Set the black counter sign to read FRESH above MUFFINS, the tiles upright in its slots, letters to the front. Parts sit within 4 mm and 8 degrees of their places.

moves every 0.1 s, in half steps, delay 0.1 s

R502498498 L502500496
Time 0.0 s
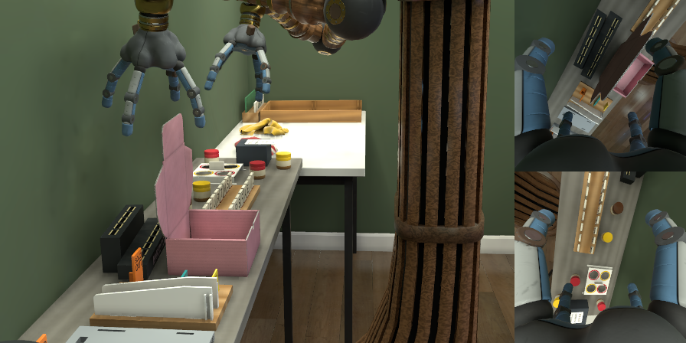C514 R484570774477592469422502563195t500390679i609500679m500609679r391500679e561544870 L443563632490597521535483592195t500610679i610500679m500390679r390500679e471493718

B495500500
B483500500
B467500501
L513494495 B454500501
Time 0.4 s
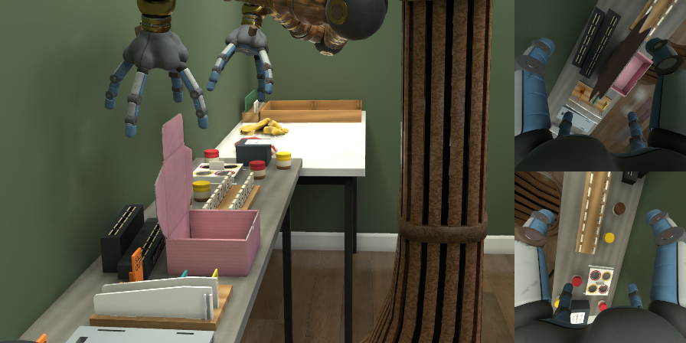C514 R488571774478592469422503563195t500390679i609500679m500609679r391500679e564544870 L446564632491597521535483592195t500610679i610500679m500390679r390500679e474493718

B447500501
B447500500
B453500500
B465500500
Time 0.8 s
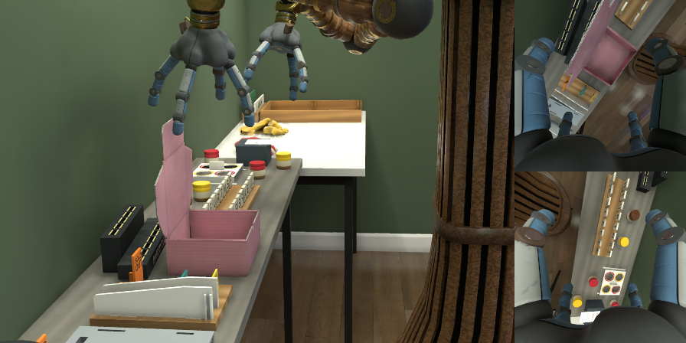C514 R513569769477592469422502563195t500390679i609500679m500609679r391500679e586544866 L472562627489597522535483592195t500610679i610500679m500390679r390500679e495492713

R488504499 B480500501
hold
hold
hold
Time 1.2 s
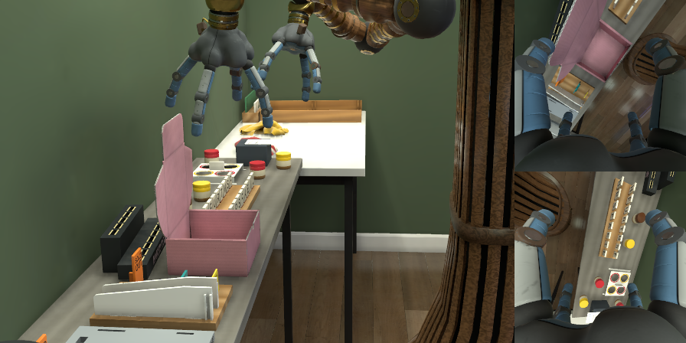C514 R519570767477592469422502563195t500390679i609500679m500609679r391500679e595544864 L478563625489597521535483592195t500610679i610500679m500390679r390500679e506493711

hold
hold
hold
hold
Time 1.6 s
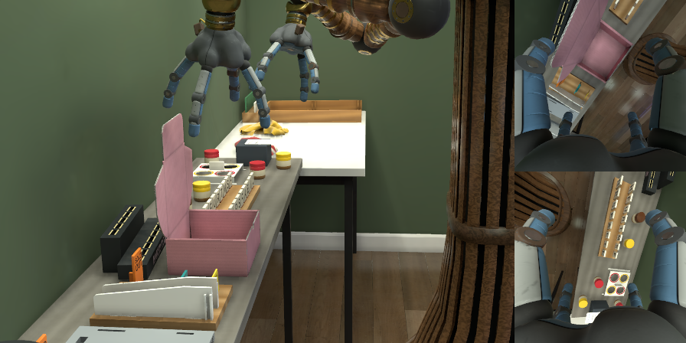C514 R518570768477592469422502563195t500390679i609500679m500609679r391500679e595544864 L478563625490597521535483592195t500610679i610500679m500390679r390500679e505493711

hold
hold
L500500498
Lt500498500i495500501m500505501r505500501
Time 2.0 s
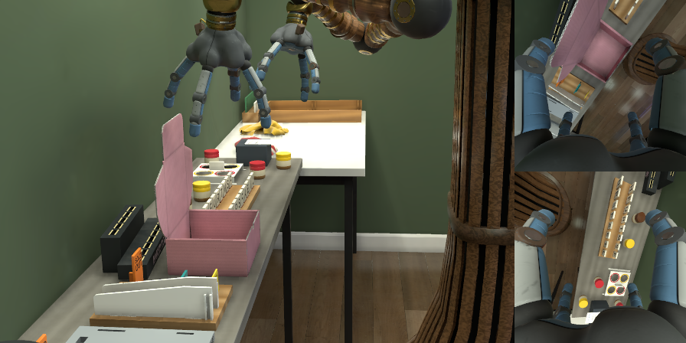C514 R518570767477592469422502563195t500390679i609500679m500609679r391500679e595544864 L477563625490597521535483592195t500610679i610500679m500390679r390500679e505493711

Lt500474508i480500506m500520506r520500506
Lt500468508i480500505m500520505r520500505
Lt500468506i480500504m500520504r520500504
Lt500479502i479500503m500521503r521500503
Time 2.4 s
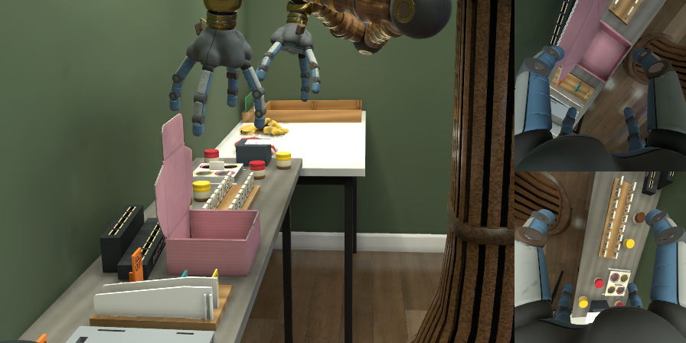C514 R518570767477592469422502563195t500390679i609500679m500609679r391500679e595544864 L478563626490597521535483592155t500583686i592500684m500408684r408500684e505493712

Lt500485500i479500502m500521502r521500502
Lt500489499i480500501m500520501r520500501
Lt500491498i480500500m500520500r520500500
Lt500490497i485500499m500515499r515500499
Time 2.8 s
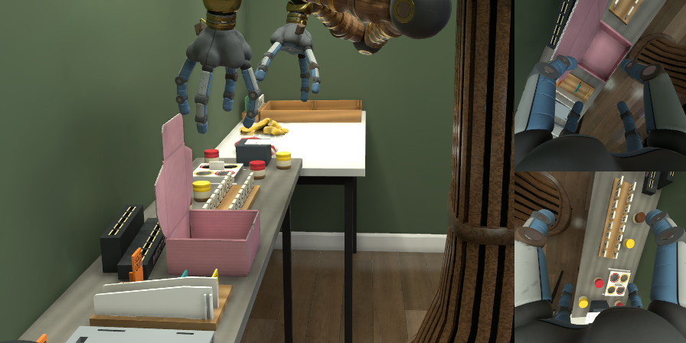C514 R518570767477592469422502563195t500390679i609500679m500609679r391500679e595544864 L478563626490597521535483592111t500563687i568500686m500432686r432500686e505493712

Lt500488496i489500498m500511498r511500498
Lt500488495i493500498m500507498r507500498
Lt500491495i494500497m500506497r506500497
Lt500495497i494500497m500506497r506500497
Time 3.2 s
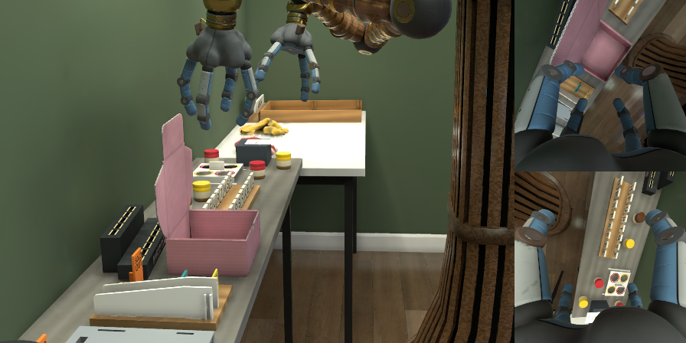C514 R518570767477592469422502563195t500390679i609500679m500609679r391500679e595544864 L478563626490597521535483592082t500548681i554500684m500446684r446500684e505493712

Li494500497m500506497r506500497
L502500496i494500497m500506497r506500497
L505500494
hold
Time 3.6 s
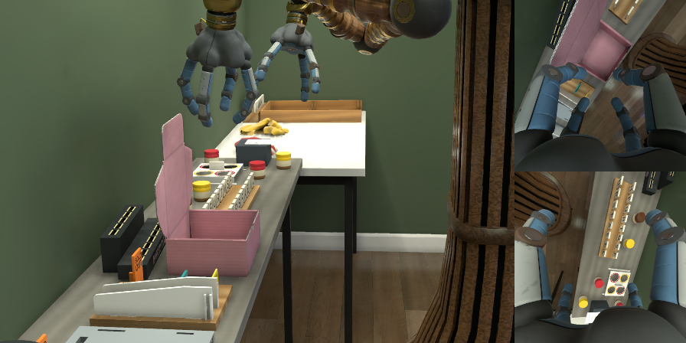C514 R518570767477592469422502563195t500390679i609500679m500609679r391500679e595544864 L478563625490597521535483592072t500545679i546500680m500454680r454500680e505493711

hold
L502498496
hold
Rt500504500i498500499m500498499r502500499
Rt500511503i486500504m500486504r514500504
Rt500532508i480500505m500480505r520500505
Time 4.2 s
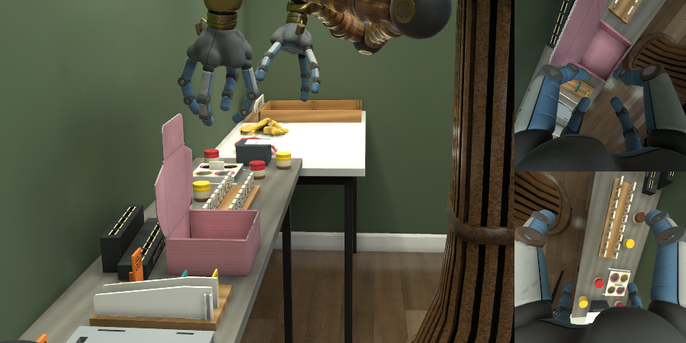C514 R518570767477592469422502563195t500393679i607500679m500608679r392500679e595544864 L478563625490597521535483592070t500545679i545500679m500455679r455500679e505493711

Rt500532507i480500505m500480505
Rt500532504i480500503m500480503r520500503
Rt500537498i481500502m500480502r520500502
Rt500540492i484500500m500480501r520500501
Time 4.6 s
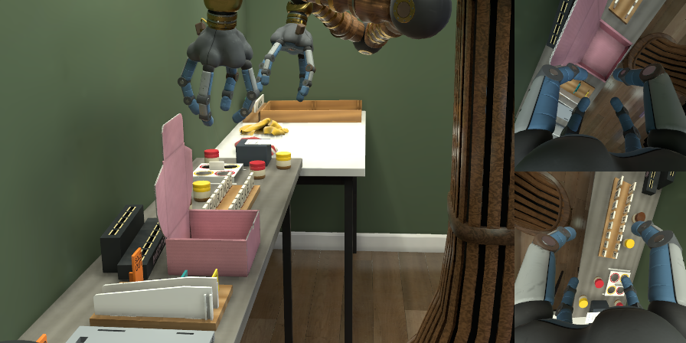C514 R518570767477592469422502563131t500432687i583500685m500583685r416500684e595544864 L478563625490597521535483592070t500545679i545500679m500455679r455500679e505493711

Rt500539488i488500500m500480500r519500501
Rt500536483i491500499m500480499r517500501
Rt500530483i492500498m500480498r515500500
Rt500524486i494500498m500480497r515500500
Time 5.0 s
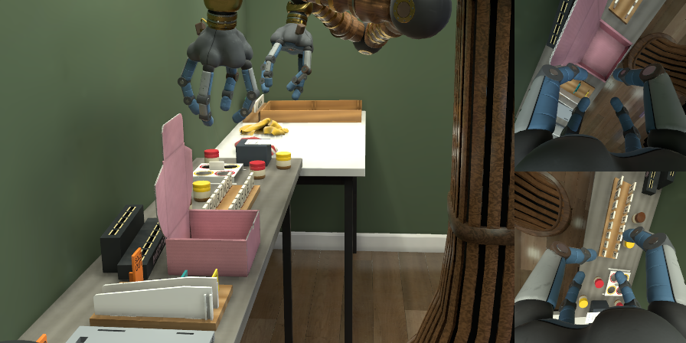C514 R518570767477592469422502563055t500483671i567500684m500558685r439500686e595544864 L478563625490597521535483592070t500545679i545500679m500455679r455500679e505493711

Rt500520488i494500498m500481496r515500499
Rt500518488i494500497m500483496r515500498
Rt500519483i494500498m500487497r515500498
Rt500519476i495500497m500492498r514500498
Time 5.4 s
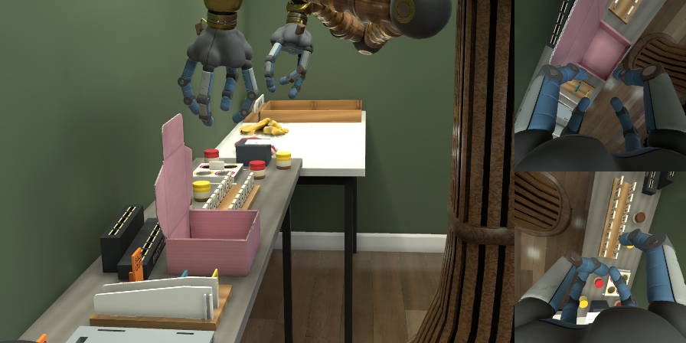C514 R518570767477592469422502563006t500510654i559500681m500536680r457500684e595544864 L478563625490597521535483592070t500545679i545500679m500455679r455500679e505493711

R502498496t500517476i497500498r514500498
R505496494t500514479r514500497
Rt500508486r514500496
Rt500504491r514500495
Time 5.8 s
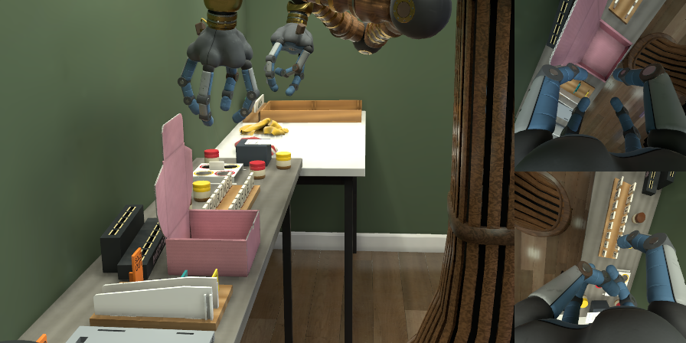C514 R519570767477592469422502563000t500532626i555500679m500530679r474500682e595544864 L478563625490597521535483592070t500545679i545500679m500455679r455500679e505493711

Rr514500495
Rr513500495
Rr513500494 L503508494500502500500e500492498
Rt500500501r513500494 L503530488502510500500e495472487
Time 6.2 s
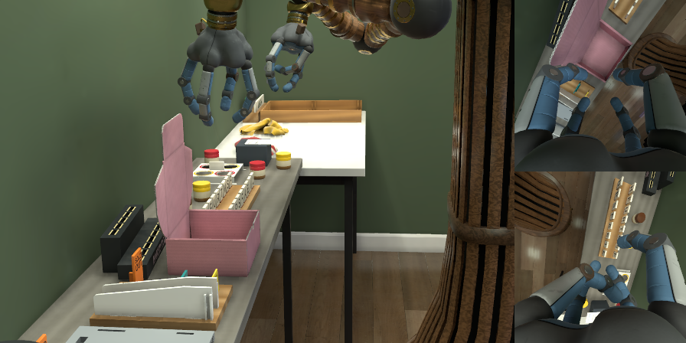C514 R519570767477592469422502563000t500534619i555500679m500530679r490500676e595544864 L478563625490597521535483592070t500545679i545500679m500455679r455500679e505493711

Rt500500502 L506556483502518500500e483486474
L506574477504524500500e469520471
L505586474504528500500e461544466
L500588476504532500500e463552468
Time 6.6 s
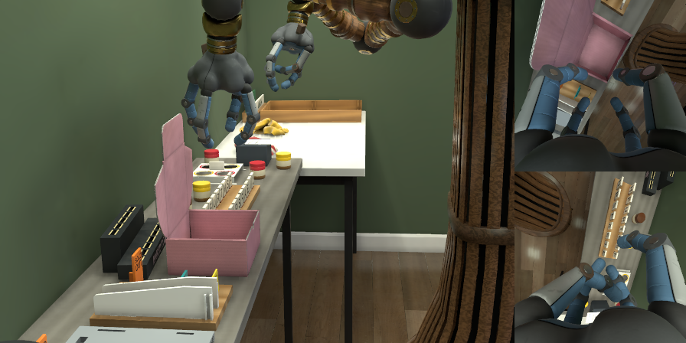C514 R519570767477592469422502563000t500534621i555500679m500530679r501500671e595544864 L479576622493597525548481586070t500545679i545500679m500455679r455500679e501491706

L498582478504532502500e467552468
L496574481504530502500e473546471
R502498498 L493570485502526500500
L487570489502520500500
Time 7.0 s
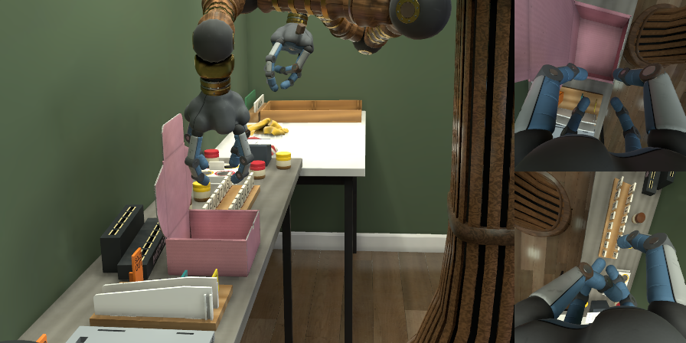C514 R519570767477592469422502563000t500534621i555500679m500530679r501500671e595544864 L478594618499596529567479571070t500545679i545500679m500455679r455500679e493502698

L479574490502516502500
L471578491502514502500e486550480
Re498502500 L466574495502514500500e488544481
L470558497500512500500e493534487
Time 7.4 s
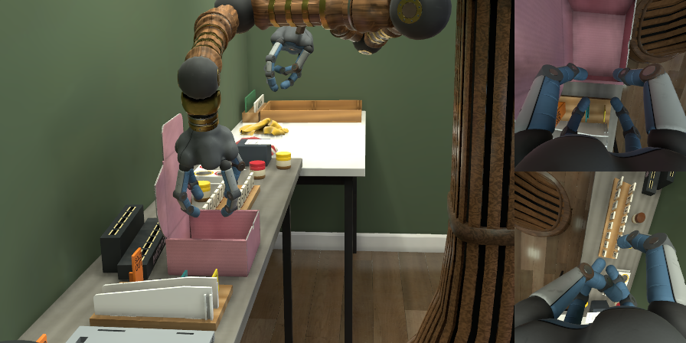C514 R519570767477592469422502563000t500534621i555500679m500530679r501500671e595544864 L472611616503595531576478561070t500545679i545500679m500455679r455500679e489513693

L478538498500508502500e497528492
L490516499e500514500
hold
hold
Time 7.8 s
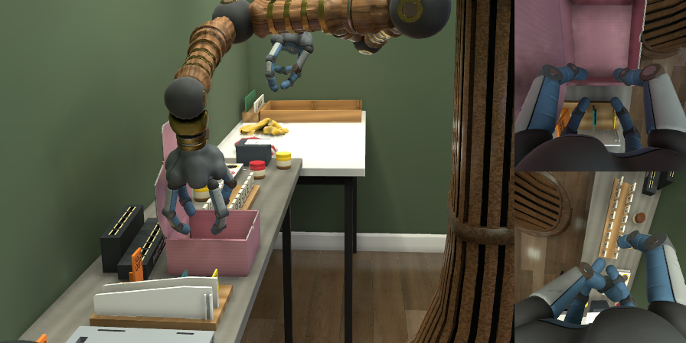C514 R519570767477592469422502563000t500534621i555500679m500530679r501500671e595544864 L468618616505595530579478557070t500545679i545500679m500455679r455500679e488519690

hold
L502522498
L502546498
L500562496
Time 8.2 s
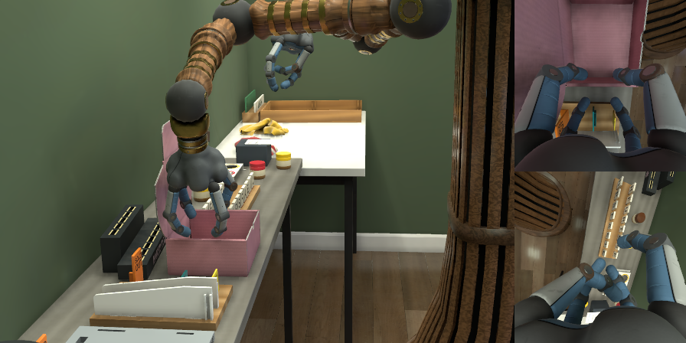C514 R519570767477592469422502563000t500534621i555500679m500530679r501500671e595544864 L469621617504595530579478558070t500545679i545500679m500455679r455500679e488520690

L502566496e497536488
L502556498
L502538498
L502518498
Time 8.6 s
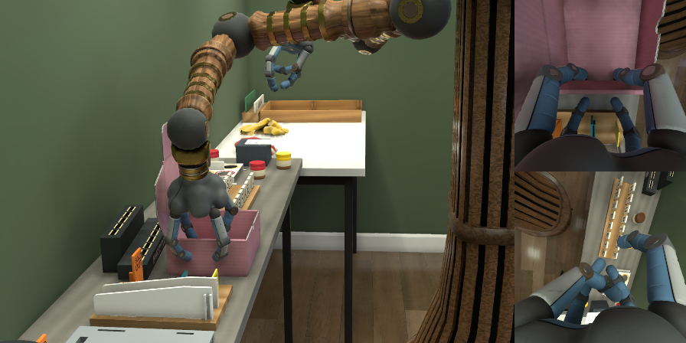C514 R518570767477592469422502563000t500534621i555500679m500530679r501500671e595544864 L468634616504595531579478558070t500545679i545500679m500455679r455500679e488528688

L502506498
hold
hold
Lt500487500i490500500m500510500r510500500
Lt500489503i492500501m500508501r508500501
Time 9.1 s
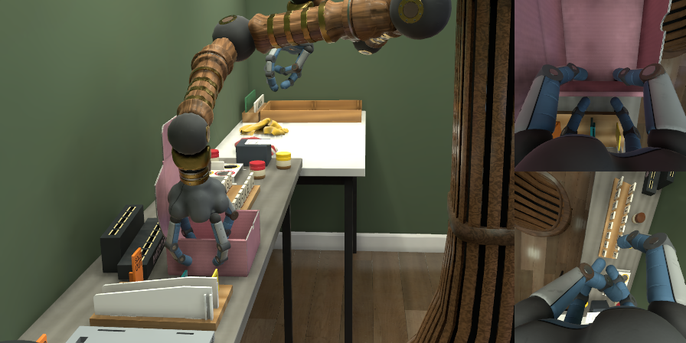C514 R519570767477592469422502563000t500534621i555500679m500530679r501500671e595544864 L468636616504595530579478558070t500545679i545500679m500455679r455500679e488530688

Lt500489503i492500501m500508501r508500501
Lt500488502i492500501m500508501r508500501
Lt500484498i492500501m500508501r508500501
Lt500484497i492500501m500508501r508500501
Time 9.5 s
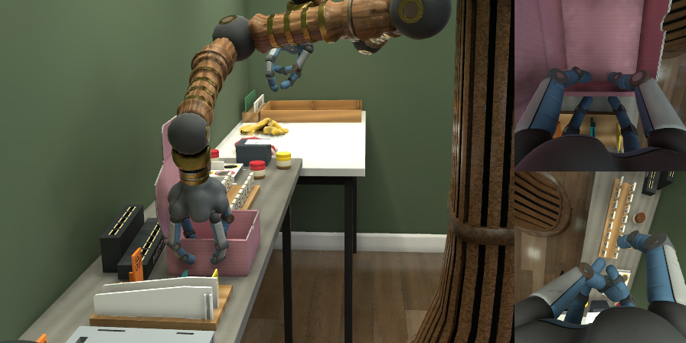C514 R519570767477592469422502563000t500534621i555500679m500530679r501500671e595544864 L468636616504595530579478558046t500531682i535500681m500465681r465500681e488530688

Lt500490497i492500500m500508500r508500500
Lt500494498i491500500m500509500r509500500
Lt500498499i490500499m500510499r510500499
Lt500498499i489500497m500511497r510500498
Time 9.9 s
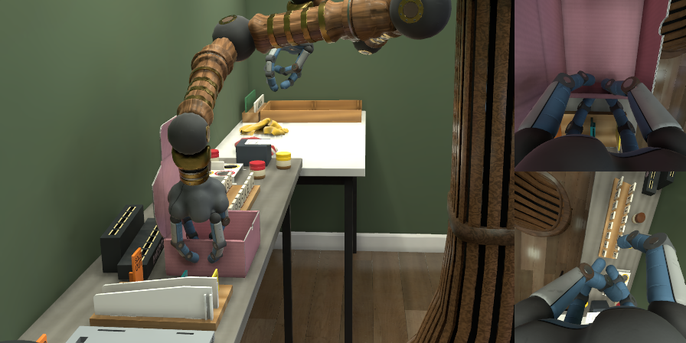C514 R519570767477592469422502563000t500534621i555500679m500530679r501500671e595544864 L468636616504595530579478558022t500516679i526500681m500474681r474500682e488530688

Lm500513496r512501497
Lt500496498m501514495r512501496
R500502496 L502496498t500495497i493500497m502515494
R487520493497496506500 L504482498t500492496i490498496m503517491
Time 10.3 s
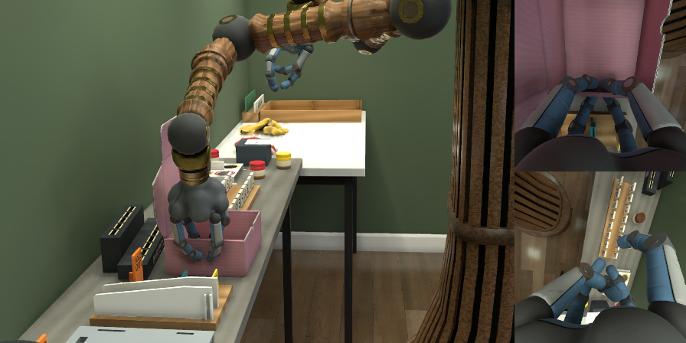C514 R519570767477592469422502563000t500534621i555500679m500530679r501500671e595544864 L468636616504595530579478558015t500517680i518501680m499482681r480499682e488530688

R471542489495492512500 L506466499t500490494i487496494m504516491
R457562486494488516500 L508450497e499472506
R448574483494484519500 L511434495e499458508
R444580482492484521500 L512420497e499450506
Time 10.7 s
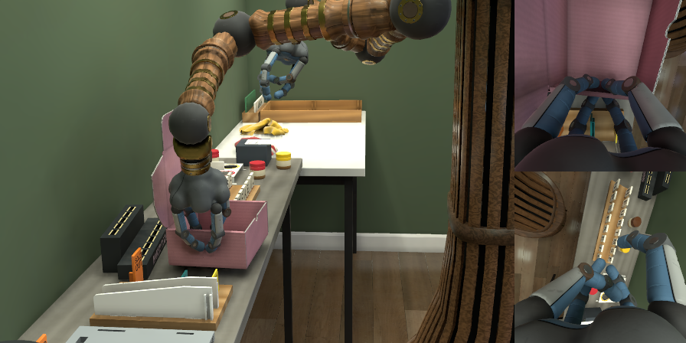C514 R512578765473590464419499558000t500534621i555500679m500530679r501500671e597555861 L469629616504595530579479558012t500516679i517502680m499485680r481498682e488526690

R442580482492486523500 L515412495t500498500i496497498m502501499
R442580482494486523500e522572462 L517410488t500497500i494496497m503501498
R442580482494484523500e520560464 L520414478t500496499i492494495m504500498
R442580482492484523500 L526432460502494498500t500493497i489493493m506502497
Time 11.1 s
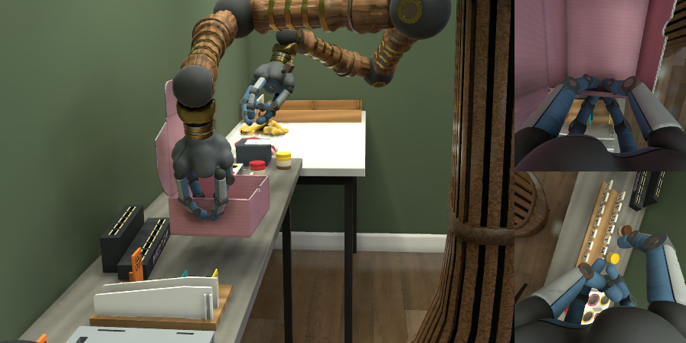C514 R499596761465582455413489548000t500534621i555500679m500530679r501500671e602572853 L472611615504595530579479558014t500517680i518502681m498483680r481497682e489515692

R442580482492486521500 L532454443502486498500t500492496i487493492m507505496
R441580484494486521500 L536476427502482500500t500492495i485494492m509509496
R443578484494486521500 L539492418502480500500e467502426
R453564485494488517500 L541500412500480498500e468502418
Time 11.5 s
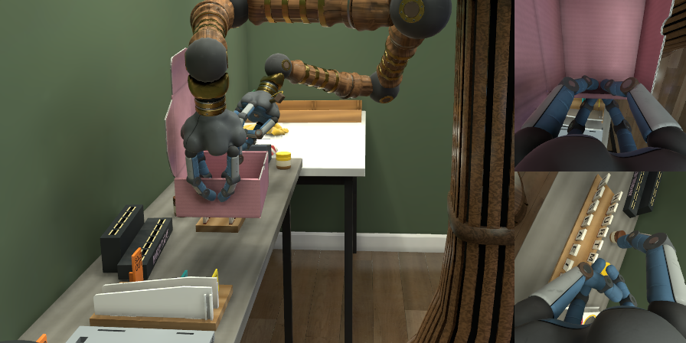C514 R485614757459573445410478538000t500534621i555500679m500530679r501500671e604584844 L479600604501595530573479565013t500514679i517498679m498481679r482496681e485510683

R465546488495492514500e490520479 L541500412500480500500
R483524494497496508500 L541498412500480500500
L541498412500480500500
L541502412500480500500
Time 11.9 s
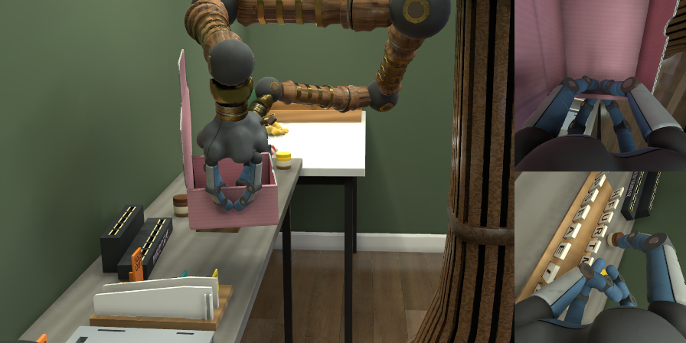C514 R477624755456566439410471533000t500534621i555500679m500530679r501500671e603589840 L487599585496595530562478575013t500514678i516499679m499481680r482496681e478510664

R502498500 L539498414500480500500
R500500500 L539498416500480500500
L541500414500480500500e496506405
L541500414500480500500e500502405
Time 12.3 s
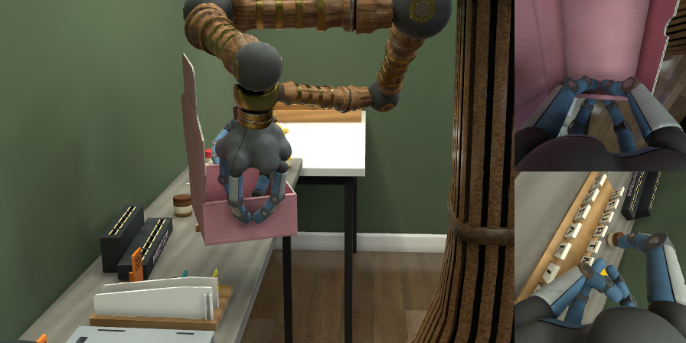C514 R477624755456566440410471533000t500534621i555500679m500530679r501500671e603589840 L496600566492595530550478584013t500514678i516499679m499481680r482496681e475513643

L541498414500480502500e503502410
L541498416500480502500e507508410
L541498416500480500500e513506411
L539498416498480500500e515504413
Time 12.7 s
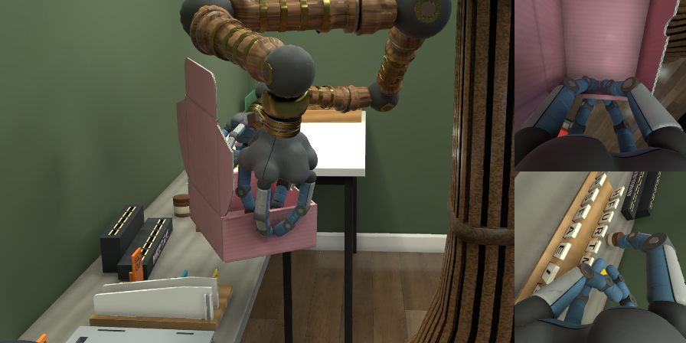C514 R477624755456567440410471533000t500534621i555500679m500530679r501500671e603589840 L504600547487595529537478590013t500514678i516499679m499481680r482496681e477514622

L539496416498480500500e521504416
L538496422500482502500e520500422
L535498431500484502500t500502501i497503499m502507498e523502430
L530498443498486500500i496504498m504511496e520500446
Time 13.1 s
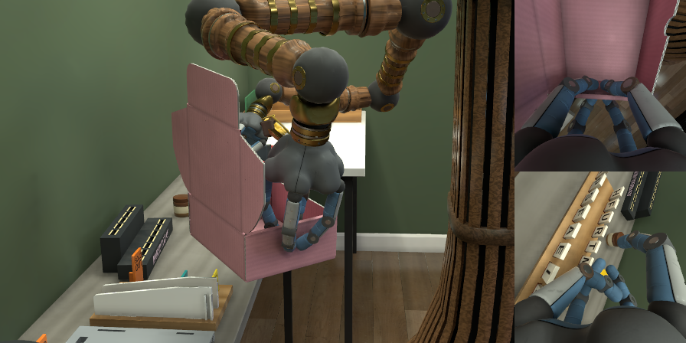C514 R477624755456567440410471533000t500534621i555500679m500530679r501500671e603589840 L512600528484595527523477595013t500514678i516498679m499481680r482496681e481514602

L522498458498490500500t500502501i494504498m505512496e514500465
L512498479498494502500t500498499i491500496m506513494e508502483
Lt500493497i487494494m506512494
Lt500489494i484489491m506510493
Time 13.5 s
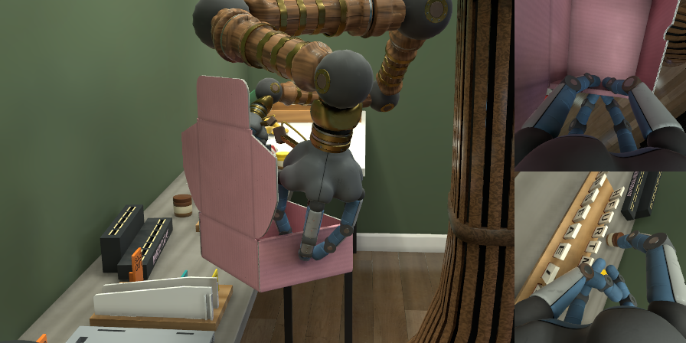C514 R477624755456567440410471533000t500534621i555500679m500530679r501500671e603589840 L517600519482595525515478596013t500519681i518506681m500486680r483497681e485515593

hold
hold
Lt500497499i496495498m501501499
R504498502 L502496502t500497499i495494497m502502498
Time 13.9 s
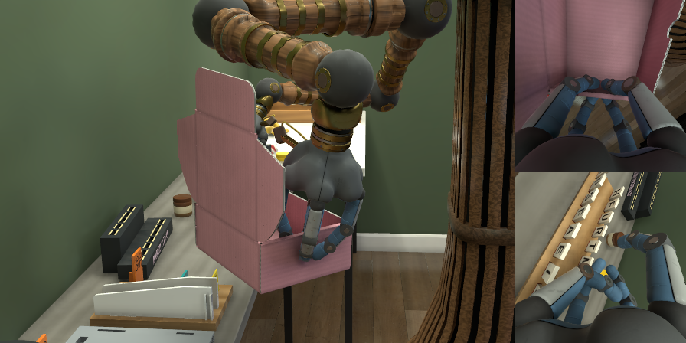C514 R477624755456567440410471533000t500534621i555500679m500530679r501500671e603589840 L517600519482595524515479596012t500516679i516502680m499484680r483496681e485515593

R504498504 L501494506t500496499i494493496m503504497
Lt500493497i491492494m505506496
L504496502t500492497i489492494m507509496
L504498500502500500500t500492496i488492493m509512495
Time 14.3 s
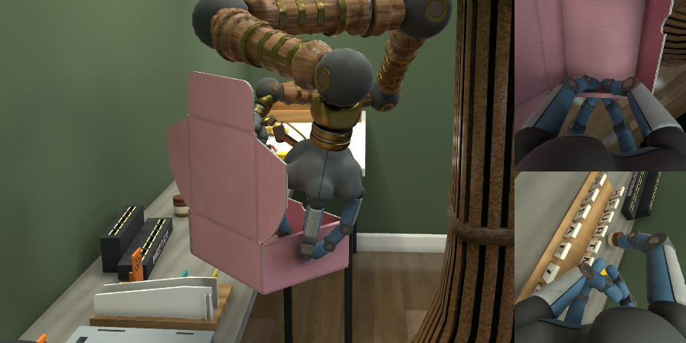C514 R477624755456567440410471533000t500534621i555500679m500530679r501500671e603589840 L517600519482595524515479597014t500516680i517500679m498482679r483496681e485514594

hold
hold
Lt500501499i497501499m502505498
Lt500502499i495502499m504508496
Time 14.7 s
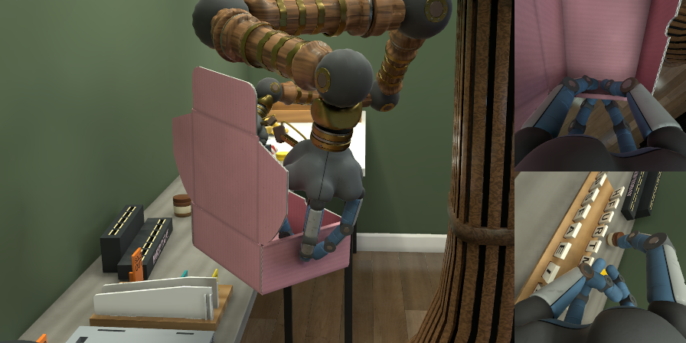C514 R477624755456567440410471533000t500534621i555500679m500530679r501500671e603589840 L517600519482595525515478596012t500514679i517499679m499482680r483495681e485515593

Lt500501498i493502498m505510495
Lt500497497i490498496m506511494
R502506502 Lt500492496i487493494m506510494
R502526504 Lt500488496i485489491m507509494
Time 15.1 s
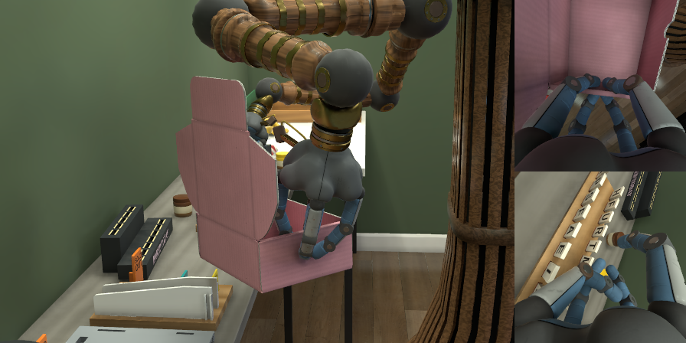C514 R477624755456567440410471533000t500534621i555500679m500530679r501500671e603589840 L517600519482595525515478596014t500519679i517505681m500486679r483497681e485515593

R499542506
R499546506
R502542504 Lt500499500i497497498m501503500
R504536502 Li496497497m502505499
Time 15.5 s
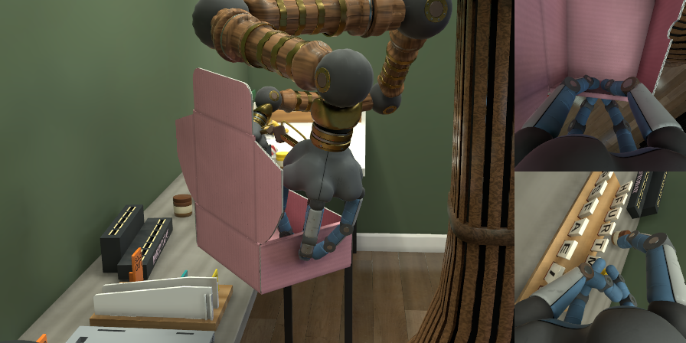C514 R477632756456566440410471533000t500534621i555500679m500530679r501500671e604592838 L517600519482595525515478596012t500515679i516501680m499483679r483495681e485515593

R502528502 Lt500499499i494496495m502507498
R500518500 Lt500497497i491494494m504509496
R498510502 Lt500495496i488492493m506510495
Lt500493495i486491493m507510494
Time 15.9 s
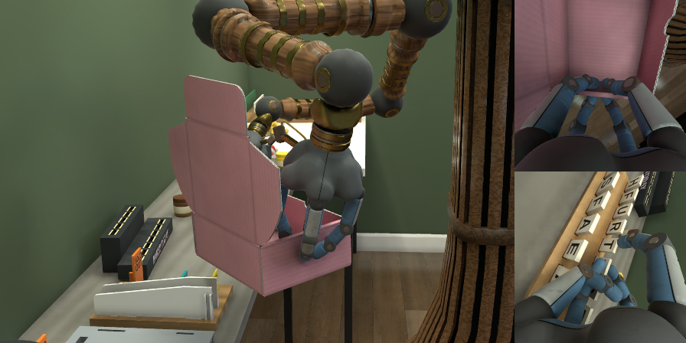C514 R477639756456566440410471533000t500534621i555500679m500530679r501500671e605594836 L517600519482595525515478596013t500517680i517502679m498484680r483497681e485515593

hold
hold
Rm500492500
hold
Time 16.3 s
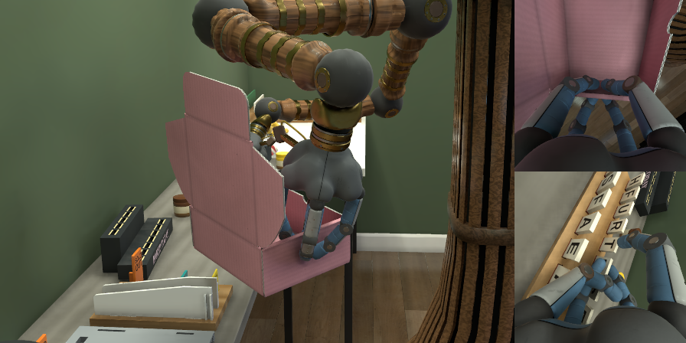C514 R476639756456567440410471533000t500534621i555500679m500530679r501500671e605594836 L517600519482595525515478596012t500516678i516500679m498484680r483496681e485515593

Lt500498501i497499499m503503498
Lt500497502i496499499m505504498
Rm500496499 Lt500496502i494498499m507506497
Rm500495498 Lt500493499i491496497m509508496
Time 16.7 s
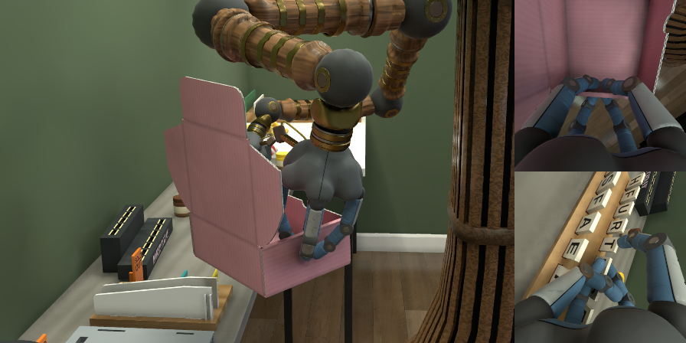C514 R476639756456567440410471533000t500534621i555500679m500524680r501500671e605594836 L517600519482595525515478596014t500517681i518502680m498483680r483496681e485515593

Rm500494497r500501499 Lt500492496i488494494m508510495
Rm500494497r500502499 Lt500491492i488493493m508512494
Rm500494497r500503499
Rr500505500
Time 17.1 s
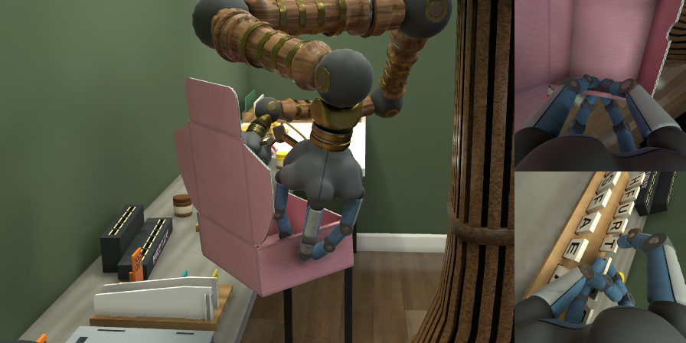C514 R476639756456567440410471533000t500534621i555500679m500522679r501499670e605594836 L517600519482595525515478596012t500515681i518502681m500483680r483495681e485515593

Lt500500499i495497496m499503498
Li494496496m499504498
R502494500 Li492494495m499506497
R502472500 Lt500495499i490492494m501507497
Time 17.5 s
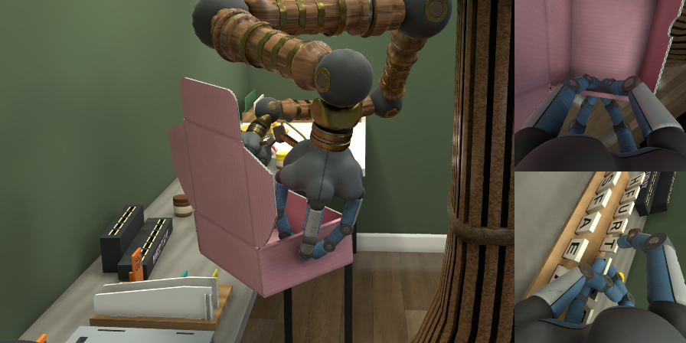C514 R476639756456567440410471533000t500534621i555500679m500522679r501499670e605594836 L517600519482595525515478596014t500517680i518502680m499484679r484497681e485515593

R502446500 Lt500492497i488491492m503508496
R499426492e478478522 Lt500490496i486491492m506509495
R494420479e466478519
R488438457500498500500e451488505
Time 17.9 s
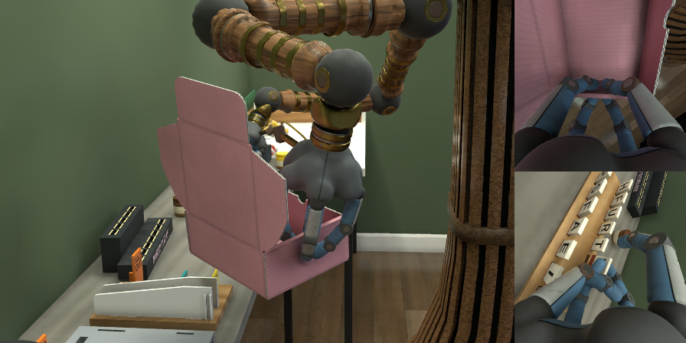C514 R476629755456567440410471533000t500534621i555500679m500522679r502499670e603591838 L517600519482595525515478596013t500516680i516499679m497483680r483497681e485515593

R483460434500496500500e439500490 Lt500500499i498502500m506504498
R475480415e430512477 Lt500500498i497504500m508507497
R472492403498498500500e425518466 Li496504500m511509497
R472500399498496500500e422520458 Lt500495497i492500498m511510496
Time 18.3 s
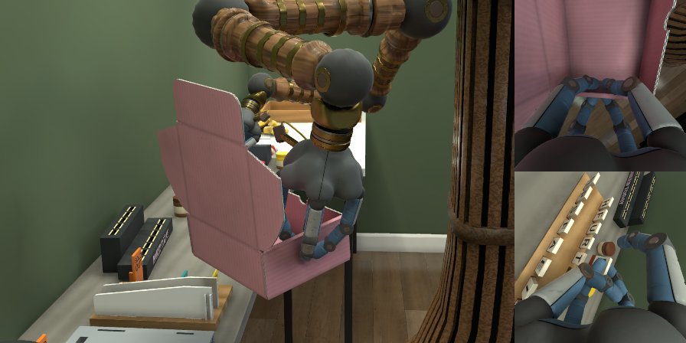C514 R472619741457567439410471531000t500534621i555500679m500522679r502499670e590590837 L517600519482595525515478596014t500517680i518502680m499484679r483497681e485515593

R472500401e422516454 Lt500491495i488494494m508509496
R472500399500498502500e423514450 Lt500488495i486488493m504508496
R472498399500498502500e421512446
R470500400498498500500e423508444 Lt500497500i496493497m496499499
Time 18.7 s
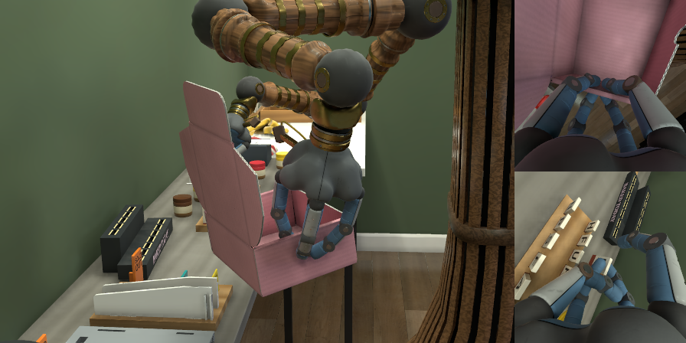C514 R465619719460567438409472529000t500534621i555500679m500522679r502499669e573593827 L517600519482595525515478596011t500517679i518505681m503486680r484496680e485515593

R470500398498498500500e424504440 Lt500497500i496492497m495500498
R472500399e426502438 Lt500497499i497490497m494500498
R472500401500498502500e426498436 Lt500494497i495490496m497504497
R470498400e428492434 Lt500494495i494493495m501508496
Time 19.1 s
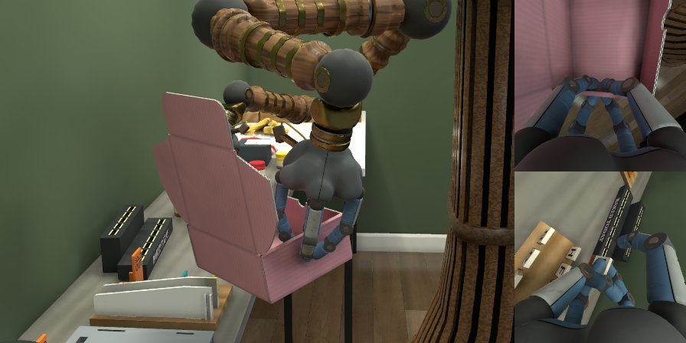C514 R458620696462568437408473527000t500534621i555500679m500522679r502500669e556594815 L517600519482595525515478596015t500516680i517499680m496482680r483496681e485515593

R470498400498498500500e429488430 Lt500493494i492497494m507511495
R472500401498498500500e431486429
R470500400500498502500e435482425
R470498400500498502500e438478423 Lt500499501i497506501m508505499
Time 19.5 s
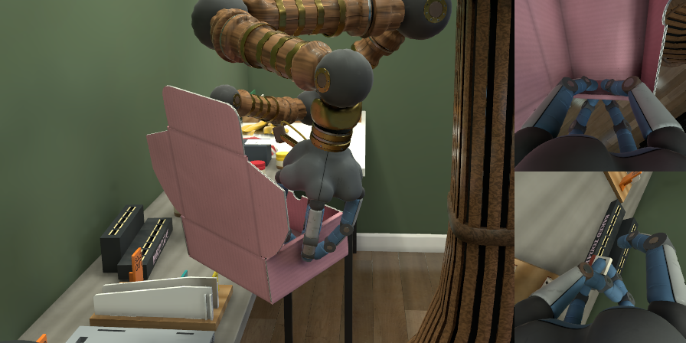C514 R452620673464568436407475525000t500534621i555500679m500522679r502499669e540591800 L517600519482595525515478596013t500515678i517497678m496483679r483496681e485515593

R472498401498498502500e440476419 Lt500499502i492508499m511507499
R470498400498498502500e444474418 Lt500498502i492509499m513509498
R470498400500498502500e447470412 Lt500494499i489503496m513509496
R470498400500498502500e451466409 Lt500491496i486493493m508508495
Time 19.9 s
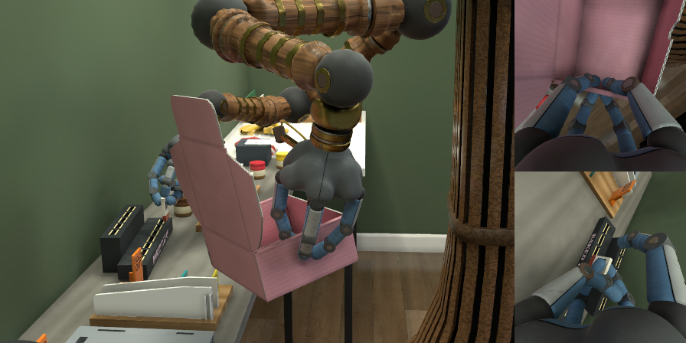C514 R445620650466568435406475523000t500534621i555500679m500522679r502500669e527585783 L517600519482595525515478596013t500518682i518508681m503486680r483496681e485514593

R470498404498498500500e457466409 Lt500489493i487487493m503506495
R474502419e466470418
R480510436500498502500 Lt500499498i499490498m494500499
R488522461 Lt500500497i501487498m492503497
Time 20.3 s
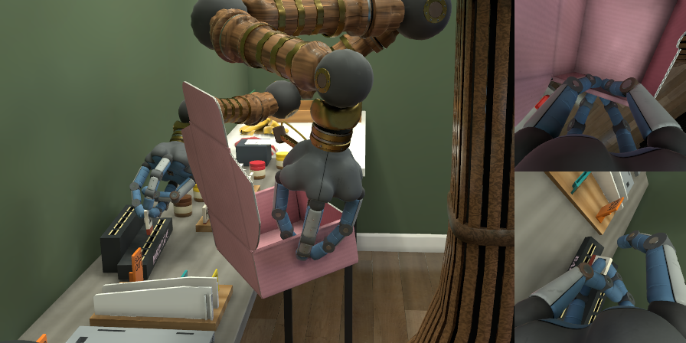C514 R439621629468569435405476521000t500534621i555500679m500522679r502499669e517578764 L517600519482595525515478596011t500514680i515505680m503484680r484494680e485514593

R494534483 Li503487499m491505496
R496524498 Lt500497496i500487497m495508495
Lt500494496i496492496m502510495
Lt500491497i491499496m509510496
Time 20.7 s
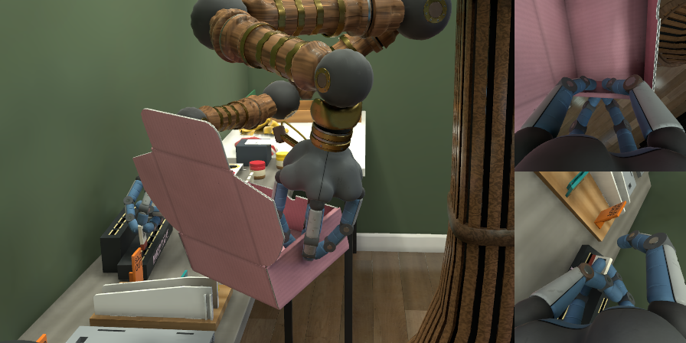C514 R437626622468568434405475520000t500534621i555500679m500522679r502499669e517578757 L517600519482595525515478596014t500518678i519494680m493484678r483497681e485514594

hold
hold
Lt500497500i492510498m511502500
Lt500495499i490513497m513503499
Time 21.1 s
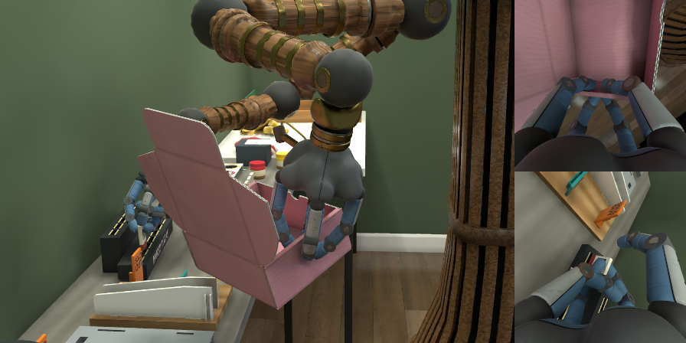C514 R437626623468568434405475521000t500534621i555500679m500522679r502499669e517578757 L517600519482595525515478596012t500516679i520495680m495484679r483496681e485514593

L502496502500500502500t500493498i490513497m513504498
Lt500491496i488506495m512505497
Lt500489495i488495495m505506497
L504498502t500488493i489487494m498506497
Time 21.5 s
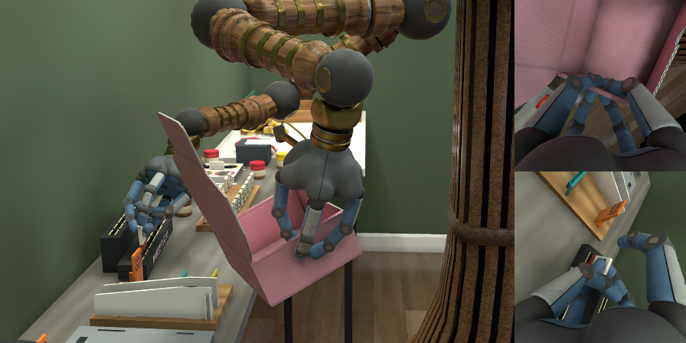C514 R437626623468568434405475521000t500534621i555500679m500522679r502499669e517578757 L517600519481595524515478596012t500517681i516511680m506485679r484494680e485514593

hold
Lt500500498i501487499m489503498
Lt500501498i504487499m487506496
Lt500502498i505487499m487509494
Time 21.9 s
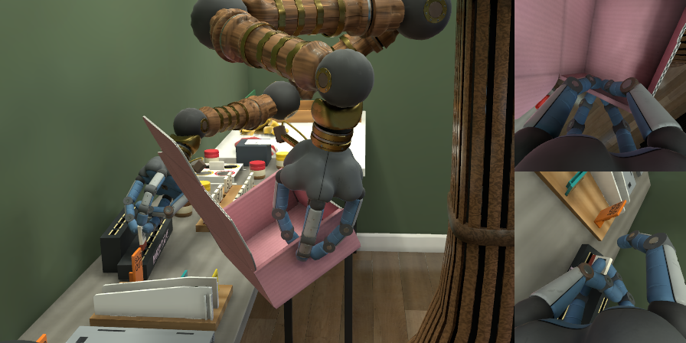C514 R437626623468568434405475521000t500534621i555500679m500522679r502499669e517578757 L517600519481595524515478596012t500514679i514504679m501482680r484494680e485514593

Li502487498m494511494
Lt500496498i497494498m504506497
R500498500500502502500 Lt500491499i492503498m508501500
R493498491501502508500
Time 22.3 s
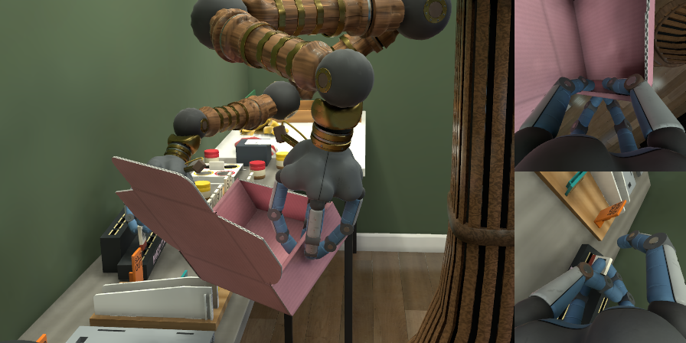C514 R437626623468568434405475521000t500534621i555500679m500522679r502499669e517578757 L517600519481595525515478596013t500519679i520492679m491486677r482499681e485514593

R493502489503502510500 Lt500496500i493510499m511499502
R499508494 Lt500496498i490512497m513501501
R502512498 Lt500495497i488512496m513503500
R502516502 Lt500494495i486506494m513506498
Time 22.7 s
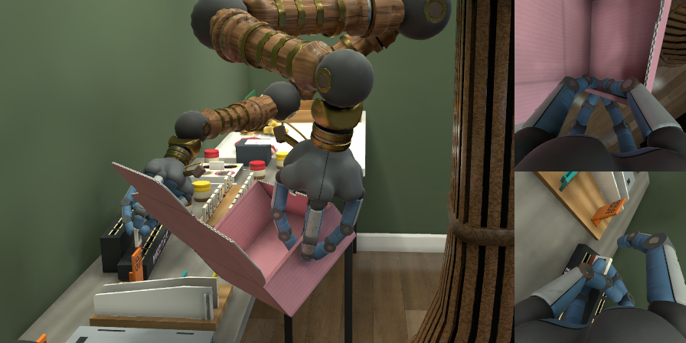C514 R435627621463568436407470522000t500534621i555500679m500522679r502499669e517578755 L517600519481595525515478596014t500516680i517503680m499483680r482496681e485514593

R504516502 Lt500492493i487496493m508507495
R504514502e499496494 Lt500490492i491487495m501507495
R502512502
R502510502500502502500
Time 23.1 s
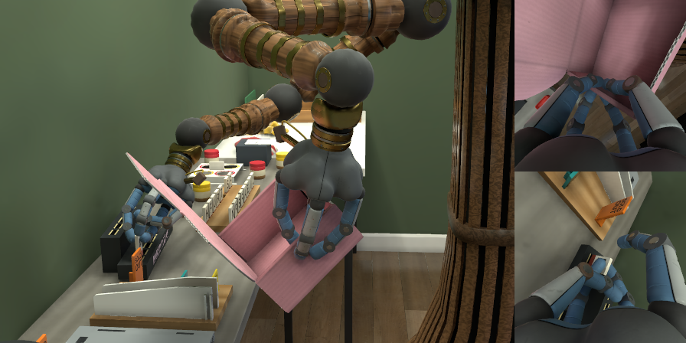C514 R435631621463567436407470522000t500534621i555500679m500522679r502499669e518579754 L517600519481595524515478596013t500516678i514508679m506484680r484495681e485514594

R506514501501506508500
R508518499502514516500 Lt500500503i502489500m492505498
R510516499500516516500m500501500r499501501 Lt500498503i504487499m487508496
R506506501499510510500r498501502 Lt500496503i506487500m487510495
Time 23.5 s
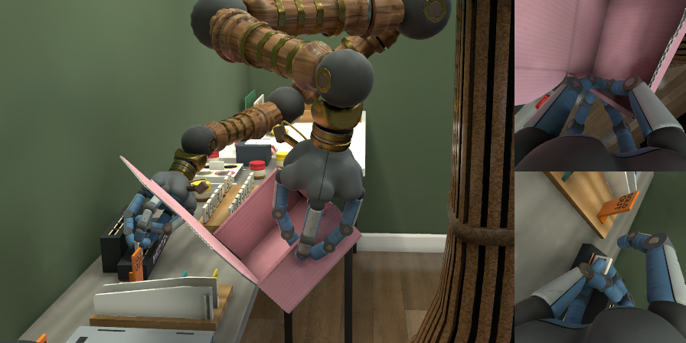C514 R435635621456566438410465526000t500534621i555500679m500522679r502500669e521583753 L517600519481595524515478596013t500515678i514506679m503482680r483494681e485514593

Rr497502503 Lt500497501i502487498m491511494
Rm499498500r497502504 Lt500495498i497490498m500510495
Rm500495499 Lt500495494i492497497m506503499
Rm500501499
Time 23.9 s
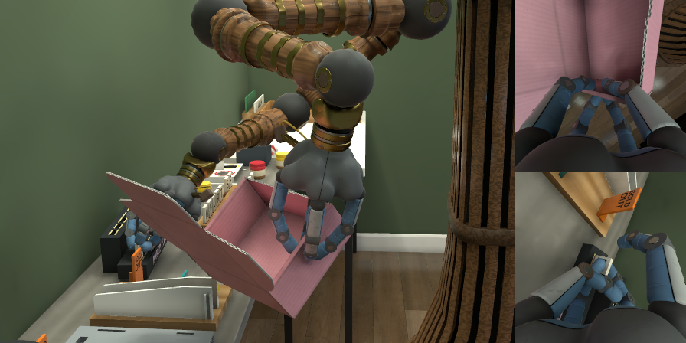C514 R435636621451563440413461530000t500534621i555500679m500525680r501500671e524586753 L517600519481595525515478596010t500516682i520494679m492486678r481497682e485514593

Rm500503498r498502500 Lt500499496i494508499m511499500
Rm500508499r499503499 Lt500498496i491513498m513498500
Rr498503498 Lt500496496i491513498m513498500
Rm500504500r499501498 Lt500493496i490509497m513500500
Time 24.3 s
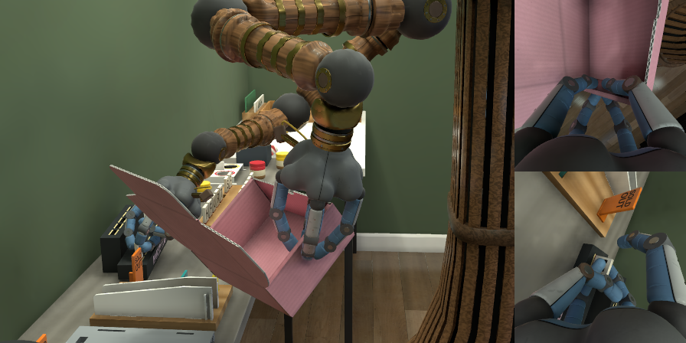C514 R435636621451563440413461530000t500534621i555500679m500528679r500501671e524586753 L517600519481595525515478596014t500518679i518503680m498484679r482498681e485514593

Rm500499500r501499499 Lt500490496i489498495m509502499
Rm500497500r501498500 Lt500487496i490489494m502504499
Rm500498500
Lt500498500i503486499m487506498
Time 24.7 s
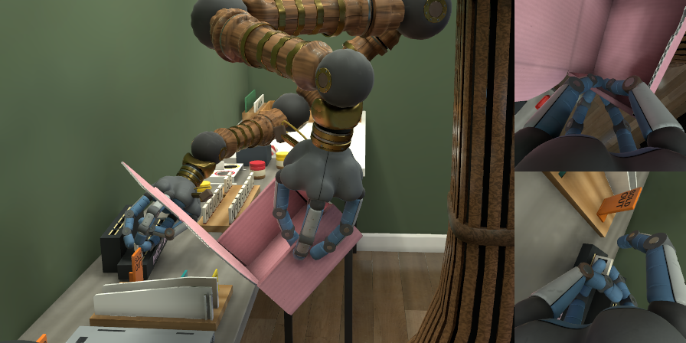C514 R435636621451563440413461530000t500534621i555500679m500531679r500501670e524586753 L517600519481595524515478596014t500515679i514508680m508482680r483495681e485514593

Li505487499m487510495
Lt500502500i506487499m487514492
Lt500502500i501487498m492515491
Lt500499498i495492498m499514492
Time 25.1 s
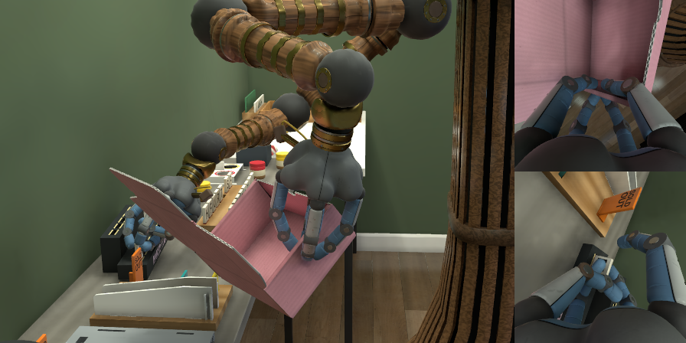C514 R435636621451563440413461530000t500534621i555500679m500530679r500501670e524586753 L517600519481595524515478596012t500517680i520497680m494485679r482496681e485514593

R504486502r501499501 Lt500495497i490498498m505504498
R506462503
R511450513e488486515
R515456530500500498500 Lt500496499i493508497m511497502
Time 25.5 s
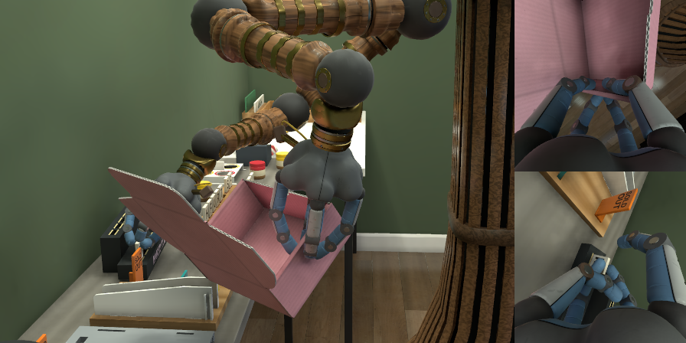C514 R436633621451563440413461530000t500534621i555500679m500530679r501500671e523586754 L517600519481595525515478596011t500518680i520494681m492488677r481499682e485514593

R521472550 Lt500493498i488512494m513495503
R529486573498498496500e520520564 Lt500490496i485513491m513493504
R533496590498498496500e528524577 Lt500488495i484508490m514495502
R534496598498500496500e536524582 Lt500488494i486498492m510500500
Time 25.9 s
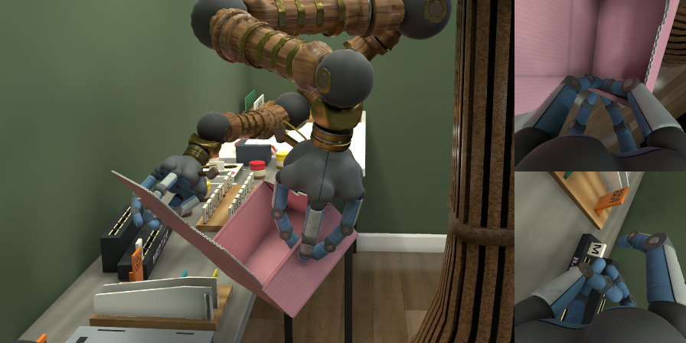C514 R440626631452564440412462530000t500534621i555500679m500530679r501500671e525588765 L517600519482595525515478596014t500516680i515507679m502482680r482495681e485514593

R538498600499498494500e542522581 Lt500488493i493494497m504506498
R538498600e544520579
R538500598501498494500e545516575 Lt500502499i502491501m490508495
R536498598e547512573 Lt500503500i502487502m487511494
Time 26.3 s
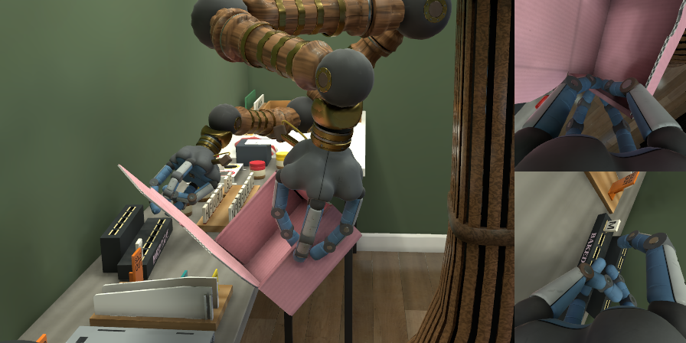C514 R447626653454564439411465530000t500534621i555500679m500530679r501500671e535594784 L517600519481595525515478596014t500513679i514506678m507479682r483493681e485514593

R536498600501498494500e551508572 Lt500503500i503487502m487513493
R538498600499498494500e553506572 Li501486501m490513492
R538498600499498494500e553502572 Lt500497499i496487498m497512493
R536500600501500494500e553498570 Lt500492497i492492495m504504498
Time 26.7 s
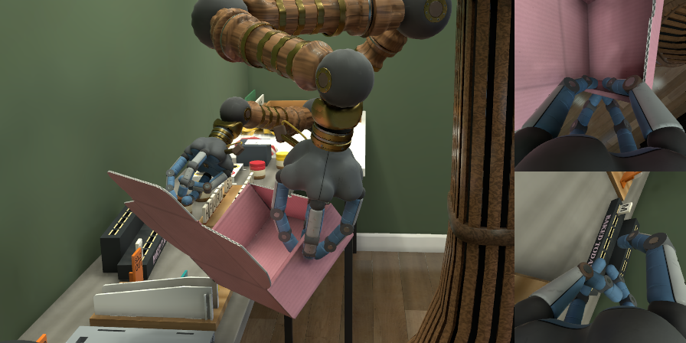C514 R455625674456565438410468530000t500534621i555500679m500530679r501500671e548597800 L517600519481595525515478596012t500519680i519497681m493487678r482498682e485514593

R536500600501500494500e553492568
R536498600501498494500
R536498602501498494500 Lt500495498i494512496m513497502
R538500602501498494500e556480564 Lt500493497i490513494m513496503
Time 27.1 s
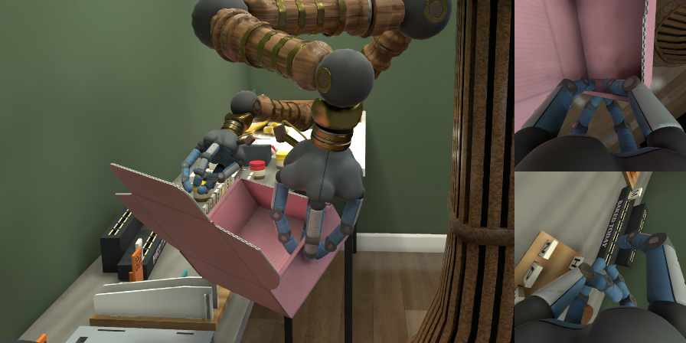C514 R462625696458566438409471530000t500534621i555500679m500530679r501500671e562597815 L517600519481595525515478596011t500517680i518493681m492486678r481498682e485514593

R535502594499498494500e550476559 Lt500492497i487513493m513496504
R528506579499498494500 Lt500490496i487507493m514498502
R522516559 Lt500490495i487498494m510503499
R515532534 Lt500490493i491492496m504507495
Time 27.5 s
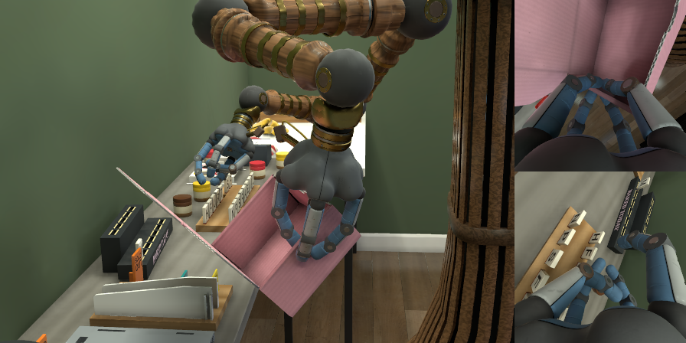C514 R469625716461567437408474529000t500534621i555500679m500530679r501500671e575594828 L517600519481595525515478596015t500515680i514508678m505481682r483495681e485514593

R506532517 Lt500500498i501489501m491506496
R503518506 Li502487501m486506495
Li503487501m487510493
Lt500499500i501486501m490511493
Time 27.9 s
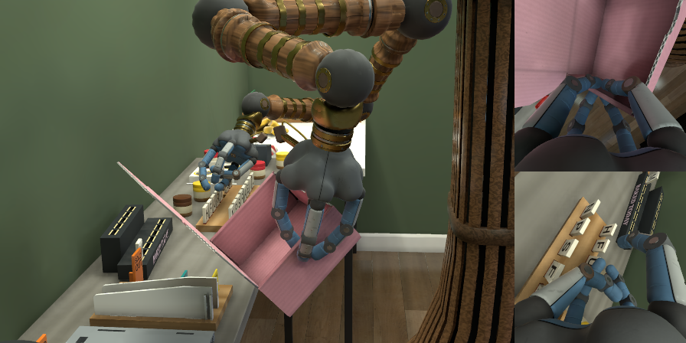C514 R471631720462568437408475529000t500534621i555500679m500530679r501500671e580595829 L517600519481595525515478596013t500516679i516504679m499483680r483494681e485515593

Lt500496500i498487499m500506498
R502504502 Lt500493499i494493497m506501501
R502516502
R502526500 Lt500498498i494509497m511500501
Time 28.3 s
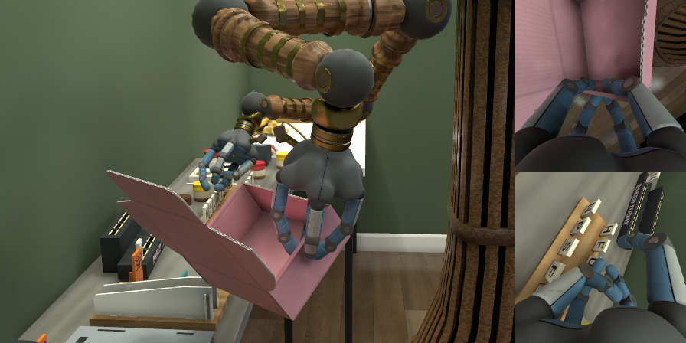C514 R471632721462568437408475529000t500534621i555500679m500530679r501500671e580595829 L517600519481595525515478596012t500517680i519493681m492485678r481497682e485514593

R502528500 Lt500497496i491513494m513501500
R502524502 Lt500497495i489513494m513503500
R498518504 Lt500494494i487510492m513504498
R498510502 Lt500491494i486500492m510506497
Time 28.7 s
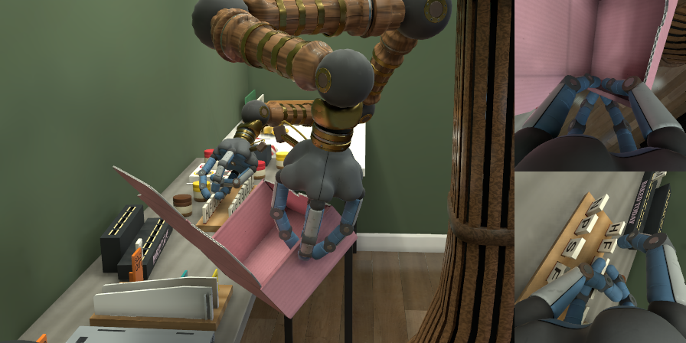C514 R471637721462568437408475529000t500534621i555500679m500530679r501500671e581596828 L517600519481595525515478596014t500517679i516507679m502484680r483496681e485514593

Lt500489495i487491493m505506496
hold
hold
R502498502 Lt500499502i501487501m489504498
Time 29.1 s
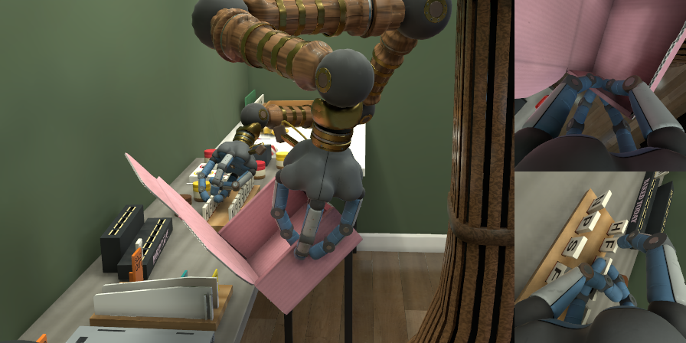C514 R470639721462568437408475529000t500534621i555500679m500530679r501500671e581597827 L517600519481595524515478596012t500515678i514507678m506483680r484494680e485514593

Rm500493500 Lt500500503i502487502m487506496
Lt500500503i502487502m487509495
Lt500499501i500486500m492509494
Lt500495498i496489498m500508496
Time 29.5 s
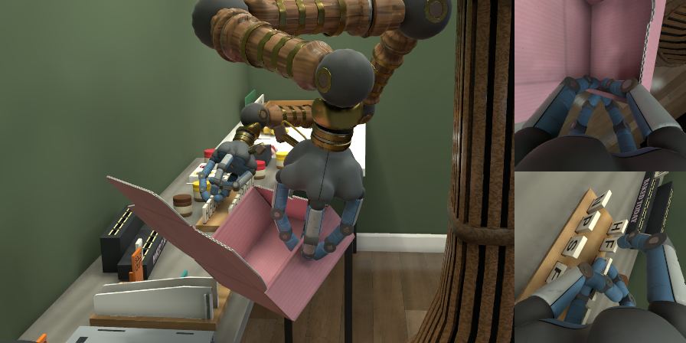C514 R470639721462568437408475529000t500534621i555500679m500525679r501500671e581597827 L517600519481595524515478596013t500517682i518499681m493484679r482496682e485514593

Rm500496499r499501499 Lt500493494i493495496m506503499
Rm500495499r499502499
Rm500494498 Lt500498497i496508497m511500501
Rm500494498r499503500 Lt500498496i493512495m513500501
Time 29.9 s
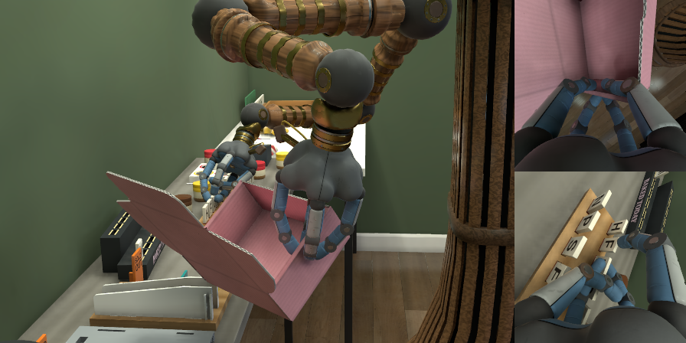C514 R470639721462568437408475529000t500534621i555500679m500523679r501499670e581597827 L517600519481595525515478596011t500516680i518495681m492485678r481497682e485514593

Rr499504501 Lt500496496i491513494m513500501
Rm501495497 Lt500493496i489509493m513502500
Rr500505502 Lt500490496i488499494m510503499
Lt500488496i489489495m504505497
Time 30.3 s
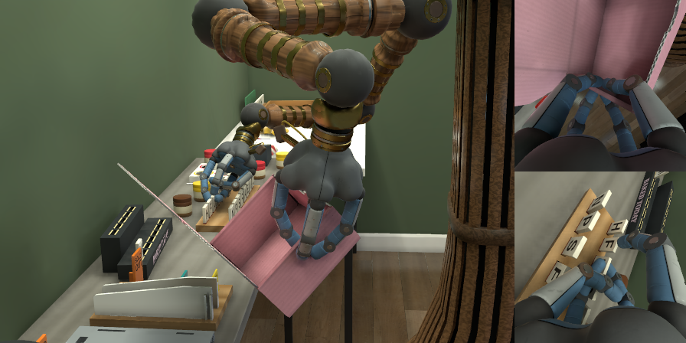C514 R470639721462568437408475529000t500534621i555500679m500522679r501500670e581597827 L517600519481595525515478596014t500518679i515510678m505484680r483496681e485514593

hold
R502486500
R502458500e483484512 Lt500501500i501488501m489507495
R500434498 Lt500503501i501487502m487510494
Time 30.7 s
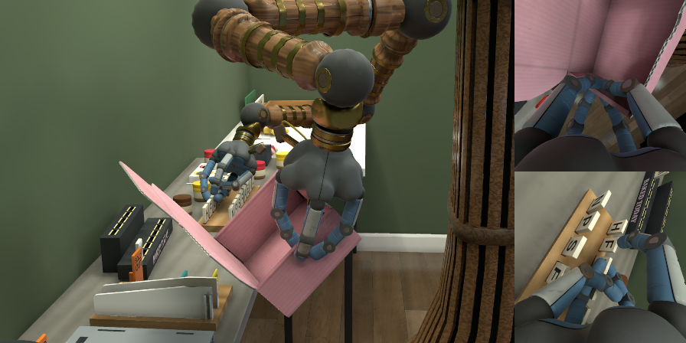C514 R470638721462568437408475529000t500534621i555500679m501523679r502500671e581597827 L517600519481595524515478596013t500513679i514506678m506481681r484493681e485514593

R497422488 Lt500504501i501487502m487512493
R489428469500498500500 Li499486500m492512493
R479450446 Lt500498498i495489497m500510496
R472474425500498502500e427496462 Lt500493497i492495495m506502500
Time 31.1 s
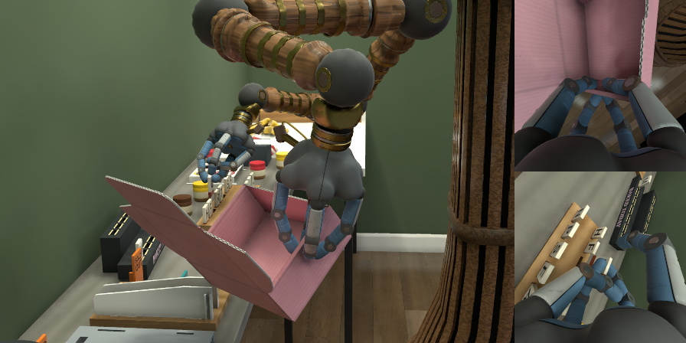C514 R469623717463568437407475528000t500534621i555500679m501523679r502501671e573592829 L517600519481595524515478596013t500519681i518496682m492487677r481498682e485515593

R465492410e423500448
R462500402500498504500e422502438 Lt500495498i496508497m512497502
R462506400e425502432 Lt500492497i493513495m513496502
R462506400500498504500e427498430 Lt500490496i491513494m513496502
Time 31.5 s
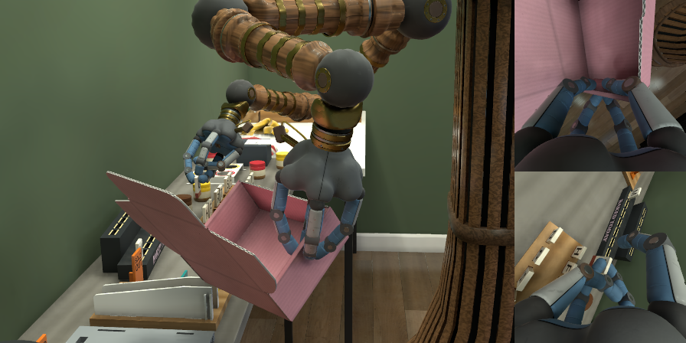C514 R461620698463568437407475526000t500534621i555500679m501523679r502501671e556592818 L517600519482595524515478596012t500518680i519496681m493486678r482498682e485514593

R462504400e429494426 Lt500488495i489509493m514499501
R462504400500500504500e431492425 Lt500488494i489499494m509502499
R462504400500498504500e434488421 Lt500488492i491492496m503506497
R462504400e436484419
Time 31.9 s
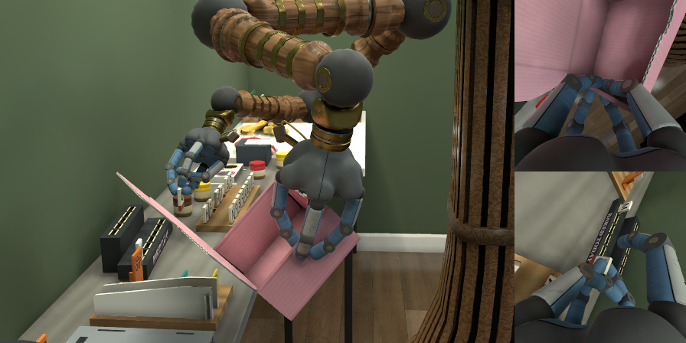C514 R452621675464568436407474525000t500534621i555500679m501523679r502501671e540590802 L517600519481595524515478596014t500515680i515509678m507481681r483494681e485514593

R462504400500500504500e440478415 Lt500502500i501487502m487508496
R460504399499500506500e443476414 Lt500503500i501487502m487512493
R460504401499498506500e447472410 Lt500503500i501486502m487514492
R463504408e455472411 Li499486500m492512492
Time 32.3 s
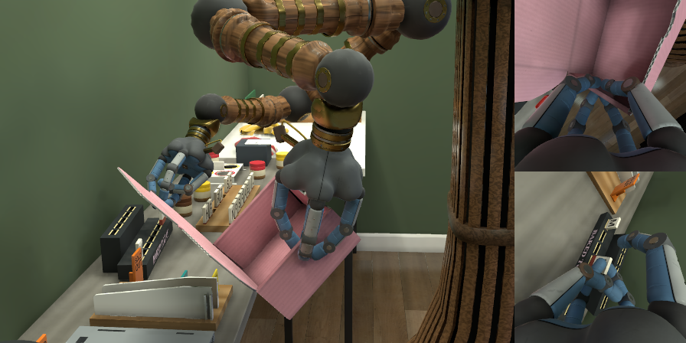C514 R444623652464568436407472523000t500534621i555500679m501523679r502501671e527585784 L517600519481595524515478596011t500516679i517504680m497485679r483494681e485514593

R470508421e464476420 Lt500496499i495488498m499510495
R476518441500500504500 Lt500492498i491493495m505502500
R487532467
R493532489
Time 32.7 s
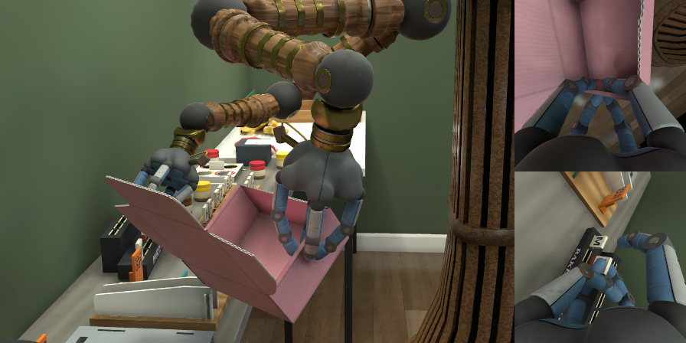C514 R437625634464568436407471522000t500534621i555500679m501523679r502501671e519580767 L517600519482595524515478596011t500518680i518494682m492487677r481498682e485514593

R498518500 Lt500496497i496512496m513498501
R502504504 Lt500494496i496514496
Lt500493495i495513496m513497502
Lt500491494i492507494m514499500
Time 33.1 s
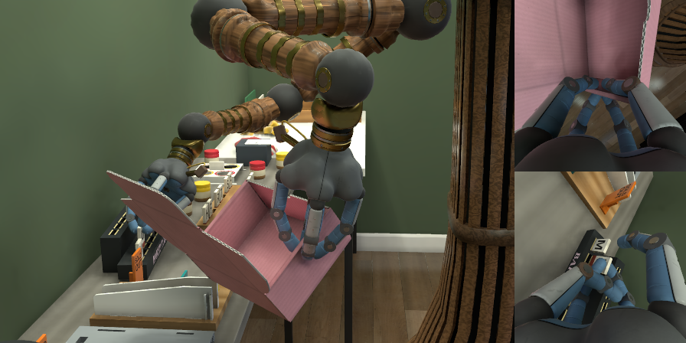C514 R435630632463567436407470522000t500534621i555500679m501523679r502501671e519581764 L517600519481595524515478596013t500517680i517503680m498484679r483497681e485514593

R502500502498498498500 Lt500489494i490498495m509502500
R502504504495496491500 Lt500489495i489489496m501505499
R501506506495496491500
R504506504496498496500 Lt500500501i499487501m487506496
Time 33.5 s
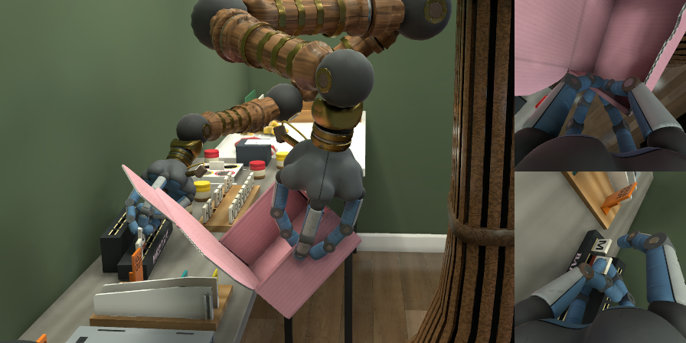C514 R436631632466567434406473521000t500534621i555500679m501523679r502501671e519581765 L517600519481595524515478596013t500514678i515508678m508482681r484493680e485514593

R504508502 Lt500502502i500487502m487506496
R504510500500502502500 Lt500503502i500487501m487506495
R506514501501508508500 Li499487499m492507494
R508518499503516514500e521526494 Lt500498498i496489496m499508495
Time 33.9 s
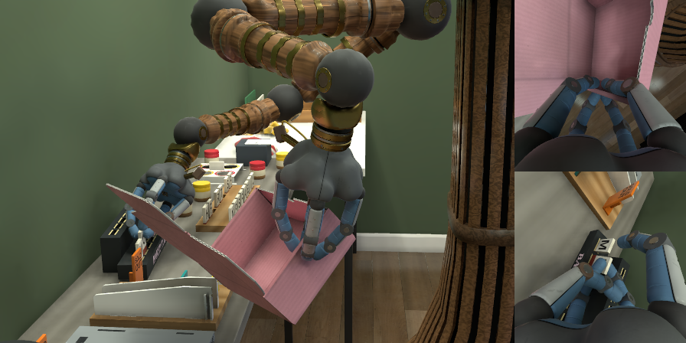C514 R436633632467567433406475521000t500534621i555500679m501523679r502501670e520582764 L517600519481595524515478596014t500517681i517499681m494484679r482496681e485514593

R508514499500516516500e523528492 Lt500495496i498493497m505504499
hold
Lt500496498i497507498m510500501
Lt500494498i493512497m513500502
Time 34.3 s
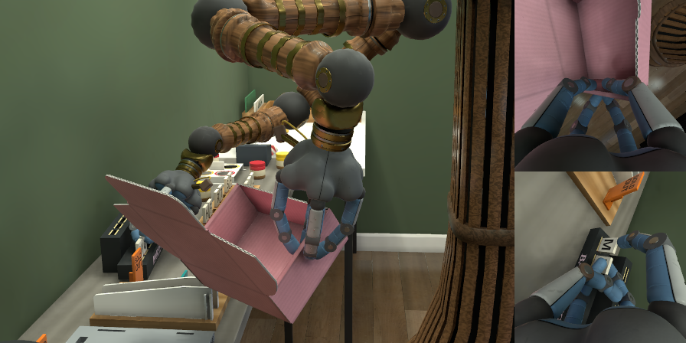C514 R436636632456564437410467529000t500534621i555500679m501523679r503501670e524587764 L517600519481595525515478596012t500517680i518495680m492485678r482497682e485514593

Lt500492497i489513495m513500502
Rm500509500r496499501 Lt500489495i486509493m514501501
Rr494498501 Lt500488494i486499493m510503498
Rm500508499r492498502 Lt500487493i493493497m504505496
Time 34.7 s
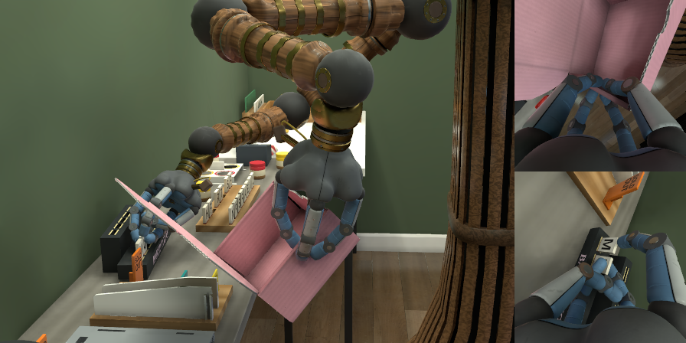C514 R436636632456564437410467529000t500534621i555500679m502525679r503501670e524587764 L517600519482595525515478596013t500516680i515509679m505483681r483495681e485514593

Rm499504500r498499501
Rm499499500r502501500
Lt500501500i501490500m492505498
Rr503501499 Lt500502500i501487500m487508496
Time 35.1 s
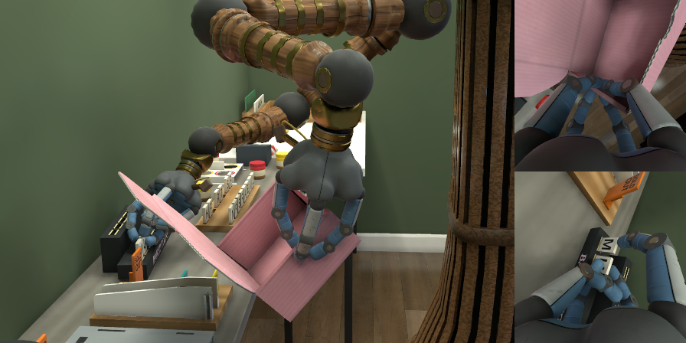C514 R436636632456564437410467529000t500534621i555500679m501532679r498499671e524587764 L517600519481595524515478596012t500514679i514507679m506481681r484493680e485514593

Lt500503499m487512493
Li499487498m490512492
Lt500498498i496487497m496511493
Lt500493497i493491496m504503499
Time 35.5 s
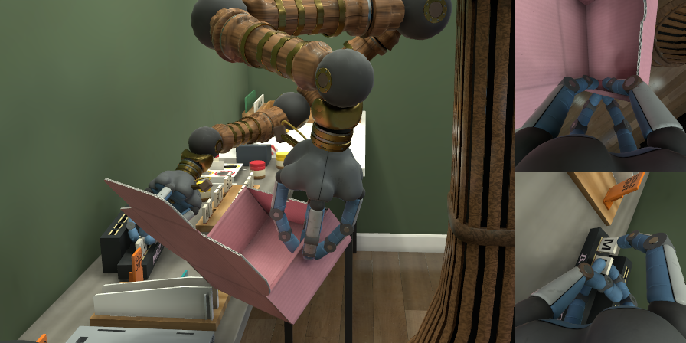C514 R436636632456564437410467529000t500534621i555500679m501530679r501500670e524587764 L517600519481595524515478596013t500519680i518498680m492486678r482498681e485514593

Rm499500500
hold
R504486502 Lt500494499i495511498m513498502
R508462505 Lt500492499i492513498m513497503
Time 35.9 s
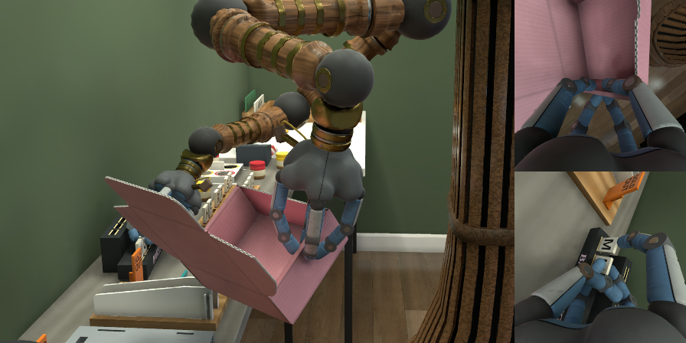C514 R436636632456564437410467529000t500534621i555500679m500530679r501500670e524587764 L517600519482595525515478596012t500517679i518494680m491486678r481498682e485514593

R513450513 Lt500490498i488513496m513497503
R519458530 Lt500489496i488508495m514500500
R531474551e515510548 Lt500489493i488498494m509504497
R543486575498500498500e531520568 Lt500490491i491492494m503507495
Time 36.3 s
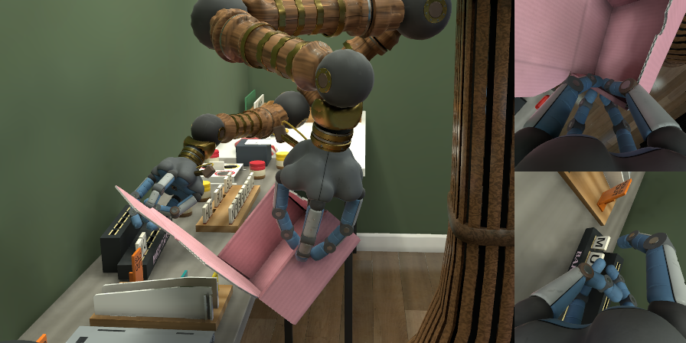C514 R438628635456564437410467529000t500534621i555500679m500530679r501500670e525587769 L517600519481595525515478596013t500515681i515509680m505482681r483494681e485514593

R549494590e546528577
R553498594496500496500e556530578
R554500596e560526577 Lt500501500i502487500m489506497
R554500596498498496500e563522575 Lt500501502i503487501m487509496
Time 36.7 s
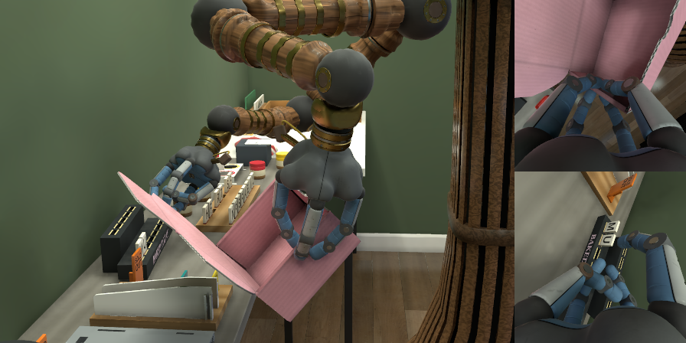C514 R448626653456563436410468531000t500534621i555500679m500530679r501500670e536594785 L517600519481595525515478596013t500514678i514507678m506482680r483493681e485514593

R554500596e565518573 Lt500501502i503487501m487512494
R554500596498498496500e567512573 Lt500500502i500487500m491512494
R556500596e569506573 Lt500496499i496489498m499510496
R556500598498498496500e569500571 Lt500492496i492495497m505502500
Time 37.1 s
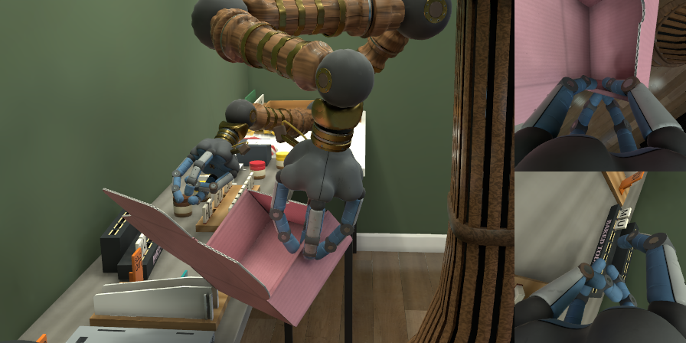C514 R459625674457563435410470531000t500534621i555500679m500530679r501500670e552599802 L517600519481595525515478596012t500519682i519496680m492487678r481498682e485514593

R554500598499498494500e569492571
R554500598e567484571 Lt500495496i495513498m507496501
R554502598500498496500e569478573 Lt500494495i493513497m511494502
R554502598498498496500e571472572 Lt500492493i491513495m513493501
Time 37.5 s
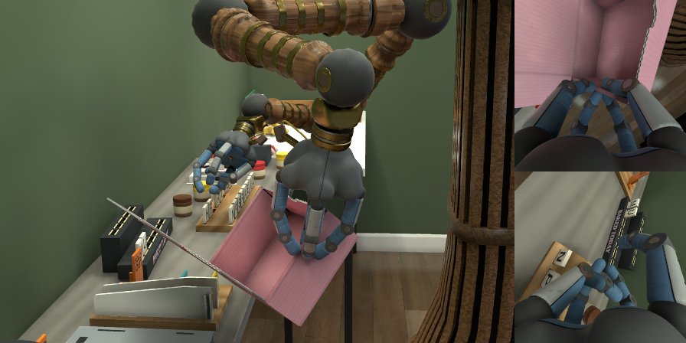C514 R471625695458562434409472531000t500534621i555500679m500530679r501500670e569599818 L517600519481595525515478596010t500517681i517492680m496487678r480497682e485514593

R554500598498498496500e571466572 Lt500488491i490513494m505497501
R554500598498498496500e571460570 Lt500485490i490511493m497501500
R551502592499498494500 Lt500483491i491506494m494503500
R542506579
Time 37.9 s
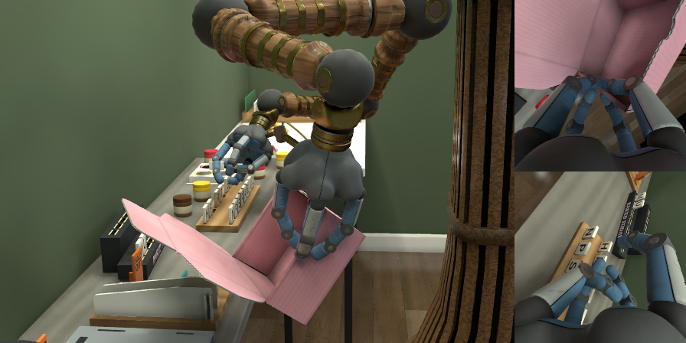C514 R482625716460562433409474531000t500534621i555500679m500530679r501500670e587593834 L517600519481595525515478596014t500516678i513507677m505482680r482494681e485515593

R532516558 Lt500500502i502493502m496504498
R521532534498500498500 Lt500501504m495506497
R510534517 Lt500501504m496508496
R505520509 Lt500497501i500494500m499504498
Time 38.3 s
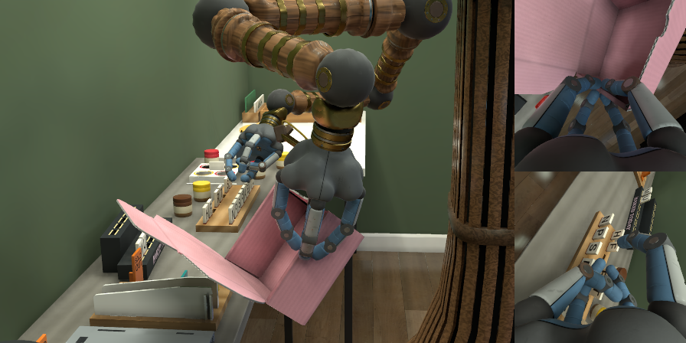C514 R489629729461562432408476531000t500534621i555500679m500530679r501500670e599588841 L517600519481595525515478596012t500517681i515503679m499485679r482494681e485515593

Lt500492496i500498500m501499500
Lt500489491i500501500m502497501
hold
R502504500
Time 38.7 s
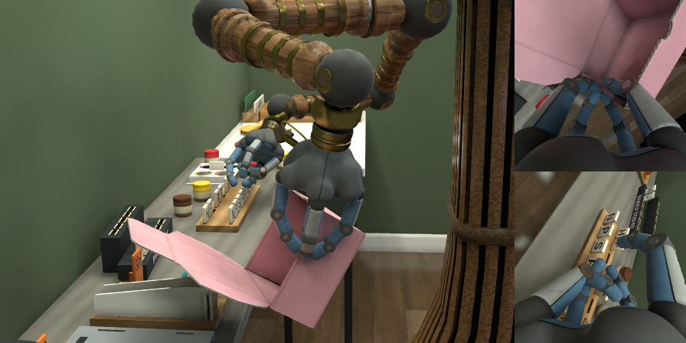C514 R489631730461562432408476531000t500534621i555500679m500530679r501500670e600588841 L517600519481595524515478596011t500518682i515499679m499487678r484495681e485515593

R504518500
R506528503
R506530503 Lt500498500m500500501
R502524502 Lt500497500
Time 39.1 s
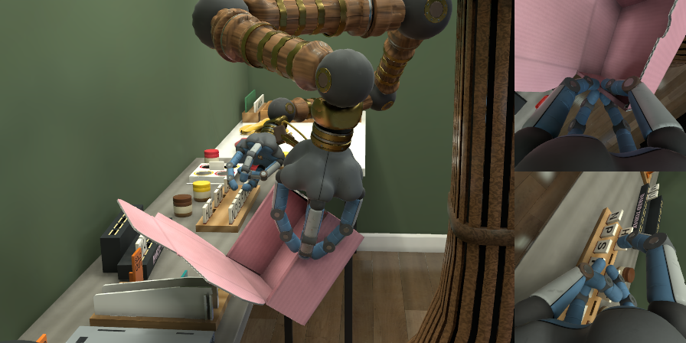C514 R490635730461563432408476531000t500534621i555500679m500530679r501500670e600589840 L517600519481595524515478596011t500516679i515500679m500485678r484494680e485515593

R498516502 Lt500495499i499500499
R498510502 Lt500491497i499500500
Lt500487494
Lt500486491
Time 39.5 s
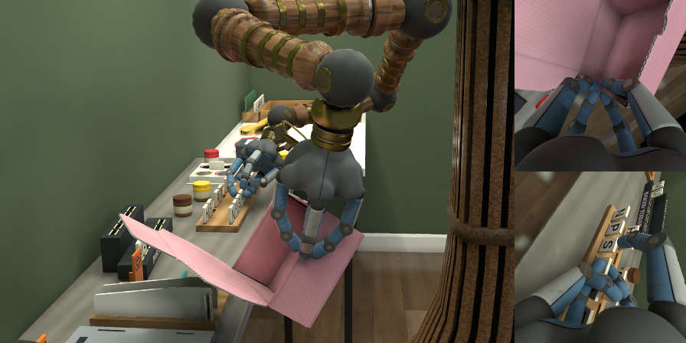C514 R489639730461562432408476531000t500534621i555500679m500530679r501500670e601590839 L517600519481595524515478596013t500517681i514500679m500485679r484495681e485515593

hold
Lt500500499m500501499
Rm500492500 Lt500500499i501500500
Li501499499m500502498
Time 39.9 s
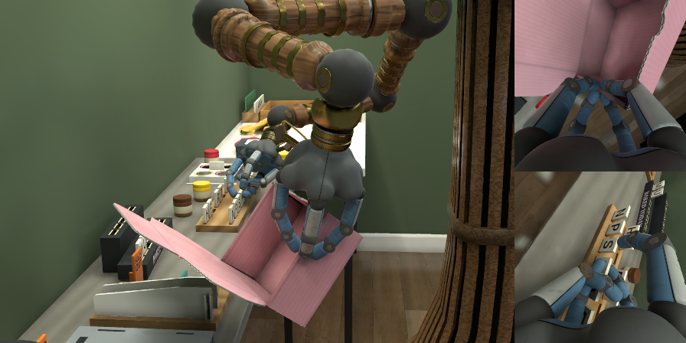C514 R489639730461563432408476531000t500534621i555500679m500530679r501500670e601590839 L517600519481595524515478596011t500515679i515500679m500485680r484494680e485515593

Lt500495496i500499499m500500499
Lt500490494m500499500
Rm500496499 Lt500485493
Rm501495498
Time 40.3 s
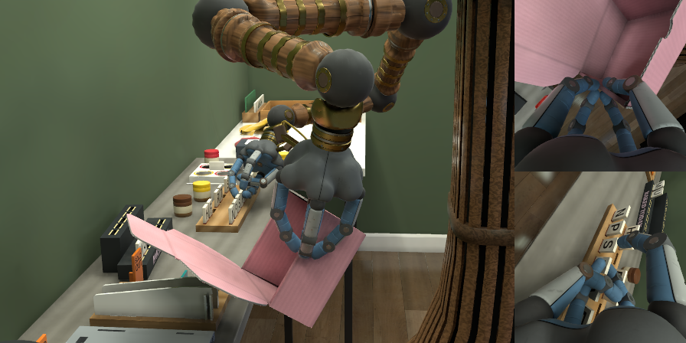C514 R489639730461563432408476531000t500534621i555500679m500524679r501500670e601590839 L517600519481595524515478596013t500519680i515500678m500486678r485495680e485515593

Rm501494498r501502500
Rm501494498
Rr500504500 Lt500501500m499501500
Rm499495497 Lm499502500
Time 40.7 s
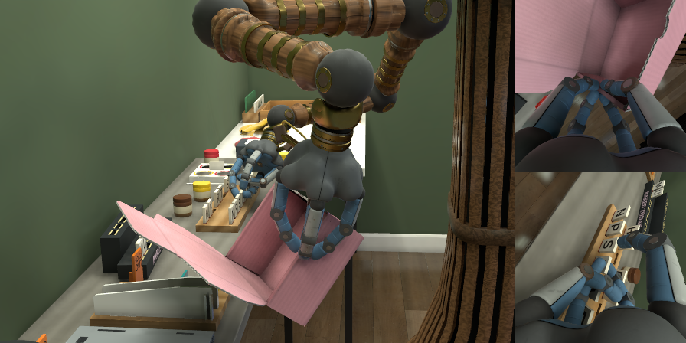C514 R489639730461563432408476531000t500534621i555500679m501522679r502499670e601590839 L517600519481595524515478596010t500514679i515499678m500484679r485493680e485515593

Lm499501500
Lt500496498i500501501
Lt500490496
R502486502 Lt500486493
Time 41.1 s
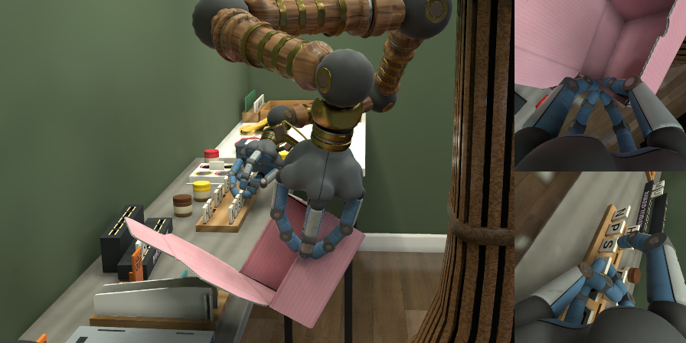C514 R489639730461563432408476531000t500534621i555500679m500522679r501500670e600590839 L517600519481595524515478596015t500520681i515500679m500485679r484495680e485515593

R502460502
R500438498
R495424489 Lt500499499
R487430474500498500500e451488503 Lt500499500m500501500
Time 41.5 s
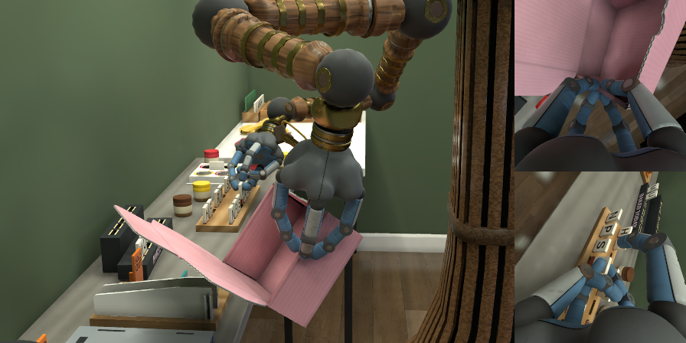C514 R489631730461563432408476531000t500534621i555500679m500522679r502500670e599588840 L517600519481595524515478596011t500515679i515500679m500485679r484493680e485515593

R474448457 Lt500498499
R462470438500498502500 Lt500494497
R452490423500498502500 Lt500489494
R449500414500498502500 Lt500485492
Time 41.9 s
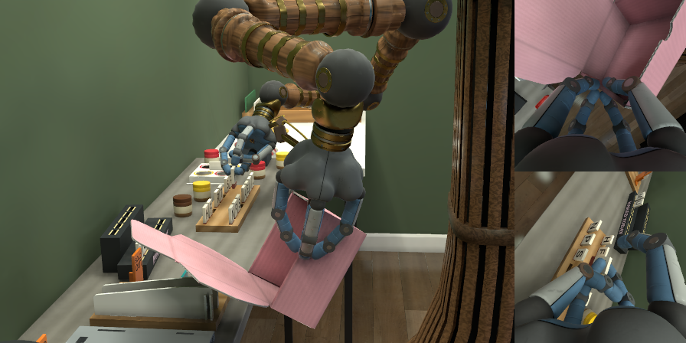C514 R483620720462563432407476529000t500534621i555500679m500522679r502500670e586588838 L517600519481595524515478596014t500519681i515500679m500485679r484494680e485515593

R447504412e412520441
R447504412498498502500e414514439
R447504412e418512435 Lt500500499
R449504412500500504500e421508432 Lt500501500m500502499
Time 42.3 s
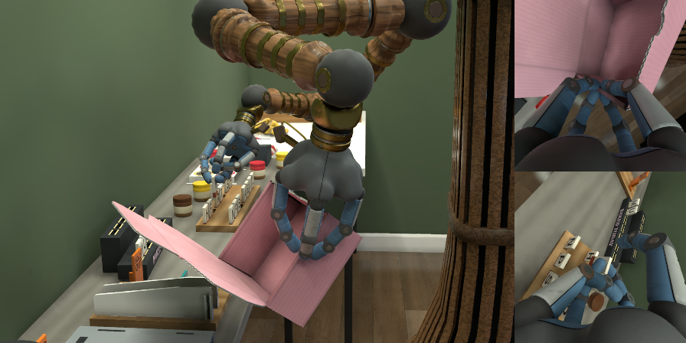C514 R471621701464563431407477527000t500534621i555500679m500522679r502500670e567592825 L517600519481595524515478596010t500514679i515500679m500484680r484493680e485514593

R447504412500500504500e423502432
R447504412500498504500e423496430 Lt500495498m500501499
R447504412e425490428 Lt500489496
R447504414e427486426 Lt500485493
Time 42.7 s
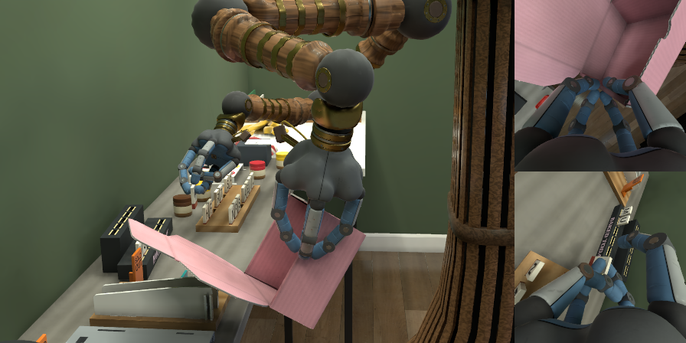C514 R459622680465563430406476525000t500534621i555500679m500522679r502500670e549592810 L517600519481595524515478596014t500520681i515500679m500486679r484495680e485514593

R447504414498500502500e429482426
R447504414498498504500e432478423
R447502414500498504500e436474419
R450504420e444474420 Lt500500499
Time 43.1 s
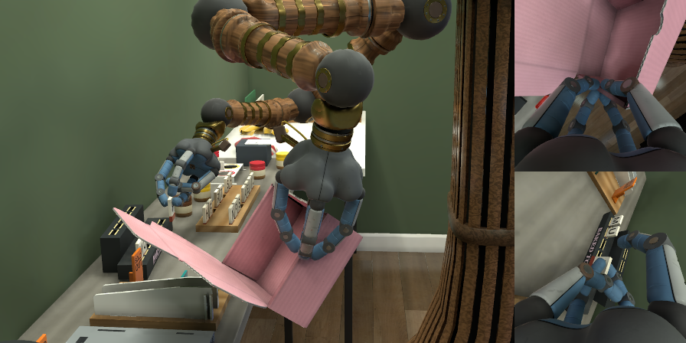C514 R447623660466562430406476524000t500534621i555500679m500522679r502500670e533588794 L517600519481595524515478596010t500515679i515500679m500485679r484493680e485514593

R459508431e455478429 Lm499501500
R469518453498500504500e472486445 Lt500499498
R482532476 Lt500495496
R491532493 Lt500490494
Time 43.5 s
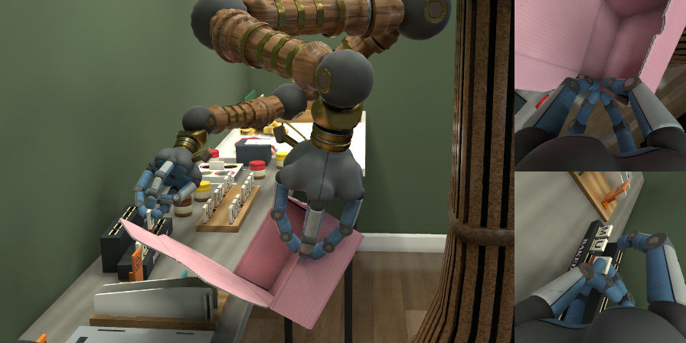C514 R438626644466562429406475523000t500534621i555500679m500522679r502500670e523583779 L517600519481595524515478596014t500520681i515500679m500486679r484495680e485514593

Lt500485492
hold
R502500502
Lt500499501
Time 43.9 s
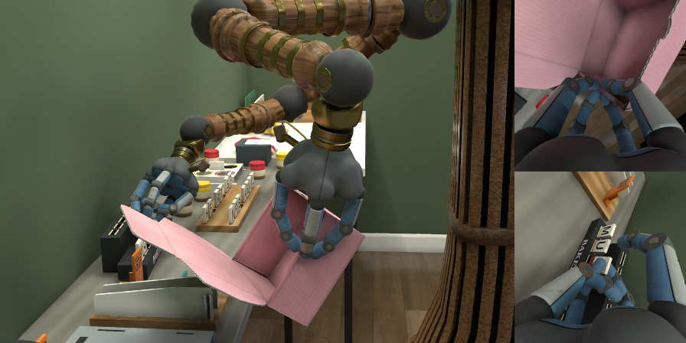C514 R436630643466561429406474523000t500534621i555500679m500522679r502500670e524584777 L517600519481595524515478596010t500515678i515500679m500485679r485493680e485514593

Lm500500499
R504502502
R504506500 Lt500494498
R502506500 Lt500489495
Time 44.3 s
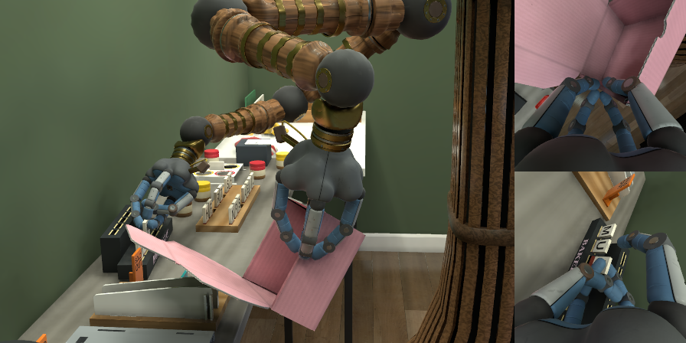C514 R436631643465561429406474523000t500534621i555500679m500522679r502500670e524584777 L517600519481595524515478596015t500520682i515500679m500485679r484494680e485514593

R502506500500500502500 Lt500485492
R504508502500502504500
R506514501499508508500
R506516499501516514500
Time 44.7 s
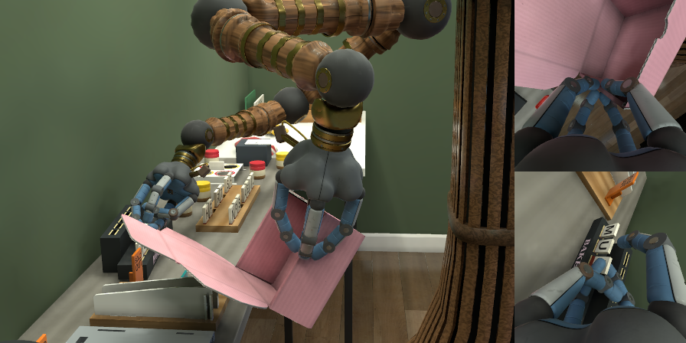C514 R436633643464561429407473524000t500534621i555500679m500522679r502500670e525586776 L517600519481595524515478596010t500515680i515500679m500485679r484493680e485514593

R508514499501518514500 Lt500502500m501502501
Lm501503501
Re498500496 Lt500502499
Lt500496497m500501500
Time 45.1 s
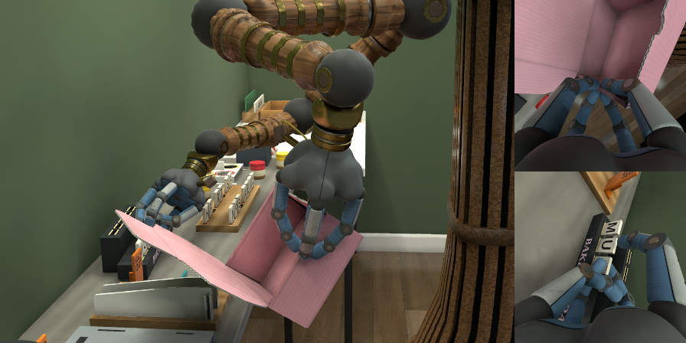C514 R437636643453558433412466532000t500534621i555500679m501523679r502500669e532593774 L517600519481595524515478596014t500519681i515500679m500485680r484495680e485514593

Lt500490494m499499499
Rm500508500r497501502 Lt500484492
Rr496501503
Rm500508499r494501504
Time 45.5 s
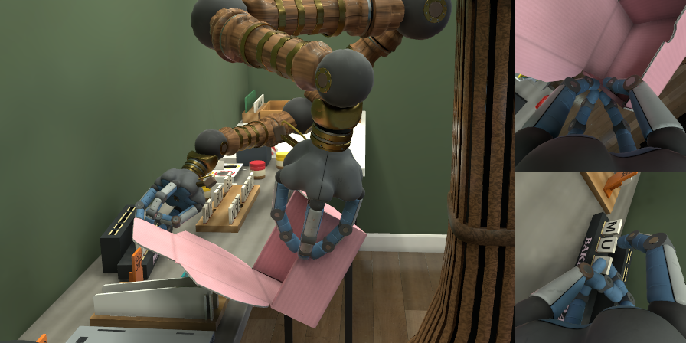C514 R437636643453558433412466533000t500534621i555500679m500524679r503500669e531593775 L517600519481595524515478596013t500518680i515500679m501485679r485494680e485514593

Rm500505500r498500501 Lt500499501
R502498500m500501500r501499499
Rm500499501r503499498
Lt500495498
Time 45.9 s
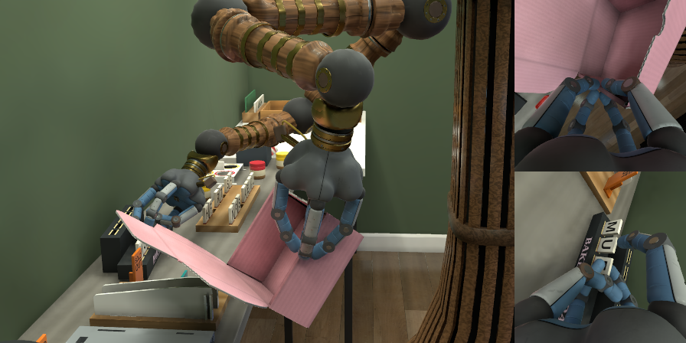C514 R437636643453558433412466533000t500534621i555500679m500531678r499500672e531593775 L517600519481595524515478596014t500518681i515500679m500484679r484494680e485514593

Lt500490495
Lt500486492
hold
hold
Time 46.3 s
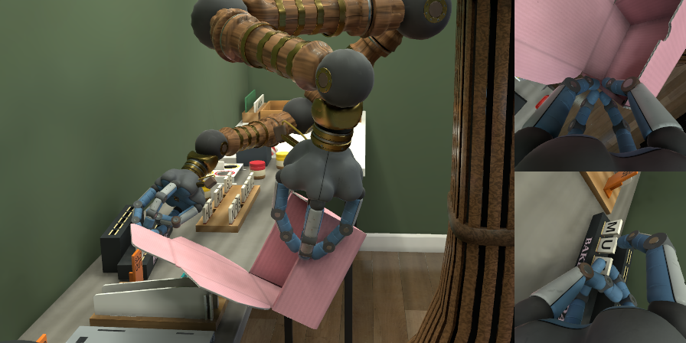C514 R437636643453558433412466533000t500534621i555500679m500530679r501500670e531593774 L517600519481595524515478596013t500517681i515500679m500484679r484493680e485514593

hold
R506472505 Lt500501500m500501500
R509450509 Lm500502500
R516450524
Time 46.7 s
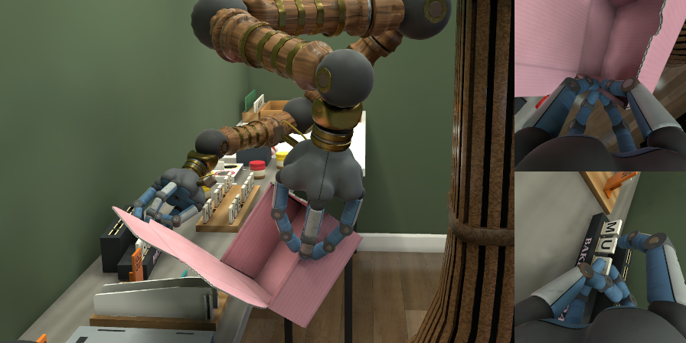C514 R437634643453558433412466533000t500534622i555500679m500530679r501500670e531593775 L517600519481595524515478596011t500515679i515500679m500484679r484493680e485514593

R524464541502500498500e504494537 Lt500495498
R534480564502500496500e517500554 Lt500490496
R542492583503498494500e533508566 Lt500485493
R547496593503498494500e543510571
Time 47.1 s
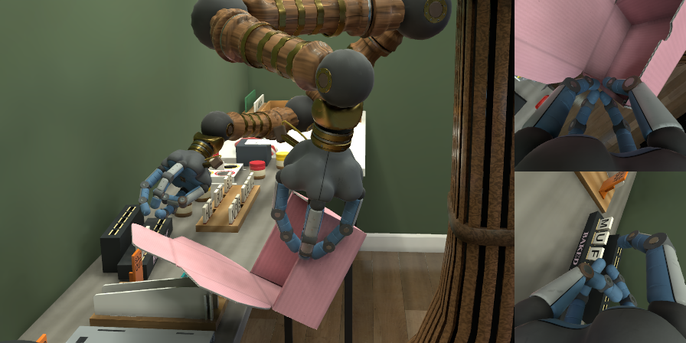C514 R441626652453559434412466533000t500534621i555500679m500530679r501500670e534593784 L517600519481595525515478596014t500519681i515500679m500486679r485495680e485514593

R548496595503498494500e547506573
R550498596503498492500e547504571
R550498596503498492500e549500571 Lt500501500m500500499
R548498597505498492500e549494571 Lt500501499m500500498
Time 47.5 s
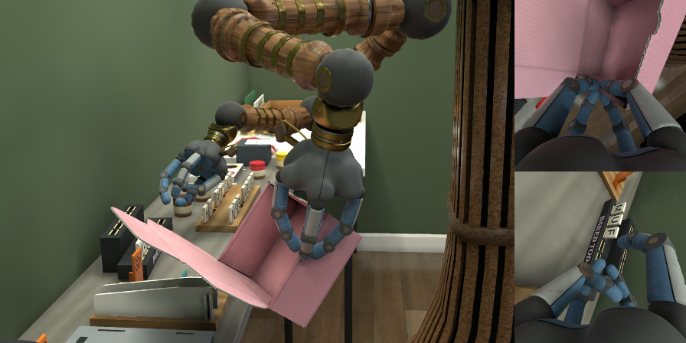C514 R451625672456562435410469532000t500534621i555500679m500530679r501500670e546596800 L517600519481595525515478596009t500514679i515500679m500485680r484493680e485514593

R548496597505498492500e549490569
R548498597503498492500e551486568 Lt500495496m499500500
R547500593503498492500e552482566 Lt500489494
R542502583503498492500 Lt500485492
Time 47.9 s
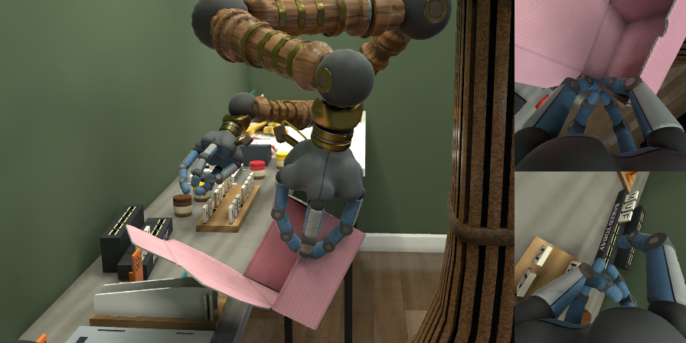C514 R462625693459565436409472530000t500534621i555500679m500530679r501500670e559595816 L517600519481595525515478596015t500520681i515500679m500485678r485495680e485514593

R533510566503498494500
R522526542502498496500
R512536523
R507524509
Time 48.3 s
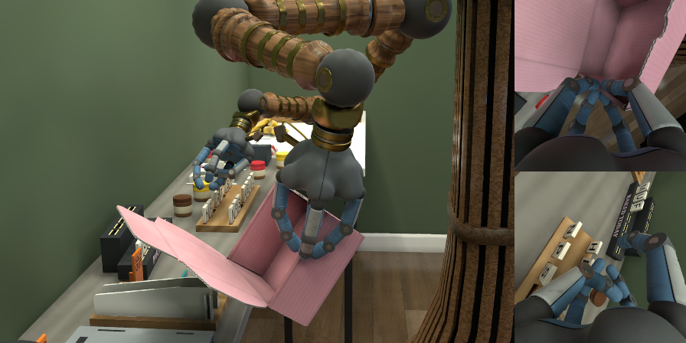C514 R468628708461567437408474529000t500534621i555500679m500530679r501500670e569594825 L517600519481595524515478596010t500515678i515500679m500484679r485493680e485514593

R504508504
Lt500500501m500501500
Lt500501502
R502500500 Lt500500502
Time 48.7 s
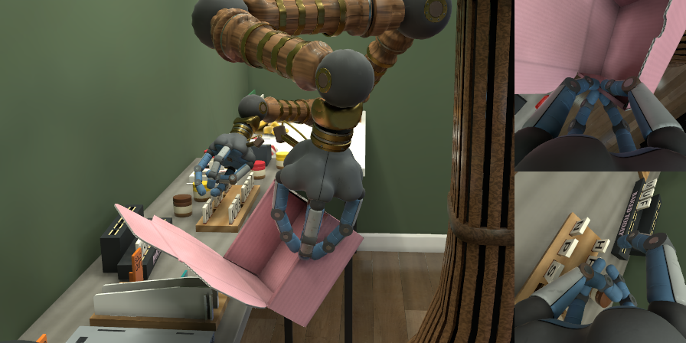C514 R469631709462568437408475529000t500534621i555500679m500530679r501500670e571594825 L517600519481595524515478596011t500515679i515500679m500484679r485493680e485514593

R502512500 Lt500495499
R504524500 Lt500490496
R504528502 Lt500486492
R502528502e498502500
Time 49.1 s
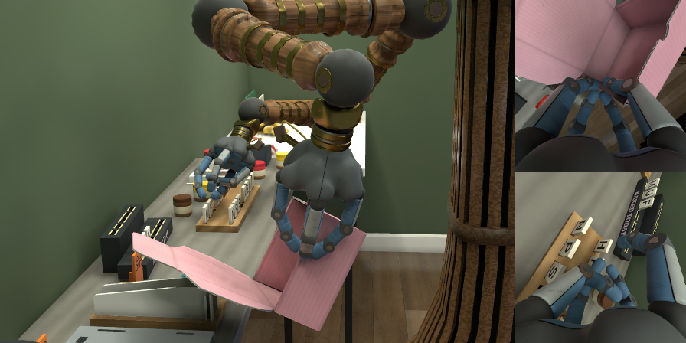C514 R469634708462568437408475529000t500534621i555500679m500530679r501500670e572595824 L517600519481595524515478596014t500519682i515500679m500485679r484494680e485514593

R500520502e494498499
R498512504e494500497
Re494500497
Lt500502500
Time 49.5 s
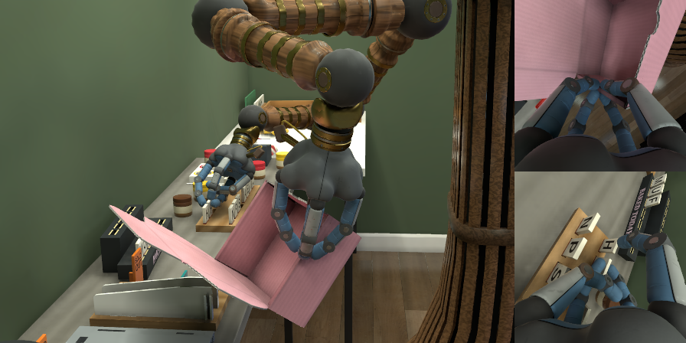C514 R469639709462568437408475529000t500534621i555500679m500530679r501500670e572596824 L517600519481595524515478596009t500514679i515500679m500485679r484493680e485514593

R502498500 Lm499501499
hold
Lt500495497
Lt500489495
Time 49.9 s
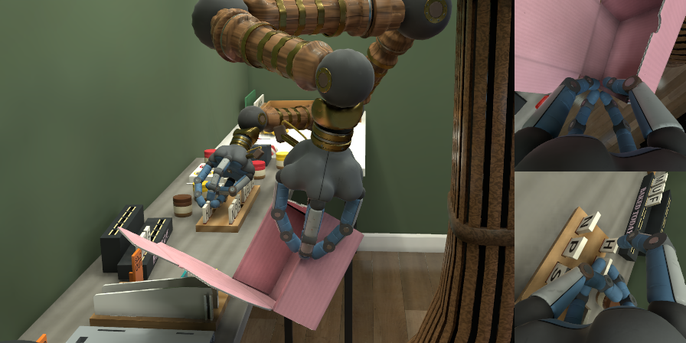C514 R468639708462568437408475529000t500534621i555500679m500530679r501500670e572596824 L517600519481595524515478596015t500520681i515500679m500486679r484495680e485515593

Rm500492500 Lt500484492
hold
hold
Lt500499499
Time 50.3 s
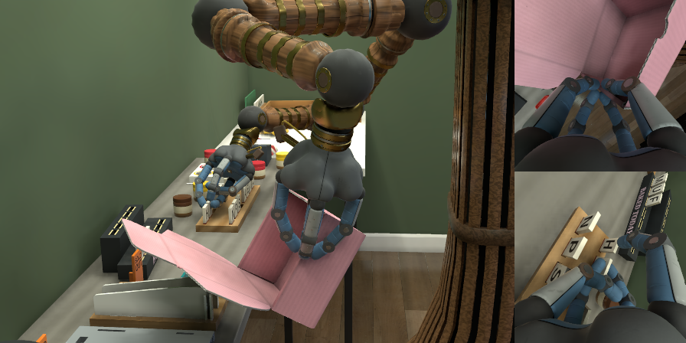C514 R468639709462568437408475529000t500534621i555500679m500525680r501500670e572596824 L517600519481595524515478596010t500515679i515500679m500485679r485493680e485515593

Rm499497499r500501500
Rm499496498r500502500 Lt500501500
Rm499495497 Lt500496499
Rm499494497r501503500 Lt500491497
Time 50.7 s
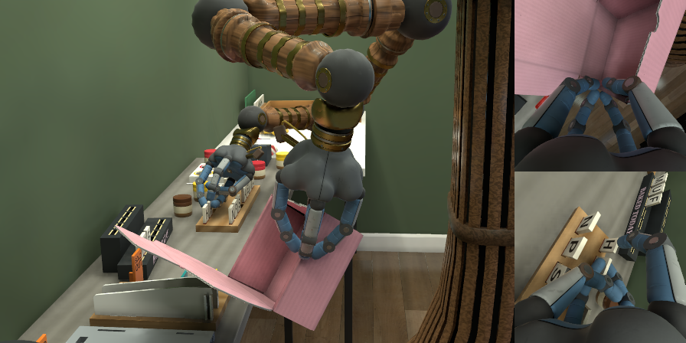C514 R468639709462568437408475529000t500534621i555500679m500523679r501499670e572596824 L517600519481595524515478596014t500519681i515500679m500485679r484495680e485515593

Rr501504500 Lt500486494
Rm499494497
hold
hold
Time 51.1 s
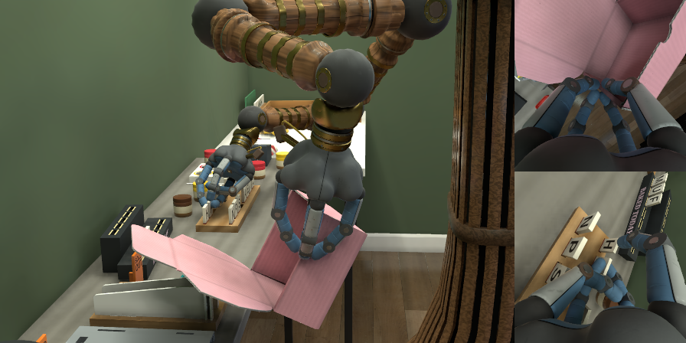C514 R468639709462568437408475529000t500534621i555500679m500522679r501500671e572596824 L517600519481595524515478596011t500516680i515500679m500485679r484493680e485515593

R502474502
R498452500
R488454495500498500500
R475468487 Lt500501499
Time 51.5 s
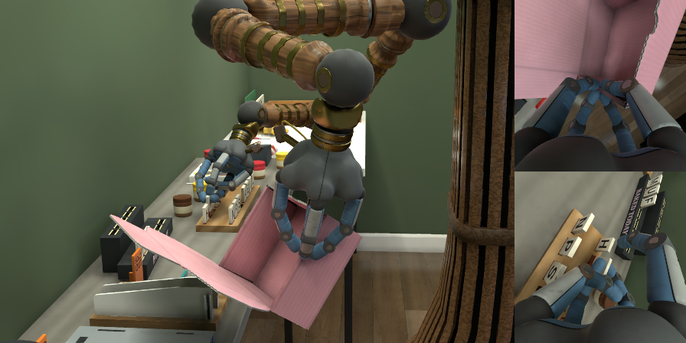C514 R468634709462568437408475529000t500534621i555500679m500522679r502500670e570595825 L517600519481595524515478596009t500514679i515500679m500485679r484493680e485514593

R457482473 Lt500502499
R444488456500498502500 Lt500502498
R442490438e420484456 Lt500496496
R446488424500498502500e417480447 Lt500490495
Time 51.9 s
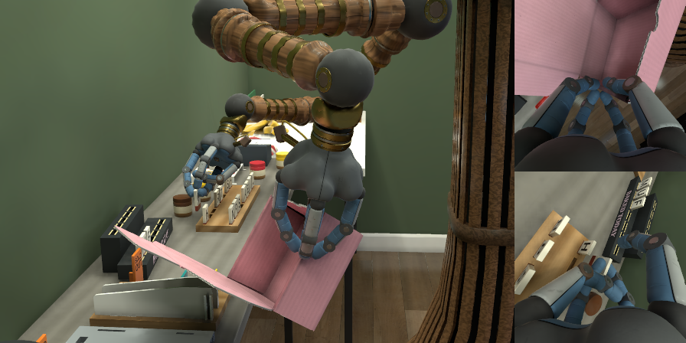C514 R459629702463568437407475527000t500534621i555500679m500522679r502500670e559592820 L517600519481595524515478596015t500520681i515500679m500485678r484496680e485515593

R453488415500496504500e422484440 Lt500484493
R457488411500496504500e428484436
R463488410498496504500e433484433
R465488408e437482429 Lt500499500
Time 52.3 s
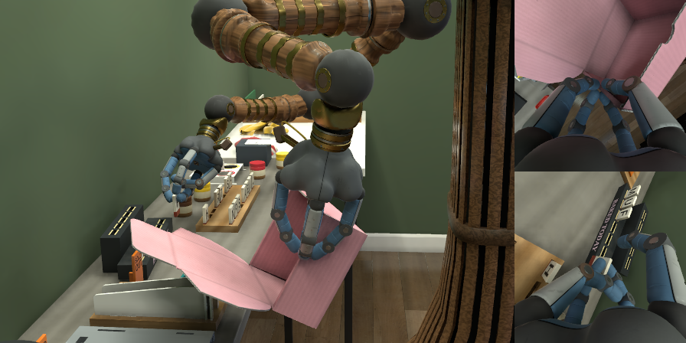C514 R448627684465568436406475524000t500534621i555500679m500522679r502500670e541588807 L517600519481595524515478596011t500516679i515500679m500485679r485493680e485514593

R467488408500498504500e439482427 Lt500500501
R471488411500496504500e445480428 Lt500500501
R478496425e456484435 Lt500496499
R482504444500498504500e469488447 Lt500491496
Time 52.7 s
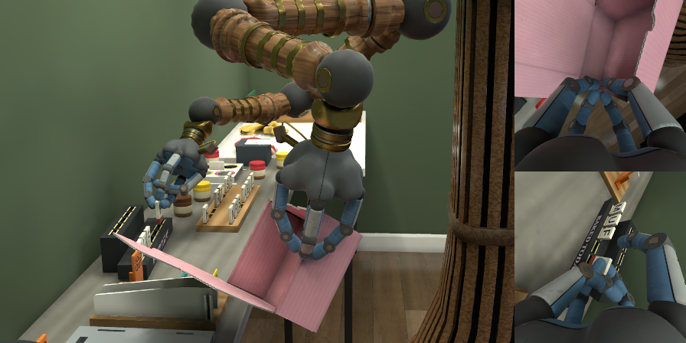C514 R440625663466567434406474521000t500534621i555500679m500522679r502500670e528583792 L517600519481595524515478596014t500519681i515500679m500485679r484495681e485514593

R489520467e486500462 Lt500487493
R498532484e498508476
R500524496
hold
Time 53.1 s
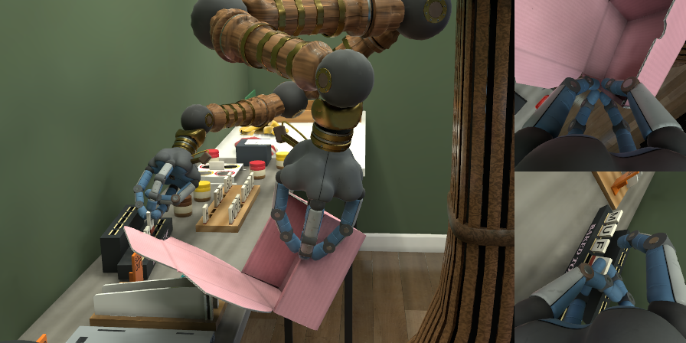C514 R437629654466567434406473520000t500534621i555500679m500522679r502500670e525582784 L517600519481595524515478596011t500516680i515500679m500485679r484493680e485514593

hold
hold
R504500500500498502500
R504504502500496504500
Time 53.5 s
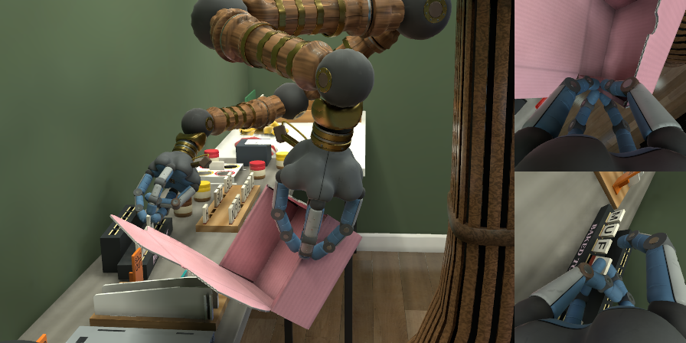C514 R437630654466567434406472521000t500534621i555500679m500522679r502500670e525583784 L517600519481595524515478596009t500514679i515500679m500485679r484493680e485514593

R502504502
R502504502
R504508500
R504512500500504504500
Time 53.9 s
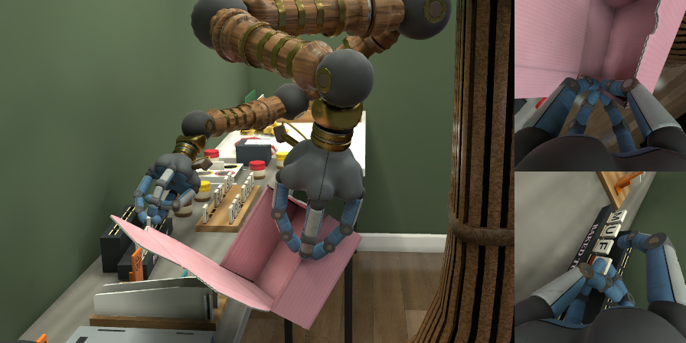C514 R437632654466566433406471519000t500534621i555500679m500522679r502500670e525583784 L517600519481595524515478596009t500514679i515500679m500485679r484493680e485514593

R506518501501512512500
R508518499500518518500
R508508499
R504500500500504504500
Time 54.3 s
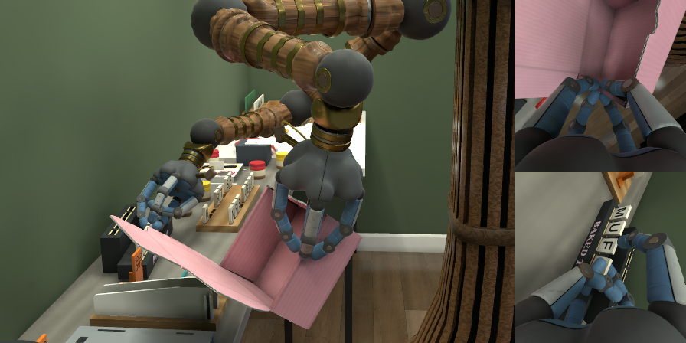C514 R437635654456563436410464526000t500534621i555500679m500523679r503500670e531590783 L517600519481595524515478596009t500514679i515500679m500485679r484493680e485514593

R502500502500502502500
R502500500
hold
Rm500506500r497500501
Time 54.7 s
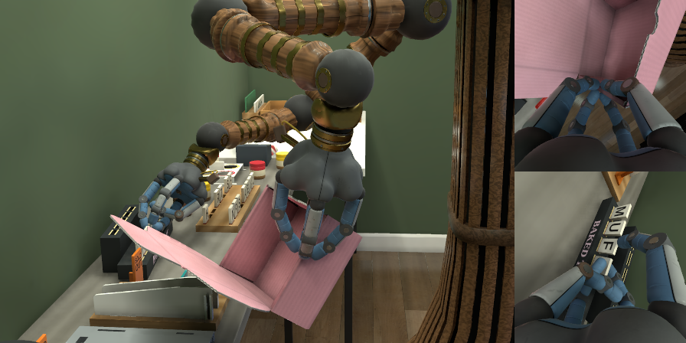C514 R437636653454562437412462528000t500534621i555500679m500523679r503500669e532592782 L517600519481595524515478596009t500514679i515500679m500485679r484493680e485514593

Rm500508500r495501502
Rm500508500r493501503
Rr497500501
Rm500501500r501500499
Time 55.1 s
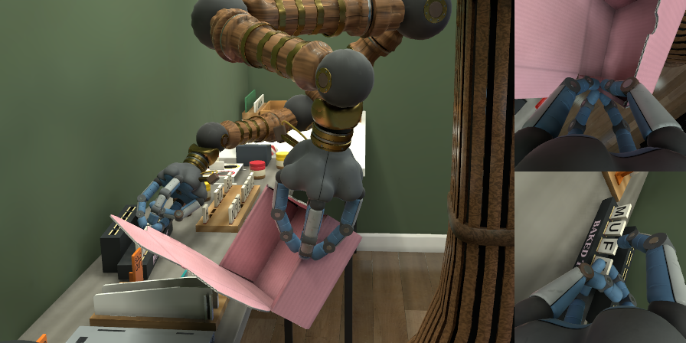C514 R437636653454562437412462528000t500534621i555500679m500529679r499500671e533592782 L517600519481595524515478596009t500514679i515500679m500485679r484493680e485514593

Rm500499500r503500499
hold
hold
hold
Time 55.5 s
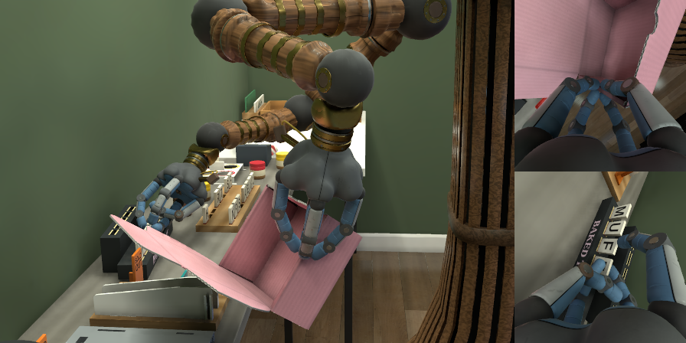C514 R437636653454562437412462528000t500534621i555500679m500530679r500500671e533592782 L517600519481595524515478596009t500514679i515500679m500485679r484493680e485514593

hold
R506472505e487486505
R511448509e486480515
R517450526
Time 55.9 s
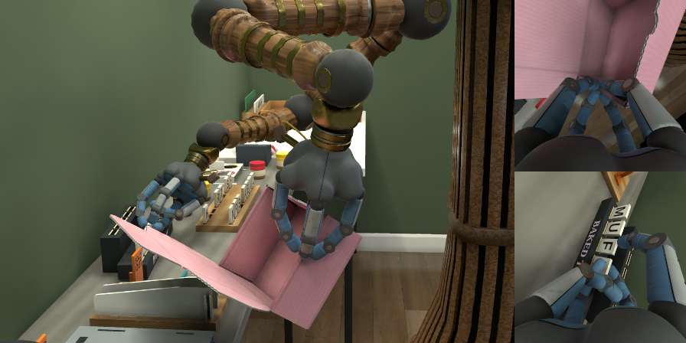C514 R438634653454562437412462528000t500534621i555500679m500530679r500500671e532591783 L517600519481595524515478596009t500514679i515500679m500485679r484493680e485514593

R526468545500500498500
R537482568498500496500
R545492587e549514569
R550498598498498498500e558512578
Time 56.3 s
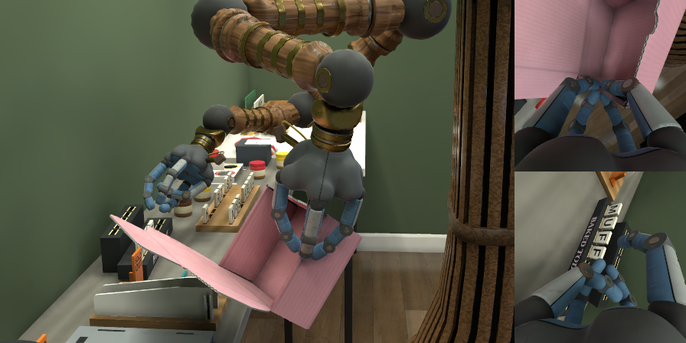C514 R443626663454562437411463528000t500534621i555500679m500530679r501500671e537592792 L517600519481595525515478596009t500514679i515500679m500485679r484493680e485514593

R552500598496498496500e562508577
R552498598497500494500e567504573
R552498600e567498573
R552500600498498496500e567492573
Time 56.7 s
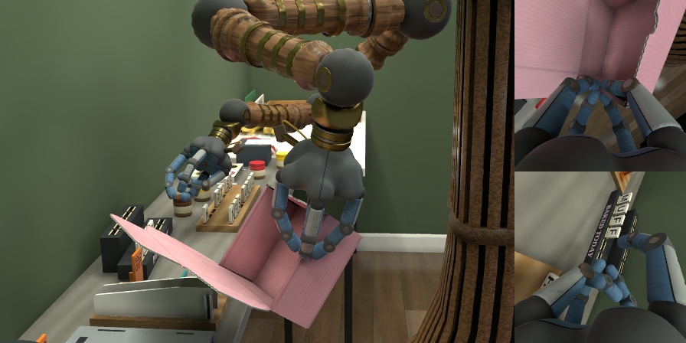C514 R453625684455562436411466529000t500534621i555500679m500530679r501500671e552595809 L517600519481595525515478596009t500514679i515500679m500485679r484493680e485514593

R552500600499498494500e569486573
R552500602499498494500e569480571
R554500600498498496500e571476570
R554498600498500496500e571470568
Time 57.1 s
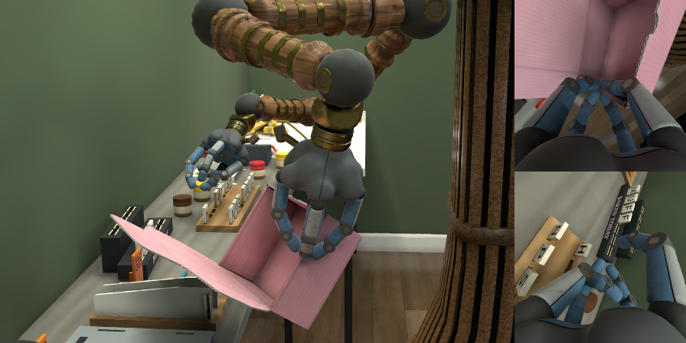C514 R464625706457562435410468530000t500534621i555500679m500530679r501500671e569593825 L517600519481595525515478596009t500514679i515500679m500485679r484493680e485514593

R552498600499500494500
R552500602499498494500
R552500602496498496500
R552498602496498496500
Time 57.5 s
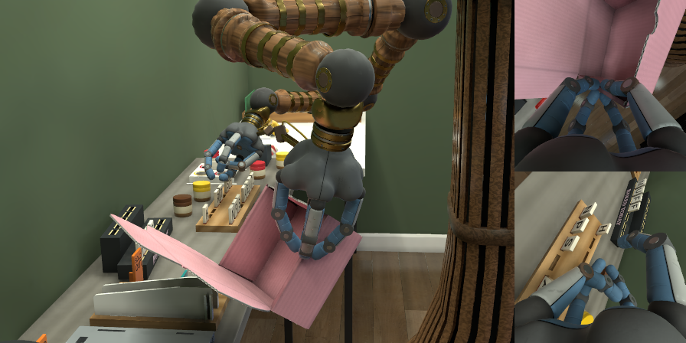C514 R476625727458562434409471530000t500534621i555500679m500530679r501500671e587587839 L517600519481595525515478596009t500514679i515500679m500485679r484493680e485515593

R552498602e574454546
R552500602498500496500e574454540
R550500598499500494500
R545502587498498496500
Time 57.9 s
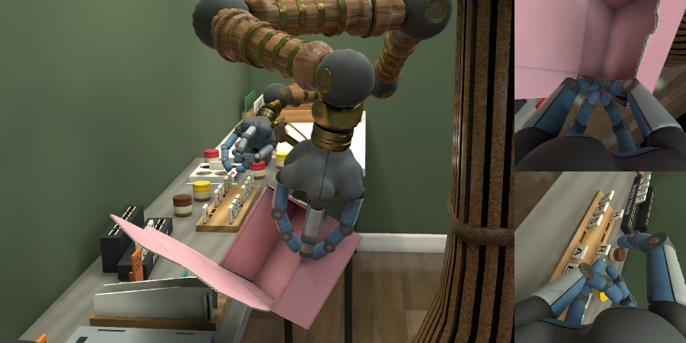C514 R487625749459562433409474531000t500534621i555500679m500530679r501500671e606578849 L517600519481595525515478596009t500514679i515500679m500485679r484493680e485515593

R537510570498498496500
R523526547
R511538525
R505526511
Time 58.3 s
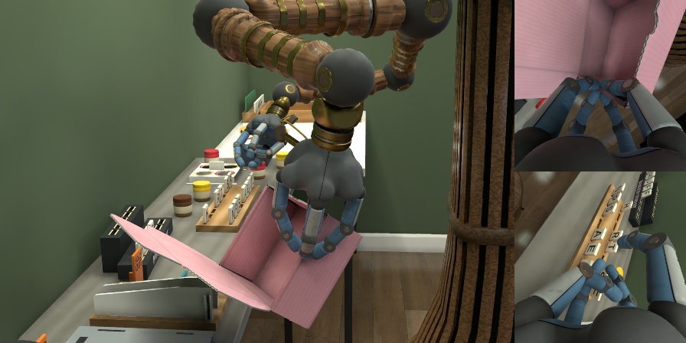C514 R494627764461562432408476531000t500534621i555500679m500530679r501500671e618575851 L517600519481595524515478596009t500514679i515500679m500485679r484493680e485515593

R504508504500500500500
hold
hold
hold
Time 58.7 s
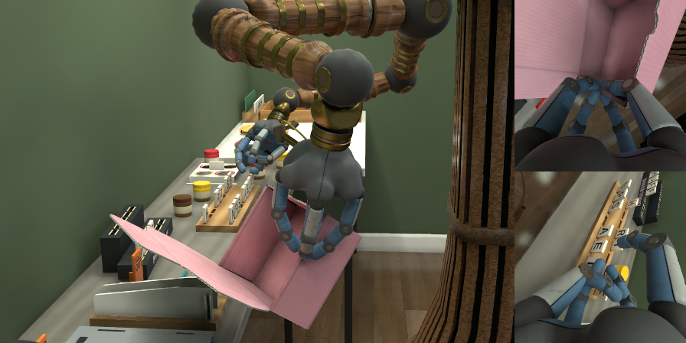C514 R495631765462562432408476530000t500534621i555500679m500530679r501500671e619576850 L517600519481595524515478596009t500514679i515500679m500485679r484493680e485515593

hold
hold
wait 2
R502514500
R504528500
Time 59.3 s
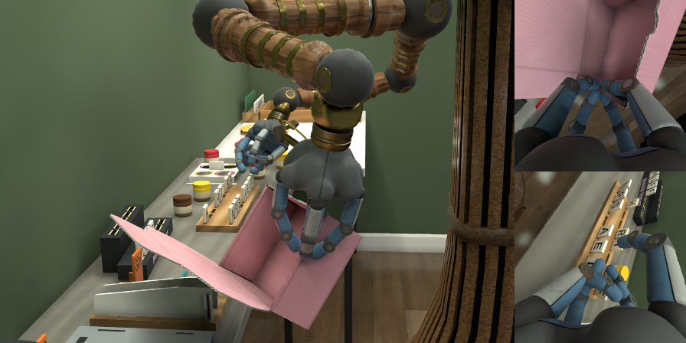C514 R495631765462562432408476530000t500534621i555500679m500530679r501500671e619576850 L517600519481595524515478596009t500514679i515500679m500485679r484493680e485515593

R504530500
R502528500
R500520500
R498512502
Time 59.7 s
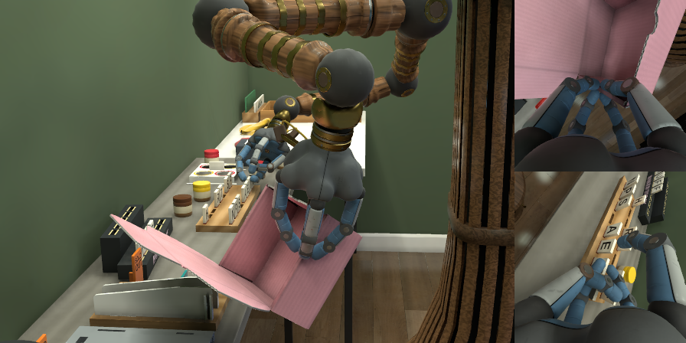C514 R495638765462562432408476530000t500534621i555500679m500530679r501500671e619579848 L517600519481595524515478596009t500514679i515500679m500485679r484493680e485515593

R498506502
hold
hold
hold
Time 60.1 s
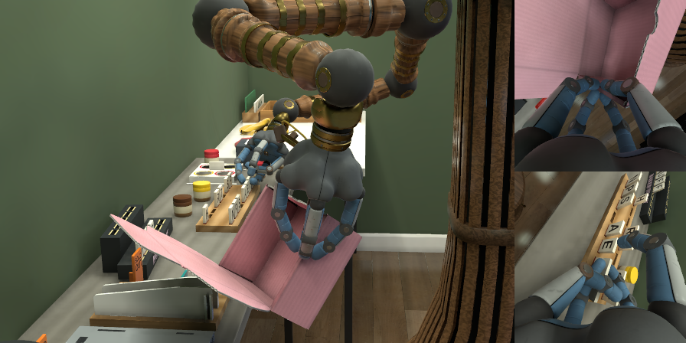C514 R494639765462562432408476530000t500534621i555500679m500530679r501500671e619580847 L517600519481595524515478596009t500514679i515500679m500485679r484493680e485515593

Rm500493500
hold
hold
Rm500496500r501500500
Rm500495499
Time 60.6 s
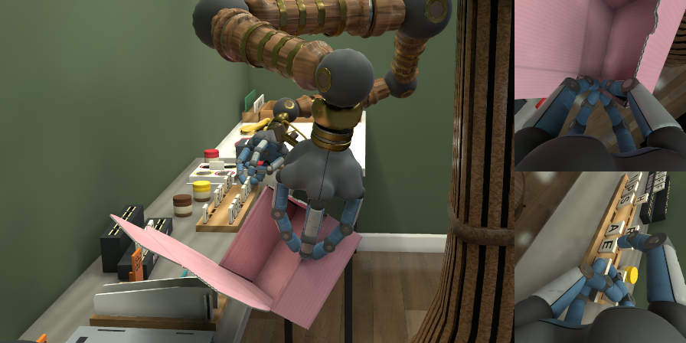C514 R494639765462562432408476530000t500534621i555500679m500525679r501500671e619580847 L517600519481595524515478596009t500514679i515500679m500485679r484493680e485515593

Rm500493498r501500499
Rm500493498r501501499
Rm499493497
Rr501504499
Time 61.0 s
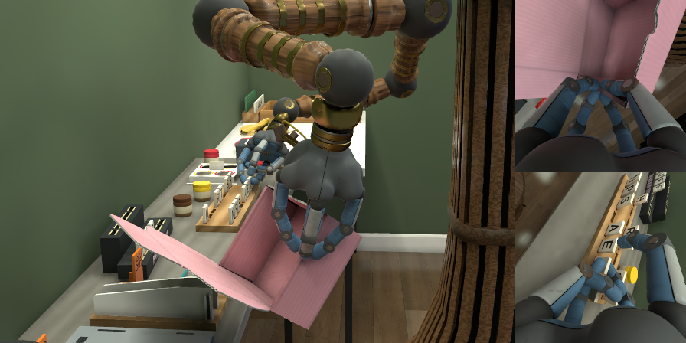C514 R494639765462562432408476530000t500534621i555500679m500522679r501498670e619580847 L517600519481595524515478596009t500514679i515500679m500485679r484493680e485515593

Rm499496497r500505499
hold
hold
hold
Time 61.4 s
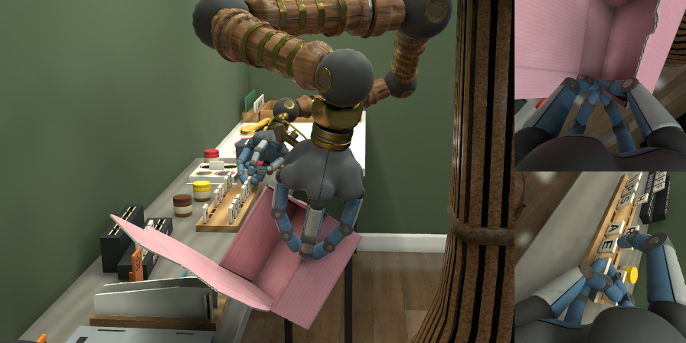C514 R494639765462562432408476530000t500534621i555500679m500522679r501499670e619580847 L517600519481595524515478596009t500514679i515500679m500485679r484493680e485515593

R502470500e495482512
R502442500e492472519
R497426494e486470521
R490424481e472476519
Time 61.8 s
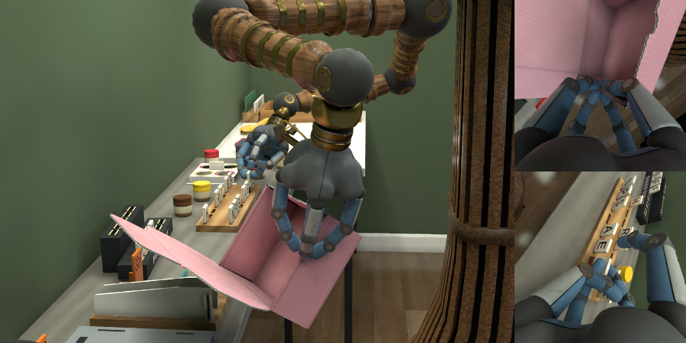C514 R494633765461562432408476530000t500534621i555500679m500522679r501500669e618576850 L517600519481595524515478596009t500514679i515500679m500485679r484493680e485514593

R478440460e453486511
R468462440498498500500e436502501
R458482423498498502500e419514490
R451496412500498502500
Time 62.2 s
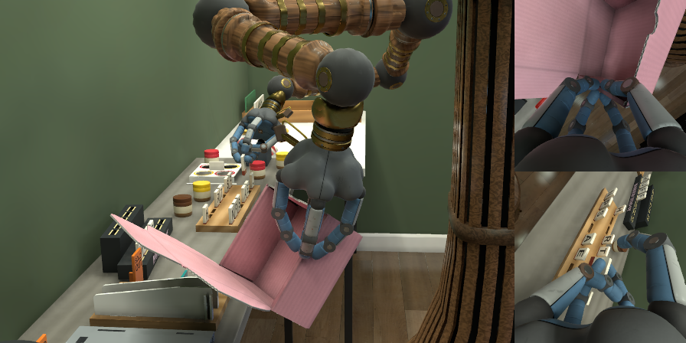C514 R489620757462562432407477530000t500534621i555500679m500522679r501500669e609573852 L517600519481595524515478596009t500514679i515500679m500485679r484493680e485514593

R449502406500498502500
R449504406500498502500
R449504408
R451504409500498504500e410524455
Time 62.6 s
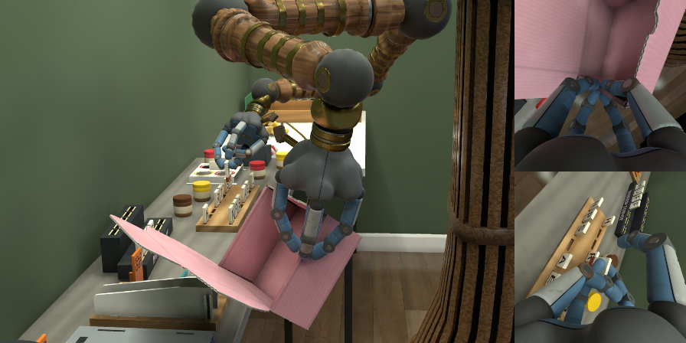C514 R478620737464562431407477528000t500534621i555500679m500522679r501500669e588578846 L517600519482595524515478596009t500514679i515500679m500485679r484493680e485515593

R449504408e411520451
R449504410e411520445
R449504408500500502500e414518441
R449502408500498504500e416514437
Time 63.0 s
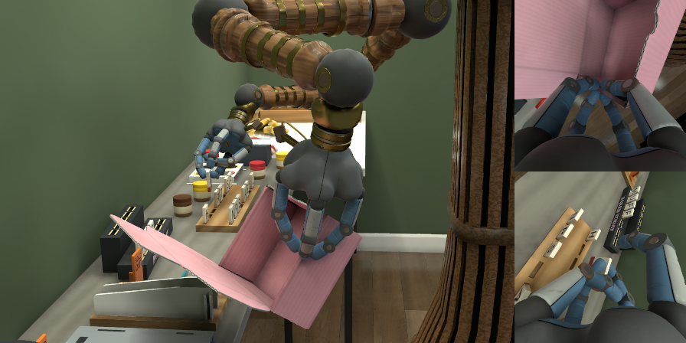C514 R466622716464562430407476526000t500534621i555500679m500522679r501500669e569582836 L517600519481595524515478596009t500514679i515500679m500485679r484493680e485514593

R449502408e418510433
R449504408498500502500e421506431
R449504410498498502500
R449504410
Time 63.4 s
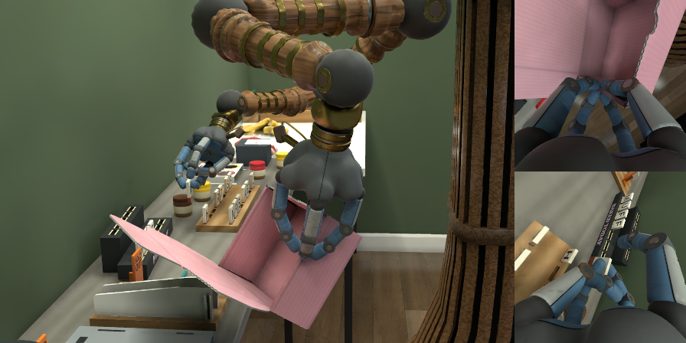C514 R455622695465562429406475525000t500534621i555500679m500522679r501500669e550584822 L517600519481595524515478596009t500514679i515500679m500485679r484493680e485514593

R449504410500500504500e428492422
R451504412500500504500e430486422
R455506425
R464512438500500502500
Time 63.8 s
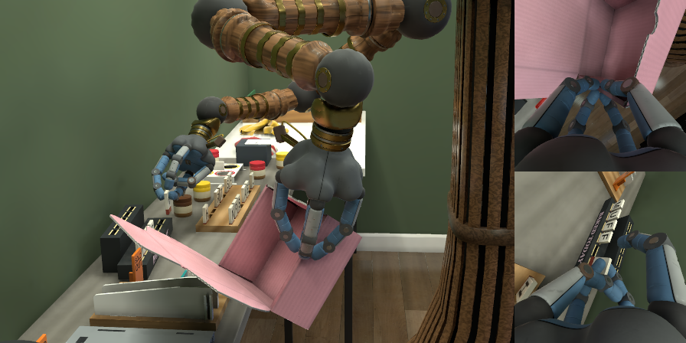C514 R443624674466561429406475523000t500534621i555500679m500522679r501500669e534582805 L517600519481595524515478596009t500514679i515500679m500485679r484493680e485514593

R478526464
R489536485
R498526498
R502508502500500502500
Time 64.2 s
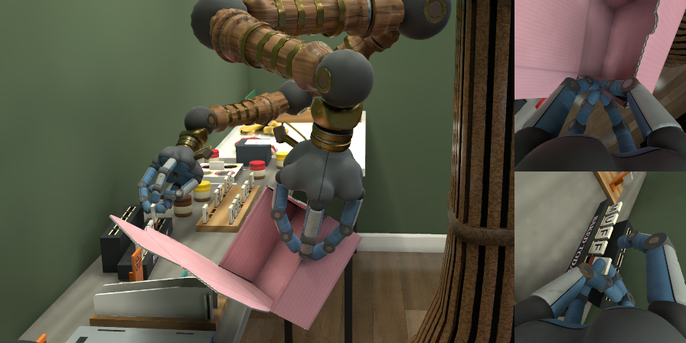C514 R438629664466561428406475523000t500534621i555500679m500522679r501500669e529582795 L517600519481595524515478596009t500514679i515500679m500485679r484493680e485514593

hold
hold
R502502502499502506500e500500500
R504506502499502510500e506506501
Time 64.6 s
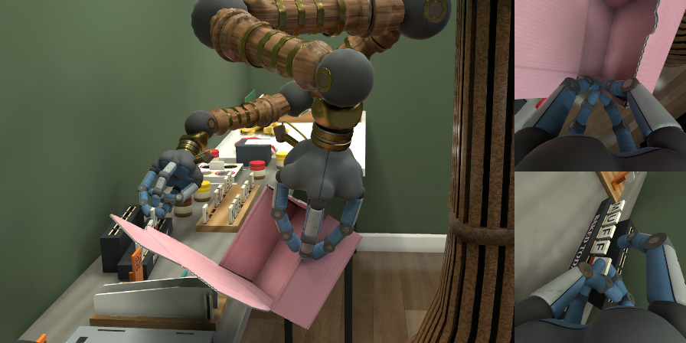C514 R438630664466561428406474523000t500534621i555500679m500522679r501500669e529583795 L517600519481595524515478596009t500514679i515500679m500485679r484493680e485514593

R504506502
R502506502
R502508502500502502500
R504512500502504504500
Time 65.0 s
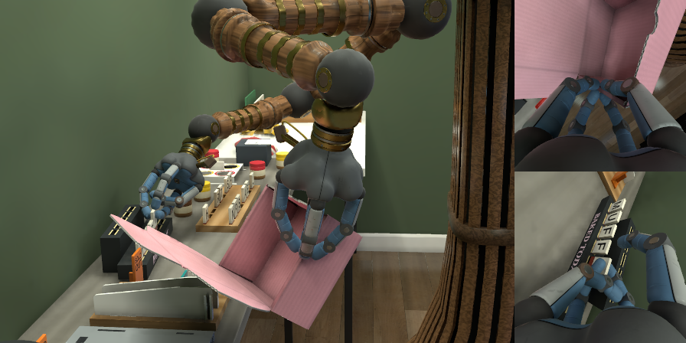C514 R438632665463559428407470523000t500534621i555500679m500522679r501500669e531584795 L517600519481595524515478596009t500514679i515500679m500485679r484493680e485514593

R508518499501512510500
R508518499500520516500
R506508501501514512500
R504500500
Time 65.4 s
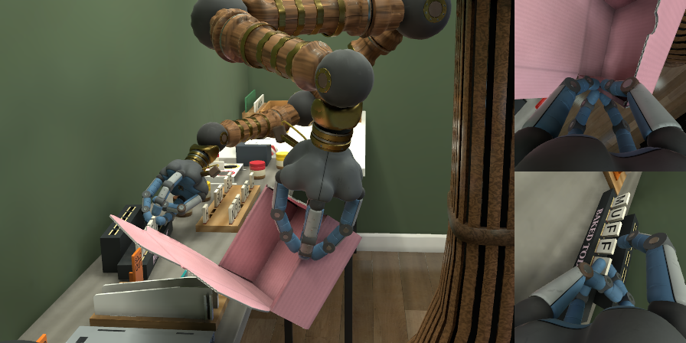C514 R438636664453557432412464531000t500534621i555500679m500522679r502500669e538592793 L517600519481595524515478596009t500514679i515500679m500485679r484493680e485514593

hold
R502500500500502500500
hold
hold
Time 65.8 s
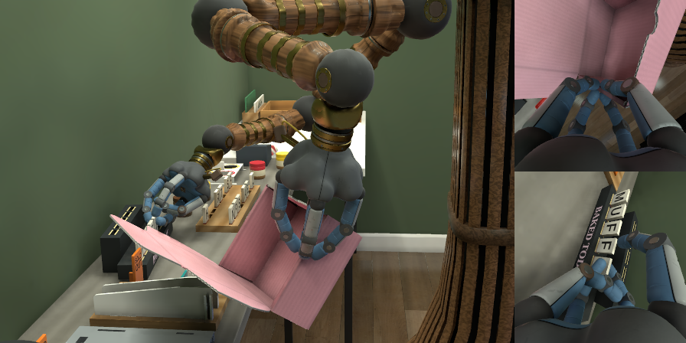C514 R438636664450556434413462533000t500534621i555500679m500523679r502500668e539594792 L517600519481595524515478596009t500514679i515500679m500485679r484493680e485514593

Rm500506500r498500503
Rm500508499r497500504
Rm500508499
Rm500506500
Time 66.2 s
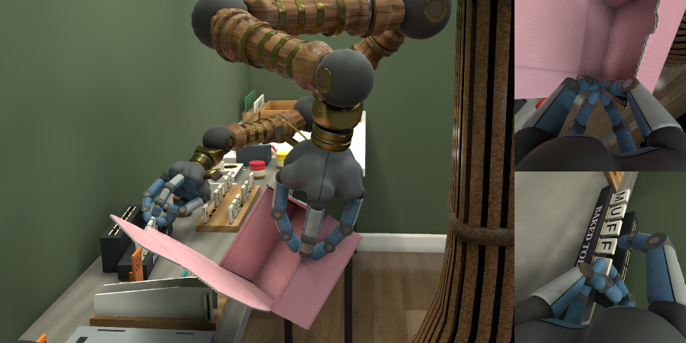C514 R438636664450556434414462533000t500534621i555500679m500527678r501500671e540595792 L517600519481595524515478596009t500514679i515500679m500485679r484493680e485514593

Rm500501501r501500499
Rm500499501
hold
Rr501500499
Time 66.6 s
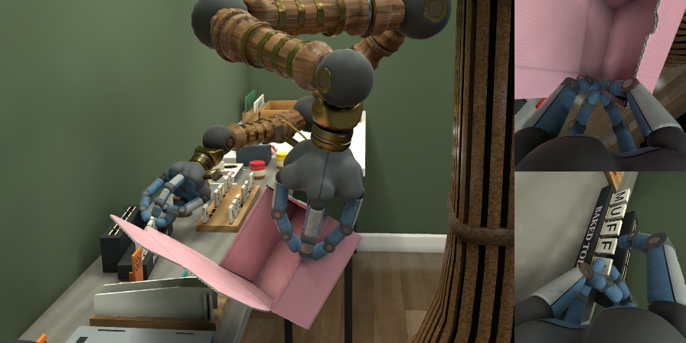C514 R438636664450556434414462533000t500534621i555500679m500531679r500500672e540595792 L517600519481595524515478596009t500514679i515500679m500485679r484493680e485514593

hold
hold
R506474503
R512452505e489486513
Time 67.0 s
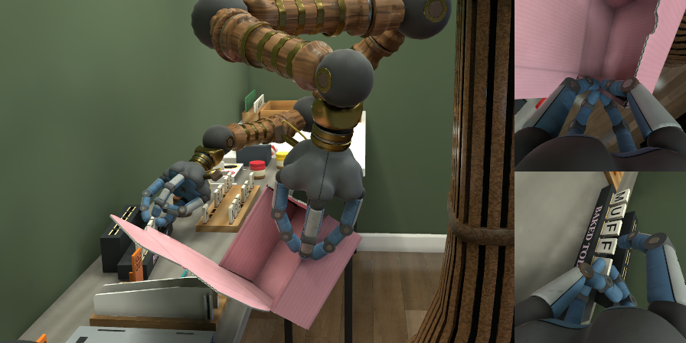C514 R438636664450556434414462533000t500534621i555500679m500530679r501500671e540595792 L517600519481595524515478596009t500514679i515500679m500485679r484493680e485514593

R521452512
R532464521500498498500
R553478534499498494500
R568488545499498492500
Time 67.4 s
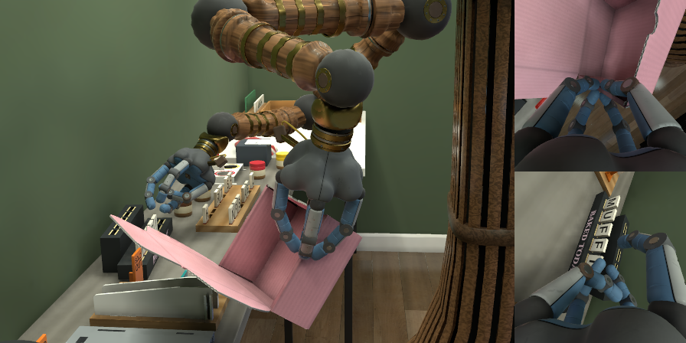C514 R442627667451556434413463533000t500534621i555500679m500530679r501500671e541594796 L517600519481595525515478596009t500514679i515500679m500485679r484493680e485514593

R579494550499498492500e551512550
R583496553499498492500e555508552
R585498553501498490500e557506550
R585498553501498490500e557502550
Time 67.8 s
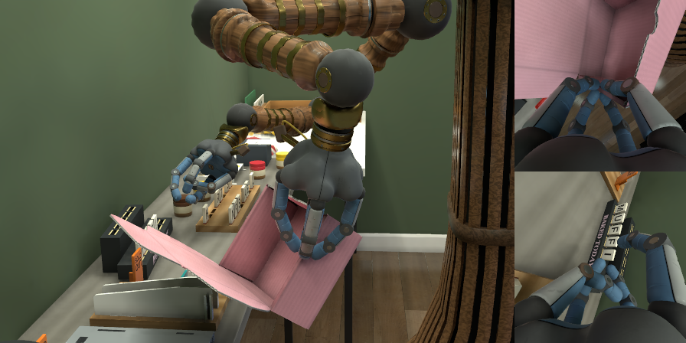C514 R458625677454558433411467532000t500534621i555500679m500530679r501500671e553597807 L517600519481595525515478596009t500514679i515500679m500485679r484493680e485514593

R583498553501498490500e557498552
R579498552501498490500e553492552
R568504545499496490500
R555512534
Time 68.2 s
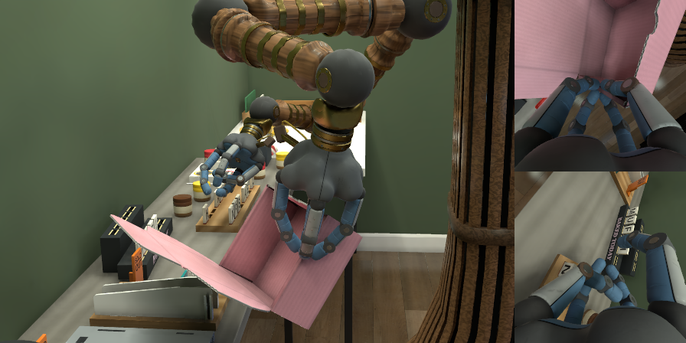C514 R476625689458561433409473532000t500534621i555500679m500530679r501500671e568598818 L517600519481595525515478596009t500514679i515500679m500485679r484493680e485514593

R534526522500498496500
R519534512
R508524505
hold
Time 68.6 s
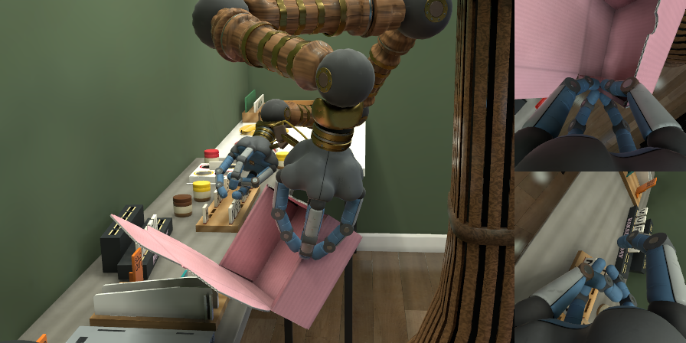C514 R484630694461562432408476531000t500534621i555500679m500530679r501500671e576598823 L517600519481595525515478596009t500514679i515500679m500485679r484493680e485514593

R502500502
hold
hold
hold
R504512502
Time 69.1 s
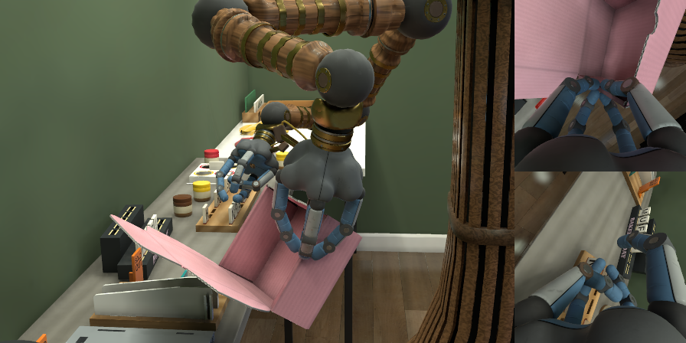C514 R484631694461562432408476531000t500534621i555500679m500530679r501500671e576598823 L517600519481595524515478596009t500514679i515500679m500485679r484493680e485514593

R504524504
R502528504
R502528502
R500520502
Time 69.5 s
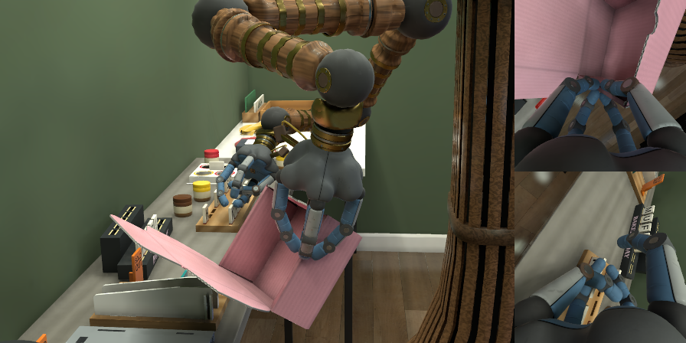C514 R484636694461562432408476531000t500534621i555500679m500530679r501500671e577599823 L517600519481595524515478596009t500514679i515500679m500485679r484493680e485514593

R498512504
R500506502
hold
hold
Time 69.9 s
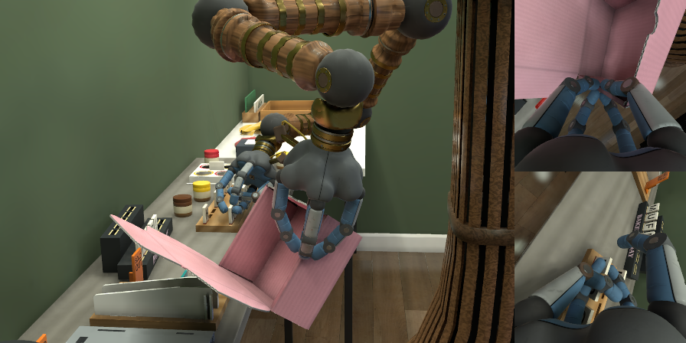C514 R483639694461562432408476531000t500534621i555500679m500530679r501500671e578599823 L517600519481595524515478596009t500514679i515500679m500485679r484493680e485514593

hold
Rm500492500
hold
hold
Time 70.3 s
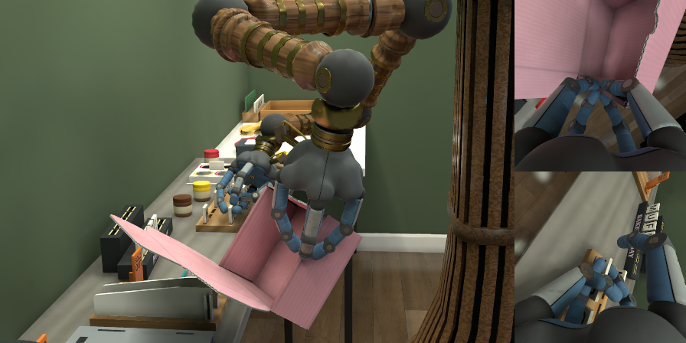C514 R484639694461562432408476531000t500534621i555500679m500527679r501500671e577599822 L517600519481595524515478596009t500514679i515500679m500485679r484493680e485514593

hold
Rm500496498
Rm500495498r501501499
Rm499494498r501502499
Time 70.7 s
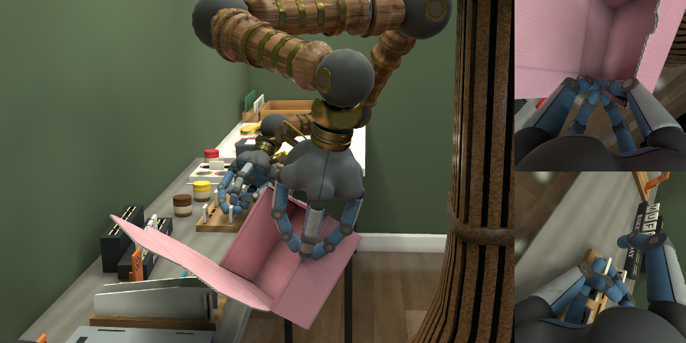C514 R484639694461562432408476531000t500534621i555500679m500523679r501499671e577599822 L517600519481595524515478596009t500514679i515500679m500485679r484493680e485514593

Rm499494498r501503499
Rr500504499
hold
hold
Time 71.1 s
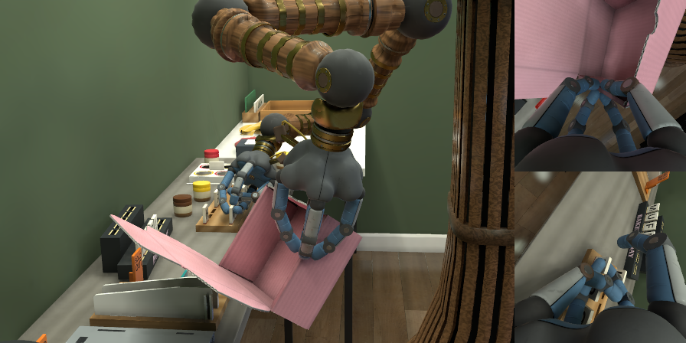C514 R483639694461562432408476531000t500534621i555500679m500522679r501499670e577599822 L517600519481595524515478596009t500514679i515500679m500485679r484493680e485514593

R502468500
R498440500e473486505
R484432494
R465438486500498500500
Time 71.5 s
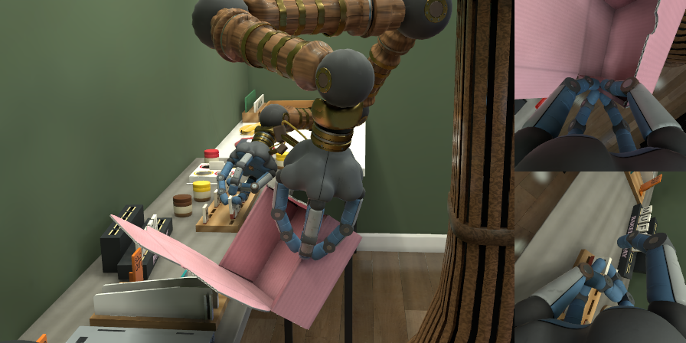C514 R483631694461563432408476531000t500534621i555500679m499522679r501500669e575598823 L517600519481595524515478596009t500514679i515500679m500485679r484493680e485514593

R440452478500496502500
R421468470500494502500e410472473
R407480464498494502500e405466466
R401486462498496504500e406464460
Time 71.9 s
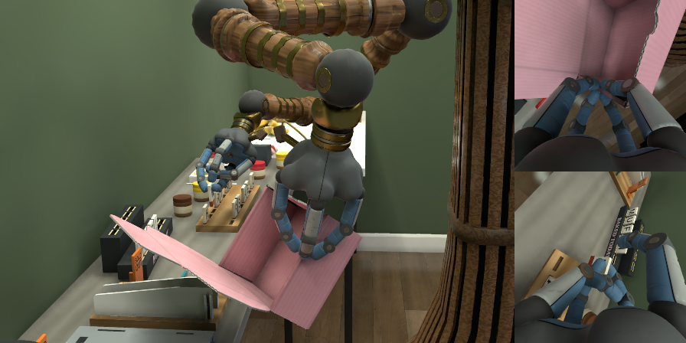C514 R468622688464563431407476527000t500534621i555500679m499522679r501500669e560593819 L517600519481595524515478596009t500514679i515500679m500485679r484493680e485514593

R401496462499496506500e412464455
R403504464500496504500e421466450
R417514469498496504500e435474451
R434522477e454484457
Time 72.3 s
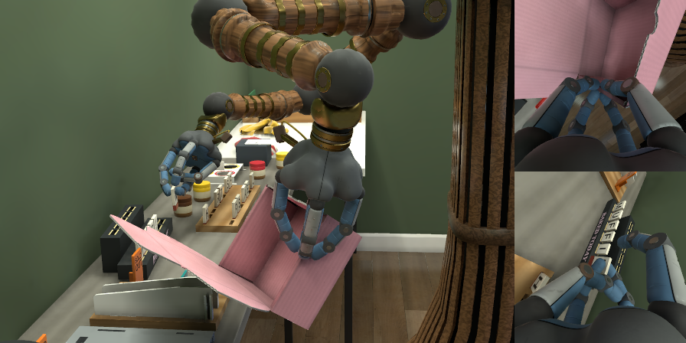C514 R446622679466562429406475523000t500534621i555500679m499522679r501500669e540585809 L517600519481595524515478596009t500514679i515500679m500485679r484493680e485514593

R459534488500500504500e477500467
R482542496e494510477
R496532502
hold
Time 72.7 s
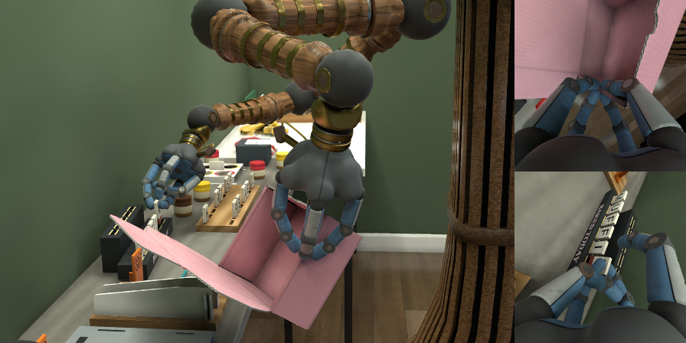C514 R438630675466561429406474522000t500534621i555500679m499522679r501500669e534583803 L517600519481595524515478596009t500514679i515500679m500485679r484493680e485514593

hold
hold
R502504502502504504500
R504506502501506508500
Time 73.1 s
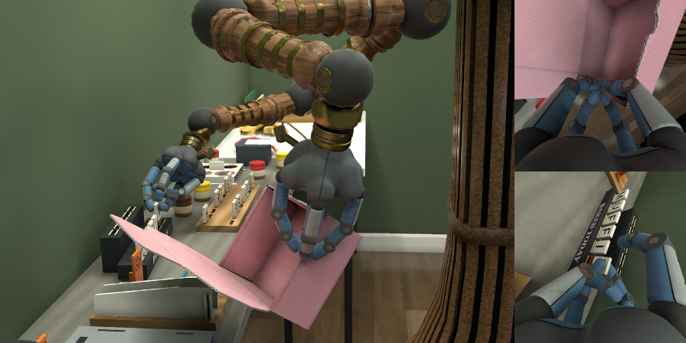C514 R438630676465561429407473523000t500534621i555500679m499522679r501500669e534584802 L517600519481595524515478596009t500514679i515500679m500485679r484493680e485514593

R504504502
R504504502500502502500
R502510502500504502500
R504514500502506504500
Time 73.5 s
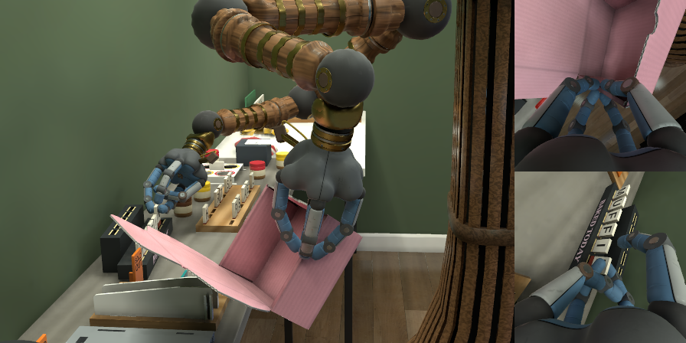C514 R438632676461560430408470526000t500534621i555500679m499522679r501500669e537587802 L517600519481595524515478596009t500514679i515500679m500485679r484493680e485514593

R506516499501512512500
R508518497500518516500
R508510499501514512500e532538481
hold
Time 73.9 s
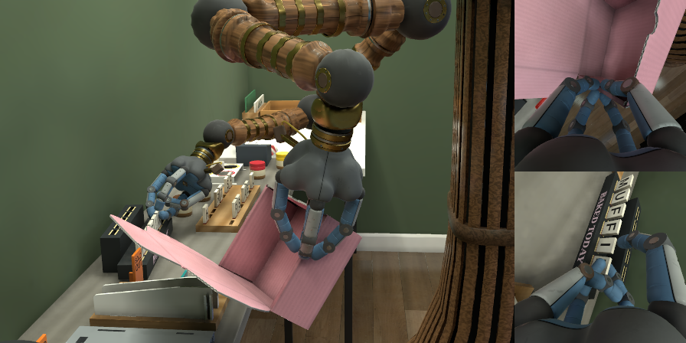C514 R439636675450557435414463534000t500534621i555500679m500522679r502500669e544595799 L517600519481595524515478596009t500514679i515500679m500485679r484493680e485514593

hold
hold
Rm500509500r498500503
hold
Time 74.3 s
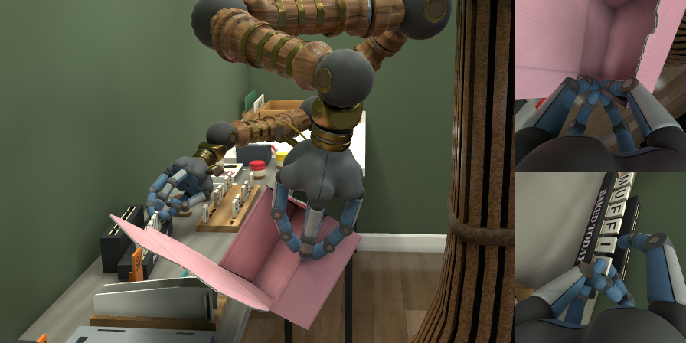C514 R438636676448557436415461535000t500534621i555500679m500523680r502500669e545596799 L517600519481595524515478596009t500514679i515500679m500485679r484493680e485514593

Rr498500503
hold
Rm500500499r501500499
Rm500499500
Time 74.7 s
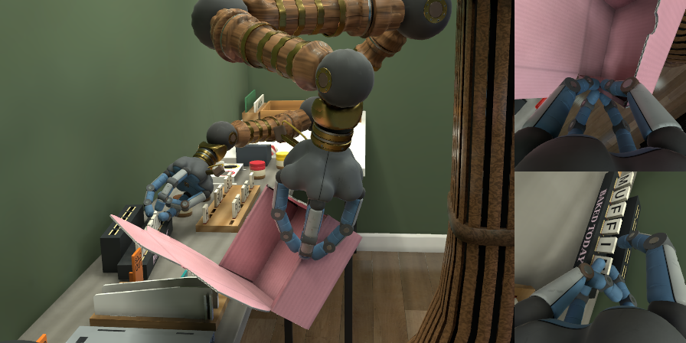C514 R439636676448557436415461535000t500534621i555500679m500531679r500500672e545596799 L517600519481595524515478596009t500514679i515500679m500485679r484493680e485514593

Rm500499500
hold
hold
R506472503
R511448507
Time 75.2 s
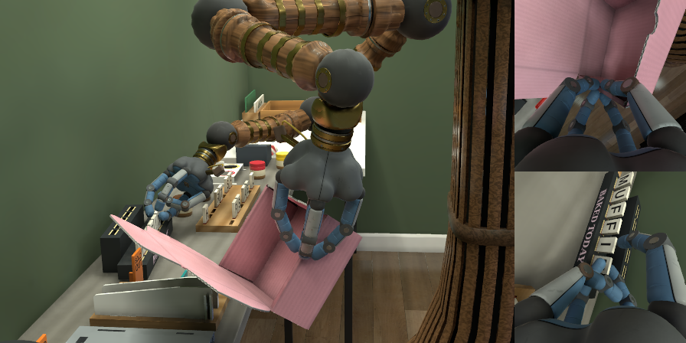C514 R439636676448557436415461535000t500534621i555500679m500530679r501500671e545596799 L517600519481595524515478596009t500514679i515500679m500485679r484493680e485514593

R526450519500500498500
R541468532498498496500e519494534
R559482550499498494500e537498550
R574492566499498494500e556502560
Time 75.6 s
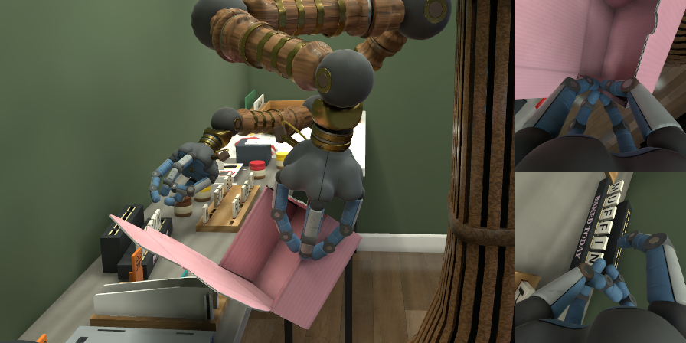C514 R444627679449557435414463535000t500534621i555500679m500530679r501500671e548595804 L517600519481595525515478596009t500514679i515500679m500485679r484493680e485514593

R583496571499496492500
R585496573499496490500
R585498573499496490500e567486567
R585500573499496490500e567478569
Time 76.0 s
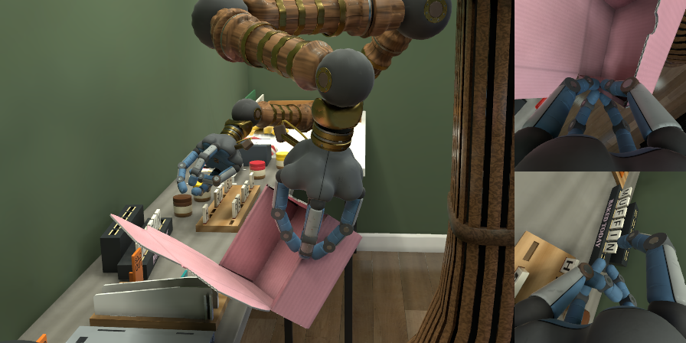C514 R460625694453559434412467534000t500534621i555500679m500530679r501500671e563597817 L517600519481595525515478596009t500514679i515500679m500485679r484493680e485514593

R585498573501496490500e569472569
R585498573501496490500e568468565
R574502564499496490500
R561510551499496492500
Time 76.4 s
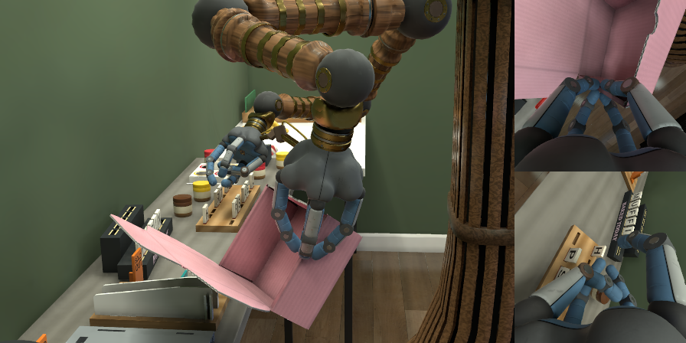C514 R479625710458562434409473532000t500534621i555500679m500530679r501500671e580592832 L517600519481595525515478596009t500514679i515500679m500485679r484493680e485514593

R541526534
R520538520
R507526509500498498500
R504510504
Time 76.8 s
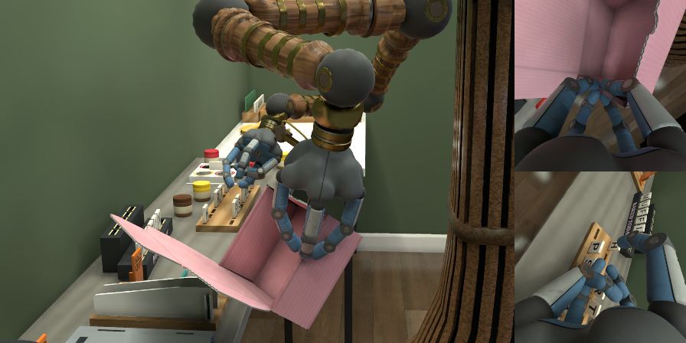C514 R488630718461562433408476531000t500534621i555500679m500530679r501500671e590589838 L517600519481595525515478596009t500514679i515500679m500485679r484493680e485515593

hold
R504498500
R504500500
R504512500
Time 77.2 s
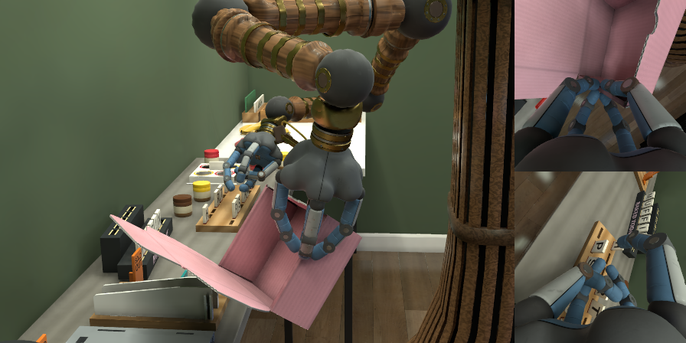C514 R488631718461563432408476531000t500534621i555500679m500530679r501500671e590589838 L517600519481595524515478596009t500514679i515500679m500485679r484493680e485515593

R504524502
R502528502
R502528502
R500520502
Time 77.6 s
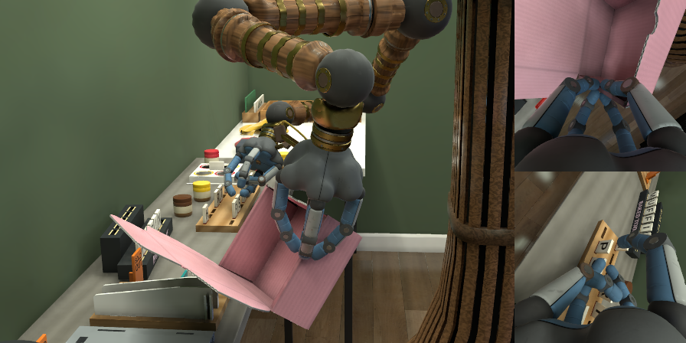C514 R488636718462563432408476531000t500534621i555500679m500530679r501500671e591590837 L517600519481595524515478596009t500514679i515500679m500485679r484493680e485514593

R498512504
hold
hold
hold
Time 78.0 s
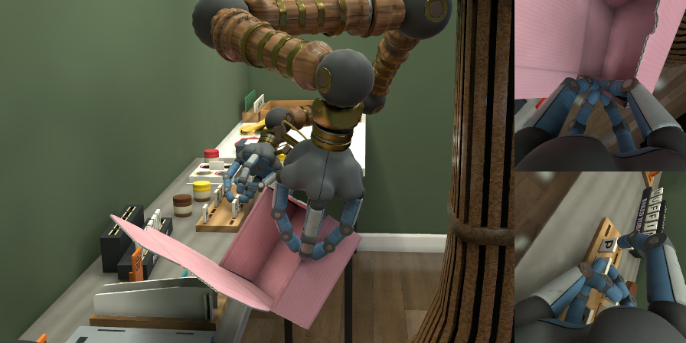C514 R487639718461563432408476531000t500534621i555500679m500530679r501500671e591591837 L517600519481595524515478596009t500514679i515500679m500485679r484493680e485514593

R502500500m500492499
Rm500492500
hold
hold
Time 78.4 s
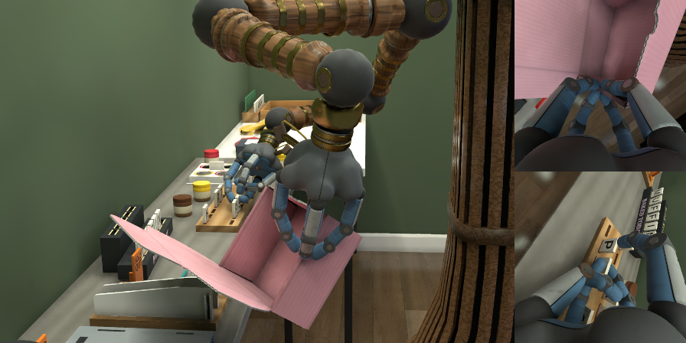C514 R487639718461563432408476531000t500534621i555500679m500525679r501500671e591591837 L517600519481595524515478596009t500514679i515500679m500485679r484493680e485514593

Rm501496498
Rm501495497
Rm501494497r500502499
hold
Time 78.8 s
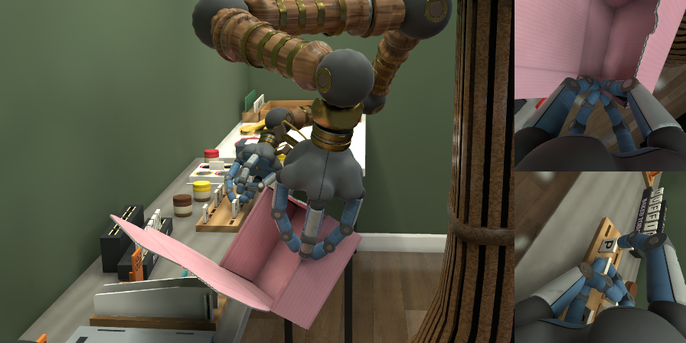C514 R487639718461563432408476531000t500534621i555500679m500523679r501499670e591591837 L517600519481595524515478596009t500514679i515500679m500485679r484493680e485514593

Rm500495498r499504500
Rr498505501
hold
hold
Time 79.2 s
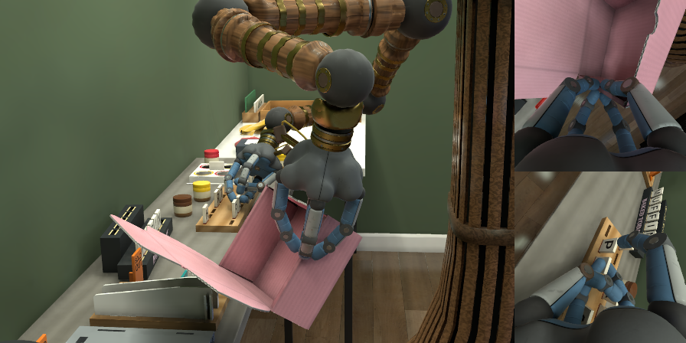C514 R487639718461563432408476531000t500534621i555500679m500522679r501500670e591591837 L517600519481595524515478596009t500514679i515500679m500485679r484493680e485514593

R500474502
R494452499
R478452496
R461466490500498502500
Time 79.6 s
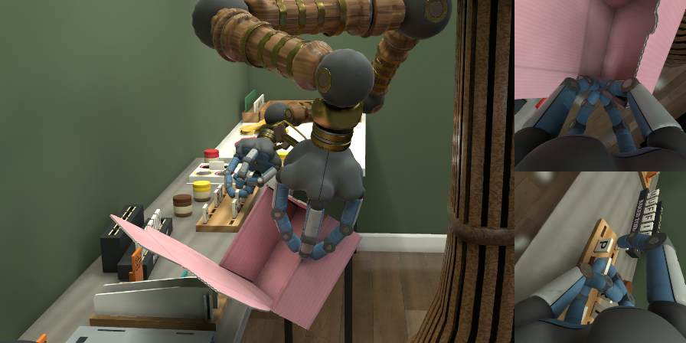C514 R486634718461563432408476531000t500534621i555500679m500522679r501500670e590590837 L517600519481595524515478596009t500514679i515500679m500485679r484493680e485514593

R435478483500496502500e423486488
R416486475500496502500e406484478
R409488464500496502500e401488466
R410488457500496504500e402488460
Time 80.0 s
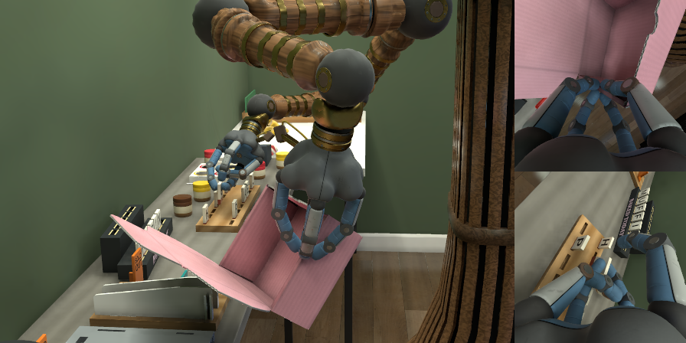C514 R473629714463563432407476528000t500534621i555500679m500522679r501500670e574587834 L517600519481595524515478596009t500514679i515500679m500485679r484493680e485514593

R413486449500496504500
R417486443500496504500
R424486438498496504500
R430488435498498504500e420484441
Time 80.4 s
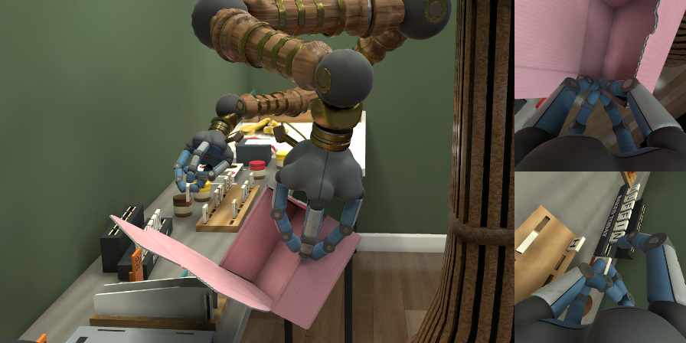C514 R453626702465563430406475524000t500534621i555500679m500522679r501500670e553584824 L517600519481595524515478596009t500514679i515500679m500485679r484493680e485514593

R444494442500498504500e433484447
R461504454e452492455
R479520474500500504500e477504467
R491532489e494512477
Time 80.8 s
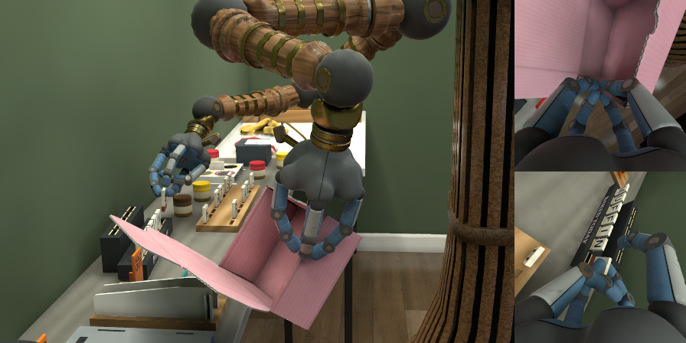C514 R440625689467562429406474522000t500534621i555500679m500522679r501500670e538580813 L517600519481595524515478596009t500514679i515500679m500485679r484493680e485514593

R498524498e499510486
R502508500
hold
hold
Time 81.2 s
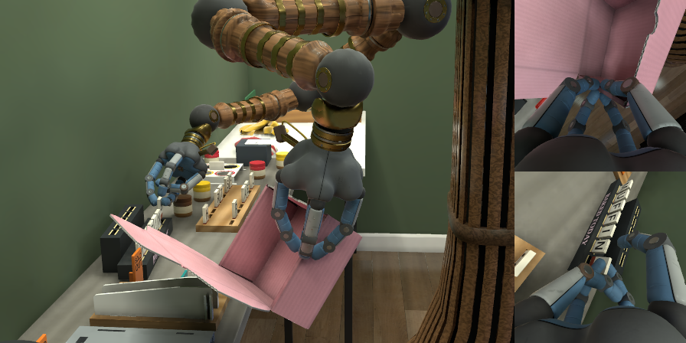C514 R439630687466561429406473522000t500534621i555500679m500522679r501500670e538582810 L517600519481595524515478596009t500514679i515500679m500485679r484493680e485514593

R502500500501504494500
R502502500503506488500
R502502500503504490500
R504504500
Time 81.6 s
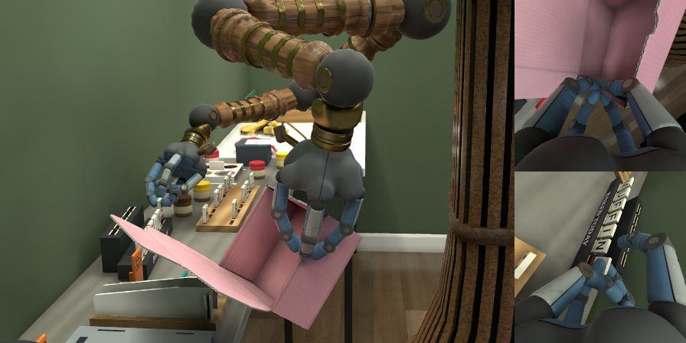C514 R439631687467564430406477524000t500534621i555500679m500522679r501500670e537581810 L517600519481595524515478596009t500514679i515500679m500485679r484493680e485514593

R504508502500502502500
R504512502499504506500
R506518501501512512500
R508518497500518516500
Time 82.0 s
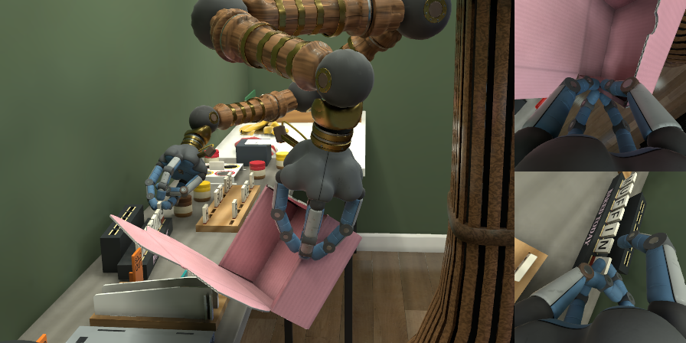C514 R439633687465564431406477525000t500534621i555500679m500522679r501500670e538583809 L517600519481595524515478596009t500514679i515500679m500485679r484493680e485514593

R506508497501514512500e525528493
Re504506496
hold
hold
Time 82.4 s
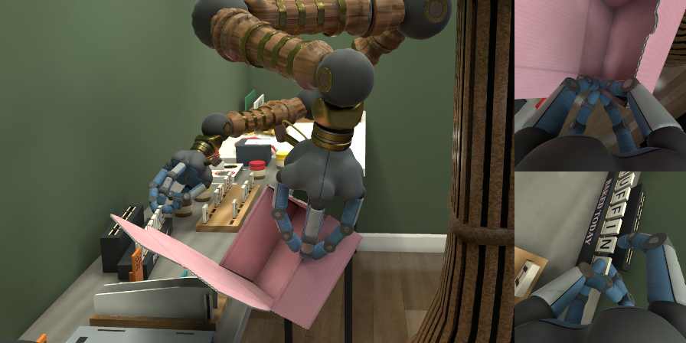C514 R439635687455561435411469534000t500534621i555500679m500523679r501500669e543589808 L517600519481595524515478596009t500514679i515500679m500485679r484493680e485514593

Rm500506500r500500501
R504498502m500508499r500500502
Rm500508499
Rm500506500r500500501
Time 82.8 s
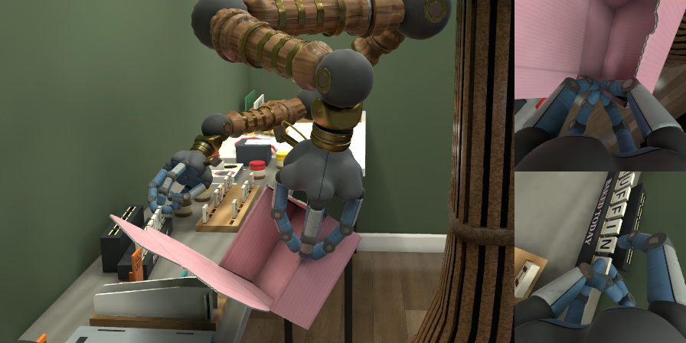C514 R439635687455561435411469534000t500534621i555500679m500527679r501500670e543589808 L517600519481595524515478596009t500514679i515500679m500485679r484493680e485514593

Rm500501500
Rr500500499
Rm500498500
hold
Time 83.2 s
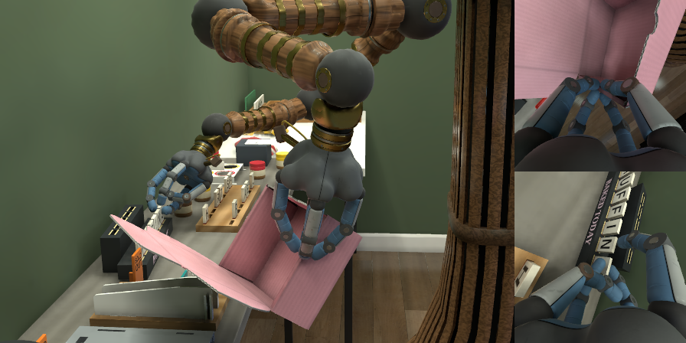C514 R439635687455561435411469534000t500534621i555500679m500531678r501500671e543589808 L517600519481595524515478596009t500514679i515500679m500485679r484493680e485514593

hold
R506472503
R509448509
R515452526502500498500
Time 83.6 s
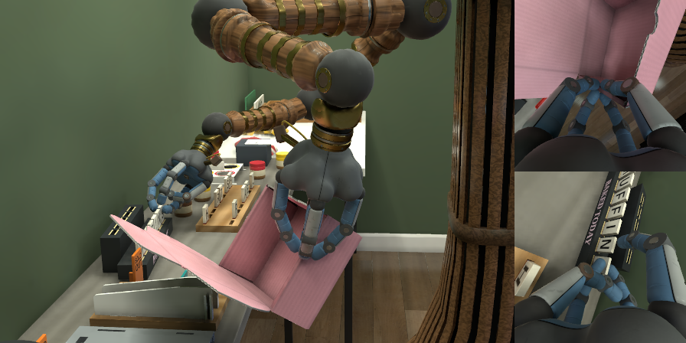C514 R440633687455561435411469534000t500534622i555500679m500530678r501500670e543588809 L517600519481595524515478596009t500514679i515500679m500485679r484493680e485514593

R523466547504498498500e508478539
R533480572506498499500e523476555
R541492591508498497500e538478562
R544496599509498495500e544476565
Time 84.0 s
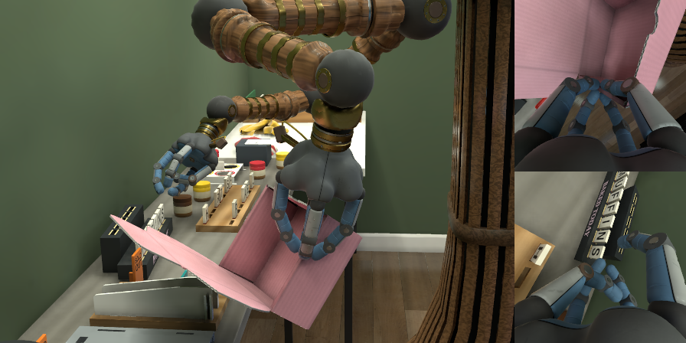C514 R444626696455564437411469532000t500534621i555500679m500530678r501500670e547585817 L517600519481595525515478596009t500514679i515500679m500485679r484493680e485514593

R546498601511498495500e546472565
R546498601511498493500e548468563
R546498603511498493500e550466561
R548498603511498495500e552464560
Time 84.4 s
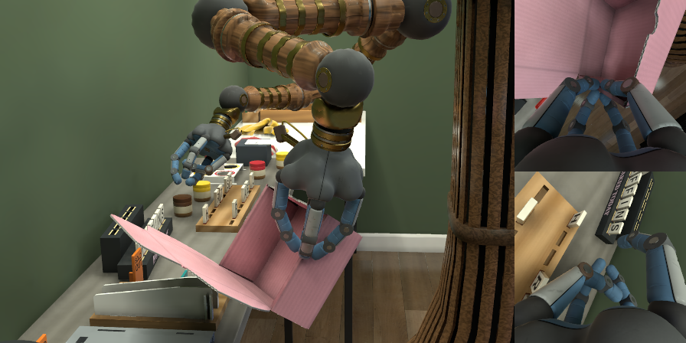C514 R453625718458569442410469530000t500534621i555500679m500530678r501500670e559580832 L517600519481595525515478596009t500514679i515500679m500485679r484493680e485514593

R546498603511498495500e552462558
R546498603509498495500e553458554
R546498601509498493500e553458550
R548498601511500493500e556460544
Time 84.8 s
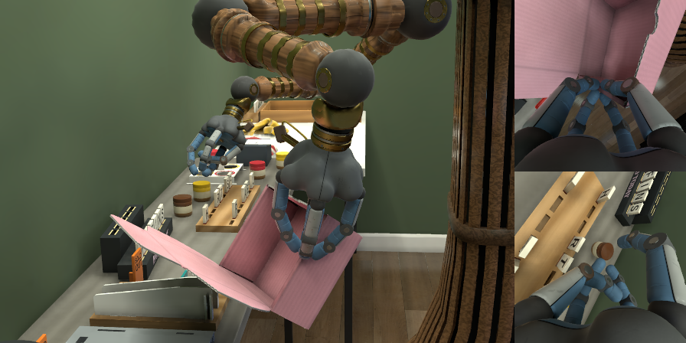C514 R463625741460574446408470527000t500534621i555500679m500530678r501500670e572573845 L517600519481595525515478596009t500514679i515500679m500485679r484493680e485515593

R546498603511500495500e556458542
R546498603511498495500e556456538
R546498601511498495500e555458534
R541502591511498495500e545462527
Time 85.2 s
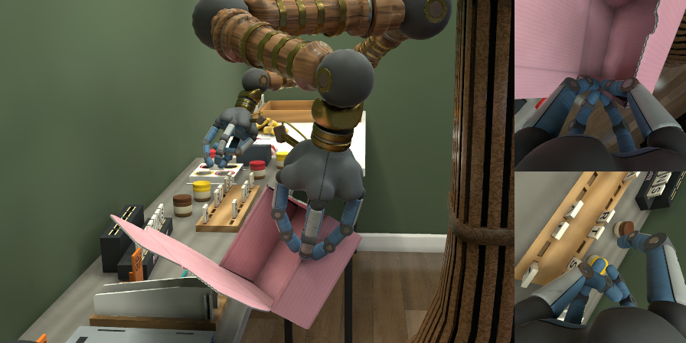C514 R473625763463579452407471524000t500534621i555500679m500530678r501500670e586564854 L517600519481595525515478596009t500514679i515500679m500485679r484493680e485515593

R533510574509498495500
R521524546
R511536525
R505526511
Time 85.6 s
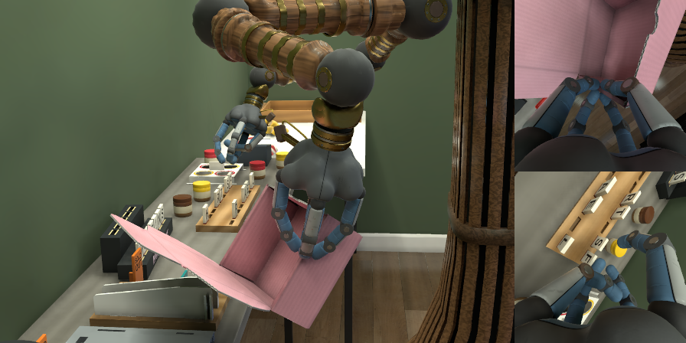C514 R479627779465583456406472522000t500534621i555500679m500530678r501500670e596559859 L517600519481595524515478596009t500514679i515500679m500485679r484493680e485515593

hold
hold
hold
hold
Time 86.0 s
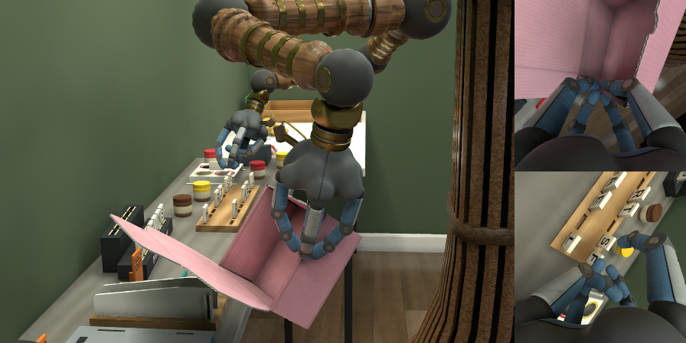C514 R480631780465583456406472522000t500534621i555500679m500530678r501500670e597561858 L517600519481595524515478596009t500514679i515500679m500485679r484493680e485515593

hold
hold
hold
hold
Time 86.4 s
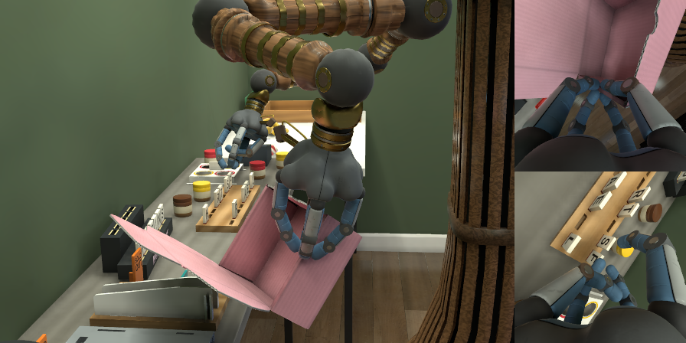C514 R480631780465583457406472522000t500534621i555500679m500530678r501500670e597561858 L517600519481595524515478596009t500514679i515500679m500485679r484493680e485515593

R502514500
R502528500
R502530500
R502526500
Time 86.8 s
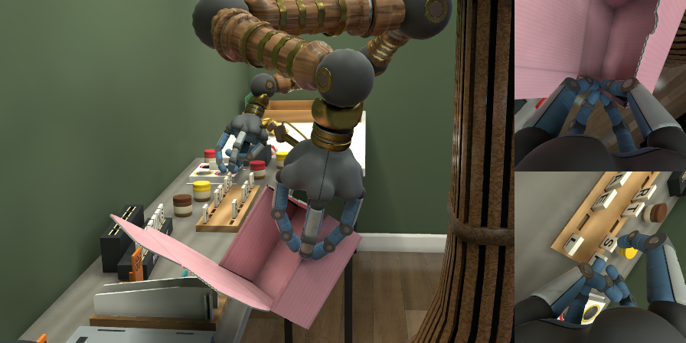C514 R480635780465583456406472521000t500534621i555500679m500530678r501500670e597562857 L517600519481595524515478596009t500514679i515500679m500485679r484493680e485515593

R502520500e492504497
R500514502
hold
hold
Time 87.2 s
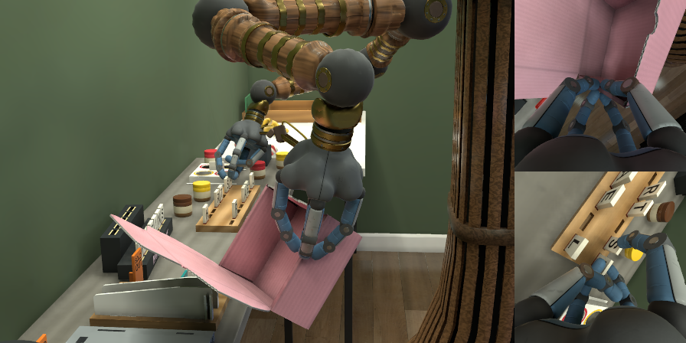C514 R479639780465583456406472522000t500534621i555500679m500530678r501500670e597564856 L517600519481595524515478596009t500514679i515500679m500485679r484493680e485515593

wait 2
Rm500493500
hold
Rm500494500
hold
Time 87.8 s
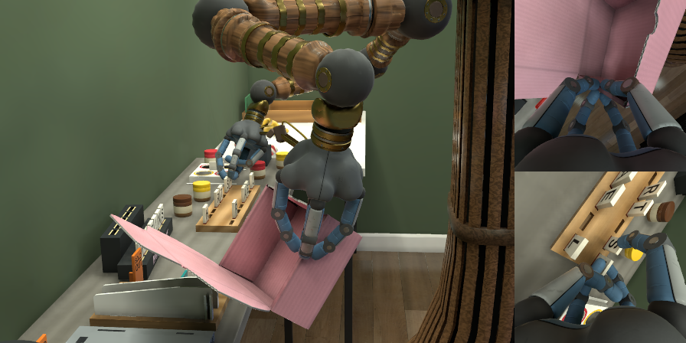C514 R479639780465583457406472522000t500534621i555500679m500525679r501500670e596564856 L517600519481595524515478596009t500514679i515500679m500485679r484493680e485515593

Rm500496500
Rm500494499r500501500
Rm499493499
Rr500502500
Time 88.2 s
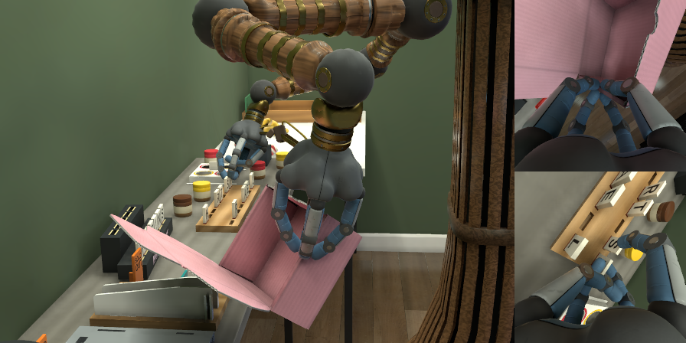C514 R479639780465583457406472522000t500534621i555500679m500523680r501499670e596564856 L517600519481595524515478596009t500514679i515500679m500485679r484493680e485515593

Rm499494497r500504500
Rm500495496r500505500
hold
hold
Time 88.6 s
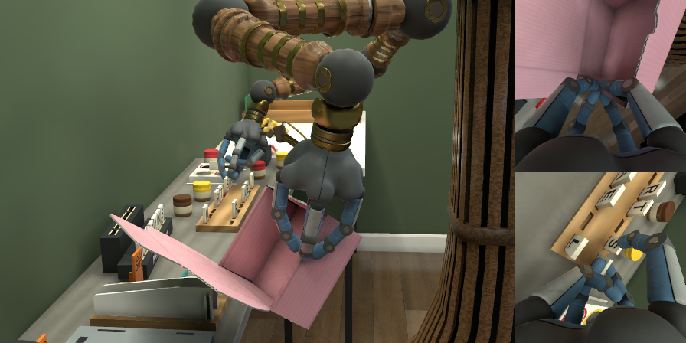C514 R479639780465583457406472522000t500534621i555500679m500522680r501499670e597564856 L517600519481595524515478596009t500514679i515500679m500485679r484493680e485515593

R502472500
R500444500
R497426494
R494422479e473464511
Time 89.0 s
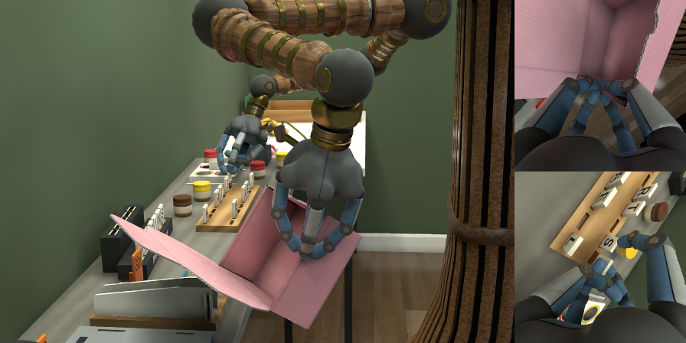C514 R479633780465583457406472522000t500534621i555500679m500523679r502500670e596562858 L517600519481595524515478596009t500514679i515500679m500485679r484493680e485515593

R486436458
R476454439
R468474420
R463488408500498502500e412510473
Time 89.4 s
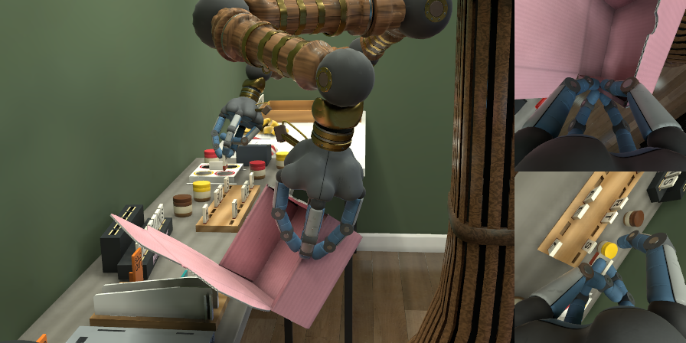C514 R476619771465583457406472522000t500534621i555500679m500523679r502500670e588556858 L517600519481595524515478596009t500514679i515500679m500485679r484493680e485515593

R462494404e409512466
R464494404500498502500e410512460
R464494404e412514457
R463494406500498502500e413512451
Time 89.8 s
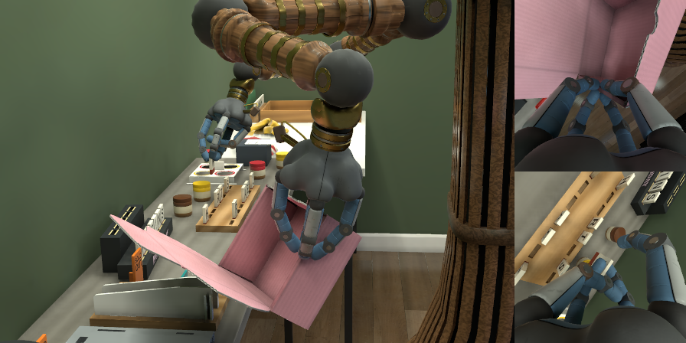C514 R467618750466583456406472520000t500534621i555500679m500523679r502500670e569559851 L517600519481595524515478596009t500514679i515500679m500485679r484493680e485514593

R463494406498498502500e417512447
R461492406498498502500e417508443
R463494406500498502500e420508439
R464494404500498504500e422506434
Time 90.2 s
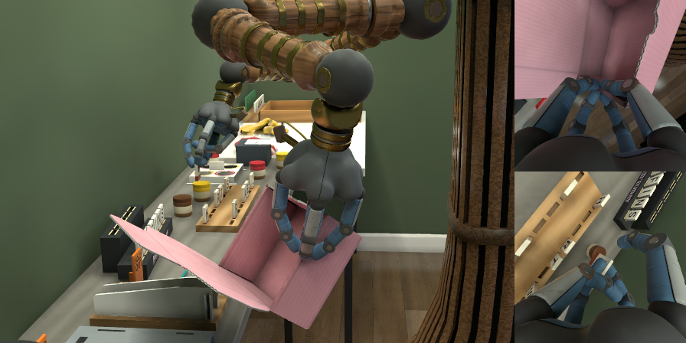C514 R458617729467583456406472519000t500534621i555500679m500523679r502500670e550560840 L517600519481595524515478596009t500514679i515500679m500485679r484493680e485515593

R463492406e427504432
R463492408500498502500e429500428
R463492406500498502500e431498425
R461494406500498504500e434496421
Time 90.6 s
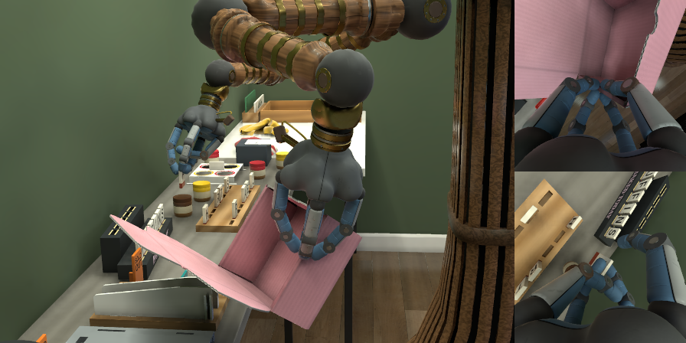C514 R450616707467583455406471517000t500534621i555500679m500523679r502500670e533561825 L517600519481595524515478596009t500514679i515500679m500485679r484493680e485514593

R461494408e440494421
R461492408498498502500e444492418
R463490406498498502500e447490412
R463492406500498504500e451490410
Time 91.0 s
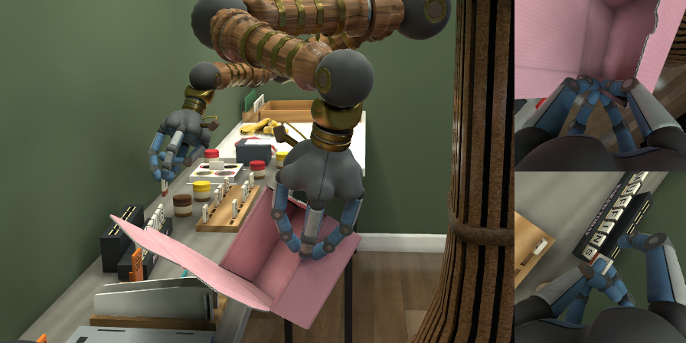C514 R441615685467583454406471515000t500534621i555500679m500523679r502500670e519559807 L517600519481595524515478596009t500514679i515500679m500485679r484493680e485514593

R461492408e455488407
R461494408e460486403
R461492408498498504500e464482404
R461492408e468482400
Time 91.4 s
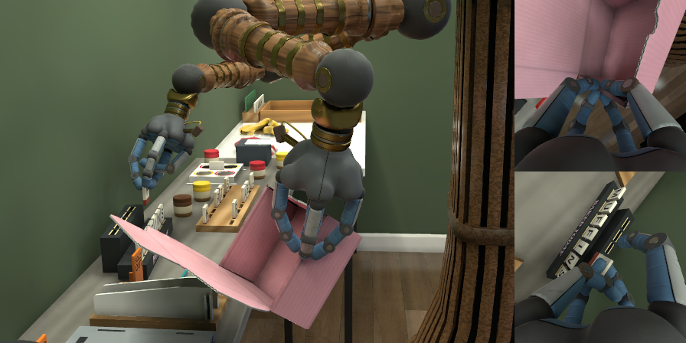C514 R433614664467583454406470514000t500534621i555500679m500523679r502500670e509555786 L517600519481595524515478596009t500514679i515500679m500485679r484493680e485514593

R461490408500498502500e473480393
R463492410500498502500e479482389
R468498424e488486404
R476506441498500504500e496494423
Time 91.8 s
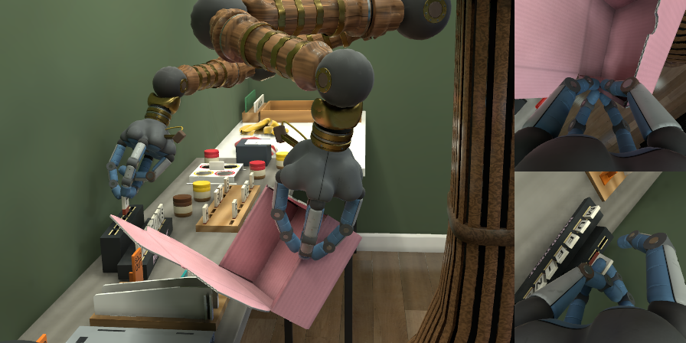C514 R424613643468582453405470512000t500534621i555500679m500523679r502500670e504551764 L517600519481595524515478596009t500514679i515500679m500485679r484493680e485514593

R483520466
R491530487
R498522500500500502500
R502506502
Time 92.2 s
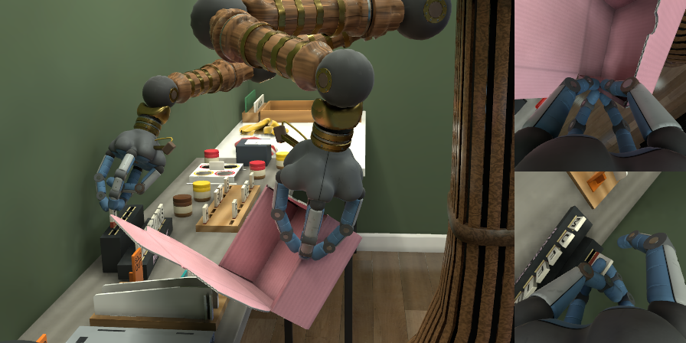C514 R420617633467582453406469512000t500534621i555500679m500523679r502500670e504551752 L517600519481595524515478596009t500514679i515500679m500485679r484493680e485514594

hold
hold
hold
hold
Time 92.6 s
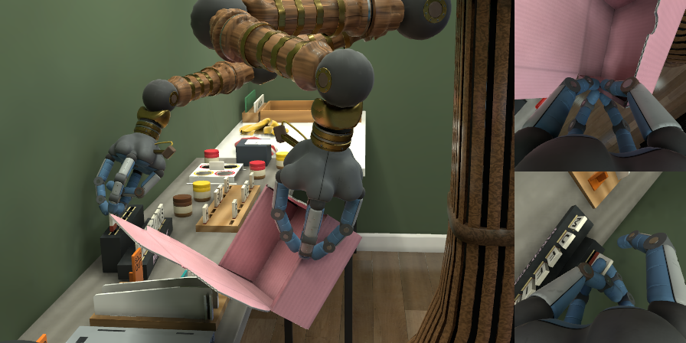C514 R420618633467582453406469512000t500534621i555500679m500523679r502500670e504552752 L517600519481595524515478596009t500514679i515500679m500485679r484493680e485514593

hold
hold
hold
R504498502500500498500
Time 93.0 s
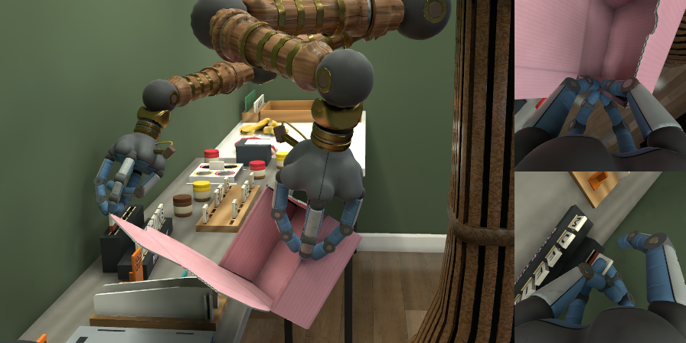C514 R420618633467582453406469512000t500534621i555500679m500523679r502500670e504552752 L517600519481595524515478596009t500514679i515500679m500485679r484493680e485514593

R504500502502500496500
R502502502502502496500
R502504502
R504508502
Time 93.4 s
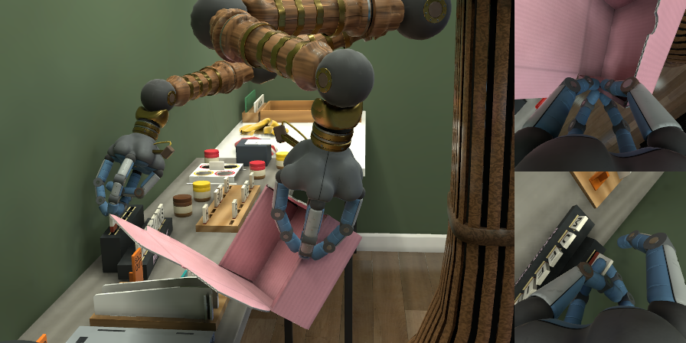C514 R420619633469583454405471512000t500534621i555500679m500523679r502500670e504551750 L517600519481595524515478596009t500514679i515500679m500485679r484493680e485514593

R504512502500500502500
R506514501499502506500
R506514501501504508500
R506508501501504506500
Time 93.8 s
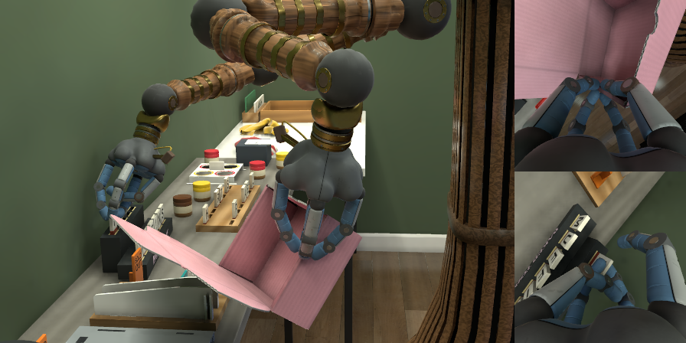C514 R420622633467583454406470513000t500534621i555500679m500523679r502500670e504553750 L517600519481595524515478596009t500514679i515500679m500485679r484493680e485514593

hold
hold
hold
Rm500509500r499500501
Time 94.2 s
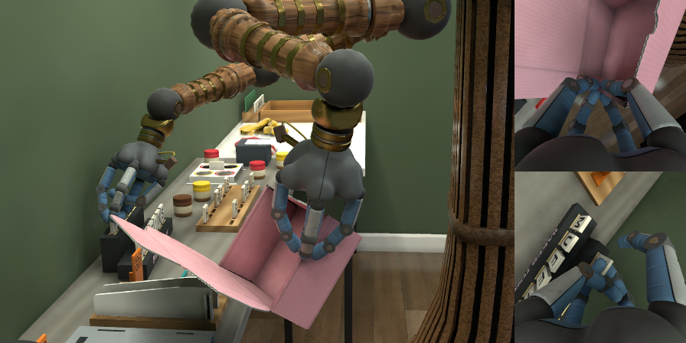C514 R420623633464582455407467515000t500534621i555500679m500523679r502500670e505554751 L517600519481595524515478596009t500514679i515500679m500485679r484493680e485514593

Rr498499501
Rm500508499r497499502
Rm500504500r499499501
Rm500500501r501500500
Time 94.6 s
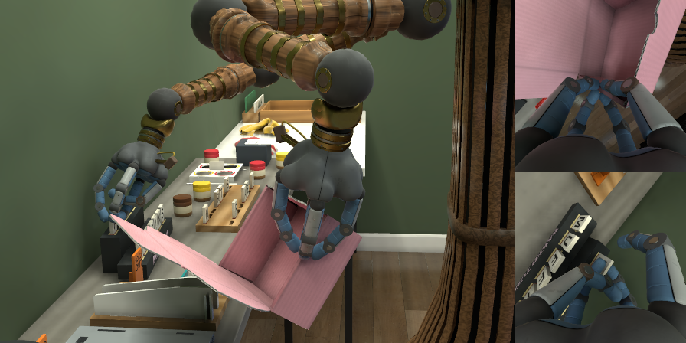C514 R420623633464582455407467515000t500534621i555500679m500530679r500500671e505554751 L517600519481595524515478596009t500514679i515500679m500485679r484493680e485514593

hold
Rm500498500
hold
hold
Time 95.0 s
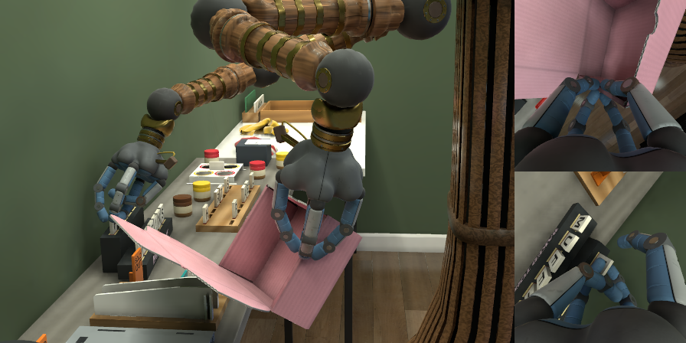C514 R420623633464582455407467515000t500534621i555500679m500531679r501499671e505554751 L517600519481595524515478596009t500514679i515500679m500485679r484493680e485514593

hold
hold
hold
hold
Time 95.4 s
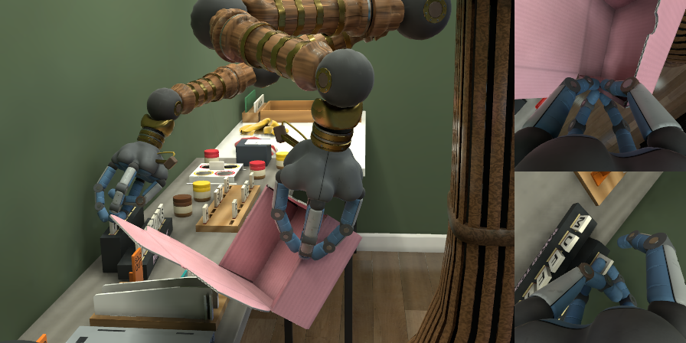C514 R420623633464582455407467515000t500534621i555500679m500530679r501499671e505554751 L517600519481595524515478596009t500514679i515500679m500485679r484493680e485514593

hold
R506472505e496486502
R509450509e493476513
R518452524498500502500e495486534
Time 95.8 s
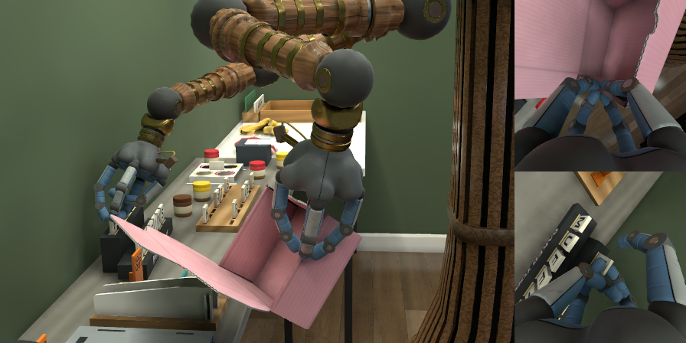C514 R421621633464582455407467515000t500534621i555500679m500530679r501499671e504553752 L517600519481595524515478596009t500514679i515500679m500485679r484493680e485514593

R528472541496500500500e501504550
R537490568494500499500e512520582
R546504585492502499500e522532599
R550510596492502497500e532538604
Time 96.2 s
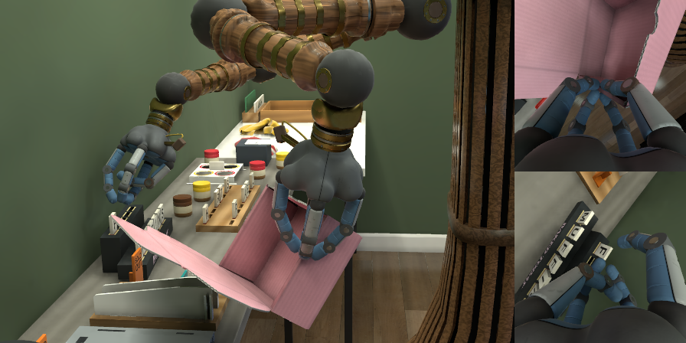C514 R426615642463581453407467516000t500534621i555500679m500530679r501500671e504553765 L517600519481595525515478596009t500514679i515500679m500485679r484493680e485514593

R554512598492500497500e540540603
R554510598492500499500e548538603
R556512598492502497500e554536598
R554512598492502497500e561534595
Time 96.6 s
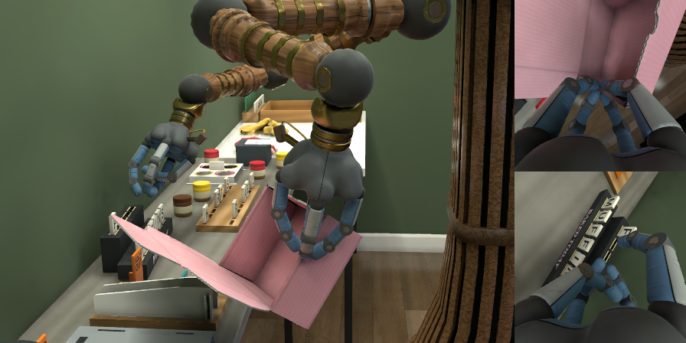C514 R436617663463578449407468519000t500534621i555500679m500530679r501500671e513562790 L517600519481595525515478596009t500514679i515500679m500485679r484493680e485514593

R554512598492500497500e565530591
R554512598492500497500e571528588
R554512600492502497500e576524584
R554514598494502497500e580520581
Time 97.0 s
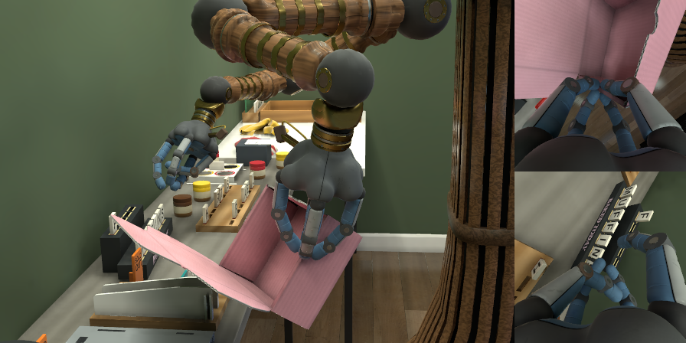C514 R447619684463575445407470522000t500534621i555500679m500530679r501500671e529569812 L517600519481595525515478596009t500514679i515500679m500485679r484493680e485514593

R554512598494500499500e585514577
R554512598492500497500e589510575
R554512600492502497500e591504572
R554512600492502497500e594498566
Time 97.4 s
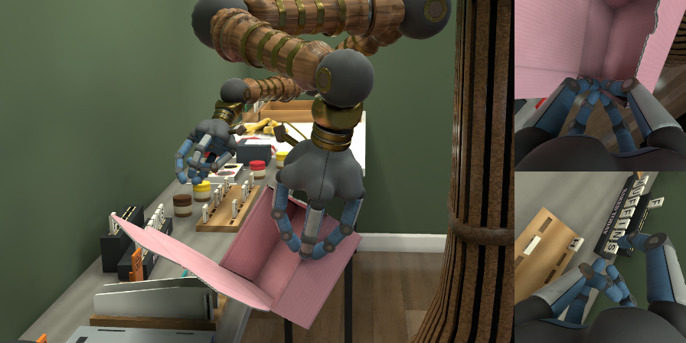C514 R459622705462572442407472525000t500534621i555500679m500530679r501500671e548573830 L517600519481595525515478596009t500514679i515500679m500485679r484493680e485514593

R552512598492500497500e594492560
R546516585492500497500e583490551
R539520570494500499500e567492537
R525532547e544500519
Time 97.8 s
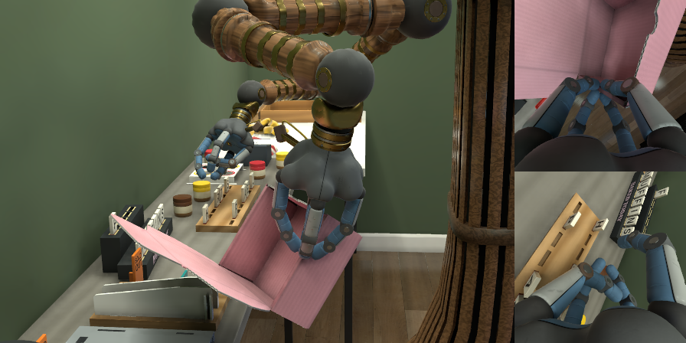C514 R469624725462568438408474528000t500534621i555500679m500530679r501500671e570573844 L517600519481595525515478596009t500514679i515500679m500485679r484493680e485514593

R513538526500500498500e522506504
R507528511e504504498
hold
hold
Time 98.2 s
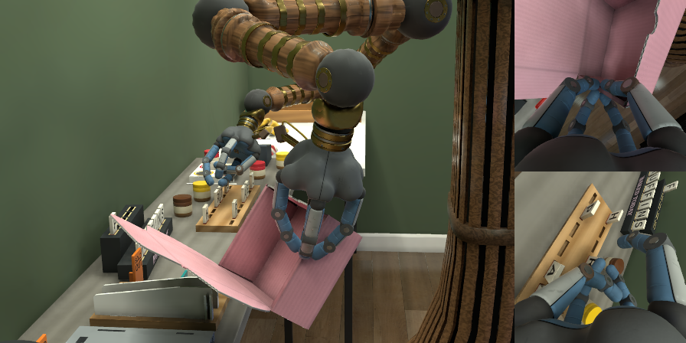C514 R473631732462568437407475529000t500534621i555500679m500530679r501500671e577574846 L517600519481595524515478596009t500514679i515500679m500485679r484493680e485515593

hold
R502510502
R502524502
R502530502
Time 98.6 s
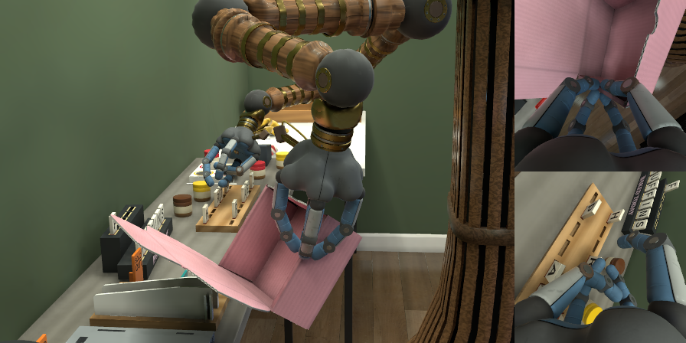C514 R473632732462568437407475529000t500534621i555500679m500530679r501500671e577574846 L517600519481595524515478596009t500514679i515500679m500485679r484493680e485514593

R502528502
R500518502
R498512504
hold
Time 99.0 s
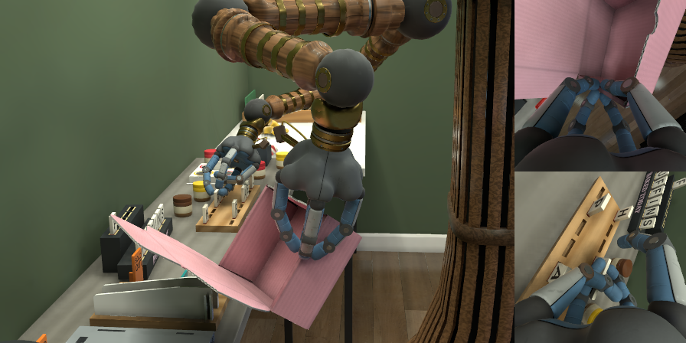C514 R473638732462568437407475529000t500534621i555500679m500530679r501500671e578576844 L517600519481595524515478596009t500514679i515500679m500485679r484493680e485515593

hold
hold
Rm500492500
hold
hold
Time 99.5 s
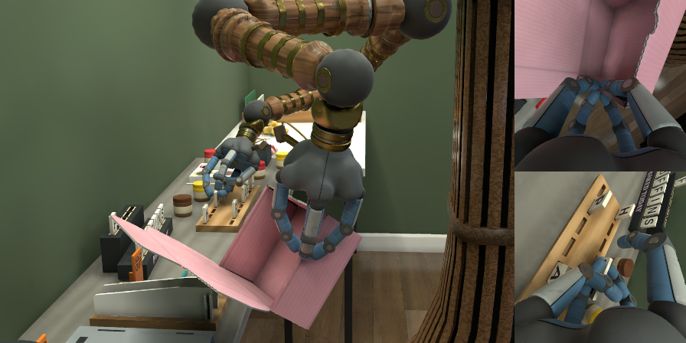C514 R472639733462568437407475529000t500534621i555500679m500528679r501500671e577577844 L517600519481595524515478596009t500514679i515500679m500485679r484493680e485515593

hold
Rm500497499r500501499
Rm500496498r500502499
Rm500495498r500503499
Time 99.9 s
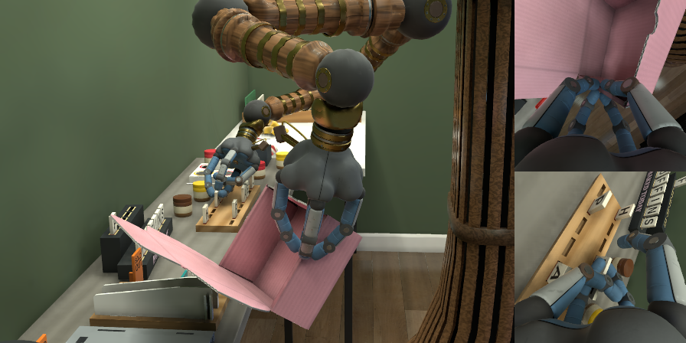C514 R472639733462568437407475529000t500534621i555500679m500523679r501499671e577577844 L517600519481595524515478596009t500514679i515500679m500485679r484493680e485515593

Rm500495497r500504499
hold
Rm499495497r500505500
hold
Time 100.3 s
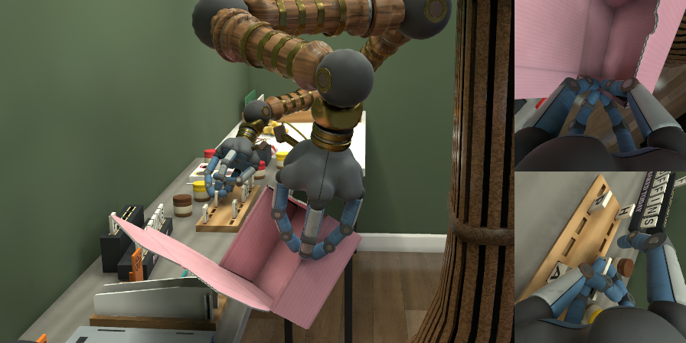C514 R472639733462568437407475529000t500534621i555500679m500522679r501500669e577577844 L517600519481595524515478596009t500514679i515500679m500485679r484493680e485515593

hold
R502474500
R500448498e487480509
R491440485e473478505
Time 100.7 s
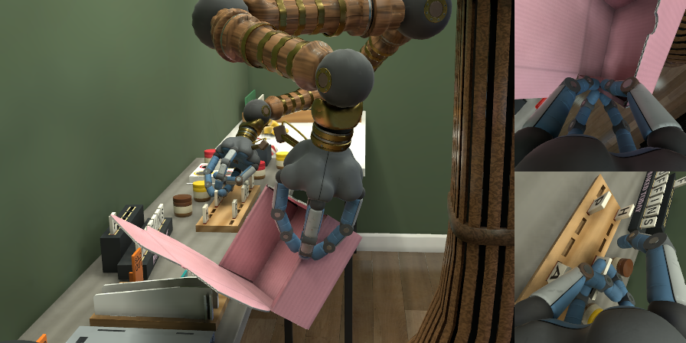C514 R472637732462568437407475529000t500534622i555500679m499523679r501501670e577576845 L517600519481595524515478596009t500514679i515500679m500485679r484493680e485515593

R483444468e456486493
R469460447500498502500e440498476
R459474427500498504500e428508460
R454482419500498504500e421510450
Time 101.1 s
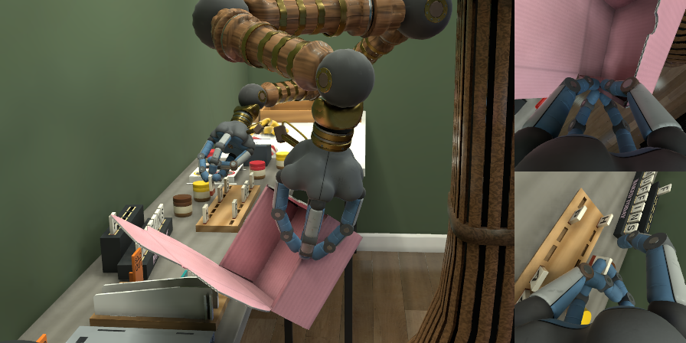C514 R468626725463568437407475528000t500534621i555500679m499523679r501501670e569573843 L517600519481595524515478596009t500514679i515500679m500485679r484493680e485515593

R453482415500498504500e419510443
R451482414500498504500e418506439
R453484413500498504500e420504435
R453484415500498504500e424500434
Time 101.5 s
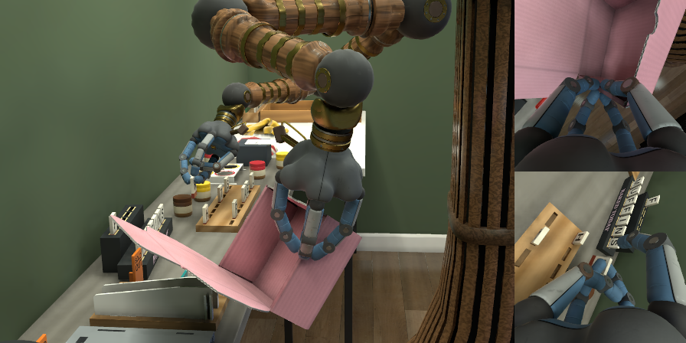C514 R457622706463568437407473526000t500534621i555500679m499523679r501501670e551574831 L517600519481595524515478596009t500514679i515500679m500485679r484493680e485515593

R451482414500498504500e427496430
R451482414500498504500e429492428
R451484414499498506500e431488427
R451484414499498506500e436484423
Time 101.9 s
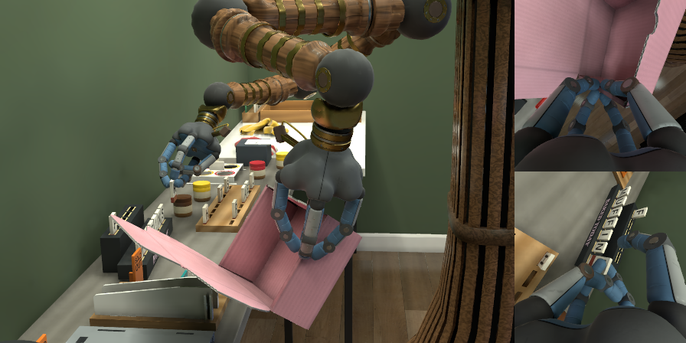C514 R446619687463567436407472524000t500534621i555500679m499523679r501501670e534573816 L517600519481595524515478596009t500514679i515500679m500485679r484493680e485514593

R451482414500498504500e438482419
R451482414500498504500e442480418
R451482414500498504500e445478414
R450482416499498506500e449474412
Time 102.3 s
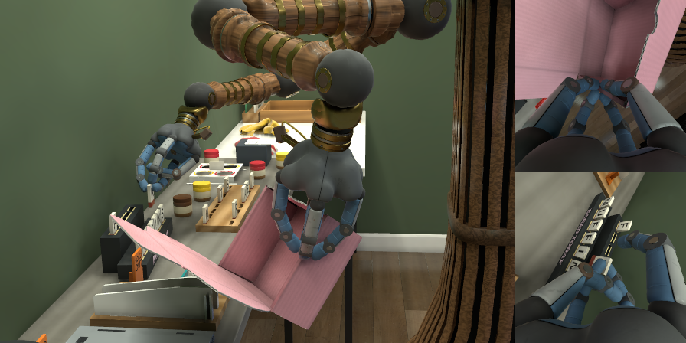C514 R435616667464567435407470521000t500534621i555500679m499523679r501501670e521568799 L517600519481595524515478596009t500514679i515500679m500485679r484493680e485514593

R452484421e455472413
R459490431500500504500
R469500447500500504500
R481518470500500504500
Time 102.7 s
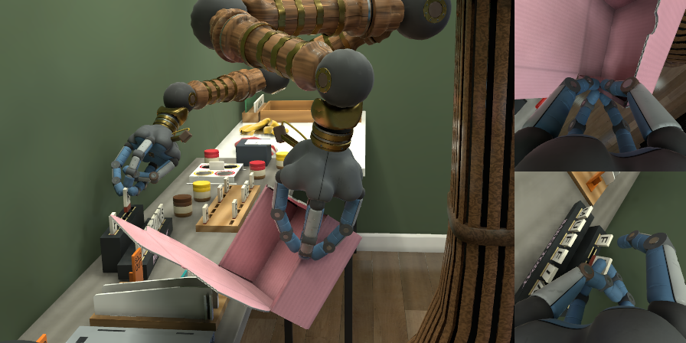C514 R425613649464566434407468520000t500534621i555500679m499523679r501501670e511563781 L517600519481595524515478596009t500514679i515500679m500485679r484493680e485514593

R491528489
R498522500
hold
hold
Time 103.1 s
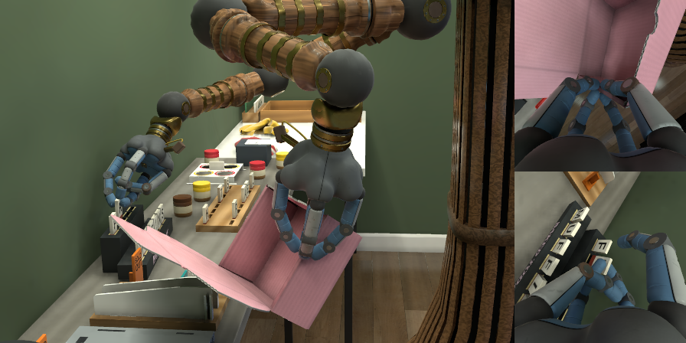C514 R421618644463566434408467520000t500534621i555500679m499523679r501501670e511564774 L517600519481595524515478596009t500514679i515500679m500485679r484493680e485514593

hold
R502502500
R502506500500502502500
R502506500
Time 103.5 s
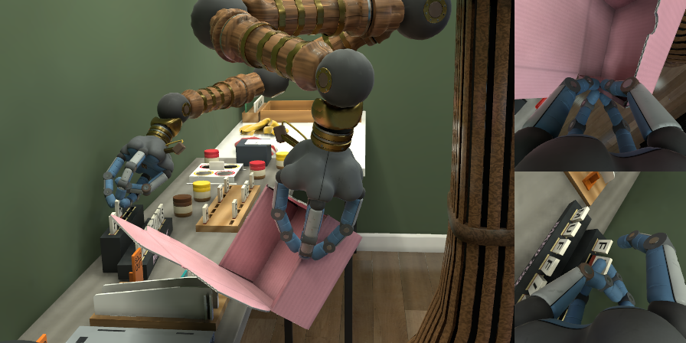C514 R421618644463566434408467520000t500534621i555500679m499523679r501501670e511565774 L517600519481595524515478596009t500514679i515500679m500485679r484493680e485514593

R504506502
R502508502e497496492
R502510502500502502500
R504514500499504506500
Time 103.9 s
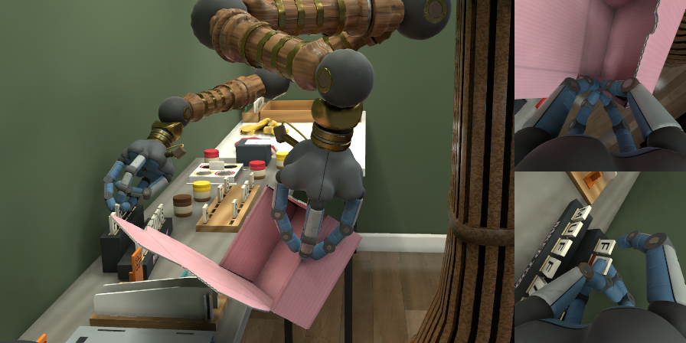C514 R421621644462565435408466521000t500534621i555500679m499523679r501501670e511565774 L517600519481595524515478596009t500514679i515500679m500485679r484493680e485514593

R506516501499506508500
R506508501
hold
R502498502502502500500
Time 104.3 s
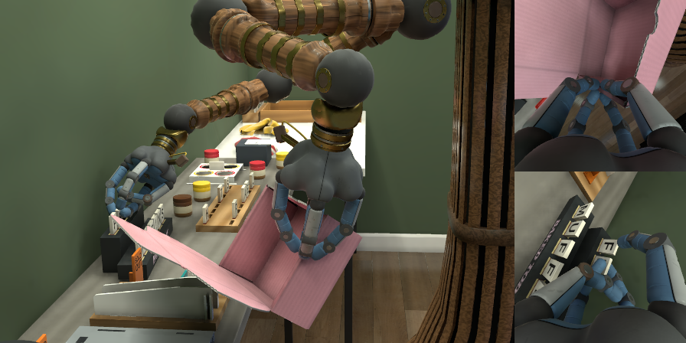C514 R421623644457563436410463524000t500534621i555500679m500523679r502501669e513569774 L517600519481595524515478596009t500514679i515500679m500485679r484493680e485514593

hold
R504498502500500500500
R504498502
hold
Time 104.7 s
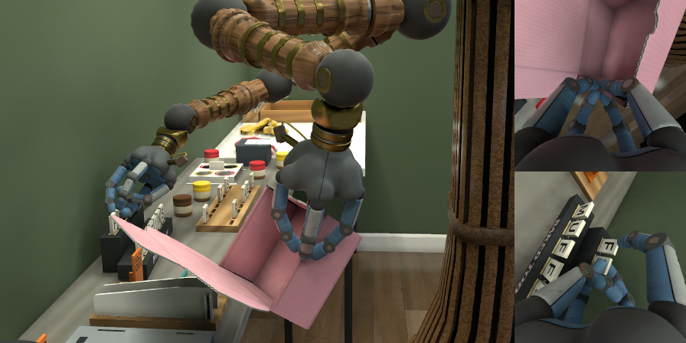C514 R421623644457564436410463524000t500534621i555500679m500523679r502501669e513569774 L517600519481595524515478596009t500514679i515500679m500485679r484493680e485514593

Rm500506500r499499501
Rm500508499r498498502
Rm500508499r498497503
Rm500506500r499499501
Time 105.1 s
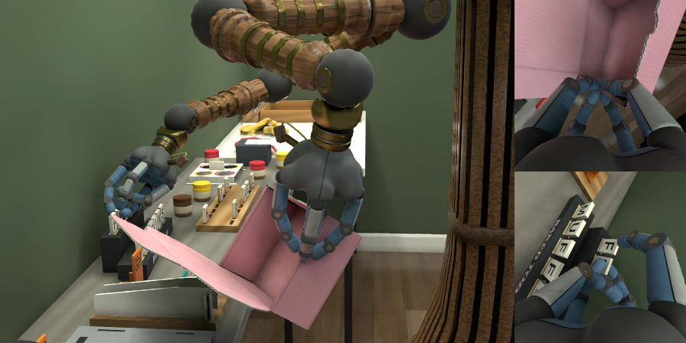C514 R421624644457564436410463524000t500534621i555500679m500529678r501500671e513569774 L517600519481595524515478596009t500514679i515500679m500485679r484493680e485514593

Rm500501501r501501500
Rm500499501r501501499
Rr501501499
Rm500498500
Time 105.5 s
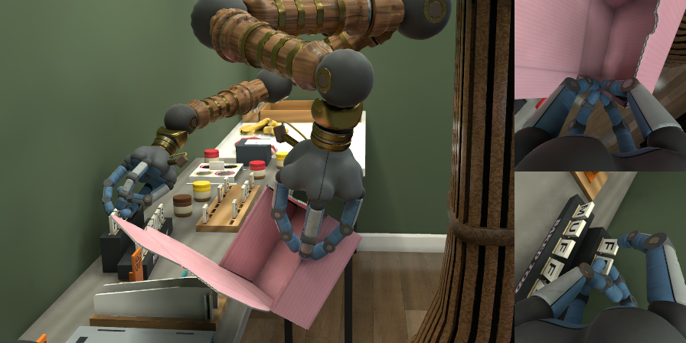C514 R421624644457564436410463524000t500534621i555500679m500531679r501500671e513569774 L517600519481595524515478596009t500514679i515500679m500485679r484493680e485514593

hold
hold
hold
hold
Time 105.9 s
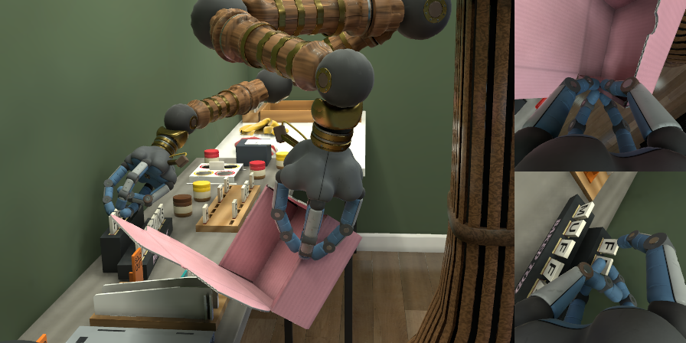C514 R421624644457564436410463524000t500534621i555500679m500530679r501500670e513569774 L517600519481595524515478596009t500514679i515500679m500485679r484493680e485514593

hold
R506472503
R509450507e491480511
R518452522e495482526
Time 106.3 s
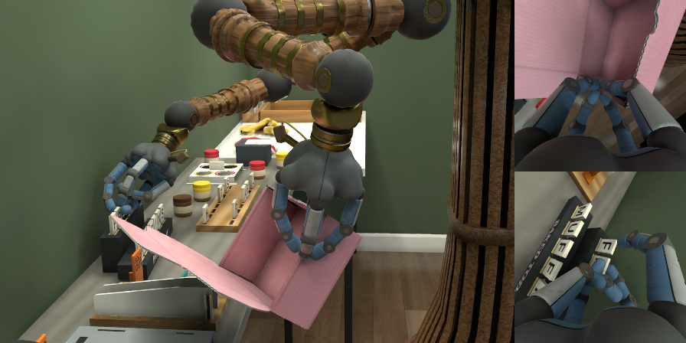C514 R422620644457564436410463524000t500534621i555500679m500530679r501500670e513568774 L517600519481595524515478596009t500514679i515500679m500485679r484493680e485514593

R528470539500500498500e506496539
R540488558500500498500e520508556
R553502576500500496500e531518570
R558506584500502496500e540522577
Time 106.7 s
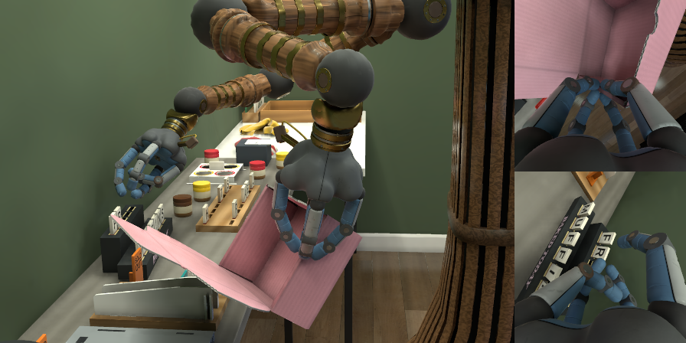C514 R428615654457564437410463524000t500534621i555500679m500530679r501500670e515567785 L517600519481595525515478596009t500514679i515500679m500485679r484493680e485514593

R561508589502500496500e546520579
R561508589502500496500e548514577
R561510589503500494500e551512576
R559508589e555508574
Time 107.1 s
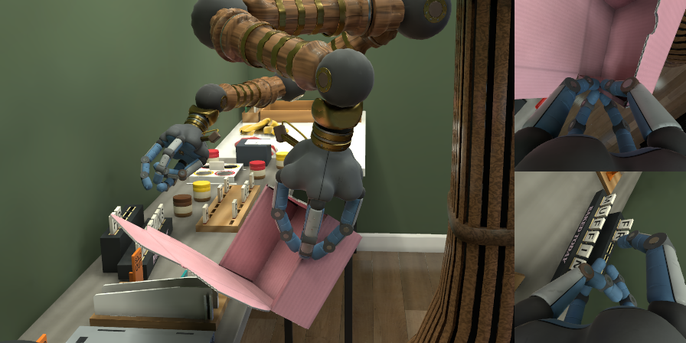C514 R441617673457566438410465525000t500534621i555500679m500530679r501500670e525572803 L517600519481595525515478596009t500514679i515500679m500485679r484493680e485514593

R559508589502500496500e559506572
R561508591503500494500e561502573
R561510591e563498571
R561508589503500494500e565492569
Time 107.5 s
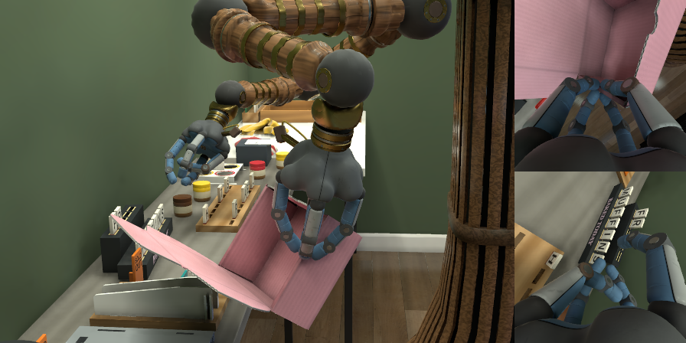C514 R454618693459568439409467525000t500534621i555500679m500530679r501500670e540575820 L517600519481595525515478596009t500514679i515500679m500485679r484493680e485514593

R561508589e568488565
R559508591503500494500e570486565
R559508591e572480564
R561508589502502496500e574476560
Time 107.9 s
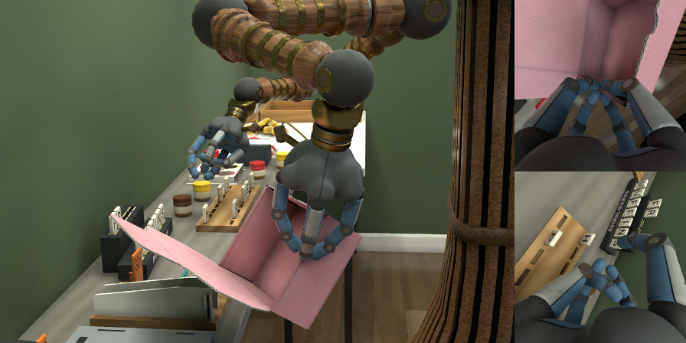C514 R466620712460570440408469525000t500534621i555500679m500530679r501500670e556574835 L517600519481595525515478596009t500514679i515500679m500485679r484493680e485514593

R561508589503502494500
R561510591
R561510591501500494500
R559508591501500494500e577454548
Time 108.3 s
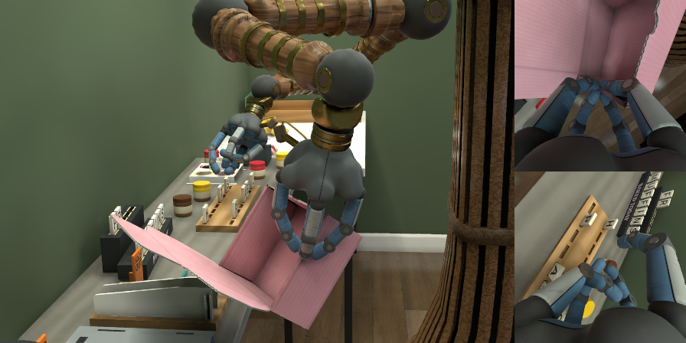C514 R479622732461571442408471526000t500534621i555500679m500530679r501500670e575569848 L517600519481595525515478596009t500514679i515500679m500485679r484493680e485515593

R557508588503500494500e574450544
R550512578e567458533
R542518563
R528530541500500496500
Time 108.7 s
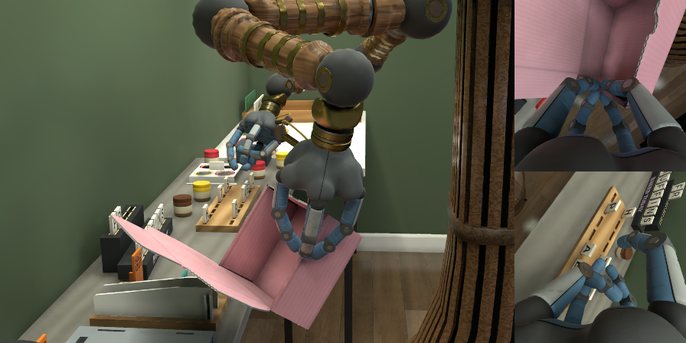C514 R491625749462573443407473527000t500534621i555500679m500530679r501500670e593561857 L517600519481595525515478596009t500514679i515500679m500485679r484493680e485514593

R514538522
R505526509
R502508504
hold
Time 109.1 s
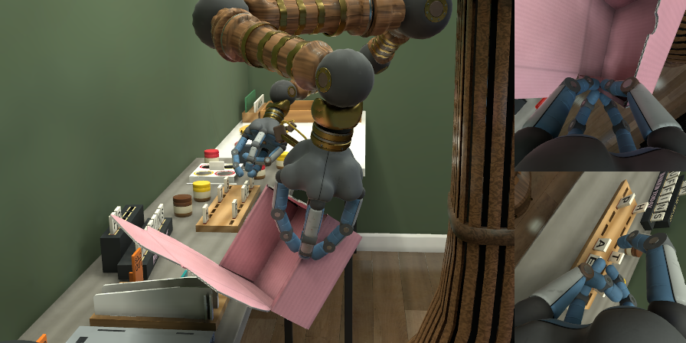C514 R493631753463573443407474527000t500534621i555500679m500530679r501500670e599560858 L517600519481595524515478596009t500514679i515500679m500485679r484493680e485514593

hold
R504512500
R504526500
R504530502
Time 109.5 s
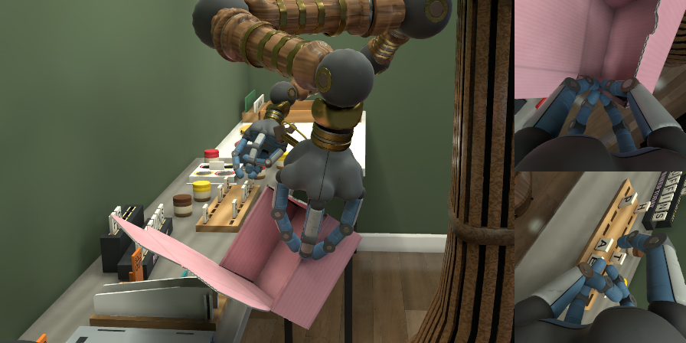C514 R493633753464574443407475527000t500534621i555500679m500530679r501500670e599561858 L517600519481595524515478596009t500514679i515500679m500485679r484493680e485514593

R502528502
R500520502
R498514502
hold
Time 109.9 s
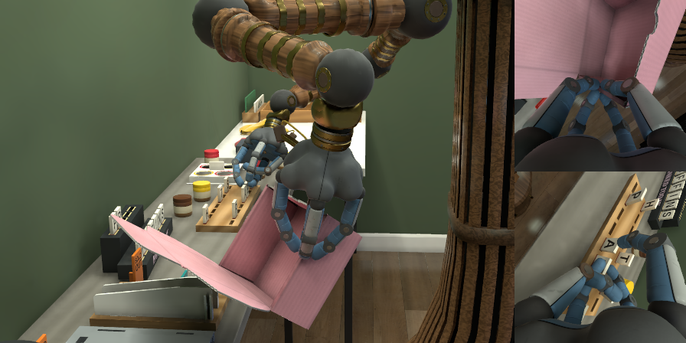C514 R493638754464574443407475527000t500534621i555500679m500530679r501500670e599564857 L517600519481595524515478596009t500514679i515500679m500485679r484493680e485514593

hold
hold
Rm500493500
hold
hold
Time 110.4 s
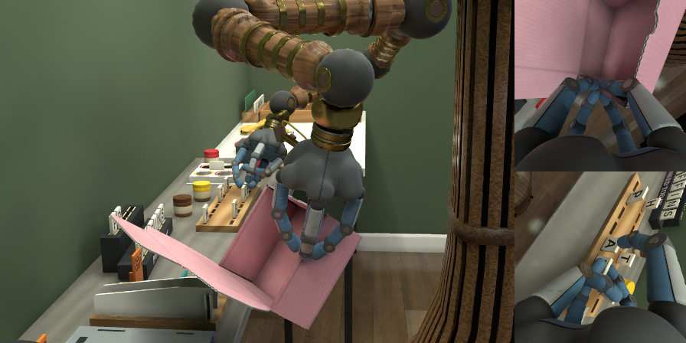C514 R493639754464574443407475527000t500534621i555500679m500529679r501500670e599564856 L517600519481595524515478596009t500514679i515500679m500485679r484493680e485514593

hold
Rm500496499
Rm501494499r500501500
Rm501493499
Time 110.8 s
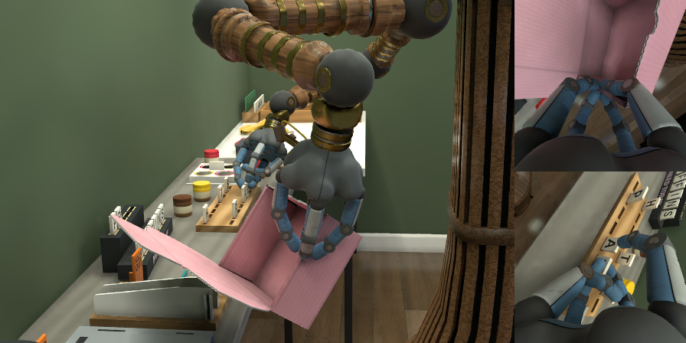C514 R493639754464574443407475527000t500534621i555500679m500524679r501499670e599564856 L517600519481595524515478596009t500514679i515500679m500485679r484493680e485514593

Rr500502499
Rm500494497r499503499
Rr499505500
hold
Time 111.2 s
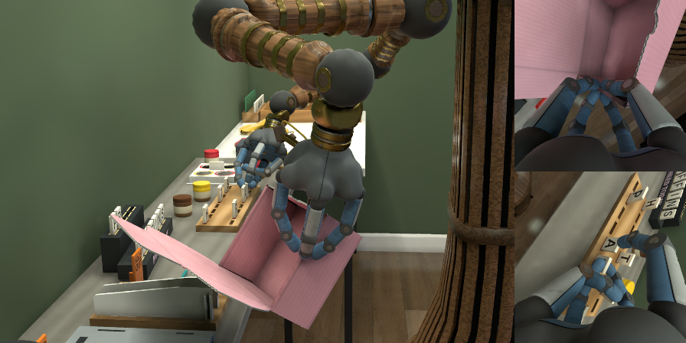C514 R493639754464574443407475527000t500534621i555500679m500521680r501499670e599564856 L517600519481595524515478596009t500514679i515500679m500485679r484493680e485514593

hold
hold
R502472500e493484507
R502444500e491472513
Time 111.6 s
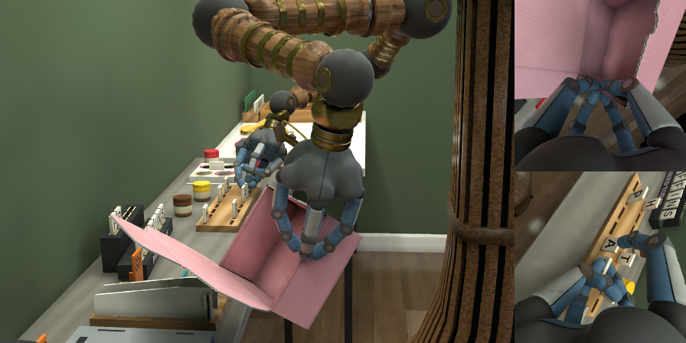C514 R493639754464574443407475527000t500534621i555500679m500522679r501500670e599564856 L517600519481595524515478596009t500514679i515500679m500485679r484493680e485514593

R497428494e482468514
R490422483e471472509
R477434466500498502500e452486499
R465454450500498504500e435504487
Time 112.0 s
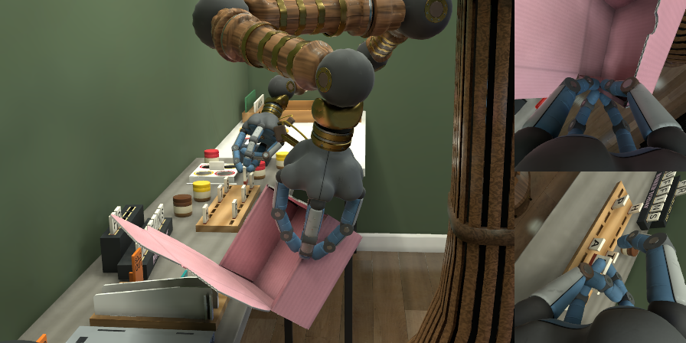C514 R492625752464574443407475527000t500534621i555500679m500522679r501500670e596558859 L517600519481595524515478596009t500514679i515500679m500485679r484493680e485515593

R453474433500498504500e416520473
R444486422500498504500e405528462
R442492418500498504500e402530454
R442492418500498504500e407528450
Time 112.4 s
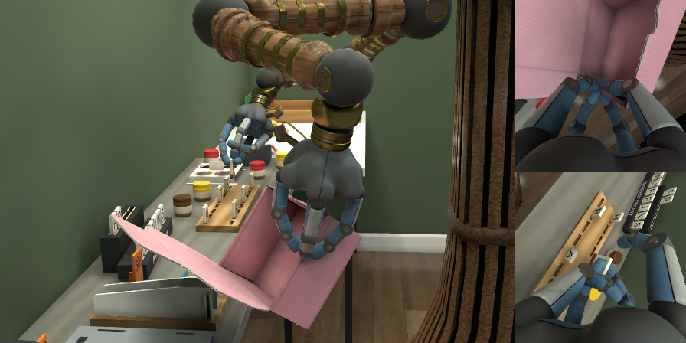C514 R481618738463573443407473525000t500534621i555500679m500522679r501500670e579561854 L517600519481595524515478596009t500514679i515500679m500485679r484493680e485514593

R442492418499498506500e409524446
R442492418e411520443
R442494418499500506500e414518439
R442494420499498506500e416512437
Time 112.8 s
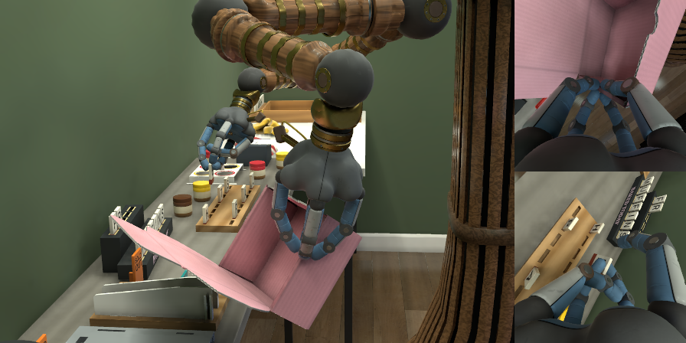C514 R468616719463572442407471523000t500534621i555500679m500522679r501500670e558565843 L517600519481595524515478596009t500514679i515500679m500485679r484493680e485514593

R442492420e418508433
R442492420500498504500e423504430
R444494418501498506500e427502428
R442494420e429498424
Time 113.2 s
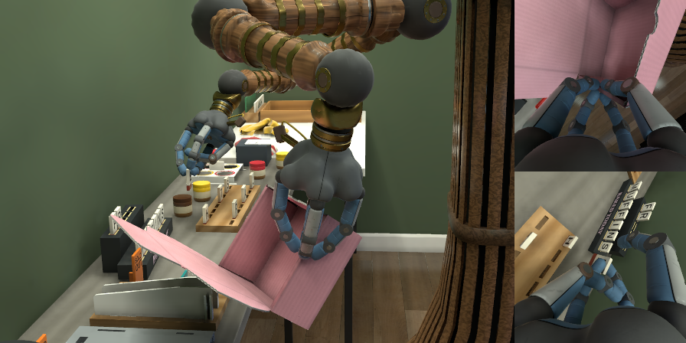C514 R455615700462572441407469521000t500534621i555500679m500522679r501500670e540566828 L517600519481595524515478596009t500514679i515500679m500485679r484493680e485514593

R442492420499500506500e434496423
R442492420499500506500e438492421
R442494420499498506500e440490419
R442492420499498506500e442486416
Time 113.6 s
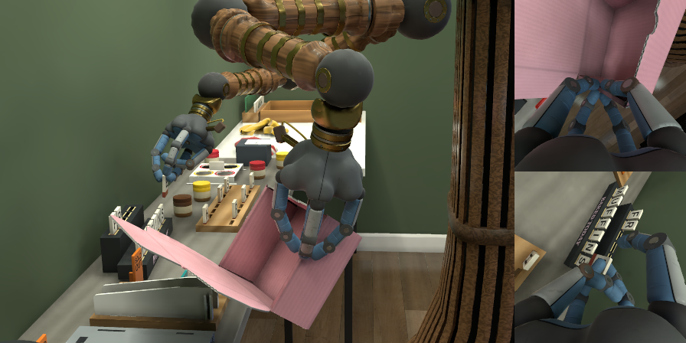C514 R442614682461571441408466520000t500534621i555500679m500522679r501500670e525564811 L517600519481595524515478596009t500514679i515500679m500485679r484493680e485514593

R442492422e447484412
R444492424499500506500e453482413
R452498435499498506500
R463506450
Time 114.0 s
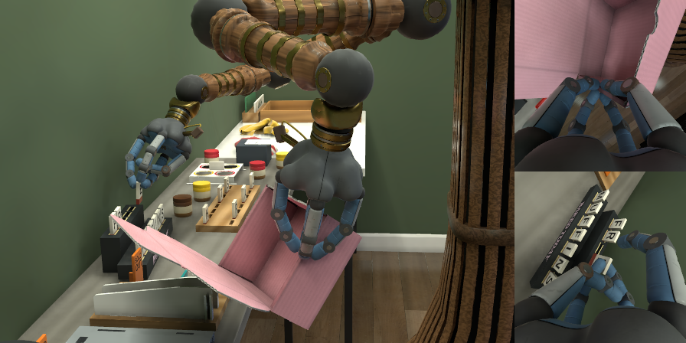C514 R429613663460570441409464518000t500534621i555500679m500522679r501500670e514560793 L517600519481595524515478596009t500514679i515500679m500485679r484493680e485514593

R475520471500500504500
R487532489
R496524500
hold
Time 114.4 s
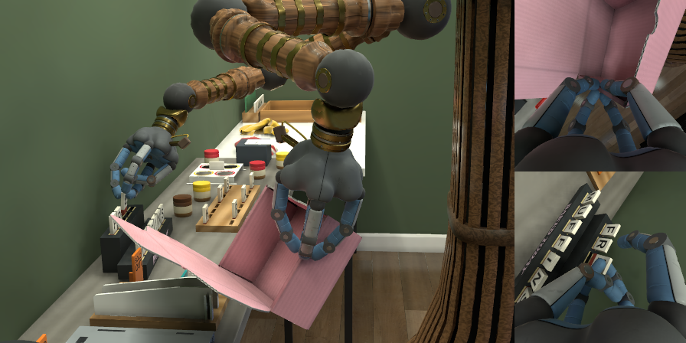C514 R423617655460570441409463517000t500534621i555500679m500522679r501500670e511561783 L517600519481595524515478596009t500514679i515500679m500485679r484493680e485514593

hold
R504498502
hold
R502502502500502498500
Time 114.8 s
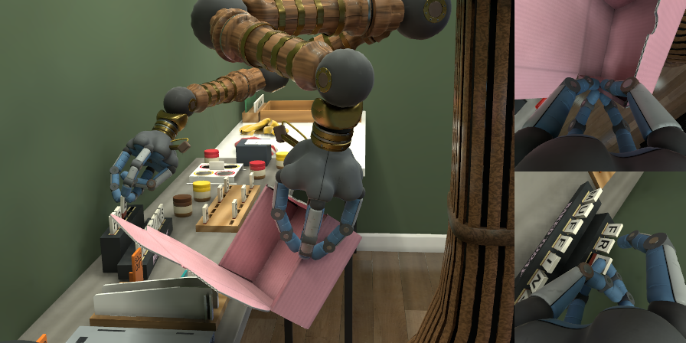C514 R423618655459569440409462518000t500534621i555500679m500522679r501500670e511562783 L517600519481595524515478596009t500514679i515500679m500485679r484493680e485514593

R502504502500502496500
R502504500e495494489
R502504500e495496491
R502508502500502500500e499502492
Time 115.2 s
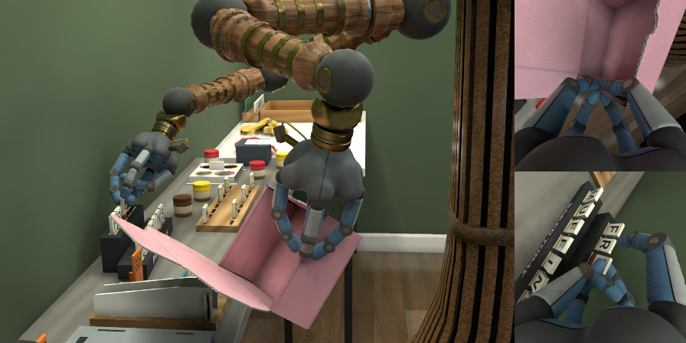C514 R422619655460570441409464518000t500534621i555500679m500522679r501500670e511562782 L517600519481595524515478596009t500514679i515500679m500485679r484493680e485514593

R502512502500502502500
R502516500499504506500
R504516500499506508500
R504508500
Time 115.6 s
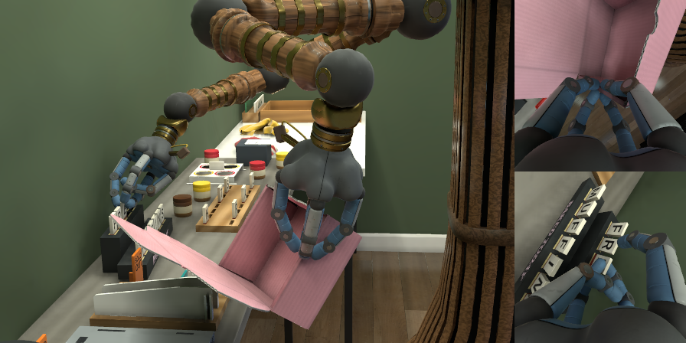C514 R422622655458570442410462520000t500534621i555500679m500522679r501500670e512564782 L517600519481595524515478596009t500514679i515500679m500485679r484493680e485514593

R504502502500502502500
hold
hold
Rm500506500r499500502
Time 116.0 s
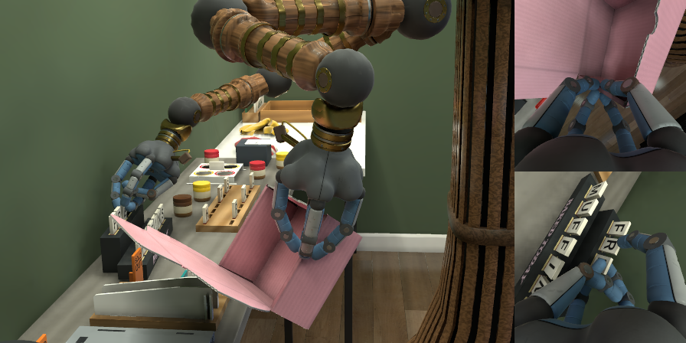C514 R422624655455568442411460522000t500534621i555500679m501522680r502500669e513566782 L517600519481595524515478596009t500514679i515500679m500485679r484493680e485514593

Rm500508500r498500503
Rm500508499r497499504
Rm500506500
Rm500501500r501500499
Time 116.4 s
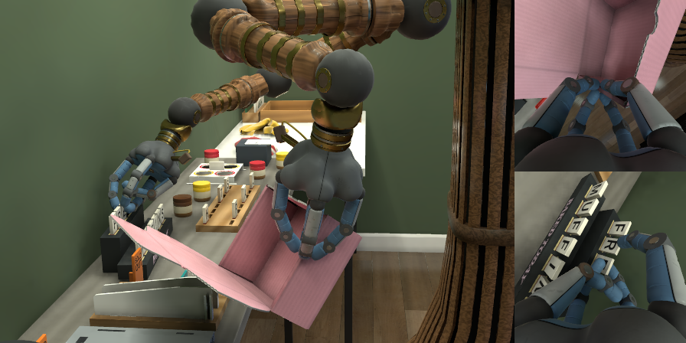C514 R422624655455569442411460522000t500534621i555500679m501530679r499500673e513566782 L517600519481595524515478596009t500514679i515500679m500485679r484493680e485514593

Rm499499500
hold
Rr501500499
Rr500500499
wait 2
R506472503
R511448509e489474511
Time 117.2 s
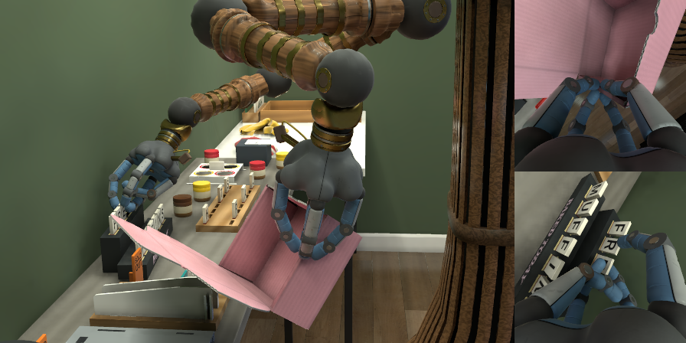C514 R422624655455568442411460522000t500534621i555500679m500530679r501500670e513566782 L517600519481595524515478596009t500514679i515500679m500485679r484493680e485514593

R517452526502500498500
R526472543504500496500
R535490568506500497500e517496554
R545502587506502497500e527500571
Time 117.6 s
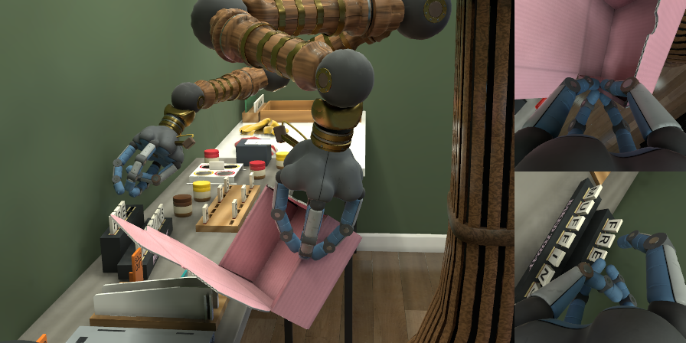C514 R425615660456570444411461522000t500534621i555500679m500530679r501500670e513562788 L517600519481595525515478596009t500514679i515500679m500485679r484493680e485514593

R550508598507502495500e534500578
R552508600509502493500e537498574
R552508598509500493500e539496572
R552510598509500493500e541494571
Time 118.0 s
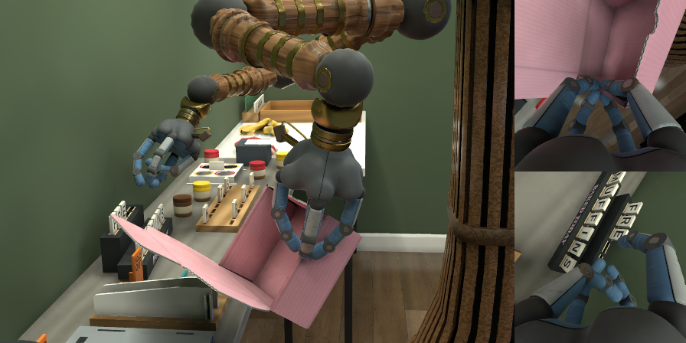C514 R435616681457574448410462521000t500534621i555500679m500530679r501500670e521562806 L517600519481595525515478596009t500514679i515500679m500485679r484493680e485514593

R552508600509502493500e545490571
R552508600509502493500e547486569
R552508600509502495500e550486565
R552510600511500495500e552484564
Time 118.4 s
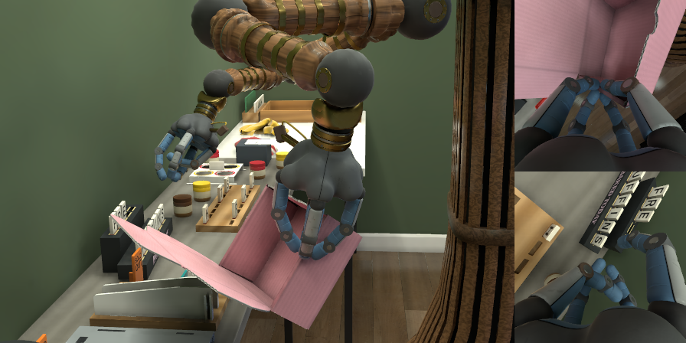C514 R446618702459579454409464520000t500534621i555500679m500530679r501500670e532561823 L517600519481595525515478596009t500514679i515500679m500485679r484493680e485514593

R552510600511500493500e552480562
R550508600509502493500e554478560
R550508600509502493500e556474558
R552508600509502493500e561474555
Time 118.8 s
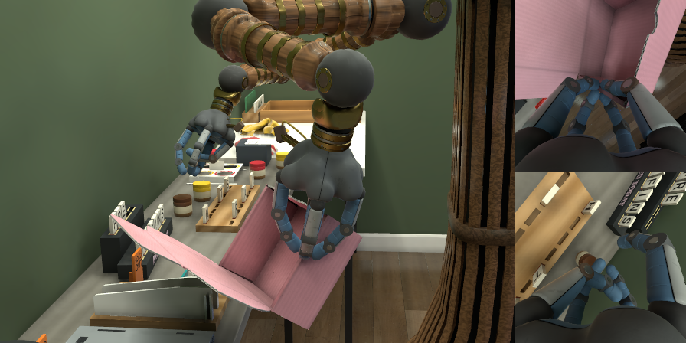C514 R457620724461583459408466519000t500534621i555500679m500530679r501500670e545558838 L517600519481595525515478596009t500514679i515500679m500485679r484493680e485515593

R552510600509502493500e563476551
R552510602509502493500e563472549
R552510600509502493500e564468547
R550508598509502493500e564470541
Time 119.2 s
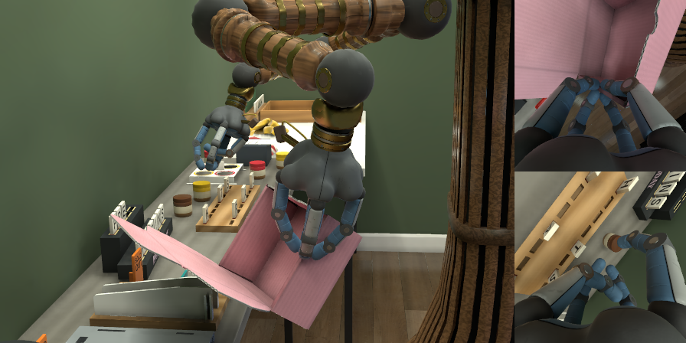C514 R468623746464587465407469518000t500534621i555500679m500530679r501500670e560553850 L517600519481595525515478596009t500514679i515500679m500485679r484493680e485515593

R543512587509500495500e555472532
R537516572509500495500
R525530547
R511538525
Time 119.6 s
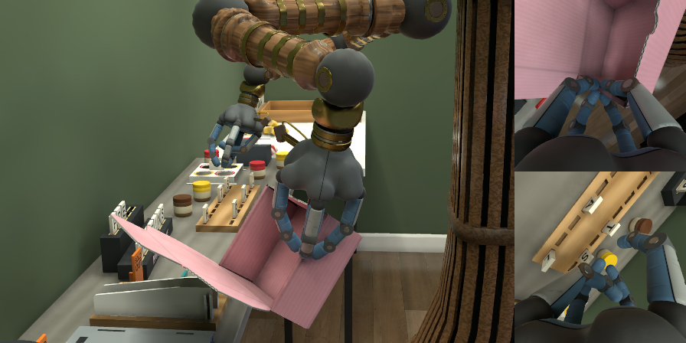C514 R477625765467590471406471517000t500534621i555500679m500530679r501500670e574547858 L517600519481595524515478596009t500514679i515500679m500485679r484493680e485514593

R505528511
hold
hold
hold
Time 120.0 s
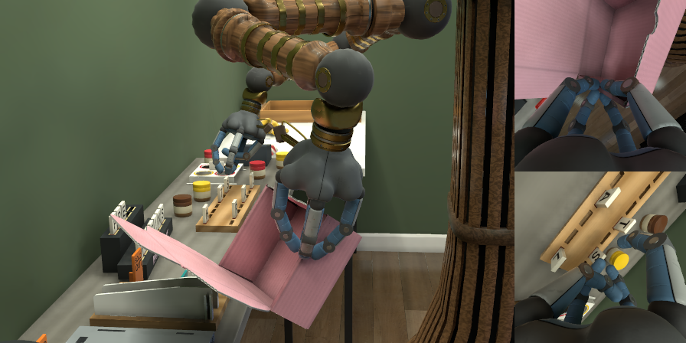C514 R478631768467590472406471517000t500534621i555500679m500530679r501500670e577549858 L517600519481595524515478596009t500514679i515500679m500485679r484493680e485515593

hold
R502512502
R504526502
R504530502
R502526502e493510493
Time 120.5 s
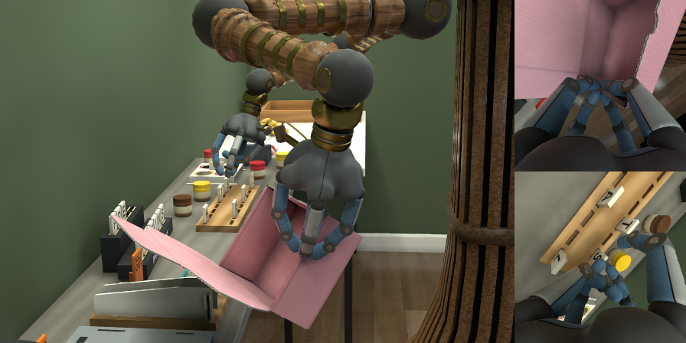C514 R479634768468590472406472517000t500534621i555500679m500530679r501500670e577551858 L517600519481595524515478596009t500514679i515500679m500485679r484493680e485515593

R500520502
R498514502
hold
hold
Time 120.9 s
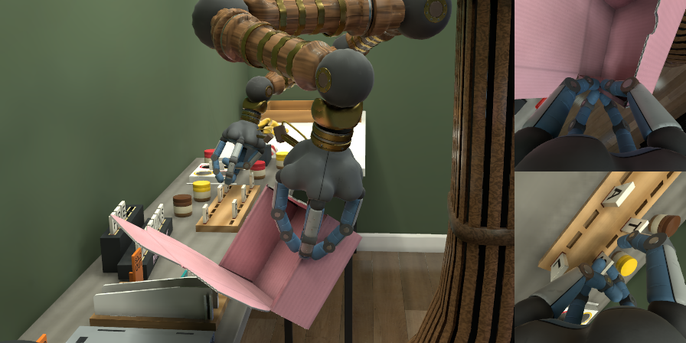C514 R478639768468590472406471517000t500534621i555500679m500530679r501500670e577553857 L517600519481595524515478596009t500514679i515500679m500485679r484493680e485515593

R502498500
hold
hold
hold
Rm500493500
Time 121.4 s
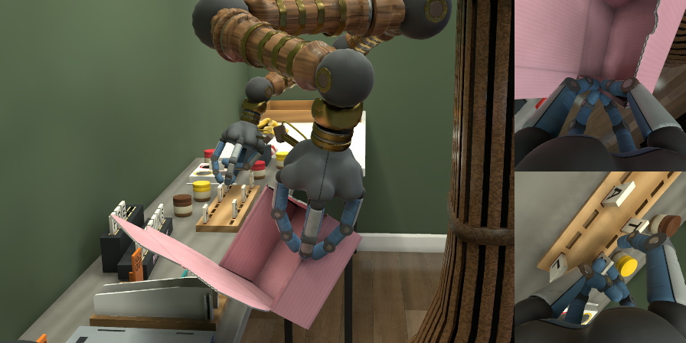C514 R478639768468590472406471517000t500534621i555500679m500530679r501500670e577553857 L517600519481595524515478596009t500514679i515500679m500485679r484493680e485515593

hold
hold
hold
Rm500496499
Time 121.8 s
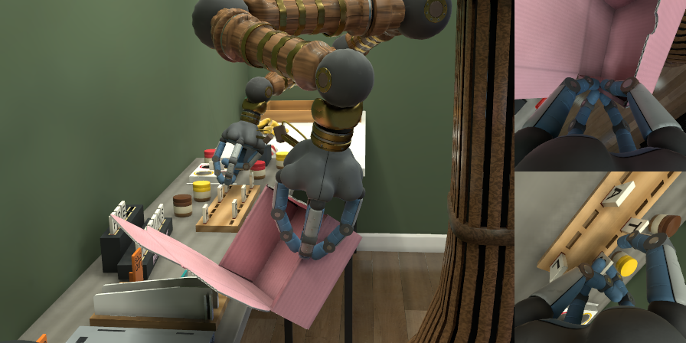C514 R478639768468590472406471517000t500534621i555500679m500524679r501500670e577553857 L517600519481595524515478596009t500514679i515500679m500485679r484493680e485515593

Rm500495499r500501501
Rm500494498r500502501
Rm500494498
Rm500494497r500503500
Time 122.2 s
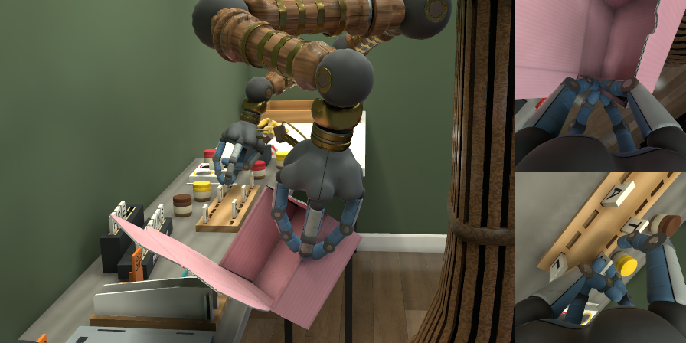C514 R478639768467590472406471517000t500534621i555500679m500522679r501499671e577553857 L517600519481595524515478596009t500514679i515500679m500485679r484493680e485515593

Rr500504500
hold
hold
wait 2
R502500500
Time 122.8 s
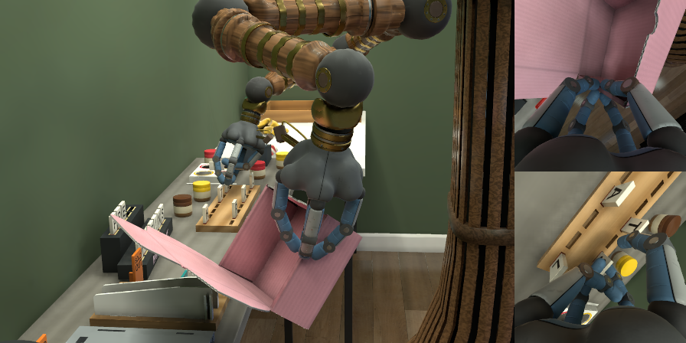C514 R478639768467590472406471517000t500534621i555500679m500522679r501500671e577553857 L517600519481595524515478596009t500514679i515500679m500485679r484493680e485515593

hold
R504500500
hold
hold
R502474500
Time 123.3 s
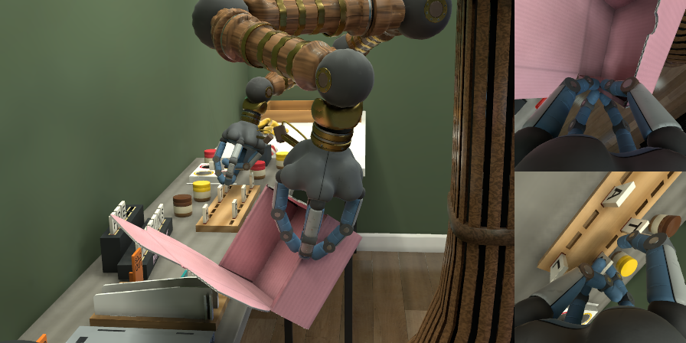C514 R478639768467590472406471517000t500534621i555500679m500522679r502500670e577553857 L517600519481595524515478596009t500514679i515500679m500485679r484493680e485515593

R498448496
R492440483
R483446466e456476493
R472462445500498502500e436488479
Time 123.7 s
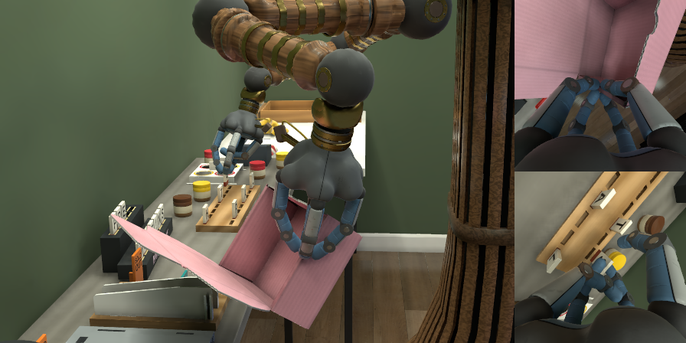C514 R477629765467590472406471517000t500534621i555500679m500522679r502500670e575550857 L517600519481595524515478596009t500514679i515500679m500485679r484493680e485515593

R461476428e421504466
R455484415500498504500e414512455
R453486409500498504500e413512449
R453486411502498504500e411510443
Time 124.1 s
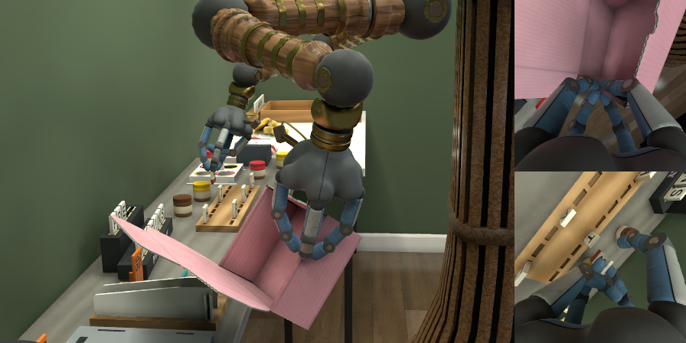C514 R467624748467590471406470516000t500534621i555500679m500522679r502500670e559549851 L517600519481595524515478596009t500514679i515500679m500485679r484493680e485515593

R455484411502496504500e416508439
R453484411499496506500e420506435
R453484411e424504434
R455486411500498504500e425504428
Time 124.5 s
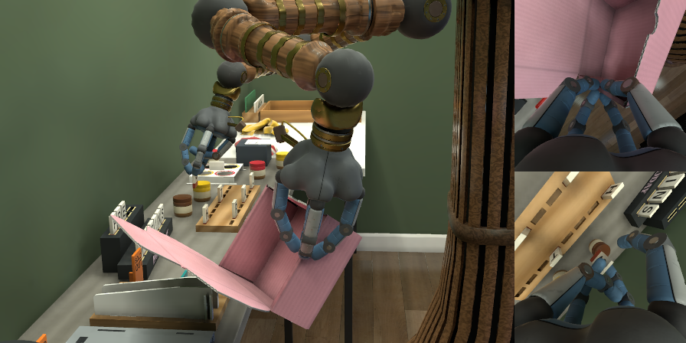C514 R456621728465589471406468513000t500534621i555500679m500522679r502500670e540550837 L517600519481595524515478596009t500514679i515500679m500485679r484493680e485514593

R453486411500498504500e429500426
R453486411499498506500e434498423
R453484411499498506500e438496421
R455484411500498504500e440494417
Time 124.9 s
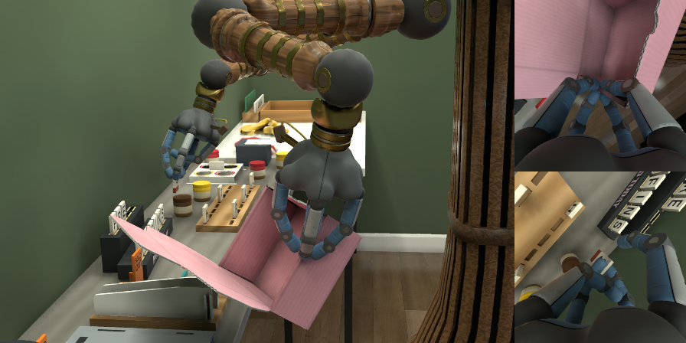C514 R446618708464589471407466511000t500534621i555500679m500522679r502500670e525550821 L517600519481595524515478596009t500514679i515500679m500485679r484493680e485514593

R453484411500498504500e445494414
R453484413499496506500e451492412
R453484413e455490411
R453484413499498506500e457488407
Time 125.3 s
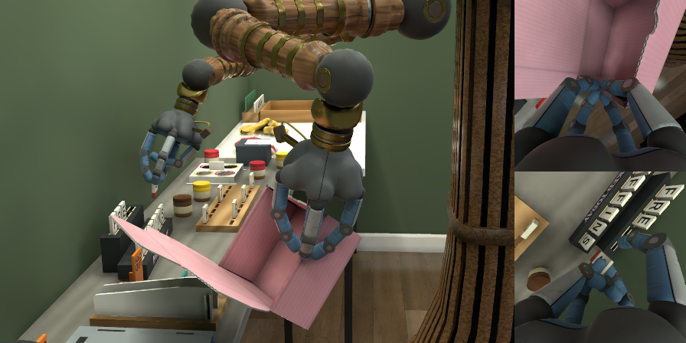C514 R435615687463588470407464509000t500534621i555500679m500522679r502500670e513548802 L517600519481595524515478596009t500514679i515500679m500485679r484493680e485514593

R454486415499498506500e463488408
R461492428499498506500e472492419
R472500445
R481516468500498504500
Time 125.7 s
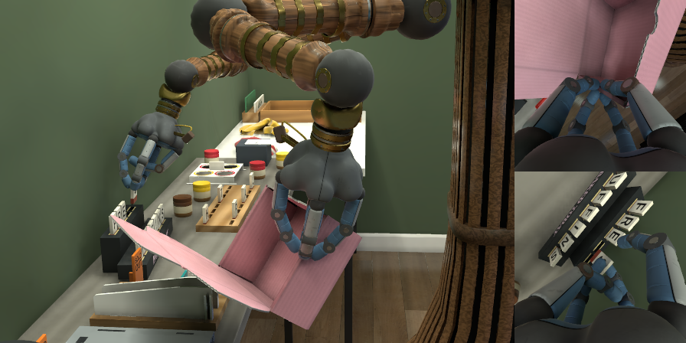C514 R425614669461587470408462508000t500534621i555500679m500522679r502500670e505545783 L517600519481595524515478596009t500514679i515500679m500485679r484493680e485514593

R491530487
R498524498
hold
hold
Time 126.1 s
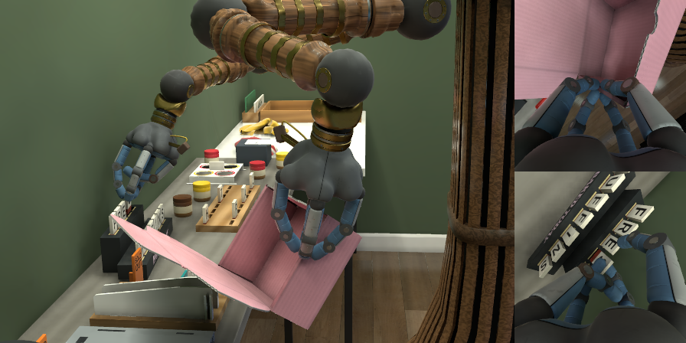C514 R423619666461587470408461507000t500534621i555500679m500522679r502500670e504548777 L517600519481595524515478596009t500514679i515500679m500485679r484493680e485514593

hold
hold
hold
R502496504
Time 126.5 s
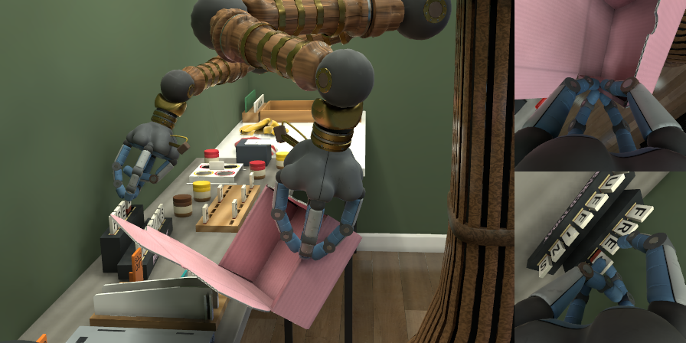C514 R423619666460587469408461507000t500534621i555500679m500522679r502500670e504548777 L517600519481595524515478596009t500514679i515500679m500485678r484493680e485514593

hold
hold
hold
hold
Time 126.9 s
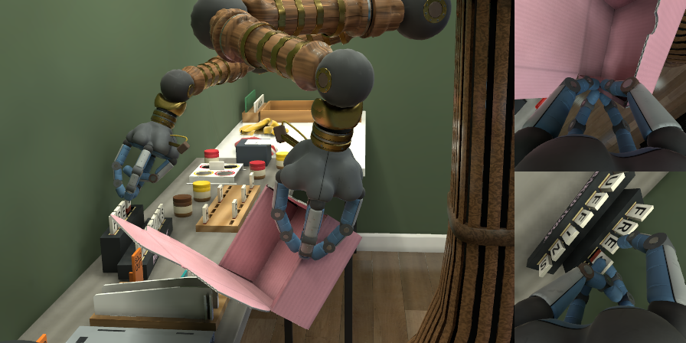C514 R423618666460587469408460507000t500534621i555500679m500522679r502500670e504548777 L517600519481595524515478596009t500514679i515500679m500485679r484493680e485514593

hold
hold
hold
hold
R504500502498500500500
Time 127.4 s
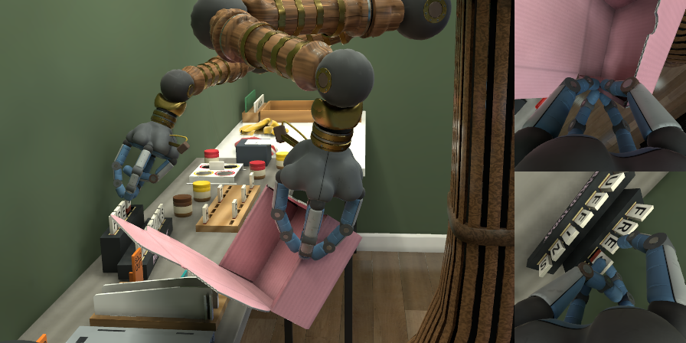C514 R423618666460587469408460507000t500534621i555500679m500522679r502500670e504548777 L517600519481595524515478596009t500514679i515500679m500485679r484493680e485514593

R502502504498498498500
R502502504498498498500
R502504502
R502510500
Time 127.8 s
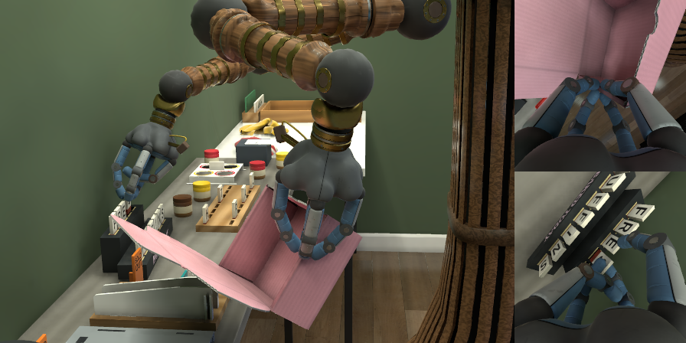C514 R423619666462587468408462507000t500534621i555500679m500522679r502500670e505548778 L517600519481595524515478596009t500514679i515500679m500485679r484493680e485514593

R502512500500500504500
R504516502499502508500e502508498
R504516502499504508500
R504508500499502506500
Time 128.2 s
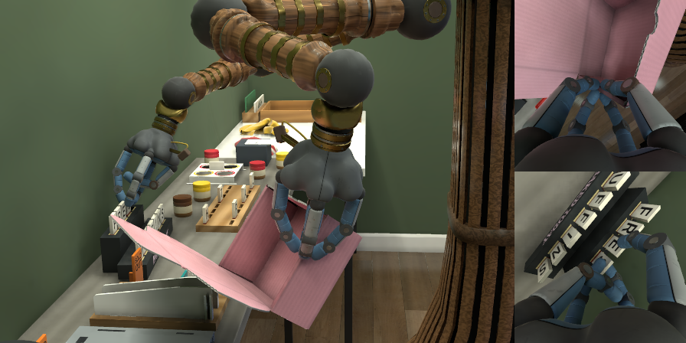C514 R423623666458585468409459508000t500534621i555500679m500522679r502500670e505550778 L517600519481595524515478596009t500514679i515500679m500485679r484493680e485514593

hold
hold
Rm500506500r499500500
Rm500508499r498500500
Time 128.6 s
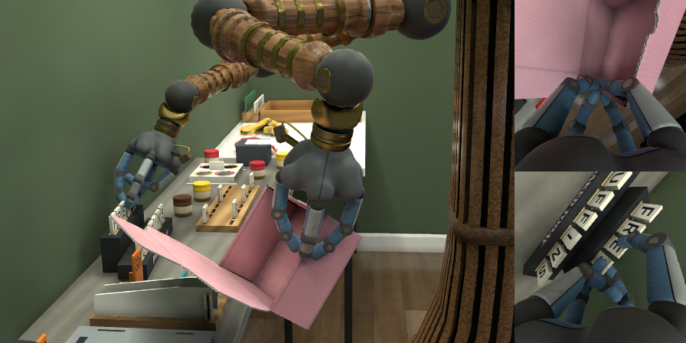C514 R423623666457584468410457508000t500534621i555500679m500523679r502500670e506551778 L517600519481595524515478596009t500514679i515500679m500485679r484493680e485514593

Rm500508500r497500501
Rr498500500
Rm500501500r500500501
Rm500499500r501500500
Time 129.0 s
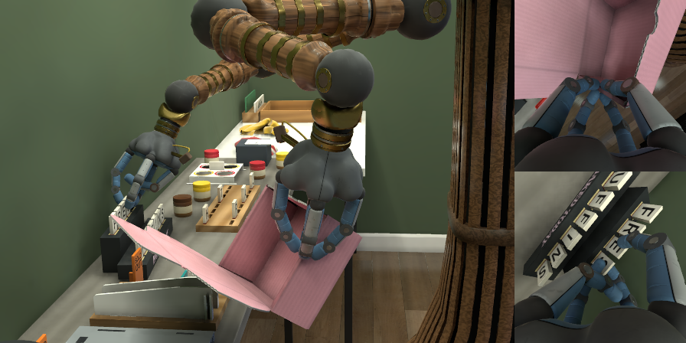C514 R423624666457584468410457508000t500534621i555500679m500531679r500500670e506551778 L517600519481595524515478596009t500514679i515500679m500485679r484493680e485514593

hold
hold
hold
R506474503
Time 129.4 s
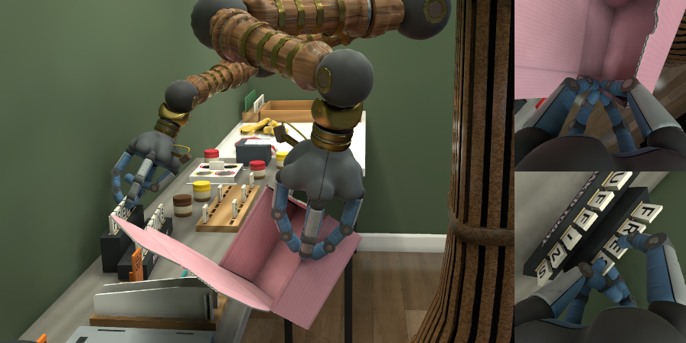C514 R423623666457584468410457508000t500534621i555500679m500530679r500500671e506551778 L517600519481595524515478596009t500514679i515500679m500485679r484493680e485514593

R510454505
R521456512
R534474522500502496500
R549490533501504494500e508496535
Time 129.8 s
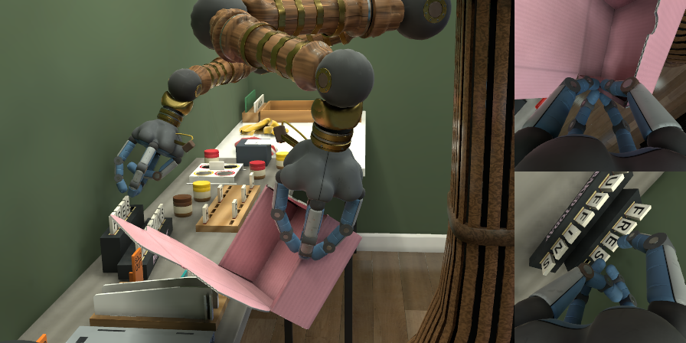C514 R426616668457585468410457509000t500534621i555500679m500530679r500500671e505548781 L517600519481595525515478596009t500514679i515500679m500485679r484493680e485514593

R562506543501504494500e515504546
R573516552499504492500e524516557
R579518556499504490500e530522559
R583520557501506490500e532522558
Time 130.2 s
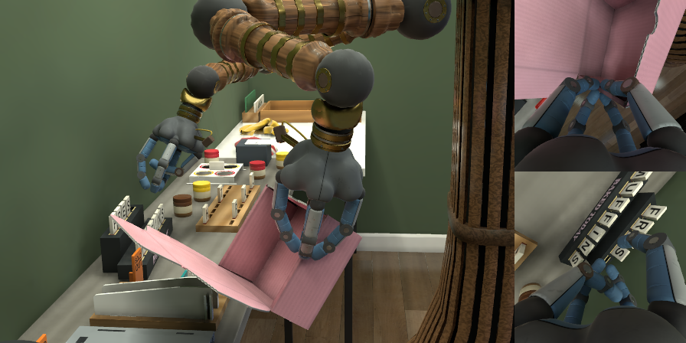C514 R439618677460586470408462512000t500534621i555500679m500530679r500500671e509550793 L517600519481595525515478596009t500514679i515500679m500485679r484493680e485514593

R583520557501506490500e532518556
R583518555501504490500e536518558
R579520554499504490500e537518552
R568522547501504492500
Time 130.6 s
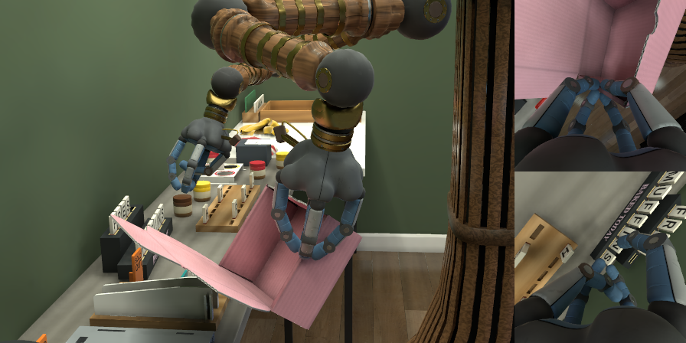C514 R457622690464589471407467515000t500534621i555500679m500530679r500500671e517554807 L517600519481595525515478596009t500514679i515500679m500485679r484493680e485514593

R554526538501504492500
R536534524
R519540512
R510526505
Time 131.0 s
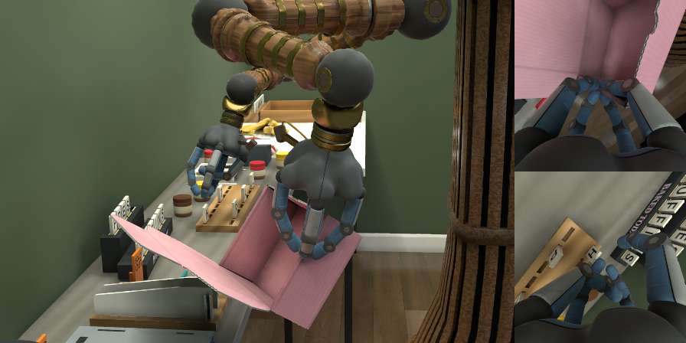C514 R467629697467590472406471518000t500534621i555500679m500530679r500500671e524559815 L517600519481595524515478596009t500514679i515500679m500485679r484493680e485514593

hold
hold
hold
R502512502e496500496
R502526502
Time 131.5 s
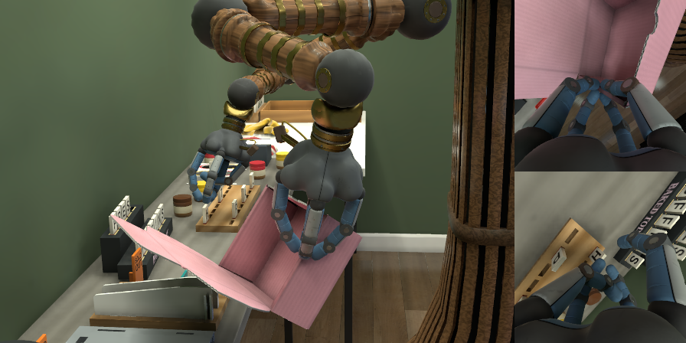C514 R467631697467590472406471517000t500534621i555500679m500530679r500500671e526561815 L517600519481595524515478596009t500514679i515500679m500485679r484493680e485514593

R502530502
R504528502
R500520502
R498510502
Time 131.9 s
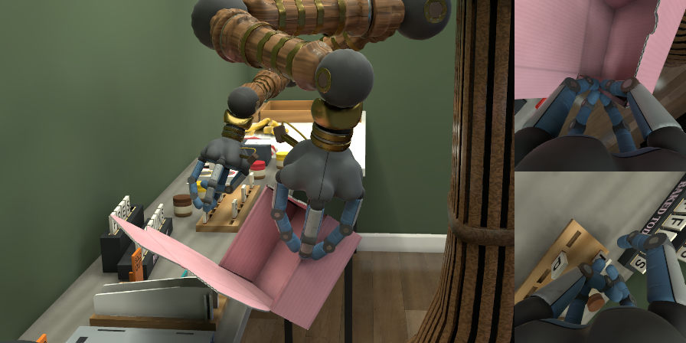C514 R467637697468590472406472517000t500534621i555500679m500530679r500500671e527564814 L517600519481595524515478596009t500514679i515500679m500485678r484493680e485514593

R500504502
hold
hold
hold
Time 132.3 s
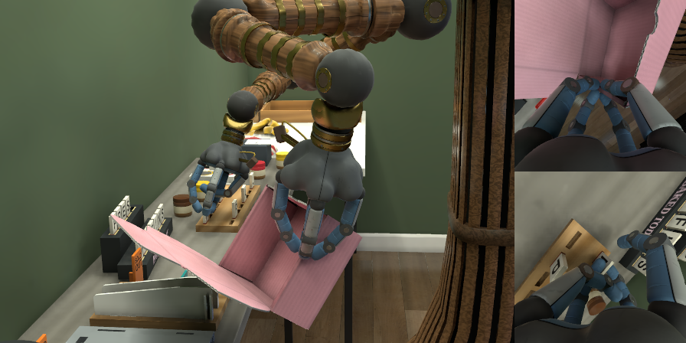C514 R467639697467590472406471517000t500534621i555500679m500530679r500500671e527565814 L517600519481595524515478596009t500514679i515500679m500485679r484493680e485514593

Rm500493500
hold
hold
hold
Rm500495499r501500499
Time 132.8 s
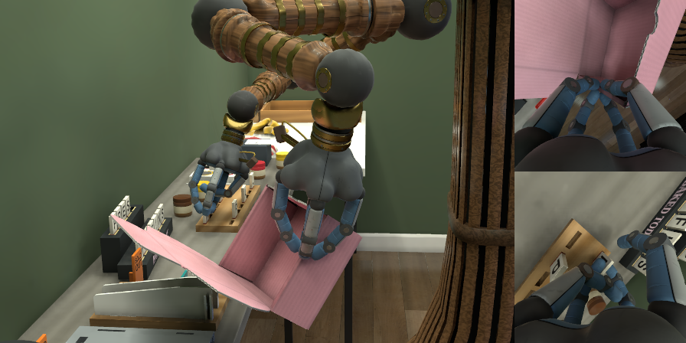C514 R467639697467590472406471517000t500534621i555500679m500524679r501500671e527565814 L517600519481595524515478596009t500514679i515500679m500485679r484493680e485514593

Rm499494498
Rm499493498r502501499
Rr502503499
Rm499494497r502504500
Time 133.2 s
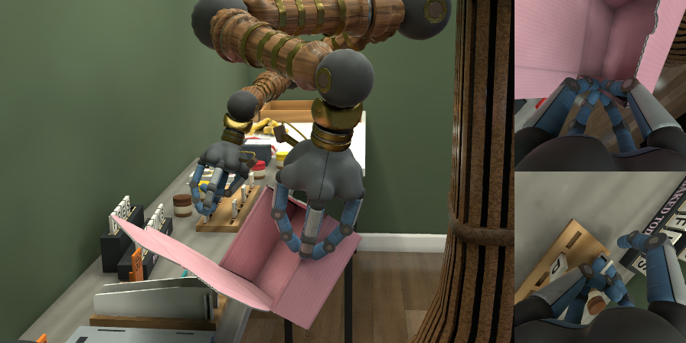C514 R467639697467590472406471517000t500534621i555500679m500522679r501499670e527565814 L517600519481595524515478596009t500514679i515500679m500485679r484493680e485514593

Rm499495497r501506500
hold
hold
R502470500e490482501
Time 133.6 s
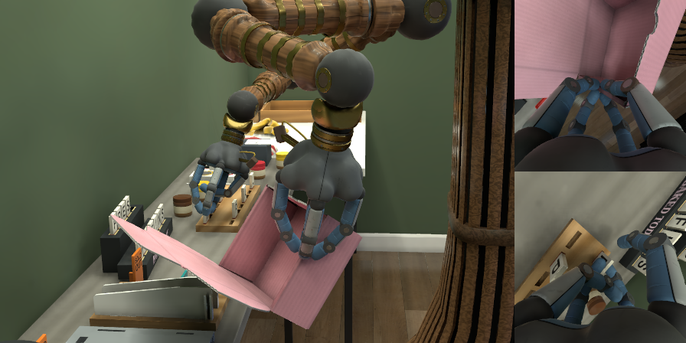C514 R467639697467590472406471517000t500534621i555500679m500523679r502500671e527565814 L517600519481595524515478596009t500514679i515500679m500485679r484493680e485514593

R498440500e482466502
R486426495e474458495
R469428487e468458483
R444440474500496504500e461462468
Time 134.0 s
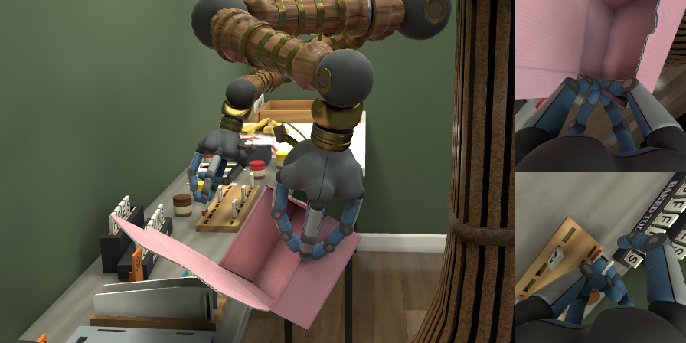C514 R465629697467590472406471518000t500534621i555500679m500523679r502500670e524559814 L517600519481595524515478596009t500514679i515500679m500485679r484493680e485514593

R425456466501492506500e457468453
R414466461501492508500e455470445
R408472458501494508500e458472439
R408474460501494508500e461476434
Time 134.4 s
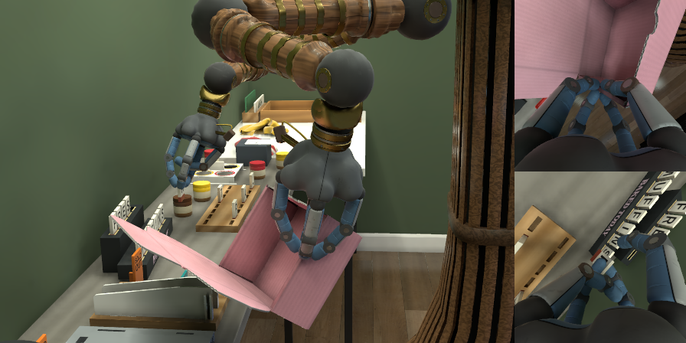C514 R450618689466589471406468513000t500534621i555500679m500523679r502500670e515551805 L517600519481595524515478596009t500514679i515500679m500485679r484493680e485514593

R412474461499494508500e465478434
R423482466499494508500e472482443
R438492474499494508500
R461514486
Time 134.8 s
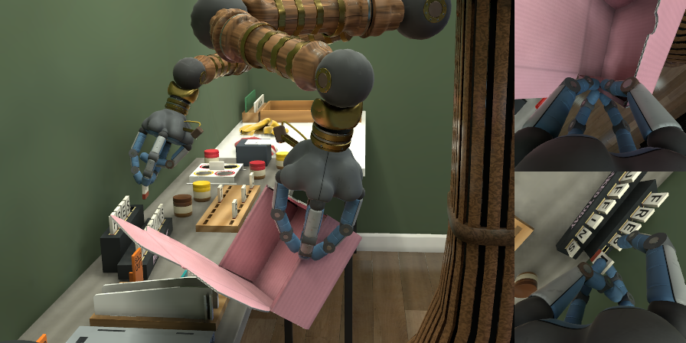C514 R430614680463588470407464508000t500534621i555500679m500523679r502500670e507545792 L517600519481595524515478596009t500514679i515500679m500485679r484493680e485514593

R482530496
R496524500
hold
hold
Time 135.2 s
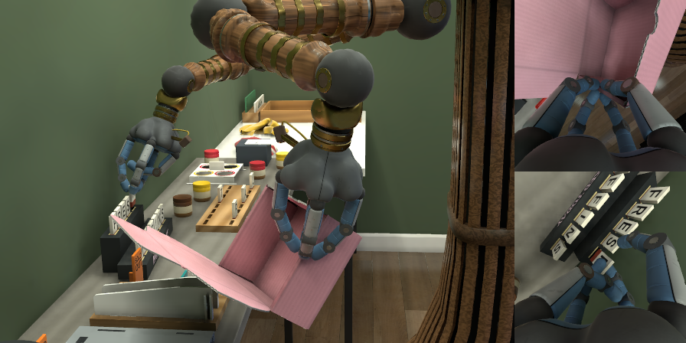C514 R424618677462587469408462507000t500534621i555500679m500523679r502500670e507547787 L517600519481595524515478596009t500514679i515500679m500485679r484493680e485514593

hold
R502502502500498504500
R502506504497496506500
R502508504498496504500
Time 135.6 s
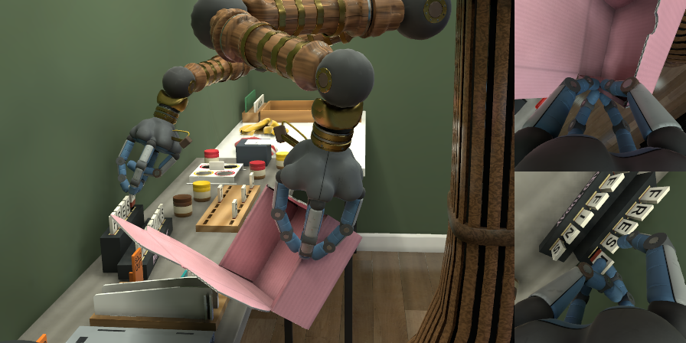C514 R424618677461587469408461507000t500534621i555500679m500523679r502500670e507548788 L517600519481595524515478596009t500514679i515500679m500485679r484493680e485514593

R502506502
R502510500
R502514500500500502500
R504516502499502506500
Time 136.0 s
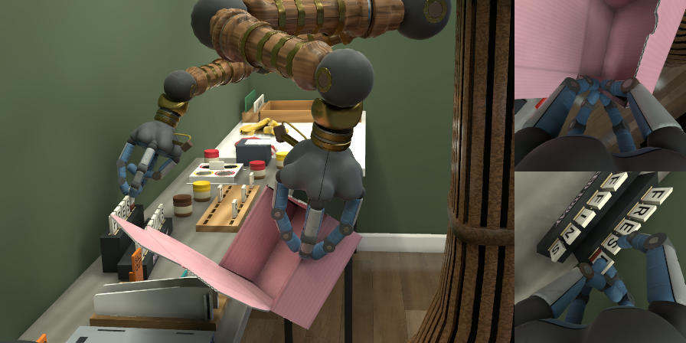C514 R423620677460586467409460506000t500534621i555500679m500523679r502500670e508550788 L517600519481595524515478596009t500514679i515500679m500485679r484493680e485514593

R504514502499504508500e502508498
R504508500499504506500e500504496
hold
hold
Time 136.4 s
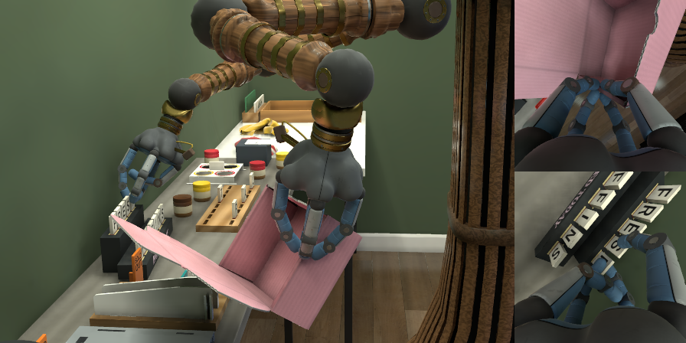C514 R423624677456584468410456508000t500534621i555500679m500523679r502500670e509552789 L517600519481595524515478596009t500514679i515500679m500485679r484493680e485514593

hold
hold
Rm500506500r498499501
Rm500508500r496499501
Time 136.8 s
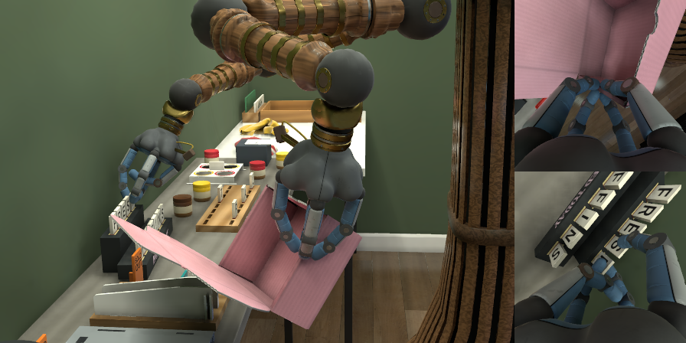C514 R423624677456584468411456508000t500534621i555500679m500523679r503500670e509552789 L517600519481595524515478596009t500514679i515500679m500485679r484493680e485514593

Rm500508499r495498501
Rm500506500r498499500
Rm500501500r501500500
Rr502501500
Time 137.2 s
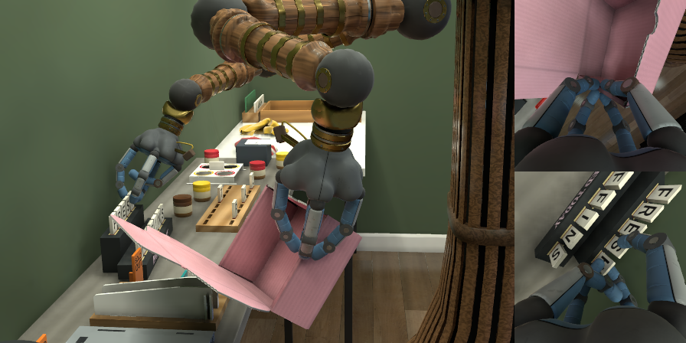C514 R423624677456584468411456508000t500534621i555500679m500531679r500499671e509552789 L517600519481595524515478596009t500514679i515500679m500485679r484493680e485514593

Rm500498500
hold
hold
R504468502 L503488510500502500500
R508438503 L504476521500506500500
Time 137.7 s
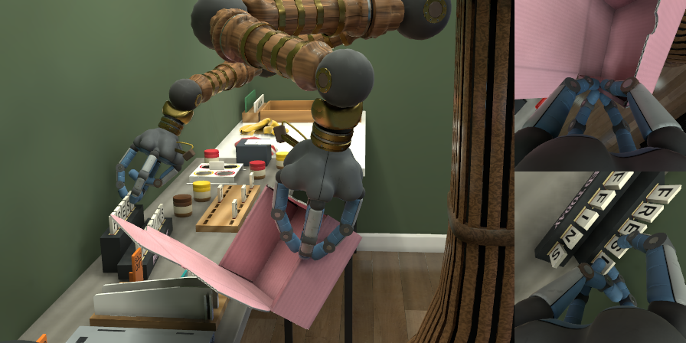C514 R424623677456584468410456508000t500534621i555500679m500530679r501500671e509552789 L517600519482595524515478596009t500514679i515500679m500485679r484493680e485514593

R511422513e492460515 L504466535500510500500
R514426524e496458524 L503462545502512500500
R518442540502506498500 L500460556502512500500e485466545
R527466555502512498500 L495464568500512500500e486442555
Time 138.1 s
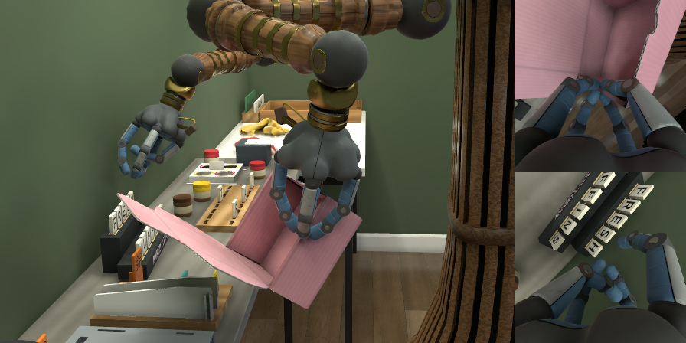C514 R426608681456584469411456508000t500534621i555500679m500530679r501500671e508544793 L517593527484595526523478595009t500514679i515500679m500485679r484493680e482511599

R537480574502514496500 L488472575500514500500e485448567
R545488591502516496500 L482482579502518500500e484474573
R546490597504518496500 L478490576502516500500e484490579
R548492599504518496500 L478496576502514500500e488494577
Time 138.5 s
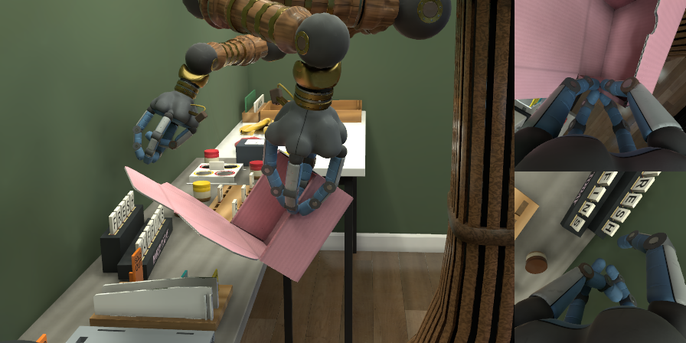C514 R433604698454585476411457518000t500534621i555500679m500530679r501500671e513542806 L513588544486595527533479592009t500514679i515500679m500485678r484493680e479501614

R548490597504518496500 L478498576502514502500
R550490600505518494500e545494567 L478498578502512502500
R550490600505518494500e546488563 L476496578502512500500
R548492599505518494500e550492561 L476498578502512500500
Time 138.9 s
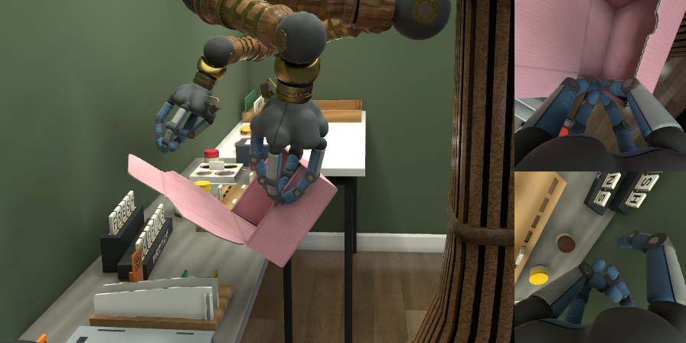C514 R443602720453587484413459528000t500534621i555500679m500530679r501500671e523542822 L508588560488595528542479588009t500514679i515500679m500485678r484493680e476500631

R548492599505516494500e554492562 L476498576502512500500
R548490601504516496500e558492560 L476498576502512500500
R548490599504518496500e559492556 L478498576502512500500
R548492599505518494500e561488555 L478498576502514502500
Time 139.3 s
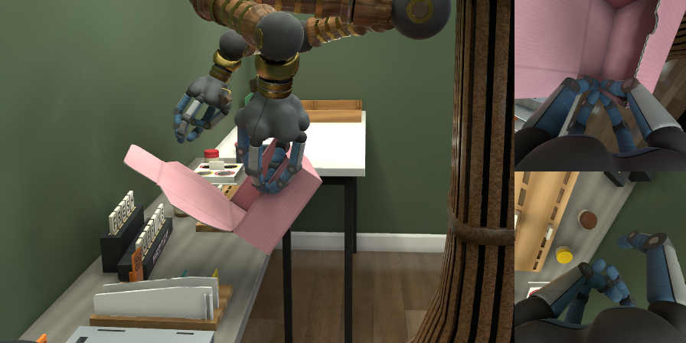C514 R453600742454588492417460538000t500534621i555500679m500530679r501500671e535540837 L502588577491595529550479584009t500514679i515500679m500485678r484493680e477498650

R548492599505518494500e563488551 L474500576502514502500
R548490599504518496500e566488547 L470504573502514502500
R548490599504518496500e570490545 L469512571502516502500
R546490595505518494500e568484543 L467518569502514502500
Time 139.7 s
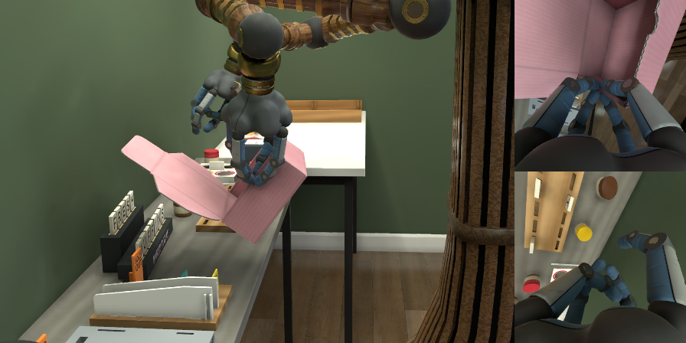C514 R464598764456590501422461548000t500534621i555500679m500530679r501500671e550537849 L496589594493595530559480578009t500514679i515500679m500485678r484493680e481497669

R542492583505516494500e559486534 L463524563501508506500
R533494568504512496500e548488525 L460530556503504508500
R518496538502508498500 L458538552503502510500
L455542546503502512500
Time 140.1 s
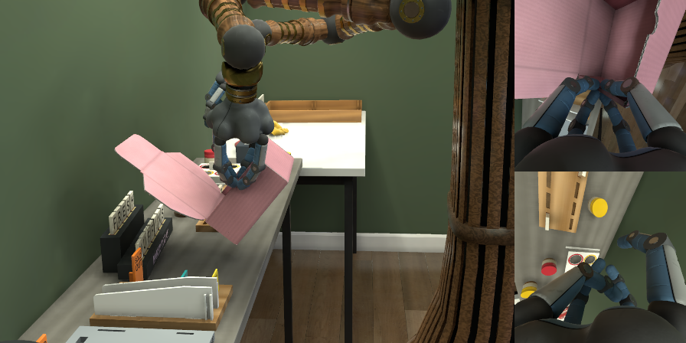C514 R472597782458591507426461555000t500534621i555500679m500530679r501500671e565535858 L487595608491595531565482574009t500514679i515500679m500485679r484493680e486498683

R500498496 L456548540503504512500
L458552532503502512500e506520517
L467554523503500512500e501522508
L480552516503500514500e498526502
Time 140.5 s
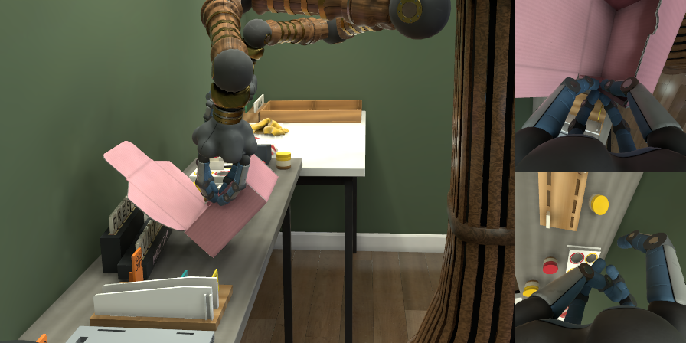C514 R471597782459591508426462556000t500534621i555500679m500530679r501500671e566534858 L477606617484593532567486573009t500514679i515500679m500485679r484493680e489503690

L491546507503500512500e494526495
L500536500503500510500
L506520497503500512500
L513508495501500512500
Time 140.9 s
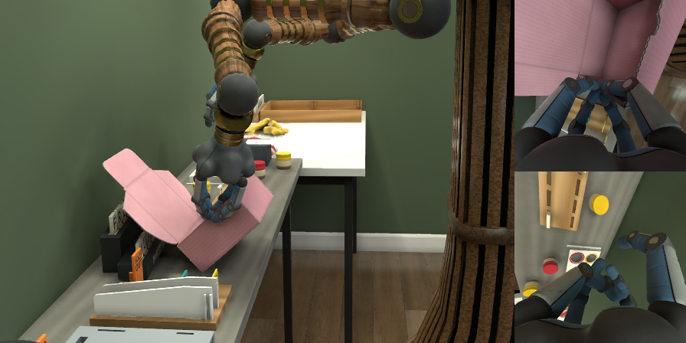C514 R472597782459591508426462556000t500534621i555500679m500530679r501500671e566534858 L474616619477591534569491572009t500514679i515500679m500485679r484493680e488508690

L517504496503500512500
L519504496503500512500
L519504494503500512500
L519506494503500512500
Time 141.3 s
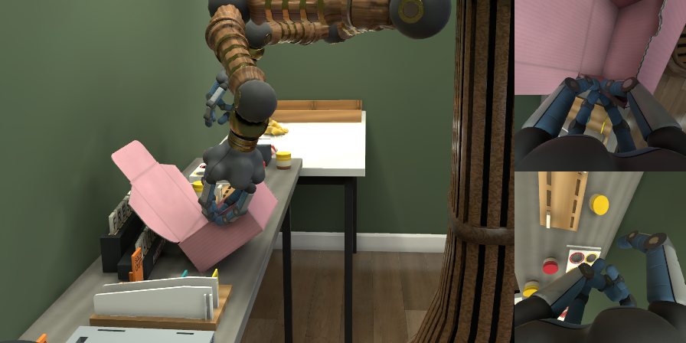C514 R472597782459591508426462556000t500534621i555500679m500530679r501500671e566534858 L477617619468588534569497572009t500514679i515500679m500485678r484493680e487510687

L517506496503500514500
L515506495503500514500
L515508495505500513500e487512474
L515506495503500512500e487508474
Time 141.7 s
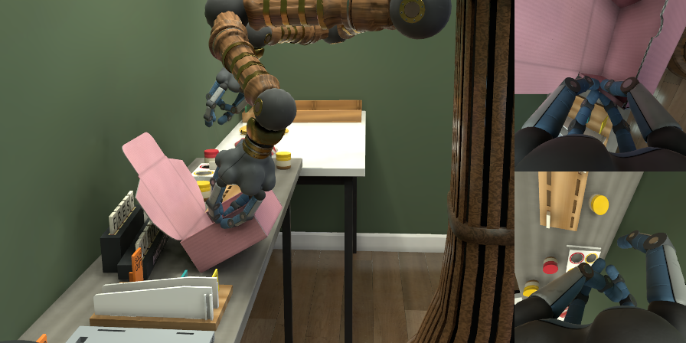C514 R472597782459591508426462556000t500534621i555500679m500530679r501500671e566534858 L480618618459584535569503572009t500514679i515500679m500485678r484493680e485513683

L513506495503500512500e492514483
L511504495503500508500e493514487
L506502497502500504500e497506492
hold
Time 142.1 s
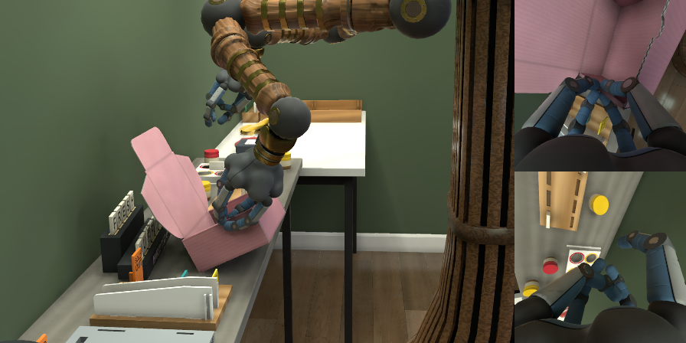C514 R472597782459591508426462556000t500534621i555500679m500530679r501500671e566534858 L482619618453581537569507572009t500514679i515500679m500485678r484493680e483516679

L502498498
hold
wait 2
R502498496 L502500496
R503498494 L502502496
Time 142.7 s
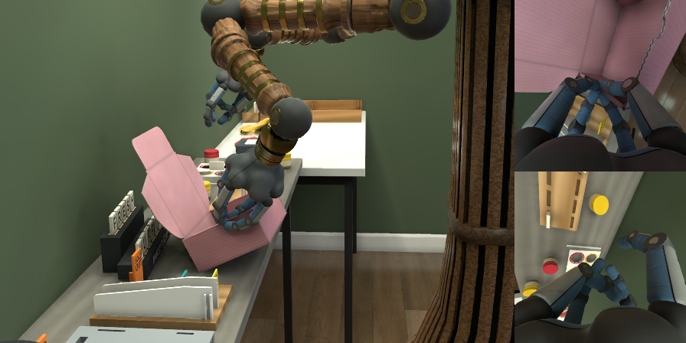C514 R472597782459591508426462556000t500534621i555500679m500530679r501500671e566535858 L482619618453580536569507572009t500514679i515500679m500485678r484493680e483516678

hold
L500500496
hold
hold
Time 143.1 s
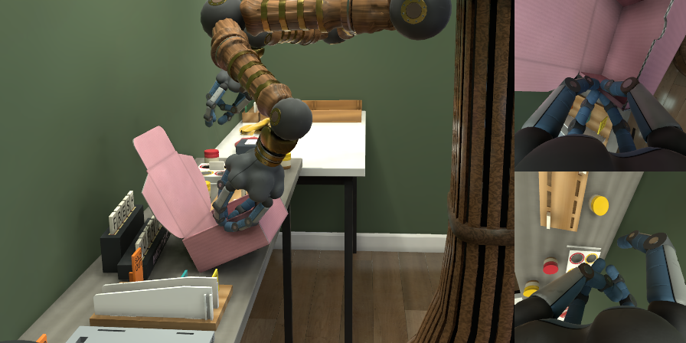C514 R472597782459591508426462556000t500534621i555500679m500530679r501500671e566535858 L482619617453580536569507572009t500514679i515500679m500485678r484493680e483517678

L504502498502498504500
L506504497501498508500
L507508495503496512500
L505510494505496515500
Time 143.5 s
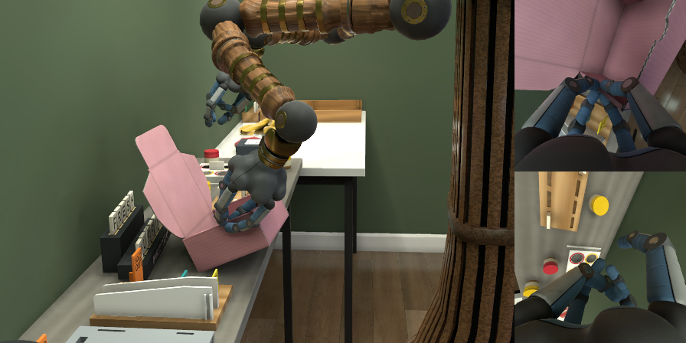C514 R472597782459591508426462556000t500534621i555500679m500530679r501500671e566535858 L482620617449578536568510573009t500514679i515500679m500485678r484493680e482518676

L505510494505496515500
L502510496503496514500
L500510496503494514500
L498510496503494514500e495514473
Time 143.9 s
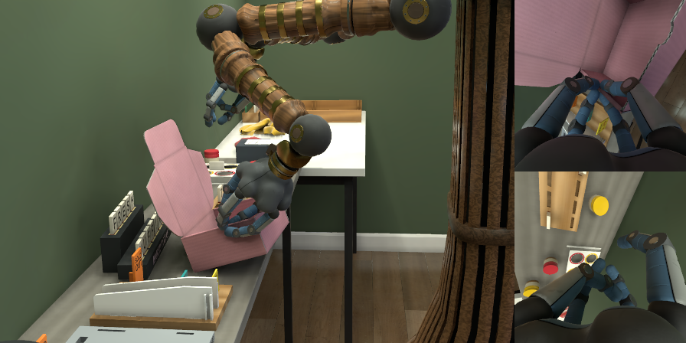C514 R472597782459591508426462556000t500534621i555500679m500530679r501500671e566535858 L482622616440571536564516576009t500514679i515500679m500485678r484493680e480522671

L494512495503496514500e493510469
L492514495503496514500e495514473
L492514495503494514500
L492512495503494514500
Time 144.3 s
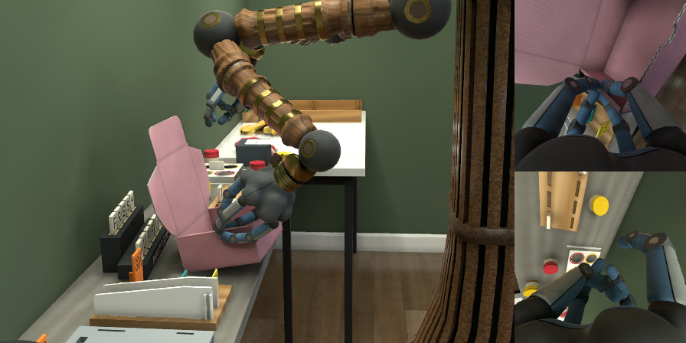C514 R472597782459591508426462556000t500534621i555500679m500530679r501500671e566535858 L481625616431564535559521578008t500514678i515500679m500485678r484493680e479526664

L492514497503496514500
L494518497502496516500
L498520498503494514500
L500518498503494512500e499520470
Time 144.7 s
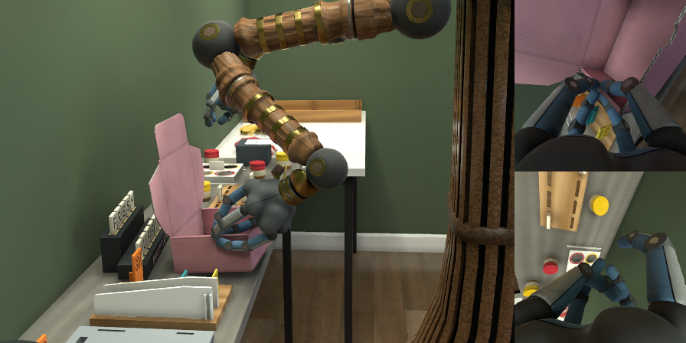C514 R472597782459591508426462556000t500534621i555500679m500530679r501500671e566534858 L478628615423555533553527580008t500513678i515500679m500485678r484493680e479531659

L502514498503496510500e496508463
L502510498503498508500e494498461
L500506498e496496478
Le499496494
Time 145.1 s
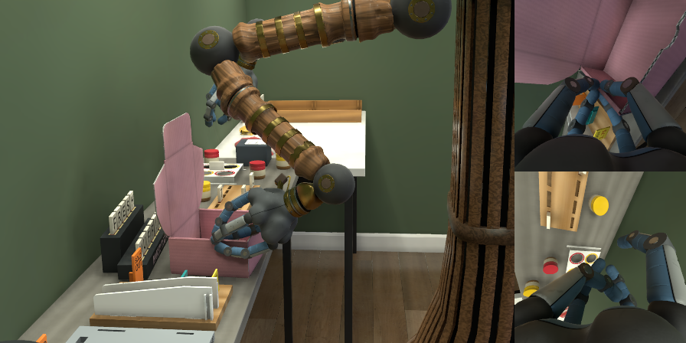C514 R472596782459591508426462556000t500534621i555500679m500530679r501500671e566534858 L478630615418548531549529582008t500513678i515500679m500485679r485493680e478534651

L500504498500500500500t500504501
Lt500505502m499500500
Lt500510501i508500500m499492500r492500500
Lt500511500r492498501
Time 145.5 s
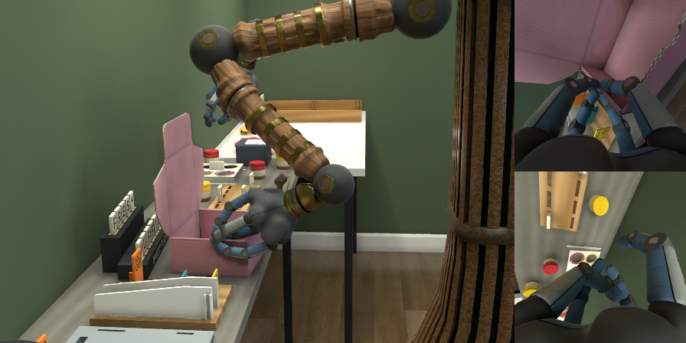C514 R472597782459591508426462556000t500534621i555500679m500530679r501500671e566534858 L478630615418548532549528582011t500516679i515500679m501485679r485494680e478533650

Lt500511498i508500500m500492500r492496500
R502498498 Lt500508499i508500500m500492500r492498500
Lt500501499i508500500m500491500r492500500
Lt500493500i509500500m500491501r490501501
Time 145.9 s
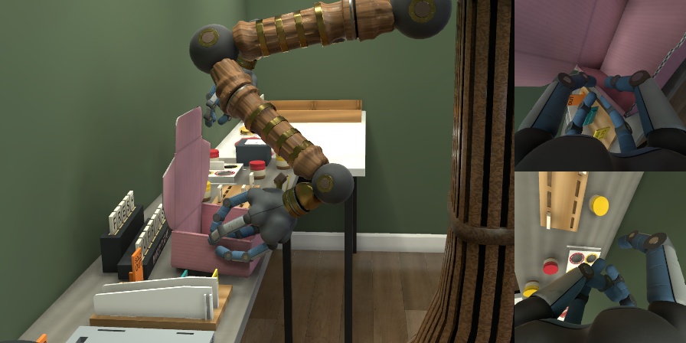C514 R472597782459591508426462556000t500534621i555500679m500530679r501500671e565534858 L478630615419549532550527582029t500524677i525500679m500475678r476491679e477533650

Lt500490502r490501501
Lt500490502
Lt500489500
Lt500493500
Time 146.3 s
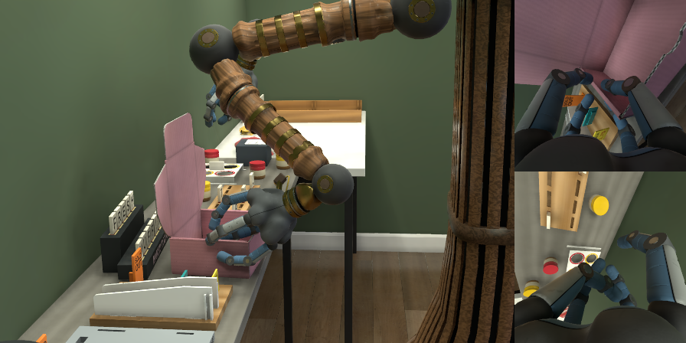C514 R472597782459591508426462556000t500534621i555500679m500530679r501500671e566535858 L478630615419549532549528583026t500514679i532500679m500468679r465492680e477533650

Lt500500499
Lt500509499
Lt500511500
Lt500511499
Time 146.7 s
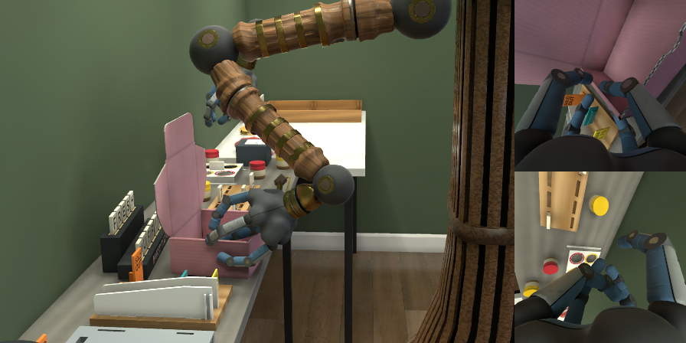C514 R472597782459591508426462556000t500534621i555500679m500530679r501500671e566534858 L478630615418548532549528582026t500513677i533500679m500468679r464492680e478533650

L504498500t500513500
L504478500498496502500t500512501
L502456498498494502500t500506503
L501446490498494500500t500496502r500503500e495452510
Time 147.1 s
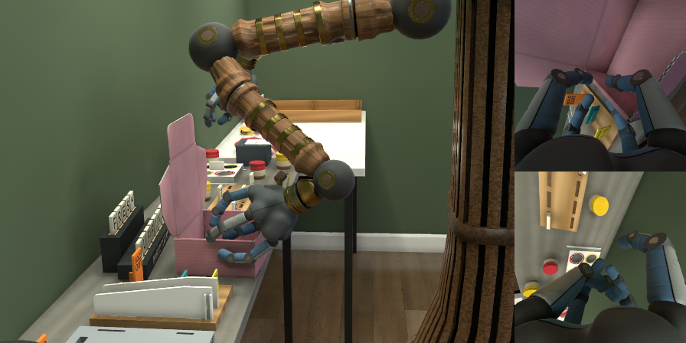C514 R472597782459591508426462556000t500534621i555500679m500530679r501500671e566535858 L478627615418549530548529583040t500528677i533500679m500468679r464492681e477532651

L500448480498492498500t500492501r499505499e496450502
L498458464496486498500t500493500r499506499e494448495
L495464449494480495500t500496500e497446490
L493460429495474493500r499503499e496430483
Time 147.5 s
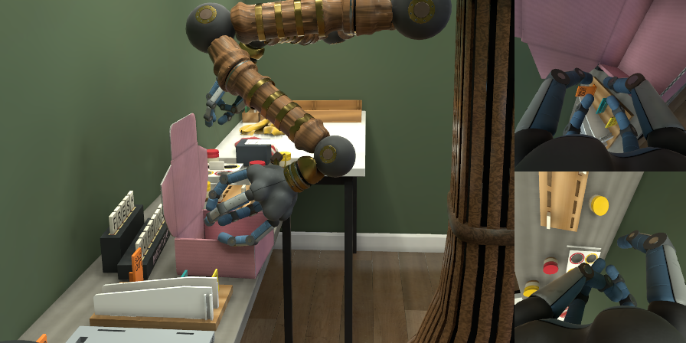C514 R472596782459591508426462556000t500534621i555500679m500530679r501500671e566535858 L478617609417551522541530586033t500521679i533500679m500468679r464498680e476521651

L493452415495470491500e498418484
L494446407493468491500e503416488
L494448407491466491500e508414499
L492448407491466489500e513418513
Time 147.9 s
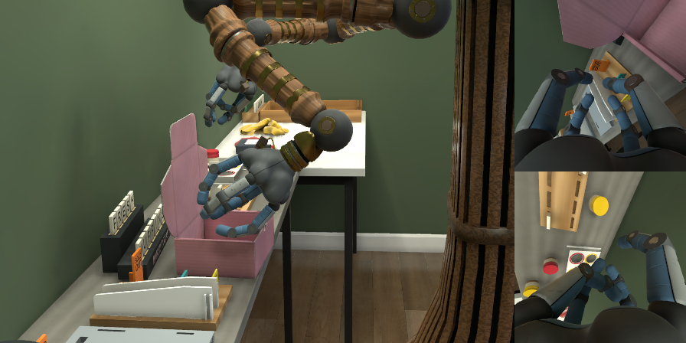C514 R472597782459591508426462556000t500534621i555500679m500530679r501500671e566534858 L476607589418557500523532592032t500520679i533500679m500468679r463500679e476505647

L492448407493466489500e512444543
L490448406493466491500
L489448408491466491500e515466550
L492454419491470491500e513482554
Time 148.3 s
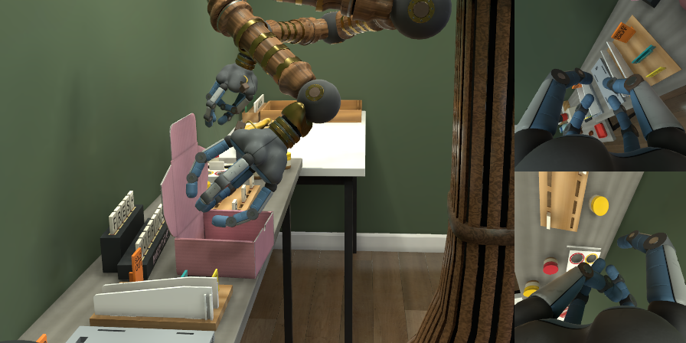C514 R472597782459591508426462556000t500534621i555500679m500530679r501500671e566535858 L474596568425562478502536593032t500520679i533500679m500468679r463500679e478492651

L492464437493476493500
L496480463496486498500
L499494488498494500500
hold
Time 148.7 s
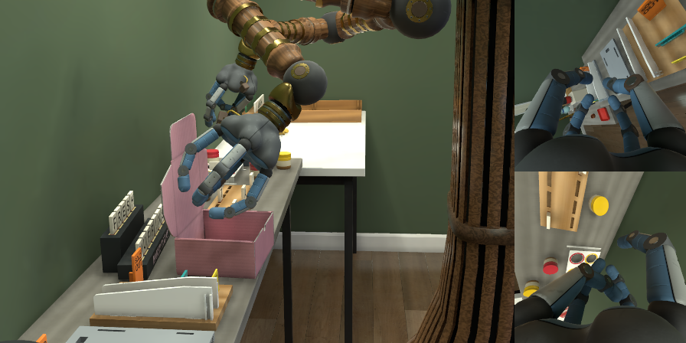C514 R472597782459591508426462556000t500534621i555500679m500530679r501500671e566534858 L473589556432565466490539592032t500520679i533500679m500468679r463500679e480487656

hold
hold
hold
hold
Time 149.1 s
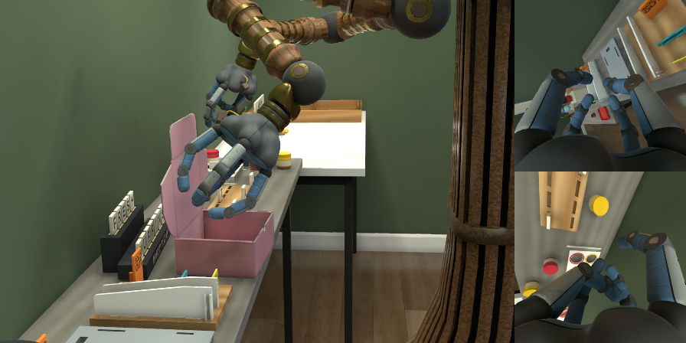C514 R472597782459591508426462556000t500534621i555500679m500530679r501500671e566534858 L473589557432564465490539591032t500520679i533500679m500468679r463500679e480488657

hold
hold
hold
hold
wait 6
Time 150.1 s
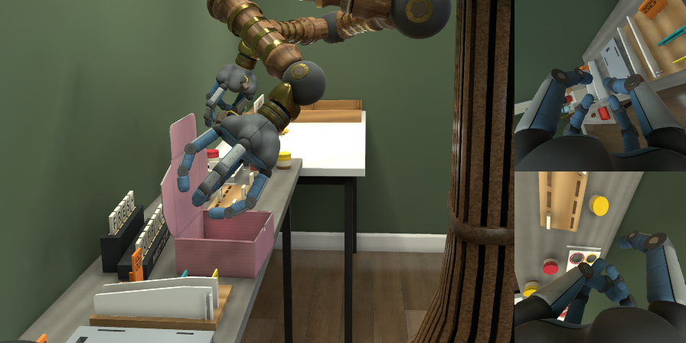C514 R472597782459591508426462556000t500534621i555500679m500530679r501500671e566534858 L473590557432564465490539591032t500520679i533500679m500468679r463500679e480488657

hold
hold
hold
hold
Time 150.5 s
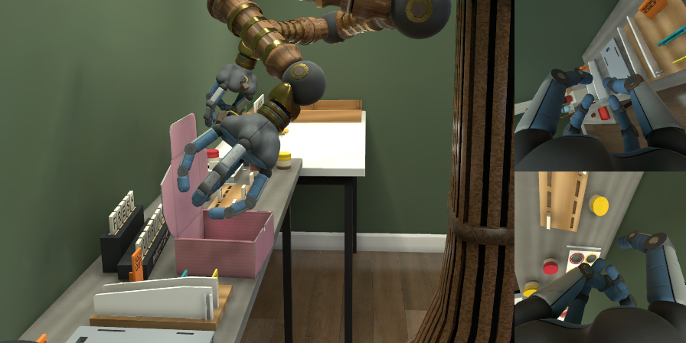C514 R472597782459591508426462556000t500534621i555500679m500530679r501500671e566534858 L473590557432564465490539591032t500520679i533500679m500468679r463500679e480488657

done
